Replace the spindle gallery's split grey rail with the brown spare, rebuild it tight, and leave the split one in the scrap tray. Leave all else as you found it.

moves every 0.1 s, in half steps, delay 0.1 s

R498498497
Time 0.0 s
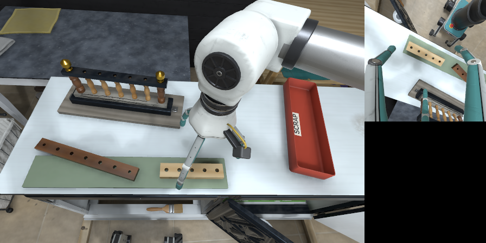C556 R518609301500600500400500505175t500404700i583548700m417548700e594531257

B502505500
B506517500
R493498501 B511531500
B513539500
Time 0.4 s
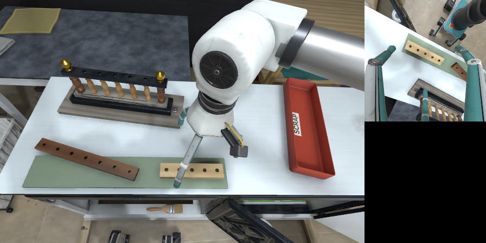C556 R513610303499600500400499505175t500404700i583548700m417548700e587530261

B513537500
B509525500
B504509500
hold
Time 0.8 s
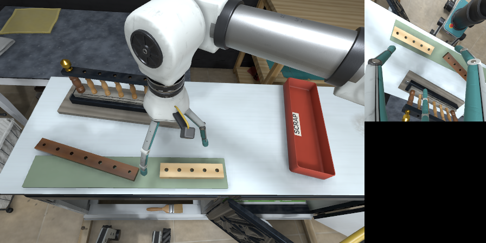C556 R496609308501600500400501504175t500404700i583548700m417548700e576531264

hold
hold
hold
hold
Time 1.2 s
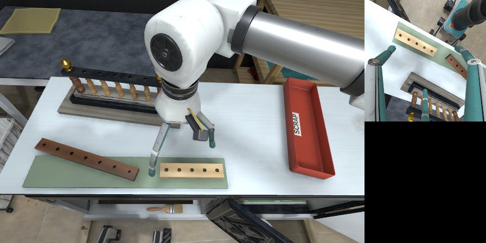C556 R502610308499600500400499505175t500404700i583548700m417548700e578532263

hold
hold
hold
hold
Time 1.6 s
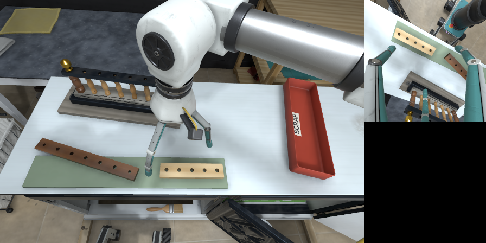C556 R500609308500600500400500505175t500404700i583548700m417548700e577531264

R498482507500502500500t500501500i499500500m501500500
R493466521500506500500t500507500i494497500m506497500
R487452551500512500500t500512500i490494500m510494500
R482448581500520500500t500511500i490494500m509494500
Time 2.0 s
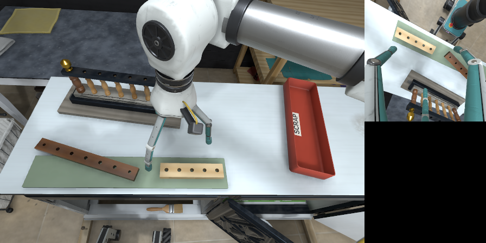C556 R499604314500600500400500509158t500414700i574543700m426543700e575529266

R477448603500526500500t500511500i491494500m509494500
R474452615502530499500t500511500i491495500m509495500e442466556
R474458618502532499500t500511500i491495500m509495500e437468558
R474462621502532499500t500511500i490495500m510495500e433474561
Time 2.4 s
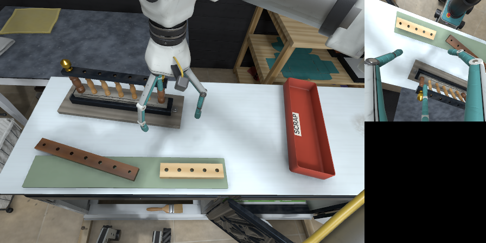C556 R496597331500600499403500525134t500427700i564537700m436537700e565523276

R475466622503532500500t500511500i491495500m510495500e429482565
R475470622503532500500t500511500i491494500m510495500
R476478614503530500500t500511500i490494500m509494500
R479488601502526499500t500511500i490494500m510494500
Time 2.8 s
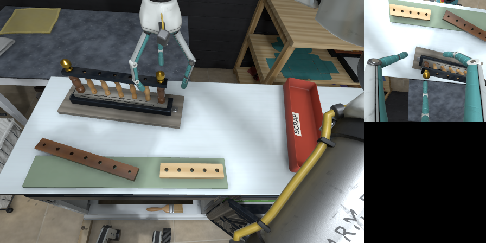C556 R491592353500600499410500543104t500443700i551529700m449530700e551520287

R485502574502518499500t500511500i490494500m510494500
R491512543t500512500i490494500m510494500
R495512517503504500500t500512500i490494500m510494500
Rt500512500i489494500m510494500
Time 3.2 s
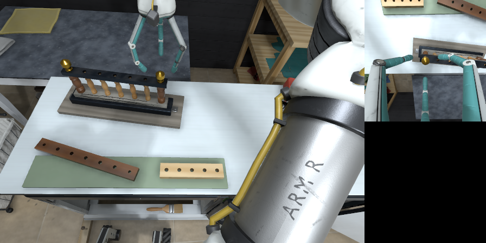C556 R489593363500600499414501550073t500459700i538522700m462522700e544521293

Rt500512500i489494500m511494500
Rt500506500i489494500m511494500
R498498497t500506500i495497500m505497500
Rt500502499
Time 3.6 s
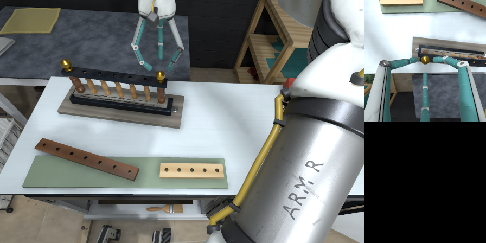C556 R489593364500600500414500551046t500470700i525514700m474515700e545521293

Rt500509498i492495498m508495498
R495496497t500501500i498499500m502499500
R493496495
hold
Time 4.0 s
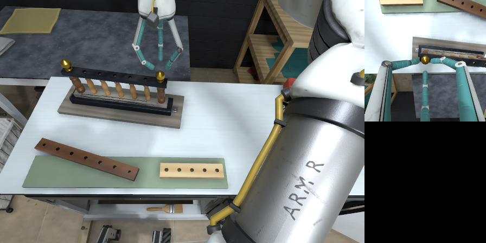C556 R489593363500600500414500551039t500474699i522513700m477513700e545521293

hold
hold
R499514498
R500530500
R500546500
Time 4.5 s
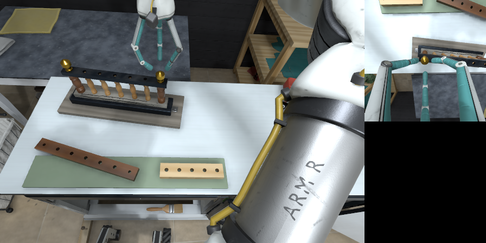C556 R489595363500600500414500551041t500473700i523513700m477514700e545522294

R499552498
R498544497
R498530497
R499516498
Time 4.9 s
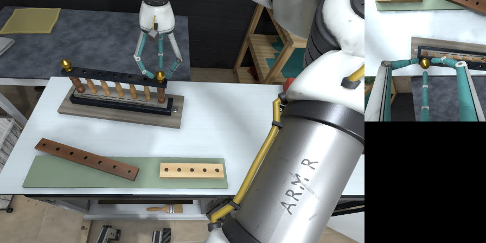C556 R489603363500600500414500551041t500473700i523513700m476514700e546525295

hold
hold
hold
Rt500503500i497498500m503498500
R499498498502498499500t500508500i495497500m508495500
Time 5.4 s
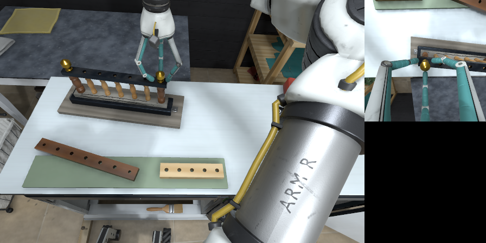C556 R489605363500600500414500551041t500473700i523513700m477514700e546526295

Rt500505500i495497500m505497500
Rt500505500i495497500m505497500
R498496497500498500500t500503499i496498499m504498499
R498496497500496500500t500511497i487492495m514492495
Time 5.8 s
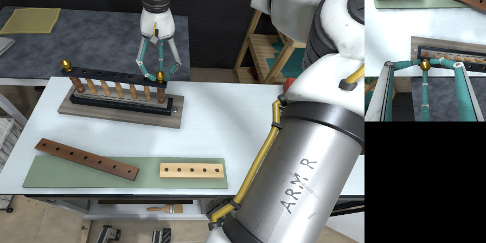C556 R489605363500600500413500550027t500480700i518510700m483510700e546526295

R498496497500482500500t500517494i478487491m523487491
R498496497500464500500t500519493i476486489m525486489
R496496498500452500500m525486489
R496496498500446500500i476485489m526486488
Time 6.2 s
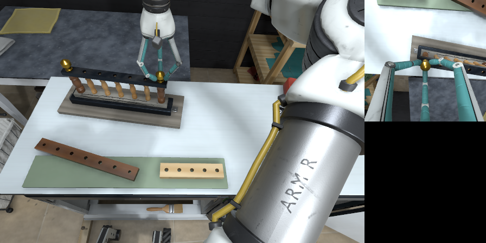C556 R489605363500600500407500537023t500483698i516509699m484509699e547527295

R496496498500442500500t500519493i475485489m527485488e501508504
R498496497500436500500
R498496497500418500500t500520493i474485489m528485488
R498496497500396500500i473484488m529485487
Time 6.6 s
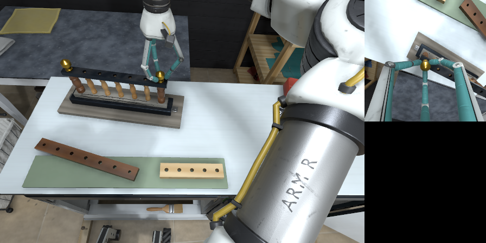C556 R489605363500600500400500501023t500483698i515509699m484508699e548528296

R496496498500376500500t500521493
R498496497502362499500t500522492i472483487m530484486
R498496497502356499500t500523491i470482486m532483485e508524507
R498496497500354500500t500525490i468481484m534482483
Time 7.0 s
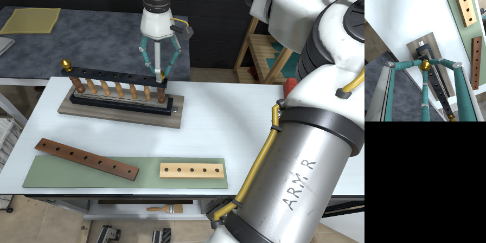C556 R489605363500600500426500432023t500483698i516509699m485509699e549532297

R498496497500352500500
R498496497500352500500e505522506
R498494497500352500500t500524491
R498494497500352500500
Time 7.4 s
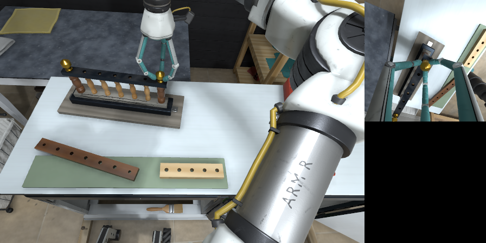C556 R489605363499600500507500400022t500483698i515509699m485509699e550536298

R498496497500352500500e505516503
R498496497501352502500
R498494497501352502500
R498496497500354500500
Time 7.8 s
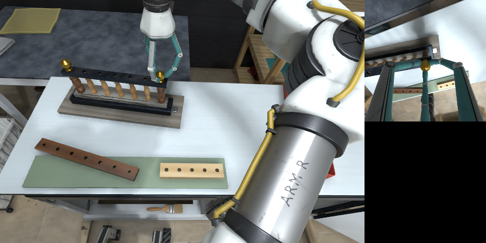C556 R489605363499600499588500453022t500483698i516509699m485509699e550539299

R499496498502354499500
R499496498502352499500e501512504
R499494498501352502500
R499494498500352500500
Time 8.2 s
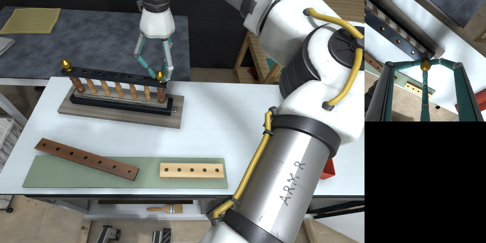C556 R489605363500600500596500529022t500483698i515509699m485509699e550541300

R499496498500352500500
R499496498500352500500e499514506
R499496498500352500500
R499496498500362500500
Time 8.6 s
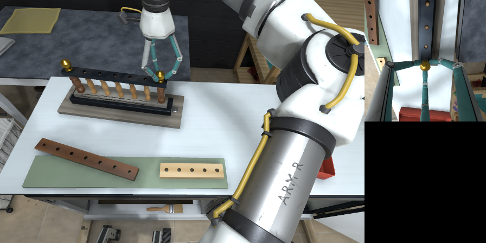C556 R489605363500600500537500593022t500483698i516509699m485509699e551544300

R499496498500402500500
hold
hold
hold
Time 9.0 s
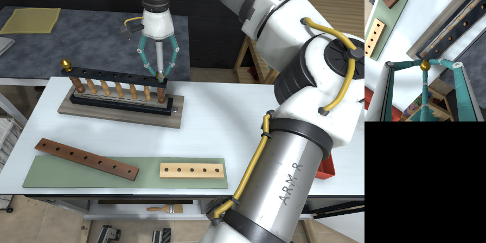C556 R489605363500600500484500599022t500483698i516509699m485509699e551545301

hold
Rt500518494i475486490m526486489
R497496500500508500500t500506498i491495497m509495497
R497496500500550500500t500499500i501500500m499500500
R498496497500598500500t500499500i501501500m499501500e499490498
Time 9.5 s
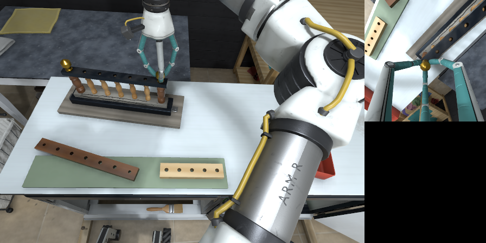C556 R489605363500600500487500599024t500481698i517509699m484509699e551545301

R498496497500632500500t500499500i501502500m498501500
R498496497500644500500t500499500i501502500m498501500
R498498497500646500500t500495500i504503500m494503500
R498498497500646500500t500492500i506504500m493504500e499488498
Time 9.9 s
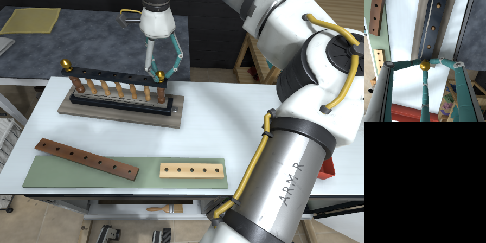C556 R489604363500600500560500580030t500479699i519511699m482511699e551543300

R498498497500646500500t500494501
R499496498500648500500
R499498498500648500500
R499498498500648500500i501500500
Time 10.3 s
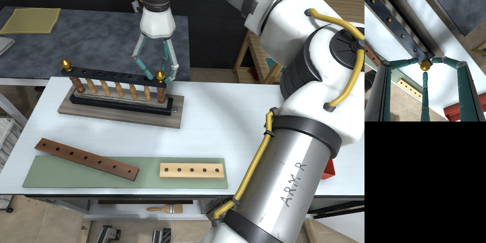C556 R489605363499600500600501492044t500472700i524514699m475515699e551540299

R498498497499648498500e498482494
R496496498499648498500t500499500
R498496497500648500500
R498498497502646499500
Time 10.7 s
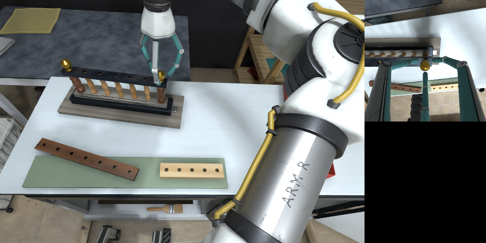C556 R489604363499600499565500424045t500471700i525514699m475515699e550537298

R499498498500646500500e499484493
R498498497500648500500
R496496498500648500500
R496496498500648500500
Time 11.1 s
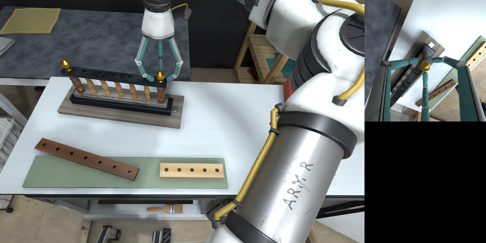C556 R489605363499600500481500402045t500471700i525514699m475515699e550534297

R499496498499646498500e490480497
R499498498499648498500
R498498497500648500500
R498498497500648500500
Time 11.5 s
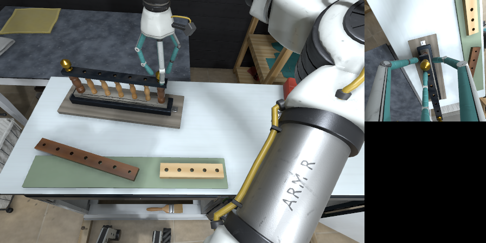C556 R489605363500600500406500465045t500471700i525514699m475515699e548530296

R499498498500646500500e492480493
R499496498500638500500
R496496498500598500500
hold
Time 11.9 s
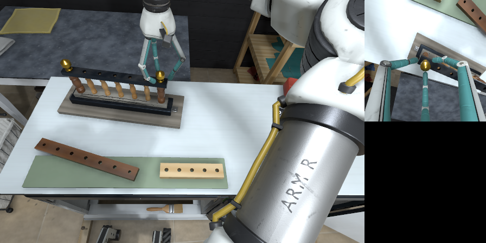C556 R489605363500600500407500538045t500471700i525514699m475515699e547526295

R499498498500516500500
R499498498
hold
Rt500503500i498499500m502499500
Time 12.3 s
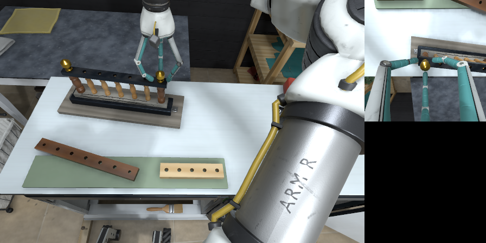C556 R489605363500600500413500550045t500471700i525514699m475515699e546526295

Rt500509500i493496500m507496500
Rt500503500i498499500m501499500
Rt500507498i491495498m509495498
R497498500500490500500t500503500i498499500m502499500
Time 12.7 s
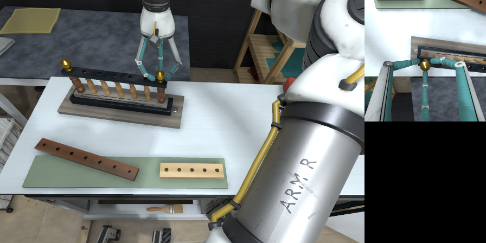C556 R489605363500600500413500549032t500478699i519511699m480511699e546526295

R497498500500448500500t500504501i497499501m503498501
R499498498500402500500t500501500i497499500m503498500
R498498497500370500500t500510496i486492495m514492495e508520507
R498498497502356499500t500519492i476485489m524487489
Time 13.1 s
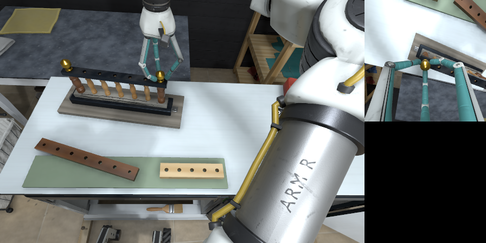C556 R489605363500600500400500493024t500482698i516511699m484508699e547528296

R498496497502352499500t500520493i474482488m527486488
R498496497500352500500t500519493
R498496497500354500500m527488488
R499496498500354500500
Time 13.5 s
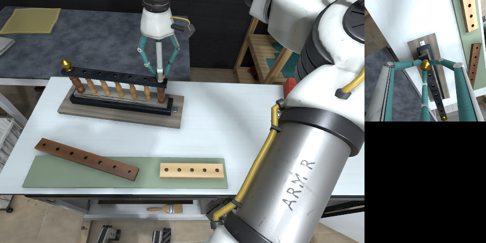C556 R489605363500600500434500424023t500482698i515510698m484508698e549532297

R498496497500352500500e503520508
R498496497500352500500
R498496497500352500500
R499496498501352502500i476481488m528489488
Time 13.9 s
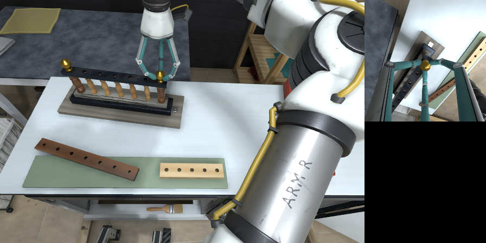C556 R489605363500600499529500404023t500483698i515510698m484508698e550536298

R499496498501352502500
R499496498501352502500e502514503
R499496498502352499500
R499496498502352499500
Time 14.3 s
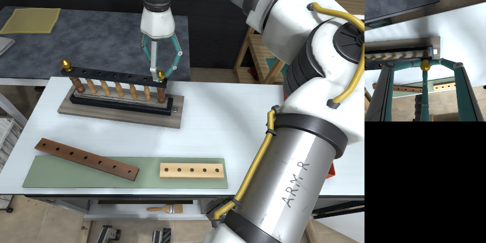C556 R489605363500600500593500464023t500482698i515510698m485508698e550539299

R499496498500352500500
R499496498500354500500
R497496500500354500500
R497496500500352500500e499514506
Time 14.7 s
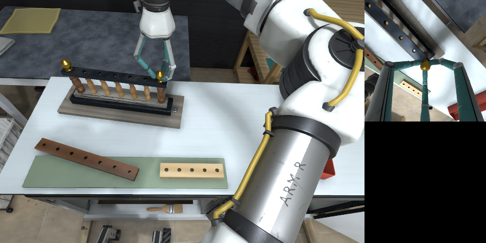C556 R489605363500600500592500540023t500482698i516510698m485508698e550542300

R497496500500352500500
R497496500500352500500
R497496500500352500500e501514504
R496496498500360500500i475481488m528490489
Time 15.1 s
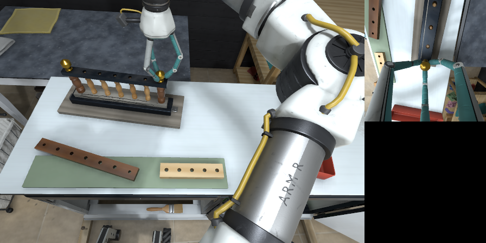C556 R489605363501600500526500597023t500482698i516509698m485508698e551544300

R496496498500402500500
R496496498500450500500
hold
hold
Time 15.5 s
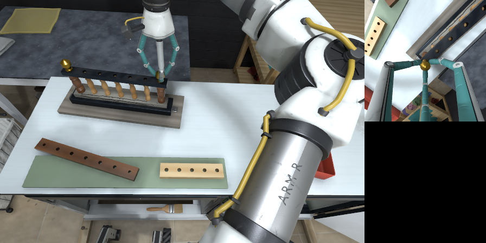C556 R489605363500600500483500599023t500482698i516509698m485509698e551545301

hold
Rt500514495i480486491m521492492
R496496498500510500500t500505499i493495498m507497498
R496496498500550500500t500499500i501500500m499500500
R496496498500598500500t500499500i501501500m499501500e497492500
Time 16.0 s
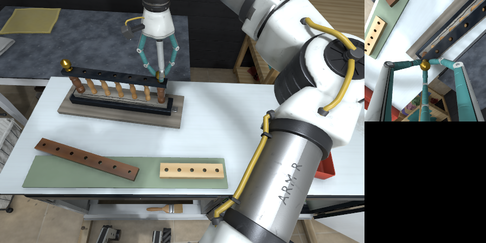C556 R489604363500600500487500599024t500481698i517509699m485509698e551545301

R496496498500632500500t500499500i501501500m499501500
R498496497500644500500t500498500i502502500m499500500
R498498497500646500500t500494500i506503500m494502500e500490497
R499500498500646500500t500493500i506504500m492503500
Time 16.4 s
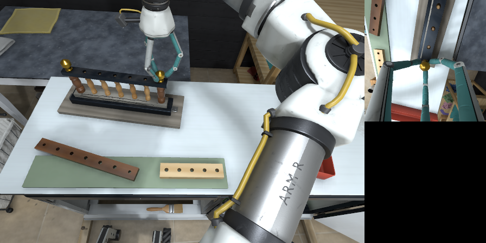C556 R489604363500600500559500580030t500478698i519511699m482511699e550543300

R499498498500648500500t500495501
R499496498500648500500i502502501e502486496
R498496497500648500500m500501501
R498498497500648500500
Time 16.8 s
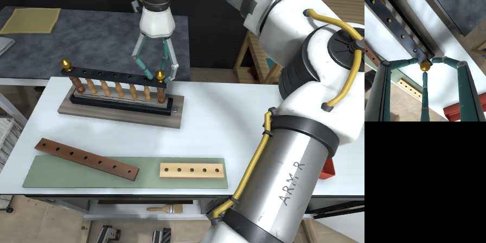C556 R489604364500600499600500504045t500472699i525514699m475514699e550540299

R498498497500648500500
R499498498500646500500e499488496
R499496498500646500500
R498496497499648498500
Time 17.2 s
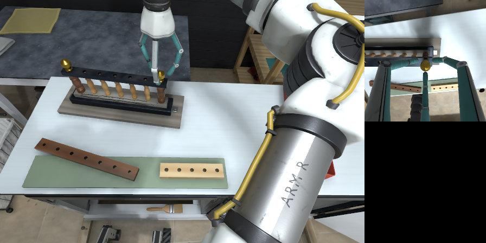C556 R489604363499600500565500424045t500472699i525515700m475515700e550537298

R498498497499648498500e496484495
R498498497500648500500
R498498497502646499500
R498496497500646500500e495480494
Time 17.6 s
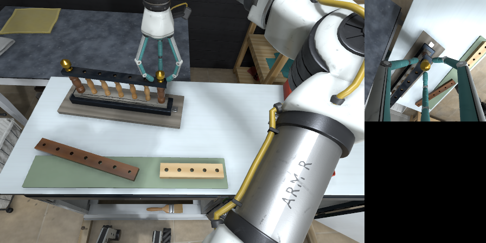C556 R489604363499600500470500405045t500472699i525515700m475515700e550534297

R499498498500648500500
R497498500500648500500
R499498498500648500500
R499496498500648500500
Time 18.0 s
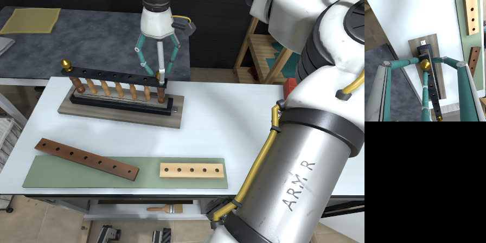C556 R489605363500600501411500454045t500472699i525515700m475515700e548530296

R499496498500648500500e489478496
R498498497500638500500
R496496498500596500500
R498498497500550500500
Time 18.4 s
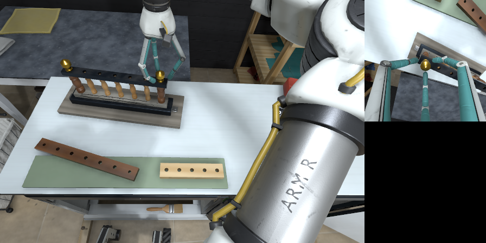C556 R489604363500600501407500537045t500472699i525515700m475515700e547526295

hold
hold
hold
Rt500502500i497498500m503498500
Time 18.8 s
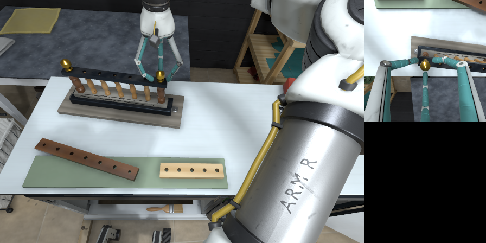C556 R489604363500600500413500549045t500472699i525515700m475515700e547526295

R497498500500498500500t500508500i492495500m508495500
Rt500503500i499499499m501499499
R498498497500490500500t500507498i491495497m509494497
R498496497500450500500t500502500i498499500m503498500
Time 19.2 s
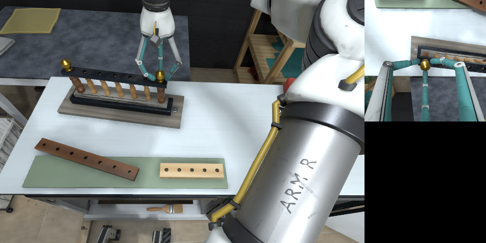C556 R489604364500600500412500547031t500478699i519511698m481511699e546526295

R498496497500402500500t500503501i498499501
R499498498500368500500t500502500i497497499m505498499e508522507
R499498498500356500500t500511496i485491494m516491494
R498496497502354499500t500519493i475485489m526486489
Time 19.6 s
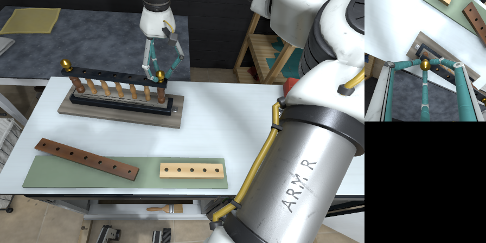C556 R489604363500600500405500470024t500481698i516510698m484508699e548529296

R498496497502354499500t500513495i482488493m518491493
R498496497502352499500t500512496i484488493
R499496498500352500500e506524508
R499496498500352500500
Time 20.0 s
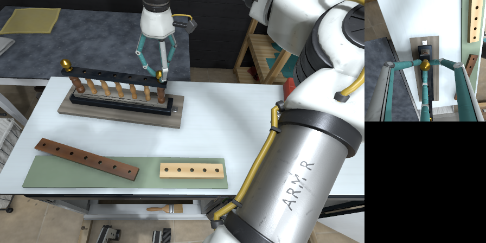C556 R489604363500600500453500411023t500482698i515510698m484508699e549533297

R499496498500352500500
R499496498502352499500
R497496500502352499500e504516505
R499496498502352499500t500513496i483486493m520491492
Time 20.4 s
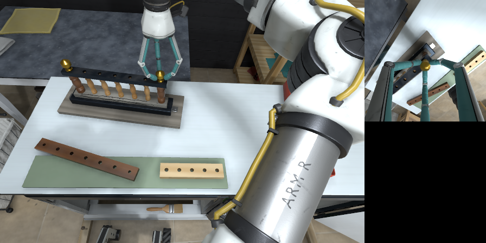C556 R489604363500600500540500409023t500482698i515510698m484508699e550537298

R497496500500354500500t500515495i480485492m523489491
R497496500500354500500t500518494i478483490m526488489
R497496500500352500500t500519493i476482489m527487488
R497496500500352500500e501514504
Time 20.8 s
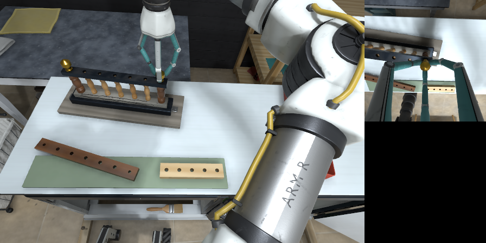C556 R489604363500600500597500474023t500482698i515510698m484508698e550540299

R497496500500352500500
R497496500500352500500
R496496498500352500500
R496496498501352502500e502512503
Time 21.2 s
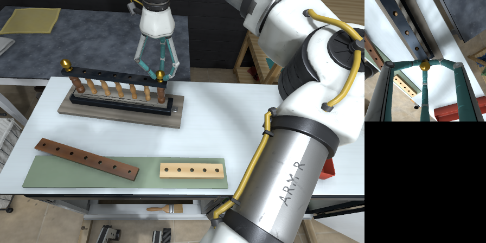C556 R489604363500600500580500560023t500482698i515510698m485508698e550542300

R496496498500352500500
R498496497500352500500
R496496498500360500500
R498496497500402500500t500516494i480484490m524489490
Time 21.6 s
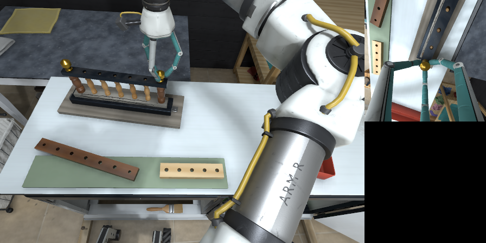C556 R489604363500600500504500600023t500482698i515509698m485508698e551544300

R498496497500450500500t500511496i485487493m518492493
hold
Rt500512497
hold
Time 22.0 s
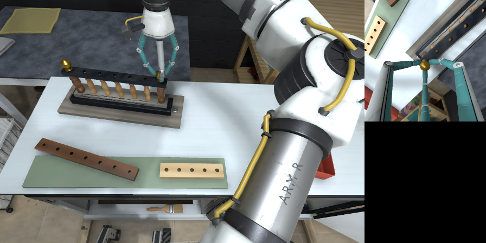C556 R489604364500600500482500598023t500481698i516509698m485508698e551545301

Rt500509497i488491495m513494495
Rt500503499i496497499m504498499
R498496497500510500500t500499500i501500500m499500500
R496496498500550500500t500499500i501500500m499501500
R496496498500598500500t500498500i501500500m499501500e499492498
R498498497500630500500t500498500i502501500m499500500
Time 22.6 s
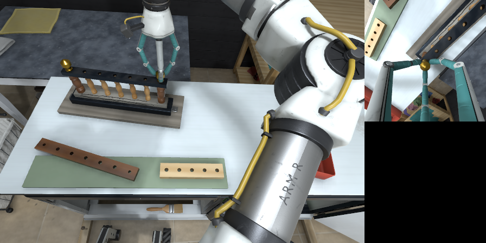C556 R489604363500600500499500600028t500479698i518510699m483510699e550544301

R499498498500644500500t500494500i505504500m494503500
R499498498500646500500t500495501i506504500m492504500
R499496498500648500500t500496501m494503500e501486494
R498498497500648500500t500498501i502501501
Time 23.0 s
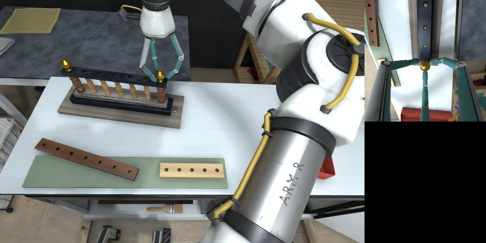C556 R489604364500600500575500566041t500473699i523513699m476514699e550542300

R498496497500648500500i501501501
R498498497500648500500t500499500
R499498498500648500500t500499500
R499498498500646500500m500500501e498484494
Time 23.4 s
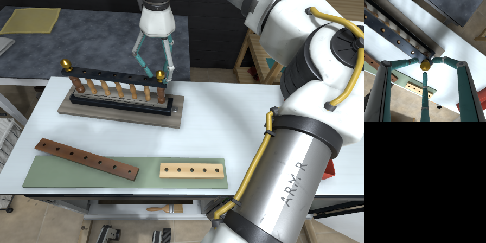C556 R489604363500600500598500482044t500472699i525515700m475514699e550540299

R499498498500646500500
R498496497502648499500
R498498497500648500500
R496498498500648500500e496484495
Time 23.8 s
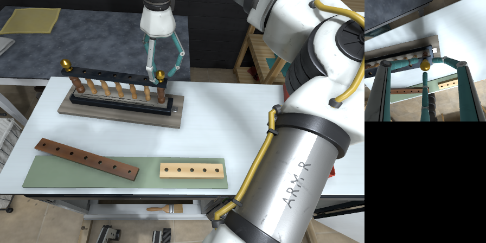C556 R489604363500600500547500412045t500471699i525515700m475514700e550537298

R496498498500646500500
R496496498500646500500
R498496497500648500500
R499496498500648500500e492480496
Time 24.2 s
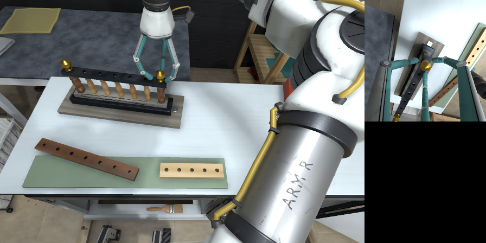C556 R489604363500600501461500408045t500471699i525515700m475514700e549533297

R499498498500648500500
R499496498500648500500
R498498497500648500500
R499498498500648500500e489478496
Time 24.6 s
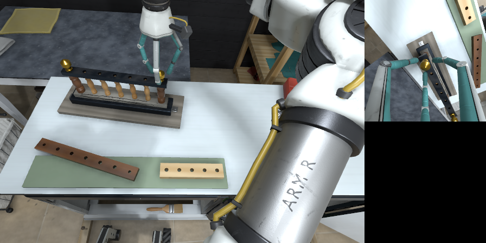C556 R489604363500600501401500485045t500471699i525515700m475514700e548529296

R498498497500638500500
R498496497500596500500
R498498497500550500500
R499498498
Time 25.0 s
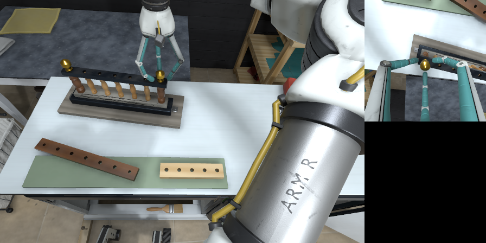C556 R489604363500600500411500545045t500471699i525515700m475514700e546526295

hold
hold
Rt500502500i498498500m503499500
R499498498500498500500t500508500i493495500m508496500
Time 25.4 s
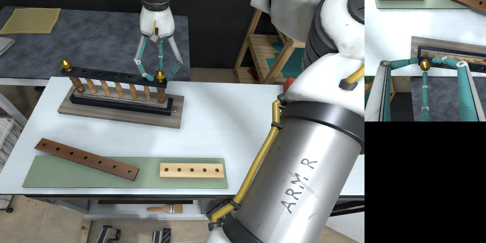C556 R489604363500600500413500549041t500473699i523513700m477513700e546526295

Rt500503500i499499499m502499499
R498498497500490500500t500506498i491495497m509495497
R498496497500450500500t500502500i498499500m503499500
R498498497500404500500t500503501i498499501m502499501
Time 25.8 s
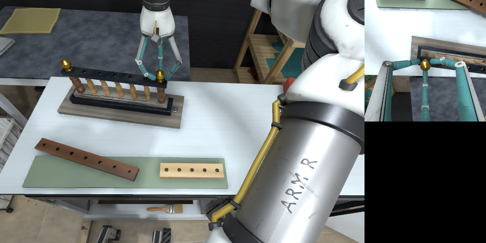C556 R489604363500600500408500540027t500479698i517510698m483510699e547526295

R499498498500374500500t500502501i503502501m497502501
R499498498500362500500t500501500i500500501m501499500e506522508
R496496498500358500500t500509497i488493496m513492496
R496496498502356499500t500517494i476486491m524486491
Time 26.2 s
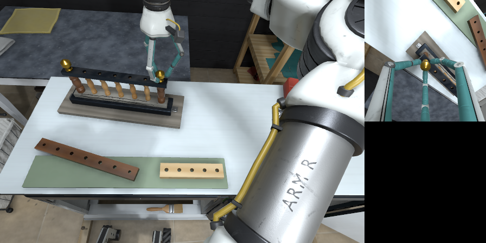C556 R489604363500600500407500462025t500481699i517510699m483508699e548530296

R496498498500356500500t500522492i472483488m530485487
R498496497500358500500
R498496497500358500500t500518494i477485490m525489490e505520506
R498496497502358499500t500514496i482488493m521491493
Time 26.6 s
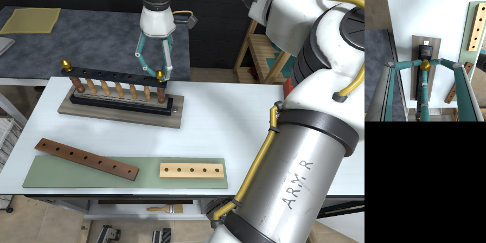C556 R489604363500600500469500405023t500483698i515510699m484508699e549534297

R498496497502356499500m521491492
R498496497500356500500
R499496498500356500500m521492492
R499496498500358500500e504518505
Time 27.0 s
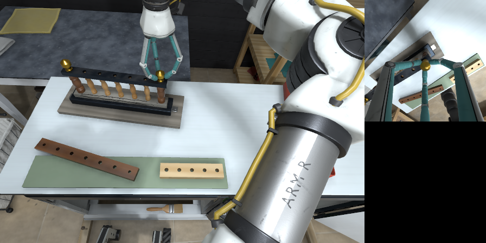C556 R489604363500600500553500415023t500482698i516510699m484508699e550537298

R499496498500358500500
R499496498500356500500t500515495i481486492m523490491
R499496498500356500500t500517494i478484490m526489490e502514506
R499496498500356500500t500519493i476483489m527488488
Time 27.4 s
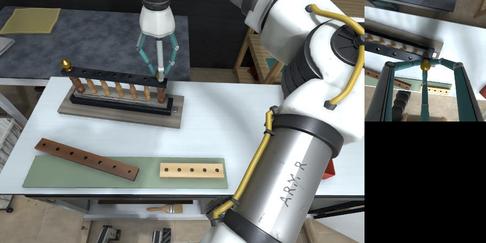C556 R489604363500600500600500497023t500482698i516509699m484508699e550540299

R499496498500358500500t500521492i474482488m530487487
R499496498500358500500
R499496498500358500500
R497496500500356500500e501510502
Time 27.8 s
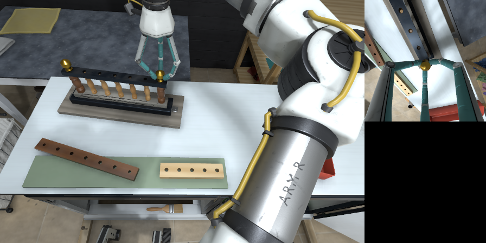C556 R489604363500600500567500575022t500483698i516509699m484508699e550543300

R497496500500356500500
R497496500500356500500
R497496500500358500500
R497496500500366500500
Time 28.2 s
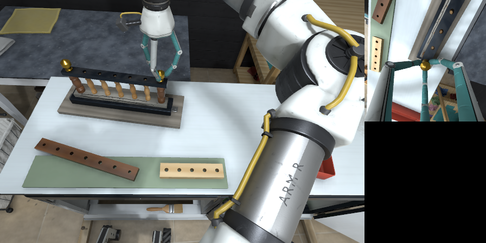C556 R489604363500600500486500599022t500482698i516509699m485508699e551544301

R496496498500406500500
R496496498500450500500
hold
hold
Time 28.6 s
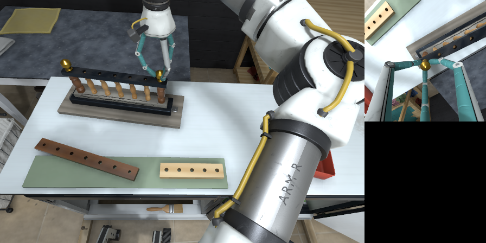C556 R489604363500600500456500590022t500483698i516509699m485508699e551546301

hold
Rt500516495i479487491m522490491
R496496498500510500500t500505499i493495498m508497498
R496496498500552500500t500499500i501500500m499500500e502494496
R496496498500598500500t500499500i501501500m499501500
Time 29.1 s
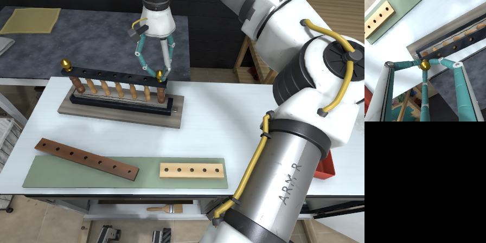C556 R489604363500600500465500594025t500481699i517509699m484509699e551545301

R498498497500630500500t500499500i501501500m499501500
R498498497500642500500t500499500i501502500m499500500
R499498498500646500500t500495500i505503500m494503500e500490497
R499498498500648500500t500492500i506504500m492504500
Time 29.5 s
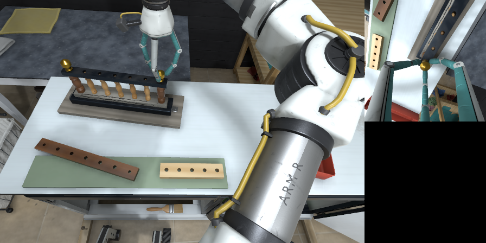C556 R489604363500600500544500590032t500478699i520511699m480511699e550543300

R499498498500648500500i505503500m494504500
R498498497500648500500m498502500e502488493
R498496497500646500500t500499501i501501500
R498496497502646499500
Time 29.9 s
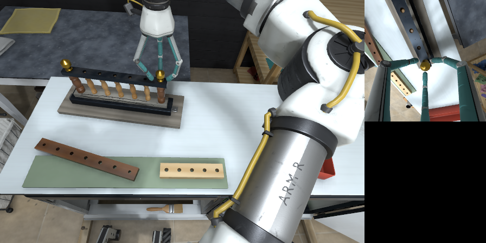C556 R489604363500600500595500532044t500472699i525514699m475514700e550541299

R498498497500646500500
R499500498500648500500
R499498498500648500500e498482494
R499496498500648500500
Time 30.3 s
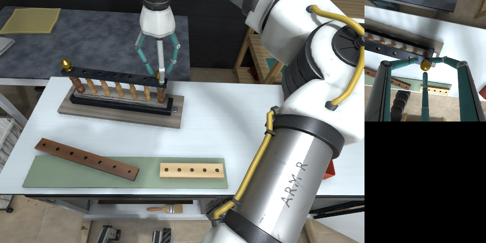C556 R489604363500600500584500446045t500471700i525514699m475515700e550539299

R498496497500646500500
R498498497500646500500
R497498500500646500500
R496496498500648500500e495480494
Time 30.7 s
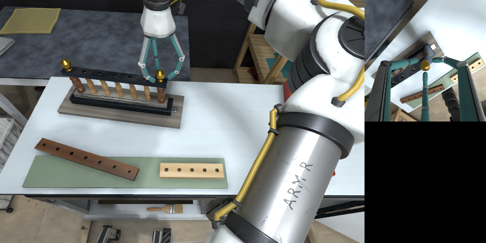C556 R489604363499600500510500401045t500471700i525514699m475515700e550535298

R498496497500648500500
R498498497499648498500
R499498498499646498500
R497498500500646500500
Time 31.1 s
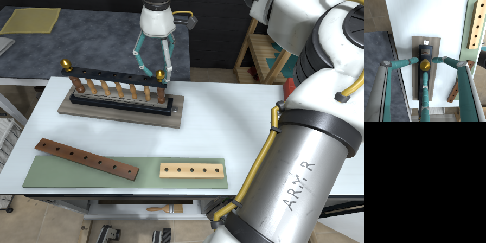C556 R489604363500600500421500438045t500471700i525514699m475515700e548531297

R499498498500648500500e495482494
R498498497500648500500
R498496497500648500500
R496496498500638500500
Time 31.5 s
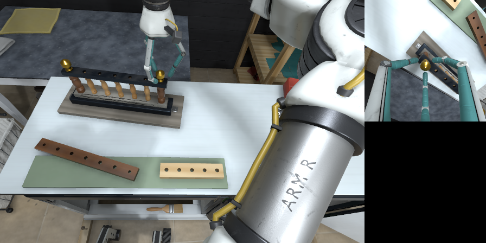C556 R489604363500600500401500512045t500471700i525514699m475515700e547528295

R499496498500596500500
R499498498500550500500
hold
hold
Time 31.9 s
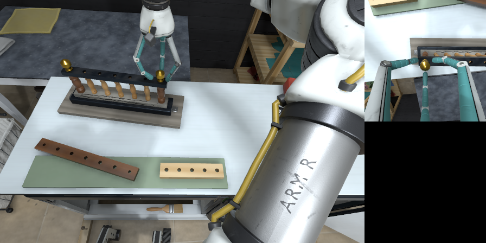C556 R489604363500600500421500561045t500471700i525514699m475515700e546526295

hold
Rt500504500i498499500m502498500
Rt500509500i493496500m507496500
R498498497500498500500t500503500i499499500m502499500
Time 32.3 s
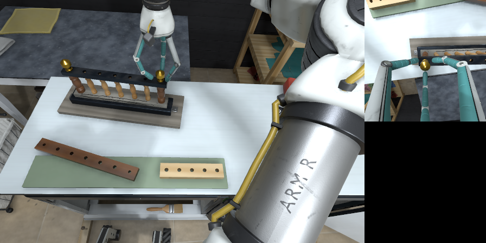C556 R489604363500600500421500562037t500476700i522513699m478513700e546526295

R498498497500490500500t500507498i491495498m509495498e500500500
R498498497500448500500t500503500i498499500m502499500e504508502
R499496498502402499500t500504500i497499500m503498500
R499498498502370499500t500503499i497498499m504498499
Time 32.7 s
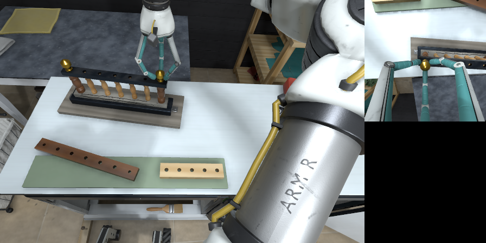C556 R489604363500600500408500539028t500480700i518510699m482510699e547527295

R497498500500358500500t500510496i486492495m514492495
R496498498500354500500t500518493i477486490m524487490e507526509
R496496498500352500500t500521492i474483488m528486488
R498496497500352500500i474483489m527487489
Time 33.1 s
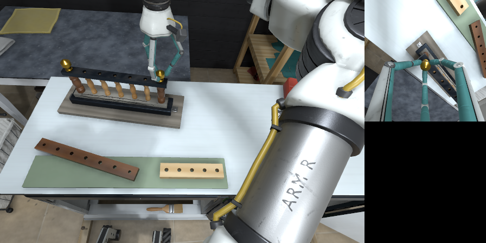C556 R489604364500600500411500454023t500483698i516510698m484508698e548531296

R498496497500352500500
R498496497502354499500i475483489e505520506
R498496497502354499500t500519493m527488489
R498496497502354499500
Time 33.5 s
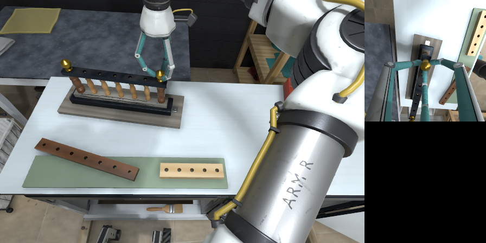C556 R489604363500600500491500400023t500483698i515510698m484508698e549534297

R498496497500352500500
R498496497500352500500e505516503
R499496498500352500500
R499496498500354500500i475482489
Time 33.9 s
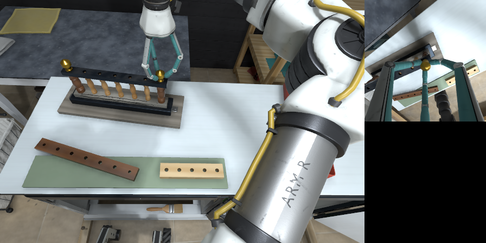C556 R489604363500600500565500424023t500483698i515510698m484508698e550537298

R499496498500354500500
R499496498500354500500
R499496498500352500500
R499496498500352500500i476481488m528489488e502516503
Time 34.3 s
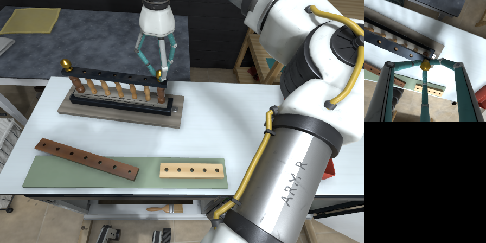C556 R489604363500600499600500502023t500483698i516510698m484508698e550541300

R499496498501352502500
R499496498501354502500
R497496500500354500500e501510502
R497496500500352500500
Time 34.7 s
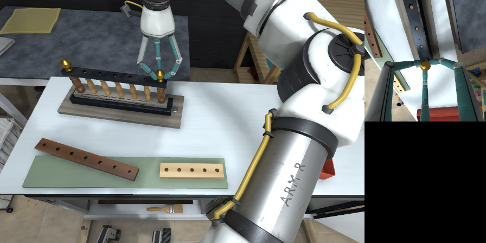C556 R489604363500600500561500579023t500482698i516509698m485508698e551543300

R497496500500352500500
R496496498500352500500
R496496498500362500500i474483488m526488489
R496492498500402500500
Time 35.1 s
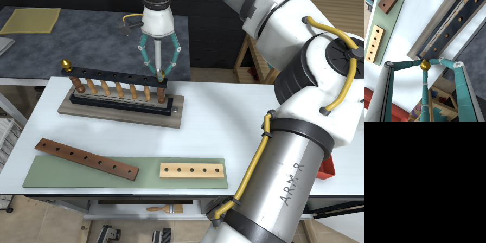C556 R489604363500600500477500597023t500482698i516509698m485508698e551545301

R496488498
hold
hold
hold
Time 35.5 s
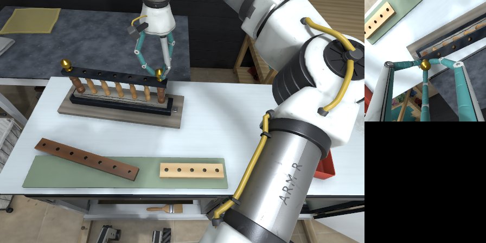C556 R489603363500600500456500590023t500483698i517509698m486509698e550545301

R498486497
R498472497
R498456494500502500500e496476495
R501452489502510499500t500512497i481489493m516491494e499474493
R511472468502538499500i479488492m517490494
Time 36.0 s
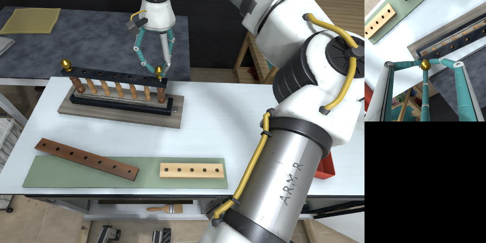C556 R489598363500600500457500590023t500483698i517508698m486509698e550542300

R520504445500568500500t500515496i475486490m520488492
R531544427500596500500t500518494i473485488m524487490
R536570417500614500500t500520493i472484487m525487489
R535588416498624501500e572532445
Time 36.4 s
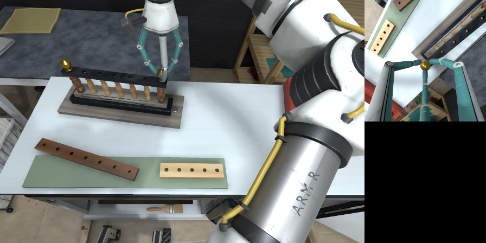C556 R493600354501600500498500600023t500482698i517509698m485508698e560544294

R532596418498626501500
R527602425498628501500
R525608432498626501500
R522612441500624500500e541542462
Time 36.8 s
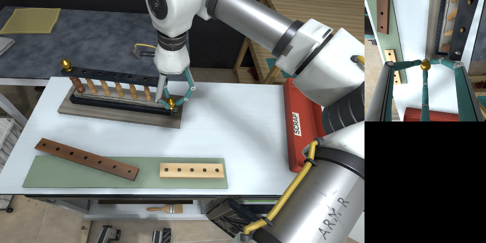C556 R499618340500600500568500573023t500483698i517509698m485509698e570550285

R519614449500616500500e533542468
R511606466500590500500e522536480
R507592479500560500500
R500568490500532500500
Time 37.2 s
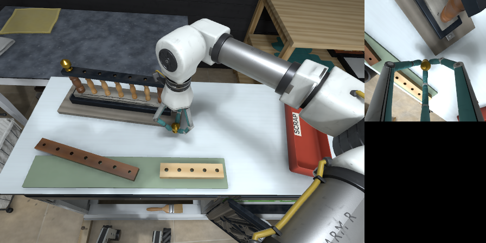C556 R503638333500600500598500518023t500483698i517509698m486509698e575557281

R499544496
R498520497
Rt501518494i471484487m524486490
hold
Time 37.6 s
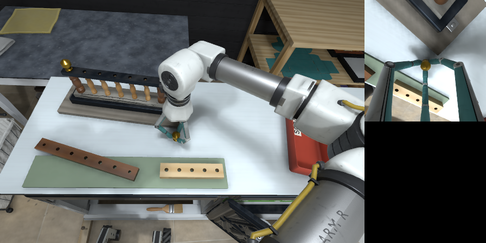C556 R503646332500600500600500508023t500483698i517509698m485508698e575559281

R499500498
hold
Rt501514495i478488491m519490492
Rt500505499i493496498m507497498
Rt500499500i501500500m499500500
Rt500499500i501500500m499501500
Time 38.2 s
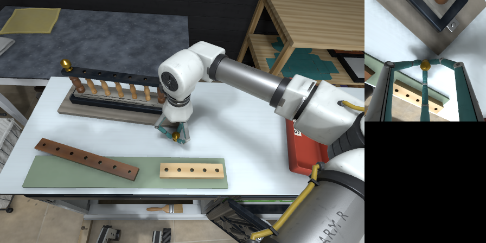C556 R503646332500600500600500508025t500481698i517510698m484509698e575559281

Rt500498500i501501500m499501500
Rt500498500i501501500m499501500
R499494498t500495500i504502500m495503500
R498474497t500495501i504503501m495503501
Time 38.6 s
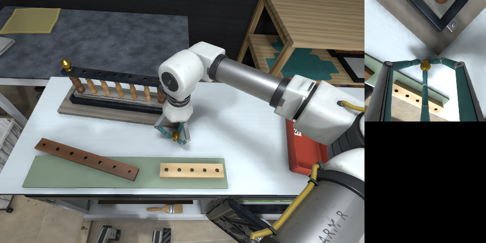C556 R503646332500600500600500508032t500478698i520511698m481510698e575559281

R496452498t500496501m496503501
R491426502500506500500t500498501i502501501m498502501
R484408505500516500500
R461402516500544500500t500499500e475458523
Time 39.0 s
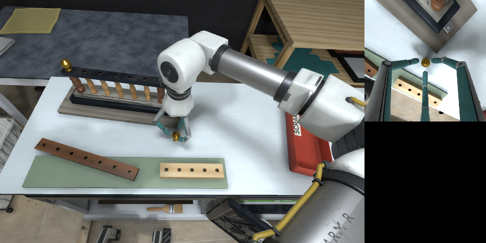C556 R502635332500600500600500504040t500474700i523513700m477513700e574556281

R439404526500576500500e457448539
R421414535499602498500e440444553
R409422540500618500500m499500500
R402432540500624500500
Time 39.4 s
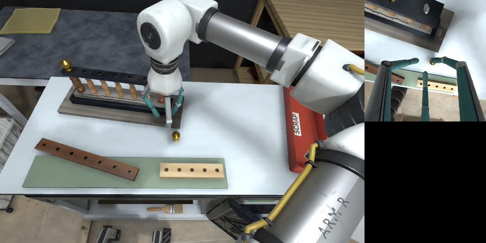C556 R490620338500600500588500452041t500473699i523513700m477513700e564546290

R398440543500628500500
R397444547500628500500e410454554
R395446545500628500500e407448546
R394448546502628499500
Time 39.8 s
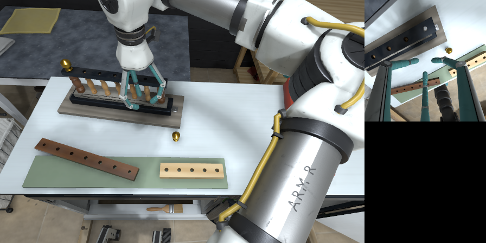C556 R472610346500600499529499404041t500473699i523513700m476513700e548537300

R394450546502628499500
R391456546502628499500
R391460546503628500500
R391462549503628500500
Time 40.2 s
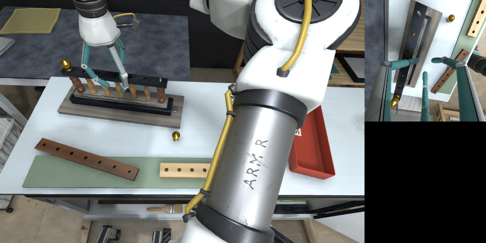C556 R453602354500600500453500412041t500473699i523513700m476513700e528530306

R391464549501628502500
R389466547501628502500
R389470547502628499500e366490512
R388474549502626499500e360500507
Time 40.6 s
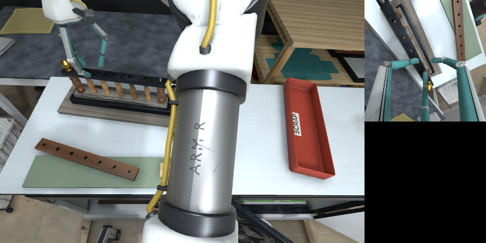C556 R431596364500600499402500480041t500473699i523513700m476513700e505526310

R389480547502620499500
R404492540503596500500
R427508530503570500500
R457532516503538500500
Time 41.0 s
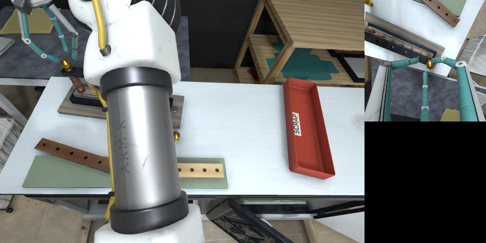C556 R416595371501600499405501532041t500473699i523513700m476513700e482530310

R482552507501518502500
R496554501
R500542497
R499522496
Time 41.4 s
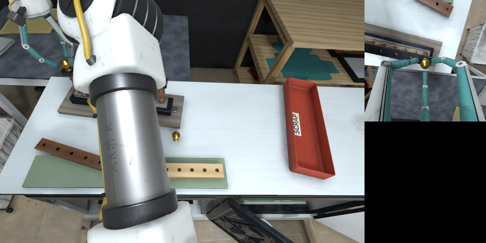C556 R414603372500600500408500539041t500473699i523513700m476513700e481534311

hold
R499500498
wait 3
Rt500503500i497499500m503499500
R497498500502498499500t500508500i492496500m508496500
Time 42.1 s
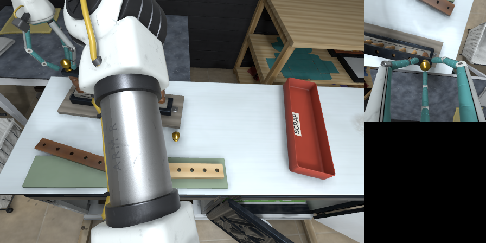C556 R414605372500600500408500539041t500473699i523513700m476513700e481534312

Rt500510500i495497500m509495500
R499498498500498500500t500505500i495497500m504497500
R499498498500498500500t500504499i494496498m505497498
R499500498500496500500t500514495i481489493m517490493
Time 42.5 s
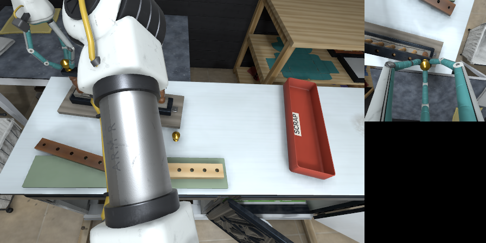C556 R414605372500600500408500538026t500480700i517510700m483510700e481534312

R498500497500482500500t500522491i471483487m527484487
R498498497500464500500t500518493i477486490m522488491
R499498498500452500500i477486490
R499496498500446500500m523489491
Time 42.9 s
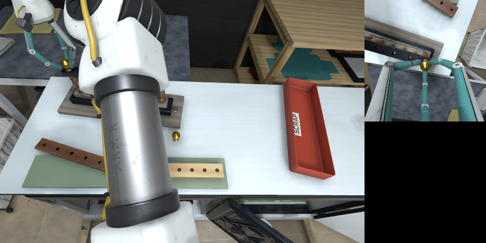C556 R414605372500600500402500521023t500482698i515510699m484508699e481535312

R499498498500442500500i478485490
R499498498500436500500
R498498497502418499500
R498498497502396499500
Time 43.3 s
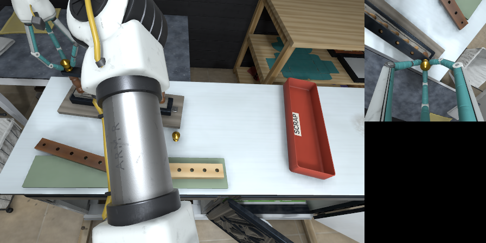C556 R414605372500600500401500488023t500482698i516510699m485509699e482536312

R498498497500376500500
R499498498500362500500
R499498498500356500500
R499496498500354500500
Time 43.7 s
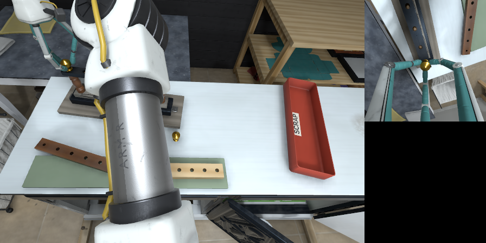C556 R414605372500600500436500423023t500482698i516510699m485509699e482538313

R499496498500352500500
R499498498501352502500
R499498498501352502500e497508502
R499498498503352500500
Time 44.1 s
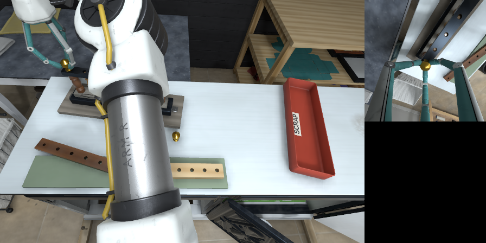C556 R414605372499600499520499402023t500483698i515510699m485509699e483540314

R498496497502352499500t500519494i475482488m527486489
R499498498502352499500t500521492i472479485m531485486
R499498498500352500500t500524491i468478483m534483484
R499496498500354500500
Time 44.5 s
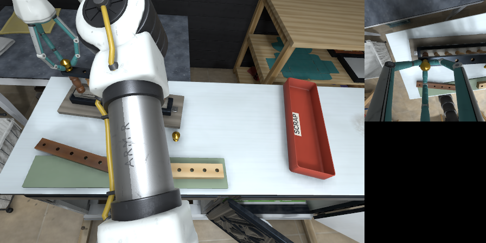C556 R414605372500600500589500455022t500483698i515510699m485509699e482541314

R499496498501354502500i469478484
R499496498501352502500m534484484
R499496498500352500500
R497496500500352500500
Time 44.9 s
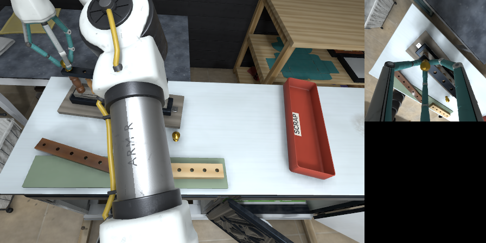C556 R414605372500600500591500541022t500482698i515509699m485508699e483542314

R497496500500352500500
R497496500500352500500
R497496500500352500500
R496496498500360500500
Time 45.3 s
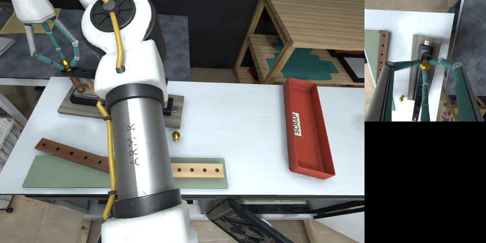C556 R415605372501600500524500597022t500482698i515509699m485508698e482543315

R498496497500402500500
R498496497500450500500
hold
hold
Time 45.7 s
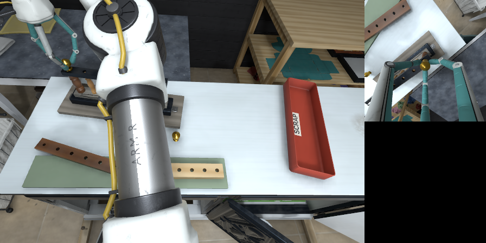C556 R415605372501600500471500596022t500482698i516509699m485508698e482544315

Rt500517494i476484489m524490490
Rt500513496i483488493m517493494
Rt500504499i494496498m506497498
R498498497500510500500t500500499i501500500m499500500
R498498497500550500500t500499500i501500500
R498498497500598500500t500499500i501501500m499501500e493494498
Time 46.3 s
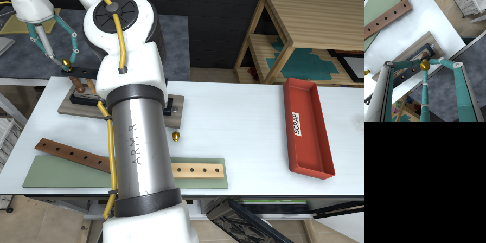C556 R414605372500600500480500598027t500480698i518509699m483510699e482544315

R498498497500630500500t500499500i501501500m499501500
R499498498500644500500t500495500i505504500m494503500
R499498498500646500500t500492500i507504500m493504500
R499498498500648500500t500494501
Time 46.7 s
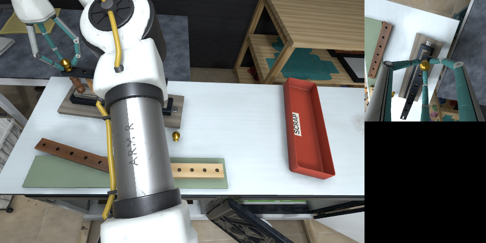C556 R414605372500600500549500587035t500476698i521512699m479512699e482542314

R498498497500648500500
R499498496500648500500i501501500
R500498497500648500500
R499498498500646500500
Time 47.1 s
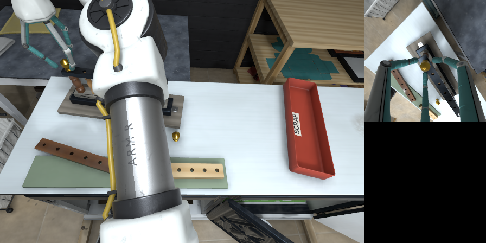C556 R414605372499600499599501516044t500471699i525514699m476514699e483541314

R498498497499646498500
R498498497499648498500
R498498497499648498500e495494494
R499498498502648499500
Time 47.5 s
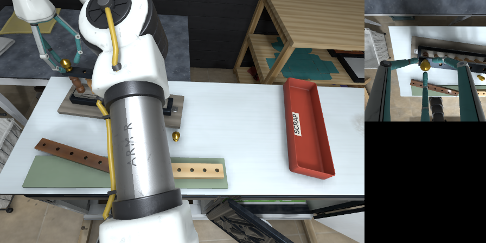C556 R414605372499600499574500433044t500471699i525514699m476514699e482540314

R498498497502648499500
R498498497500648500500
R498498497500646500500
R500498497500646500500
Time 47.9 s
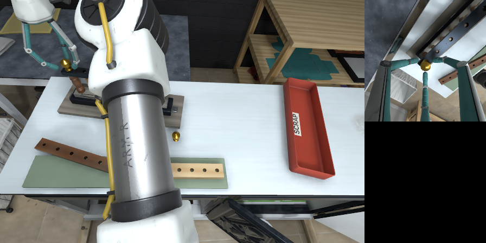C556 R414605372499600500493500400044t500471699i525514699m476514699e483538313

R499498496500648500500
R498498497500648500500
R499498498500648500500
R499498498500648500500
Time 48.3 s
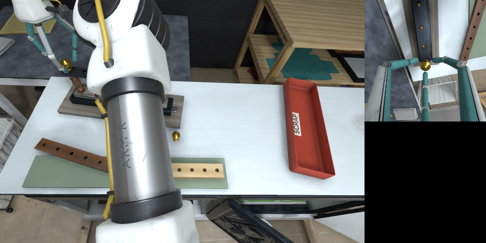C556 R414605372500600501418500443044t500471699i525514699m476514699e482537313

R499498498500648500500
R498498497500638500500
R498498497500596500500
R498498497500550500500e492496496
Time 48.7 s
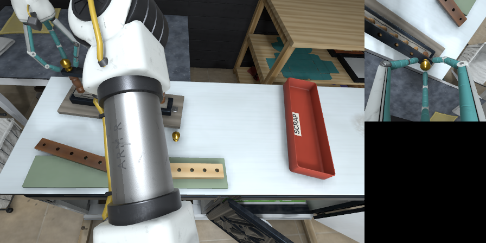C556 R414605372500600501403500525044t500471699i525514699m476514699e482535312

hold
hold
hold
Rt500502500i498499500m502499500
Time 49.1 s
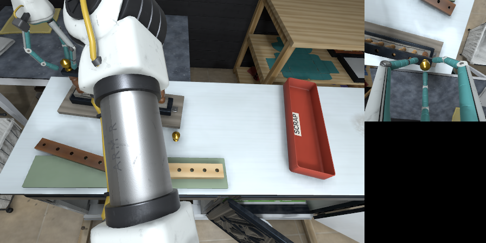C556 R414605372500600500407500538044t500471699i525514699m476514699e481534312

R499498498500498500500t500508500i493496500m506496500
Rt500511500i490494500m509494500
R499498498500490500500t500506498i493496498m507496498
R498498497500450500500t500501500i499500500m500500501
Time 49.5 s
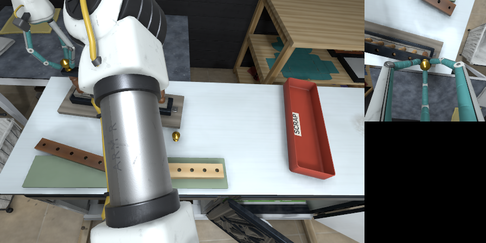C556 R414605372500600500406500534027t500480699i517510699m483509698e481534312

R498498497500402500500t500501500i498499500m501500500
R499498498500368500500t500511497i488492496m512493496
R499498498500356500500t500520494i477486491m523487491
R499498498500354500500t500523492i472483487m528485488
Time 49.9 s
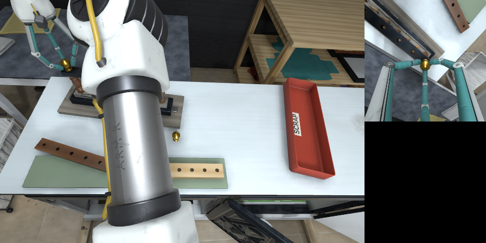C556 R414605372500600500405500469023t500482699i516510699m485508698e482536312

R499498498502354499500i472482487
R498498497502352499500
R498498497502352499500
R499498498500352500500
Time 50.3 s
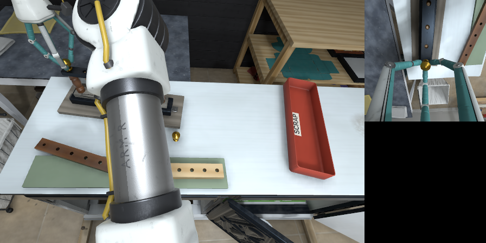C556 R414605372500600500465500406023t500483698i515511699m485509698e482538313

R499498498500352500500
R499498498500352500500t500517494i477483489m524488490e497510500
R499498498502352499500t500514495i480484491m521490492
R499498498502352499500t500517495i477482490m524488491
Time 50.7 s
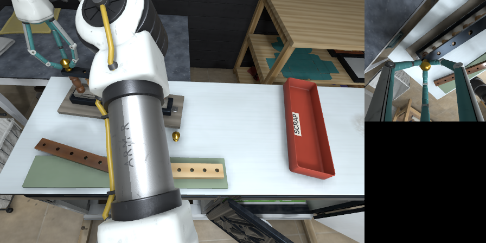C556 R414605372500600500552500414023t500483698i515511699m485509698e482539314

R499498498500354500500t500519493i474481488m527487489
R499498498500354500500t500520493i473480487m528486488
R499498498500352500500
R499498498501352502500
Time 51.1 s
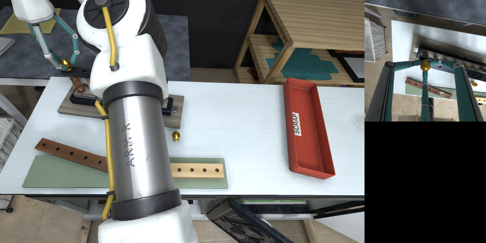C556 R414605372500600500599500487023t500483698i515510699m485509698e482541314

R497498500501352502500
R497498500500352500500
R497498500500352500500
R497498500500352500500i474480488m529488488
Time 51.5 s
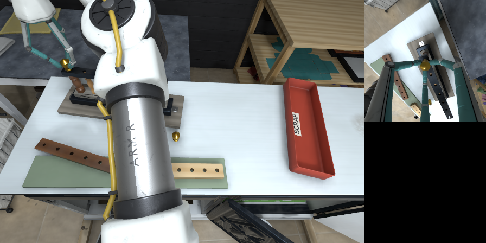C556 R414604372500600500572500569023t500482698i515510699m484508698e482542315

R497498500500352500500
R497498500500352500500
R496498498500360500500
R496498498500402500500
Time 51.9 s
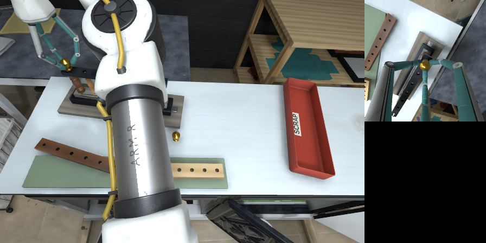C556 R415604372500600500492500600022t500482698i515509699m485508698e482544315

hold
R496498498500484500500
hold
hold
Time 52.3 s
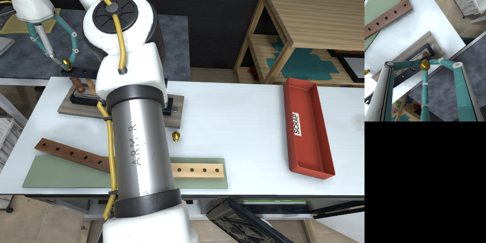C556 R415604372500600500470500595022t500482698i516509699m486508698e482544315

Rt500516495i479486491m521491492
R496498498500510500500t500506499i493495498m507497498e495496497
R496498498500552500500t500499500i501500500m499500500
R496498495500598500500i501501500m499501500
R496498495500632500500t500499500i501502500m498501500
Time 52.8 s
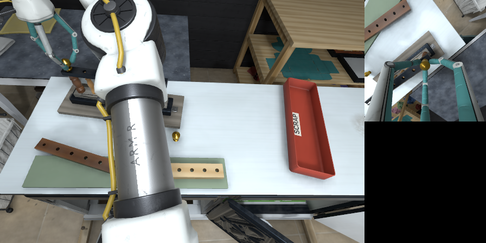C556 R415604372500600500487500599026t500479699i518509699m484509699e482543315

R498498497500644500500t500499500i501502500
R498498497500646500500t500494500i505503500m495502500
R498498497500648500500t500492500i506504500m492504500
R498498497502648499500t500495500i505503500
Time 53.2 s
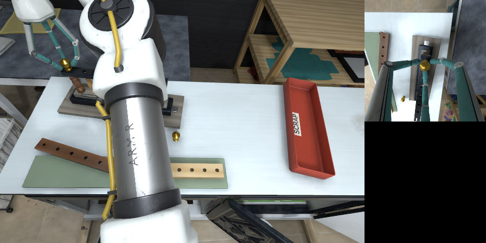C556 R414604372500600499566501575035t500475699i521512699m480512699e482542314

R499498498502648499500
R499498498500648500500
R500500497500648500500i501500500
R500498497500648500500e496492498
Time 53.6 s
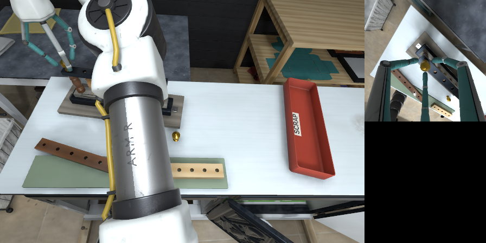C556 R414604372500600500600500494044t500472699i524514699m475514699e482541314

R498498497500646500500t500499500
R498496497500646500500
R498498497500646500500
R499500498500648500500
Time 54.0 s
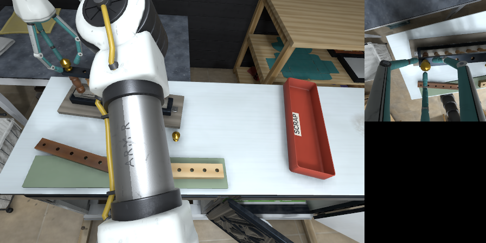C556 R414604372500600500558500418045t500471699i525514699m475514699e482539314

R498498497500648500500
R498498497500648500500
R498498497500648500500
R498498497500648500500
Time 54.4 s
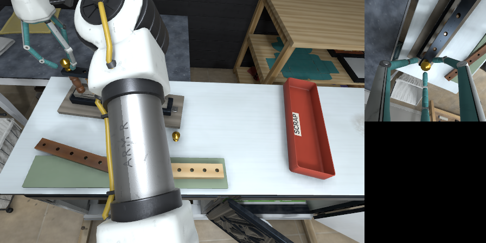C556 R414604372499600500472500404045t500471699i525514699m475514699e483538313

R499498496499648498500
R499498496499646498500e488490494
R499498498500646500500
R499498498500648500500
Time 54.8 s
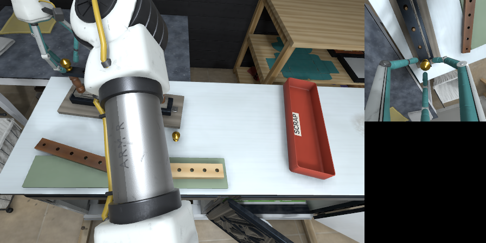C556 R414604372500600500407500462045t500471699i525514699m475514699e482536312

R499498498500640500500
R498498497500598500500
R499498498500550500500
hold
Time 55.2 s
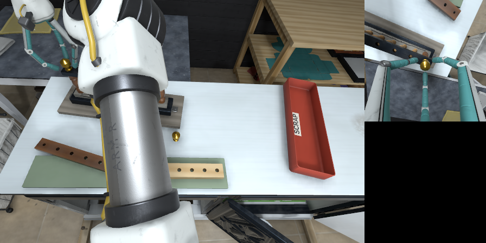C556 R414604372500600500406500534045t500471699i525514699m475514699e481534312

hold
hold
R498498497t500502500i498499500m502499500
R496498495t500507500i493496500m506496500
R496498495500498500500t500511500i490494500m510495500
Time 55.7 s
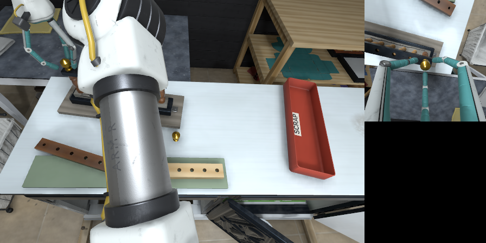C556 R414604372500600500407500537042t500472699i524514699m476514699e481534312

R498498497500490500500t500501500i498499500m502499500
R498498497500448500500t500508498i489494497m511494497
R499498498500402500500t500518494i478488491m521488492
R499500498502368499500t500524492i472484487m528484488
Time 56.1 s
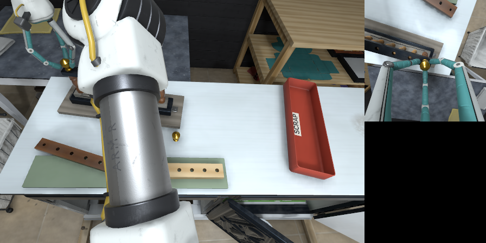C556 R414604372500600500402500520024t500480699i515509699m484509698e481535312

R499498498502358499500i474483488
R499498498500354500500
R499498498500352500500
R499498498500352500500t500521493m525485489
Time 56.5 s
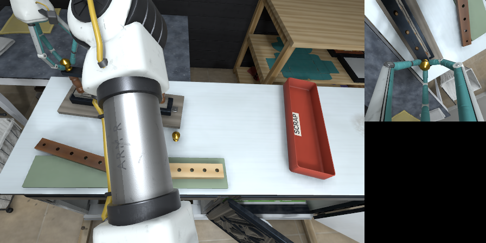C556 R414604372500600500428500431023t500482698i515509698m486509698e482537313

R499498498500352500500
R497498500500352500500
R497498500500352500500
R497498500501352502500
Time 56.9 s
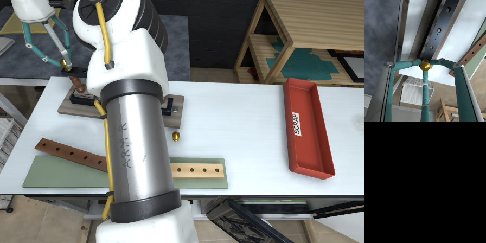C556 R414604372500600499498499400023t500482698i515510698m485509698e482539314

R497498500501352502500
R496498498501352502500i474481488
R496498498502354499500m526484488e494506499
R496498498502354499500
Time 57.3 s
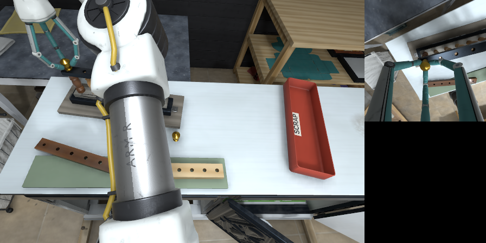C556 R414604372500600499577500437022t500482698i514510698m485510698e482541314

R496498498500352500500
R496498498500352500500
R496498498500352500500
R496498498501352502500
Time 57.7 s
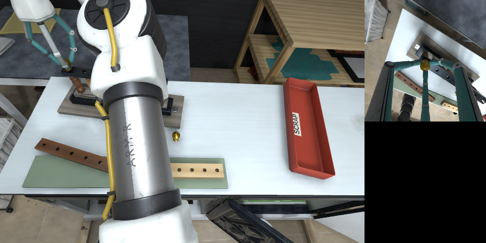C556 R414604372500600500595500531022t500482698i514510698m485509698e482542314

R496498498500352500500
R498498497500352500500
R498498497500352500500
R498498497500352500500i476481488m527485488
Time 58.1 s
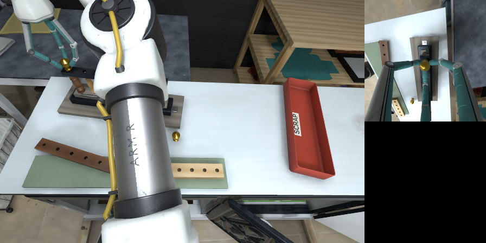C556 R414604372500600500545500589022t500482698i514510698m485509698e482543315

R498498497500360500500
R498498497500402500500
R498498497500450500500
hold
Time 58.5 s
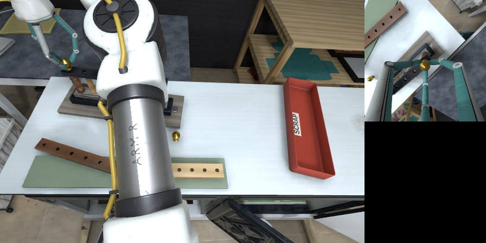C556 R414604372500600500473500596022t500482698i515509698m485509698e483544315

hold
hold
Rt500516495i481485492m520489492
R498498497500508500500t500505499i493495498m507496498
R498498497500550500500t500499500i501500500m499500500
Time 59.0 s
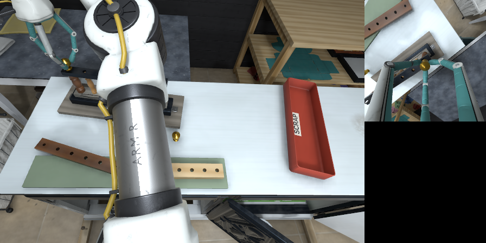C556 R414604372500600500471500596023t500481698i515509699m485509698e483544315

R498500497500598500500t500499500i501501500m499500500e493492498
R498500497500632500500t500499500i501501500m499500500
R498498497500644500500t500498500i501501500m498500500
R498498497500646500500t500494500i506503500m495502500
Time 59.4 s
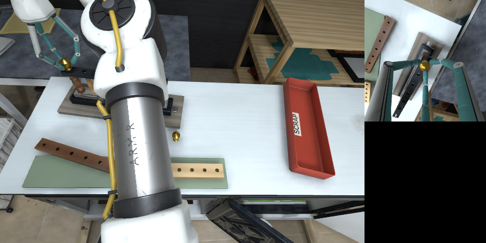C556 R414604372500600500538500593029t500479699i517510699m482511699e482542314

R499498498500648500500t500493500i507504500m492503500
R499498498500648500500m494503500
R499498498500648500500t500498501m497501501
R499498498500646500500i501500501
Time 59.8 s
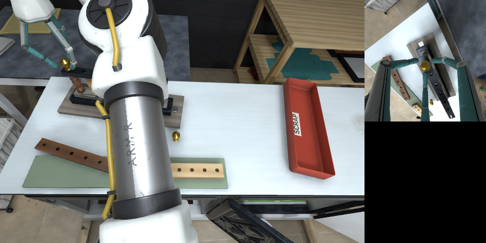C556 R414604372500600500596500528044t500472699i524514699m475514699e482541314

R498498497500646500500
R498498497500648500500i501500500
R499498496500648500500
R500498497500648500500
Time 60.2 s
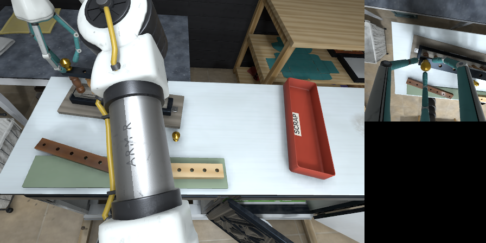C556 R414604372499600500582500442044t500471700i525514699m475514700e483540314

R499498498500648500500
R498498497500648500500
R498498497499648498500e489492493
R498498497499646498500
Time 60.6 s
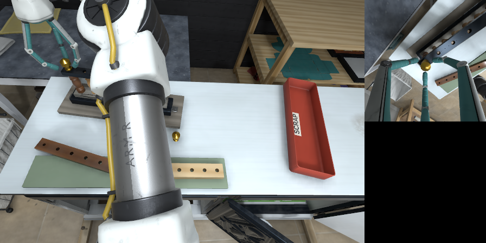C556 R414604372500600500506500400045t500471700i525514699m475514700e483539313

R498498497500646500500
R498498497500646500500
R500498497500648500500
R499498498500648500500
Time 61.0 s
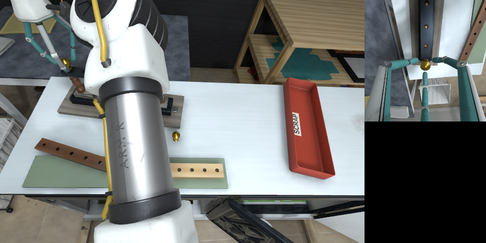C556 R414604372500600500419500442045t500471700i525514699m475514700e482537313

R498498497500648500500
R498498497500648500500
R499498498500640500500
R499498498500598500500
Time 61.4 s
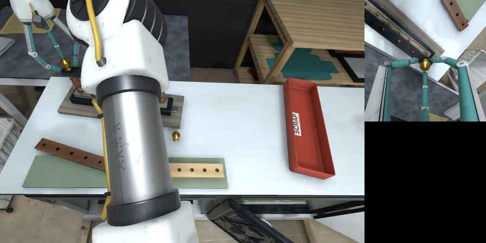C556 R414604372500600500403500525045t500471700i525514699m475514700e481535312

R499498498500550500500
hold
hold
hold
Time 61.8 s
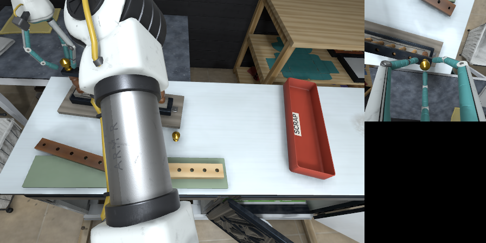C556 R414604372500600500407500537045t500471700i525514699m475514700e481535312

R499498496t500503500i498499500m503499500
R499498496500498500500t500509500i493496500m508496500
R499498496t500507500i494497500m505497500
R498498497500490500500t500507498i492495498m509495497
R498498497500450500500t500502500i499499500m502499500
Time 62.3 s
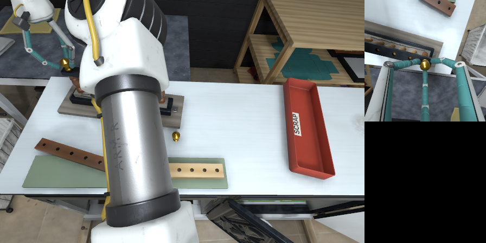C556 R414604372500600500406500535028t500480699i518510699m483510699e482535312

R498498497500404500500t500500501i497498501m499501501
R499498498500374500500t500506498i493496498m507497498
R499500498502362499500t500515495i482490493m519489493
R499498498502358499500t500520493i478486490m524486490
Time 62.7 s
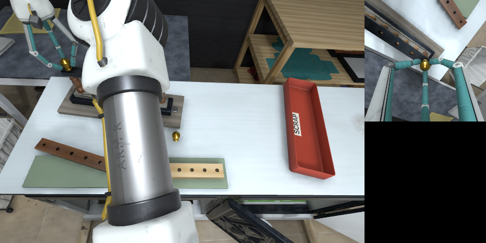C556 R414604372500600500402500481025t500481699i515510699m484509699e482537313

R498498497502356499500t500516495i481487492m520489492e497508502
R498498497500358500500t500516494i480486491m521488491
R498496497500358500500
R499498498500358500500
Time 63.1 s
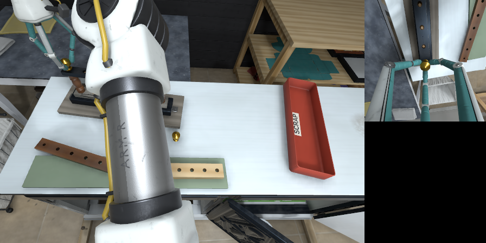C556 R414604372500600500451500413023t500482698i515509699m485509698e482538313

R498496497502356499500
R498496497502356499500
R498496497500356500500
R498496497500356500500
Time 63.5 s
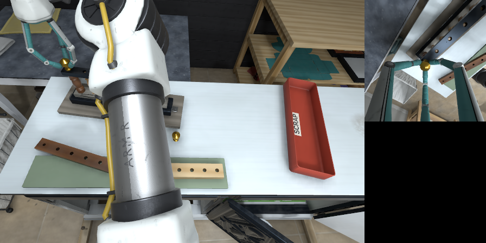C556 R414604372500600500546500411023t500482698i515509699m485509699e483539314

R498498497500356500500t500517495i479485491m522488491
R498496497500358500500
R496496498500358500500i479485490
R496498498501358502500t500517494
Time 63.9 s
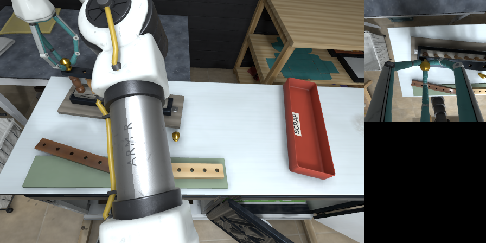C556 R414604372500600500594500467023t500482698i515509699m485509699e482541314

R498498497501356502500
R498496497500356500500t500519494i476482489m526486489
R498496497500356500500t500520493i475482488m527485488e493504501
R498496497500358500500
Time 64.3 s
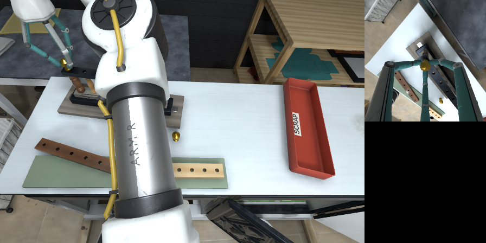C556 R414604372500600500586500551023t500482698i515509698m485509699e482542314

R498496497500358500500
R498496497500356500500
R498496497500356500500
R498496497500356500500
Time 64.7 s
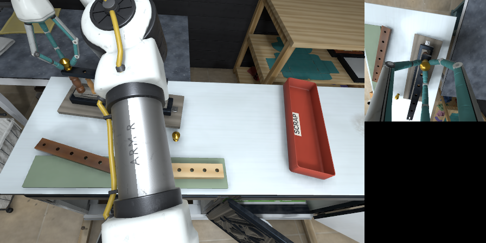C556 R414604372500600500516500599023t500482698i515509698m485509698e483543315

R498496497500366500500
R498496497500406500500
R498496497500452500500
hold
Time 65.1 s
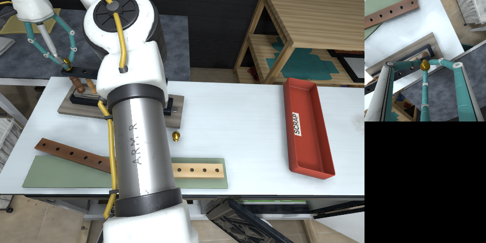C556 R414604372500600500446500584023t500482698i515509698m485509698e483543315

R498498497500496500500i476481488m527487488
hold
hold
Rt500515495i481486491m520489492
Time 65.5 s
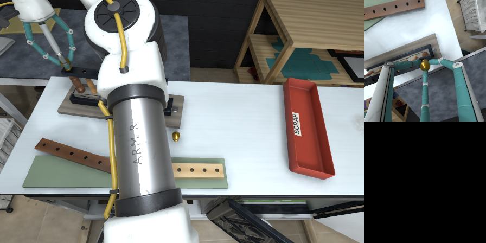C556 R414604372500600500445500583023t500482698i516509698m485509698e483544315

R498496497500510500500t500505499i493495498m507496498
R498496497500550500500t500499500i500501500m499500500
R498498497500598500500t500499500i501501500m499501500
R498498497500630500500t500499500i501501500m499500500
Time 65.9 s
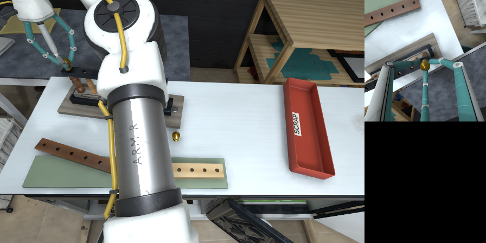C556 R414604372500600500468500595027t500480699i517509699m483511699e483543315

R499498498500644500500t500498500i502501500m499500500
R499498498500646500500t500494500i505503500m495502500
R498498497500648500500t500493500i506504500m492503500e492492499
R498498497500646500500i505503500
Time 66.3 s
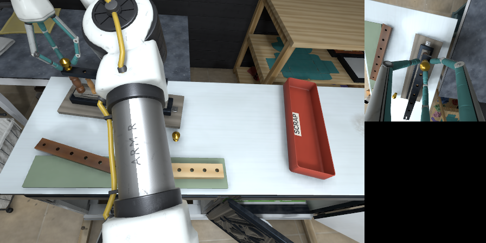C556 R414604372500600500553500585038t500474699i522512699m478513699e482542315

R499498498500646500500m497501500
R500498497500646500500t500499501i502501501
R500498497500648500500
R499498496500648500500
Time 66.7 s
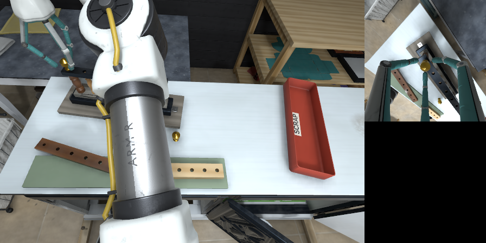C556 R414604372500600500599500512045t500471700i525514700m475514699e483541314

R498498497500648500500
R498498497500648500500
R498498497500646500500
R498498497500646500500
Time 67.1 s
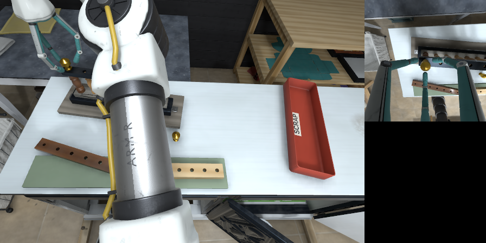C556 R414604372499600500571500430045t500471700i525514700m475514699e483540314

R499498498500646500500
R499498498500648500500e490490497
R498498497500648500500
R498498497500648500500
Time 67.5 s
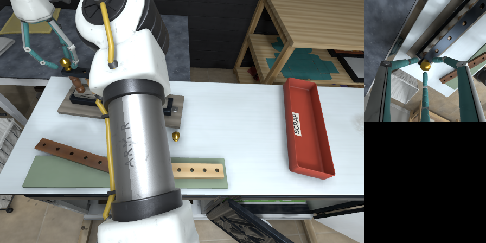C556 R414604372500600501489501401045t500471700i525514700m475514699e483538313

R499498496500646500500
R499498498500646500500
R499498498500648500500
R498498497500648500500
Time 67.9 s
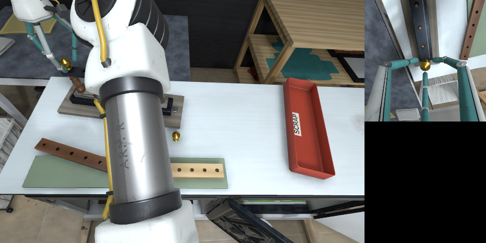C556 R414604372500600501416500446045t500471700i525514700m475514699e482536312

R498498497500648500500
R499498498500646500500
R499498498500638500500
R500498497500598500500
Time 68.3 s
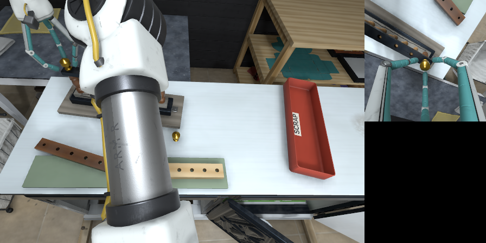C556 R414604372500600500405500531045t500471700i525514700m475514699e481535312

hold
hold
hold
hold
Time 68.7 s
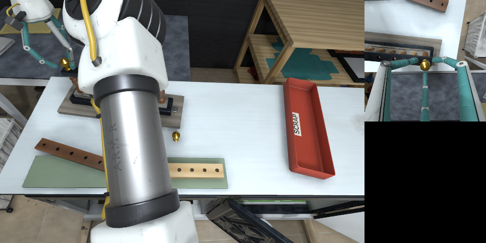C556 R414604372500600500414500551045t500471700i525514700m475514699e481535312

Rt500503500i497498500m502499501
Rt500509500i492496500m506496501
Rt500511500i490495500m510494500
R498498497500490500500t500507498i491495497m508495497
R498498497500448500500t500501500i498499500m502499500
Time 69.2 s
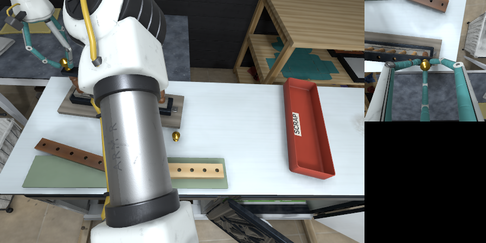C556 R414604372500600500412500547026t500480699i517510699m483509699e481535312

R498498497500402500500t500506498i493496498m506497498
R499498498500370500500t500516495i483489494m518491494
R499498498500358500500t500524491i474483488m528485488
R498498497500354500500t500524491i472481487m530485487e497510505
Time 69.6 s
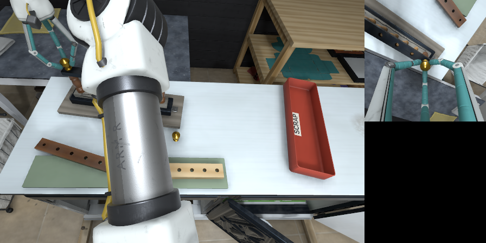C556 R414604372500600500401500484023t500482699i515510699m484508699e482536312

R498498497500354500500
R498498497500352500500t500523492i472481487
R498498497500352500500t500516495i481486491m521490492
R498498497500352500500
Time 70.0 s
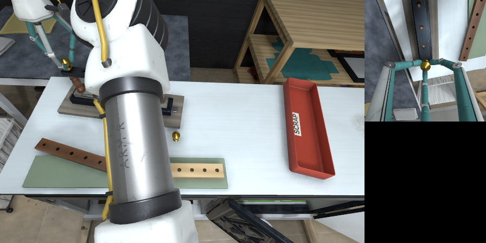C556 R414604372500600500461500408023t500482698i515510699m484508699e482538313

R498498497502354499500t500517495i479485491m522489492
R498498497502354499500
R498498497500352500500i479484491
R498498497500352500500
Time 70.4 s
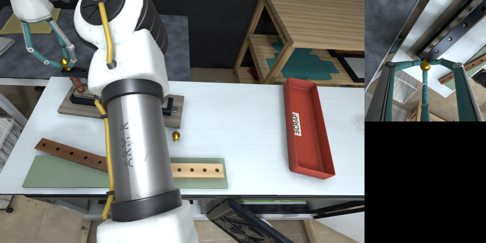C556 R414604372500600500537500407023t500482699i515510699m484508699e482539314

R498498497500352500500
R498498497500354500500
R498498497500354500500
R498498497500354500500
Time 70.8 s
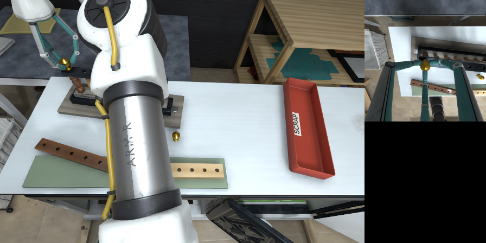C556 R414604372500600500596500471023t500482699i515510699m484509699e482541314

R499498498500352500500
R499498498500352500500
R499498498500352500500e497506500
R498498497500354500500
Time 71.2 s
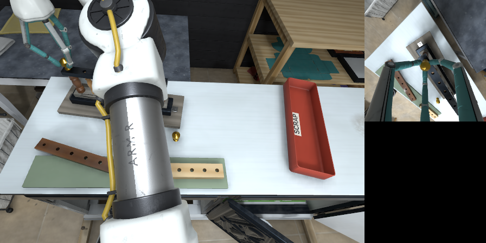C556 R414604372500600500576500565023t500482699i515510699m484508699e482542314

R498498497500354500500
R498498497500352500500i480484491m523490491
R499498498500352500500t500518494i478483490m524489491
R499498498500352500500t500521493i475482488m526487489
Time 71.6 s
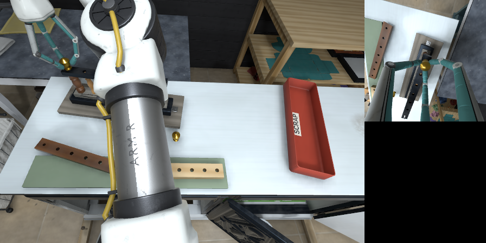C556 R414604372500600500507500600023t500482699i516509699m485509699e482543315

R498496497500362500500t500523492i471481487m528485488
R498494497500404500500
R498490497500450500500
Ri472481487
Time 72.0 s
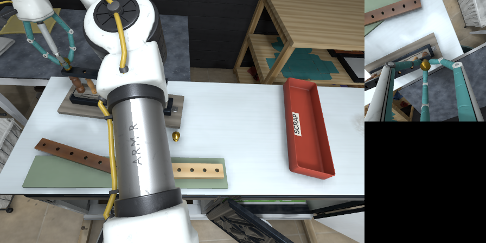C556 R414603372500600500446500584022t500483699i516509699m485509699e483543315

hold
Rt500522492i472482487m526485488
hold
hold
R498486497i470482486m526484488
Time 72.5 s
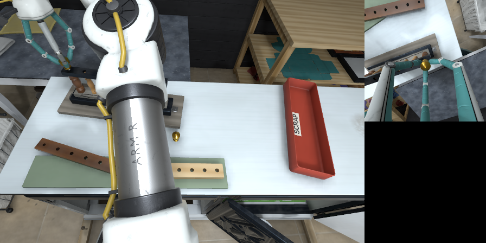C556 R414603372500600500445500583022t500483699i517509699m486509699e482543315

R498476497
R496462495
R493458491
R482476474
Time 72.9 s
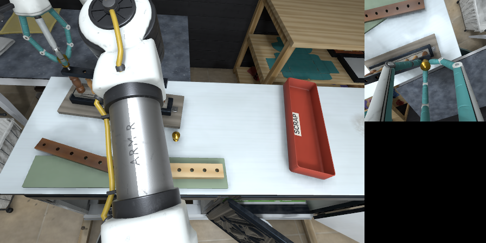C556 R414599372500600500445500584022t500483699i516509699m485509699e481541314

R469506455
R457544437
R451570429e509520508
R449588426
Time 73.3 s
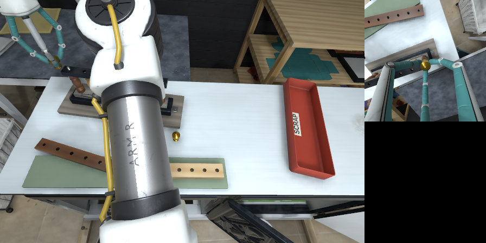C556 R409601364500600500445500584022t500483699i516509699m485509699e483542314

R450596427m527483488
R454604432
R459610438
R466614448
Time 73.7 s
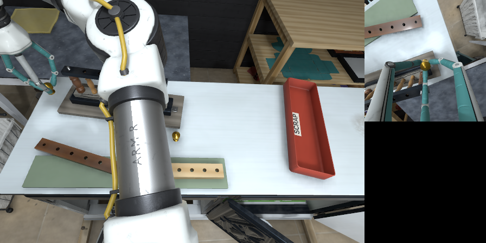C556 R401619352500600501445500584022t500482699i516509699m485509699e482548316

R471616457
R479604471
R488588482
R495562491
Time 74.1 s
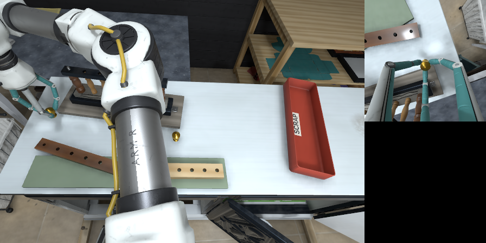C556 R396639345500600500445500584022t500482699i516509699m485509699e480558317

R499540496
R499520498
hold
R499500498
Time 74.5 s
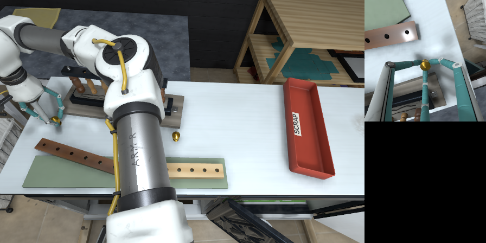C556 R396646344500600500445500584022t500482699i516509699m485508699e480561318

hold
hold
Rt500511497i484491494m514491495
Rt500499500i500500501m500500501
Ri501500500m499500500
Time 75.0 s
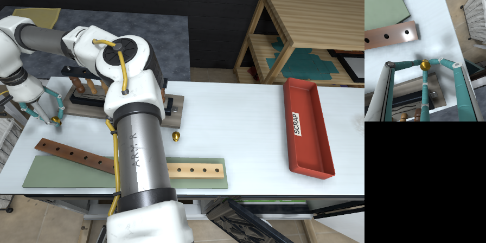C556 R396646344500600500445500584024t500481699i516509700m484509699e480561318

Rt500499500i501501500m499501500
Rt500499499i501501499m499501499
R498496497t500498500i502501500m498501500
R498478497t500492500i508504500m492505500
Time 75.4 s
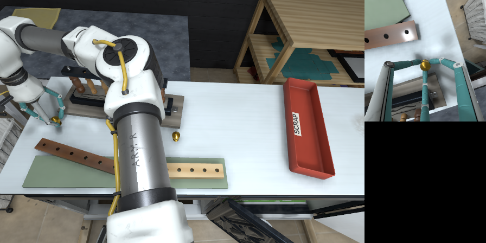C556 R396646344500600500445500584028t500479698i518510699m483510699e480561318

R498454497t500486501i512507500m488507500
R499430498t500483501i514509500m485509500
R502416499t500486500i512508500m487508500
R512400503500506500500t500492500
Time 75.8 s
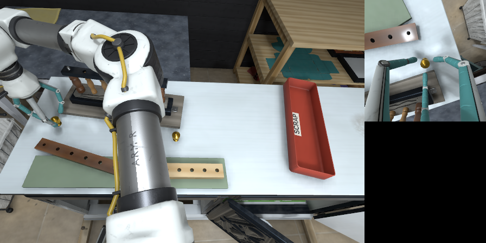C556 R396638344500600500445500584062t500462700i533519700m468518699e481556317

R527390509500514500500
R549388517500524500500e539442494
R570396524499532498500e555444492
R589410529499538498500e571450492
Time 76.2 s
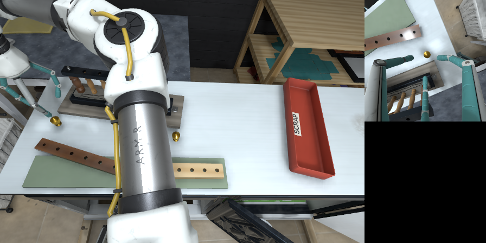C556 R402619347500600500453500588074t500457699i538522700m462522699e488546316

R600420533500540500500
R607432535500540500500
R611440537500540500500
R614450537499540498500
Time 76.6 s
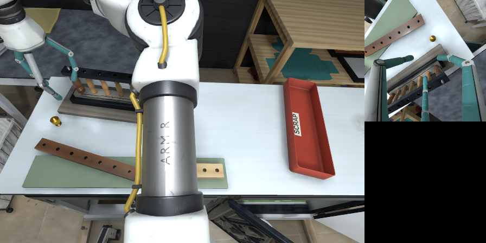C556 R420606353500600500476500597074t500457699i538522700m462522699e503539315

R616460540499540498500
R618472542499540498500
R612486538500536500500
R589508529502528499500
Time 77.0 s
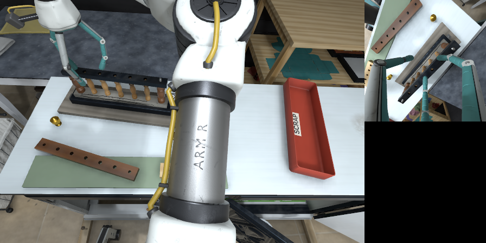C556 R440599361499600500500500600074t500457699i538522700m462522699e517537312

R561526518500518497500e541514493
R530536509e520516499
R510532503e508512501
R499520498500500500500
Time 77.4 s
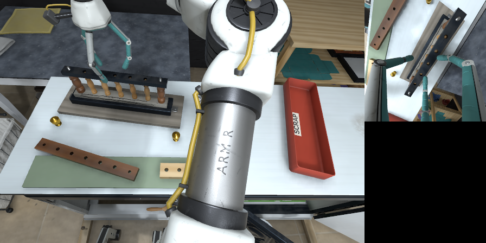C556 R451604364500600500511500599074t500457699i538522700m462522699e523539312

hold
hold
hold
Rt500515500i513507500m487507500
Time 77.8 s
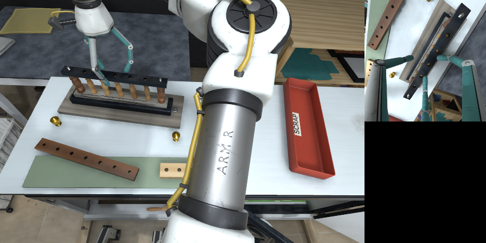C556 R451606365500600500511500599074t500457699i538522700m462522699e523540312

Rt500515501i522512500m479512500
R499498498t500515501i520511500m481511500
Rt500515500i511507500m488507500
Rt500512499
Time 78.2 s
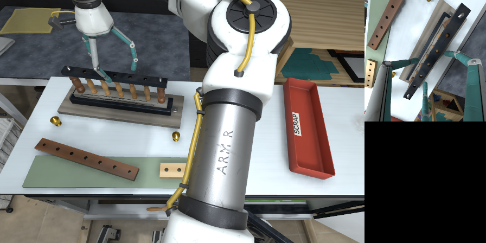C556 R451606365500600500511500599094t500481700i561535700m439535700e523540312

hold
hold
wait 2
R497512500
R497526500
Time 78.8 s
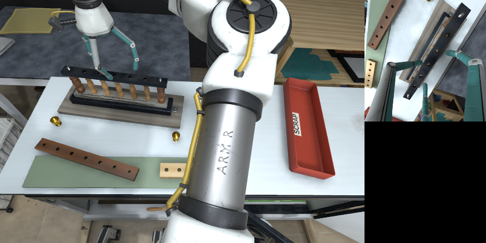C556 R451606365500600500511500599093t500484699i561536700m438536700e523540312

R499532498
R499528498
R498516497
hold
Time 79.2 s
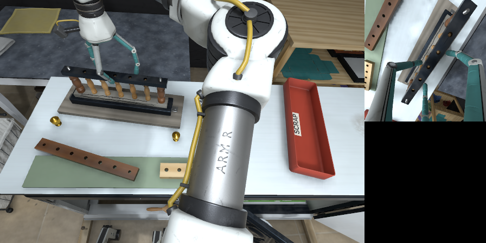C556 R451612365500600500511500599093t500484699i561536700m438536700e524542312

hold
hold
Rt500514498i489493499m512493500
Rt500518495i483490500m518490500
Rt500517496i484491500m516491500
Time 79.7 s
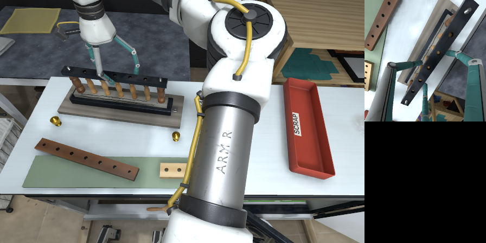C556 R451612365500600500511500599077t500492699i555532699m445532700e524543312

Rt500520493i482487499m518487499
Rt500520492i480482498m520482498
R499498498i485481499m515481499
Ri492482500m508483500
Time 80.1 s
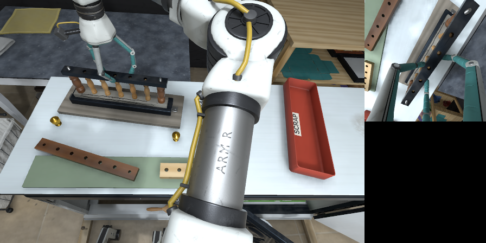C556 R451612365500600500511500599062t500494699i543531699m457531699e524543312

Rt500521492i496484500m504484500
Rt500521491i498485499m502485499
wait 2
R499490498
R499478498
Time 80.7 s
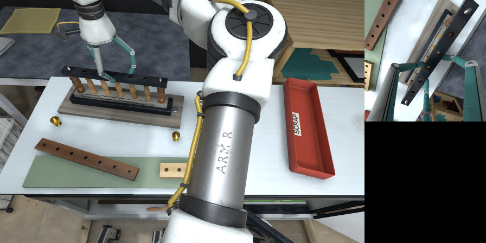C556 R451612365500600500511500599062t500494699i543531700m456531700e524542312

R498464497
R498452497
R498436497
R498428497
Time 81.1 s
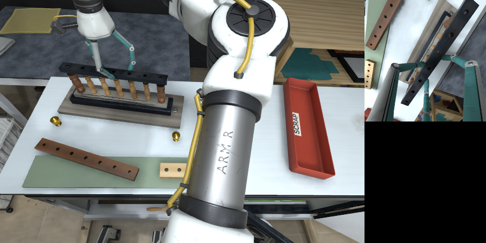C556 R451606365500600500511500599062t500494699i543531700m456531700e523539312

R495444484
R493476465
R491522443
R490556426e539514492
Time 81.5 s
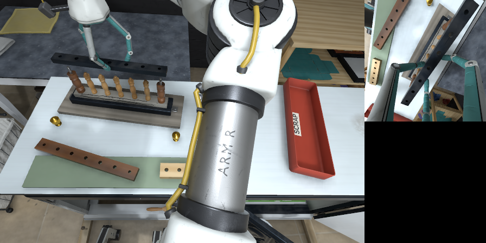C556 R451599360500600500511500599062t500494699i543531700m456531700e524537310

R490584416
R488596415
R488606418
R489612425
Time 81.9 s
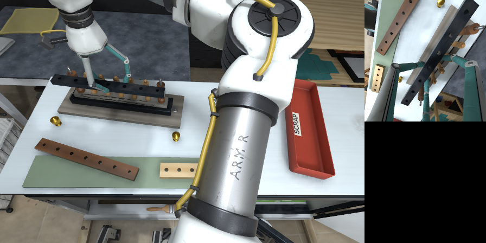C556 R449613347500600500511500599062t500494699i543531700m456531700e531542310

R489618435
R492620445e510556510
R493616459e503552510
R496604473
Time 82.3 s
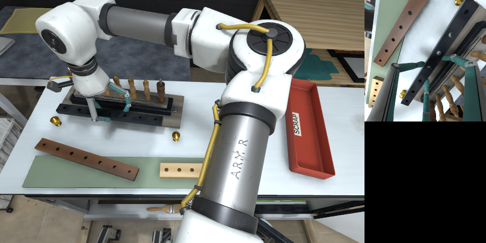C556 R448634336500600500511500599062t500494699i543531700m456531700e532551312

R496578485
R497550492
R498524497
hold
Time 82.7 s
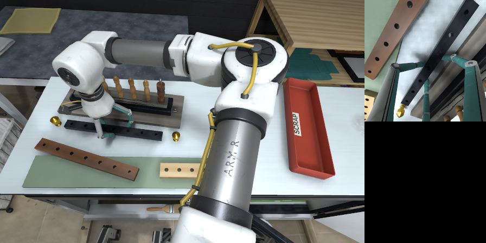C556 R448648334500600500511500599062t500494699i543531700m456531700e532556313

R499500498
hold
hold
Rt500488500i518510499m482510499
Rt500489499i523513497m477513497
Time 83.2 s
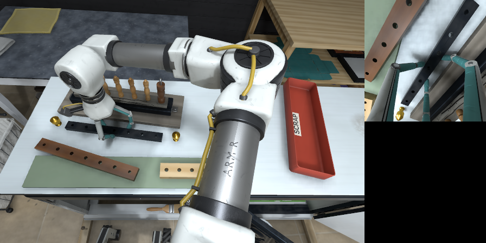C556 R448649334500600500511500599068t500492698i547532700m453532700e532556313

Rt500488499i523514497m477514497
Rt500496501i510505499m490505499
Rt500501502i499496502m502496502
Rt500504501i494493502m506493502
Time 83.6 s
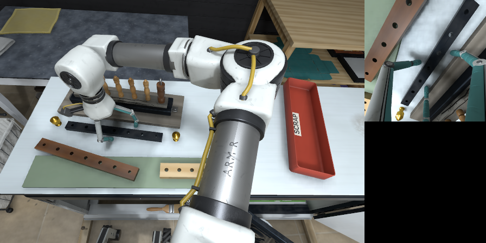C556 R448649334500600500511500599108t500481699i568544698m431544698e532556313

Rt500503500i494494501m505494501
hold
hold
hold
R499488498
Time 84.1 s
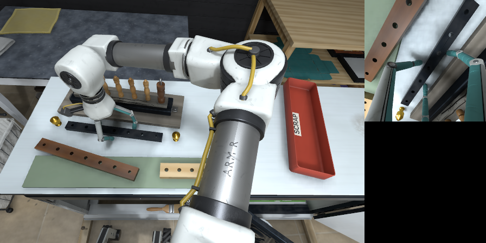C556 R448649334500600500511500599094t500484699i562537699m437537699e532556313

R499476498
R499466498i500499500
R498466497
R499478498
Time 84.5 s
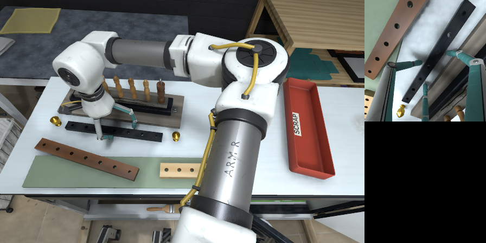C556 R448645334500600500511500599094t500484699i562536699m437537699e532554312

hold
R499496498
hold
hold
R487492480502502499500
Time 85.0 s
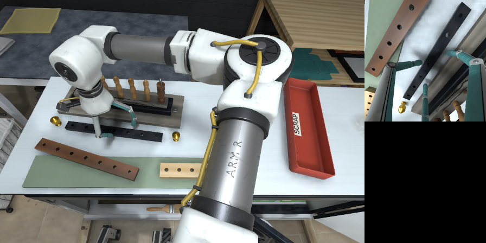C556 R448643334500600500511500599094t500484699i562536699m437537699e533554312

R474486462502506499500
R455480434502512499500
R440478412502516499500e459474510
R432480396503518500500e448472511
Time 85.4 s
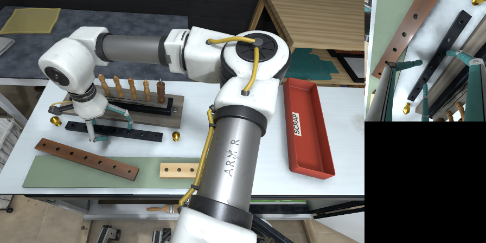C556 R442640324500600501517499599094t500484699i562536699m437537699e528551313

R431486394503520500500e440472512
R443498410502516499500
R458506434500512500500
R476508463
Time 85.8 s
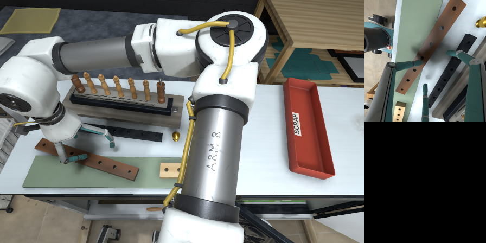C556 R433639310501600503526497597094t500484699i562536699m437537699e517547315

R489504483
hold
hold
hold
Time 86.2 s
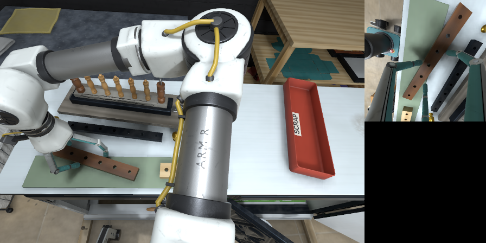C556 R431640306500600502528498596094t500484699i562536699m437537699e516547316

hold
R499498498
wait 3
Rt500498501i505503502m495503502
hold
Ri506503501m494503501
Rt500499500i508504500m492504500
Ri508505500m492504500
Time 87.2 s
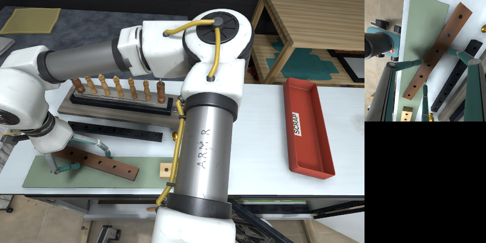C556 R431640307500600502528498596106t500483700i569540701m430540701e516547316

Ri508505499m492505499
Ri507504499m494504499
hold
hold
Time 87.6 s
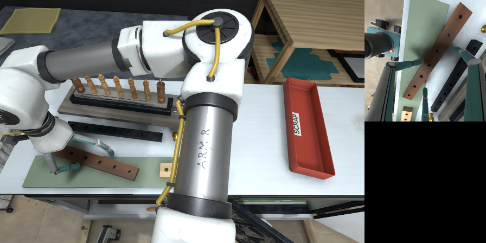C556 R431640307500600502528498596124t500482700i581547700m419547700e516547316

hold
R500514500
R500526500
R500532500
R497528500
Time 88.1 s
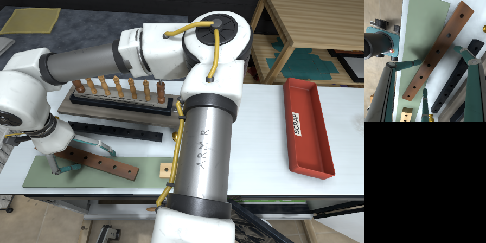C556 R431643307501600502528498596124t500482700i581547700m419547700e516549316

hold
hold
R499500498
hold
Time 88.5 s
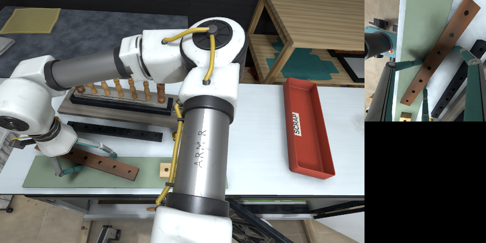C556 R431646307500600502528498596124t500482700i581547700m419547700e515551316

hold
Rt500514499i492496501m507496501
Ri486492503m514492503
Ri486492503m514492503
Rt500509498i486491502m513492502
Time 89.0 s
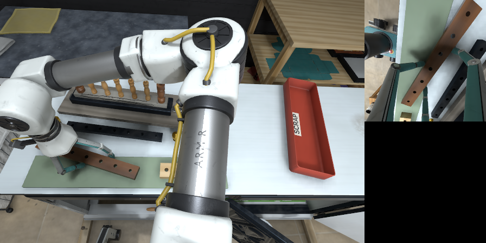C556 R431646307500600502528498596101t500492700i570542702m430542702e515551316

Rt500512496i485488502m514489502
Rt500516494i484485502m515486502
Rt500519492i483481502m515482502
Rt500521491i484478502m514478502
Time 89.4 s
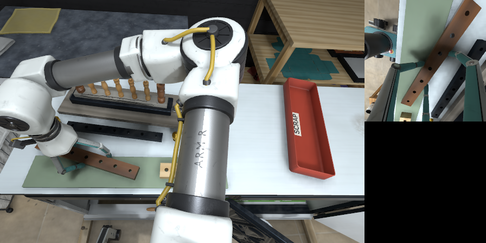C556 R431646307500600502528498596090t500492700i561539703m438540703e516551316

Rt500523490i485475501m514477501
Rt500524490i487473501
hold
hold
R499488496500498500500
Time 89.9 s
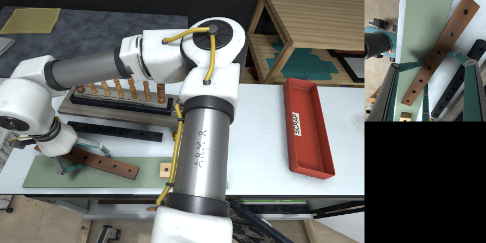C556 R431646307500600502528498596089t500490701i561535703m439538703e516551316

R500478490500490500500
R502480473502466499500
R503490459502444499500
R501506463500452500500
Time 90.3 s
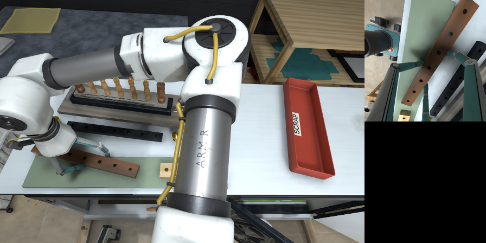C556 R432644303500600503511497599089t500490701i561535703m439538703e516550316

R501516479500472500500
hold
R499506496499498498500
hold
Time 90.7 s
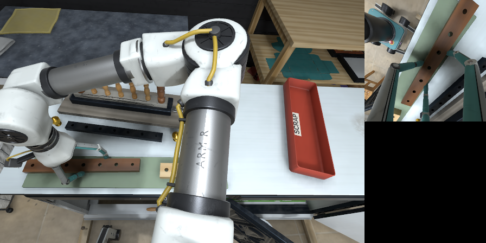C556 R432646301500600503499497600089t500490701i561535703m439538703e516551316

hold
hold
Rt500488499i506503501m495503501
Rt500490498i505503501m497502502
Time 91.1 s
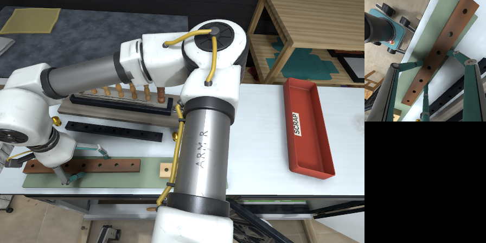C556 R432646301500600502499498600091t500487700i562535704m439538703e516551316

Rt500490498
R496500498t500494500i507505500m494504500
Rt500500502i508505500m490506499
Rt500503502i509505499m489507498
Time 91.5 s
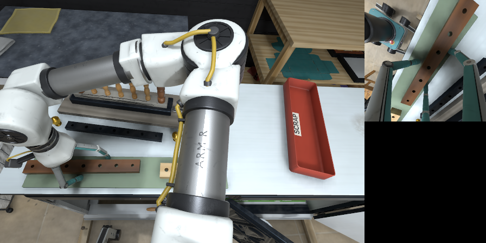C556 R432646301500600502499498600112t500477700i571541704m430543704e516551316

Ri511506497m490506497
Ri513507496m495503499
R499498498t500501500i508505497m497500499
Ri500501499m499499499
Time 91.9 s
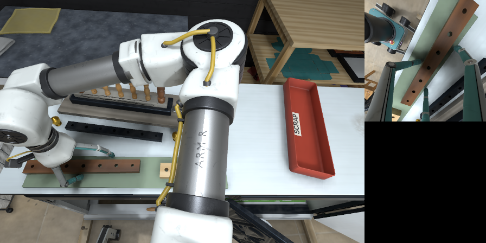C556 R432646301500600502499498600127t500481700i585549700m421548702e516551317

Rt500501499m498499498
Rt500501499i497499499
Ri499499499
hold
R499488498
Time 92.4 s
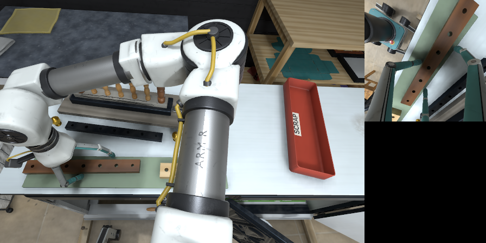C556 R432646301500600502499498600124t500482700i581547700m419547700e516551316

R499476498
R499468498
R498468497e506482495
R499478498e506482495
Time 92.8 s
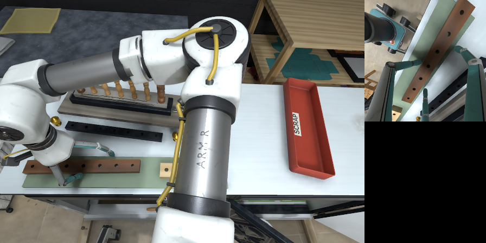C556 R432642301500600502499498600125t500482700i582547700m419547700e516549316

Re505488496
hold
hold
hold
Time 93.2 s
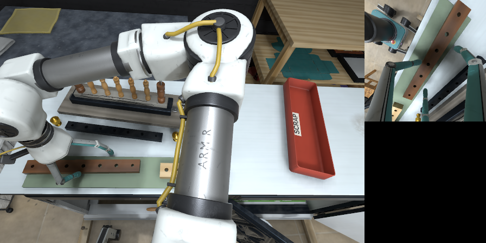C556 R432640301500600502499498600125t500482700i582547700m419547700e516547315

R502480506t500496500i495497500m504497500
R511462517503502500500i490495500m509495500
R527442540t500497500i490494500m509495500
R543432560503504500500i490494500m509495499
R555428579502506499500i490494500m509495499
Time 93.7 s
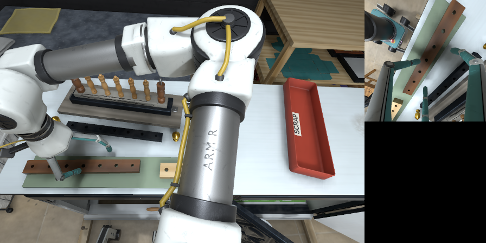C556 R435634305500600503500497600111t500478700i570540700m429541700e523544313

R563430588502506499500i490495500m509494500
R565436591502506499500i490494500m510494500
R566440593i490494500m511494500
R568444594503506500500i490494500m510494500e552486472
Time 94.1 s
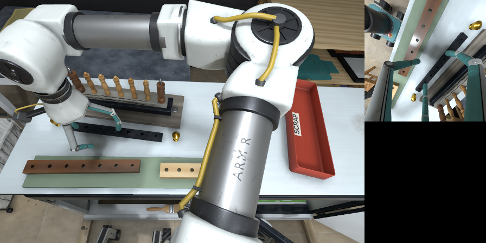C556 R446622321500600504504496600090t500478700i557533700m442533700e535542308

R568446594504506499500i490494500m510494500e544490475
R569448596504506499500i490494500m510494500e537490479
R569452596503504498500i490494500m510494500
R570454600503506498500i490494500m510494500
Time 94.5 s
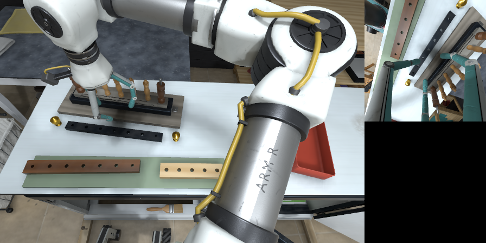C556 R458613339500600505507495600070t500478700i543525700m456526699e542540304

R570456598504506499500i489494500m510494500
R569464596i489494500m510494500
R564476590504504499500i489494500m510494500
R549496568i489494500m510494500
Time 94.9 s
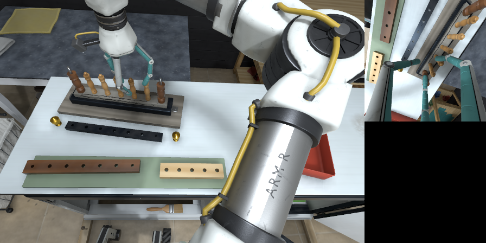C556 R471606357500600506510494599049t500478700i530517700m468518700e544540303

R531516545502502499500i495497500m510494500e501512504
R515542522502502499500i495497500m505498500e504520505
R503560508i499499500m501500500e507528505
R500558500t500505498i494496498m505497498e508528504
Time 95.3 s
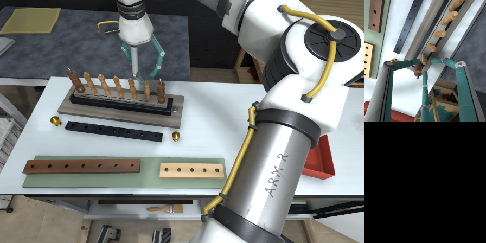C556 R477610365501600507511493599034t500478700i521512700m479513700e545543304

R498544497t500499500i499499500m502498500e505522503
R498522497t500498500
R498508497
hold
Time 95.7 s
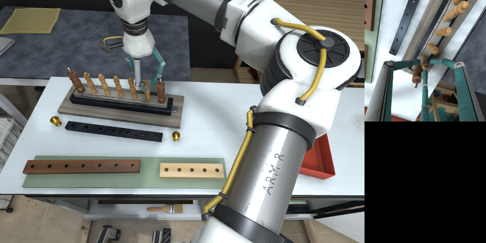C556 R476618365501600507511493599032t500478699i519511700m481511699e545545304

hold
Rt500504501i495497500m505497500
R498498497t500510501i490494500m510495500
Rt500511500i490495500m510495500
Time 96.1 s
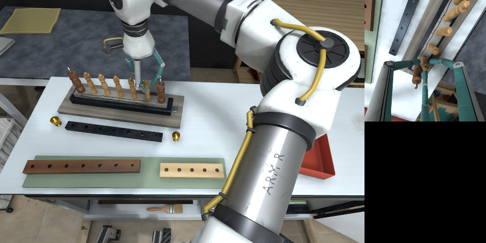C556 R477618365501600507511493599021t500482700i514508700m486508700e545545304

Rt500504498i495497498m505497498
Rt500510496i486492494m514492494
R498496497t500519492i475485488m525485488
R498492497t500524490i470483485m530483485
R498486497m529483485
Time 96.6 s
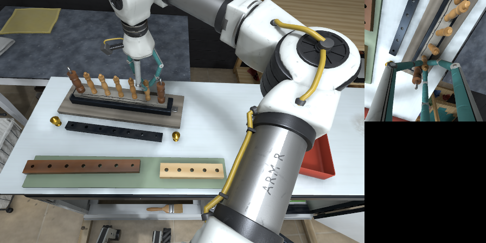C556 R476618365501600507511493599012t500487698i510506699m489507699e546545304

R499484498t500522491
R497480500t500521492m529482485
R497468500
R496456495
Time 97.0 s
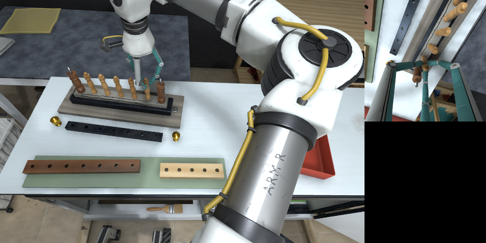C556 R476615365501600507511493599012t500487698i510506699m489507699e545544304

R491456479500498500500
R485464458
R475478427500494500500
R465490402500494500500
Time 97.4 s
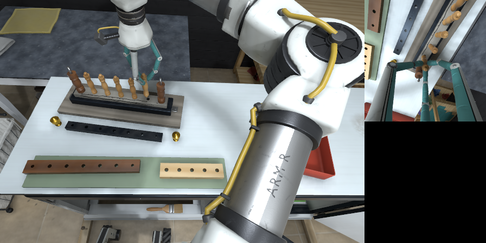C556 R475608359501600508510492599012t500487698i510506699m489507699e547541302

R459500384500492500500e523490481
R457508378500492500500
R457514376499492498500
R457520376499492498500e508496494
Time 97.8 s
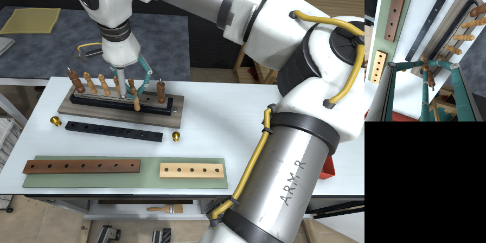C556 R468609338500600508505492600012t500487698i510506699m489507699e550539299

R457526378497492500500e502498499
R457530378498492501500e498498501
R459534382498492501500m529481484e492500506
R461538387498492501500e480502511
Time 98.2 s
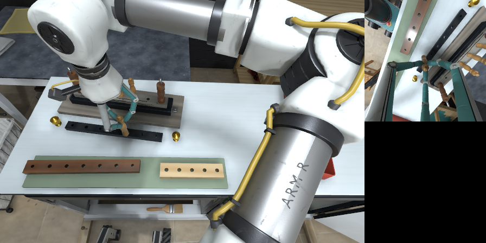C556 R462614320500600508501492600012t500487698i510506699m489507699e548538300

R471542413497494500500
R479540442497496500500
R488526469
R493512485500498500500
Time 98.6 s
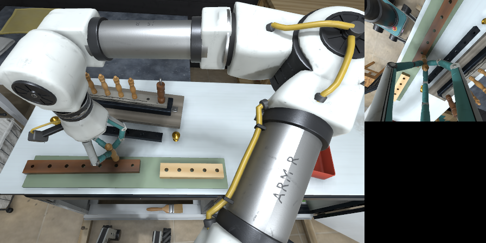C556 R457621305500600508497492600012t500487698i510506699m490507699e545539302

hold
hold
hold
R499502498501500502500
R499508498
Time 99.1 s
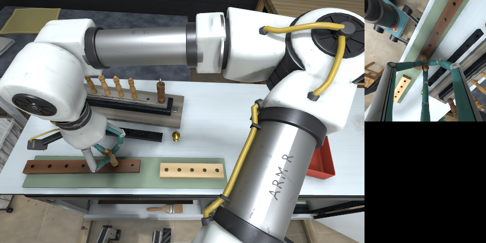C556 R457622304500600508497492600012t500487698i510506699m490507699e545539302

R499512498502500503500
R498512497
R498510497t500520493i470483485m529480485
R498510497500500500500
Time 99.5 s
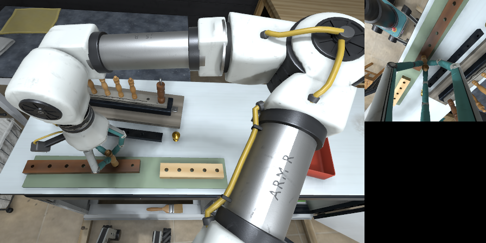C556 R457624304498600509497491600012t500487698i510506699m489507699e545540302

R499508498
hold
hold
hold
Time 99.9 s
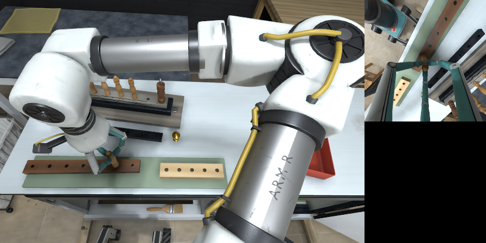C556 R457625304498600509497491600012t500487698i510506699m489506699e545541303

R499508498
R499514498
R499520498
R498522497
hold
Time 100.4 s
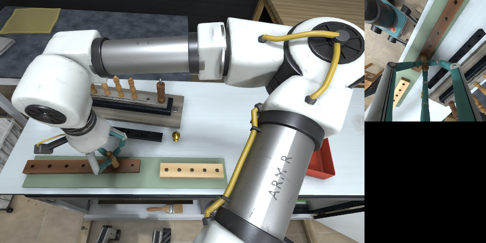C556 R457627304498600509497491600012t500487698i510506699m489506699e545542303

R499514498
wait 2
R499506498t500510497i485491494m515490494
R499500498t500499500i500500501m500500501
Ri501500500m499500500
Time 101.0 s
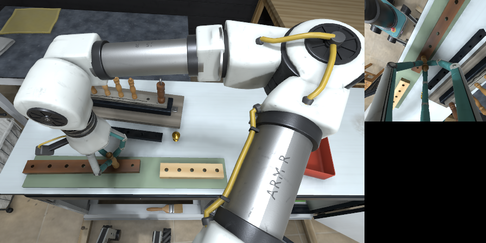C556 R457627304498600509497491600014t500486698i510506699m488507699e545542303

Rt500499500i501501500m499501500
Rt500499500i501501499m499501499
R499494498t500498500i502501500m498501500
R499476498t500493500i507504500m494503500
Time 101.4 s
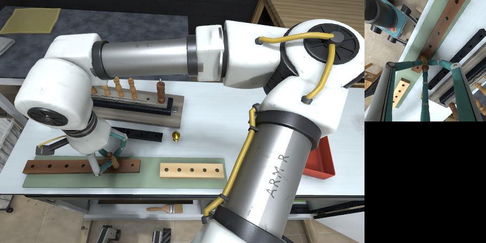C556 R457628304498600509497491600018t500484699i512508699m487508699e545542303

R499454498
R498434501t500497501
R499424508e508462478
R503426539499504498500
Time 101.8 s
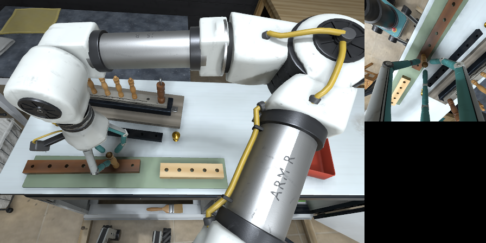C556 R457620305498600509497491600031t500478699i519511699m481511699e546538301

R506434572
R511446604499508498500t500499500
R514458620500508500500
R514468627500510500500e492504506
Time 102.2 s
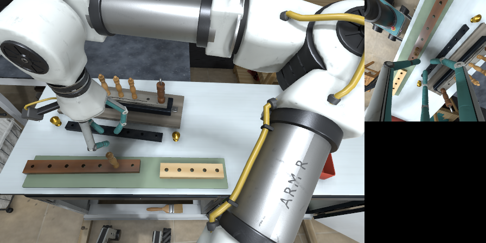C556 R459609318499600508500492600031t500478700i519511699m481511699e547536300

R514474630502510499500
R515480631502510499500
R515486631502508499500
R515494631502508499500
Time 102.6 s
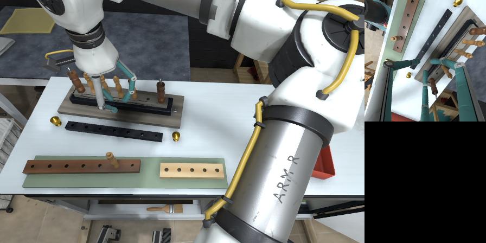C556 R461605341500600507506493600032t500477700i519511699m481511699e542537303

R514500627502508499500e458510528
R511512604502508499500
R509524575
R504544540
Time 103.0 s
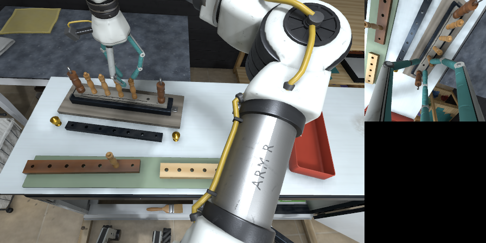C556 R463606363500600506511494599032t500477700i519511699m481511699e536539307

R501560517
R500558503
R499542498
R498522497
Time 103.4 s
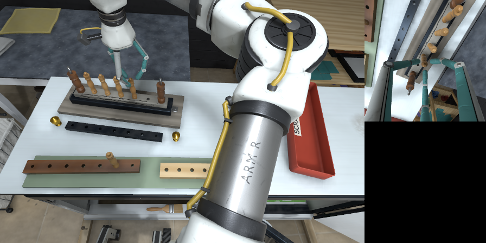C556 R464615367501600507511493599032t500477700i519511699m481511699e536544309

R498508497
hold
hold
hold
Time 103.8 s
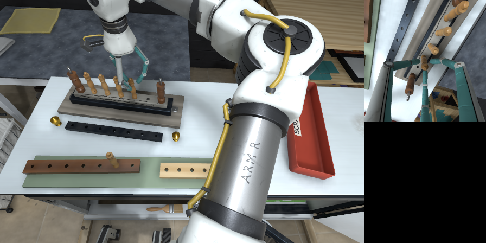C556 R464617366501600507511493599032t500477700i519511699m481511699e536545309

R498498497t500506500i496497500m504498500
Rt500511500i491494500m509495500
Rt500512500i490494500m510495500
Rt500504499i495497499m505497499
R499498498t500510495i486492494m513492494
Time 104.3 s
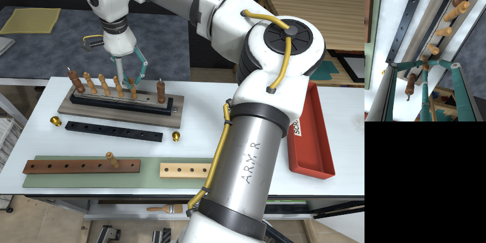C556 R464617366501600507511493599015t500487700i512507700m488507700e536545309

R499498498t500519492i475486488m524485488
R499494498t500523490i471483485m529483485
R498488497
R498482497
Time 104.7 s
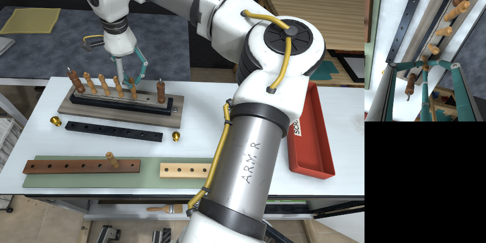C556 R464617366501600507511493599012t500488698i511506699m489507699e536545309

R498478497t500521492
R498468497
R496456495
R491456479
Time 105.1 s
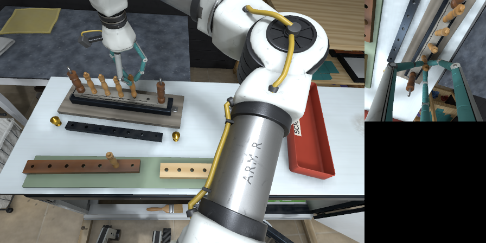C556 R464611366500600508511492599012t500488698i511506699m489507699e536543308

R484464457499498498500
R475478423499494498500
R466490397500492500500e520482487
R460502379500492500500
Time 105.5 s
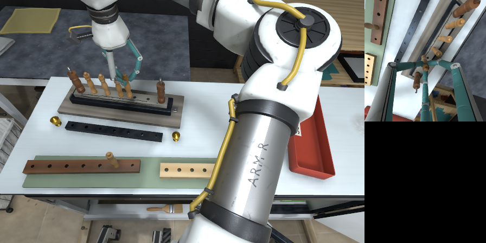C556 R461608355501600508508492599012t500488698i511506699m489507699e538539306

R459510374500492500500
R456516374500492500500
R456520374498492501500
R456524374497492500500e491494502
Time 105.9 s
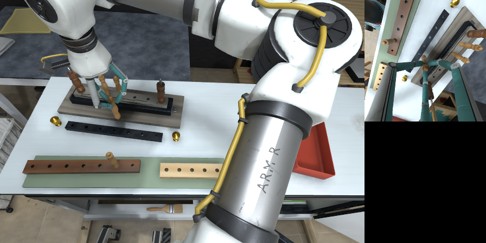C556 R453611330500600508503492600012t500488698i511506699m489507699e539537305

R457528376497492500500e484494505
R458534380498492501500e478496507
R461540387498494501500
R470540411498494501500
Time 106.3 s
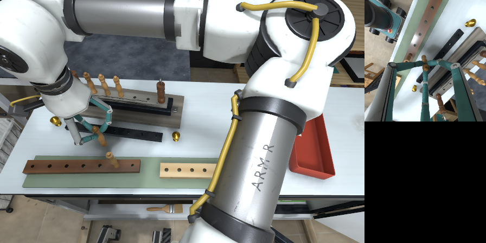C556 R447617312500600508499492600012t500488698i511506699m489507699e535536306

R479538438
R488526466t500520492m528482485
hold
hold
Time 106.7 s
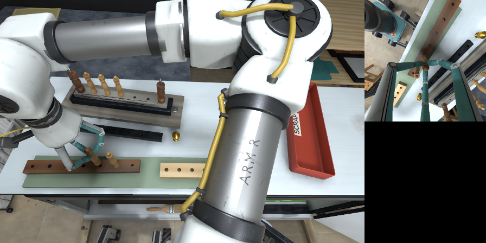C556 R444622304499600508497492600012t500488698i511506699m489507699e532537308

hold
hold
R498504497502500499500
R498510497504500499500
R496514495
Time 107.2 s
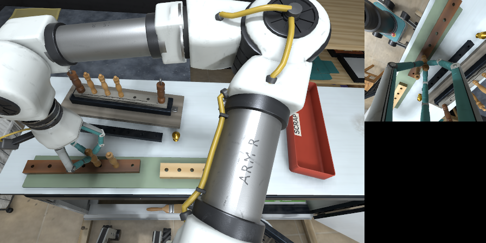C556 R444623304500600508497492600012t500488698i511506699m489507699e531538308

R498512497504500499500
R499512498
R499512498
hold
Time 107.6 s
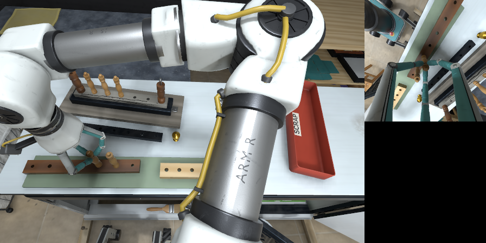C556 R444625304500599510497490599012t500488698i511506699m489507698e531538309

hold
hold
R499510498
R499516498
R499520498
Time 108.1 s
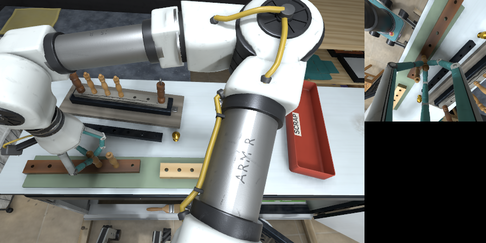C556 R444626304500599510497490599012t500488698i511506698m489507698e531539309

R499522498
R499520498t500519493m528481485
hold
hold
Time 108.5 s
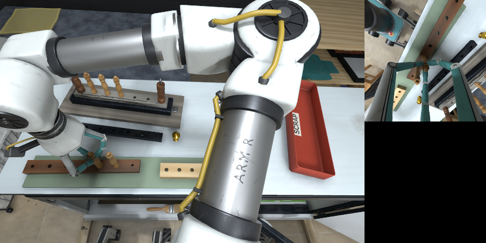C556 R444628304500599510497490599012t500488698i510506698m489507698e530540309

R499506498t500515495i479488490m521486490
R499502498t500505498i493496497m508495497
Rt500499500i501500500m500500501
R499502498t500499500i501500500m499500500
Rt500499500i501501500m499501500
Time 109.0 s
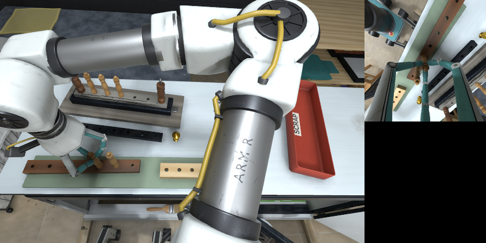C556 R444628304500599510497490599015t500486698i512507698m487508699e530540309

R498496497t500498500i501501500m498501499
R498476497t500495500i505503500m496502500e507484492
R497454500t500494501i505503501m495502501
R497432502t500495501i504502501m496502501
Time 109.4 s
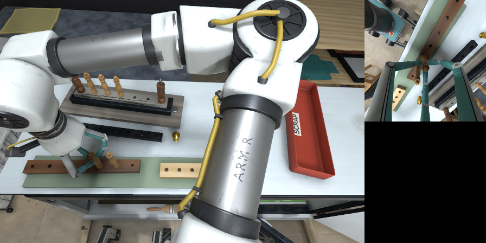C556 R444625304500599510497490599026t500481698i517510699m483510699e531537308

R499424511i502501501
R504426543499502498500
R510434577499504498500t500499501
R512446605497508500500i501500500e518498491
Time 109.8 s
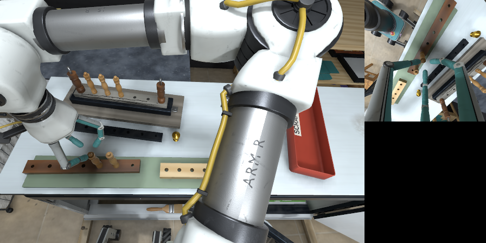C556 R445613308500600510498490599030t500478699i518511700m481511699e533533306

R513458622498508501500e513500494
R515468631500508500500
R515474634500508500500
R516484633500510500500
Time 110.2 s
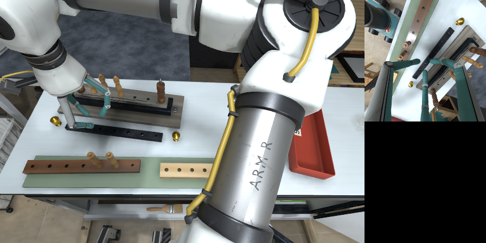C556 R447606330500600508503492600031t500478700i519511700m481511699e533534306

R516488636500510500500
R515492634502510499500
R515498628502508499500
R511512607502506499500
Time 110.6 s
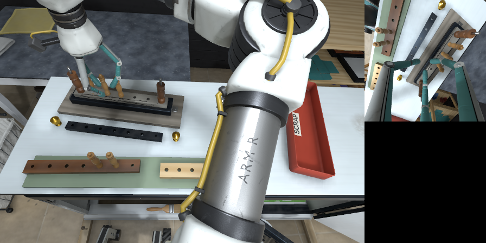C556 R450604357501600507509493599031t500478700i519511700m481511699e528538310

R510526579
R505546545503502500500e490522510
R502558519503502500500e499524508
R497558502e505526506
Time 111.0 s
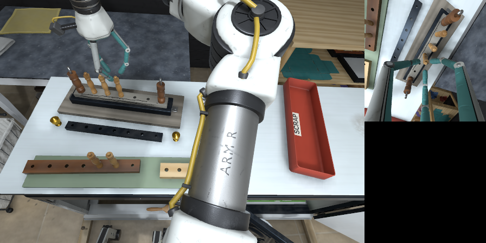C556 R452610368501600507511493599031t500478700i519511700m481511699e524542312

R498544497
R498524497
hold
hold
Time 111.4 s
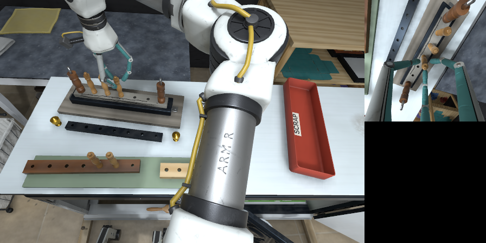C556 R452617368501600507511493599031t500478700i519511700m481511699e525544313

hold
R498498497t500504500i497499500m502499500
Rt500509500i492496500m507496500
Rt500512500i489494500m510494500
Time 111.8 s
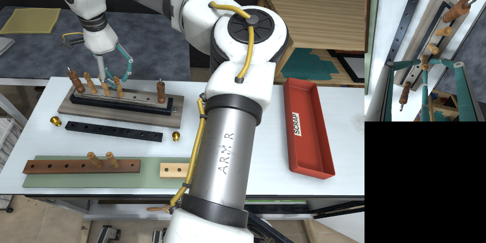C556 R452618368501600507511493599019t500485700i514508700m486508699e525544313

Rt500504499i495497499m504498499
Rt500511495i486492494m513493494
Rt500520491i476486487m524486488
R498492497t500524490i471483485m529483486
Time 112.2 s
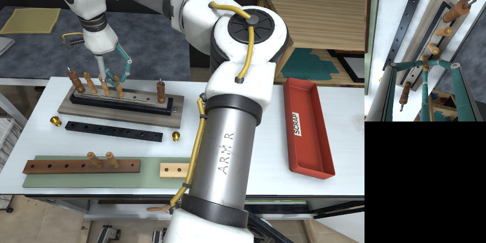C556 R452618368501600507511493599013t500488698i511507699m488507699e525544313

R498486497m529483486
R498482497
R498480497
R498468497t500521492
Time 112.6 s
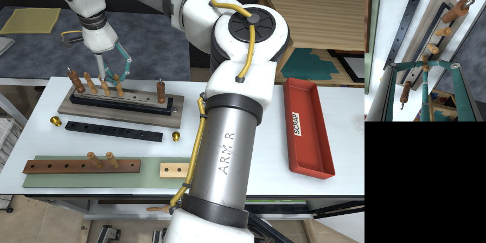C556 R452615368501600507511493599012t500489698i510507699m488507698e525543312

R496454495
R491454476500498500500
R483464452500496500500
R474480419500494500500
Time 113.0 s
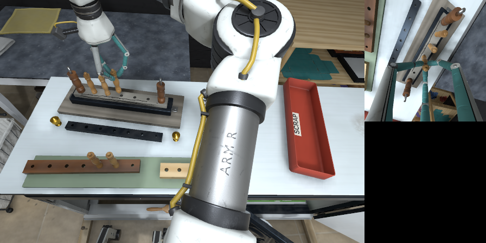C556 R451609364501600507510493599012t500489698i510507699m488507698e525540311

R465492395500494500500
R460502379499494498500
R457510373499492498500e508486494
R456516371499492498500e502486496
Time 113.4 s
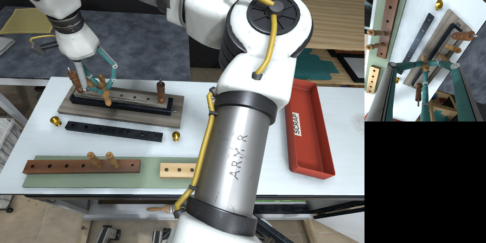C556 R445609345501600508506492599012t500489698i510507699m488507698e528537310

R458520370500492500500e495488497
R459524372498492501500
R457528373498492501500
R458536377497492500500
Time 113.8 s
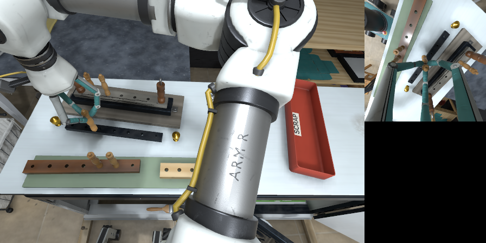C556 R438613322500600508501492600012t500489698i510507699m488507698e526535309

R462540385499492498500e466500512
R470542408i472482486m529482485
R479538435498496501500
R488526466498498501500
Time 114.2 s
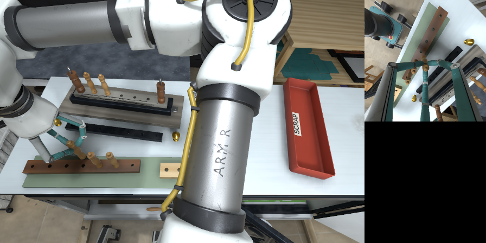C556 R432620305500600508498492600012t500488698i510507699m488507698e519535311

hold
hold
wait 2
R498504497
R496508495502500499500
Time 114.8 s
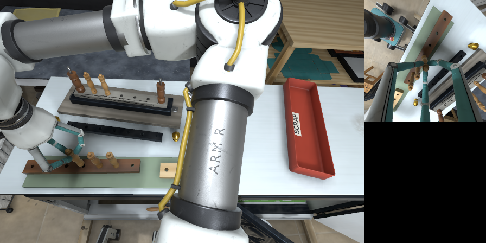C556 R432622303500600508497492600012t500488698i510507699m488507698e518536312

R496512495
R498510497
R498512497
R499512498
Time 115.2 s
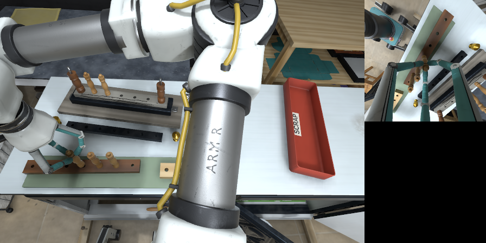C556 R432625303500600508497492600012t500488698i510507699m488507698e517537312

hold
hold
hold
R499510498
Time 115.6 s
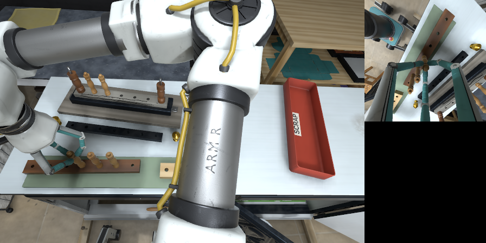C556 R432625303500600508497492600012t500488698i510507699m489507698e517538312

R499516498
R499522498
R497524500
hold
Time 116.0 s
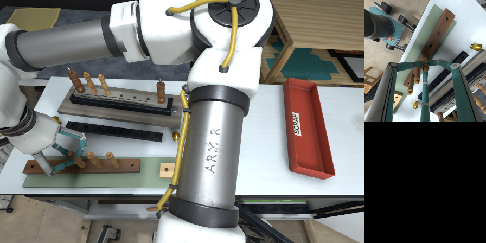C556 R432627303500600509497491600012t500489698i510507698m489507698e517539313

R499516498
hold
hold
R499506498t500510497i485491494m515490494
R499500498t500499500i500500501m500500501
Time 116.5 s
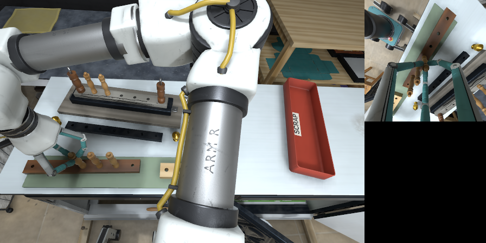C556 R432628303500600508497492600013t500488698i511507699m488507698e517539313

Ri501500500m499500500
Rt500499500i501500500m499501500
Rt500499500i501501499m499501499
R498494497t500498500i502501500m498501500
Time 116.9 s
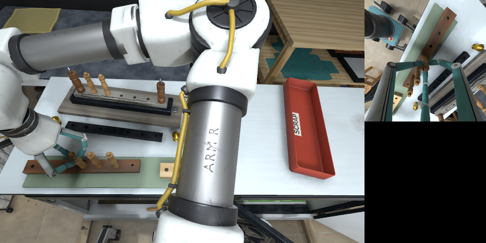C556 R432628303500600508497492600017t500486698i513508699m486509698e517539313

R498478497t500493500i506503500m495502500
R497458500t500493501m495502501
R498438501e512470486
R499430506e512464483
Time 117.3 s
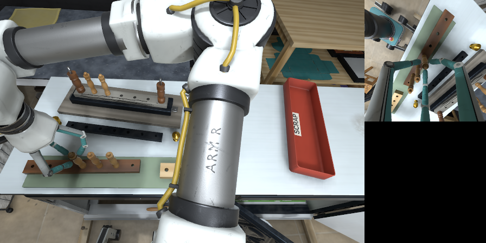C556 R432622303500600508497492600030t500479699i518511699m481511699e518536312

R502428529500502500500t500499500i501500500
R505436557
R510448589500506500500
R512458608500508500500
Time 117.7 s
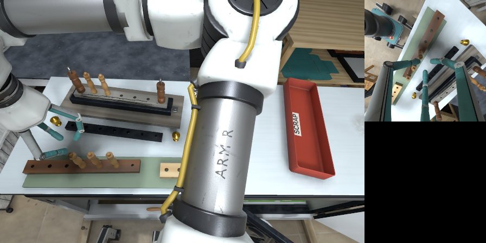C556 R433610315500600508499492600031t500478699i519511699m481511699e521532310

R512466618500508500500e511510501
R513472622500508500500e502510503
R514478624500508500500e497510505
R516484623502508499500e489514509
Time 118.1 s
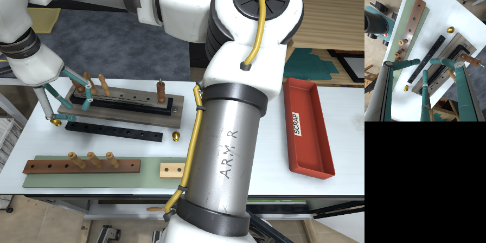C556 R436605336500600507504493600031t500478699i519511699m481511699e522534310

R514488624502508499500e480512511
R513492622503508500500
R513498622503508500500
R513506612503506500500
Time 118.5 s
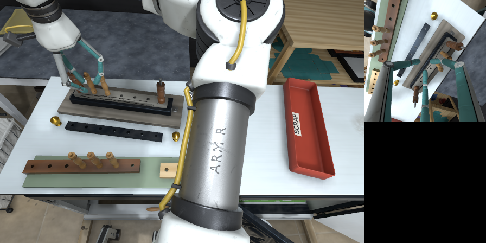C556 R438604359501600507509493599031t500478699i519511699m481511699e517536312

R510518589502506499500
R506530559
R502546529
R499556508
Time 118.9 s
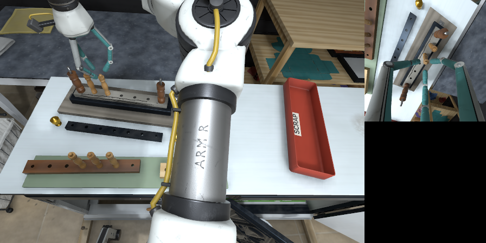C556 R439609369501600507511493599031t500478699i519511699m481511699e513541314

R497554500
R499540498
R498522497
hold
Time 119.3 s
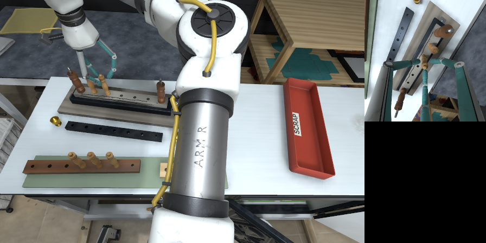C556 R439617369501600507511493599031t500478699i519511699m481511699e513545315

hold
hold
Rt500502500i498499500m502499500
Rt500508500i494496500m507496500
R498496497t500511500i490494500m510494500
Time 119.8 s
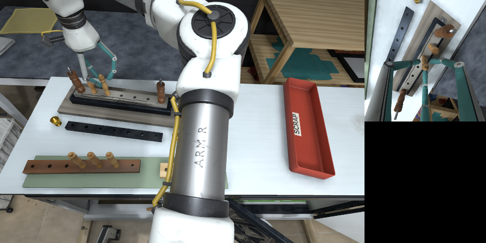C556 R439618369501600507511493599025t500481699i517510699m484509699e513545315

Rt500501500i499499500m501499500
Rt500506498i492496497m508495497
Rt500515494i481489492m519489491
R499492498t500524490i470483485m530483485
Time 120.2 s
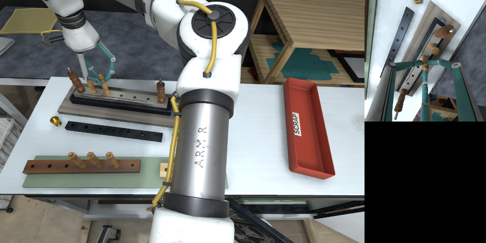C556 R439618369501600507511493599013t500487699i512507699m489506699e513545315

R499488498i471483486
R499482498
R498480497t500521492i472482486
R498466497
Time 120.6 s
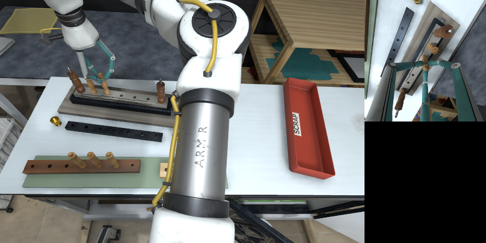C556 R439615369501600507511493599012t500488698i511509699m491505698e513544315

R497454492i471480485m527485487
R490454475500498500500i472476484m526488488
R482464448500496500500i474474484m526491488e508476491
R471480416500494500500t500521492i474472484m523496491e517478489
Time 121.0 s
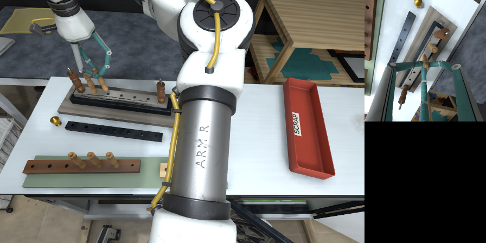C556 R438608365501600507510493599000t500492696i502504695m498499695e514540314

R464494391500494500500t500516495i484487492m517493493e520482489
R460504373500492500500t500518493i482486490m520492491e515488493
R460510373500492500500t500497503i506500504m495506505e508492497
R472508410t500501500i500496500m503501501e500494500
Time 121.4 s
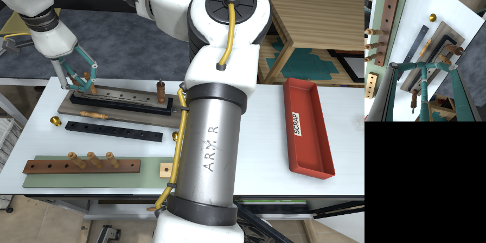C556 R431609343500600508505492600001t500491698i505505698m495501698e516537312

R484506454t500496502i506499503m496505503e500498500
Rt500499501
R498500497
hold
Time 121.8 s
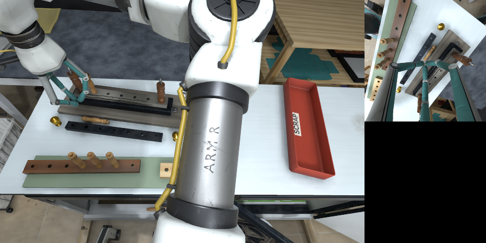C556 R430610340500600508505492600005t500490699i508504700m493504699e516536312

R498498497
Rt500499500i501501499m498501500
R497510500t500494500i506504499m494504500
R496524498t500488500i511506500m489506500
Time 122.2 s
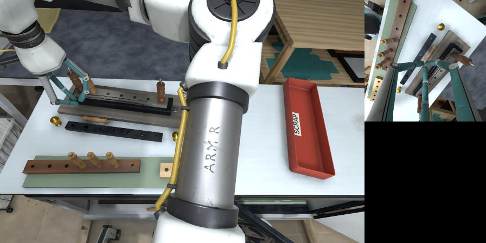C556 R430610340500600508505492600011t500488699i510506699m490506699e516536312

R496536498497502500500t500485500i514508500m486508500
R494542499497504500500t500484500i515508500m485509500
R492546499496506501500t500484500i515508500m485509500
R489546499494508499500t500484500i514509500m486508500
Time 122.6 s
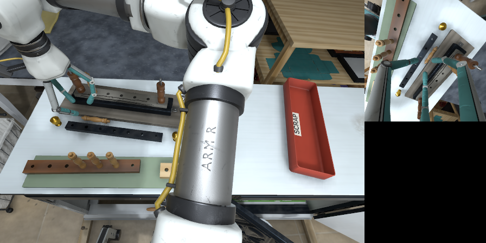C556 R429618339500600505507495600059t500464699i531518699m469518699e516540314

R489544499493508501500t500484500i514509500m486508500
R490544500493506501500t500484500i515509500m485508500
R492544499494506502500t500484500i515508500m485509500
R493546498496506501500t500484500i515508500m485509500
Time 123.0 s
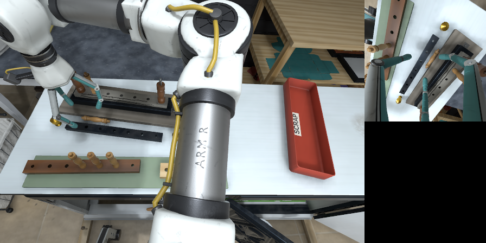C556 R428625339500600501511499599098t500444700i548528699m452528699e514546316

R494546499t500484500i514508500m486509500
R496546498t500488500i511506500m489506500
R496546498t500493500i506504500
R498546497
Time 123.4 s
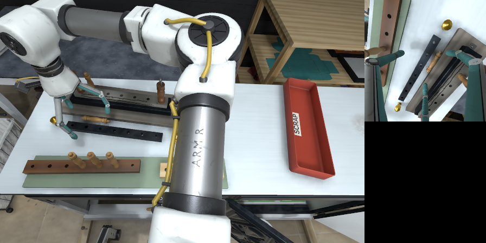C556 R428635339500600500513500599134t500426700i563537700m436537700e513550317

R499544498e498520504
R499538498500500500500
R499526498
hold
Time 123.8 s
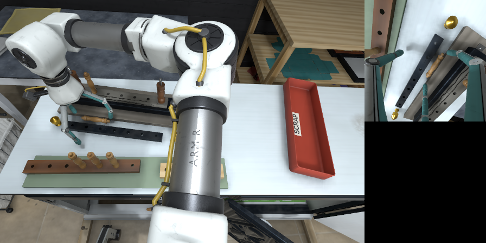C556 R428641339500600500513500599134t500426700i564537700m436537700e513553317

hold
hold
hold
R497502500
R498506501
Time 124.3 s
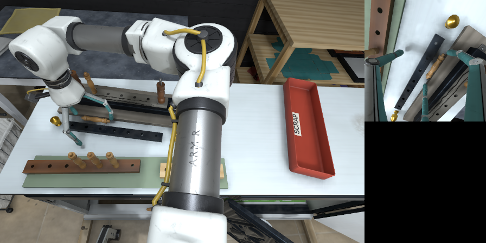C556 R428642339500600500513500599134t500426700i564537700m436537700e513554317

R498508501
R498510501
R497510500
R499510498
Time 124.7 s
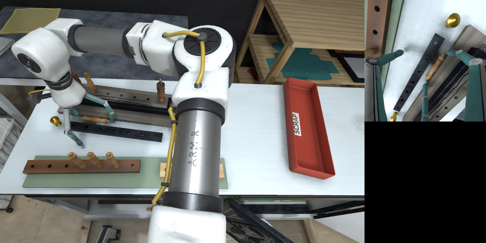C556 R428644340500600500513500599134t500426700i564537700m436537700e512555318

R499510498
R499510498
R498512497
R498512497
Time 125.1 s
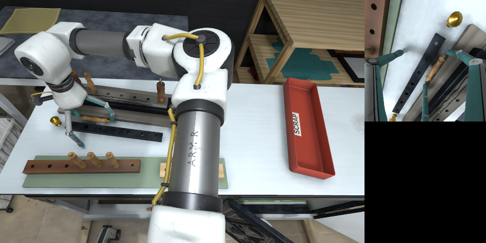C556 R428646340500600500513500599134t500426700i564537700m436537700e512556318

R498510497
R499508498
R499506498
hold
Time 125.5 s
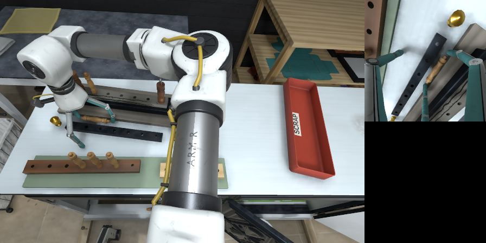C556 R428648340500600500513500599134t500426700i564537700m436537700e512557318

hold
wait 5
Ri492495501m508495501
hold
Ri493496500m507496500
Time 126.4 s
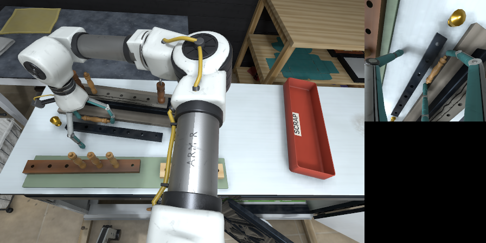C556 R428648340500600500513500599126t500426700i559533700m441533700e512557318

Ri494497500m506498500
Ri493497500m508498500
Ri490497500m510498500
Ri488498501m512499501
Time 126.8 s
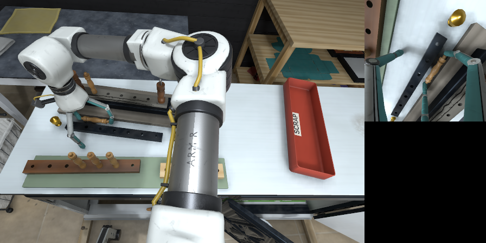C556 R428648340500600500513500599124t500426700i558531700m442532700e512557318

Ri486499501m513499501
Ri486501501m514500501
hold
hold
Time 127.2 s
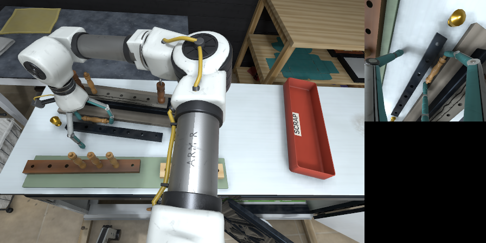C556 R428648340500600500513500599125t500426700i557534700m442534700e512557318

hold
R499488498
R499474498
R499452498
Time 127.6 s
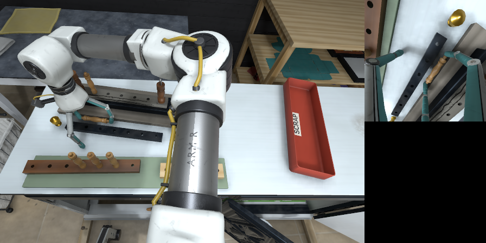C556 R428647340500600500513500599125t500426700i557534700m442534700e512556318

R499434498
R499416498
R503408498
R517404496499504498500
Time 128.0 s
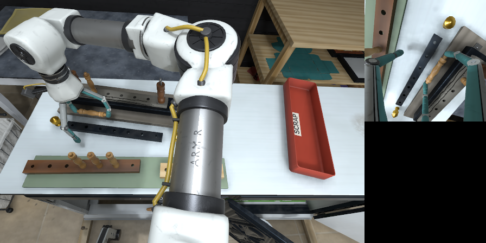C556 R428634340500600500513500599125t500426700i557534700m442534700e513550317

R539404497499510498500e536452481
R566412499500516500500e561454474
R586422498500520500500e579460468
R601436499500522500500e589474465
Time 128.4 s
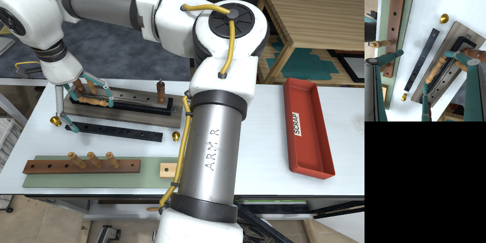C556 R438618340500600500521500598125t500426700i557534700m442534700e523542312

R607446499499524498500e591482460
R611456498499524498500e593488456
R613460497499524498500e592488452
R616468497499524498500
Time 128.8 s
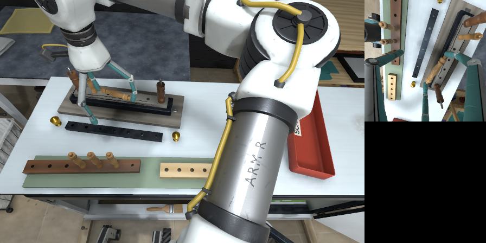C556 R460609340500600500537500593125t500426700i557534700m442534700e540539305

R617472499499524498500
R617478499499524498500
R618482500500524500500
R620488499500524500500e581510435
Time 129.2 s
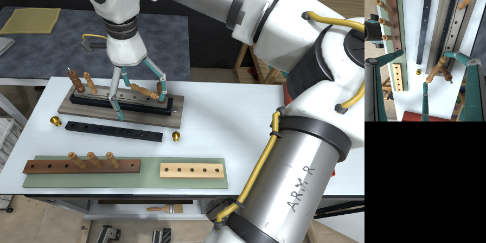C556 R479606341500600500548500587125t500426700i557534700m442534700e555539295

R618492498502524499500
R618498498500524497500
R617504499499522498500
R617514499499522498500
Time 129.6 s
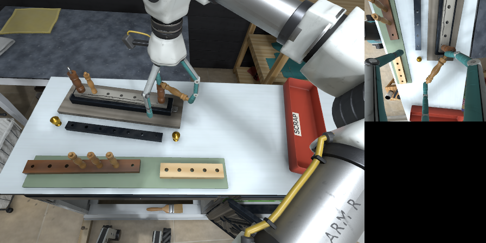C556 R503606341499600500562501579125t500426700i557534700m442534700e568542284

R617522499499524498500e557526437
R613534497500524497500
R606548498502524499500
R588570499500520500500
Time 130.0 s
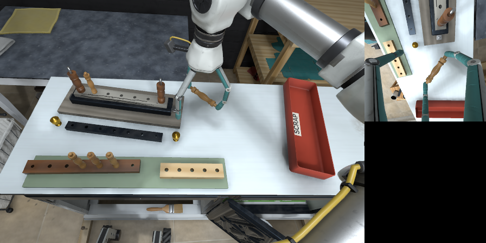C556 R521611341500600500571500570125t500426700i557534700m442534700e578547273

R571586499499518498500
R543596499500512497500
R522596498
R506594498e506530498
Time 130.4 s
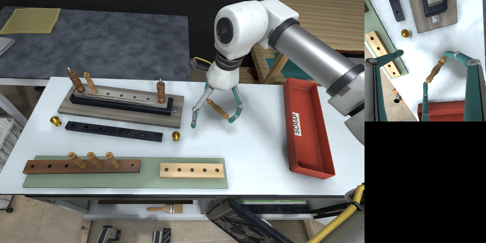C556 R531628342500600500577500564125t500426700i557534700m442534700e582555269

R500592497e504526499
R498584497
R496572498
R496552498
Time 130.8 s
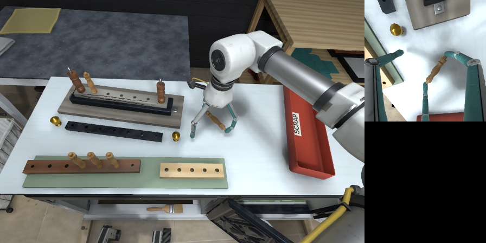C556 R531644342500600500577500564125t500426700i557534700m442534700e582559270

R499534498
R499516498
hold
hold
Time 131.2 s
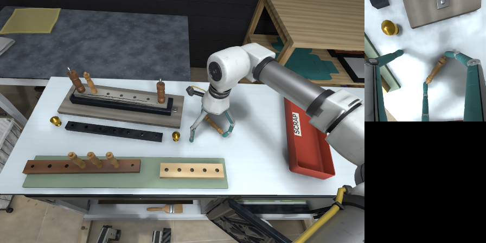C556 R531648342500600500577500564125t500426700i557534700m442534700e582561270

hold
Ri508504499m492504499
Ri510506499m490506499
Ri511506498m489506498
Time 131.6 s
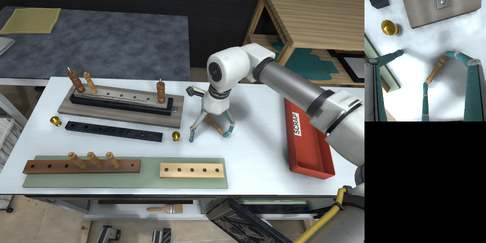C556 R531649342500600500577500564138t500426700i565539700m435539699e582561270

Ri506503500m495503500
Ri500499500m500499500
Rm502498501
Rm502498500
Ri499499500
hold
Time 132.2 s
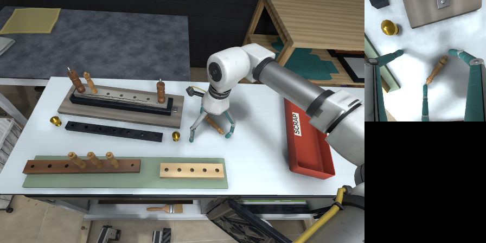C556 R531648342500600500577500564138t500426700i566538699m434538699e582561270

hold
R499480498
R499462498
R498448497
R496448498
R497464500
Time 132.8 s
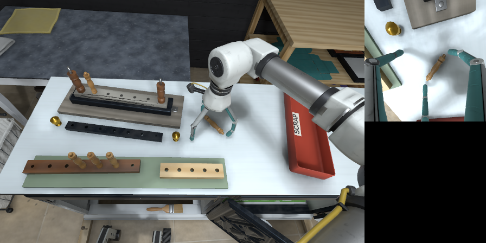C556 R531641342500600500577500564138t500426700i566538699m434538699e582559269

R497482500
hold
hold
R498496497t500509501i492496501m507496501
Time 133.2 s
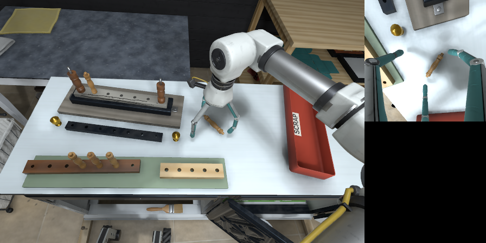C556 R531639342500600500577500564137t500427700i566538699m434538699e582558269

Rt500512501i489494501m511494501
Rt500512501i490494501m511494501
Rt500512501i490494501m511494501
Rt500512500i490494500m510494500
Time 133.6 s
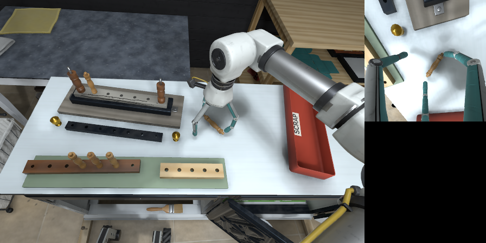C556 R531639342500600500577500564108t500442701i553531701m447531701e582558269

Rt500512500i490494500m510494500
Rt500510499i491495500m509495500
Rt500508499i493496501m507496501
Rt500506499i493496501m507496501
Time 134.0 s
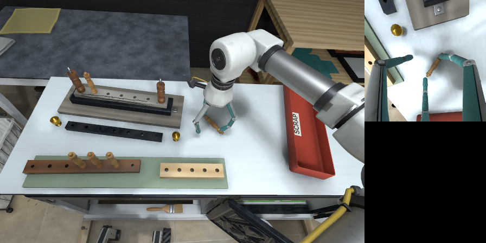C556 R531639342500600500577500564079t500457700i541524701m459524701e582558269

Rt500503499i493496501m507496501
Ri493496500m507496500
Ri493496500m507496500
Ri493496500m507496500
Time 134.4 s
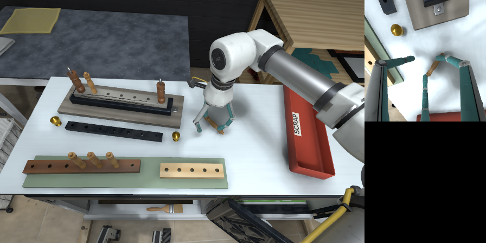C556 R531639342500600500577500564062t500460699i531518701m469518702e582558269

R502496499501500502500i485491500m515491500
R515492496510500510500i485491499m515491499
R533488494523500520500i485491499m516491499
R551490487544500536500i487492498m513493498
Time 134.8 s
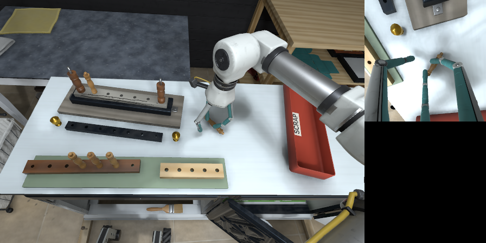C556 R533639342495600505577500564036t500460699i515508701m486508701e586560263

R563494483561500551500i491495499
R569502481572500558500
R569506484573500559500
R559516491558502544500
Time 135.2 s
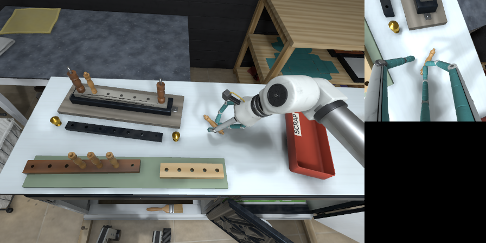C556 R542638342463584541576502565023t500460699i506503700m494504700e595570227

R544524498538504526500
R521520501519502511500
hold
hold
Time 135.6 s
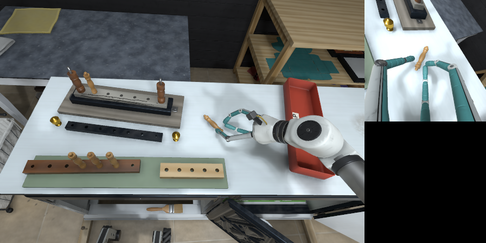C556 R548641343455571554577500564023t500460699i506503700m494504700e595571216

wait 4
R496496498
hold
hold
R496514498
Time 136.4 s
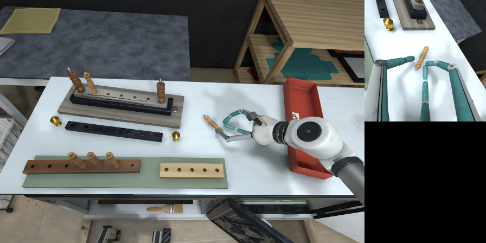C556 R547641342455571554577500564023t500460699i506503700m494504700e595571216

R496530498500502500500
R497538500
R499530498
R499516498
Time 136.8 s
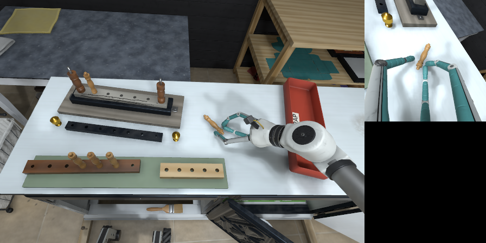C556 R547647343455571554577500563023t500460699i506503700m494504700e595572218

hold
hold
hold
Rt500514500i497498498m503498498
Rt500513502
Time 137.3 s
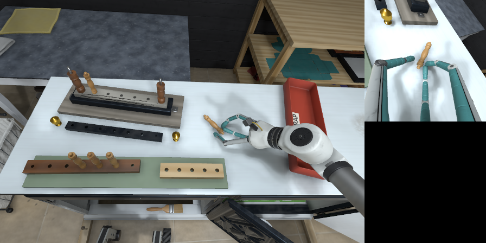C556 R547648343455571554577500563023t500461699i506503700m494504699e595572218

Rt500513502
Rt500514500
Rt500517498
Rt500518497m504497499
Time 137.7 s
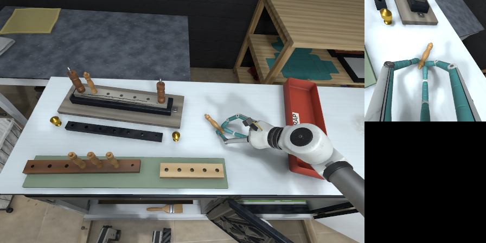C556 R547648343455571554577500563011t500478702i505503699m495505699e595572218

Rt500520495i496496498m506493497
Rt500522494i494492497m508487496
Ri491487495m510481494
Ri489483493m511476492
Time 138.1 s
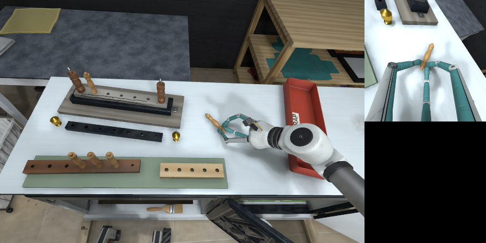C556 R547648343455571554577500563010t500483702i505507699m495508699e595572218

Ri487479491m512474490
hold
hold
R496486498e499506498
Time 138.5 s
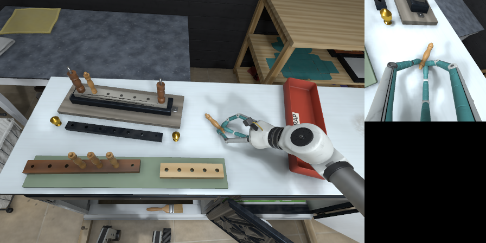C556 R548648343455571555577500563009t500478703i507501699m497503698e595572218

R496474498e498506494
R497462500e498506494
R496458498
R496458498i500510503m500505501
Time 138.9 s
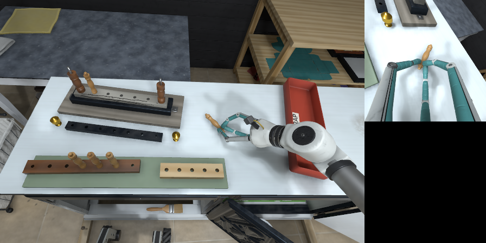C556 R548644343455571555577500563007t500486701i503492695m496495697e595572216

R496458498
R499466498m502505500
R499478498
Ri498498499
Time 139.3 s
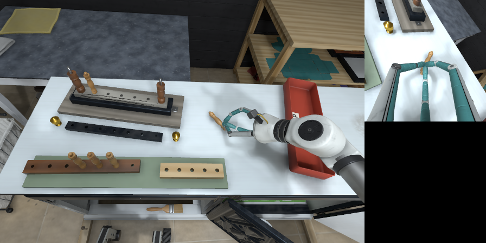C556 R547638343455571555577500563000t500496699i505504699m494504699e595572216

hold
hold
hold
hold
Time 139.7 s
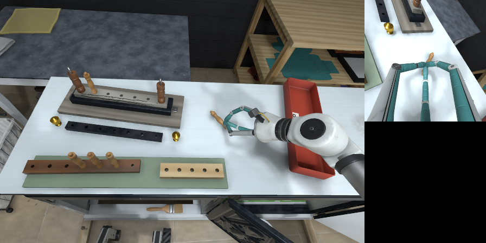C556 R547637343455571554577500563000t500496698i505504698m494504699e595572216

Rt500494501i501499501m500499501
Rt500487500
Rt500487500
Rt500485500
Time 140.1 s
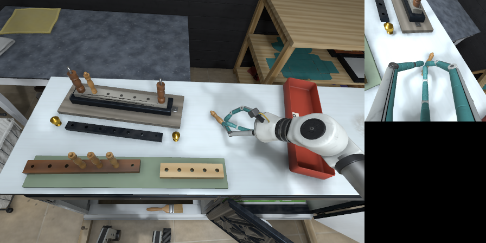C556 R547637343455571554577500563007t500484699i506503699m494503700e595572216

Rt500483501
Rt500483501
hold
Rt500495500
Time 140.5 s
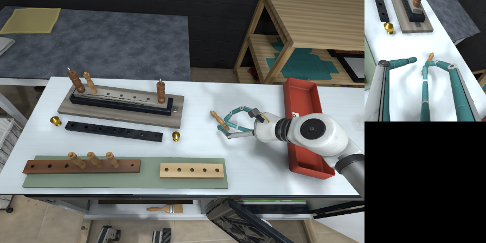C556 R547637343455571554577500563022t500462700i506503700m494503700e595572216

hold
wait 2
R501502520500502500500
R504508543500506500500
R504520556500508500500
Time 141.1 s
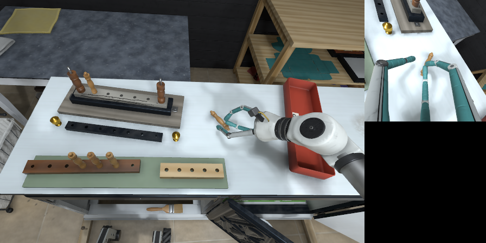C556 R548638346456571555578500562022t500462700i506503700m494503700e595572219

R504526553502508499500
R502520534
hold
hold
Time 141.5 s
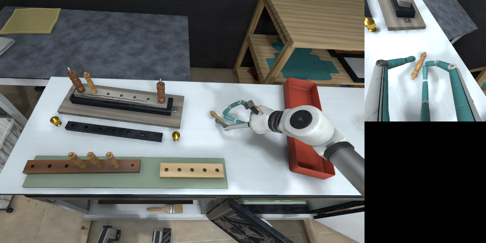C556 R549642353458571557580500560022t500462700i506503700m494503700e595571226

hold
hold
R499510496
R499522496
R499526496
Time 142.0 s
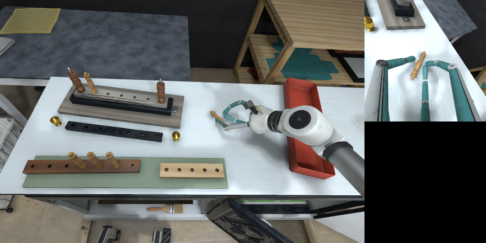C556 R549644353458571557580500560022t500462700i506503700m494503700e595572226

R498520497
R498516497
R498512497
hold
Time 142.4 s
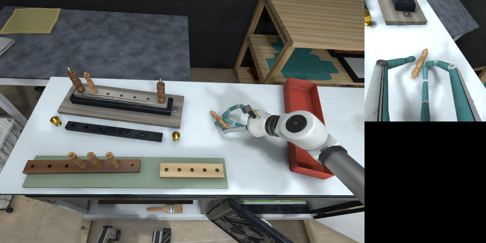C556 R549648353458571557580500560022t500462700i506503700m494503700e595572226

Rm500500499
R496500498i499500500
hold
Rm498500501
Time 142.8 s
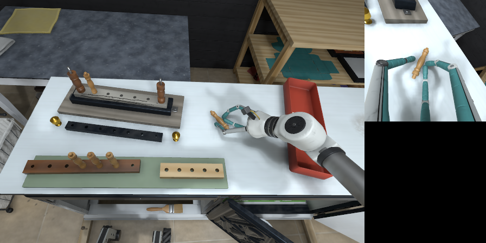C556 R549648353458571557580500560021t500462700i507503700m495503699e595572227

Rt500509500i496498498m498500501
Rt500505502m501498499
Rt500505501m503497498
Rt500506501m504496498
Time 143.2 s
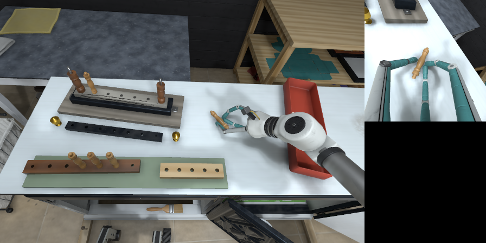C556 R549648353458571557580500560016t500468701i506502699m496502698e595572227

Rt500508500m502498499
Rt500508500m501500500
Rt500509499
Rt500508499
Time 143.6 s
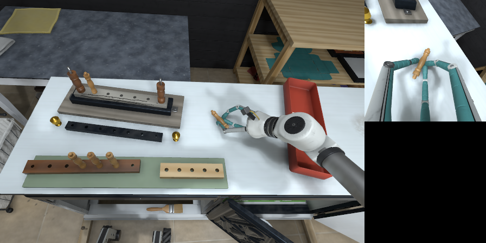C556 R549648353458571557580500560011t500475702i506503699m496503698e595572227

hold
Rm503497499
Rm504495499
Rm505493498
Rm505492497
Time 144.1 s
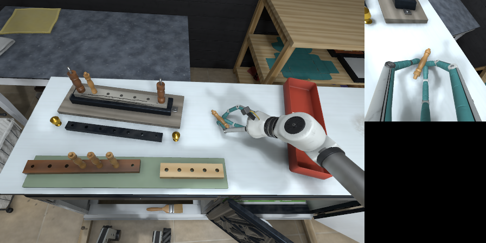C556 R549648353458571557580500560011t500476702i506503699m496503699e595572227

Rm506490496
Rt500509499i494497497
Rt500511498m506489496
hold
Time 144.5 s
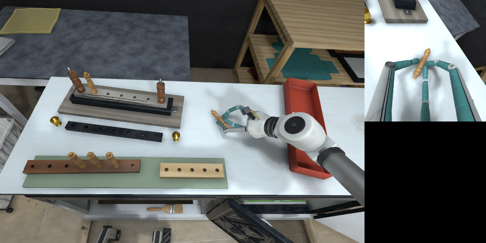C556 R549648353458571557580500560010t500476702i506502699m497502698e595572227

Rm506489495
hold
hold
hold
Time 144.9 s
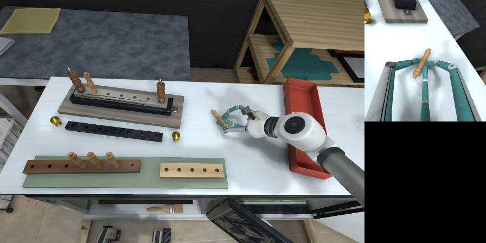C556 R549649353458571557580500560010t500476702i506502698m497502698e595572227

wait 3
R498484497
R498474497
R497464500
R497462500
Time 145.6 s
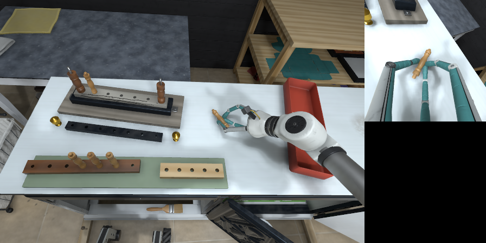C556 R549646353458571557580500560010t500476702i506503698m496502698e595572226

R497460500
R498462497
R498466497
R499470498
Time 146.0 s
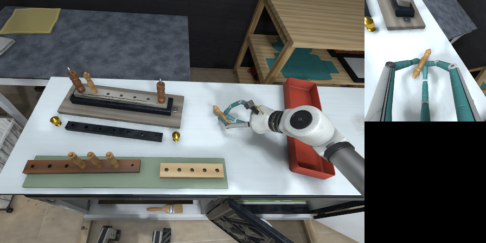C556 R549640353458571557580500560010t500476702i506503698m496502698e595571225

R497480500
hold
R496494498
hold
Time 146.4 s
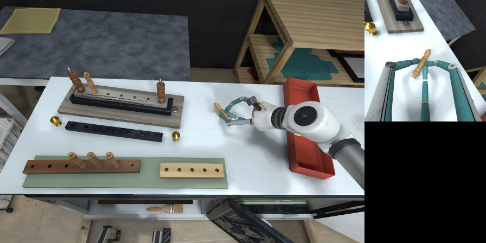C556 R549637353458571557580500560010t500476702i506503698m496502698e595571224

R498496497
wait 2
R495482497499500498500
R488466494496500498500
R464452490491498492500
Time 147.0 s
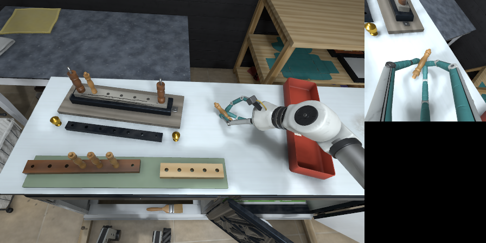C556 R548634352458572556580500560010t500476702i506503698m496502698e595571224

R438446483483498485500
R412442476477496477500
R392440471473496473500
R380440465472496471500e491460594
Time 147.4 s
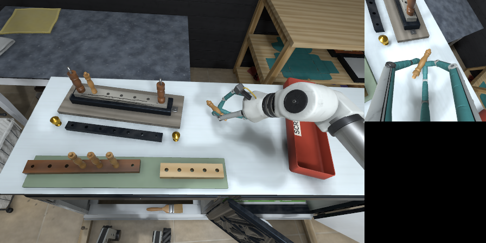C556 R536626348466582547579498562010t500476702i506503698m496502698e594568232

R376444463469496471500e480446616
R376446463469496471500e469436627
R375450462468494469500e455430639
R373452463469494471500e436424641
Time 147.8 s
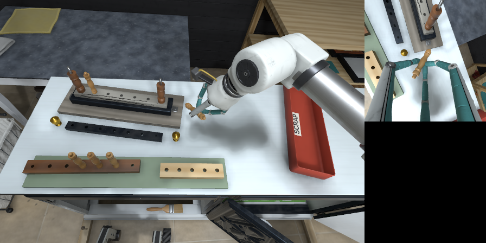C556 R513617340483595528576495565010t500476702i506503698m496502698e589557254

R370452463468494472500
R369456461468494472500
R368458462468494472500
R368462462468494472500e372432628
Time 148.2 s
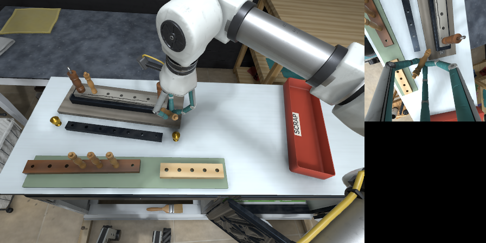C556 R494611333497599511573495568010t500476702i506503698m496502698e572543280

R368464462467494475500e360442617
R369466461467494475500e350450604
R368468462467494475500e347460591
R366472461467494475500
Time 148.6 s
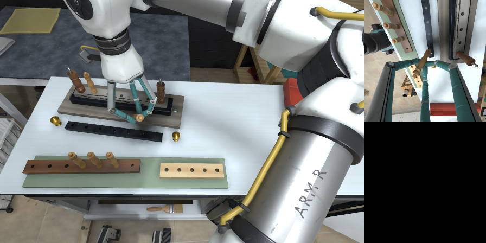C556 R472605325514599491570497571010t500476702i506503698m496502698e545533300

R366476461467494475500e331484571
R365478459466494476500e324472548
R365482459466494476500e316462526
R365488459467494478500e311466510
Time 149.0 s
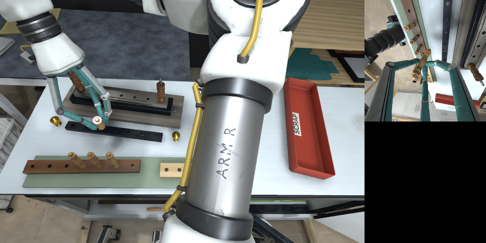C556 R450601317529591471567502574010t500476702i506503698m496502698e512527309

R368496460467494478500e314494505
R372510461468496479500e319532507
R379524464469496481500
R406544472478498485500
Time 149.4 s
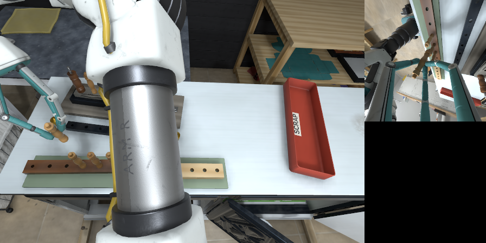C556 R428601309543579455565507575010t500476702i506503698m496502698e480530310

R437560479484498490500
R470576485
R488586492e477552510
R498586497
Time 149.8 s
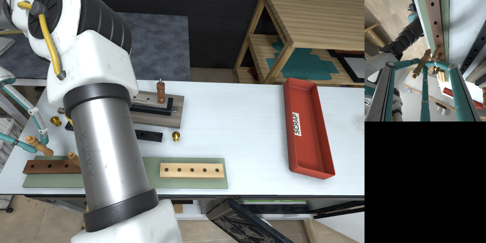C556 R420613306547573450565510575010t500476702i506503698m496502698e469542311

R502580499
R502564499
R502546499
R500524497
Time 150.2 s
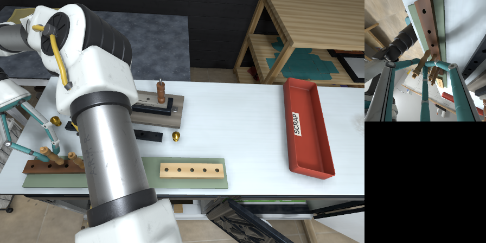C556 R420626306547573450565510575010t500476702i506503698m496502698e468548312

hold
hold
hold
hold
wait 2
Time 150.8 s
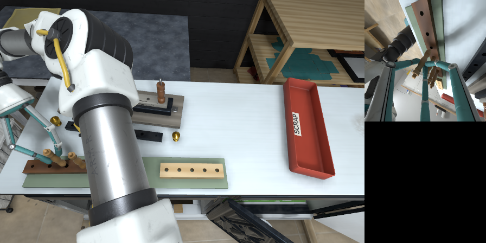C556 R420627306546573450565510575010t500476702i506503698m496502698e468549313

R502498499
hold
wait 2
R499502498500500503500
R500508500
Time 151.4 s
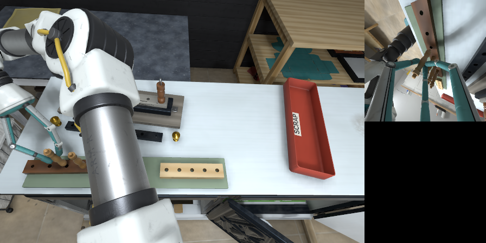C556 R420627306546574450565510575010t500476702i506503698m496502698e468549313

R500510500500500503500
R500510497
R500508497
R500510497
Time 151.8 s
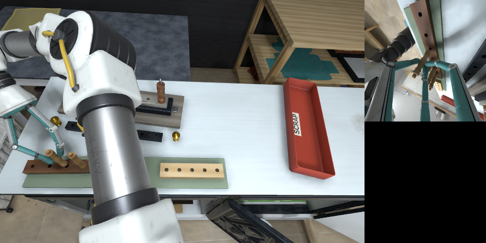C556 R421630306545574450565511575010t500476702i506503698m496502698e469550313

R499510498
R499510498
hold
hold
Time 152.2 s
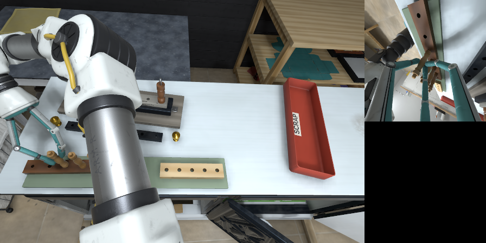C556 R420631306545574450565511575010t500476702i505502698m496502698e469551313

hold
R499504498
R499508498
R499510498
R500510497
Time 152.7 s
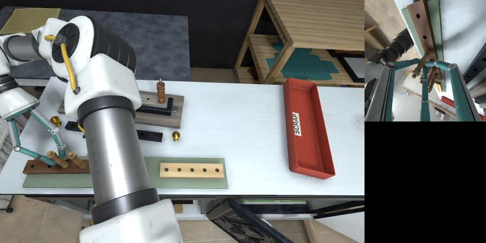C556 R420632306545574450565511575010t500476702i505502698m496502698e469552313

R500510497
R502510499
R500508500
hold
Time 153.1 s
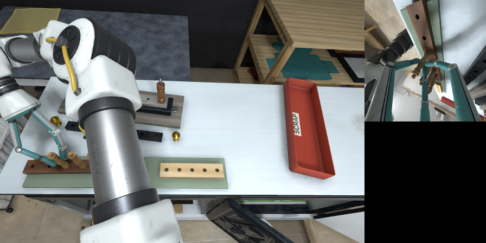C556 R420633306545574450565511575010t500476702i505502698m495501698e469553313

hold
hold
Rt500493500i507504501m496503499
Rt500494499
Ri507505501m495503499
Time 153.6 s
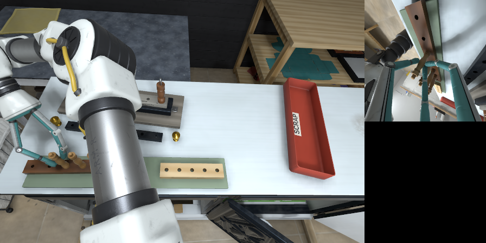C556 R420634306545574450565511575019t500471702i510505699m493503697e469553314

Rt500494499i507505501m494504500
Rt500494499i507505501m491505502
Rt500494499m491506503
Rt500495499i503501500
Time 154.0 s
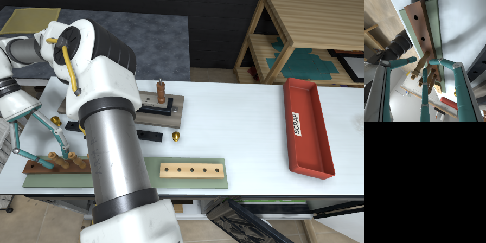C556 R420634306545574450565511575038t500464700i518511700m483509698e469553313

Rt500497499m498502501
hold
Rt500501500
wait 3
R499488496503494508500
R501474494507488518500
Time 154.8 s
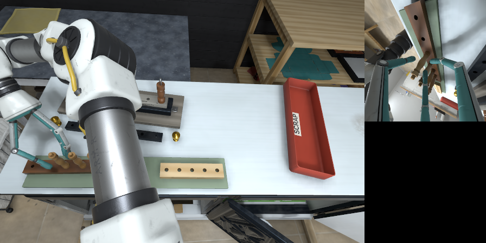C556 R420634306545575451564511576042t500462700i519511700m481511699e469552314

R503462490515478532500e557436501
R504460486519468543500e576422499
R506458485525460547500e590424495
R505460483526456548500e595434494
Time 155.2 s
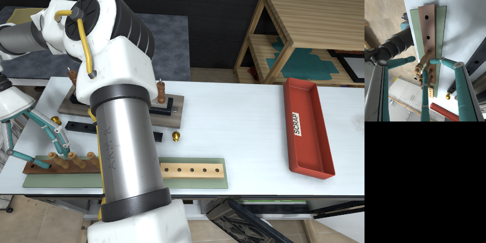C556 R420628305533588466547516587042t500462700i519511700m481511699e481540313

R505460483529454546500e594440489
R505462483532452543500e589442483
R503460482534452539500
R502464480533454535500
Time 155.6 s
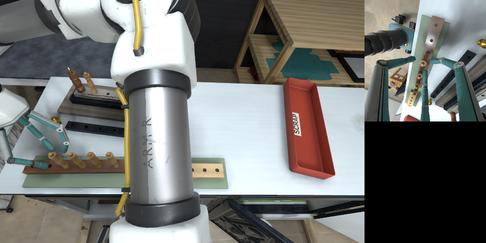C556 R420622305514599491516506599042t500462700i519511700m481511699e497529311

R502464483528464526500
R499468486522474518500
R497478490
hold
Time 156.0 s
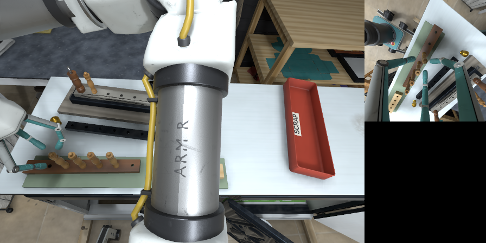C556 R420617303500600507498493600042t500462700i519511700m481511699e505523308

R499496498500498500500
hold
hold
R498512497t500503500
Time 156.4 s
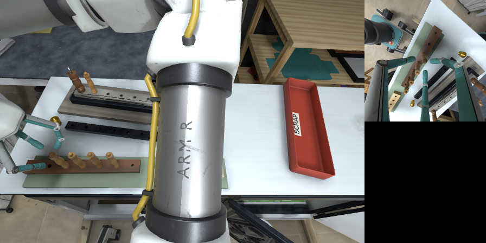C556 R420617303500600507497493600042t500462700i519511700m481511699e505523308

R498528497t500509500
R498542497t500513500
R498544497t500501500i499500500m501499500
R498538497t500505498i491495497m509495497
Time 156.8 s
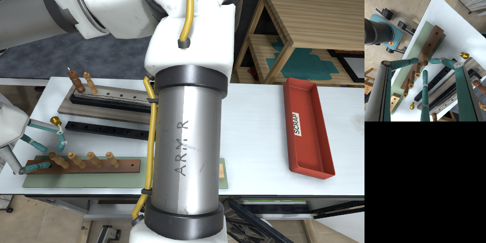C556 R420624303500600507497493600035t500471700i518510699m482510699e504526309

R498528497t500504500i500501500m499500500
Rt500506499i496498499m504498499
R499506498t500512497i488493496m512493496
Rt500501500i504502501m497502501
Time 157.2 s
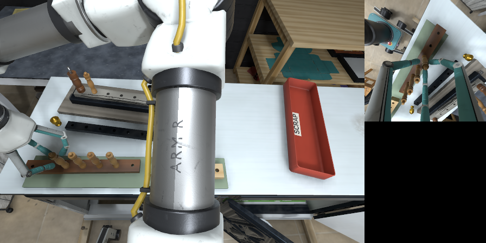C556 R420626303500600507497493600017t500481698i511507697m489506697e503528310

Rt500497502
Rt500495502i510506503m490506503
Rt500499501i503502501m497502501
hold
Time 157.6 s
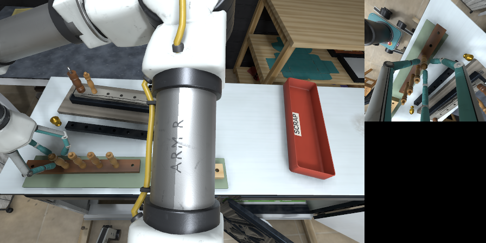C556 R420627303500600507497493600033t500478700i520512700m480511700e503528310

hold
R496500498
hold
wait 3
Rt500507500i494496500m505497500
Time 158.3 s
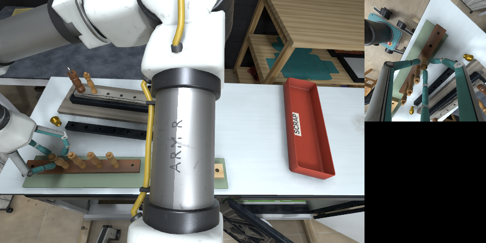C556 R419627303500600507497493600032t500478700i520512700m480511700e503528310

Rt500512500i489494500m510494500
Rt500503499i497498499m502499499
Rt500509497i489494496m511494496
Rt500517494i479488491m521488491
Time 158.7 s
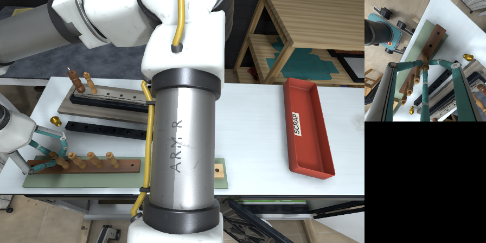C556 R419627303500600507497493600015t500486699i512507699m487507699e503528310

Rt500525490i469482485m531482485
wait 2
R499502498m530482485
R499506498
R499510498
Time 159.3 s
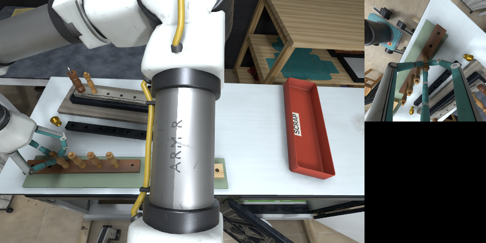C556 R419627303500600507497493600012t500489698i511507699m488507698e503528310

R499512498e500506503
R499512498e501502502
hold
hold
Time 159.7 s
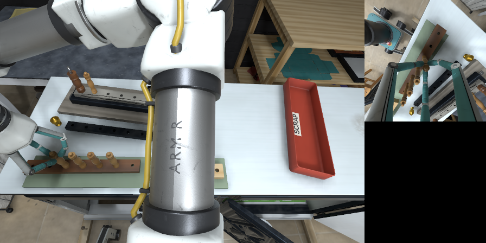C556 R419627303500600508497492600012t500490698i511507699m488507698e503528310

R499510498
Rt500521492m530483486
Rt500516494i477486490m523487490
R499506498t500505498i492495497m508495497
R499502498t500499500i501500500m499500500
R499500498t500499500i501501500
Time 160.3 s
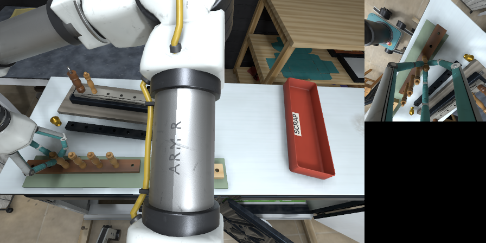C556 R419628303500600507497493600014t500488698i512507699m487508699e503527310

Rt500499500i501501500m499501500
Rt500498500i501501500m499501500
R499494498t500494500i505503500m495503500
R499478498t500493501i505503500m495503500
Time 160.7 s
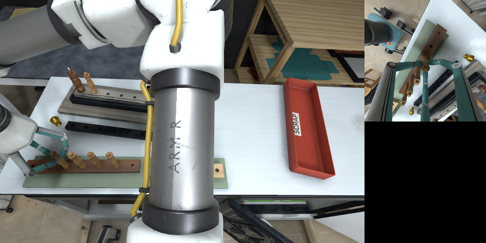C556 R420627303500600507497493600024t500483698i516510699m483510699e503528310

R499458498t500494501i504502500
R497440500m499500501
R498430507t500498501
R502430534500502500500e523480487
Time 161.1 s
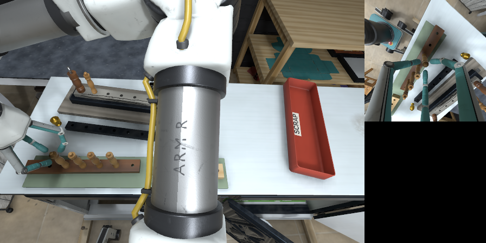C556 R420619303500600507497493600031t500478699i519511699m481511700e505524308

R507438566500504500500i501500500e527490492
R511448594500506500500m499500500e526500497
R512458611500508500500e518510503
R512466618500508500500e513516507
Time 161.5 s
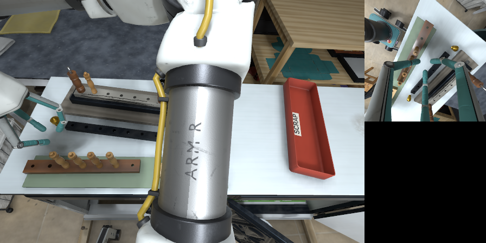C556 R421609318500600507500493600032t500478700i520511699m481511700e509523307

R513474622500508500500e505518509
R514480624502508499500
R514484624502508499500
R513486625502508499500
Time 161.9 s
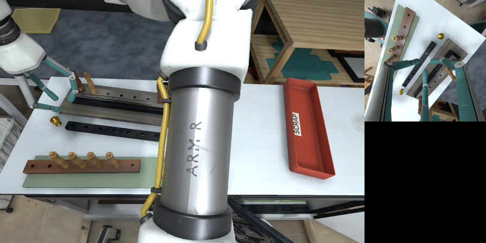C556 R424605340500600506505494600032t500478700i520511699m480511700e508526309

R513490625503508500500
R513498622503508500500
R511506614503508500500
R510518589
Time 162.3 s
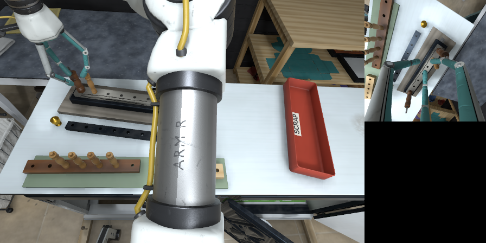C556 R426605362500600506510494599032t500478700i520511699m480511700e503532312

R506528559
R502546529e489526512
R499556511
R498554501
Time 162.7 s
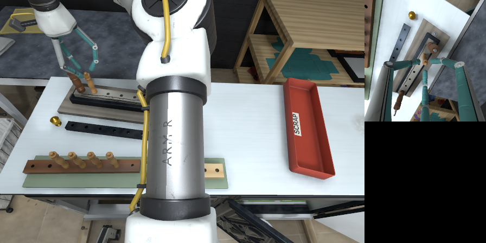C556 R427612370501600507511493599032t500478700i520511699m480511700e500537314

R499540498
R499520496
R498508497
hold
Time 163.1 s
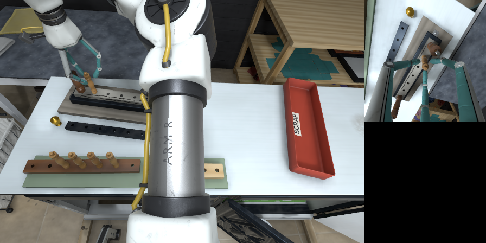C556 R427617370501600507511493599032t500478700i520511699m480511700e500539315

hold
hold
Rt500503500i498499500m503499500
Rt500509500i493496500m508496500
Rt500512500i490494500m511494500
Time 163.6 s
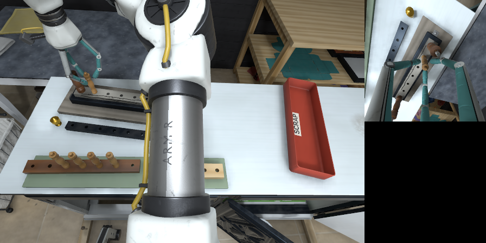C556 R427617371501600507511493599024t500482700i517510699m484509700e500539315

Rt500506500i491495500m505497500
Ri499500500
Rt500510496i489494495m513492494
R499494498t500519492i479487490m524486489
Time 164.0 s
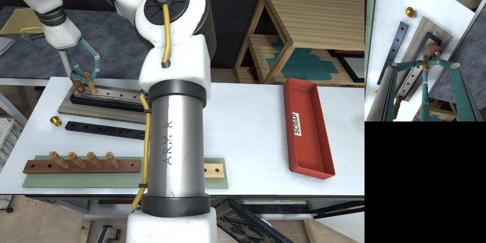C556 R427617371501600507511493599014t500487700i512508700m488507700e500539315

R499488498i479487490
R498482497i479486490
R498478497i478486489m523486489
R498466497t500517493i477486489m524486489
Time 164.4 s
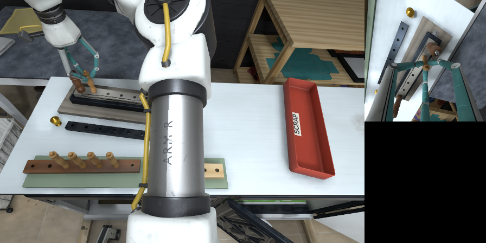C556 R427615370501600507511493599012t500489699i512508699m489507699e500539315

R497454492t500519493i476485489m525485488
R490454472t500521492i473483487m528483486
R481464444500498500500t500523490i471481484m531482484
R470482411500494500500
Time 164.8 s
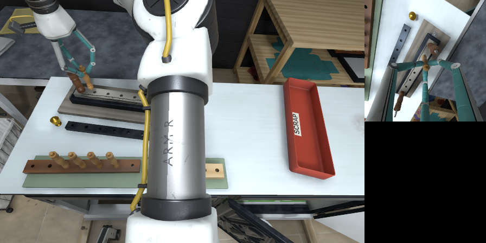C556 R426608366500600507511493599012t500489699i511507699m489507699e501535313

R463494386t500523491i471481485e516472488
R459504372499492498500e513472487
R460510366499492498500e503472488
R458516367499492498500
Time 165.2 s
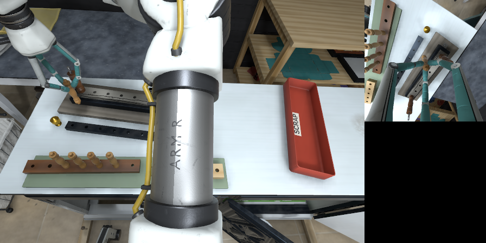C556 R419609343500600508505492600012t500489698i511507699m489507699e503529311

R460522366500492500500
R459524369498492501500
R459528369498492501500
R459532372497492500500e463490496
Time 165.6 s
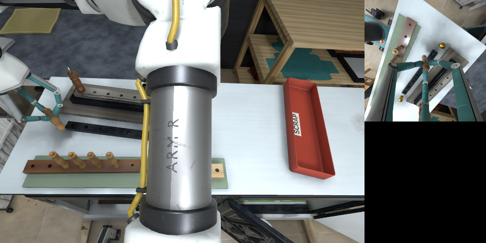C556 R413613322500600508501492600012t500489698i511507699m489507699e500526310

R461540380499492498500e456492496
R470542404
R479540432498496501500
R488526463
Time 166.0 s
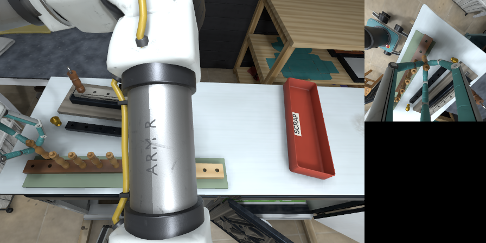C556 R407620305500600508498492600012t500489698i511507699m489507699e493525309

R495512484
hold
hold
hold
R500506497503500500500
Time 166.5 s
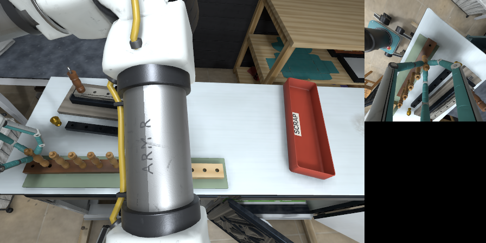C556 R407622303499600507497493600012t500489698i511507699m489507699e492526309

R499510496504500499500
R498514494
R498512497
R498512497
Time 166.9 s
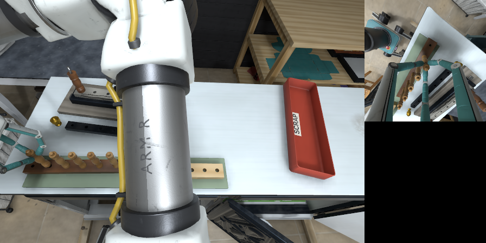C556 R407624302500600509497491600012t500489698i511507699m489507699e491526309

R499512498
hold
hold
Rt500522491i471480484
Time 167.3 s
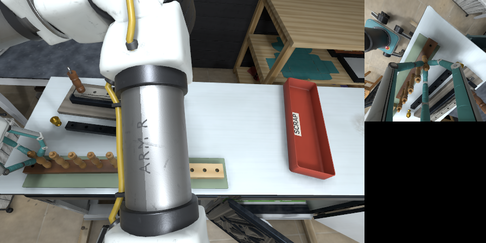C556 R407625302499600509497491600012t500489698i511507699m489507699e491527310

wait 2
R499510498
R499516498
R499520498
R499520498
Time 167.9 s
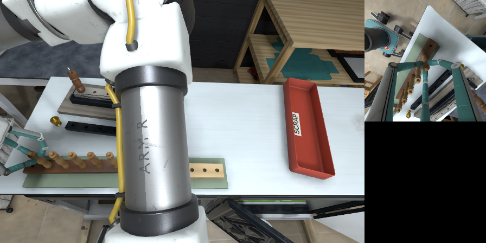C556 R407626302499600509497491600012t500489698i512507699m490507699e491527310

R499518498
hold
hold
R499506498t500511497i485490494m516491494
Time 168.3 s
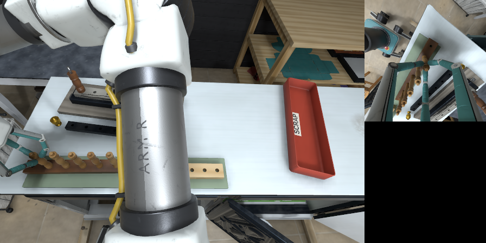C556 R407628302499600509497491600012t500489698i512507698m490507699e491528310

R499502498t500499500i500500501m500500501
Rm499500500
R497502500t500499500i501500500m499500500
Rt500498500i501500499m499500499
R498494497t500498500i502501499m498501500
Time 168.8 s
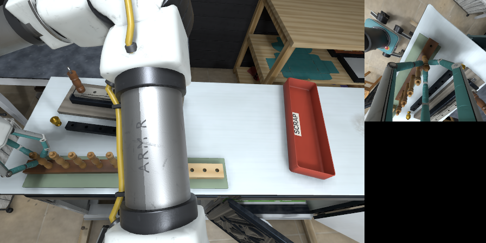C556 R407628302500600509497491600017t500487699i514509699m487508699e491528310

R498476497t500490500i507504500m492504500
R499454498t500487500i510505500m489506500
R498436501t500490501i508504501
R501432507t500495501e519468485
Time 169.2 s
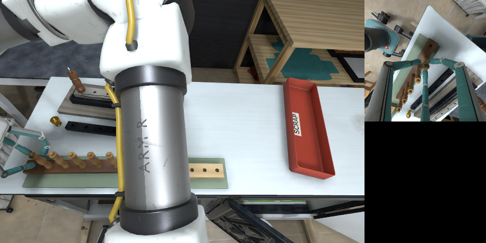C556 R407623302500600509497491600038t500475699i522513699m478513699e492525309

R503438536500502500500e523478490
R505450567497504500500
R510462602497506500500
R512472621494508499500
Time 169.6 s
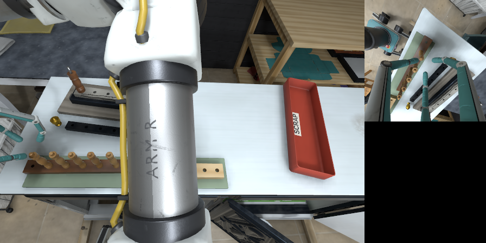C556 R408612313500600508499492600043t500472700i524514700m476514699e496524308

R515478631496508501500
R515484634496508501500e500532516
R516488636497508500500e490528513
R513492635497508500500
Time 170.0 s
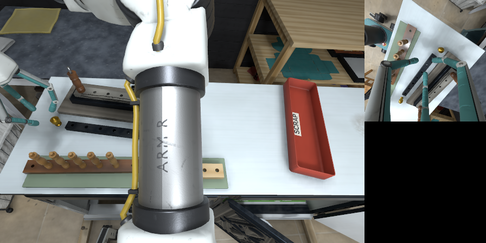C556 R410609333500600504503496600043t500472700i524514700m476514699e497529311

R514496632497508500500
R514502632497508500500
R514512630497508500500
R512520618497508500500
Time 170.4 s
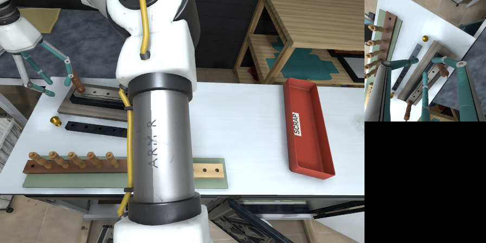C556 R413609357500600501508499600043t500472700i524514700m476514699e490537314

R508534583
R505544547
R502544519
R501536504
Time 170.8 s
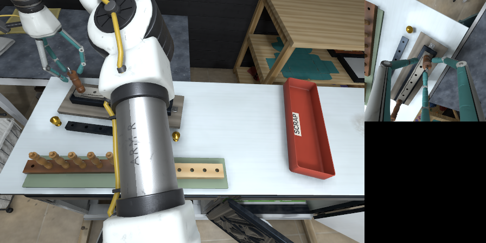C556 R414616371500600499511501599043t500472700i524514700m476514699e484545315

R497522500
R498510497
hold
hold
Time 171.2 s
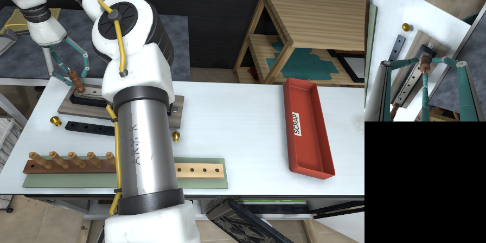C556 R414620372500600500511500599043t500472700i524514700m476514699e485546316

hold
Rt500506500i495497500m504497500
Rt500511500i490494500m509494500
Rt500511500i490494500m510494500
Rt500505499i493496498m506497499
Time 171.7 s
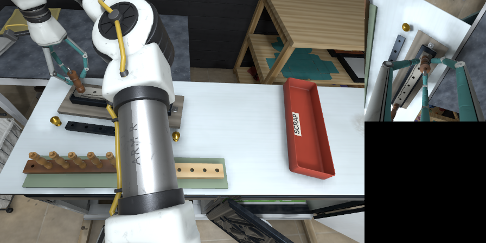C556 R414620372500600500511500599027t500481700i517510700m482510699e485546316

Rt500510496i487493495m512493495
R499496498t500517493i479488490m521488491
R499482498t500518493i478487490m522487490
R499464498t500517494i478488491
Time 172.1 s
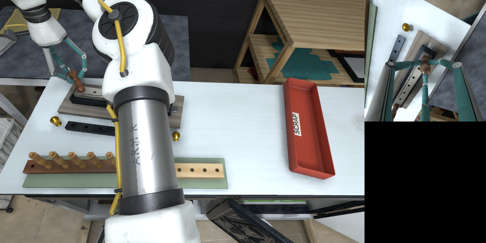C556 R414619372500600500511500599021t500483698i514507698m485509698e485546316

R499440498t500514496i482491493m518489493
R499422498t500516495i479491492m520487492
R499410498t500514496i481492493m517488493
R499406498t500512496i484494494m515490494
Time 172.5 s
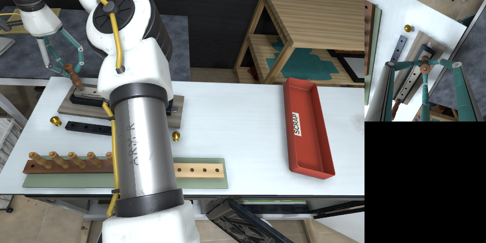C556 R414607372500600500511500599021t500483698i514507698m485509698e483541314

R499404498t500514495i482492493m518489493
R498406497
R499414496
R503426495t500514496i481490493m520487492
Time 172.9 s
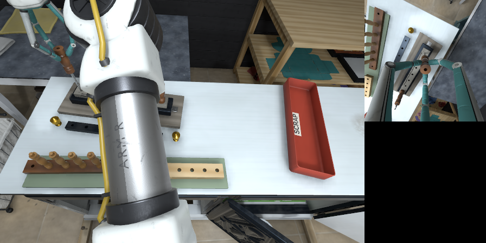C556 R414591372500600500511500599021t500484698i514508698m485509699e479534311

R524450488t500515495i479490492m521486491
R552474482e558470499
R586498473
R609512464
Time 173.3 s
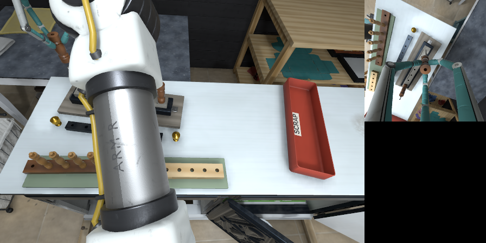C556 R420585371500600500511500599021t500484698i514508699m485509699e488529310

R621522460
R624528457t500516495i478489491m522485490
R623532458
R621532460
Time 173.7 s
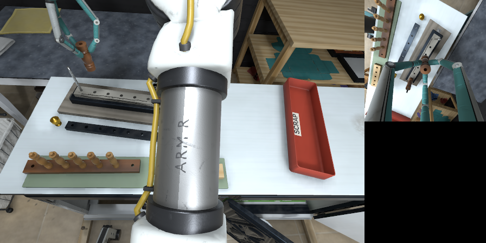C556 R441589364500600501511499599021t500484698i514508698m484509699e515527309

R618534459e619510469
R618538459
R618538459
R620540461
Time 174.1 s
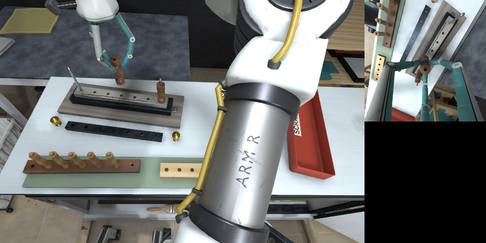C556 R463596358500600501511499599021t500484698i514508698m484509699e537529302

R618542462
R617544461e598532447
R615546462e593530441
R615548462499500498500
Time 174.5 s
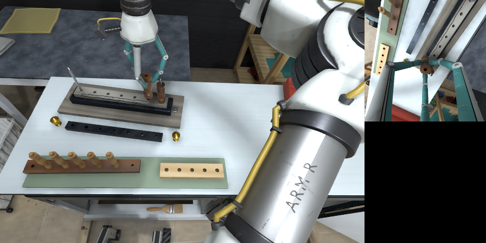C556 R485604352499600501511499599021t500484698i514508698m484509699e556535293

R614552463
R614554463
R611558463
R608562462e568546431
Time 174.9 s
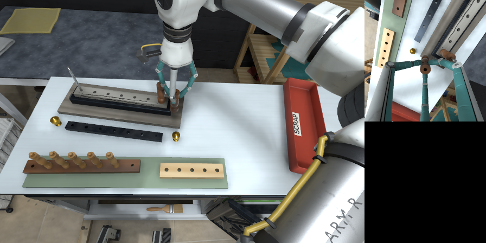C556 R506613346500600500511500599021t500484698i514508698m484509699e571542281

R601570466e560542431
R592574470
R567572478
R539560484
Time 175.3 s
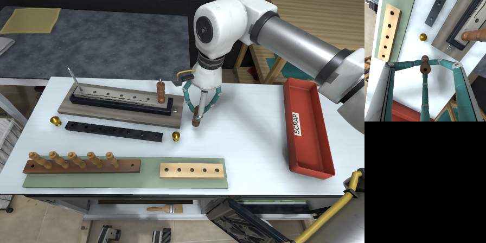C556 R524626340500600500511500599021t500484698i514508698m484509699e580550270

R517538492
hold
hold
hold
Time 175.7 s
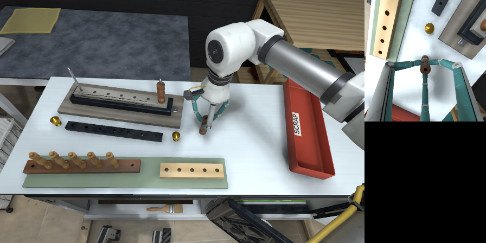C556 R528633339500600500511500599021t500484698i514508698m484509699e582552269

Rt500515495i478490491m523485489
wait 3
R497494500
hold
hold
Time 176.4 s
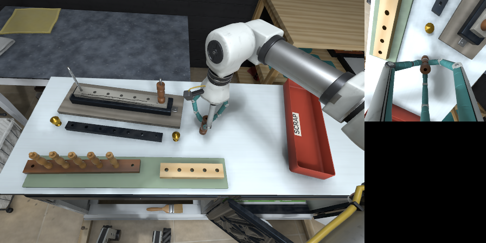C556 R527633339500600500511500599021t500484698i514508698m484509698e582552269

hold
R498504497
R498510497
R499514496
R498512497
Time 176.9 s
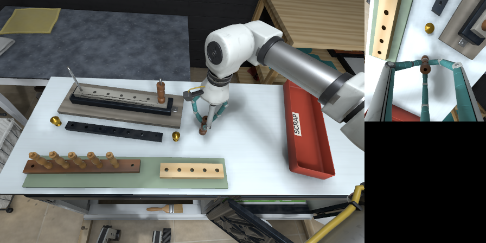C556 R527634339500600500511500599021t500484698i514508698m484509698e582552269

hold
hold
R499498498
hold
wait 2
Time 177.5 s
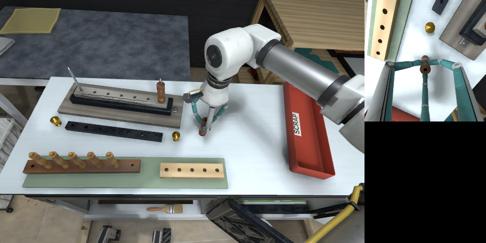C556 R528635339500600500511500599021t500483698i514508698m484509698e582553269

Rt500511497i484493494m518489492
Rt500504499i494497498m506496498
Rt500499500i501500500m499500500
Rt500499500i501501500m499500500
Rt500499500i501501500m499501500
R497496500t500498500i501501500m498501500
R497478500t500494500i506503500m495503500
R496454498t500492500i507504500m494503500
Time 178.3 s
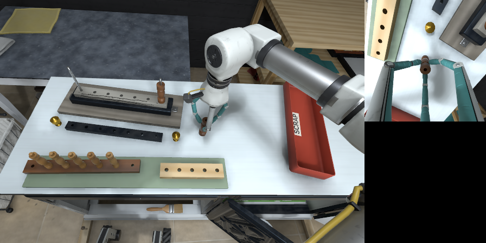C556 R528635339500600500511500599028t500480699i517510699m481510699e582553269

R498430497t500494501i506504501m496503501
R494414499m498502501e495472497
R480402511i502501500e484464512
R457398524i501500500e468452533
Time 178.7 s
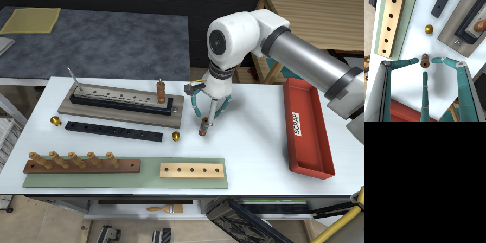C556 R527623340500600500511500599042t500472699i524514700m476514700e581548269

R432406539t500499500
R413420551
R401436561
R393452565
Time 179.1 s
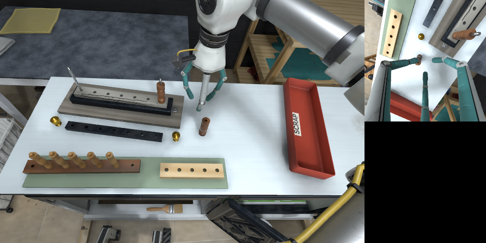C556 R516608347500600500511500599044t500471699i524514700m476514700e570539280

R390470567
R392488566e413484577
R405516558e421496568
R424544545
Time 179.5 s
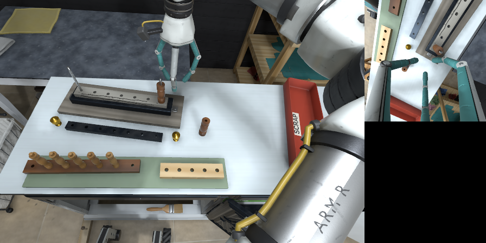C556 R497603359500600499511501599044t500471699i524514700m476514700e554536294

R453566525
R479576509
R496564501
R499544498
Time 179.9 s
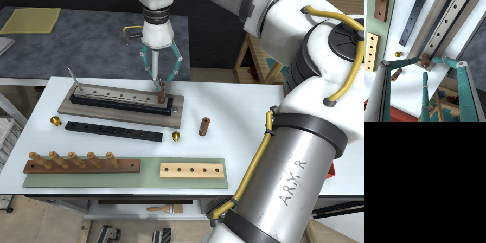C556 R489615363500600500511500599044t500471699i524514700m476514700e551541299

R498522497
hold
hold
hold
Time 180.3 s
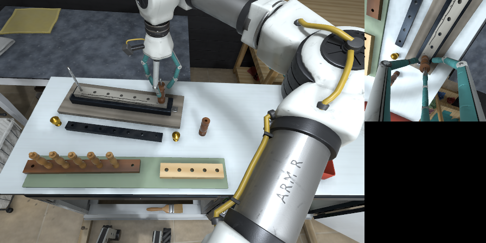C556 R489619363500600500511500599044t500471699i524514700m476514700e551542299

R499498498t500503500i498499500m503498500
Rt500508500i493496500m508495500
Rt500512500i490494500m510494500
Rt500503499i496498499m504497499
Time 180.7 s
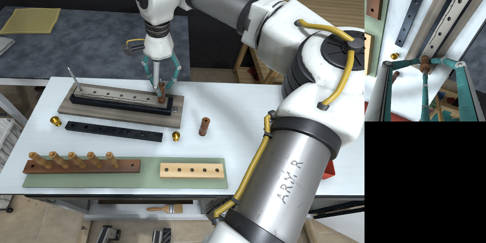C556 R489619363500600500511500599027t500480700i518510700m483510700e551542299

Rt500509497i488493496m512493496
R499494498t500516495i481489493m520489492
R499482498t500519494i477487491m524487490
R499464498m523487490
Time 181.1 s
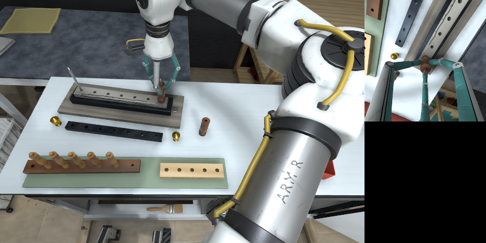C556 R489619363500600500511500599021t500483698i515509699m486508699e551542299

R496440498i477486490
R496420498t500514495i480488492m519490492e491464492
R496406498t500511497i484490494m516493494
R499402498t500513496i482489493m519491493
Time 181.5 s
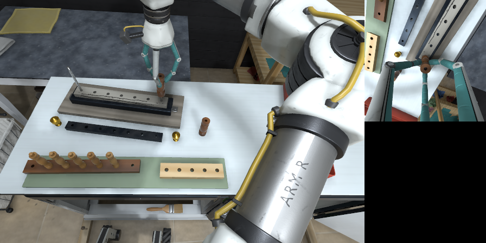C556 R489605363500600500511500599021t500483698i515509699m486508699e550536298

R498402497t500515495i479487491m521490491
R498404497t500517494i477486490m523489490
R498412497
R503426498
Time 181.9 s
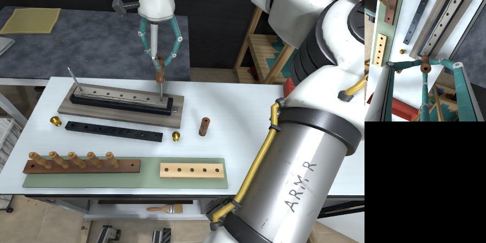C556 R489589363500600500511500599021t500484698i515509699m486508699e547530297

R520462497t500516495
R542500498
R564544497e543522481
R577574497
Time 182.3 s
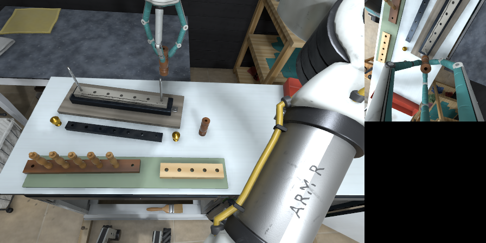C556 R497590363500600500511500599021t500484698i515509699m486508699e551530294

R582594496
R579604496
R574612497
R567614498
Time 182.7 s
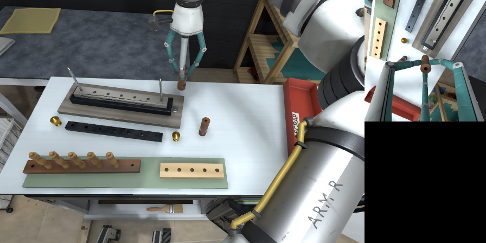C556 R510606364500600500511500599021t500484698i515509699m486508699e561539290

R556616496m524490491e537556486
R546616497e528552490
R530600496e519544495
R517576496e512532498
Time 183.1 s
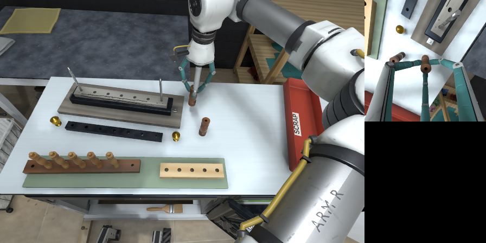C556 R519629363500600500511500599021t500484698i515509699m486508699e567548288

R505544496e507524499
Re503512500
hold
hold
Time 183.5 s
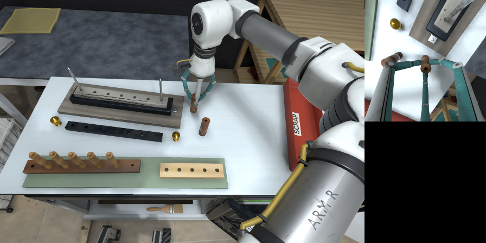C556 R520633363500600500511500599021t500484698i515509699m486508699e567550288

hold
R499502498
R499508498
R499512498
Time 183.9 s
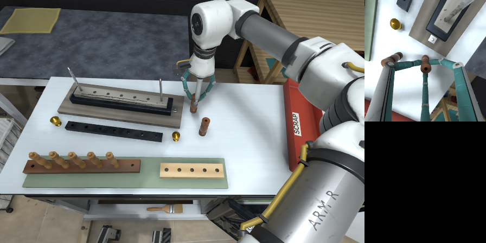C556 R520634363500600500511500599021t500484698i515509699m486508699e567550288

R499512498
hold
R496500498
hold
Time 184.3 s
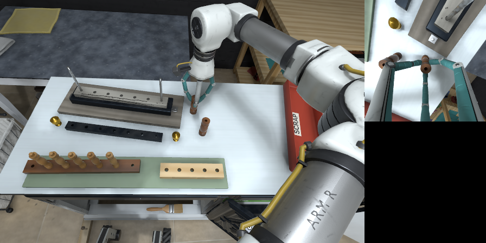C556 R520635363500600500511500599021t500484698i515509699m486508699e567551288

hold
Rt500508498i488493496m512495496
R499500498t500500501i500500501m500500501
Rt500499500i501500500m499500500
Rt500499500i501501500m499501500
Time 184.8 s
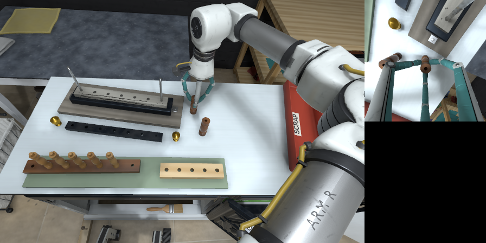C556 R520636363500600500511500599025t500482699i517510699m485509699e567551288

Rt500498499i501501499m499501499
R499494498t500498500i502501500m498501500
R498474497t500491500i507504500m491505500
R496452498t500485501i512507501m487508501
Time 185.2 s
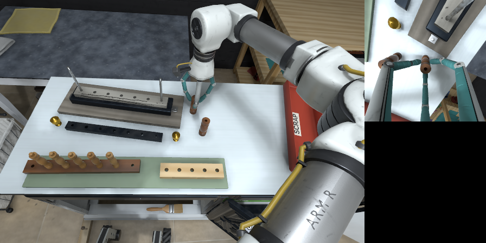C556 R520635363500600500511500599033t500477698i520512699m481511699e567551288

R496428498t500482501i515508500m484509500
R498414497t500482501i515509500m484509500
R499406498t500483500i515509500m484509500
R496402498500506500500t500486500i513507500m487507500
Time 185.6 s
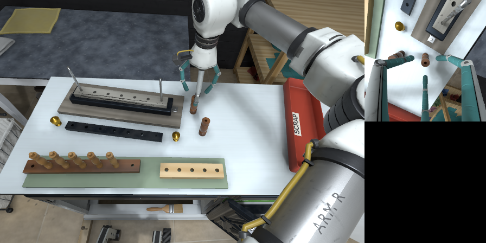C556 R520621363500600500511500599080t500452700i540523700m460523699e567546287

R483406501500524500500
R464414503499548498500t500497500e470458514
R441430506499578498500i501501500m499501500e456454525
R422448508497600500500e448458531
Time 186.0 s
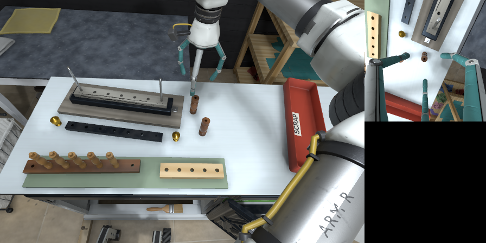C556 R515606364500600500536500593097t500445700i548527699m453527699e562539289

R411466510500614500500
R405480509500620500500
R403492510499622498500
R402500509499624498500e441482535
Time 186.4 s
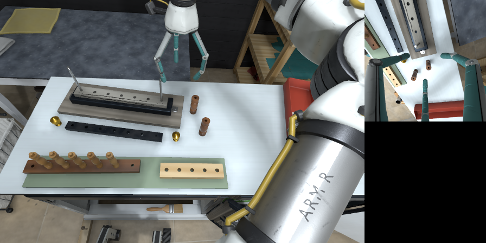C556 R497602366500600499592500539097t500445700i548527699m453528699e552533295

R403508510499624498500e439484533
R403512510500622500500e437484533
R405518509500622500500
R406524511502622499500
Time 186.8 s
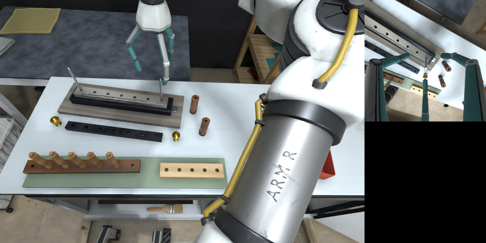C556 R480605368500600498594500466097t500445700i548527699m453528699e540530301

R407528508500622497500
R409532508499622498500
R412538509499622498500e427502530
R415544509499622498500
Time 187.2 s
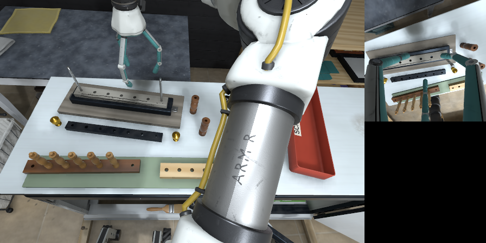C556 R466610369500600497554498416097t500445700i548527699m453528699e528529306

R421550510500614497500
R428560506502600499500
R448570503502568499500
R467576501500538500500
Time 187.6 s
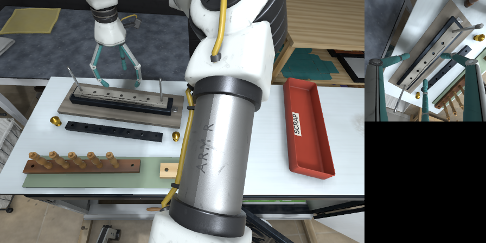C556 R453623371500600498493498400097t500445700i548527699m453528699e517532310

R484564500500516500500
R494546499
R498524497
hold
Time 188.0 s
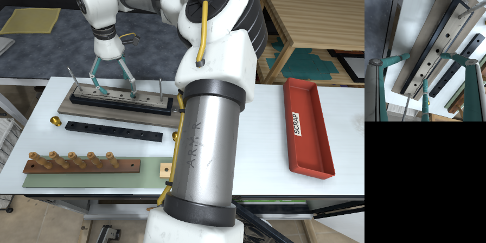C556 R452630371500600497488497401097t500445700i548527699m453528699e515536312

hold
hold
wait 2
Rt500513500i513507500m487507500
Rt500519501
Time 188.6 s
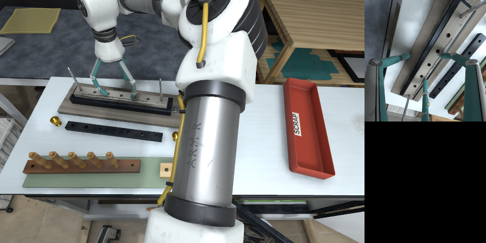C556 R452631371499600498489498401103t500453700i555532700m445532700e515536312

Rt500518501i511507501m489506501
Rt500517500i508505501m492505501
Rt500517499i508504501m493505501
Rt500514499i508505500m492505500
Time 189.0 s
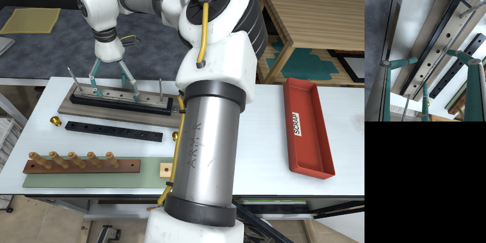C556 R452631371499600498489498401106t500475700i566538701m434538701e515536312

Ri508505500m492505500
Ri508505500m492504500
Ri508504499m492504499
Ri507504499m493504499
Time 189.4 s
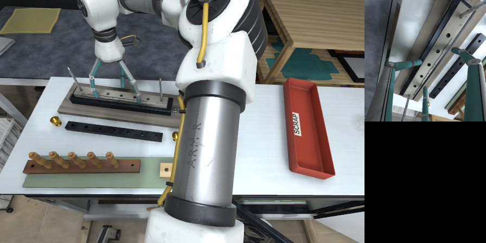C556 R452631371499600498489498401117t500482699i577545700m423544700e515536312

hold
hold
hold
R499512498
R499526498
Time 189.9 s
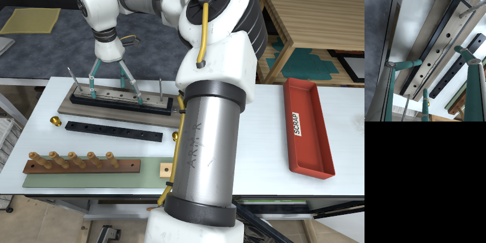C556 R452631371499600498489498401125t500482699i582547700m419547700e515536312

R499532498e502532512
R498526497e505530509
R498514497e505524506
hold
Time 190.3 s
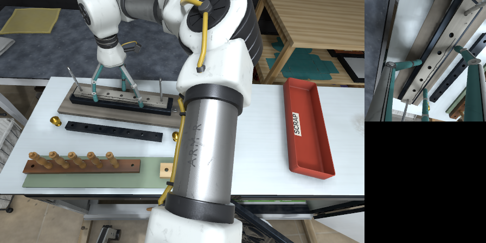C556 R452637371499600498489497401125t500482699i582547700m419547700e516540314

hold
hold
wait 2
Rt500514499i494496500m507496500
Ri486492503m514492503
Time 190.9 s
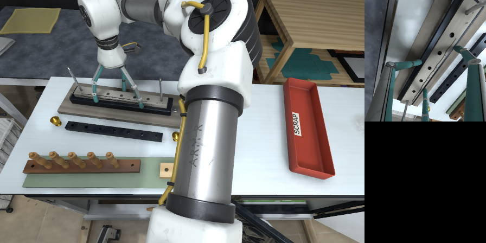C556 R452637371499600498489498401118t500487699i580546700m421546700e516541314

Ri486492503m515491503
Rt500510498i486492502m514492502
Rt500514497i487491502m514490502
Rt500518495i486489502m516487502
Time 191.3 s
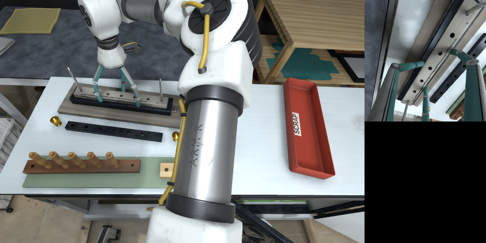C556 R452637371499600498489498401095t500492700i565540702m435540702e516541314

Rt500522492i485485502m516482502
Rt500523490i488484501m513481501
Ri491484501m510482501
Ri493485501m509482501
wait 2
R499486498
R499472498
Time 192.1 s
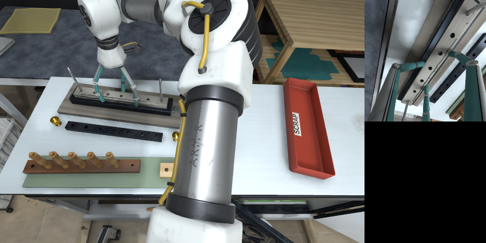C556 R452637371499600498489498401089t500493700i561540702m439540702e516541314

R499454498
R498444497
R498440497
R498442497
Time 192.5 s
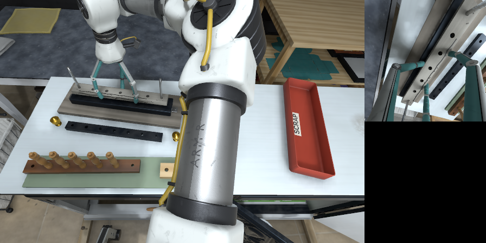C556 R452629371499600498489498401089t500493700i561540702m439540702e517537312

R499442498
R499440498
R499440498
R498440497
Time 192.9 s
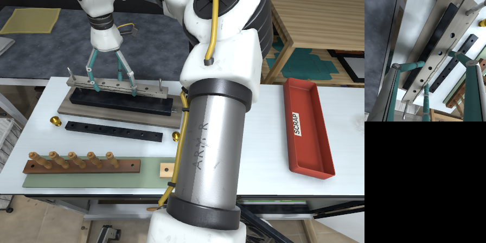C556 R452618371499600498489498401089t500493700i561540702m439540702e517533311

R498442497
R498442497
R497442500
R496442498
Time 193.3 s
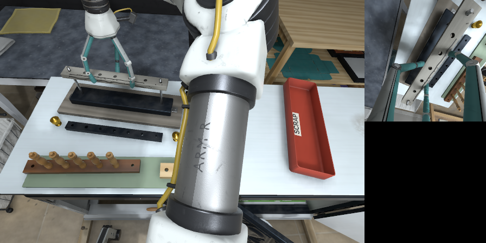C556 R452610371499600498489498401089t500493700i561540702m439540702e516529309

R498448497
R499456498
R499470498
hold
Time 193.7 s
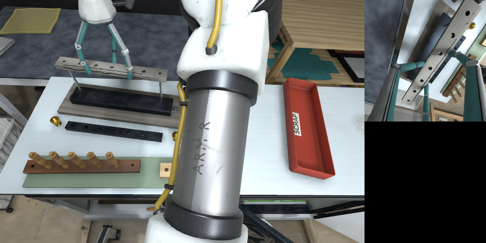C556 R452601371499600498489498401089t500493700i561540702m439540702e515526308

R498494497
hold
hold
R499484498
R505472496e499488493
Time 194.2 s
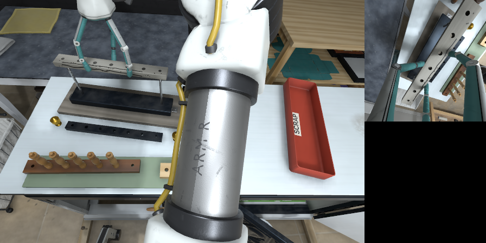C556 R452600371499600498489498401089t500493700i561540702m439540702e515526308

R525472493500494500500
R554480488500486500500
R591494486500476500500
R619502482500470500500
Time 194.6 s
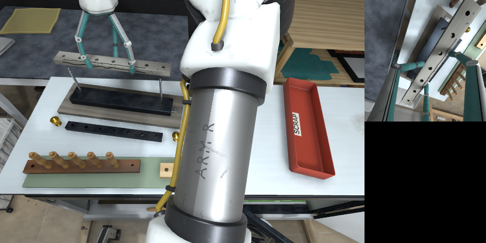C556 R458597370499600498494498400089t500493700i561540702m439540702e522523305

R638506477500466500500
R644508475500466500500
R647510475500466500500e605516452
R645514476500464500500e600520449
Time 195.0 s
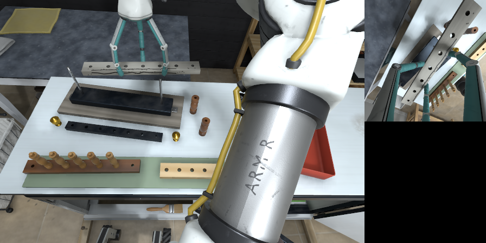C556 R482598367499600498514498401089t500493700i561540702m439540702e542526298

R645514476500464497500e593522446
R645514476500464497500e587526446
R645514476499466498500e582530445
R645516476499466498500e578534443
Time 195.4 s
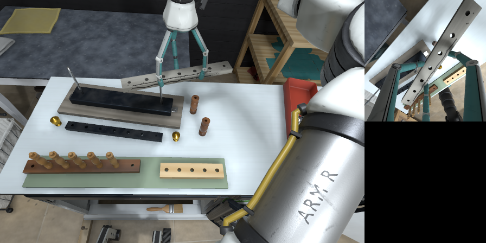C556 R509601364500600499535499406089t500493700i561540702m439540702e558529288

R645518476500466500500e573536441
R645520476500464500500
R645520476500464497500
R645520476500464497500
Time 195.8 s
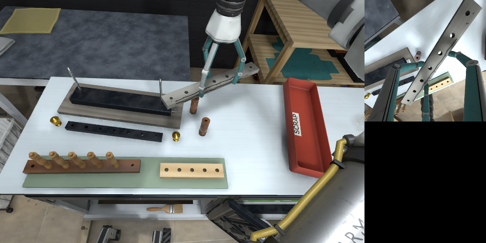C556 R535605361500600499555499416089t500493700i561540702m439540702e571536277

R644522475500464497500
R644522475499464498500e539532456
R642524476499464498500e531528462
R643524478500466500500e526528469
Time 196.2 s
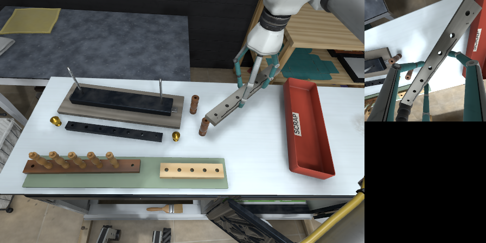C556 R562610357501600499572499430089t500493700i561540702m439540702e579541269

R643526478502466499500
R643528478502464499500
R642530476500464497500
R642532476500464497500
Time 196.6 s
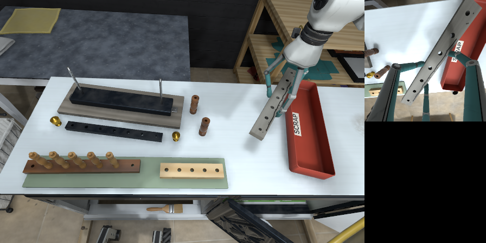C556 R591616353501600499586499449089t500493700i561540702m439540702e583547264

R639538476500464497500
R637542476500466497500
R623550478500468497500
R603552482500474497500
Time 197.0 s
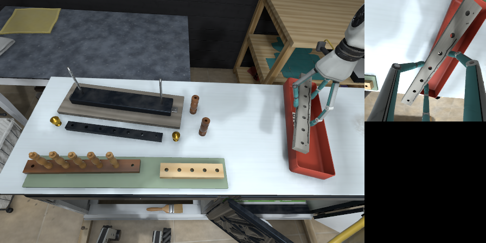C556 R613623350501600499594499466089t500493700i561540702m439540702e583552266

R567550488500482497500
R534540491
R509524495
hold
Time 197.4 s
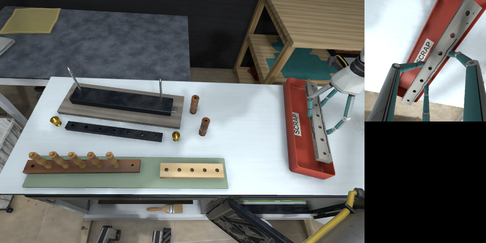C556 R625632349502600499597498476089t500493700i561540702m439540702e583557268

hold
hold
hold
hold
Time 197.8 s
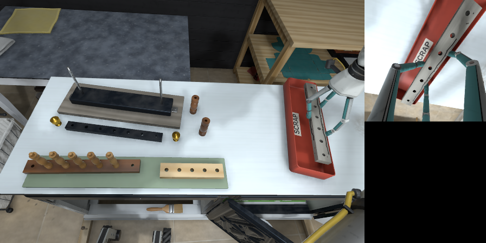C556 R625633349502600499597498476089t500493700i561540702m439540702e583557268

hold
R495494494
hold
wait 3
R493516498
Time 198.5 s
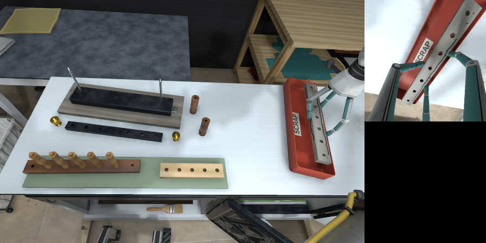C556 R625633349502600499597498476089t500493700i561540702m439540702e583557268

R492538499
R492558499
R493564498
R495554497
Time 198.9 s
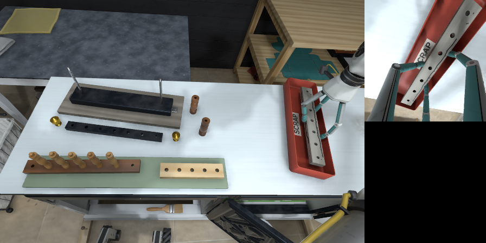C556 R624642349502600499597498476089t500493700i561540702m439540702e583561268

R496540495
R496520495
hold
hold
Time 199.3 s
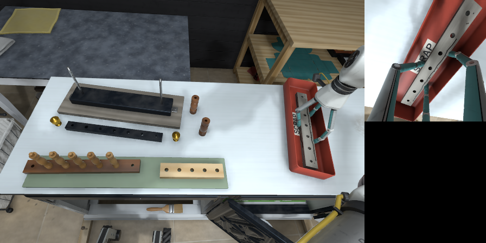C556 R624647349502600499597498476089t500493700i561540702m439540702e584563268

hold
Rt500488500i508505500m492505500
Rt500490498i504502501m496502501
Rt500491498i503502502m497502502
Rt500493500i508504500m492504500
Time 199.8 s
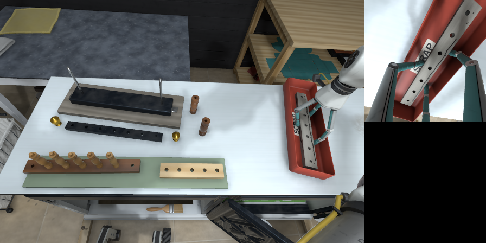C556 R624647349502600499597498476102t500484699i566542703m435542703e584563268

Rt500498501i513505497m488505498
Ri516506495m488505497
Rt500502500i509503497m492502497
Rt500502500i503500499
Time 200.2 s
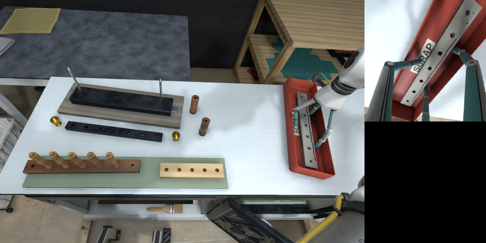C556 R624647349502600499597498476125t500481699i583549700m421548701e584563268

Ri499499500
Ri499499500
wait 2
R498476497
R495452497
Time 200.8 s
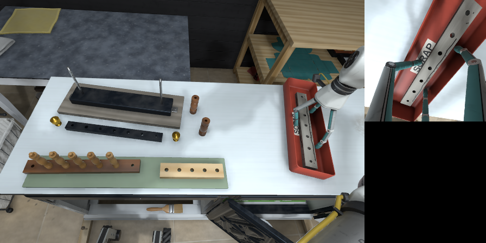C556 R624646349502600499597498476124t500482699i582548700m419548700e584563268

R483432495500502500500
R464426490500506500500
R428432483500514500500
R392438474500520500500
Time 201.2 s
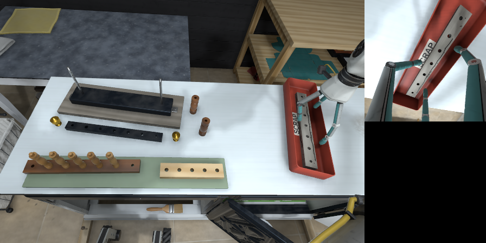C556 R619635348502600499596498472124t500482699i582548700m419548700e585558263

R364448468500526500500
R351456468501528502500
R346464467500530503500e508490463
R346468467500530503500
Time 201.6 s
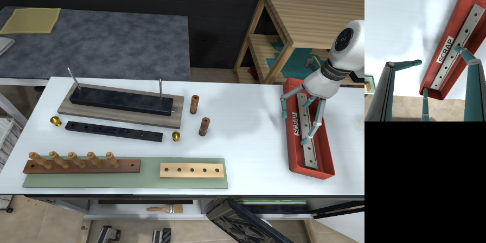C556 R595628343503600500590498457124t500482699i582548700m419548700e589555253

R345470465498530501500
R345474465498530501500
R345476465500530503500
R344478468500532503500e493484513
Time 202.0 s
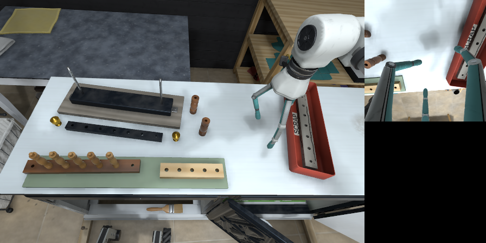C556 R568623337503600500581498441124t500482699i582548700m419548700e590554251

R343478467500532503500e487476526
R343480467498530501500e483470534
R345482465498530501500e480472542
R345482465500530503500m499500500e475470548
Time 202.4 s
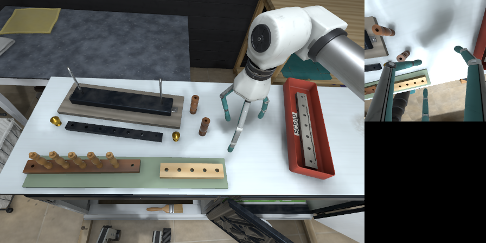C556 R540620331502600499569498427124t500482699i582548700m419548700e587548256

R345482465500530503500e470468555
R343484467500530503500e459458564
R343486467498530501500
R343486467498532501500
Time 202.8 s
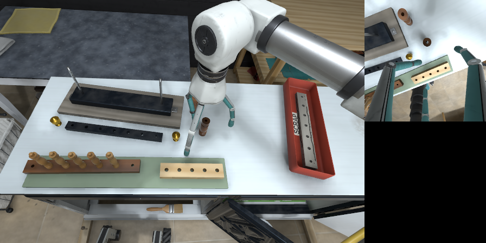C556 R513618325502600499554498416125t500482699i582548700m418548700e579540268

R345488465498532501500
R345488465500530503500e421454578
R346490467500530503500e413454577
R345490465501530502500e399450575
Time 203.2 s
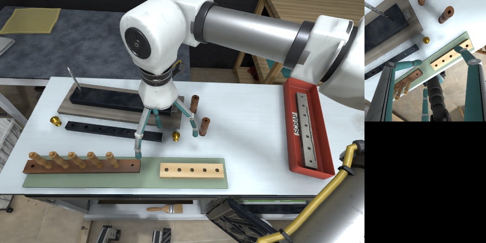C556 R486616319501600498538498407125t500482699i582548700m418548700e564531283

R345492465501530502500e392456573
R345492465501530502500e383458568
R345494465498530501500e375460561
R346496467498530501500
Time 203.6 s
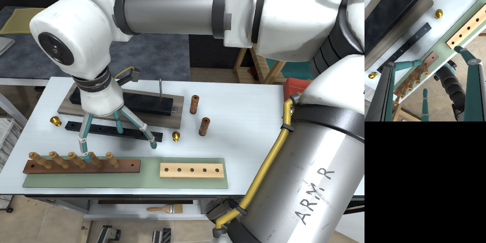C556 R458615313501600498520498402125t500482699i582548700m418548700e542522296

R354498468500528503500
R371502473500526503500
R406508478500518503500
R440514486501510502500
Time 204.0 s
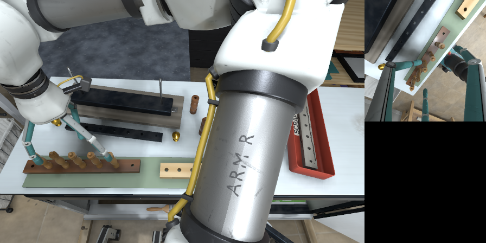C556 R435615308501600498504498400125t500482699i582548700m418548700e520518302

R471510492
R489504496500502500500
hold
hold
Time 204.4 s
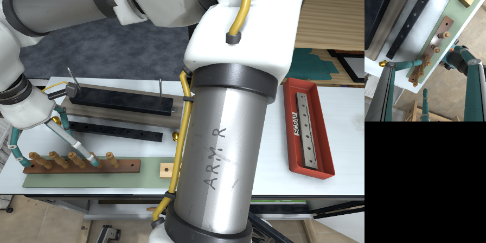C556 R432617307500600498502498400125t500482699i582548700m418548700e516519303

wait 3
R499500498
hold
hold
R499500498
hold
hold
R499514498
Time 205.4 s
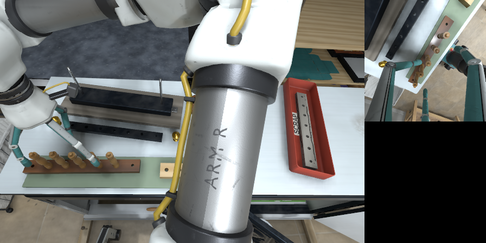C556 R432617307500600498502498400125t500482699i582548700m418548700e517519304

R499532498
R499550498
R497560500
R498564497
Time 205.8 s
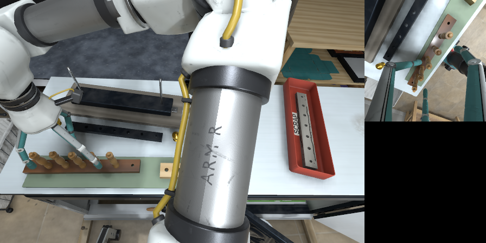C556 R432625307500600498502498400125t500482699i582548700m418548700e515522306

R498566497e488526517
R498566497
R499564498
R497560500
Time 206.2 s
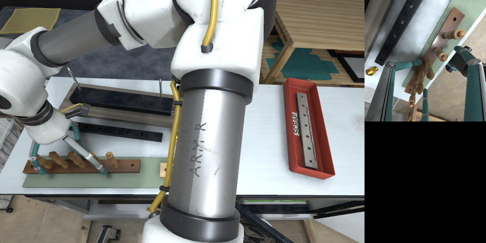C556 R432637307501600498502498400125t500482699i582548700m418548700e512527309

R499556498
R499544498
R498530497
R497516500
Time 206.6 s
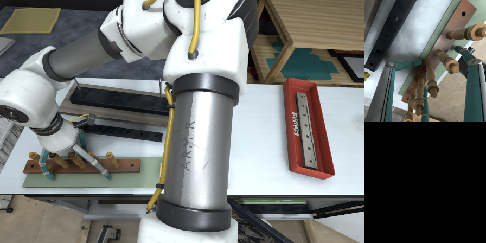C556 R432645307500600498502498400125t500482699i582548700m418548700e510531311

hold
R499500498
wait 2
Rt500514499i494496500m506496500
Ri487492503m513492503
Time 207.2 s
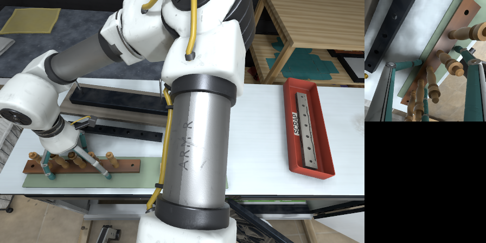C556 R432646307500600498502498400124t500483699i581547700m419547700e510532312

Ri486491503m513492503
Rt500509498i486492502m514491502
Rt500512497i485490502m515489502
Rt500515496i484486502m516486502
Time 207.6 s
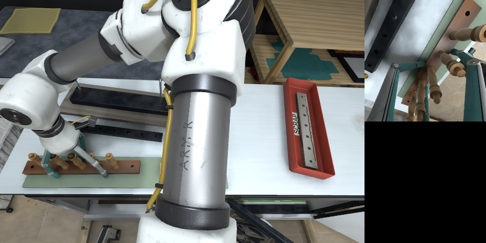C556 R432646307500600498502498400096t500493700i566541702m433541702e510532311

Rt500518494i483481502m517482502
Rt500521492i484477502m517478502
Rt500523490i485474501m515475501
Rt500524490i486472501m514472501
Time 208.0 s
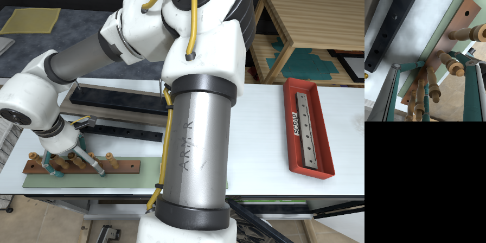C556 R432646307500600498502498400088t500492701i560539703m439539703e510532311

hold
hold
R499490498
R499478498
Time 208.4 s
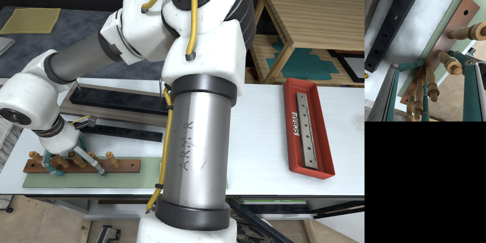C556 R432646307500600498502498400088t500489701i560536703m439536703e510532311

R500458503
R502438512
R508422529501502502500
R515414547500504500500
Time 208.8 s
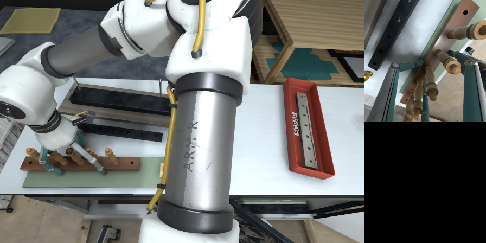C556 R433637309500600498502498400088t500489701i560535703m439535703e514528309

R519416562500506500500
R522420572500506500500e532482482
R524428578500506500500e529486485
R525432582500506500500
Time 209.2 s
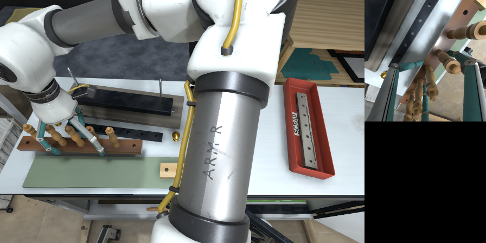C556 R436624320500600498499498400088t500489701i560535703m439535703e520524306

R527438586500506500500
R529440587500506500500
R528444590502506499500
R528446590502506499500
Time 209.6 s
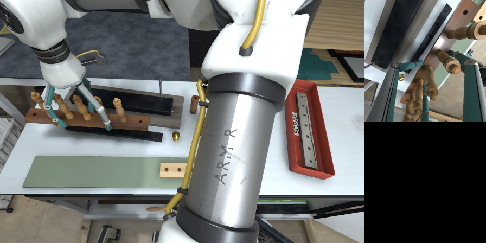C556 R441614335500600497495497400088t500488701i560535703m439535703e523524305

R530450592502506499500
R531454593500506500500
R530458596500506500500
R529460594e476510512
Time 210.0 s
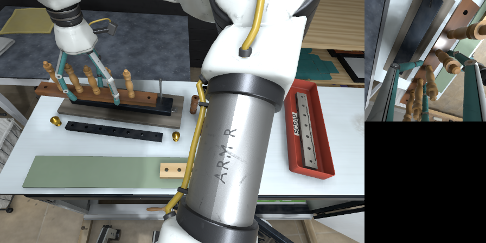C556 R446605352499600497492497400088t500488701i560535703m439535703e521526306

R527468588502504499500
R524476575502504499500
R517492553502504499500
R511504533
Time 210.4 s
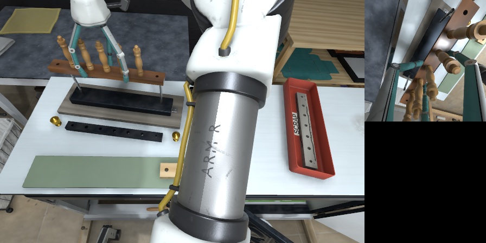C556 R451601369499600497489497401088t500488701i560535703m439535703e516528309

R504508515
hold
hold
hold
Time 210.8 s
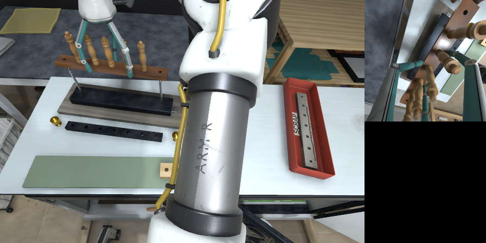C556 R452602371500600497488497401088t500488701i560535703m439535703e516529309

R498496497
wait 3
R498496497
hold
hold
R496498495
R497500492
R497504492500498500500
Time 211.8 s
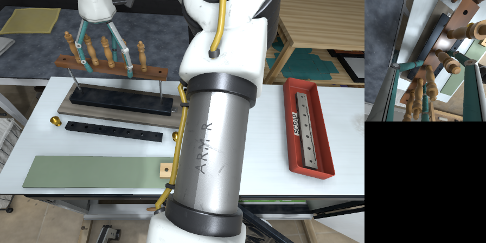C556 R452602371500600498488497401088t500488701i560535703m439535703e516529309

R498508494
R498510497
R498512497
R498510497
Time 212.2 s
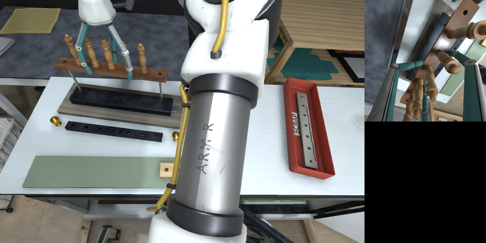C556 R452604370500600497489497401088t500488701i560535703m439535703e516529309

R498510497
R498510497
R498510497
R498510497
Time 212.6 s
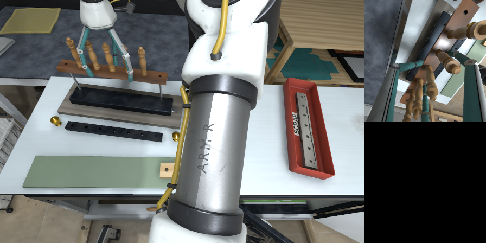C556 R452607370500600497489497401088t500488701i560535703m439535703e517530310

R498508497
R498508497
R499508498
R499508498
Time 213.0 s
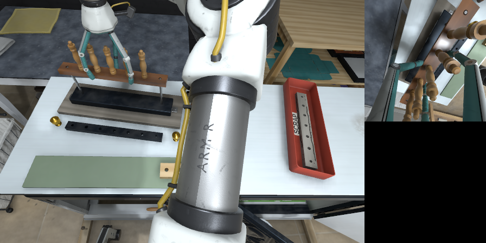C556 R452609370500600497489497401088t500488701i560535703m439535703e517531310

hold
hold
R498498497
hold
hold
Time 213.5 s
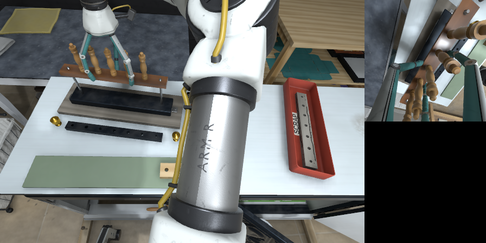C556 R452610370500600497489497401088t500488702i560535703m439535703e517532310

hold
R499510498
R499526498
R499544498
R498552497
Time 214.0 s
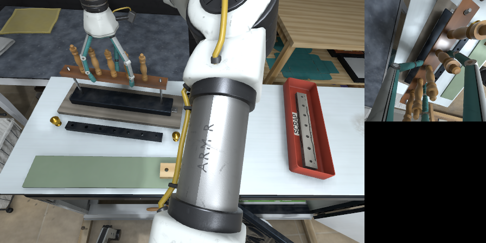C556 R452615370500600497489497401088t500488701i560535703m439535703e517534311

R498556497
R498560497
R499560498
R499558498
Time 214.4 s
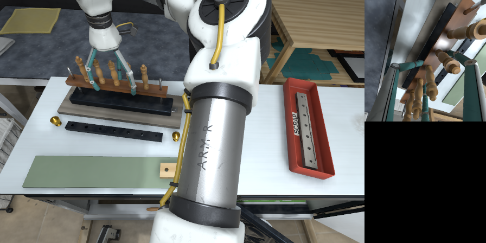C556 R452624370500600497489497401088t500488702i560535703m439535703e518539313

R498552497e498522507
R498546497e497518505
R498534497e501520504
R498524497e499520506
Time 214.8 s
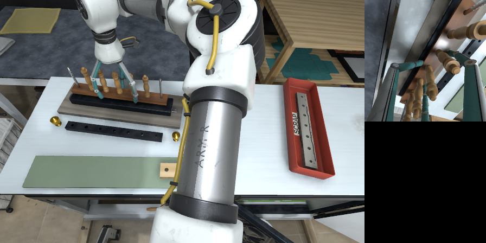C556 R452635370500600497489497401088t500488702i560535703m439535703e518542314

R499512498
hold
hold
hold
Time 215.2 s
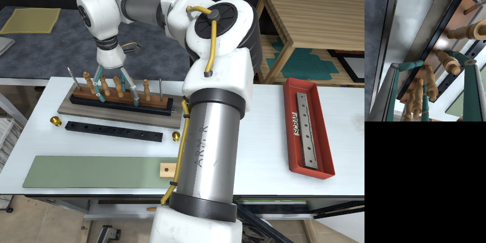C556 R452636370500600497489497401088t500488702i560535703m439535703e518543314

hold
Rt500488500i509505500m491505500
Rt500489498i505503501m495503501
Rt500491498i505503501m495503501
Rt500493499i508505499m492506499
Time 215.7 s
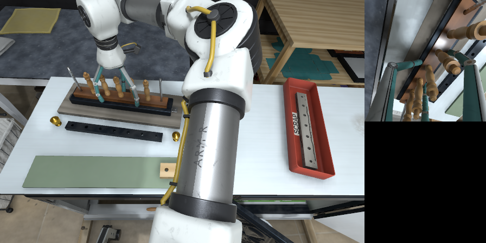C556 R452636370500600497489497401103t500478700i566538704m434538704e518543314

Rt500499500i513508497m487508497
Rt500502500i513508496m487508496
Rt500504500i508504497
Rt500503500
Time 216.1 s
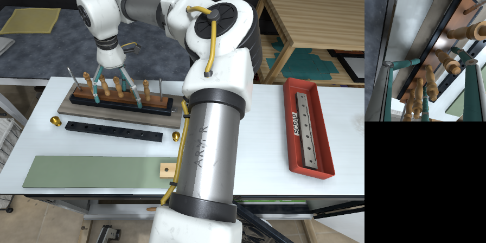C556 R452636370500600497489497401125t500478699i579546701m420546701e518543314

hold
hold
hold
R498478497
R498456497
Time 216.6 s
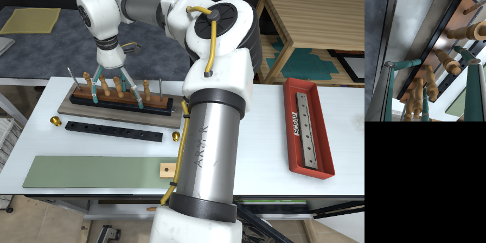C556 R452635370500600497489497401126t500480699i581547700m419547700e518543314

R499428498
R499408498
R499398498
R498396497
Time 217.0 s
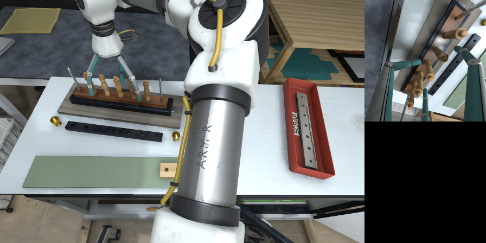C556 R452621370499600498489498401126t500480699i581547700m419547700e518537312

R498410497
R496428498
R496456498
R499478498
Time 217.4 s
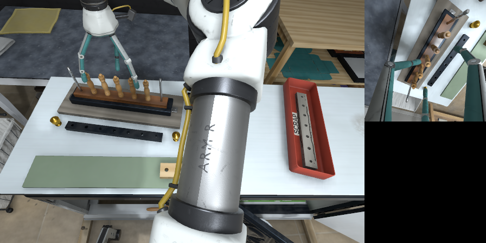C556 R452608370499600498489497401126t500480699i581547700m419547700e517531310

hold
hold
hold
R499484498t500492500i498499500m501499499
R505472496i493496500m506497499
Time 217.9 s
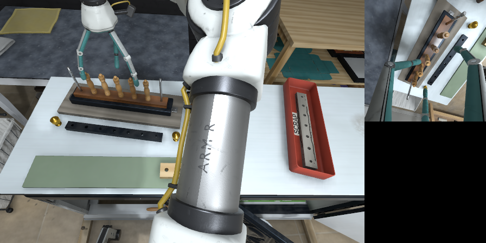C556 R452607370500600497489497401126t500477700i581546700m419547700e517531310

R528464493i490495500m509495500
R558466489503500500500i491495499m510494500e545480479
R590470487i491495499m510494500
R611476485i491494500m510494500
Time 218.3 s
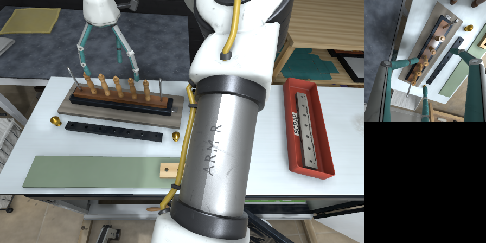C556 R458602370500600498489498401113t500472700i569540700m430540700e524527306

R622482482i489494500m510494500
R627488483i489494500m510494500
R626494481502500499500i490494500m510494500
R626502481i489494500m510494500e585508453
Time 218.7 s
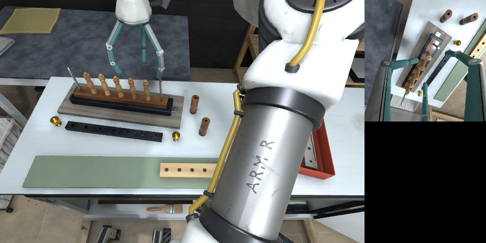C556 R483599367499600499489499401089t500472700i554531699m445532700e541527299

R624510483i489494500m510494500
R624516483i490494500m510494500
R620530484i490494500m510494500
R613544484i490494500m510494500
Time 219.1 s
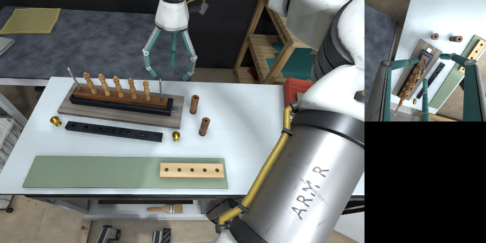C556 R506603365499600500489500401068t500472700i540523699m459524700e556530290

R591566486i490494500m510494500
R565582489502502499500i490494500m511494500e542540479
R535588493i491495500m510494500e528538490
R515582496t500505499i495497499m505497499e514532502
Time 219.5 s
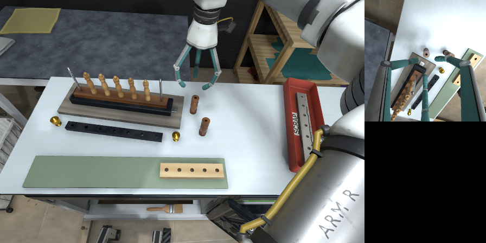C556 R519616363499600500488500401048t500472700i527516699m472516700e564537286

R500562497t500499500i499499500m501499500
R496542498t500498500i499499500m501499500
R496522498
R499508498
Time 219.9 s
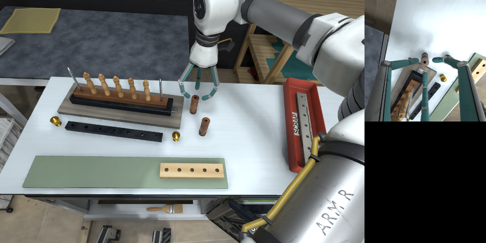C556 R520625363500600500488500401045t500472699i525514699m474514699e565540287

Rm501500500
hold
hold
R496518498
R496538498
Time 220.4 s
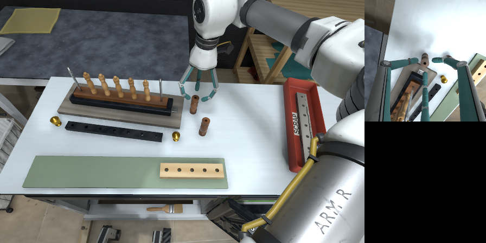C556 R520626363500600500488500401044t500471699i525514699m475514699e565540287

R497560500
R497566500
R496570498
R498568497
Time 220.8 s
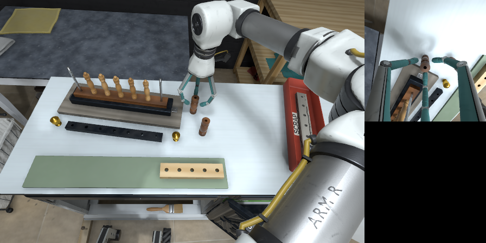C556 R520638363500600500488500401044t500471699i525514699m475514699e565545289

R498556497
R499540498
R499520498
hold
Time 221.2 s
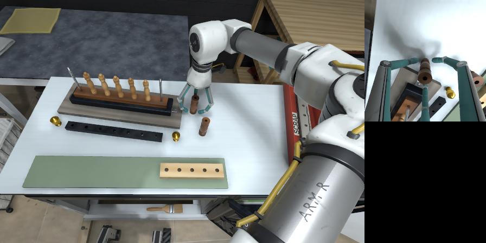C556 R520646363500600500488500401044t500471699i525514699m475514699e565549290

hold
hold
Rt500502500i498499500m502499500
R499496498500498500500t500508500i493496500m507496500
Rt500511500i490494500m510494500
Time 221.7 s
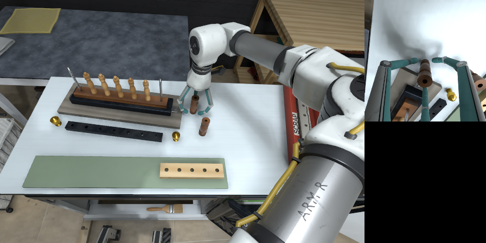C556 R520647363500600500488500401041t500473699i523513699m477513699e565549290

Rt500501500i498499500m502499500
Rt500507498i490495497m510494497
R496494498t500515495i482490493m519489493
R496482498t500520493i476486490m524486490
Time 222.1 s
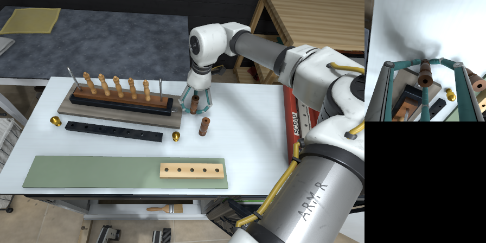C556 R520647363500600500489500401023t500482698i515509698m485508699e565549290

R496462498t500518494e496482501
R492430499t500516495m522488491
R485404497
R470384498
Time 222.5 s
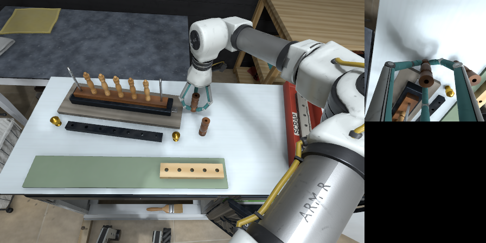C556 R519640363500600500489500401021t500483698i515509698m486508698e565544289

R456378496m523488490
R442378498
R433382500e460448514
R425388499499500498500
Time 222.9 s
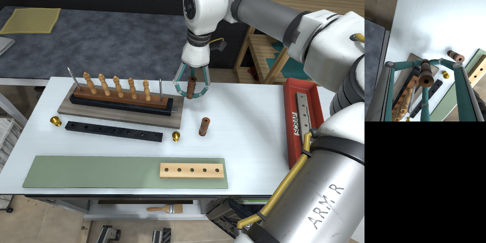C556 R512619363499600500489500401021t500483698i515509698m486508698e560536289

R416394498m523489491
R411408497
R412424499
R429458498
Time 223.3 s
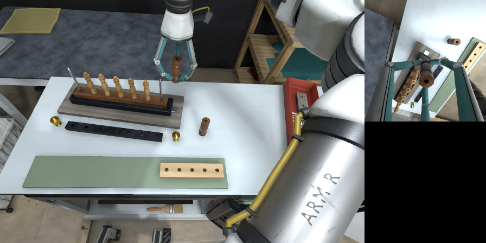C556 R495600363500600500489500401021t500483698i515509698m486508698e550527293

R449488497
R473512498
R489520499
R496516498
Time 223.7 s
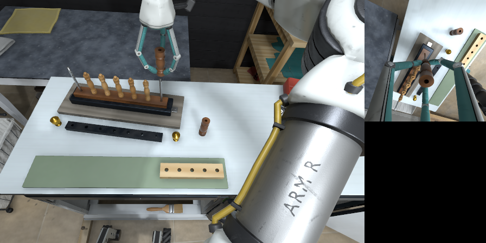C556 R489599363500600500489500401021t500483698i515509698m486508698e547527295

R498508497
hold
hold
Ri476486490m523490491
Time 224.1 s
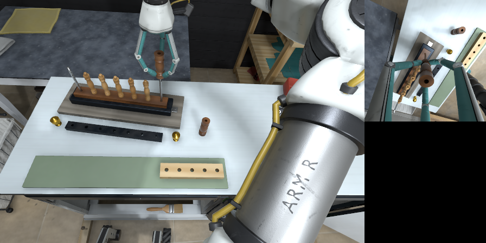C556 R489601363500600500489500401021t500483698i515509698m486508698e547527295

hold
R498502497
R498506497
R498510497
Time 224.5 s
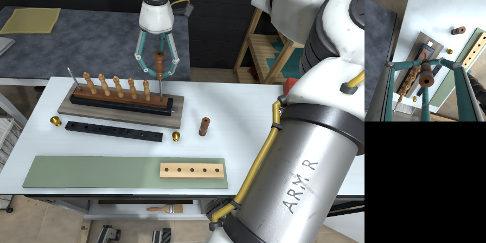C556 R489602363500600500489500401021t500484698i515509698m486509698e547528295

R496512498
R496512498
R496512498
R499510498
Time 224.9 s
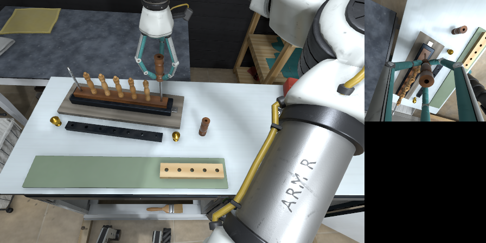C556 R488604363500600500489500401021t500484698i515509698m486509698e547529296

R499510498
R499510498
R498510497
R498510497e498500501
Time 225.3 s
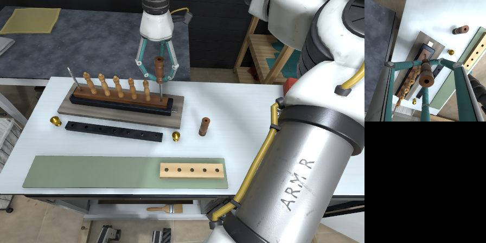C556 R489606363500600500489500401021t500484698i515509698m486509698e548530296

R498508497e498500501
R498504497e500500500
R498502497e503504500
Rt500515496i475487490m524490491e503504500
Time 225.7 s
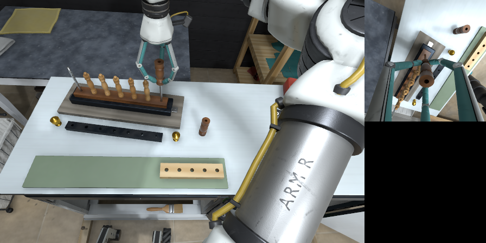C556 R489608363500600500489500401021t500484698i515509698m486509698e548529296

hold
hold
R499514498
R499534498
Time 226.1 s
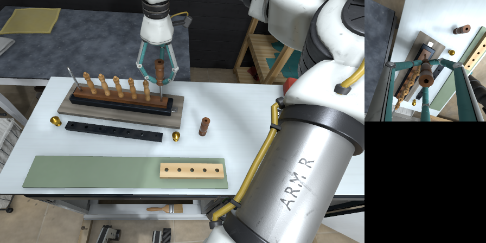C556 R489609363500600500489500401021t500484698i515509698m486509698e548529296

R499554498
R497562500
R499566498
R497566500
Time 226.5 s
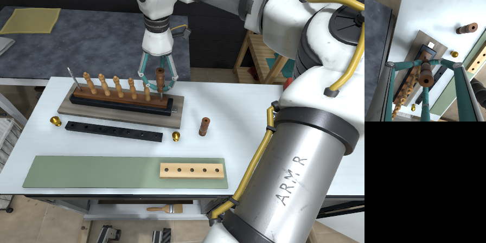C556 R489619363500600500489500401021t500484698i515509698m486509699e548534298

R499564498
R499556498
R499542498
R499528498
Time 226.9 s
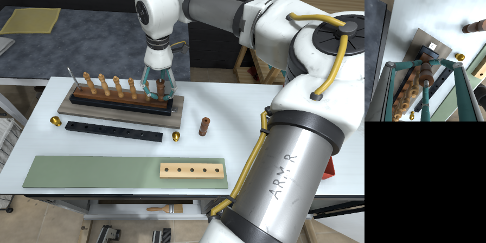C556 R489630363500600500489500401021t500484698i515509698m486509699e549539300

R499514498
hold
hold
Rt500507498i487494496m513495496
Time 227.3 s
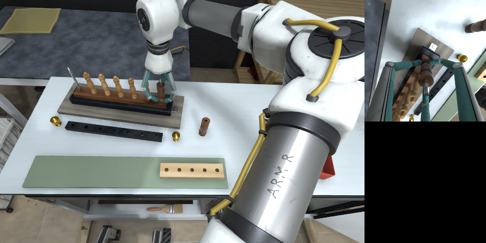C556 R489632363500600500489500401022t500483698i515510699m486509699e549540300

Rt500501500i500500501m500500501
Rt500499500i501500500m499500500
R498500497t500498500i501500500m499501500
Rt500498500i501501499m499501499
R498494497t500498500i502501500m498501500
R499476498t500492500i506504500m493504500
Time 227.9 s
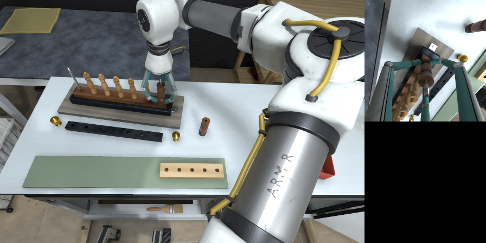C556 R489632363500600500489500401026t500481699i518511699m484510699e549540300

R499456498t500492501m493504501
R499432498
R498418497i502500500m497501500e497466487
R496410498t500499500
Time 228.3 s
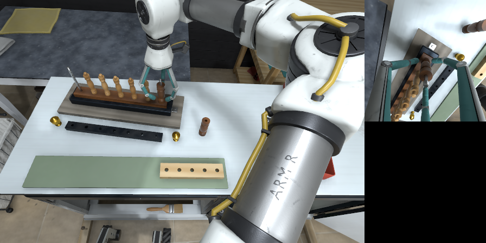C556 R489622363500600500489500401042t500473700i524514699m476514700e549536298

R496410498
R497412500
R500416497
R513436487
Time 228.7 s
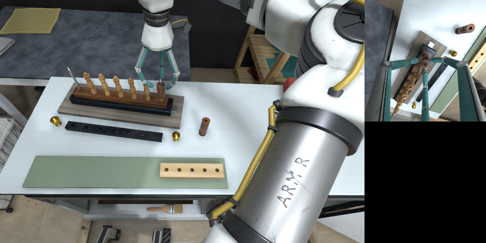C556 R489607363500600500489500401043t500472699i524514699m475515699e548529296

R530460476
R557488459
R580510446e573510444
R595528437
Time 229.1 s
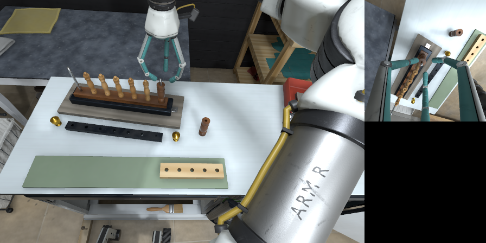C556 R496603359500600500489500401043t500472699i524514699m475515699e556529289

R598538434
R596550434
R593556436
R586564441
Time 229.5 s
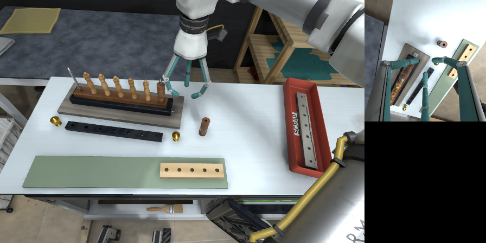C556 R513610348500600500489500401043t500472699i524514699m475515699e571535277

R576568447
R554566462
R533556474e528542475
R514534486e515532490
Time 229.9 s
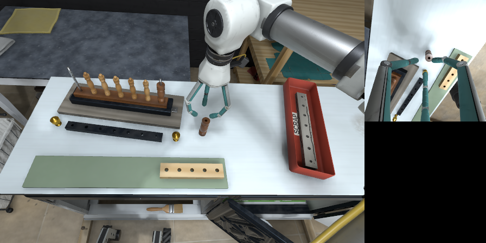C556 R526622340500600500489500401043t500472699i524514699m475515699e580543268

R503514495
hold
hold
hold
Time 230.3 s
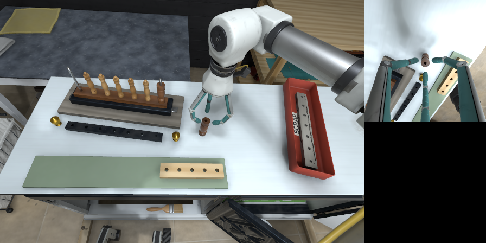C556 R528626339500600500489500401043t500472699i524514699m475515699e580545268

hold
R498518497
R498538497
R499560498
R499568498
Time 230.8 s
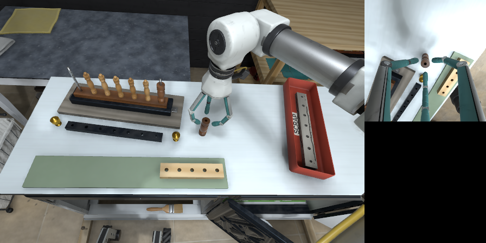C556 R528632339500600500489500401043t500472699i524514699m475515699e580547269

R499572498
R499568498
R498556497
R498540497
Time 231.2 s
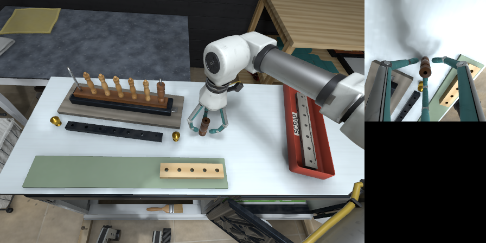C556 R528643339500600500489500401043t500472699i524514699m475515699e581551271

R498520497e500504503
hold
hold
hold
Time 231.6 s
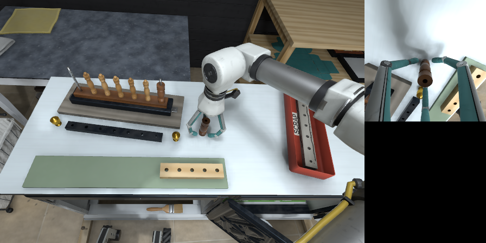C556 R528647339500600500489500401043t500472699i524514699m475515699e580551271

hold
Rt500505500i496498500m504497500
Rt500511500i491495500m509494500
Rt500511500i490495500m510494500
Rt500503499i497498499m504498499
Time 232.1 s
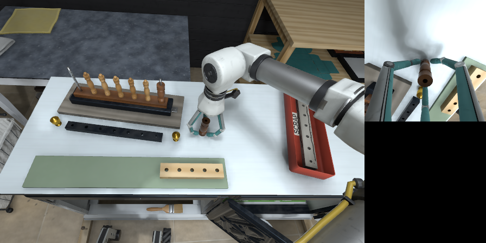C556 R528647339500600500489500401025t500482700i517510699m483510699e580551271

Rt500509497i489494496m511494496
R499496498t500516494i480489492m519489492
R499482498t500518494i477487491m523487491
R499464498
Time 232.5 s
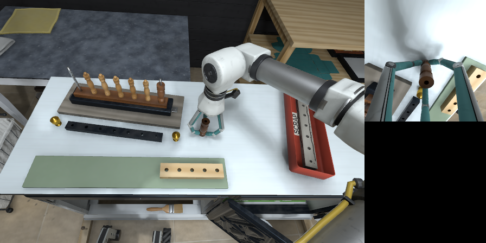C556 R528646339500600500489500401021t500485698i515508698m484509699e580551271

R496438498m523486490
R494418499t500510497i485493495m516490494
R480398503
R463388509e483460511
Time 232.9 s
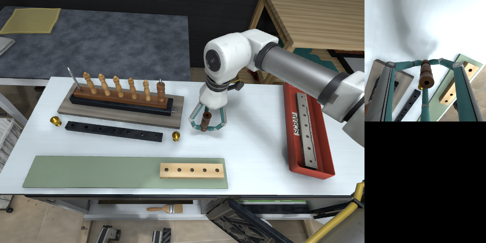C556 R527634339500600500489500401021t500484698i515508698m484509699e580548269

R438388516e468448528
R418398522e455446543
R402410527e444448555
R393420529
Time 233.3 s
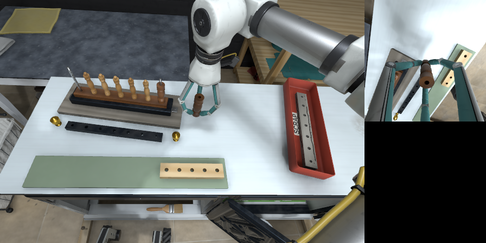C556 R514616343500600500489500401021t500484698i515508698m484509699e573538276

R387432531
R383438532
R379446535
R377450534e411466561
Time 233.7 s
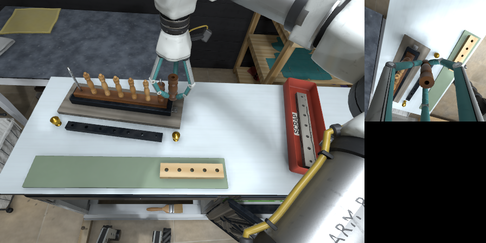C556 R494605349500600500489500401021t500484698i515508698m484509699e558530288

R375456533e404468559
R374458534
R374462534
R372468535
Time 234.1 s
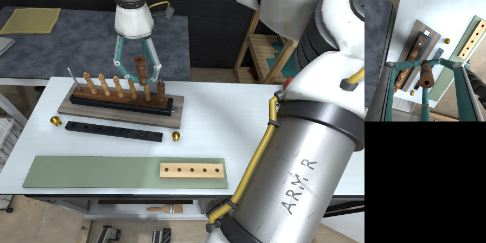C556 R469597356501600499489500401021t500484698i515508698m484509699e540525298

R372472535501502502500
R371474537i484493494
R372478535
R369480535
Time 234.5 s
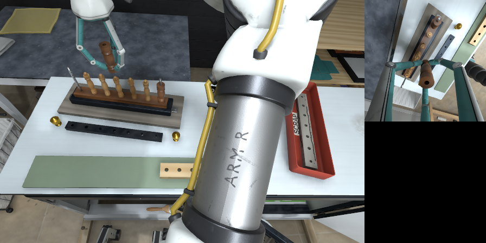C556 R450593362500600499488499401021t500484698i515509698m484509699e519524306

R369486535e364512529
R371492537
R374502534
R383514532503500500500
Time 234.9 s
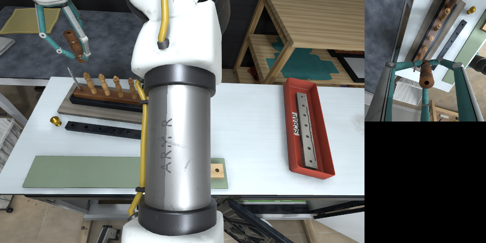C556 R427592368500600499488499401021t500484698i515509698m484509699e494527310

R411530523i483493494m518490493
R443542515
R474542506
R491536502
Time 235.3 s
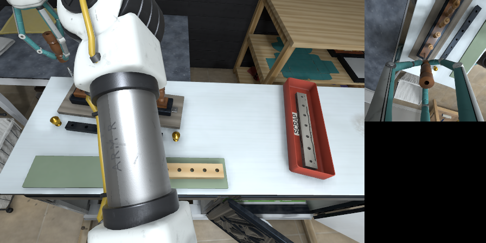C556 R414598372500600500488500401021t500484698i514509698m484509699e481534311

R498520497
hold
hold
hold
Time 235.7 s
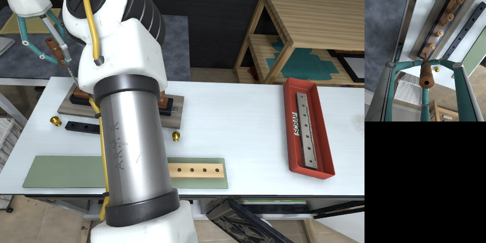C556 R414601372500600500488500401021t500484698i514509698m484509699e481535312

hold
hold
R500500497
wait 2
R499498498
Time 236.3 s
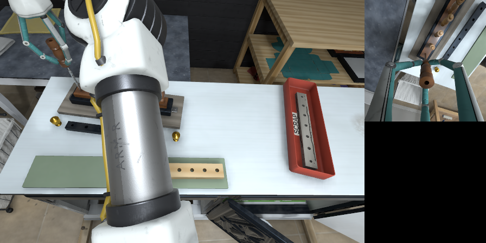C556 R414601372500600500488500401021t500484698i514509698m484509699e482535312

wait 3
R499500498
R500506497
R500510497
R500512497
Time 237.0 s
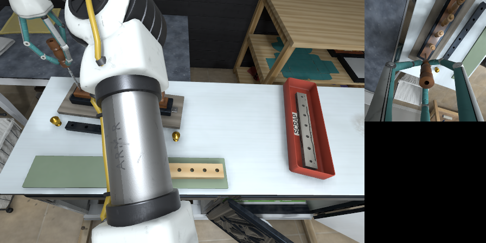C556 R415602372500600500488500401021t500484698i514509698m484509699e482535312

R498512497
R498512497
R498510497
R499510498
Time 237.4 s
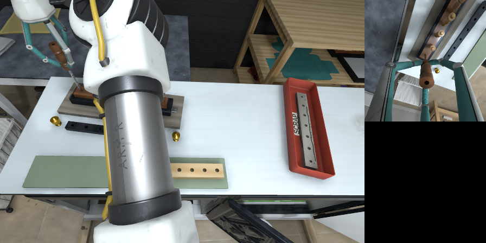C556 R415605372500600500488500401021t500484698i514509698m484509699e482536313

R499510498
R498510497
R498510497
R498510497
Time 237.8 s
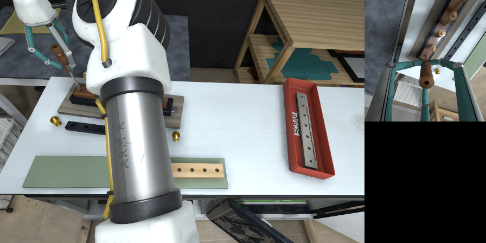C556 R415607372500600500488500401021t500484698i514509698m484509699e483537313

R498508497
hold
R498502497
hold
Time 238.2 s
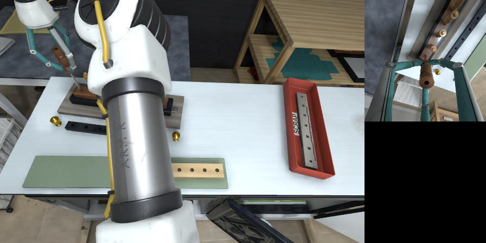C556 R415608372500600500488500401021t500484698i514509698m484509699e483538313

Rt499510498i482492494m519490493
hold
R499504498
R499520498
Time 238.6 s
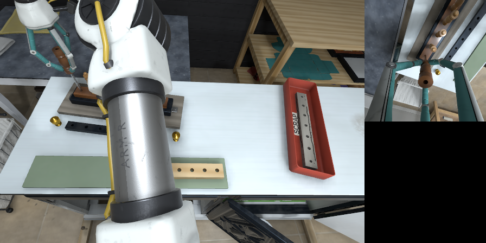C556 R415608372500600500488500401021t500484699i514509698m484509699e483538313

R499540498
R498556497
R499562498
R498566497
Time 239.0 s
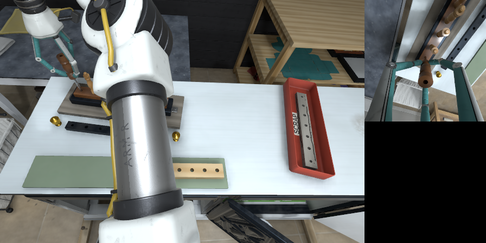C556 R415617372500600500488500401021t500484699i514509698m484509699e484542315

R499566498
R499564498
R500554497t499509497i484493494m518491493
R499540496
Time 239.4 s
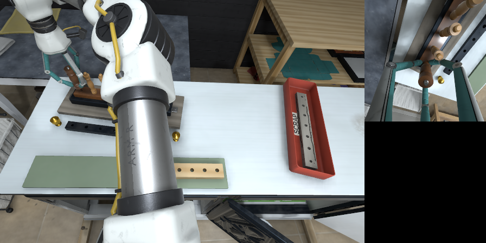C556 R415629372500600500488500401021t500484699i514509698m484509699e485547316

R498524497
hold
R499502498
Rt499511496i481492493m520490492
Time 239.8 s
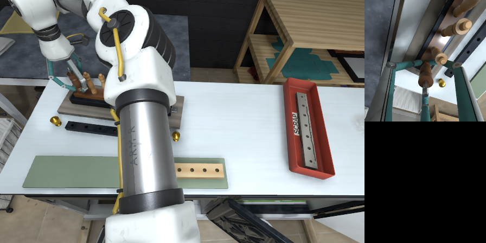C556 R415632372500600500488500401021t500484699i515509698m484509699e485549317

Rt499513496i479491492m522488491
Rt499515495i476489490m525487489
Rt500509498i485493495m515492495
Rt500501499i498499499m503499499
Rt500499500i501500500m499500500
Rt500498500i501501500m499501500
Rt500498500i501501500m499501500
Rt500497500i502501500m498501500
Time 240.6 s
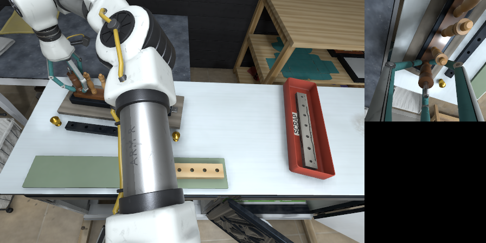C556 R415632372500600500488500401026t500482699i517510699m482511699e485549317

R498488497t500492500i506504500m494503500
R498470497t500486501i511506501m489506501
R498446497t500483501i515508501m486508501
R499424498t500484500i515508500m485508500
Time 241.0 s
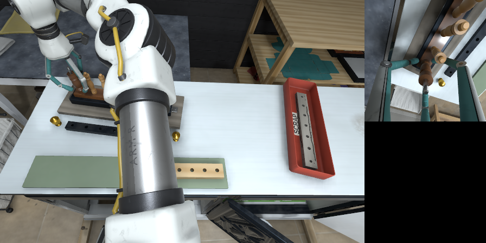C556 R415628372500600500488500401053t500467700i528516699m471517700e485547316

R499410498t500490500i510506500m491505500
R499406498t500495500e488460484
R498404497
R498402497
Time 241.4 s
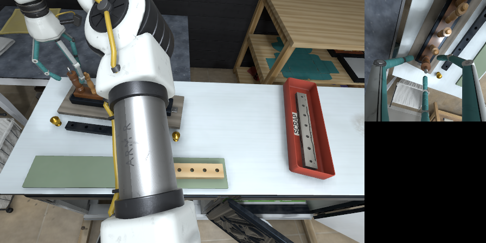C556 R415612372500600500488500401074t500456699i538522699m462522700e484539314

R502408493
R510416484
R529436469
R553468445
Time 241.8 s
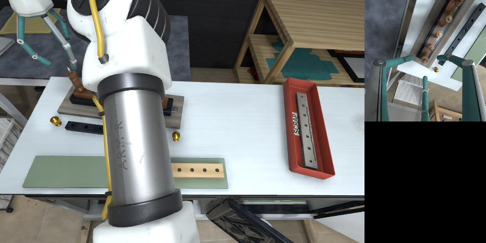C556 R418597369500600501488501401075t500456699i538522699m462522700e485532311

R575502425
R585530414
R587552413
R579568416e611500485
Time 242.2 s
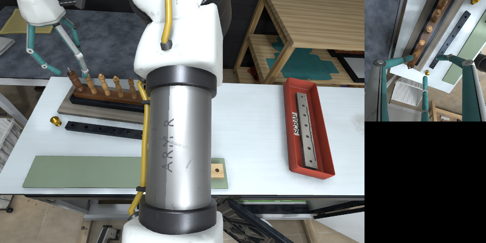C556 R431601357500600501488501401075t500456699i538522699m462522700e508526309

R574582423
R566592429
R557602437
R547612450
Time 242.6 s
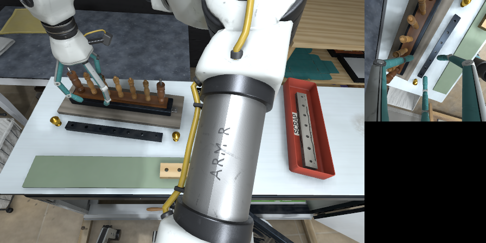C556 R444617345500600501488501401075t500456699i538522699m462522700e524529307

R533616461
R518612475
R507594487e504542515
R501568494
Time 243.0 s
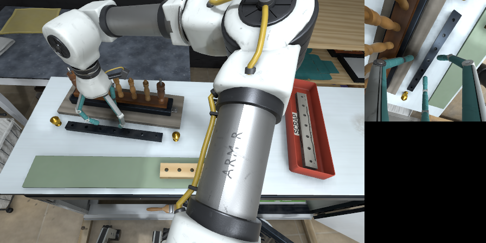C556 R449637340500600500488500401075t500456699i538522699m462522700e528537309

R499542498
hold
hold
hold
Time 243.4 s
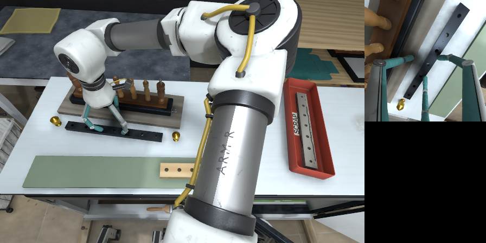C556 R449642340500600500488500401075t500456699i538522699m462522700e527539310

hold
Rt500517500i520512500m480512500
Rt500515501i522512500m478513500
Rt500515500i518510499m482511499
Rt500515500
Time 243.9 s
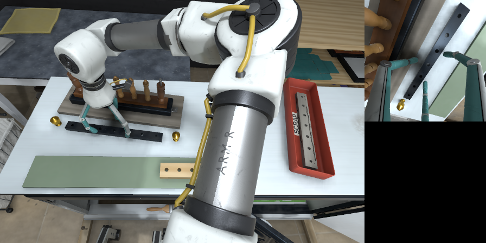C556 R449642340500600500488500401096t500473700i559534700m441534700e527539310

Ri503502500
hold
Rm499500500
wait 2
R496512498
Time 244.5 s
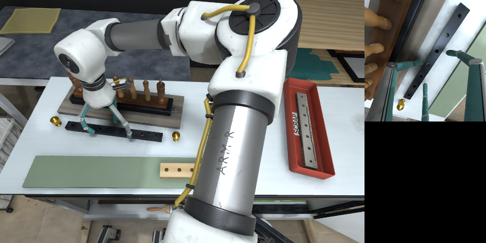C556 R449642340500600500488500401093t500485700i562536699m438536699e527539310

R496526498
R497534500
R499528498
R499516498
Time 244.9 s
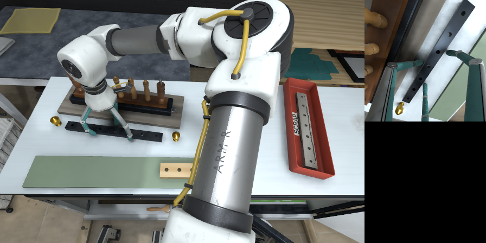C556 R449647340500600500488500401093t500485700i562536699m438536699e526542311

hold
hold
hold
Rt500516497i490494500m512493500
Rt500519495i482489501m519489501
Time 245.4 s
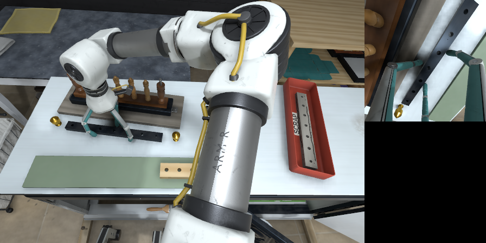C556 R449648340500600500488500401084t500490699i559534699m441534699e526542312

Rt500516495i483490500m516491500
Rt500522491i481486499m520485499
Ri480482499m519481499
Ri483478498m517477498
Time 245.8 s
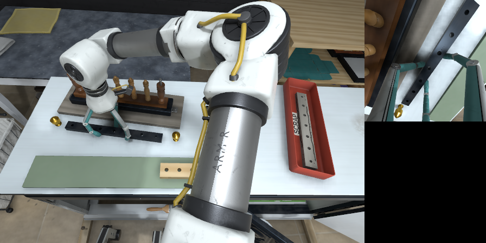C556 R449648340500600500488500401065t500495698i546532700m455532700e526542312

Ri485473498m514473498
Ri486472497m514472497
Ri487472497m513472497
hold
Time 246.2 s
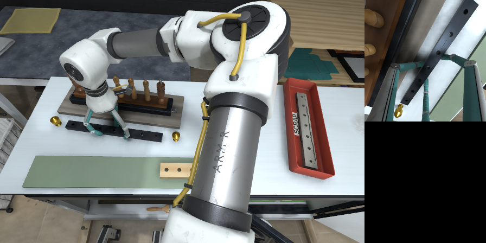C556 R449648340500600500488500401062t500491700i543527700m456527700e526542312

hold
R499486498
R499468498
R498438504
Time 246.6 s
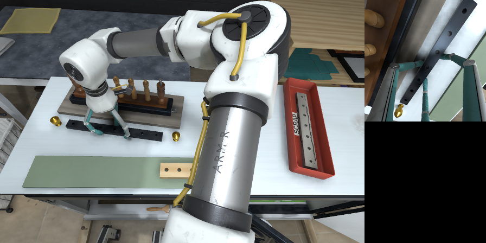C556 R449647340500600500488500401062t500489701i543525700m456525700e527541311

R497412510
R500390523
R502384534e501454482
R505384547
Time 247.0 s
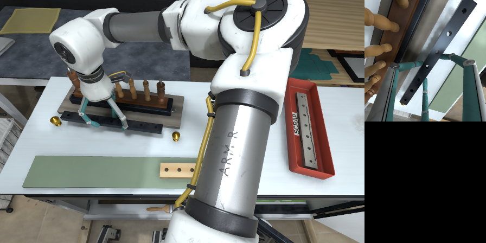C556 R449632343500600500488500401062t500489701i543525700m456525700e528534308

R505388557
R507392566
R506396572
R507406576
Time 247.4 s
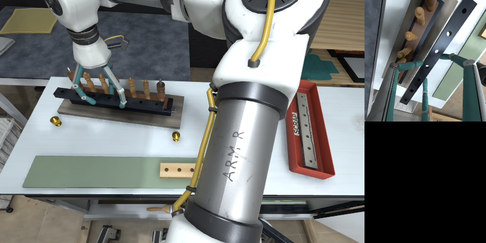C556 R450613353500600500488500401062t500488701i543525700m456525700e525529307

R507418579
R505444567
R504472553
R502498529
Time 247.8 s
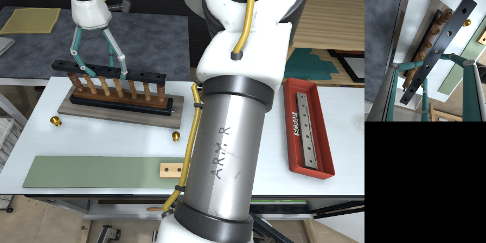C556 R451600367500600500488500401062t500488701i543525700m456525700e519528308

R500512513
R498514501
hold
hold
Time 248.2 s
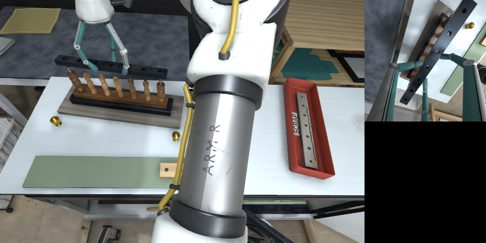C556 R452602370500600500488500401062t500488701i543525700m456525700e518529309

hold
hold
R499500496
R498504494500498500500
R498508494
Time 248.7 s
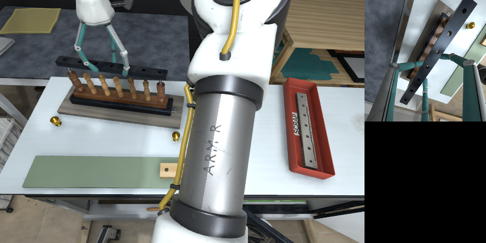C556 R452603369500600500488500401062t500488701i543525700m456525700e518530309

R496512495
R498512497
R498512497
R498510497
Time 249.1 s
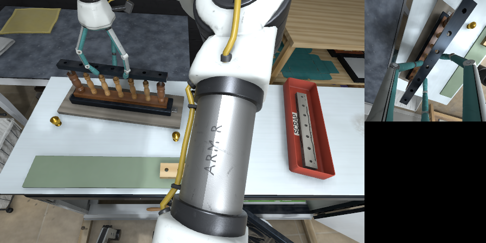C556 R452605369500600500489500401062t500488701i543525700m456525700e519531309

R498510497
R498510497
R498510497
R499510498
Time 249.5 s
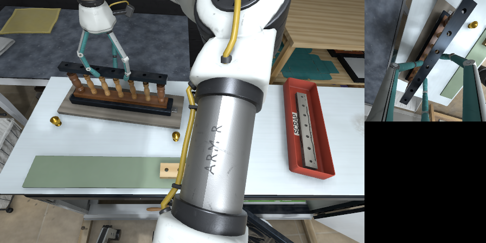C556 R452607369500600500489500401062t500488701i543525700m456525700e519532310

R499510498
R499510498
R498510497
R498510497
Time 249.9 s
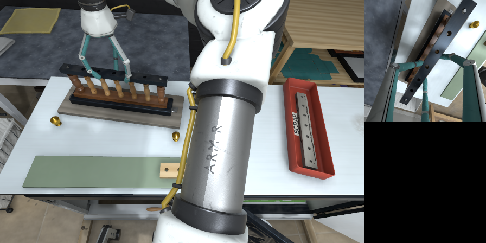C556 R452610369500600500489500401062t500488701i543525700m456525700e520533310

R498510497
R498508497
hold
hold
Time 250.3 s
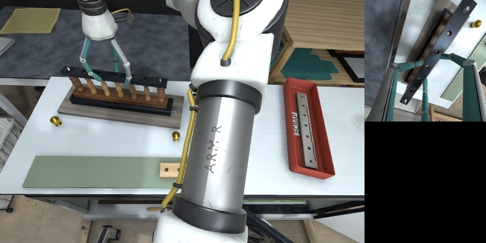C556 R452611369500600500489500401062t500488701i543525700m456525700e520533310

R499498498
hold
hold
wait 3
Rt500488499i518510500m482510500
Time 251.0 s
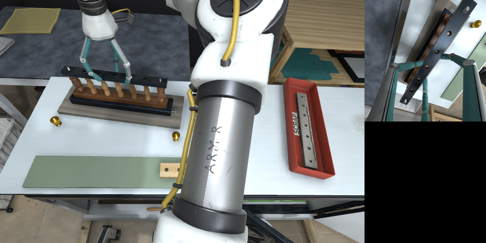C556 R452611369500600500489500401062t500488701i543525700m456525700e520533310

Rt500491498i523513498m477513498
Rt500491498i523514498m477514498
Rt500493500i513508498m487509498
Rt500499501i500501500m500501500
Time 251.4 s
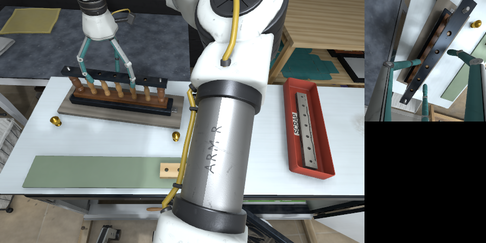C556 R452611369500600500489500401107t500477698i568539699m432539699e520533310

Rt500502501i495497500m505497500
Rt500504501i494497501m506496501
Rt500502500
Ri499499500
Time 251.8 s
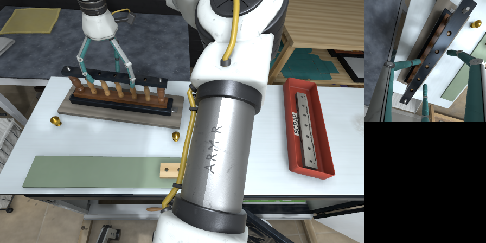C556 R452611369500600500489500401096t500480699i562536699m438536700e520533310

Ri499499500m501500500
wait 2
R498488497
R498478497
R498468497
R496468498
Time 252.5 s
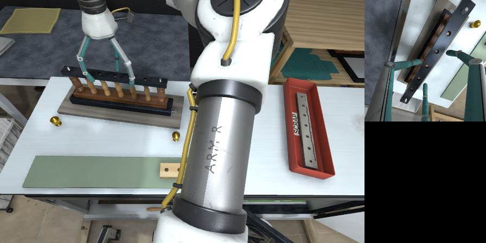C556 R452609369500600500489500401096t500480699i562536700m438536700e520532310

hold
R499490498
R499496498
hold
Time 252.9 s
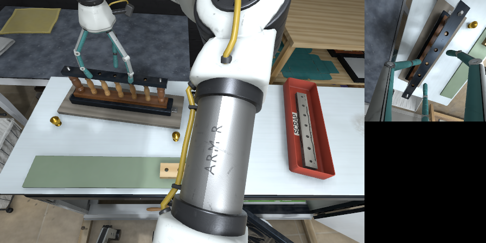C556 R452606369500600500489500401096t500480699i562536700m438536700e519531310

hold
R498480497t500493500i498499500m502499500
R501462494500496500500i493496500m507496500
R518454483500480500500i490494500m510494500
R536460469500460500500i490494500m510494500
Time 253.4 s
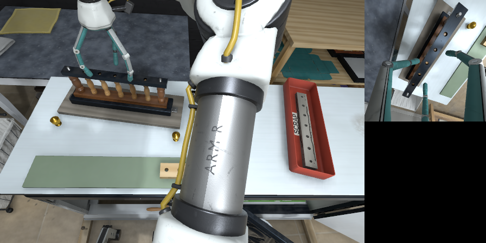C556 R452602369500600500491500400093t500473699i557533699m443533700e520529309

R559476453500430500500i490494500m510494500
R575490443500404500500i490494500m510494500
R583504437502386499500i490494500m510494500e599514464
R584512435502380499500i490494500m510494500e598518460
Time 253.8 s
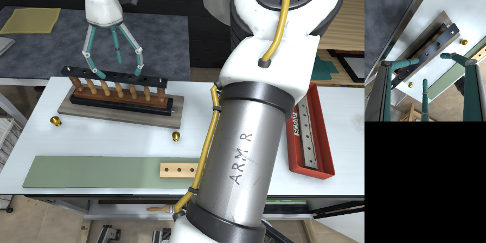C556 R463599361500600500535501406072t500473699i544525699m456525700e535530303

R583518434499378498500i490494500m510494500
R581522435499378498500i490494500m511494500
R581528438499378498500i490494500m511494500
R578534438499378498500t500502499i497499499m503499499
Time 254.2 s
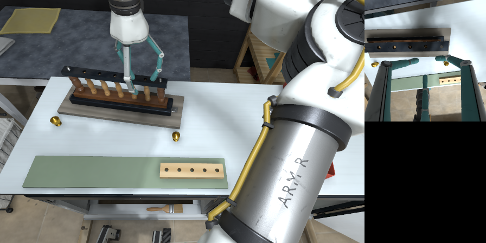C556 R480603349500600501593501463049t500473699i529516700m472516700e552535296

R577542439499378498500t500510497i489494497m510494497e581548451
R573548441499378498500t500499500i496498500m503498500e576546447
R569556445499378498500t500504500i492495499m509495499e573548447
R564564449500382500500t500494502i502501502m498501502e564554449
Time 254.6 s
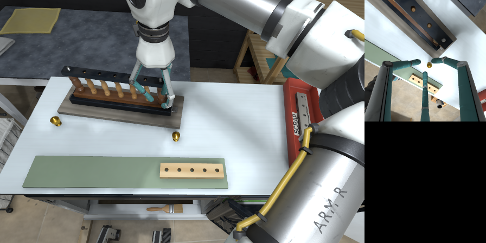C556 R492610340500600501596500527037t500476698i522513698m478513699e566543286

R553576458500394500500e552552456
R542584466499412498500m496502501
R525590477499442498500
R511588488499470498500
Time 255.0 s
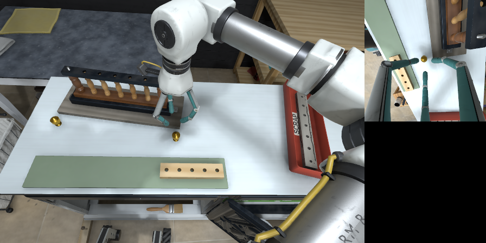C556 R503626333500600500560500580042t500473700i523513700m476514700e574551280

R502570496
R498546497
R498524497
hold
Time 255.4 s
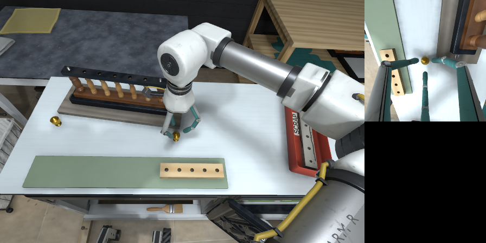C556 R503636332500600500556500583042t500473700i524513700m476514700e575556281

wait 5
R497496500
hold
hold
hold
R498510497
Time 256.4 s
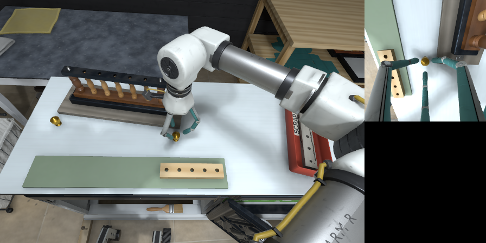C556 R503637332500600500556500583042t500473700i524513700m476514700e575556281

R498522497
R498534497
R497534500
R497530500
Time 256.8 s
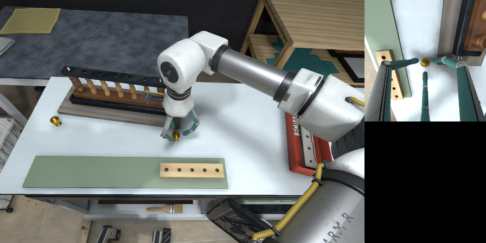C556 R503641332500600500556500583042t500473700i524514700m476514700e575558281

R499522498
R498512497
R498504497
hold
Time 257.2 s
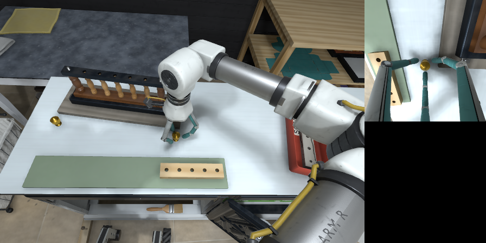C556 R503645332500600500556500583042t500473700i524514700m476514700e575560282

hold
Rt500503500i497498500m503499500
Rt500509500i495497500m508496500
Rt500505500i495497500m504497500
Rt500505500i495497500m504497500
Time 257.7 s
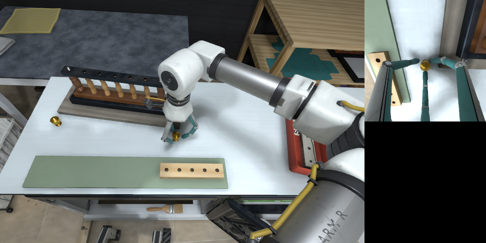C556 R503645332500600500556500583031t500479700i520511700m481511700e575560281

Rt500504499i495497499m505497499
R499496498t500513496i485491494m516491494
R499484498t500521492i475486489m526485489
R497466500500498500500t500523491i472484487m529483487e503488495
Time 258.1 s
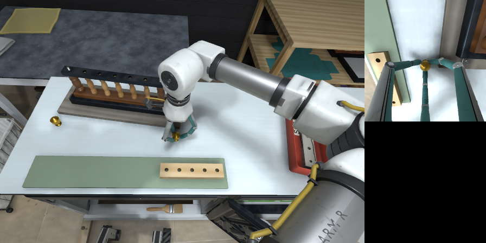C556 R503645332500600500556500583023t500483699i516509699m484509699e575559281

R495436504500490500500e501472494
R493408511500480500500t500520493i472483487
R484384525500462500500
R477374539500446500500
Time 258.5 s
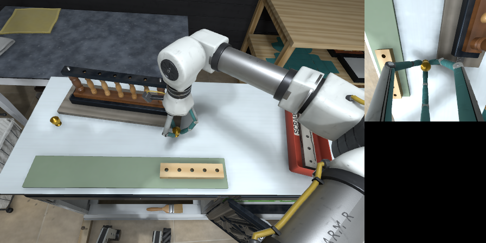C556 R502631334500600500547500588023t500484698i516510699m484509699e574554282

R472372555500434500500
R468376566500430500500e451452541
R463382576500428500500
R458390582500428500500
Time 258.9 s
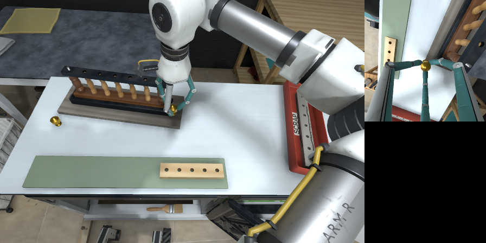C556 R498612344499600500513500599023t500484698i516510699m484509699e565545289

R456408586500430500500
R458428582502436499500
R467460565502450499500
R478490543502466499500
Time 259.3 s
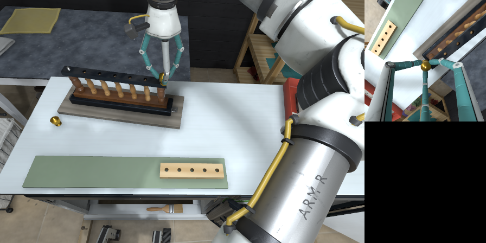C556 R491597359499600499472501596023t500484698i516510699m484509699e552540298

R489514522502482499500
R496520508
R497516500503498500500
hold
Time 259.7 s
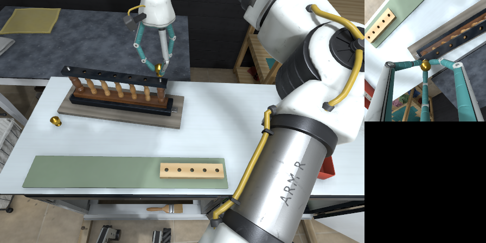C556 R489599363500600499461501592023t500484698i516510699m484509699e550542300

Rm529484487
hold
hold
R498500497
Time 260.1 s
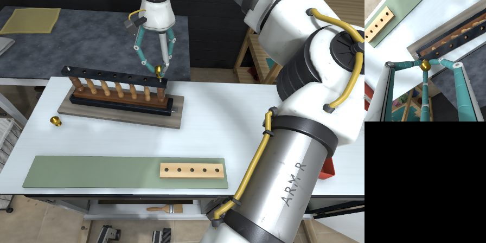C556 R489600363500600500461500592023t500484698i516510699m484510699e550542300

R496504495
R496508495
R498508497
R498510497
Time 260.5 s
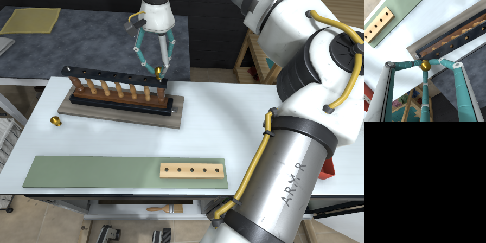C556 R489601363500600500461500592023t500484698i516510699m484510699e550543300

R496510498
R496510498
R497510500
R499496498
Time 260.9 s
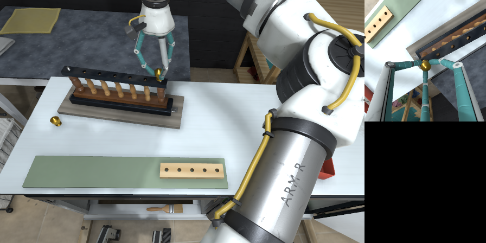C556 R488602363500600500461500592022t500484698i516509699m485510699e551543300

R499496498
hold
hold
hold
hold
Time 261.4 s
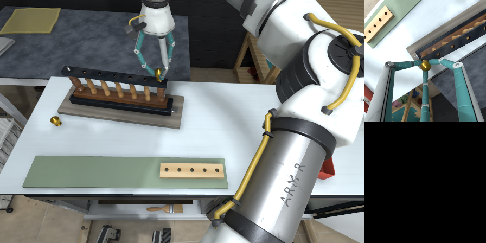C556 R488602363500600500461500592022t500484698i516509699m485510699e551543300

R497498500
R498500501
R497502502
R496502501
R494500499
R493500495
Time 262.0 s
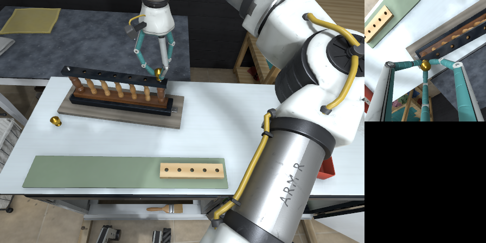C556 R488602363500600500461500592022t500483698i516509699m485509699e550543300

R495500494
R498500491t500519494i471484486
R499500493
R503500495
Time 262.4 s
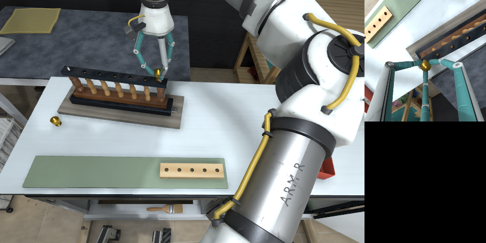C556 R488602362500600500461500592022t500483698i516509699m485510699e551543300

R503500498
R503500500
R501500502
R498500504
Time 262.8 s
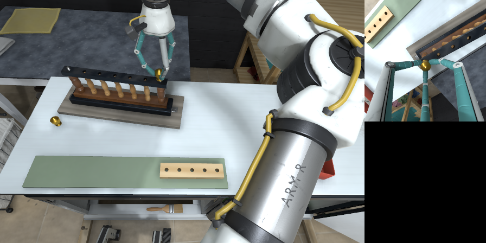C556 R489602363500600500461500592022t500483698i516509699m485509699e551544300

R496500501
R493498498
R495498497
R495502497
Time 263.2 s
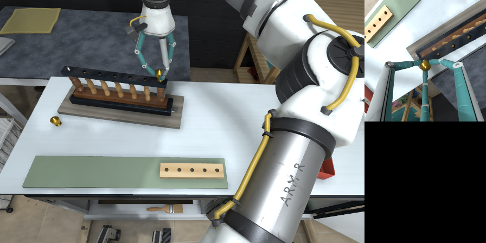C556 R489603363500600500461500592022t500483698i516509699m484509699e551544300

R495504497
R495504497
R496504498
hold
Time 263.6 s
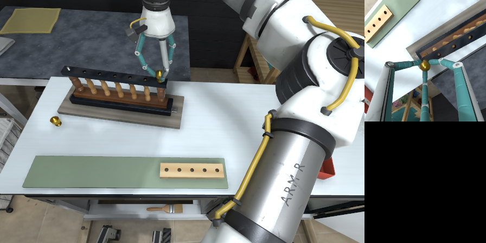C556 R489604363500600500461500592022t500483699i515509698m484508699e551544300

Ri473484487m530486487
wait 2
R496500498
R497500500500508500500
R497500500500550500500
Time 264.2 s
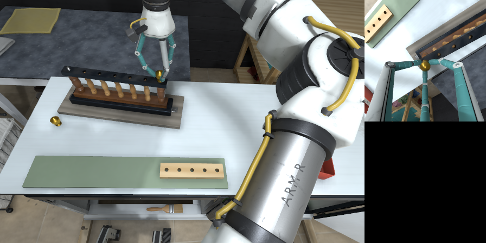C556 R489604363500600500465500594022t500483699i516508698m485509698e551544300

R497500500500598500500
R497500500500632500500e502492496
R497500500500644500500i471487487m528484487
R497500500500648500500
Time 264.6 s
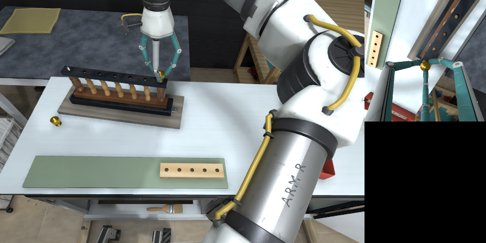C556 R489604363500600500529500596022t500483699i516507698m485510698e551543300

R497500500500648500500e502490496
R497500500500648500500m528483487
R497500500500648500500
R497500500500648500500i470487487m528482487e502486493
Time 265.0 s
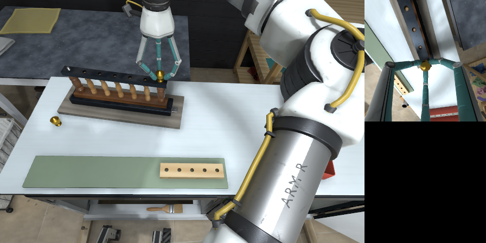C556 R489604363500600500593500538022t500483698i516508698m485510698e550541299

R497500500500648500500
R499500498502648499500
R499500498502648499500
R499500498500648500500e498488497
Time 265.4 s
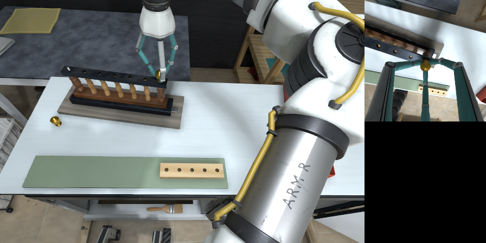C556 R489604363500600500587500451022t500483698i516508698m485510698e550538298

R499500498500648500500
R497500500500648500500t501520493i470488488
R496500498500648500500e496484495
R496500498500648500500
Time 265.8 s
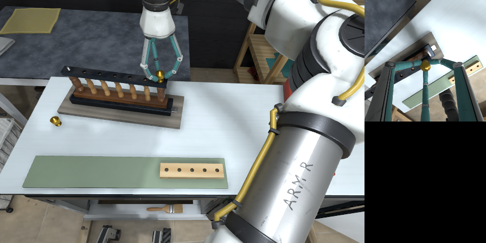C556 R489604363500600500516500401022t500483698i516509699m485510698e549535298

R498500497499646498500t501520493m527481487
R498500497499646498500e490480497
R496500498500648500500
R496500498500648500500
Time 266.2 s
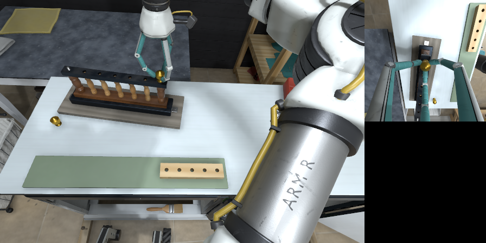C556 R489604363500600500433500426022t500483698i515509699m484508698e548531297

R496500498500648500500
R497500500500648500500t501520493i471486487m529484487e489478496
R497500500500648500500
R496500498500646500500
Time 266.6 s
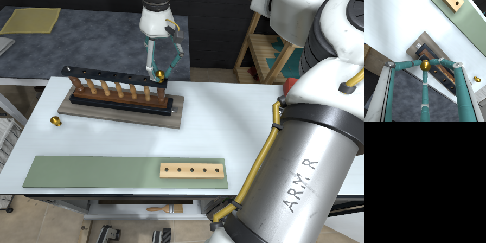C556 R489604363500600500400500507022t500483698i515509699m484509698e547526295

R497500500500638500500
R497500500500598500500
hold
hold
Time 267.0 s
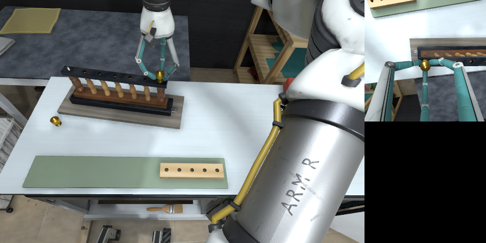C556 R489604363500600500424500565022t500483698i515509698m484508698e545524294

hold
hold
R499498498500500500500
hold
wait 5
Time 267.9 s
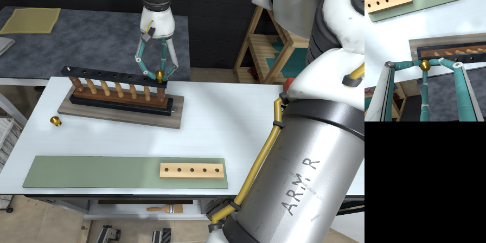C556 R489604363500600499425500566023t500483698i516509699m484509699e546524294

Rt501520493i472485487m529485487
Rt501519494i473486488m528485488
Rt500509497i487493495m514493495
R497500500t500499500i499500500m500499500
R496500501500468500500i501501500m499500500
R496500498500420500500t500499500i501501500m499501500
R497500500500378500500t500499500i501501500m499502500
R497498500500360500500t500498500i502501500m498502500
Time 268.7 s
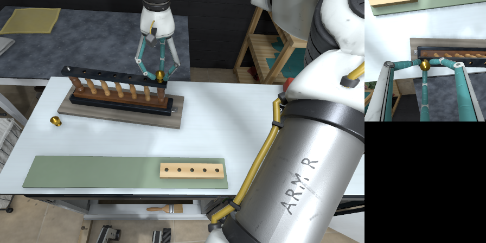C556 R489604363500600499410500543028t500480699i517511699m482509699e546526295

R498496497502354499500t500492500i506503500m494504500e511526507
R498496497502354499500i506503500m494504500
R496496495500352500500
R498498497500352500500t500499501m498501501e506522508
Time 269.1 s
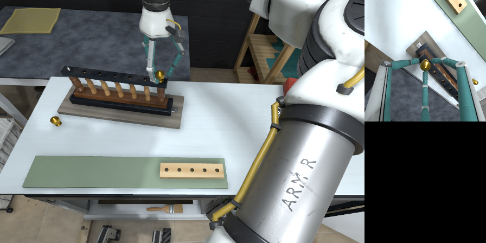C556 R489604363500600500410500457042t500472699i523514699m476514699e548530297

R499498498500354500500
R499498498500354500500
R498496497500354500500i501500501
R499498498500352500500e508522504
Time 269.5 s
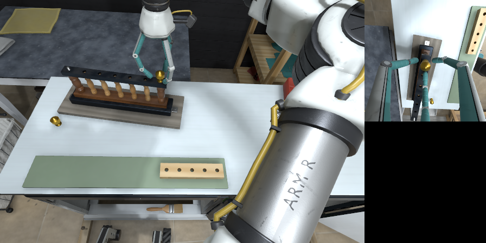C556 R489604363500600500477500403044t500471700i524514699m475514700e549534298

R498498497501352502500
R498498497500352500500
R496498498500354500500e502518506
R497496500500354500500
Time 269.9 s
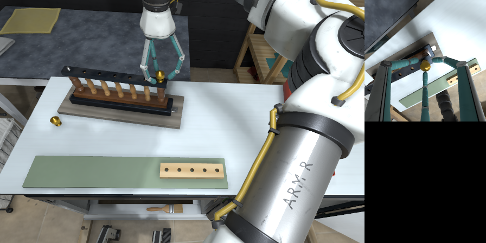C556 R489604363500600500570500429045t500471700i525514700m475514700e550537298

R496496498501354502500
R498498497501352502500
R499498498500352500500e502516503
R499498498502352499500
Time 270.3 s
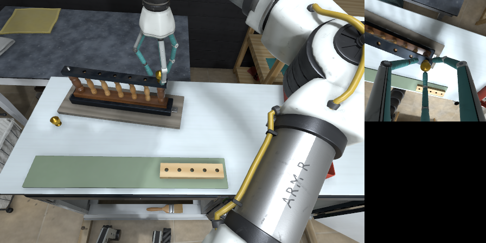C556 R489604363499600500600501499045t500471700i525514700m475514700e551540299

R498496497502354499500
R498498497500354500500
R499498498500354500500
R499496498500352500500e499512506
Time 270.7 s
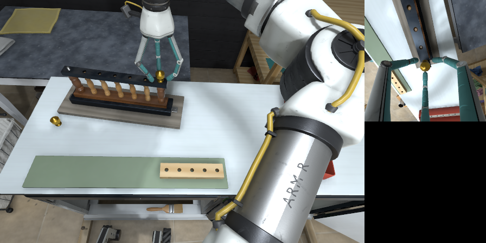C556 R489604363500600500563500577045t500471700i525514700m475514700e551543300

R499496498500352500500
R498496497500354500500
R496498498500384500500
R498498497500432500500
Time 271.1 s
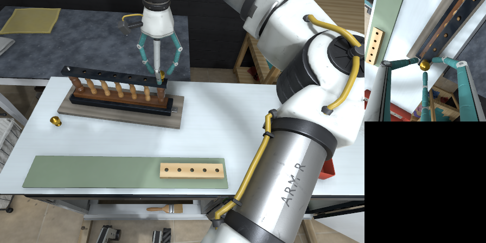C556 R489604363500600500480500598045t500471700i525514700m475514700e551545300

hold
hold
hold
Rt500501500i499499500m501499500
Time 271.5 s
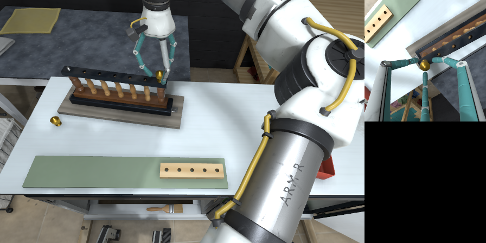C556 R489604363500600500461500592044t500472700i525514700m475514700e551545300

Rt500507500i494497500m506497500
R497498500t500512500i489494500m510494500
R497498500500502500500t500506498i492496498m508496498
R499498498500510500500t500501500i498499500m501499500
R499498498500552500500t500506498i494497498m505497498
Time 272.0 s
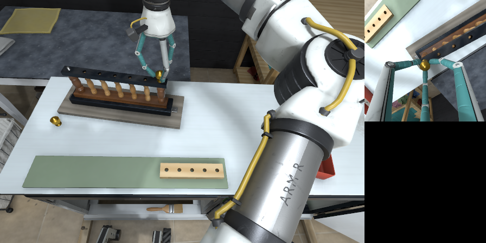C556 R489604363500600499462500592027t500479699i517510699m483510699e551545301

R499498498500598500500t500516496i483490494m516490494e502490496
R498498497499630498500t500523492i473484488m527484489
R496496498499642498500t500524491i470483486m528483487
R496496498499646498500i471484487
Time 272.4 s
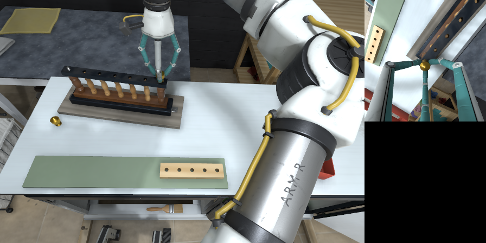C556 R489604363500600499519501598023t500482699i516509699m486509699e551543300

R497496500502648499500m527482488
R497496500502648499500e501486494
R497496500500648500500
R497496500500648500500
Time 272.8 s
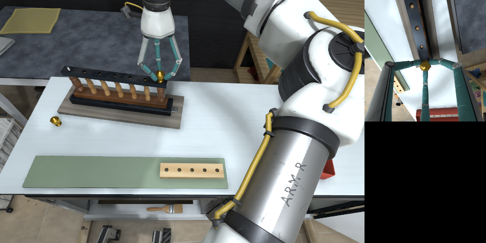C556 R489604363500600499588501547022t500482699i515509699m485509699e550541299

R497498500500646500500
R497496500500646500500
R497496500500648500500i473482487m529482486
R497496500500648500500e495478494
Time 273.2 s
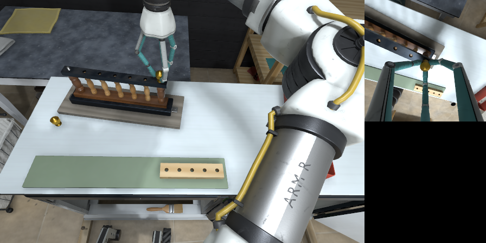C556 R489604363499600500587500450022t500483698i515510699m485510699e550539299

R497496500499648498500
R497496500499648498500
R497496500500648500500
R497496500502646499500e499484493
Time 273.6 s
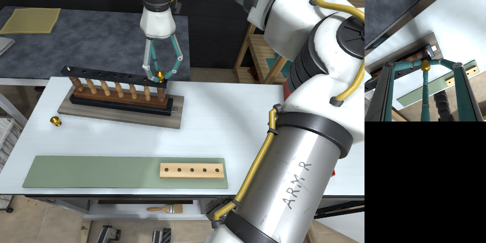C556 R489604363499600499526499403022t500483698i515510699m485510699e550535298

R497496500502646499500
R497496500499646498500i472482487m528480486
R497496500500648500500e495480494
R497496500500648500500
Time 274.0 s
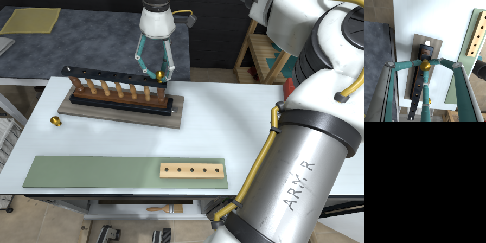C556 R489605363500600500441499419022t500483698i516509699m486510699e549532297

R499496498500648500500
R497496500500648500500e492478493
R497496500499648498500t500522493i471483487m526480487
R497496500499648498500
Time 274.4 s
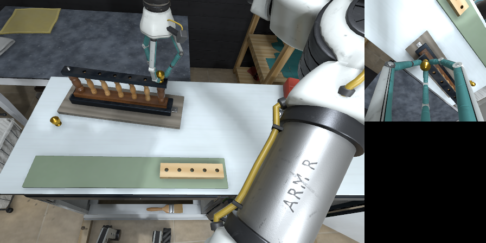C556 R489605363500600500400500507022t500482698i516509699m486509699e547527295

R499496498499638498500
R499496498500598500500
hold
hold
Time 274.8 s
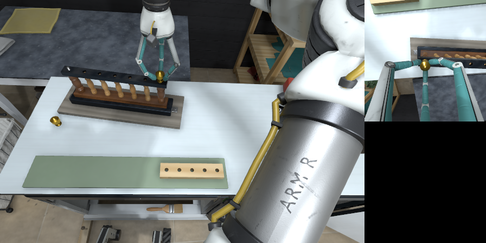C556 R489605363500600499423500564022t500482699i516508699m486509699e546525295

hold
hold
Rt500517494i478488491m520485491
R499496498500492500500t500506499i492496498m507495498
R499496498500450500500t500499500i501500500m499500500
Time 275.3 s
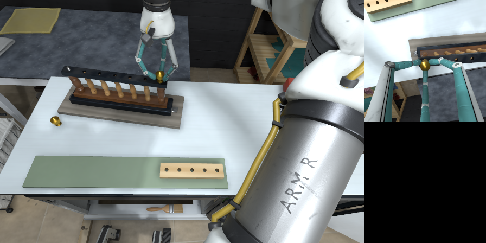C556 R489604363500600499423500564024t500481699i516509699m485509699e546525295

R499498498502402499500t500499500i501500500m499501500e507516505
R499498498503370500500t500499500i501500500m499501500
R498498497500358500500t500498500i501500500m499501500
R498498497500354500500t500494500i505502500m495503500
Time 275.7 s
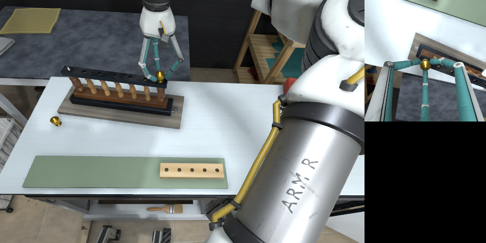C556 R489604363500600500400500493030t500478699i519511700m483510699e547528295

R499498498500352500500t500493500i507504499m493504500e506526511
R498498497500352500500i506503500m494504500
R498496497503352500500i503502500m496502500
R498498497501354502500t500499500
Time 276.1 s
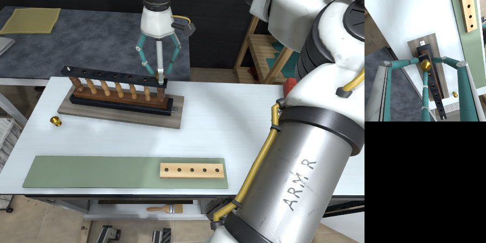C556 R489604363499600500435499424044t500472699i525514699m476514699e549532297

R499498498501354502500e505520506
R499498498500354500500
R498498497502352499500
R498498497503352500500
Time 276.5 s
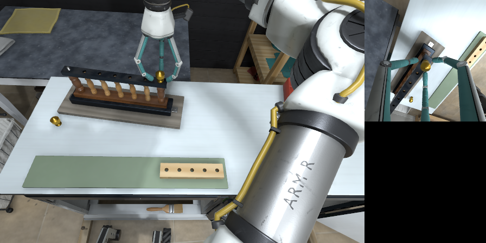C556 R489604363499600499519499402045t500471699i525514699m475514699e550535298

R496498498501352502500
R498496497500354500500e502518506
R498498497502354499500
R498498497503352500500
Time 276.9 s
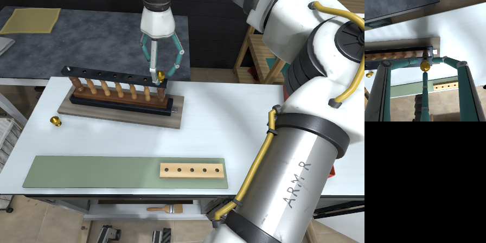C556 R489604363500600500593500463045t500471699i525514699m475514699e550538299

R498498497501352502500
R499498498500352500500e502516503
R497498500500354500500
R496496498500354500500
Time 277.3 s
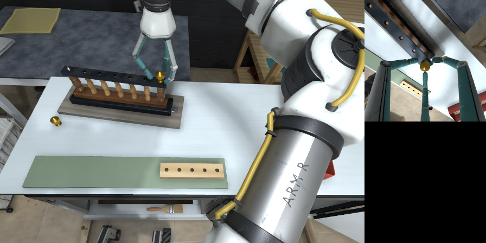C556 R489604363500600500592501540045t500471699i525514699m475514699e551541299

R498498497500354500500
R499498498500352500500e501516504
R499496498501352502500
R499496498501352502500
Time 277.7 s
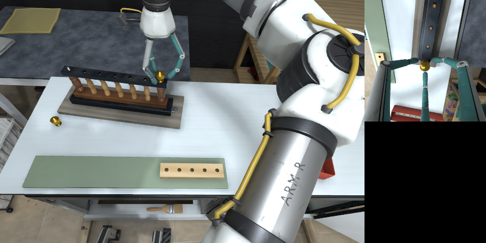C556 R489604363500600499526501597045t500471699i525514699m475514699e551544300

R499498498500362500500e503510500
R499498498500404500500
R496496498500450500500
hold
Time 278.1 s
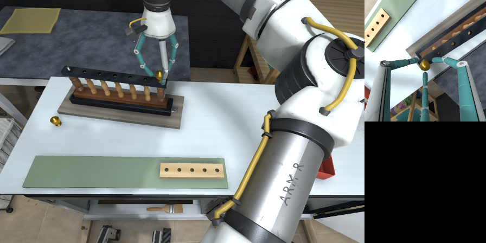C556 R489604363499600499463500593045t500471699i525514699m475514699e551545300

hold
hold
Rt500503500i498499500m502499500
R498500497502502499500t500508500i493496500m507496500
Rt500512500i490494500m510494500
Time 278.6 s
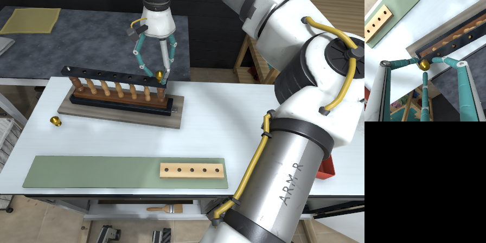C556 R489604363499600499461500592042t500473699i524514699m476514699e551544300

R499498498500510500500t500503499i496498499m503498499
R499496498500552500500t500509497i488493496m511493496
R499498498500598500500t500517493i479488491m521488491
R496498498499630498500t500519494i477488491m522487492
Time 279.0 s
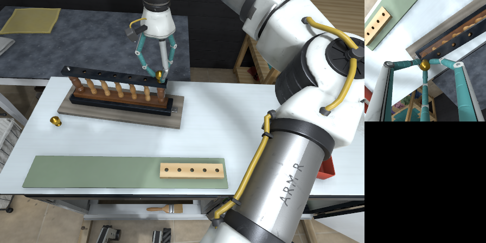C556 R489605363500600500488500599024t500481698i516508698m485509698e551544300

R496496498499642498500e498488497
R496496498499646498500t500518494i477488490m520487491
R496496498500648500500i477487491m522486491
R496496498500648500500t500521493i475485489m525485489
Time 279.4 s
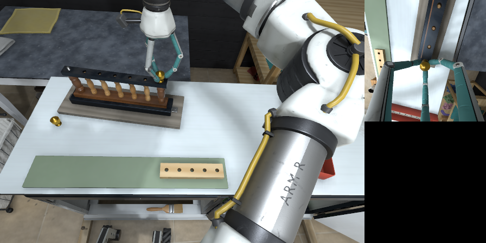C556 R489605363500600499568501573023t500482698i515509698m485509698e550542300

R497496500500648500500t500520493m525484489e500488497
R497496500500648497500
R497496500500646497500
R497496500500646500500
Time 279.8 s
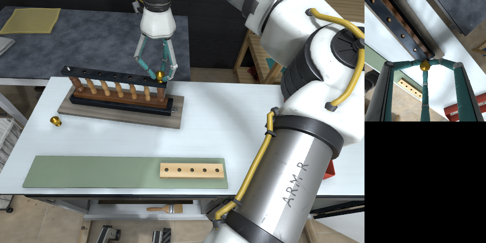C556 R489605363500600499600500503023t500482698i515509698m485509698e550540299

R497496500500648500500e501488494
R497496500500648500500
R497496500499648498500
R497496500500646497500e499484493
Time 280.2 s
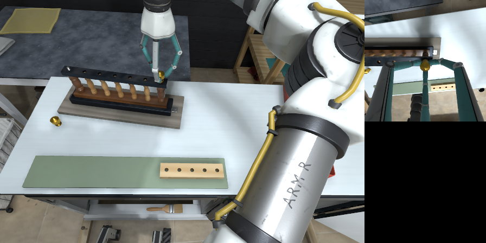C556 R489605363499600499565500424023t500482698i515509698m485510698e550537298

R497496500502648499500
R497496500502648499500
R497496500500648500500e495482497
R497496500500646500500
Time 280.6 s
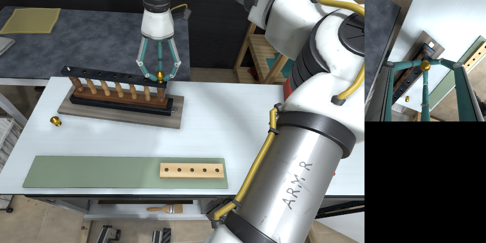C556 R489605363499600500481500402023t500482698i515509698m485510698e549534297

R497496500499646498500
R497496500499648498500e493482495
R499496498499648498500
R499496498500648500500i473485489m523483489
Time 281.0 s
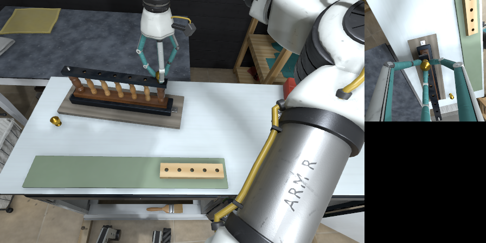C556 R489605363500600499412499453023t500482698i516509698m486510698e548530296

R499496498500648500500e492478493
R499496498500648500500
R497496500499638498500
R499496498499596498500
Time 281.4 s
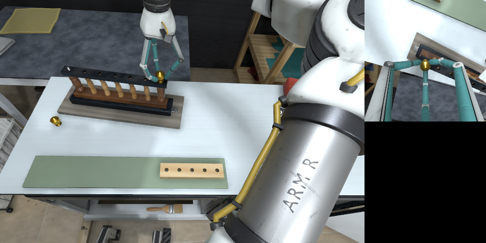C556 R489605363499600500408499540023t500482698i516509698m486509698e547526295

R499496498500550500500
hold
hold
hold
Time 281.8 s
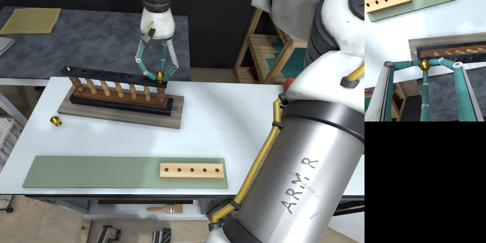C556 R489605363499600500426500567023t500482698i516509698m485509698e546525294

Rt500515496i480489492m518487492
R498496497500490500500t500505499i493496498m506495498
R498496497502450499500t500499500i501500500m499500500
R498498497502402499500i501501500m499501500
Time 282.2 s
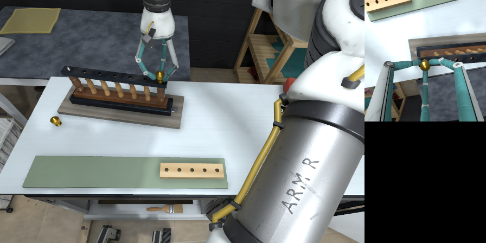C556 R489605363499600500420499560025t500480698i516510699m484509698e547525295

R499498498502370499500t500499500i502500500m499501500e506524511
R497498500500356500500t500498500i502500500m499502500
R497498500500354500500t500494500i506503500m495504500
R498498497500352500500t500494500i506504500m494504500
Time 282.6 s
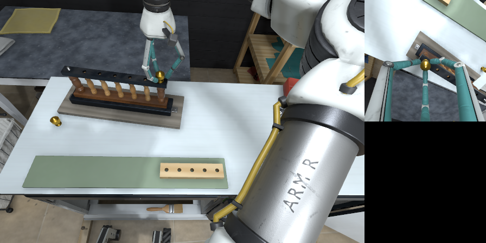C556 R489605363499600500402499481033t500477698i520511699m481512698e548529296

R499498496500354500500t500495501m495503501e508524507
R498498497501354502500m497501501
R499498498503354500500
R497498500503352500500m499500500e503520508
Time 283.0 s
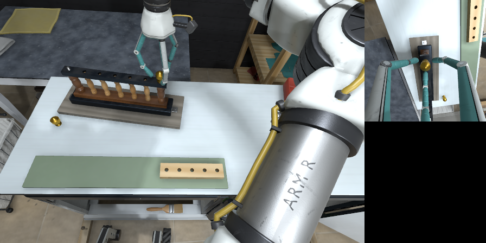C556 R489605363499600500453499412044t500472699i524514699m476514699e549533297

R498498497502352499500
R498496497500352500500
R498498497500352500500
R499498498501354502500
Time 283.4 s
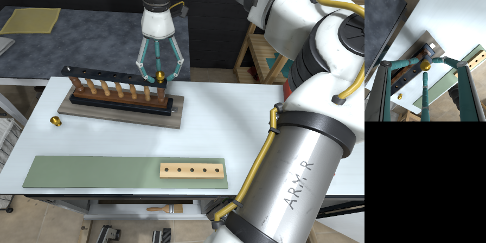C556 R489605363499600499550500413044t500472699i525514699m475514699e550537298

R498498497501354502500e505518503
R498496497501354502500
R496496498502352499500
R497498500502352499500
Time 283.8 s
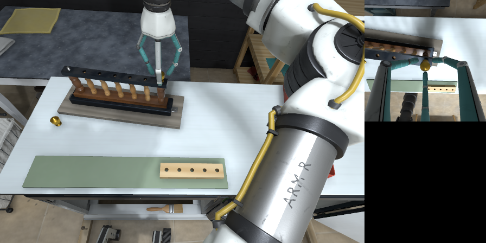C556 R489605363499600499596500474044t500472699i525514699m475514699e550539299

R499498498500352500500e501514504
R498498497501354502500
R498498497501354502500
R498496497501354502500
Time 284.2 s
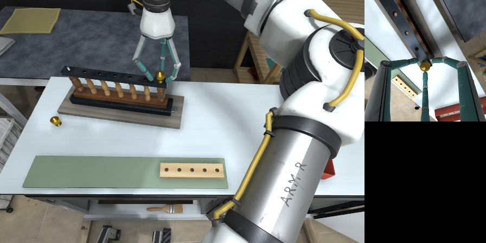C556 R489605363499600500581501559044t500472699i525514699m475514699e551542300

R499496498500352500500e499516506
R499498498500352500500
R497498500500352500500
R498498497500362500500e503512500
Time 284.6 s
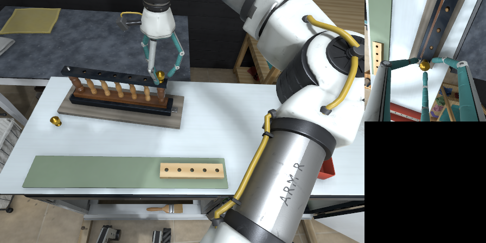C556 R489605363500600499504501600044t500472699i525514699m475514699e551544300

R498498497500404500500
R498496497500450500500
hold
R497498500
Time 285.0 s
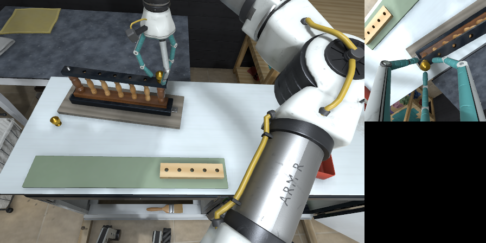C556 R489605363500600499462501592044t500472699i524514699m475514699e551545301

hold
Rt500502500i498499500m502499500
Rt500508500i494496500m507496500
Rt500511500i490494500m510494500
R498496497502502499500t500503499i496498499m504497499
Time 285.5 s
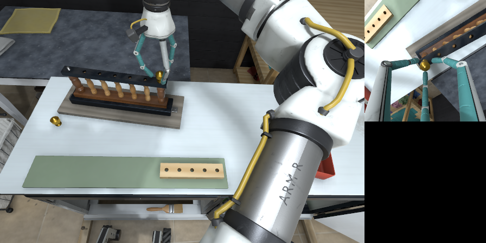C556 R489605363500600499462501592033t500478699i520512699m480512699e551545301

R498496497502510499500t500509497i488493496m512493496
R498496497500552500500t500518493i479488491m521488491
R499496498500598500500t500522492i474485489m526485488
R497496500500630500500m525484489
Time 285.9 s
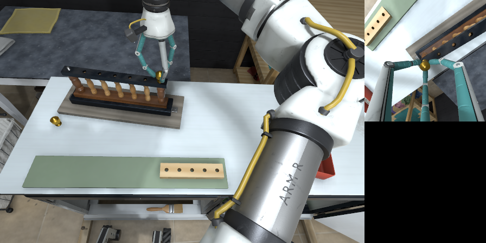C556 R489605363500600499479501598023t500482698i516509698m485510698e551545300

R496496498500642500500t500520493e500490497
R496496498500646500500m524484489
R496496498499648498500
R496496498499648498500e498486497
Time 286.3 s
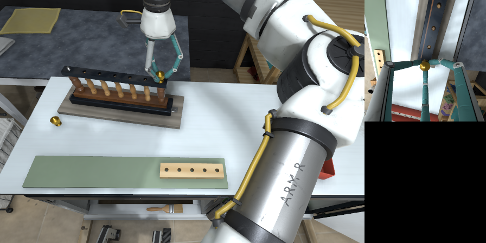C556 R489605363499600499560501580023t500482698i515509698m485509698e551543300

R496496498499648498500
R497496500502648499500
R497496500502648499500
R497496500499646498500e499486496
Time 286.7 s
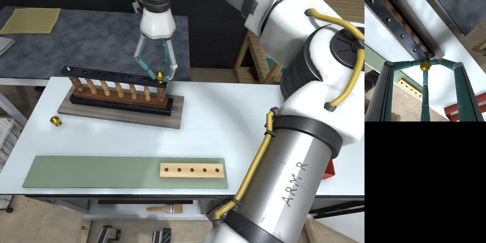C556 R489605363500600499600500491023t500482698i515509698m485510698e550540299

R497496500499646498500
R497496500499648498500i475484489m525483489
R497496500500648500500
R497496500502648499500e498482494
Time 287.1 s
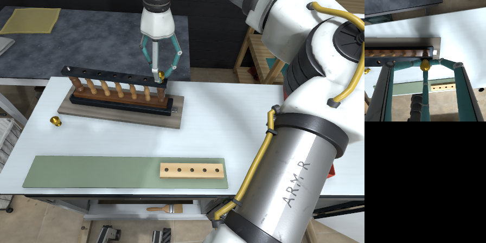C556 R489605363500600499565499424023t500482698i515509698m485510698e550537299

R497496500502648499500
R497496500499648498500
R497496500500646500500t500519494m524482488
R497496500500646500500e495484497
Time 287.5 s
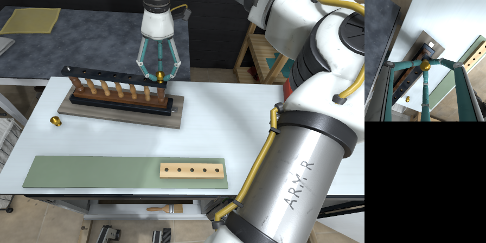C556 R489605363499600499480499402023t500482698i515509698m485510698e549534297

R497496500499646498500
R497496500499648498500
R497496500499648498500e492478493
R499496498502648499500
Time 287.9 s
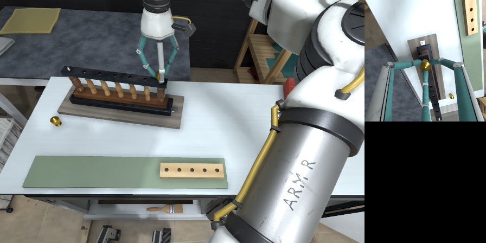C556 R489605363499600499411499454023t500482698i516509698m486510698e548530296

R499496498500648500500
R499496498500648500500i473486488m522482489
R499496498499640498500
R499496498499598498500
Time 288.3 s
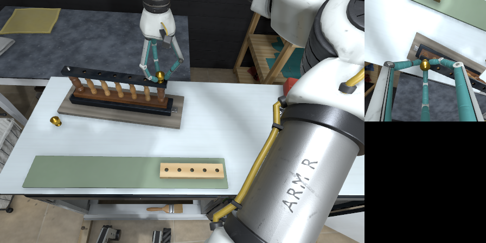C556 R489605363499600500409499540023t500482698i516509698m486509698e547526295

hold
R499496498
hold
hold
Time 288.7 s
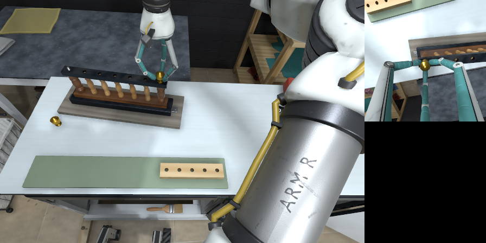C556 R489605363500600499426500567023t500482698i515509698m485509698e546526295

Rt500515495i481489492m518487492
R499496498500492500500t500505499i493496498m506495498
R499496498500450500500t500499500i501500500m499500500e502508503
R499496498501402502500t500499500i501501500m499501500
R499498498503368500500t500499500i501500500m499501500
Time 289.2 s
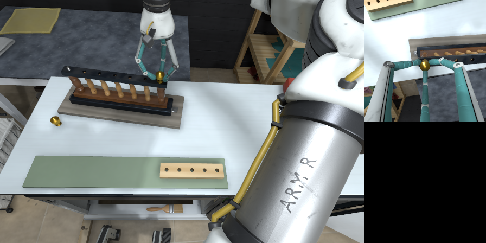C556 R489605363500600499416500554026t500480698i517510699m483509699e547526295

R498498497501358502500t500498500i501500500m499501500
R498498497500354500500t500494500i505502500m494503500e505522509
R496498498500354500500i507503500m493504500
R498498497502352499500t500496501m494503501
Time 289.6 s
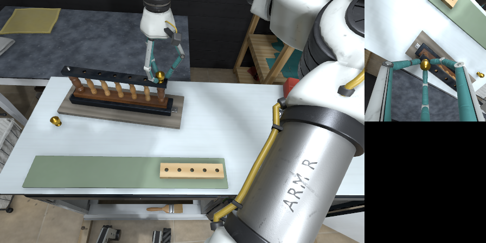C556 R489605363499600499404499471035t500475698i521512699m480512699e548530296

R498498497503352500500t500498501i503502501m497502501
R499498498501352502500t500498501
R499496498501354502500t500499500
R496498498500354500500e504518505
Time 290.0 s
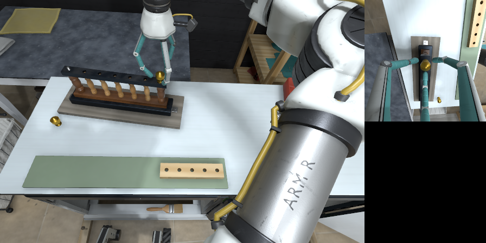C556 R489605363499600499463499407044t500472700i525515700m475514699e550535297

R498498497500354500500
R496498498502352499500
R498498497501352502500
R498496497501352502500e504518505
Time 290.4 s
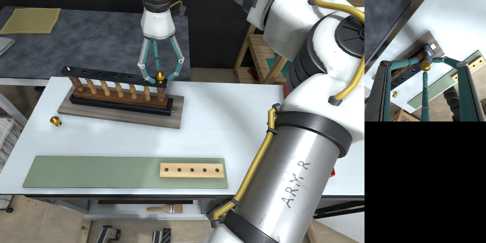C556 R489605363500600499549499413045t500471699i525515700m475514699e550538299

R498498497501354502500
R499498498501354502500
R498498497500354500500
R499498498500352500500e501516504
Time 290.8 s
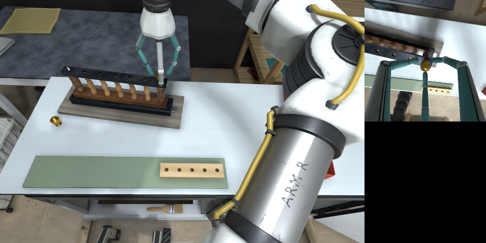C556 R489605363499600499599501484045t500471699i525515700m475514699e550541299

R497496500501352502500
R498496497501352502500
R498498497501354502500
R499500498503354500500e504514502
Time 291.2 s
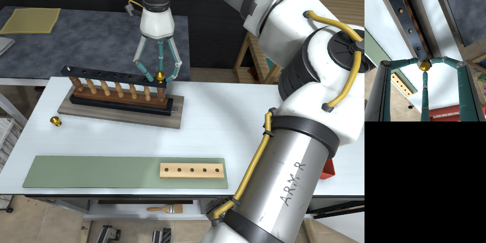C556 R489605363500600499566501575045t500471699i525515700m475514699e551543300

R497496500501354502500
R498496497500352500500
R498498497500360500500
R499500498500402500500
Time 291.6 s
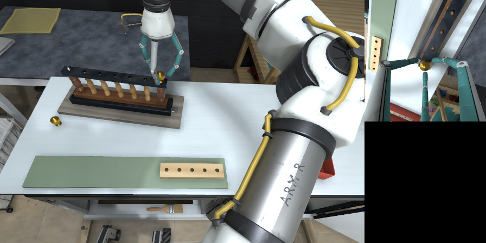C556 R489605363500600499494501600045t500471699i525515700m475514699e551545301

hold
R498496497502484499500
hold
hold
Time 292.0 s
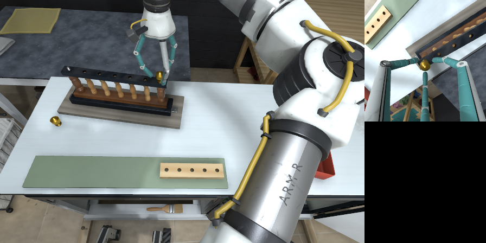C556 R489605363500600500462500593045t500471699i525515700m475514699e551546301

Rt500502500i497498500m502499500
R499498498500502500500t500508500i492495500m507496500
Rt500512500i490494500m510494500
R499498498500510500500t500507498i490494497m510494497
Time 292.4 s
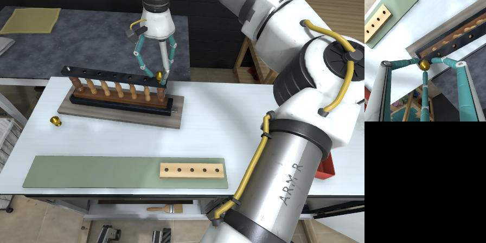C556 R489605363500600500463500593033t500477699i520511700m480511699e551546301

R498498497500552500500t500517494i478487491m522487491e502492496
R496498498500598500500t500528488i465480482m534480483
R498496497500630500500t500531487i462479480m536478481
R496496498500642500500t500523492i471484487m527483488
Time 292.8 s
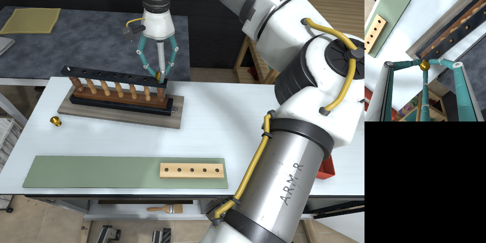C556 R489605363500600500499500600022t500482698i515509698m486509698e551544300

R496496498499646498500t500520493i474485488m524484489e497492500
R496496498499648498500
R497496500499648498500t500521493i472484487m526482488
R497496500500648500500t500520494i474485489m524483489e501486494
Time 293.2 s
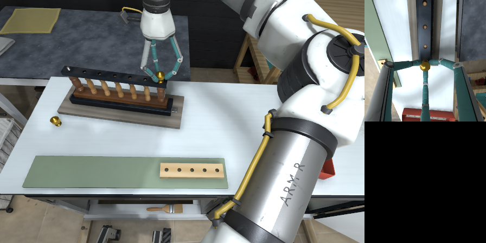C556 R489605363500600499577500564023t500482698i515509698m485510698e550542300

R496496498500648500500t500523492i470482486m528481486
R496496498502648499500t500526490i467480484m532479484
R496496498500646500500t500529489i463478481m536477481
R497496500500646500500e496486495
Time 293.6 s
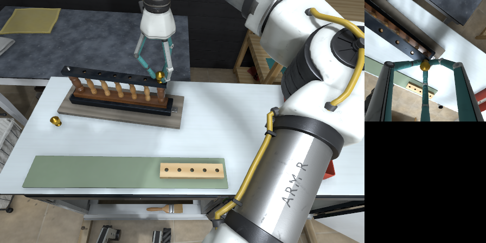C556 R489605363500600499598500480022t500482698i515509698m485509698e550540299

R497496500500648500500t500529489
R497496500499648498500
R497496500499648498500
R497496500499648498500
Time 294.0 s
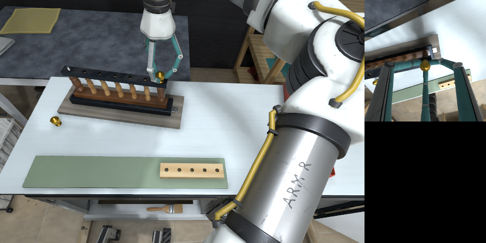C556 R489605363499600499546500411022t500482698i515509698m486510698e550537298

R497496500500648497500t500528489i463478480m535475481e495484497
R497496500500646497500
R499496498502646499500i461480480m533474481e497478492
R499496498500642500500i460482480m531472481
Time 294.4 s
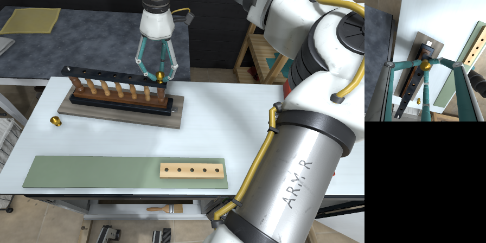C556 R488605363500600499450499414022t500482698i518506698m490512698e549534297

R502496499500616500500i458484480m528471482
R500496497500584500500i456486480m526470483
R499498496500474500500i455488480m524469483
Ri454490480m523467483
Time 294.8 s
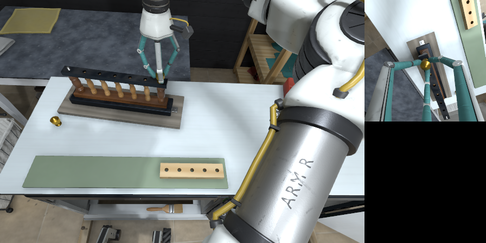C556 R488605364499600500413499450022t500482698i520504698m492512698e549532297

hold
Rt501529489i456486479m527469482
hold
Rt500518494i473490490m519483491
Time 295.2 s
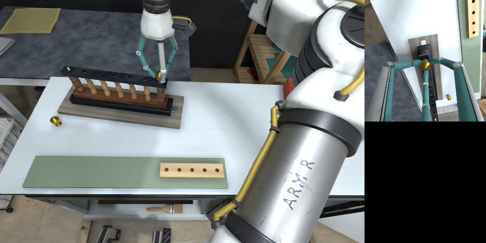C556 R489605363499600500428499430023t500482698i517508699m487510698e549533297

Rt500503499i495498499m503497499
Rt500499500i501500500m499500500
Rt500499500i501501500m499500500
Rt500499500i501501500m498500500
Rt500498500i501501500m498500500
R498490497t500494500i504504500m493503500
R498470497t500494501m493503500
R496450498t500497501
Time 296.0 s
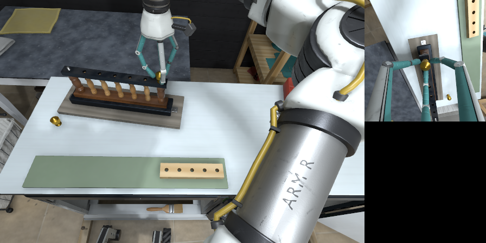C556 R489605363499600499428499431036t500475698i522511699m481513699e549532297

R493440498502496499500t500499501i501501500m497500501
R481444495502484499500i500501500
R453460489500458500500e472482510
R422482483500430500500
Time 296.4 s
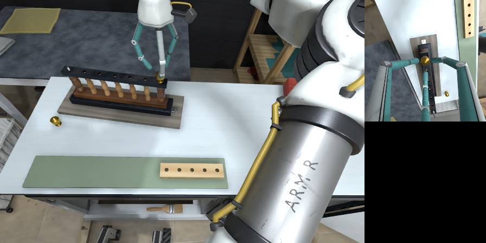C556 R487596363499600500432500427041t500473699i523513699m477514700e546529297

R394500480500404500500
R380514478500388500500
R376522476501380502500
R376526476501376502500
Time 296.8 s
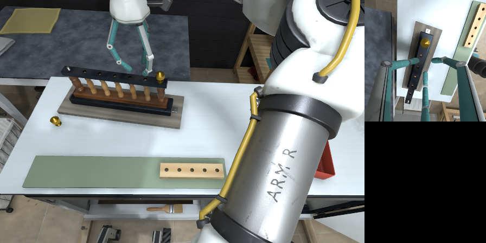C556 R469596359500600499484499401041t500473699i523513699m477514700e536530303

R378530475501376502500
R378532475501376502500e427526537
R378536475501376502500e423526535
R379540474501376502500
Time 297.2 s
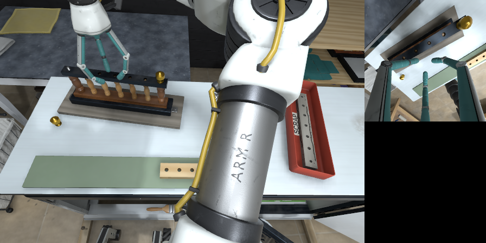C556 R448602355499600499556500417041t500473699i523513699m477514700e522534310

R380542475501376502500
R383544475501376502500
R384548477501376502500
R384552477501376502500
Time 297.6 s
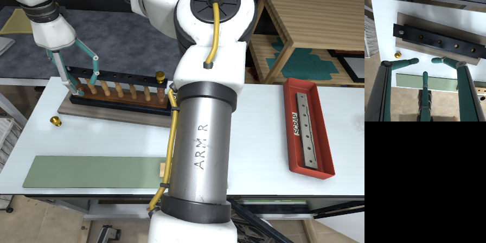C556 R427610351500600499598500479041t500473699i523513699m477514700e506541315

R386558476501376502500
R392564476501378502500
R397572477501380502500
R411576481503390500500e422548501
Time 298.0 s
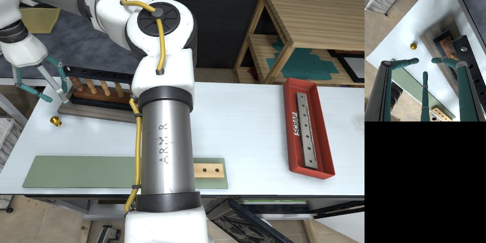C556 R405622346500600499581501559041t500473699i523513699m477514700e489549317

R432578485501416502500
R457568491501444502500
R479554493501472502500
R493534498
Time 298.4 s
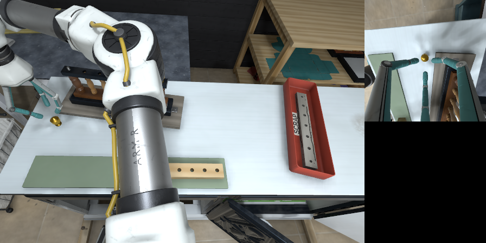C556 R396634344500600499551501586041t500473699i523513699m477514700e481557317

hold
R500504497500500500500
hold
hold
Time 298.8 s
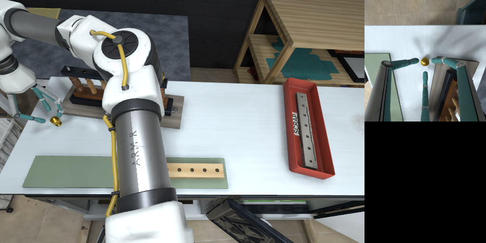C556 R396637344500600500549500587041t500473699i523513699m477514700e481558317

R499498498
R499502498
R500514497
R500526497
R500534497
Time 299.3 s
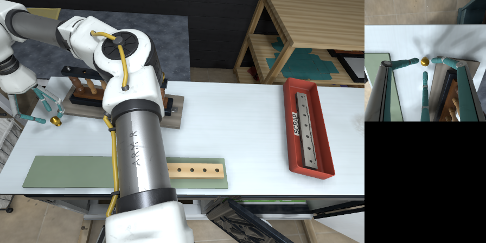C556 R396639344500600499549501587041t500473699i523513699m477514700e481559317

R499534498
R499528498
R499520498
hold
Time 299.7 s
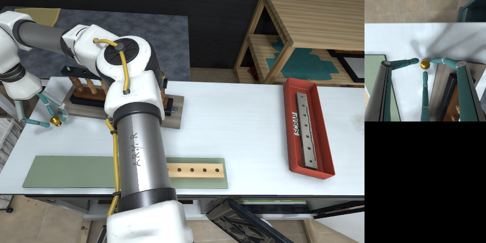C556 R396644344500600499549501587041t500473699i523513699m477514700e481562318

hold
hold
R498500497t500501500i499500500m502499500
Rt500507500i494497500m505497500
Rt500510500i492495500
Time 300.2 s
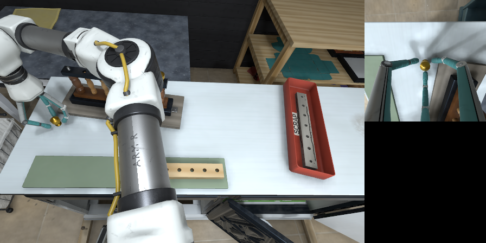C556 R396646344500600499549501587039t500474699i523513699m478513700e480562318

Rt500505500i496498500m505497500
Rt500503500i497498500m505497500
R499496498t500506498i493495497m508495497
R499486498502498499500t500512496i485491494m514491494
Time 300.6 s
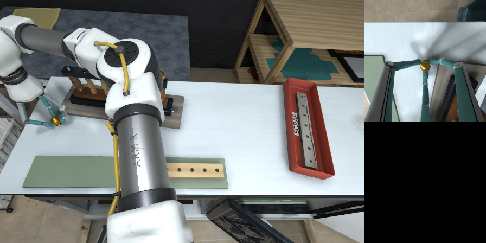C556 R396646344500600499549501587026t500481700i517510699m483510700e480562318

R499468498t500516494i480489492m519489492
R501438502500492500500i480489492m519489492
R505412506500482500500t500515495i480488492m520488492
R515388519500464500500t500515495i479487492
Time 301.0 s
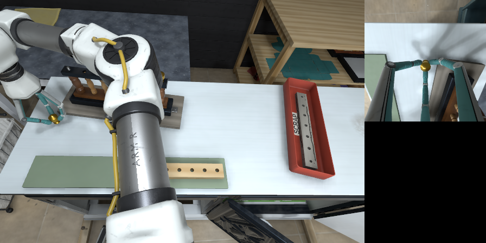C556 R396639345500600500547500588023t500483698i516509699m484510699e481558317

R522376531500448500500t500517494i476486490m524485490
R533374545500436500500t500520493i473484488m526484488
R541378557500430500500m527483488
R547384565500428500500
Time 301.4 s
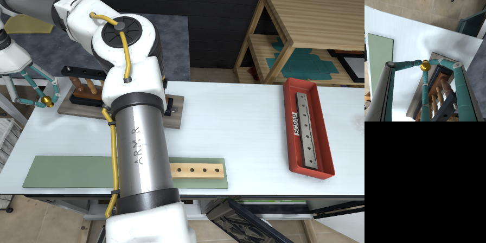C556 R401615353500600500511500599023t500484698i515509698m484510699e483548316

R550392573500426500500
R551408574502428499500
R550428573502432499500
R541458557502446499500
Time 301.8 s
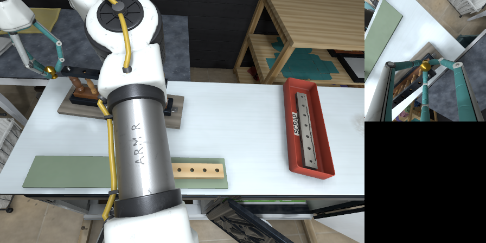C556 R409600364500600500473500596023t500484698i515509698m484510699e482542314

R530488540502462499500
R516510520502478499500
R506518508
R500514500
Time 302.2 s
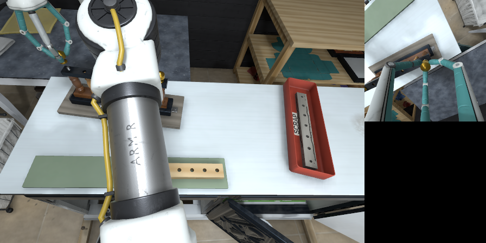C556 R414598372500600500453500588023t500484698i515509698m484510699e482543314

R498506497
hold
hold
hold
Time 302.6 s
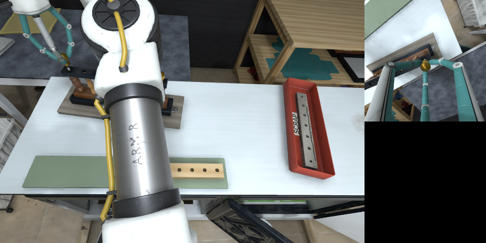C556 R414600372500600500452500588023t500484698i515509698m484510699e482543315

hold
R498498497
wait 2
R496502495m528484487
R498506494
R498508494
R499510496
R499510496
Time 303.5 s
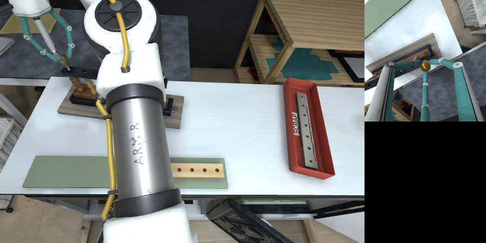C556 R414602371500600500452500588022t500484698i516509698m484510699e483544315

R498512497
R498512497
R498510497
R499508498
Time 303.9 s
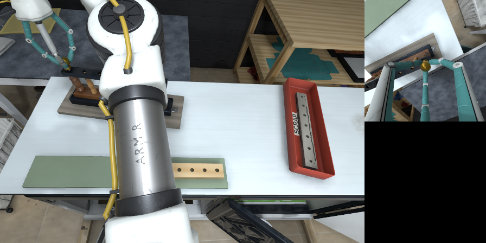C556 R414604371500600500452500588023t500484698i515509698m484510699e483545315

hold
R498498497
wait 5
R497498500
R497498500500510500500
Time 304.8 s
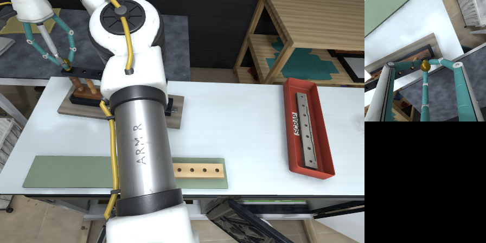C556 R414604371500600500452500588022t500483698i516509698m484510699e483545315

R497498500500552500500
R497498500500598500500
R497498500500630500500i472486488m526483488
R497498500500644500500
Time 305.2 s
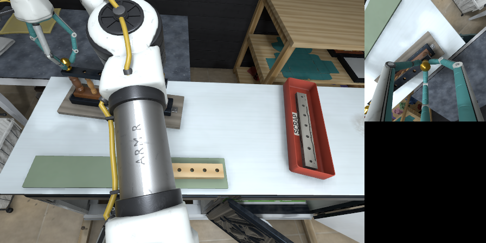C556 R414604371500600500497500600022t500483698i516508698m484510699e483545315

R497498500500648500500
R499498498500648500500
R499498498502646499500
R499498498502646499500
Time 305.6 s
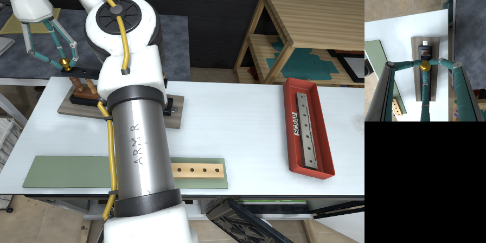C556 R414604371500600500583500556022t500483698i515509698m484510699e482545315

R499498498500648500500
R499498498500648500500
R499498496500648500500
R499498496500648500500
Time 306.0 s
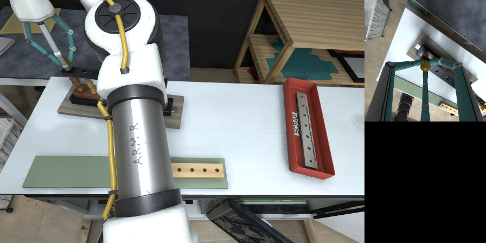C556 R414604372500600500598500481022t500483698i516509698m484510699e482544315

R499498496500646500500
R498498497500646500500
R498498497499648498500
R496498495500648500500
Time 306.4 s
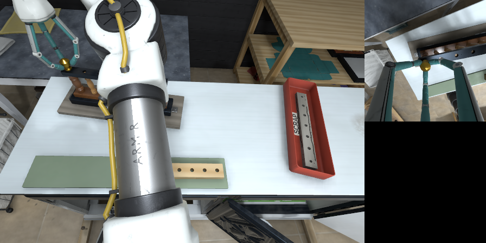C556 R414604372500600500536500407022t500483698i516509698m484510699e483543315

R496498495500648500500
R496498495500646500500
R496498495500646500500e493492498
R496498495500648500500
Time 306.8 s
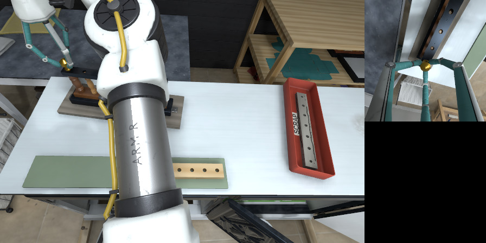C556 R415604372500600500460500408022t500483698i516508698m484510699e483542315

R495498497500648500500
R495498497500648500500
R495498497500646500500
R495498497500646500500
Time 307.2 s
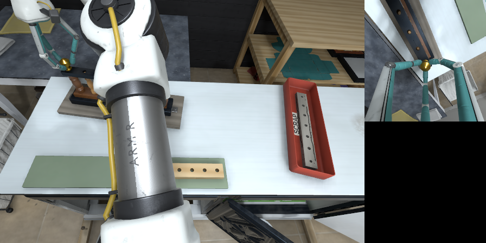C556 R415604371500600500401500485022t500483698i516508698m484510699e483541314

R496498498500646500500
R496498498500640500500
R496498498500598500500
R496498498501550502500
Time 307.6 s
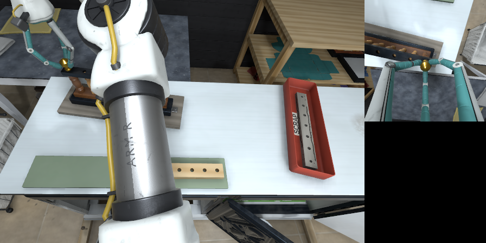C556 R414604371500600500415500552022t500483698i516508698m484510699e482540314

hold
R497498500500504500500
hold
hold
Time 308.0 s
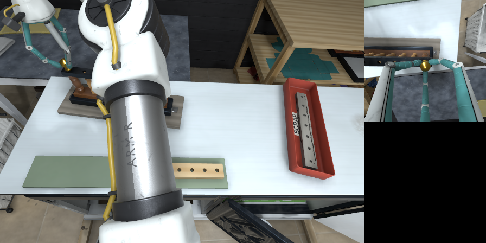C556 R414604371500600500419500559022t500483698i515508698m484509699e482540314

hold
Rt501515495i478490492m520487492
R496498498500490500500t500505499i492496498m507495498
R496498498501448502500t500499500i501500500m499500500
R496498498501402502500t500499500i501501500m499501500
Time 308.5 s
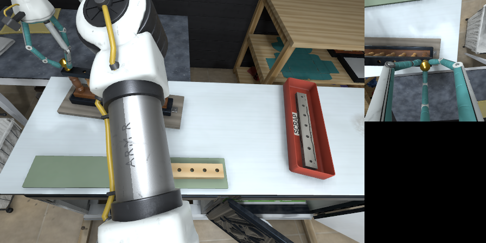C556 R414604371500600500410500544026t500480699i516509699m482509699e482540314

R499500498500368500500t500499500i502501500m500502500
R499500498502356499500t500499500i502501500m499502500
R499500498502354499500t500495500i505503500m496503500
R498498497500354500500t500492500i506504500m494504500
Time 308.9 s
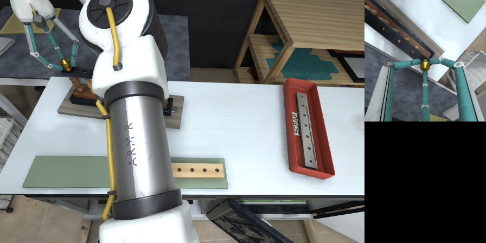C556 R414604372500600500408500461035t500476699i521512699m479512699e483541314

R498498497500352500500i505503500m495503500
R498498497500352500500
R499498498500352500500
R500496497500354500500i501501500
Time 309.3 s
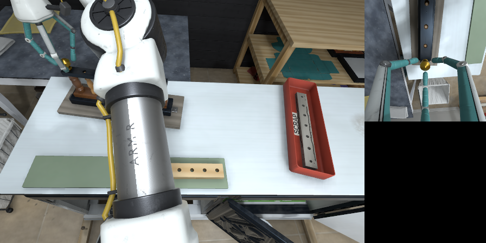C556 R414604372500600499463499407044t500471699i524514699m476514699e482543315

R498498497500354500500
R498498497500354500500
R498498497501352502500
R499498498501352502500
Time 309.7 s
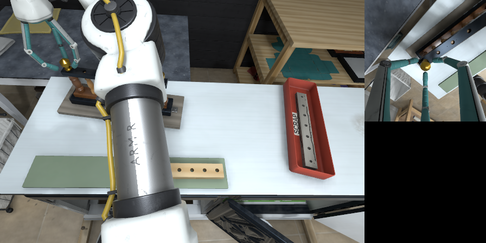C556 R414604372500600499559500419045t500471699i525515699m476514699e482544315

R500498497501352502500
R500498497502354499500
R498498497502354499500
R498498497500352500500
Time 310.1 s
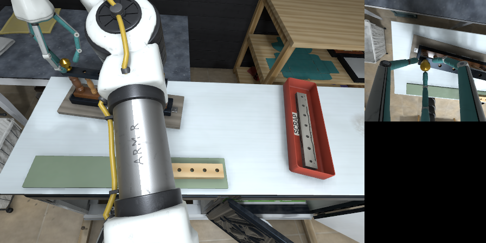C556 R414604372500600500599500484045t500471699i525515699m476514699e483544315

R498498497500352500500
R499498498500352500500
R498498497500354500500
R498498497500354500500
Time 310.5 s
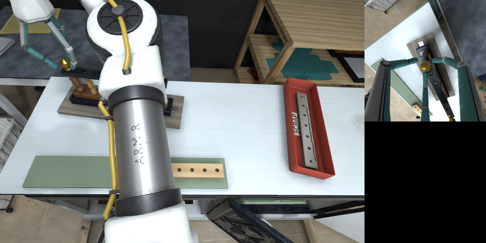C556 R414604372500600500574500567045t500471699i525515699m476514699e483545315

R498498497500354500500
R499498498500352500500
R499498498500352500500
R498498497500360500500
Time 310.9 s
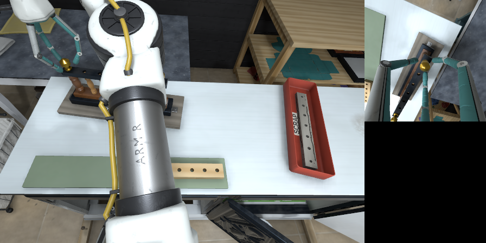C556 R414604372500600500493500600045t500471699i525515699m476514699e483546315

R499498496500402500500
hold
hold
hold
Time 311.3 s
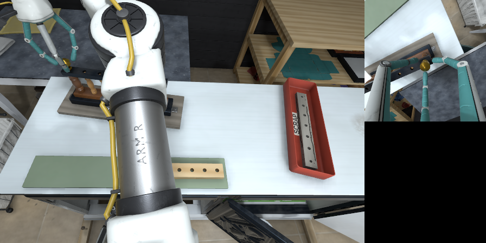C556 R414604371500600500452500588045t500471699i525515699m476514699e483546316

hold
R499498498t500502500i499499500m502499500
Rt500508500i494496500m507496500
Rt500511500i491494500m510494500
R499498498500510500500t500501500i500500501m501499500
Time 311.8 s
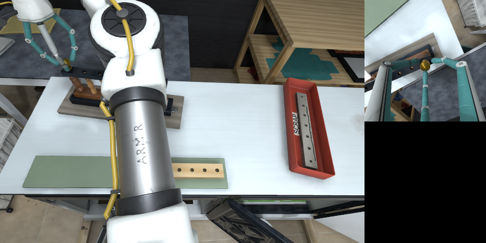C556 R414604372500600500453500588030t500479699i519511699m482511699e483546316

R499498498500552500500t500506498i492496498m508495497
R497498500500598500500t500514496i483491494m517490494
R498498497500630500500t500519494i476486491m523486491e492494499
R498498497500642500500t500518494i479488492
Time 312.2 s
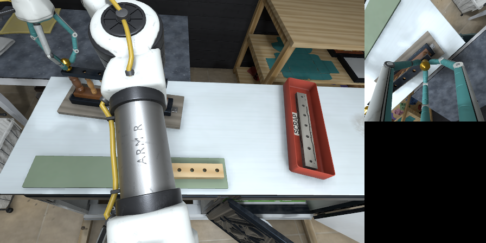C556 R414604372500600500498500600023t500481698i516509698m485509698e483546315

R498498497500646500500t500516495i483491494m518488493
R496498498500648500500
R496498498499648498500
R496498498499648498500t500516495i482489493m520487492
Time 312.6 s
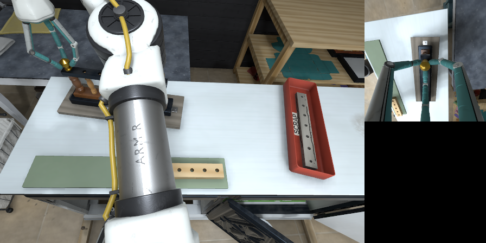C556 R414604372500600499583500555023t500482698i515509698m485509699e482545315

R496498498500648500500t500518494i479487491m523485490
R496498498500646500500t500521493i476485490m526483488
R497498500500646500500i475484489m527482488
R497498500500648500500
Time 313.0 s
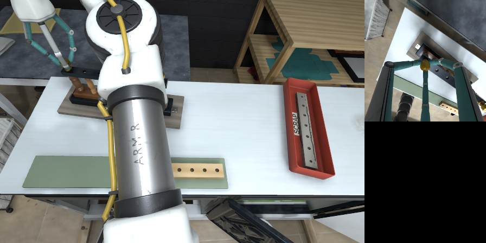C556 R414604371500600499598500480023t500482698i515509698m485510698e482545315

R497498500500648500500
R497498500500648500500
R497498500499648498500m526480487
R499498498499648498500e496492498
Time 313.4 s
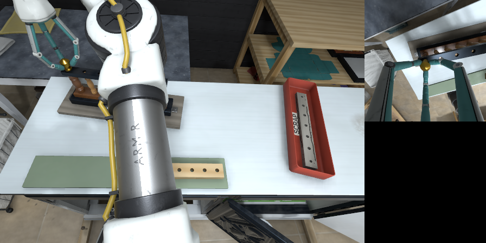C556 R414604372499600499546500411023t500483698i515510698m485510698e483544315

R499498498499646498500
R499498498502646499500
R499498498500648500500
R499498498500648500500
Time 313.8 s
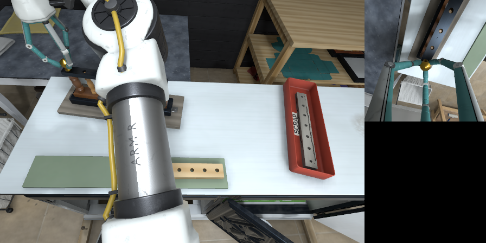C556 R414604372499600500459500409022t500482698i516509698m486510698e483542315

R499498498500648500500
R499498498499648498500
R499498498499648498500
R499498498500646500500t500514495i482490493m517485492
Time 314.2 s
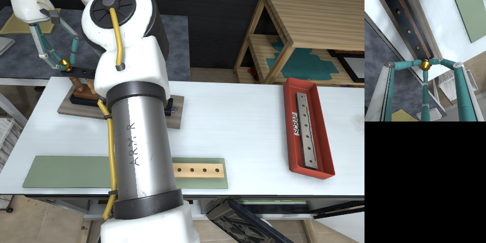C556 R414604372500600500401500486023t500482698i516509698m486509698e483541314

R498498497500646500500t500514496
R499498498500640500500
R499498498500598500500i483490493
R499498498500550500500
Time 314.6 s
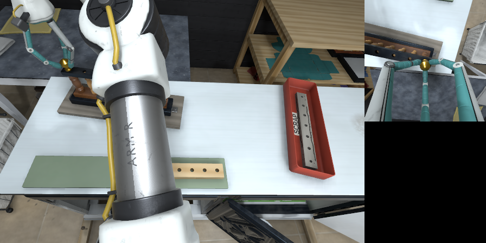C556 R414604372500600500415500553023t500481699i516509698m485509698e483540314

R498498497500516500500i483491494
hold
hold
Rt500512497i487493496m513489495
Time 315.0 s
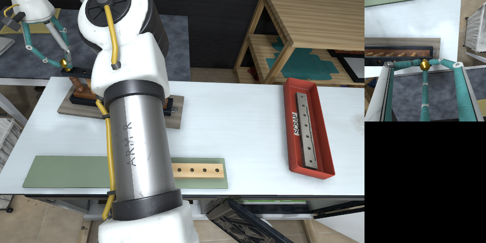C556 R414604372500600500419500559023t500481699i516509698m485509698e483540314

R498498497500490500500t500504499i496497499m504496499
R498498497500450500500t500499500i501500500m499500500
R499498498500402500500t500499500i501500500m499501500
R499500498500370500500t500499500i502500500m499501500
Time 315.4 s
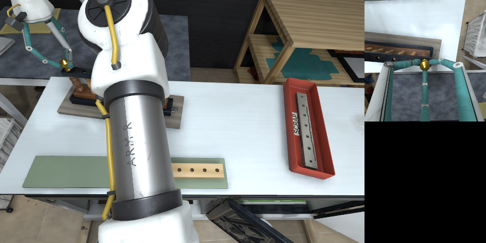C556 R414604372500600500403500526027t500479699i517510699m483509699e483541314

R499500498500356500500t500498500i502501500m499502500
R498498497501354502500t500494500i505503500m495504500
R498498497501352502500t500494500i506504500m493504500
R500498497503354500500t500496500
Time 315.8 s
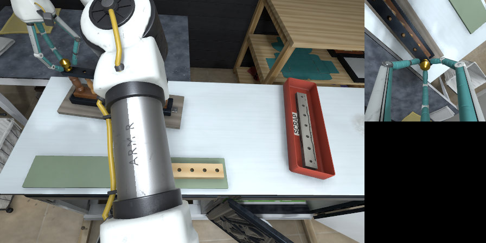C556 R414604372499600500419499441041t500473699i523514699m477513699e483542315

R500498497502354499500t500498500i503501500
R498498497502354499500
R498498497500352500500
R498498497500352500500
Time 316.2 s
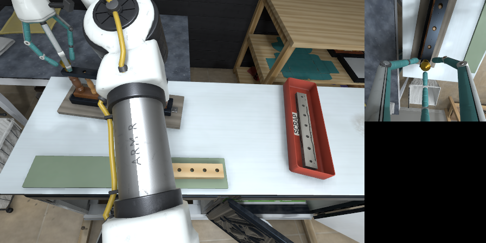C556 R414604372499600499484499401044t500472699i525514699m476514699e483543315

R499498498501352502500
R498498497501352502500
R498498497501352502500
R498498497502354499500
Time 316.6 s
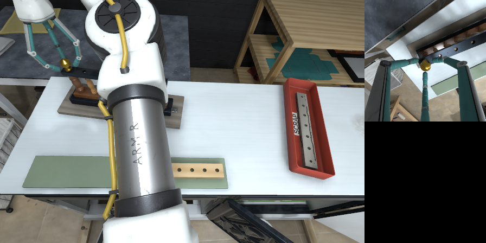C556 R414604372499600499567500426044t500471699i525514699m476514699e483544315

R499498498502354499500
R498498497502354499500
R498498497500352500500m499501500
R498500497500352500500
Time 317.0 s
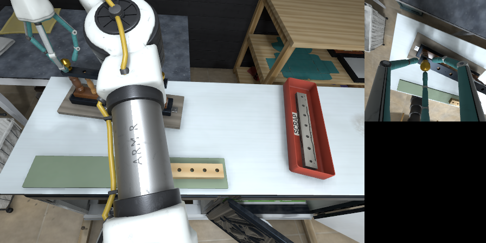C556 R414604372500600500598500517044t500471699i525514699m475514699e482545315

R498498497500352500500
R498498497501354502500
R500498497500354500500
R500500497500354500500
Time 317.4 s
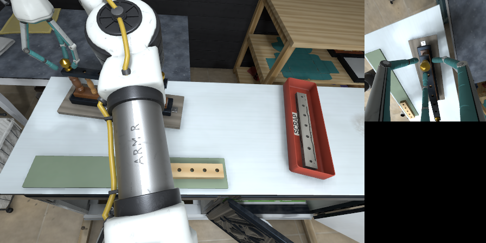C556 R414604372500600500558500582045t500471699i525514699m475515699e483546315

R499498498500352500500
R498498497500352500500
R499498498500360500500
R498498497500402500500
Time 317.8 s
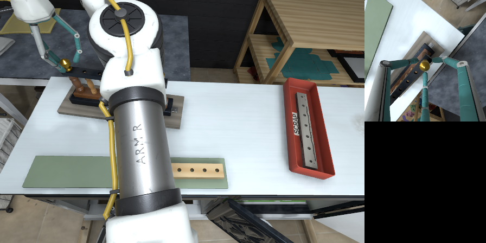C556 R414604372500600500473500596045t500471699i525514699m475515699e483546316

R498498497
hold
hold
hold
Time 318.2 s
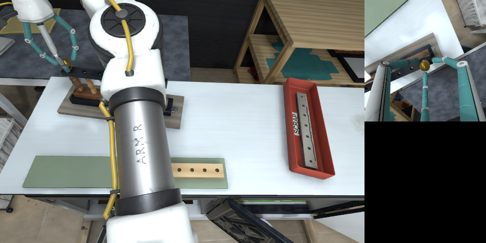C556 R414604372500600500453500588045t500472699i525514699m475515699e483547316

R499498498t500502500i498499500m502499500
Rt500507500i493497500m506496500
Rt500511500i490495500m510494500
R499498496500510500500t500500501i499500500m501499500
R499498496500552500500t500505499i492495498m508496498
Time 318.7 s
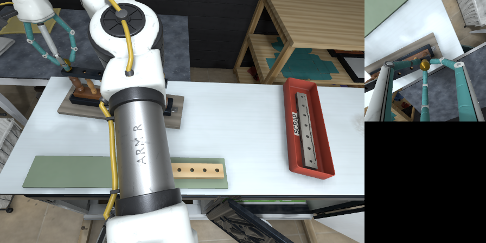C556 R414604372500600500454500589029t500479700i518511699m482510699e483547316

R499498498500598500500t500516495i481489493m518489493e496494498
R499498498500630500500t500524491i472483488m528484488
R499498498500642500500t500522492i472485488m527483488
R499498498500646500500
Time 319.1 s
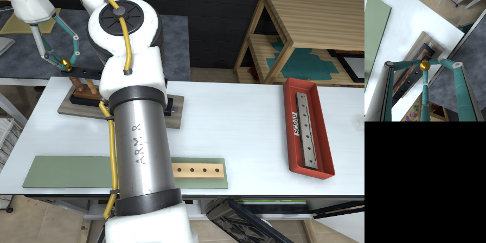C556 R414604372500600500520500598023t500482698i515508698m485510698e483545315

R499498498499648498500
R498498497499648498500
R498498497500648500500
R498498497502648499500
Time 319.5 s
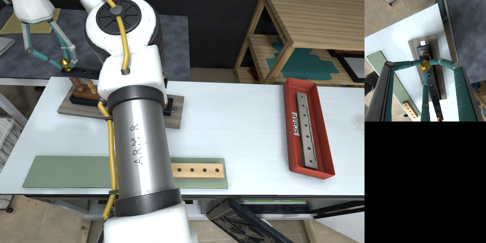C556 R414605372500600499589500545023t500482698i515509698m485510698e483545315

R499498498500648500500
R499498498499646498500
R499498498500646500500
R498498497500648500500
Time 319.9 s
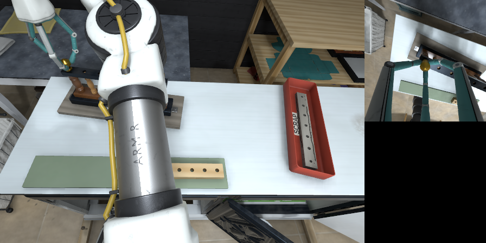C556 R414605372500600499586500449023t500482698i515509698m485510698e483544315

R499498498500648500500
R499498498500648500500
R497498500499648498500
R497498500500648500500t500520493i472485488m526482488
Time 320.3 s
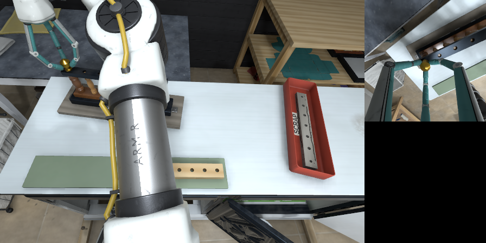C556 R414605372499600500524500403023t500482698i515509698m485510698e483544315

R497498500500648500500
R499498498500646500500
R499498498500646500500
R497498500500648500500e495490497
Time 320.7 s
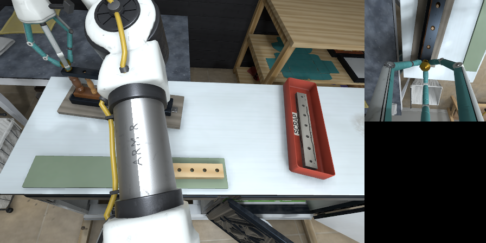C556 R414605372499600500440499420023t500482698i515509698m485510698e483543315

R497498500500648500500
R497498500499648498500
R499498498500646500500m525481488
R499498498500648500500
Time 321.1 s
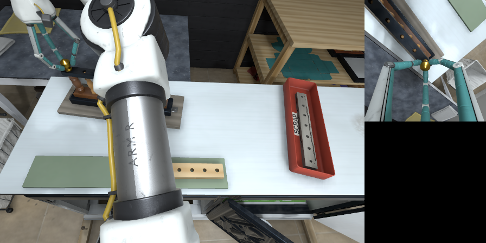C556 R414605372500600500400500498023t500482698i515509698m485510698e483541314

R499498498500640500500
R499498498500598500500
R499496498500550500500
hold
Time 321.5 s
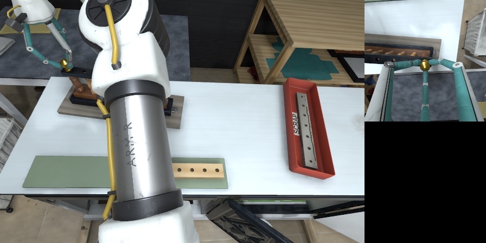C556 R414605372499600500419499558023t500482698i515509698m485509698e483540314

Ri471486487
hold
Rt500515495i478490491m519486492
Rt500505499i493496498m507495498
R499498498500490500500t500499500i501500500m499500500
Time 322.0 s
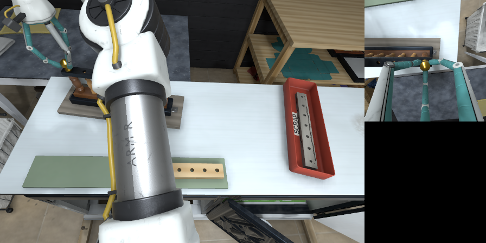C556 R414605372499600500420499559023t500482698i515509698m485509698e483540314

R499498498500450500500t500499500m499501500
R499498498502402499500t500499500i501501500m499501500
R498498497502370499500t500498500i501500500m498501500
R498498497502356499500t500494500i506502500m495503500
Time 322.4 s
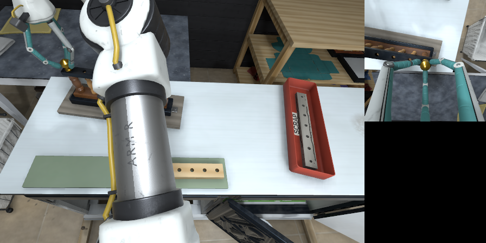C556 R414604372499600500404499527028t500479699i518511699m483510699e483540314

R499500496500354500500t500493500i508504500m493503500
R498500497500352500500i506503500
R498500497500354500500t500498501m497502501
R498498497502354499500
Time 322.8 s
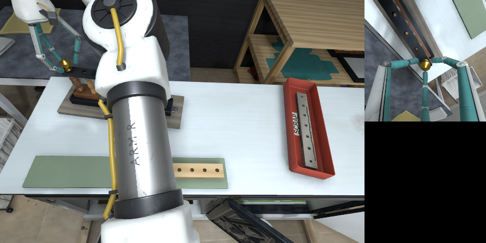C556 R414605372499600500419499442043t500472699i525514699m476513699e483542315

R498498497502352499500
R498498497500352500500
R499498498500352500500
R499498498500354500500
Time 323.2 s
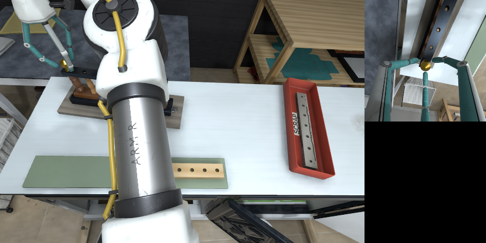C556 R414605372500600499495499400045t500471700i525514699m475515700e483543315

R498498497501354502500
R498498497501352502500
R498498497501352502500
R500498497502352499500
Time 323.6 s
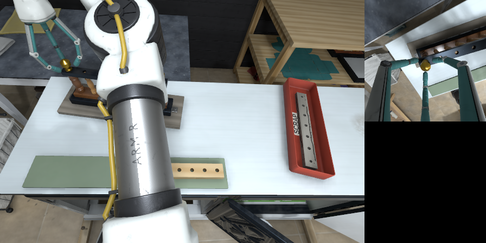C556 R414605372499600499575500434045t500471700i525514699m475515700e483544315

R498498497502354499500
R498498497500354500500
R498498497500354500500
R499498498500352500500
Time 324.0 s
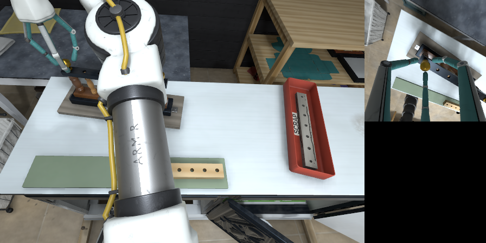C556 R414605372500600499599500516045t500471700i525514699m475515700e482545315

R498498497501352502500
R498498497500352500500
R500500497500354500500
R499498498500354500500
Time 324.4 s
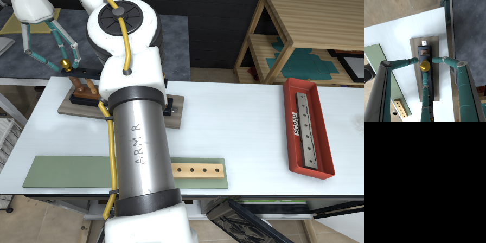C556 R414605372500600500548500588045t500471700i525514699m475515700e483546315

R498498497500354500500
R498498497500360500500
R498498497500402500500
R499498498500450500500
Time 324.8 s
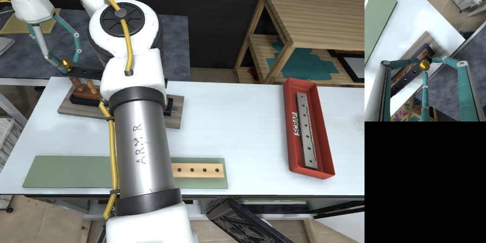C556 R414605372500600500465500594045t500471700i525514699m475515700e483546316

hold
hold
hold
R499498496t500503500i498499501m502498500
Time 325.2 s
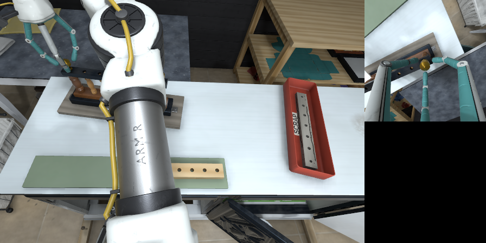C556 R414605372500600500453500588045t500471700i525514699m475515700e483547316

Rt500509500i493497501m507495500
Rt500511500i490495500m510494500
R498498497500510500500t500504499i495497499m505497499
R498498497500552500500t500510496i487492495m513493495
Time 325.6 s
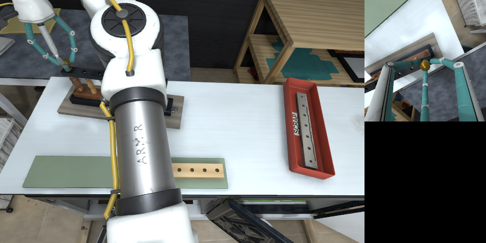C556 R414605372500600500455500589027t500480700i518510700m483510700e483547316

R498498497500598500500t500519493i478487490m522487490
R498498497500630500500t500523492i472485488m527483488
R498496497500642500500
R498496497500646500500e494494499
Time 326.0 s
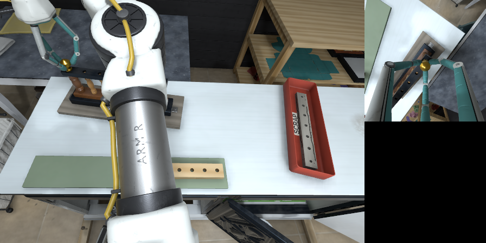C556 R414605372500600500521500598023t500482698i516509698m485510698e483546316

R498496497500648500500
R498496497500648500500
R499496498500648500500
R499496498499648498500m525482488
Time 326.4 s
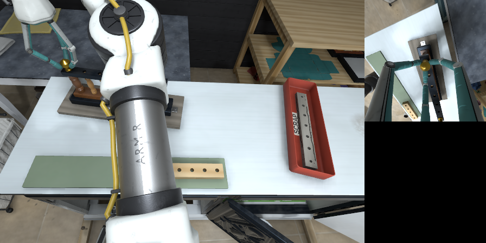C556 R414605371500600500589501545023t500482698i516509698m485510698e483545315

R499496498499648498500
R498498497499648498500
R498496497502648499500
R498496497502646499500
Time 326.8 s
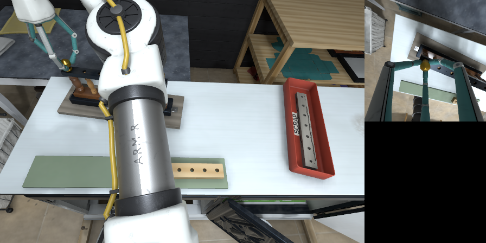C556 R414605372500600499591500458023t500482698i515509698m485509698e483545315

R499496498500646500500
R499496498500648500500
R499496498500648500500
R498496497499648498500t500521493i474486489m525481488
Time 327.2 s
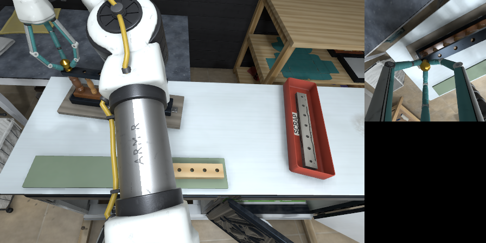C556 R414605372500600500524500403023t500483698i516509698m485510698e483544315

R498496497500648500500
R498498497500648500500e493490498
R498496497500646500500
R498496497500646500500
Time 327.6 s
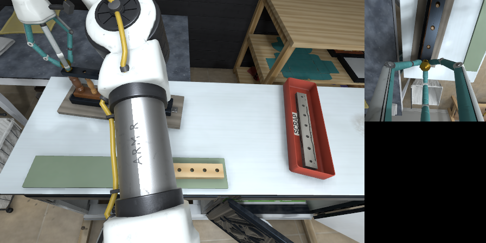C556 R414605372499600500439500421023t500482698i515509698m485509698e483542315

R499498498500648500500
R499496498500648500500
R499496498500648500500
R498496497500648500500
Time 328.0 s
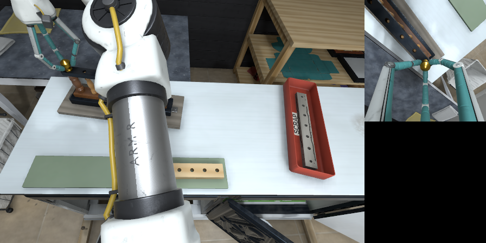C556 R414605372500600500400500498023t500482698i516509698m485509698e483541314

R499496498500638500500
R499496498500598500500
hold
hold
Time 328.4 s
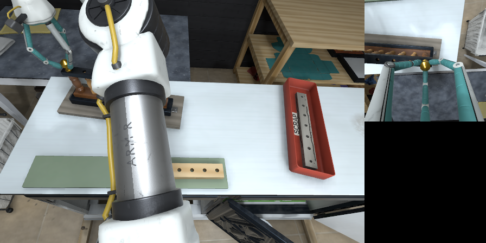C556 R414605372500600500419500559023t500482698i516509698m485509698e483540314

Rm524480488
hold
R498496497500500500500t500516495i480489492m518485492
Rt500506499i493496498m507495498
R498496497500492500500t500499500i501500500m500501500
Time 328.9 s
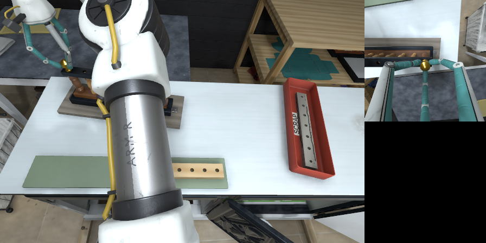C556 R414605372500600500420500560024t500481699i516509699m484509699e483540314

R499498498500450500500i501501500m499501500
R499498498500402500500t500499500i501501500m499501500
R498498497500368500500t500499500i502501500m499501500
R498500497500356500500t500494500i505502500m495503500
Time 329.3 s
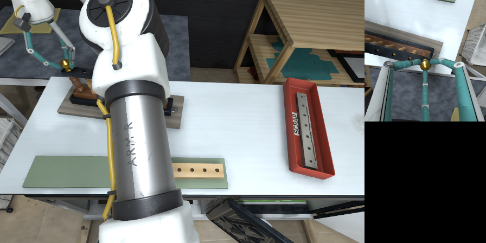C556 R414605372499600500401500517028t500479699i518511699m483510699e483541314

R498500497500354500500t500492500i506503500m493504500
R498500497500354500500
R498498497501354502500i503502500
R498498497501352502500m499500500
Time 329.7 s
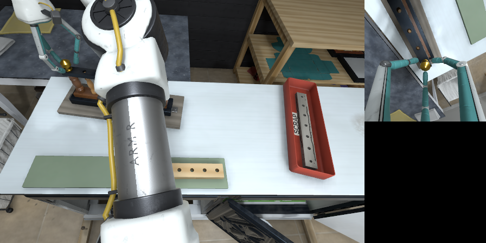C556 R414605372499600499425499434043t500471699i524514699m476514699e483542315

R500498497503352500500
R500498497502352499500
R499498498502354499500
R498498497500354500500
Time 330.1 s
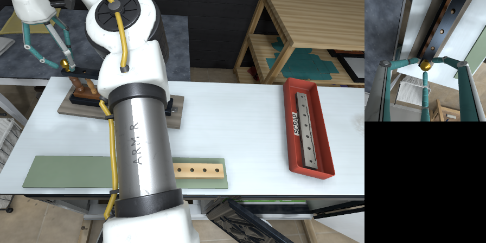C556 R414605372500600500505500400044t500471699i525515699m476514699e483543315

R498498497500354500500
R498498497500352500500
R498498497501352502500
R498498497501352502500
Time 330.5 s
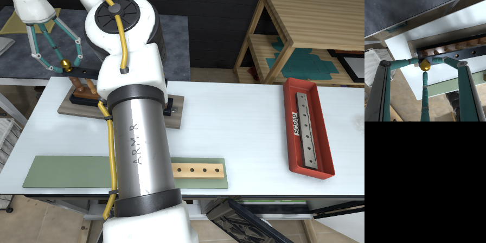C556 R414605372500600499587500451044t500471699i525515699m476514699e483545315

R499498498501354502500
R499498498500354500500
R498498497502354499500
R498498497502352499500
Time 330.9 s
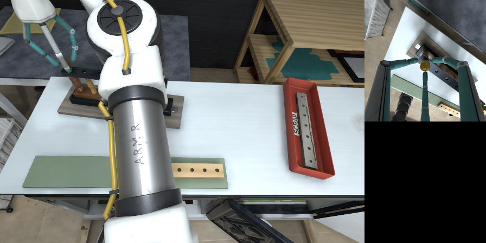C556 R414605372500600500593500537044t500471699i525515699m476514699e482545315

R498498497501352502500
R500498497500352500500
R500500497500354500500
R498498497500354500500
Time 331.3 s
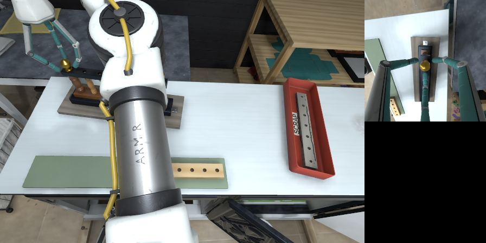C556 R414605372500600500539500592044t500471699i525515699m476514699e483546316

R498498497500352500500
R498498497500360500500
R499498498500402500500
R499498498500450500500
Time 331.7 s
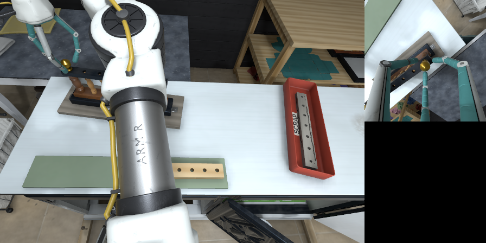C556 R414605372500600500457500590044t500471699i525515699m476514699e483547316

hold
hold
hold
Rt500502501i499499501m501499501
R499498496500502500500t500507501i494496501m506496501
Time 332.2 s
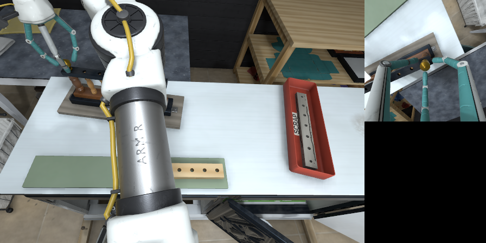C556 R414605372500600500453500588044t500472699i525515699m476514699e483547316

Rt500511500i490494500m510494500
R498498497500510500500t500505499i494497499m506497499
R498498497500552500500t500515495i482490493m518490493
R498498497500598500500t500523491i472484487m529484487
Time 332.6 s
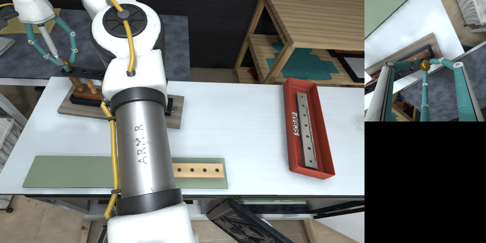C556 R414605372500600500463500593025t500481699i516509699m484509699e483547316

R498496497502630499500t500523492i472485488m528483487
R498496497502642499500
R498496497500646500500t500521493m526482488e492492499
R499496498500648500500
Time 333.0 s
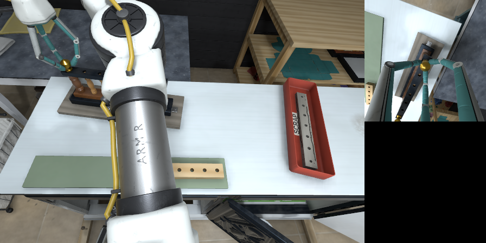C556 R414605371500600500542500591023t500483698i516508698m485510699e483546316

R499496498500648500500i472486489
R499496498500648500500
R499496498500648500500
R499496498500648500500
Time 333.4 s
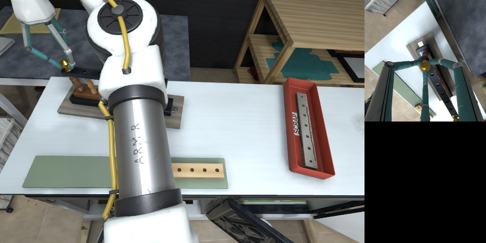C556 R414605372500600500597500523023t500482698i515508699m485509699e483545315

R498496497500648500500
R498496497500648500500i473487489m527481488
R498496497500646500500
R498496497499646498500
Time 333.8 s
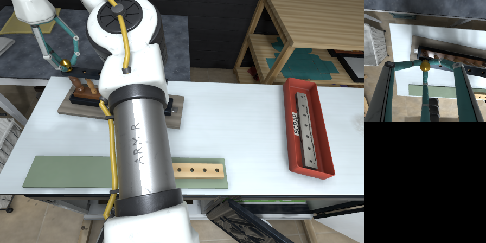C556 R414605372500600500579500438023t500483698i515509699m484509699e483544315

R498496497500646500500
R498496497500648500500
R498496497500648500500
R498496497500648500500i472487488m526480487
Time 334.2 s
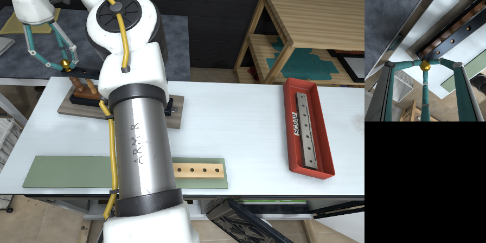C556 R414605372499600500501500400023t500483698i516508699m485510699e483544315

R498496497500648500500
R498496497500648500500t500524491i466487485m528477484
R500496497500648500500t500527489i461486482m531474482e496490498
R499496496499642498500t500530488i456486480m532470480
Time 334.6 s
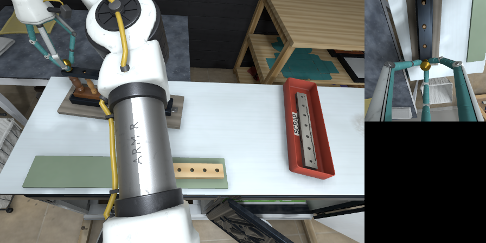C556 R414605372499600500423500436022t500483698i519504699m489512698e483543315

R499498496500480500500i455488479m530468480
Ri455492480m528464480
Ri455495480m528462479
hold
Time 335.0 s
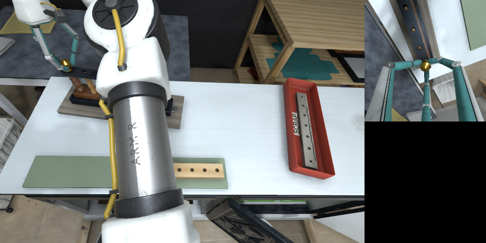C556 R415605371499600500426499432022t500483698i514506698m484511699e484542315

Ri460490481
hold
R493498501500504500500
R493498501500508500500
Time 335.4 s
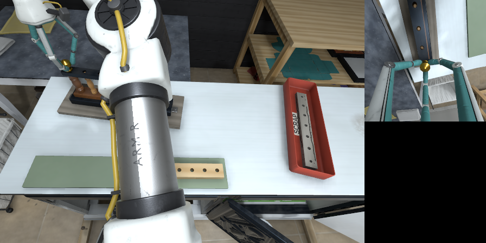C556 R415605371499600500428499430022t500483698i514507698m484510699e484542315

R493498501500512500500
R493498501502512499500
R493498501502510499500i459491482m534465478
hold
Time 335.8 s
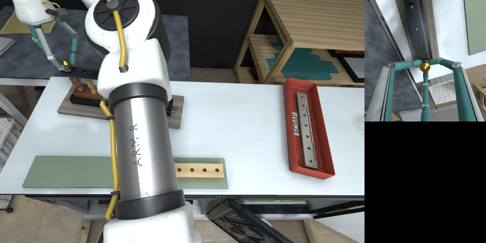C556 R415605371500600500424500434022t500483698i514506698m484511699e483542315

R496498498500500500500
R497498500500498500500i459492482m533464478
hold
hold
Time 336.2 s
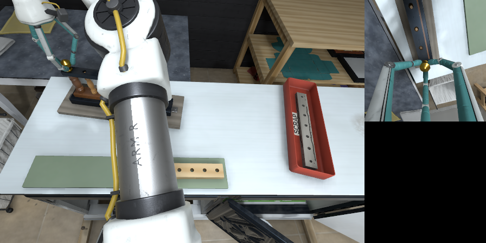C556 R415605371500600500425500434022t500483698i514507698m484511699e483542315

Ri460494482m533463477
R498498497500500500500
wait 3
R498498497500500500500i462493483m533463477
hold
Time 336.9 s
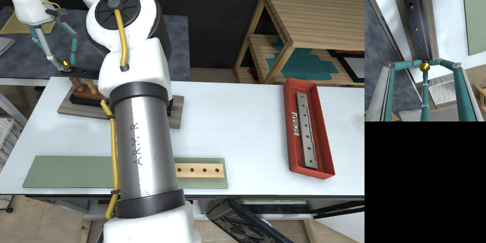C556 R415605371500600500426499433022t500483698i512508698m483510699e484542315

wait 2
Rt500528489i466490485m535466478
R497498500t500514495i483496494m518484492
R497498500500504500500t500499500i500500501m500500501
Ri500501500m499500500
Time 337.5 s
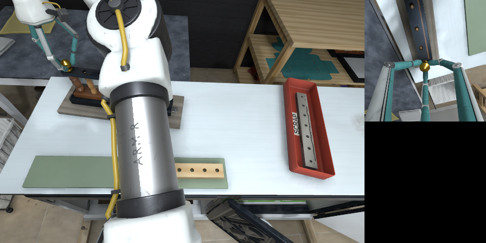C556 R415605371499600500426499433024t500481698i514509699m483511699e484542315

R497500500t500499500i500501500m498500500
Rt500499500i500501499m498500500
R497496500t500497500i501502499m497501500
R498478497t500490501i510506500m492504500
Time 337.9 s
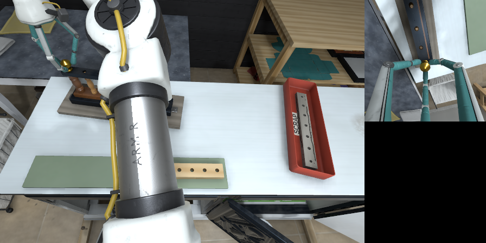C556 R415605371499600500425499434029t500479698i516511698m480512700e484542315

R499456496t500485501i518510500m488506500
R504432492t500482501i519509501m486508500
R516420488t500482501i516508501m485508500
R542418472t500483500i514507501m485509500
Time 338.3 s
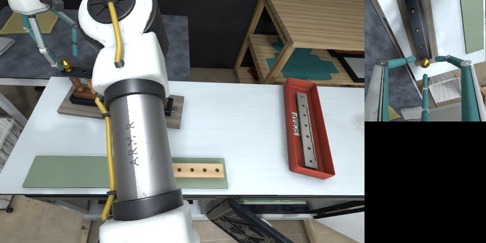C556 R416596371499600500425499434073t500457700i537522699m464521700e483538313

R569424455t500483500i514508500m485509500
R593436441t500484500i514508500m485508500
R604448435t500484500i514508500m486508500
R607458432499500498500t500484500i514508500m486508500
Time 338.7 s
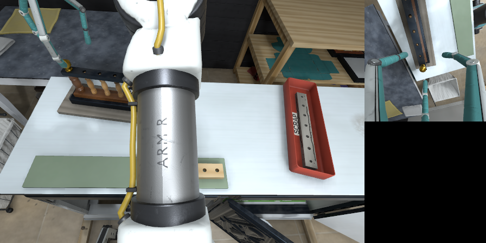C556 R430584362499600500425500434118t500434700i556532700m444532700e502530311

R607466432t500484500i515508500m486509500
R607474432t500484500i515508500m485509500
R601482435499500498500t500484499i514508499m486508499
R584494445t500487499i512507499m488507499
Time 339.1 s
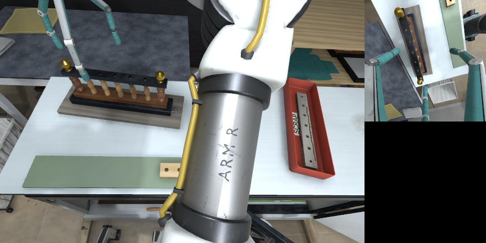C556 R450579351499600501425500434164t500411700i576543700m424544700e525527306

R562504459t500493500
R533506477i503502500
hold
hold
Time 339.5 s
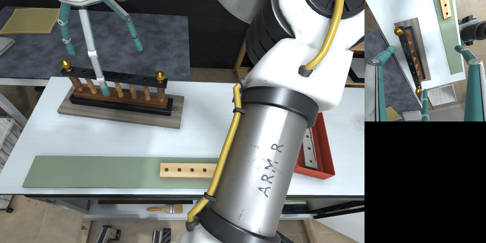C556 R458580346500600500425500434175t500404700i583548699m417548699e534527303

hold
hold
hold
hold
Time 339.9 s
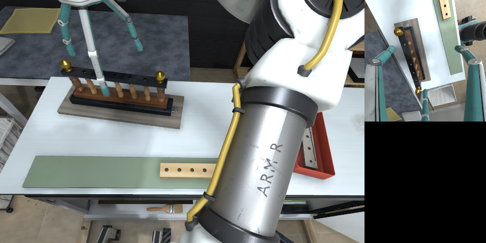C556 R458580346500600500425500434175t500404700i583548699m417548699e533527303

hold
hold
hold
hold
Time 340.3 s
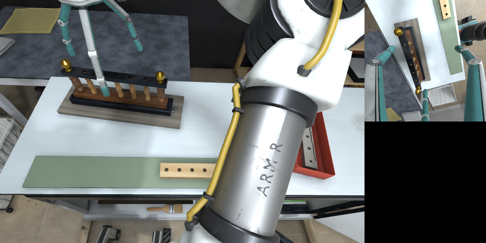C556 R458580346500600500425500434175t500404700i583548699m417548699e533527303

hold
hold
hold
hold
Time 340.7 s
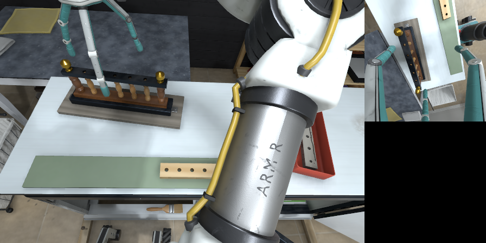C556 R458580346500600500425500434175t500404700i583548699m417548699e533527303

done
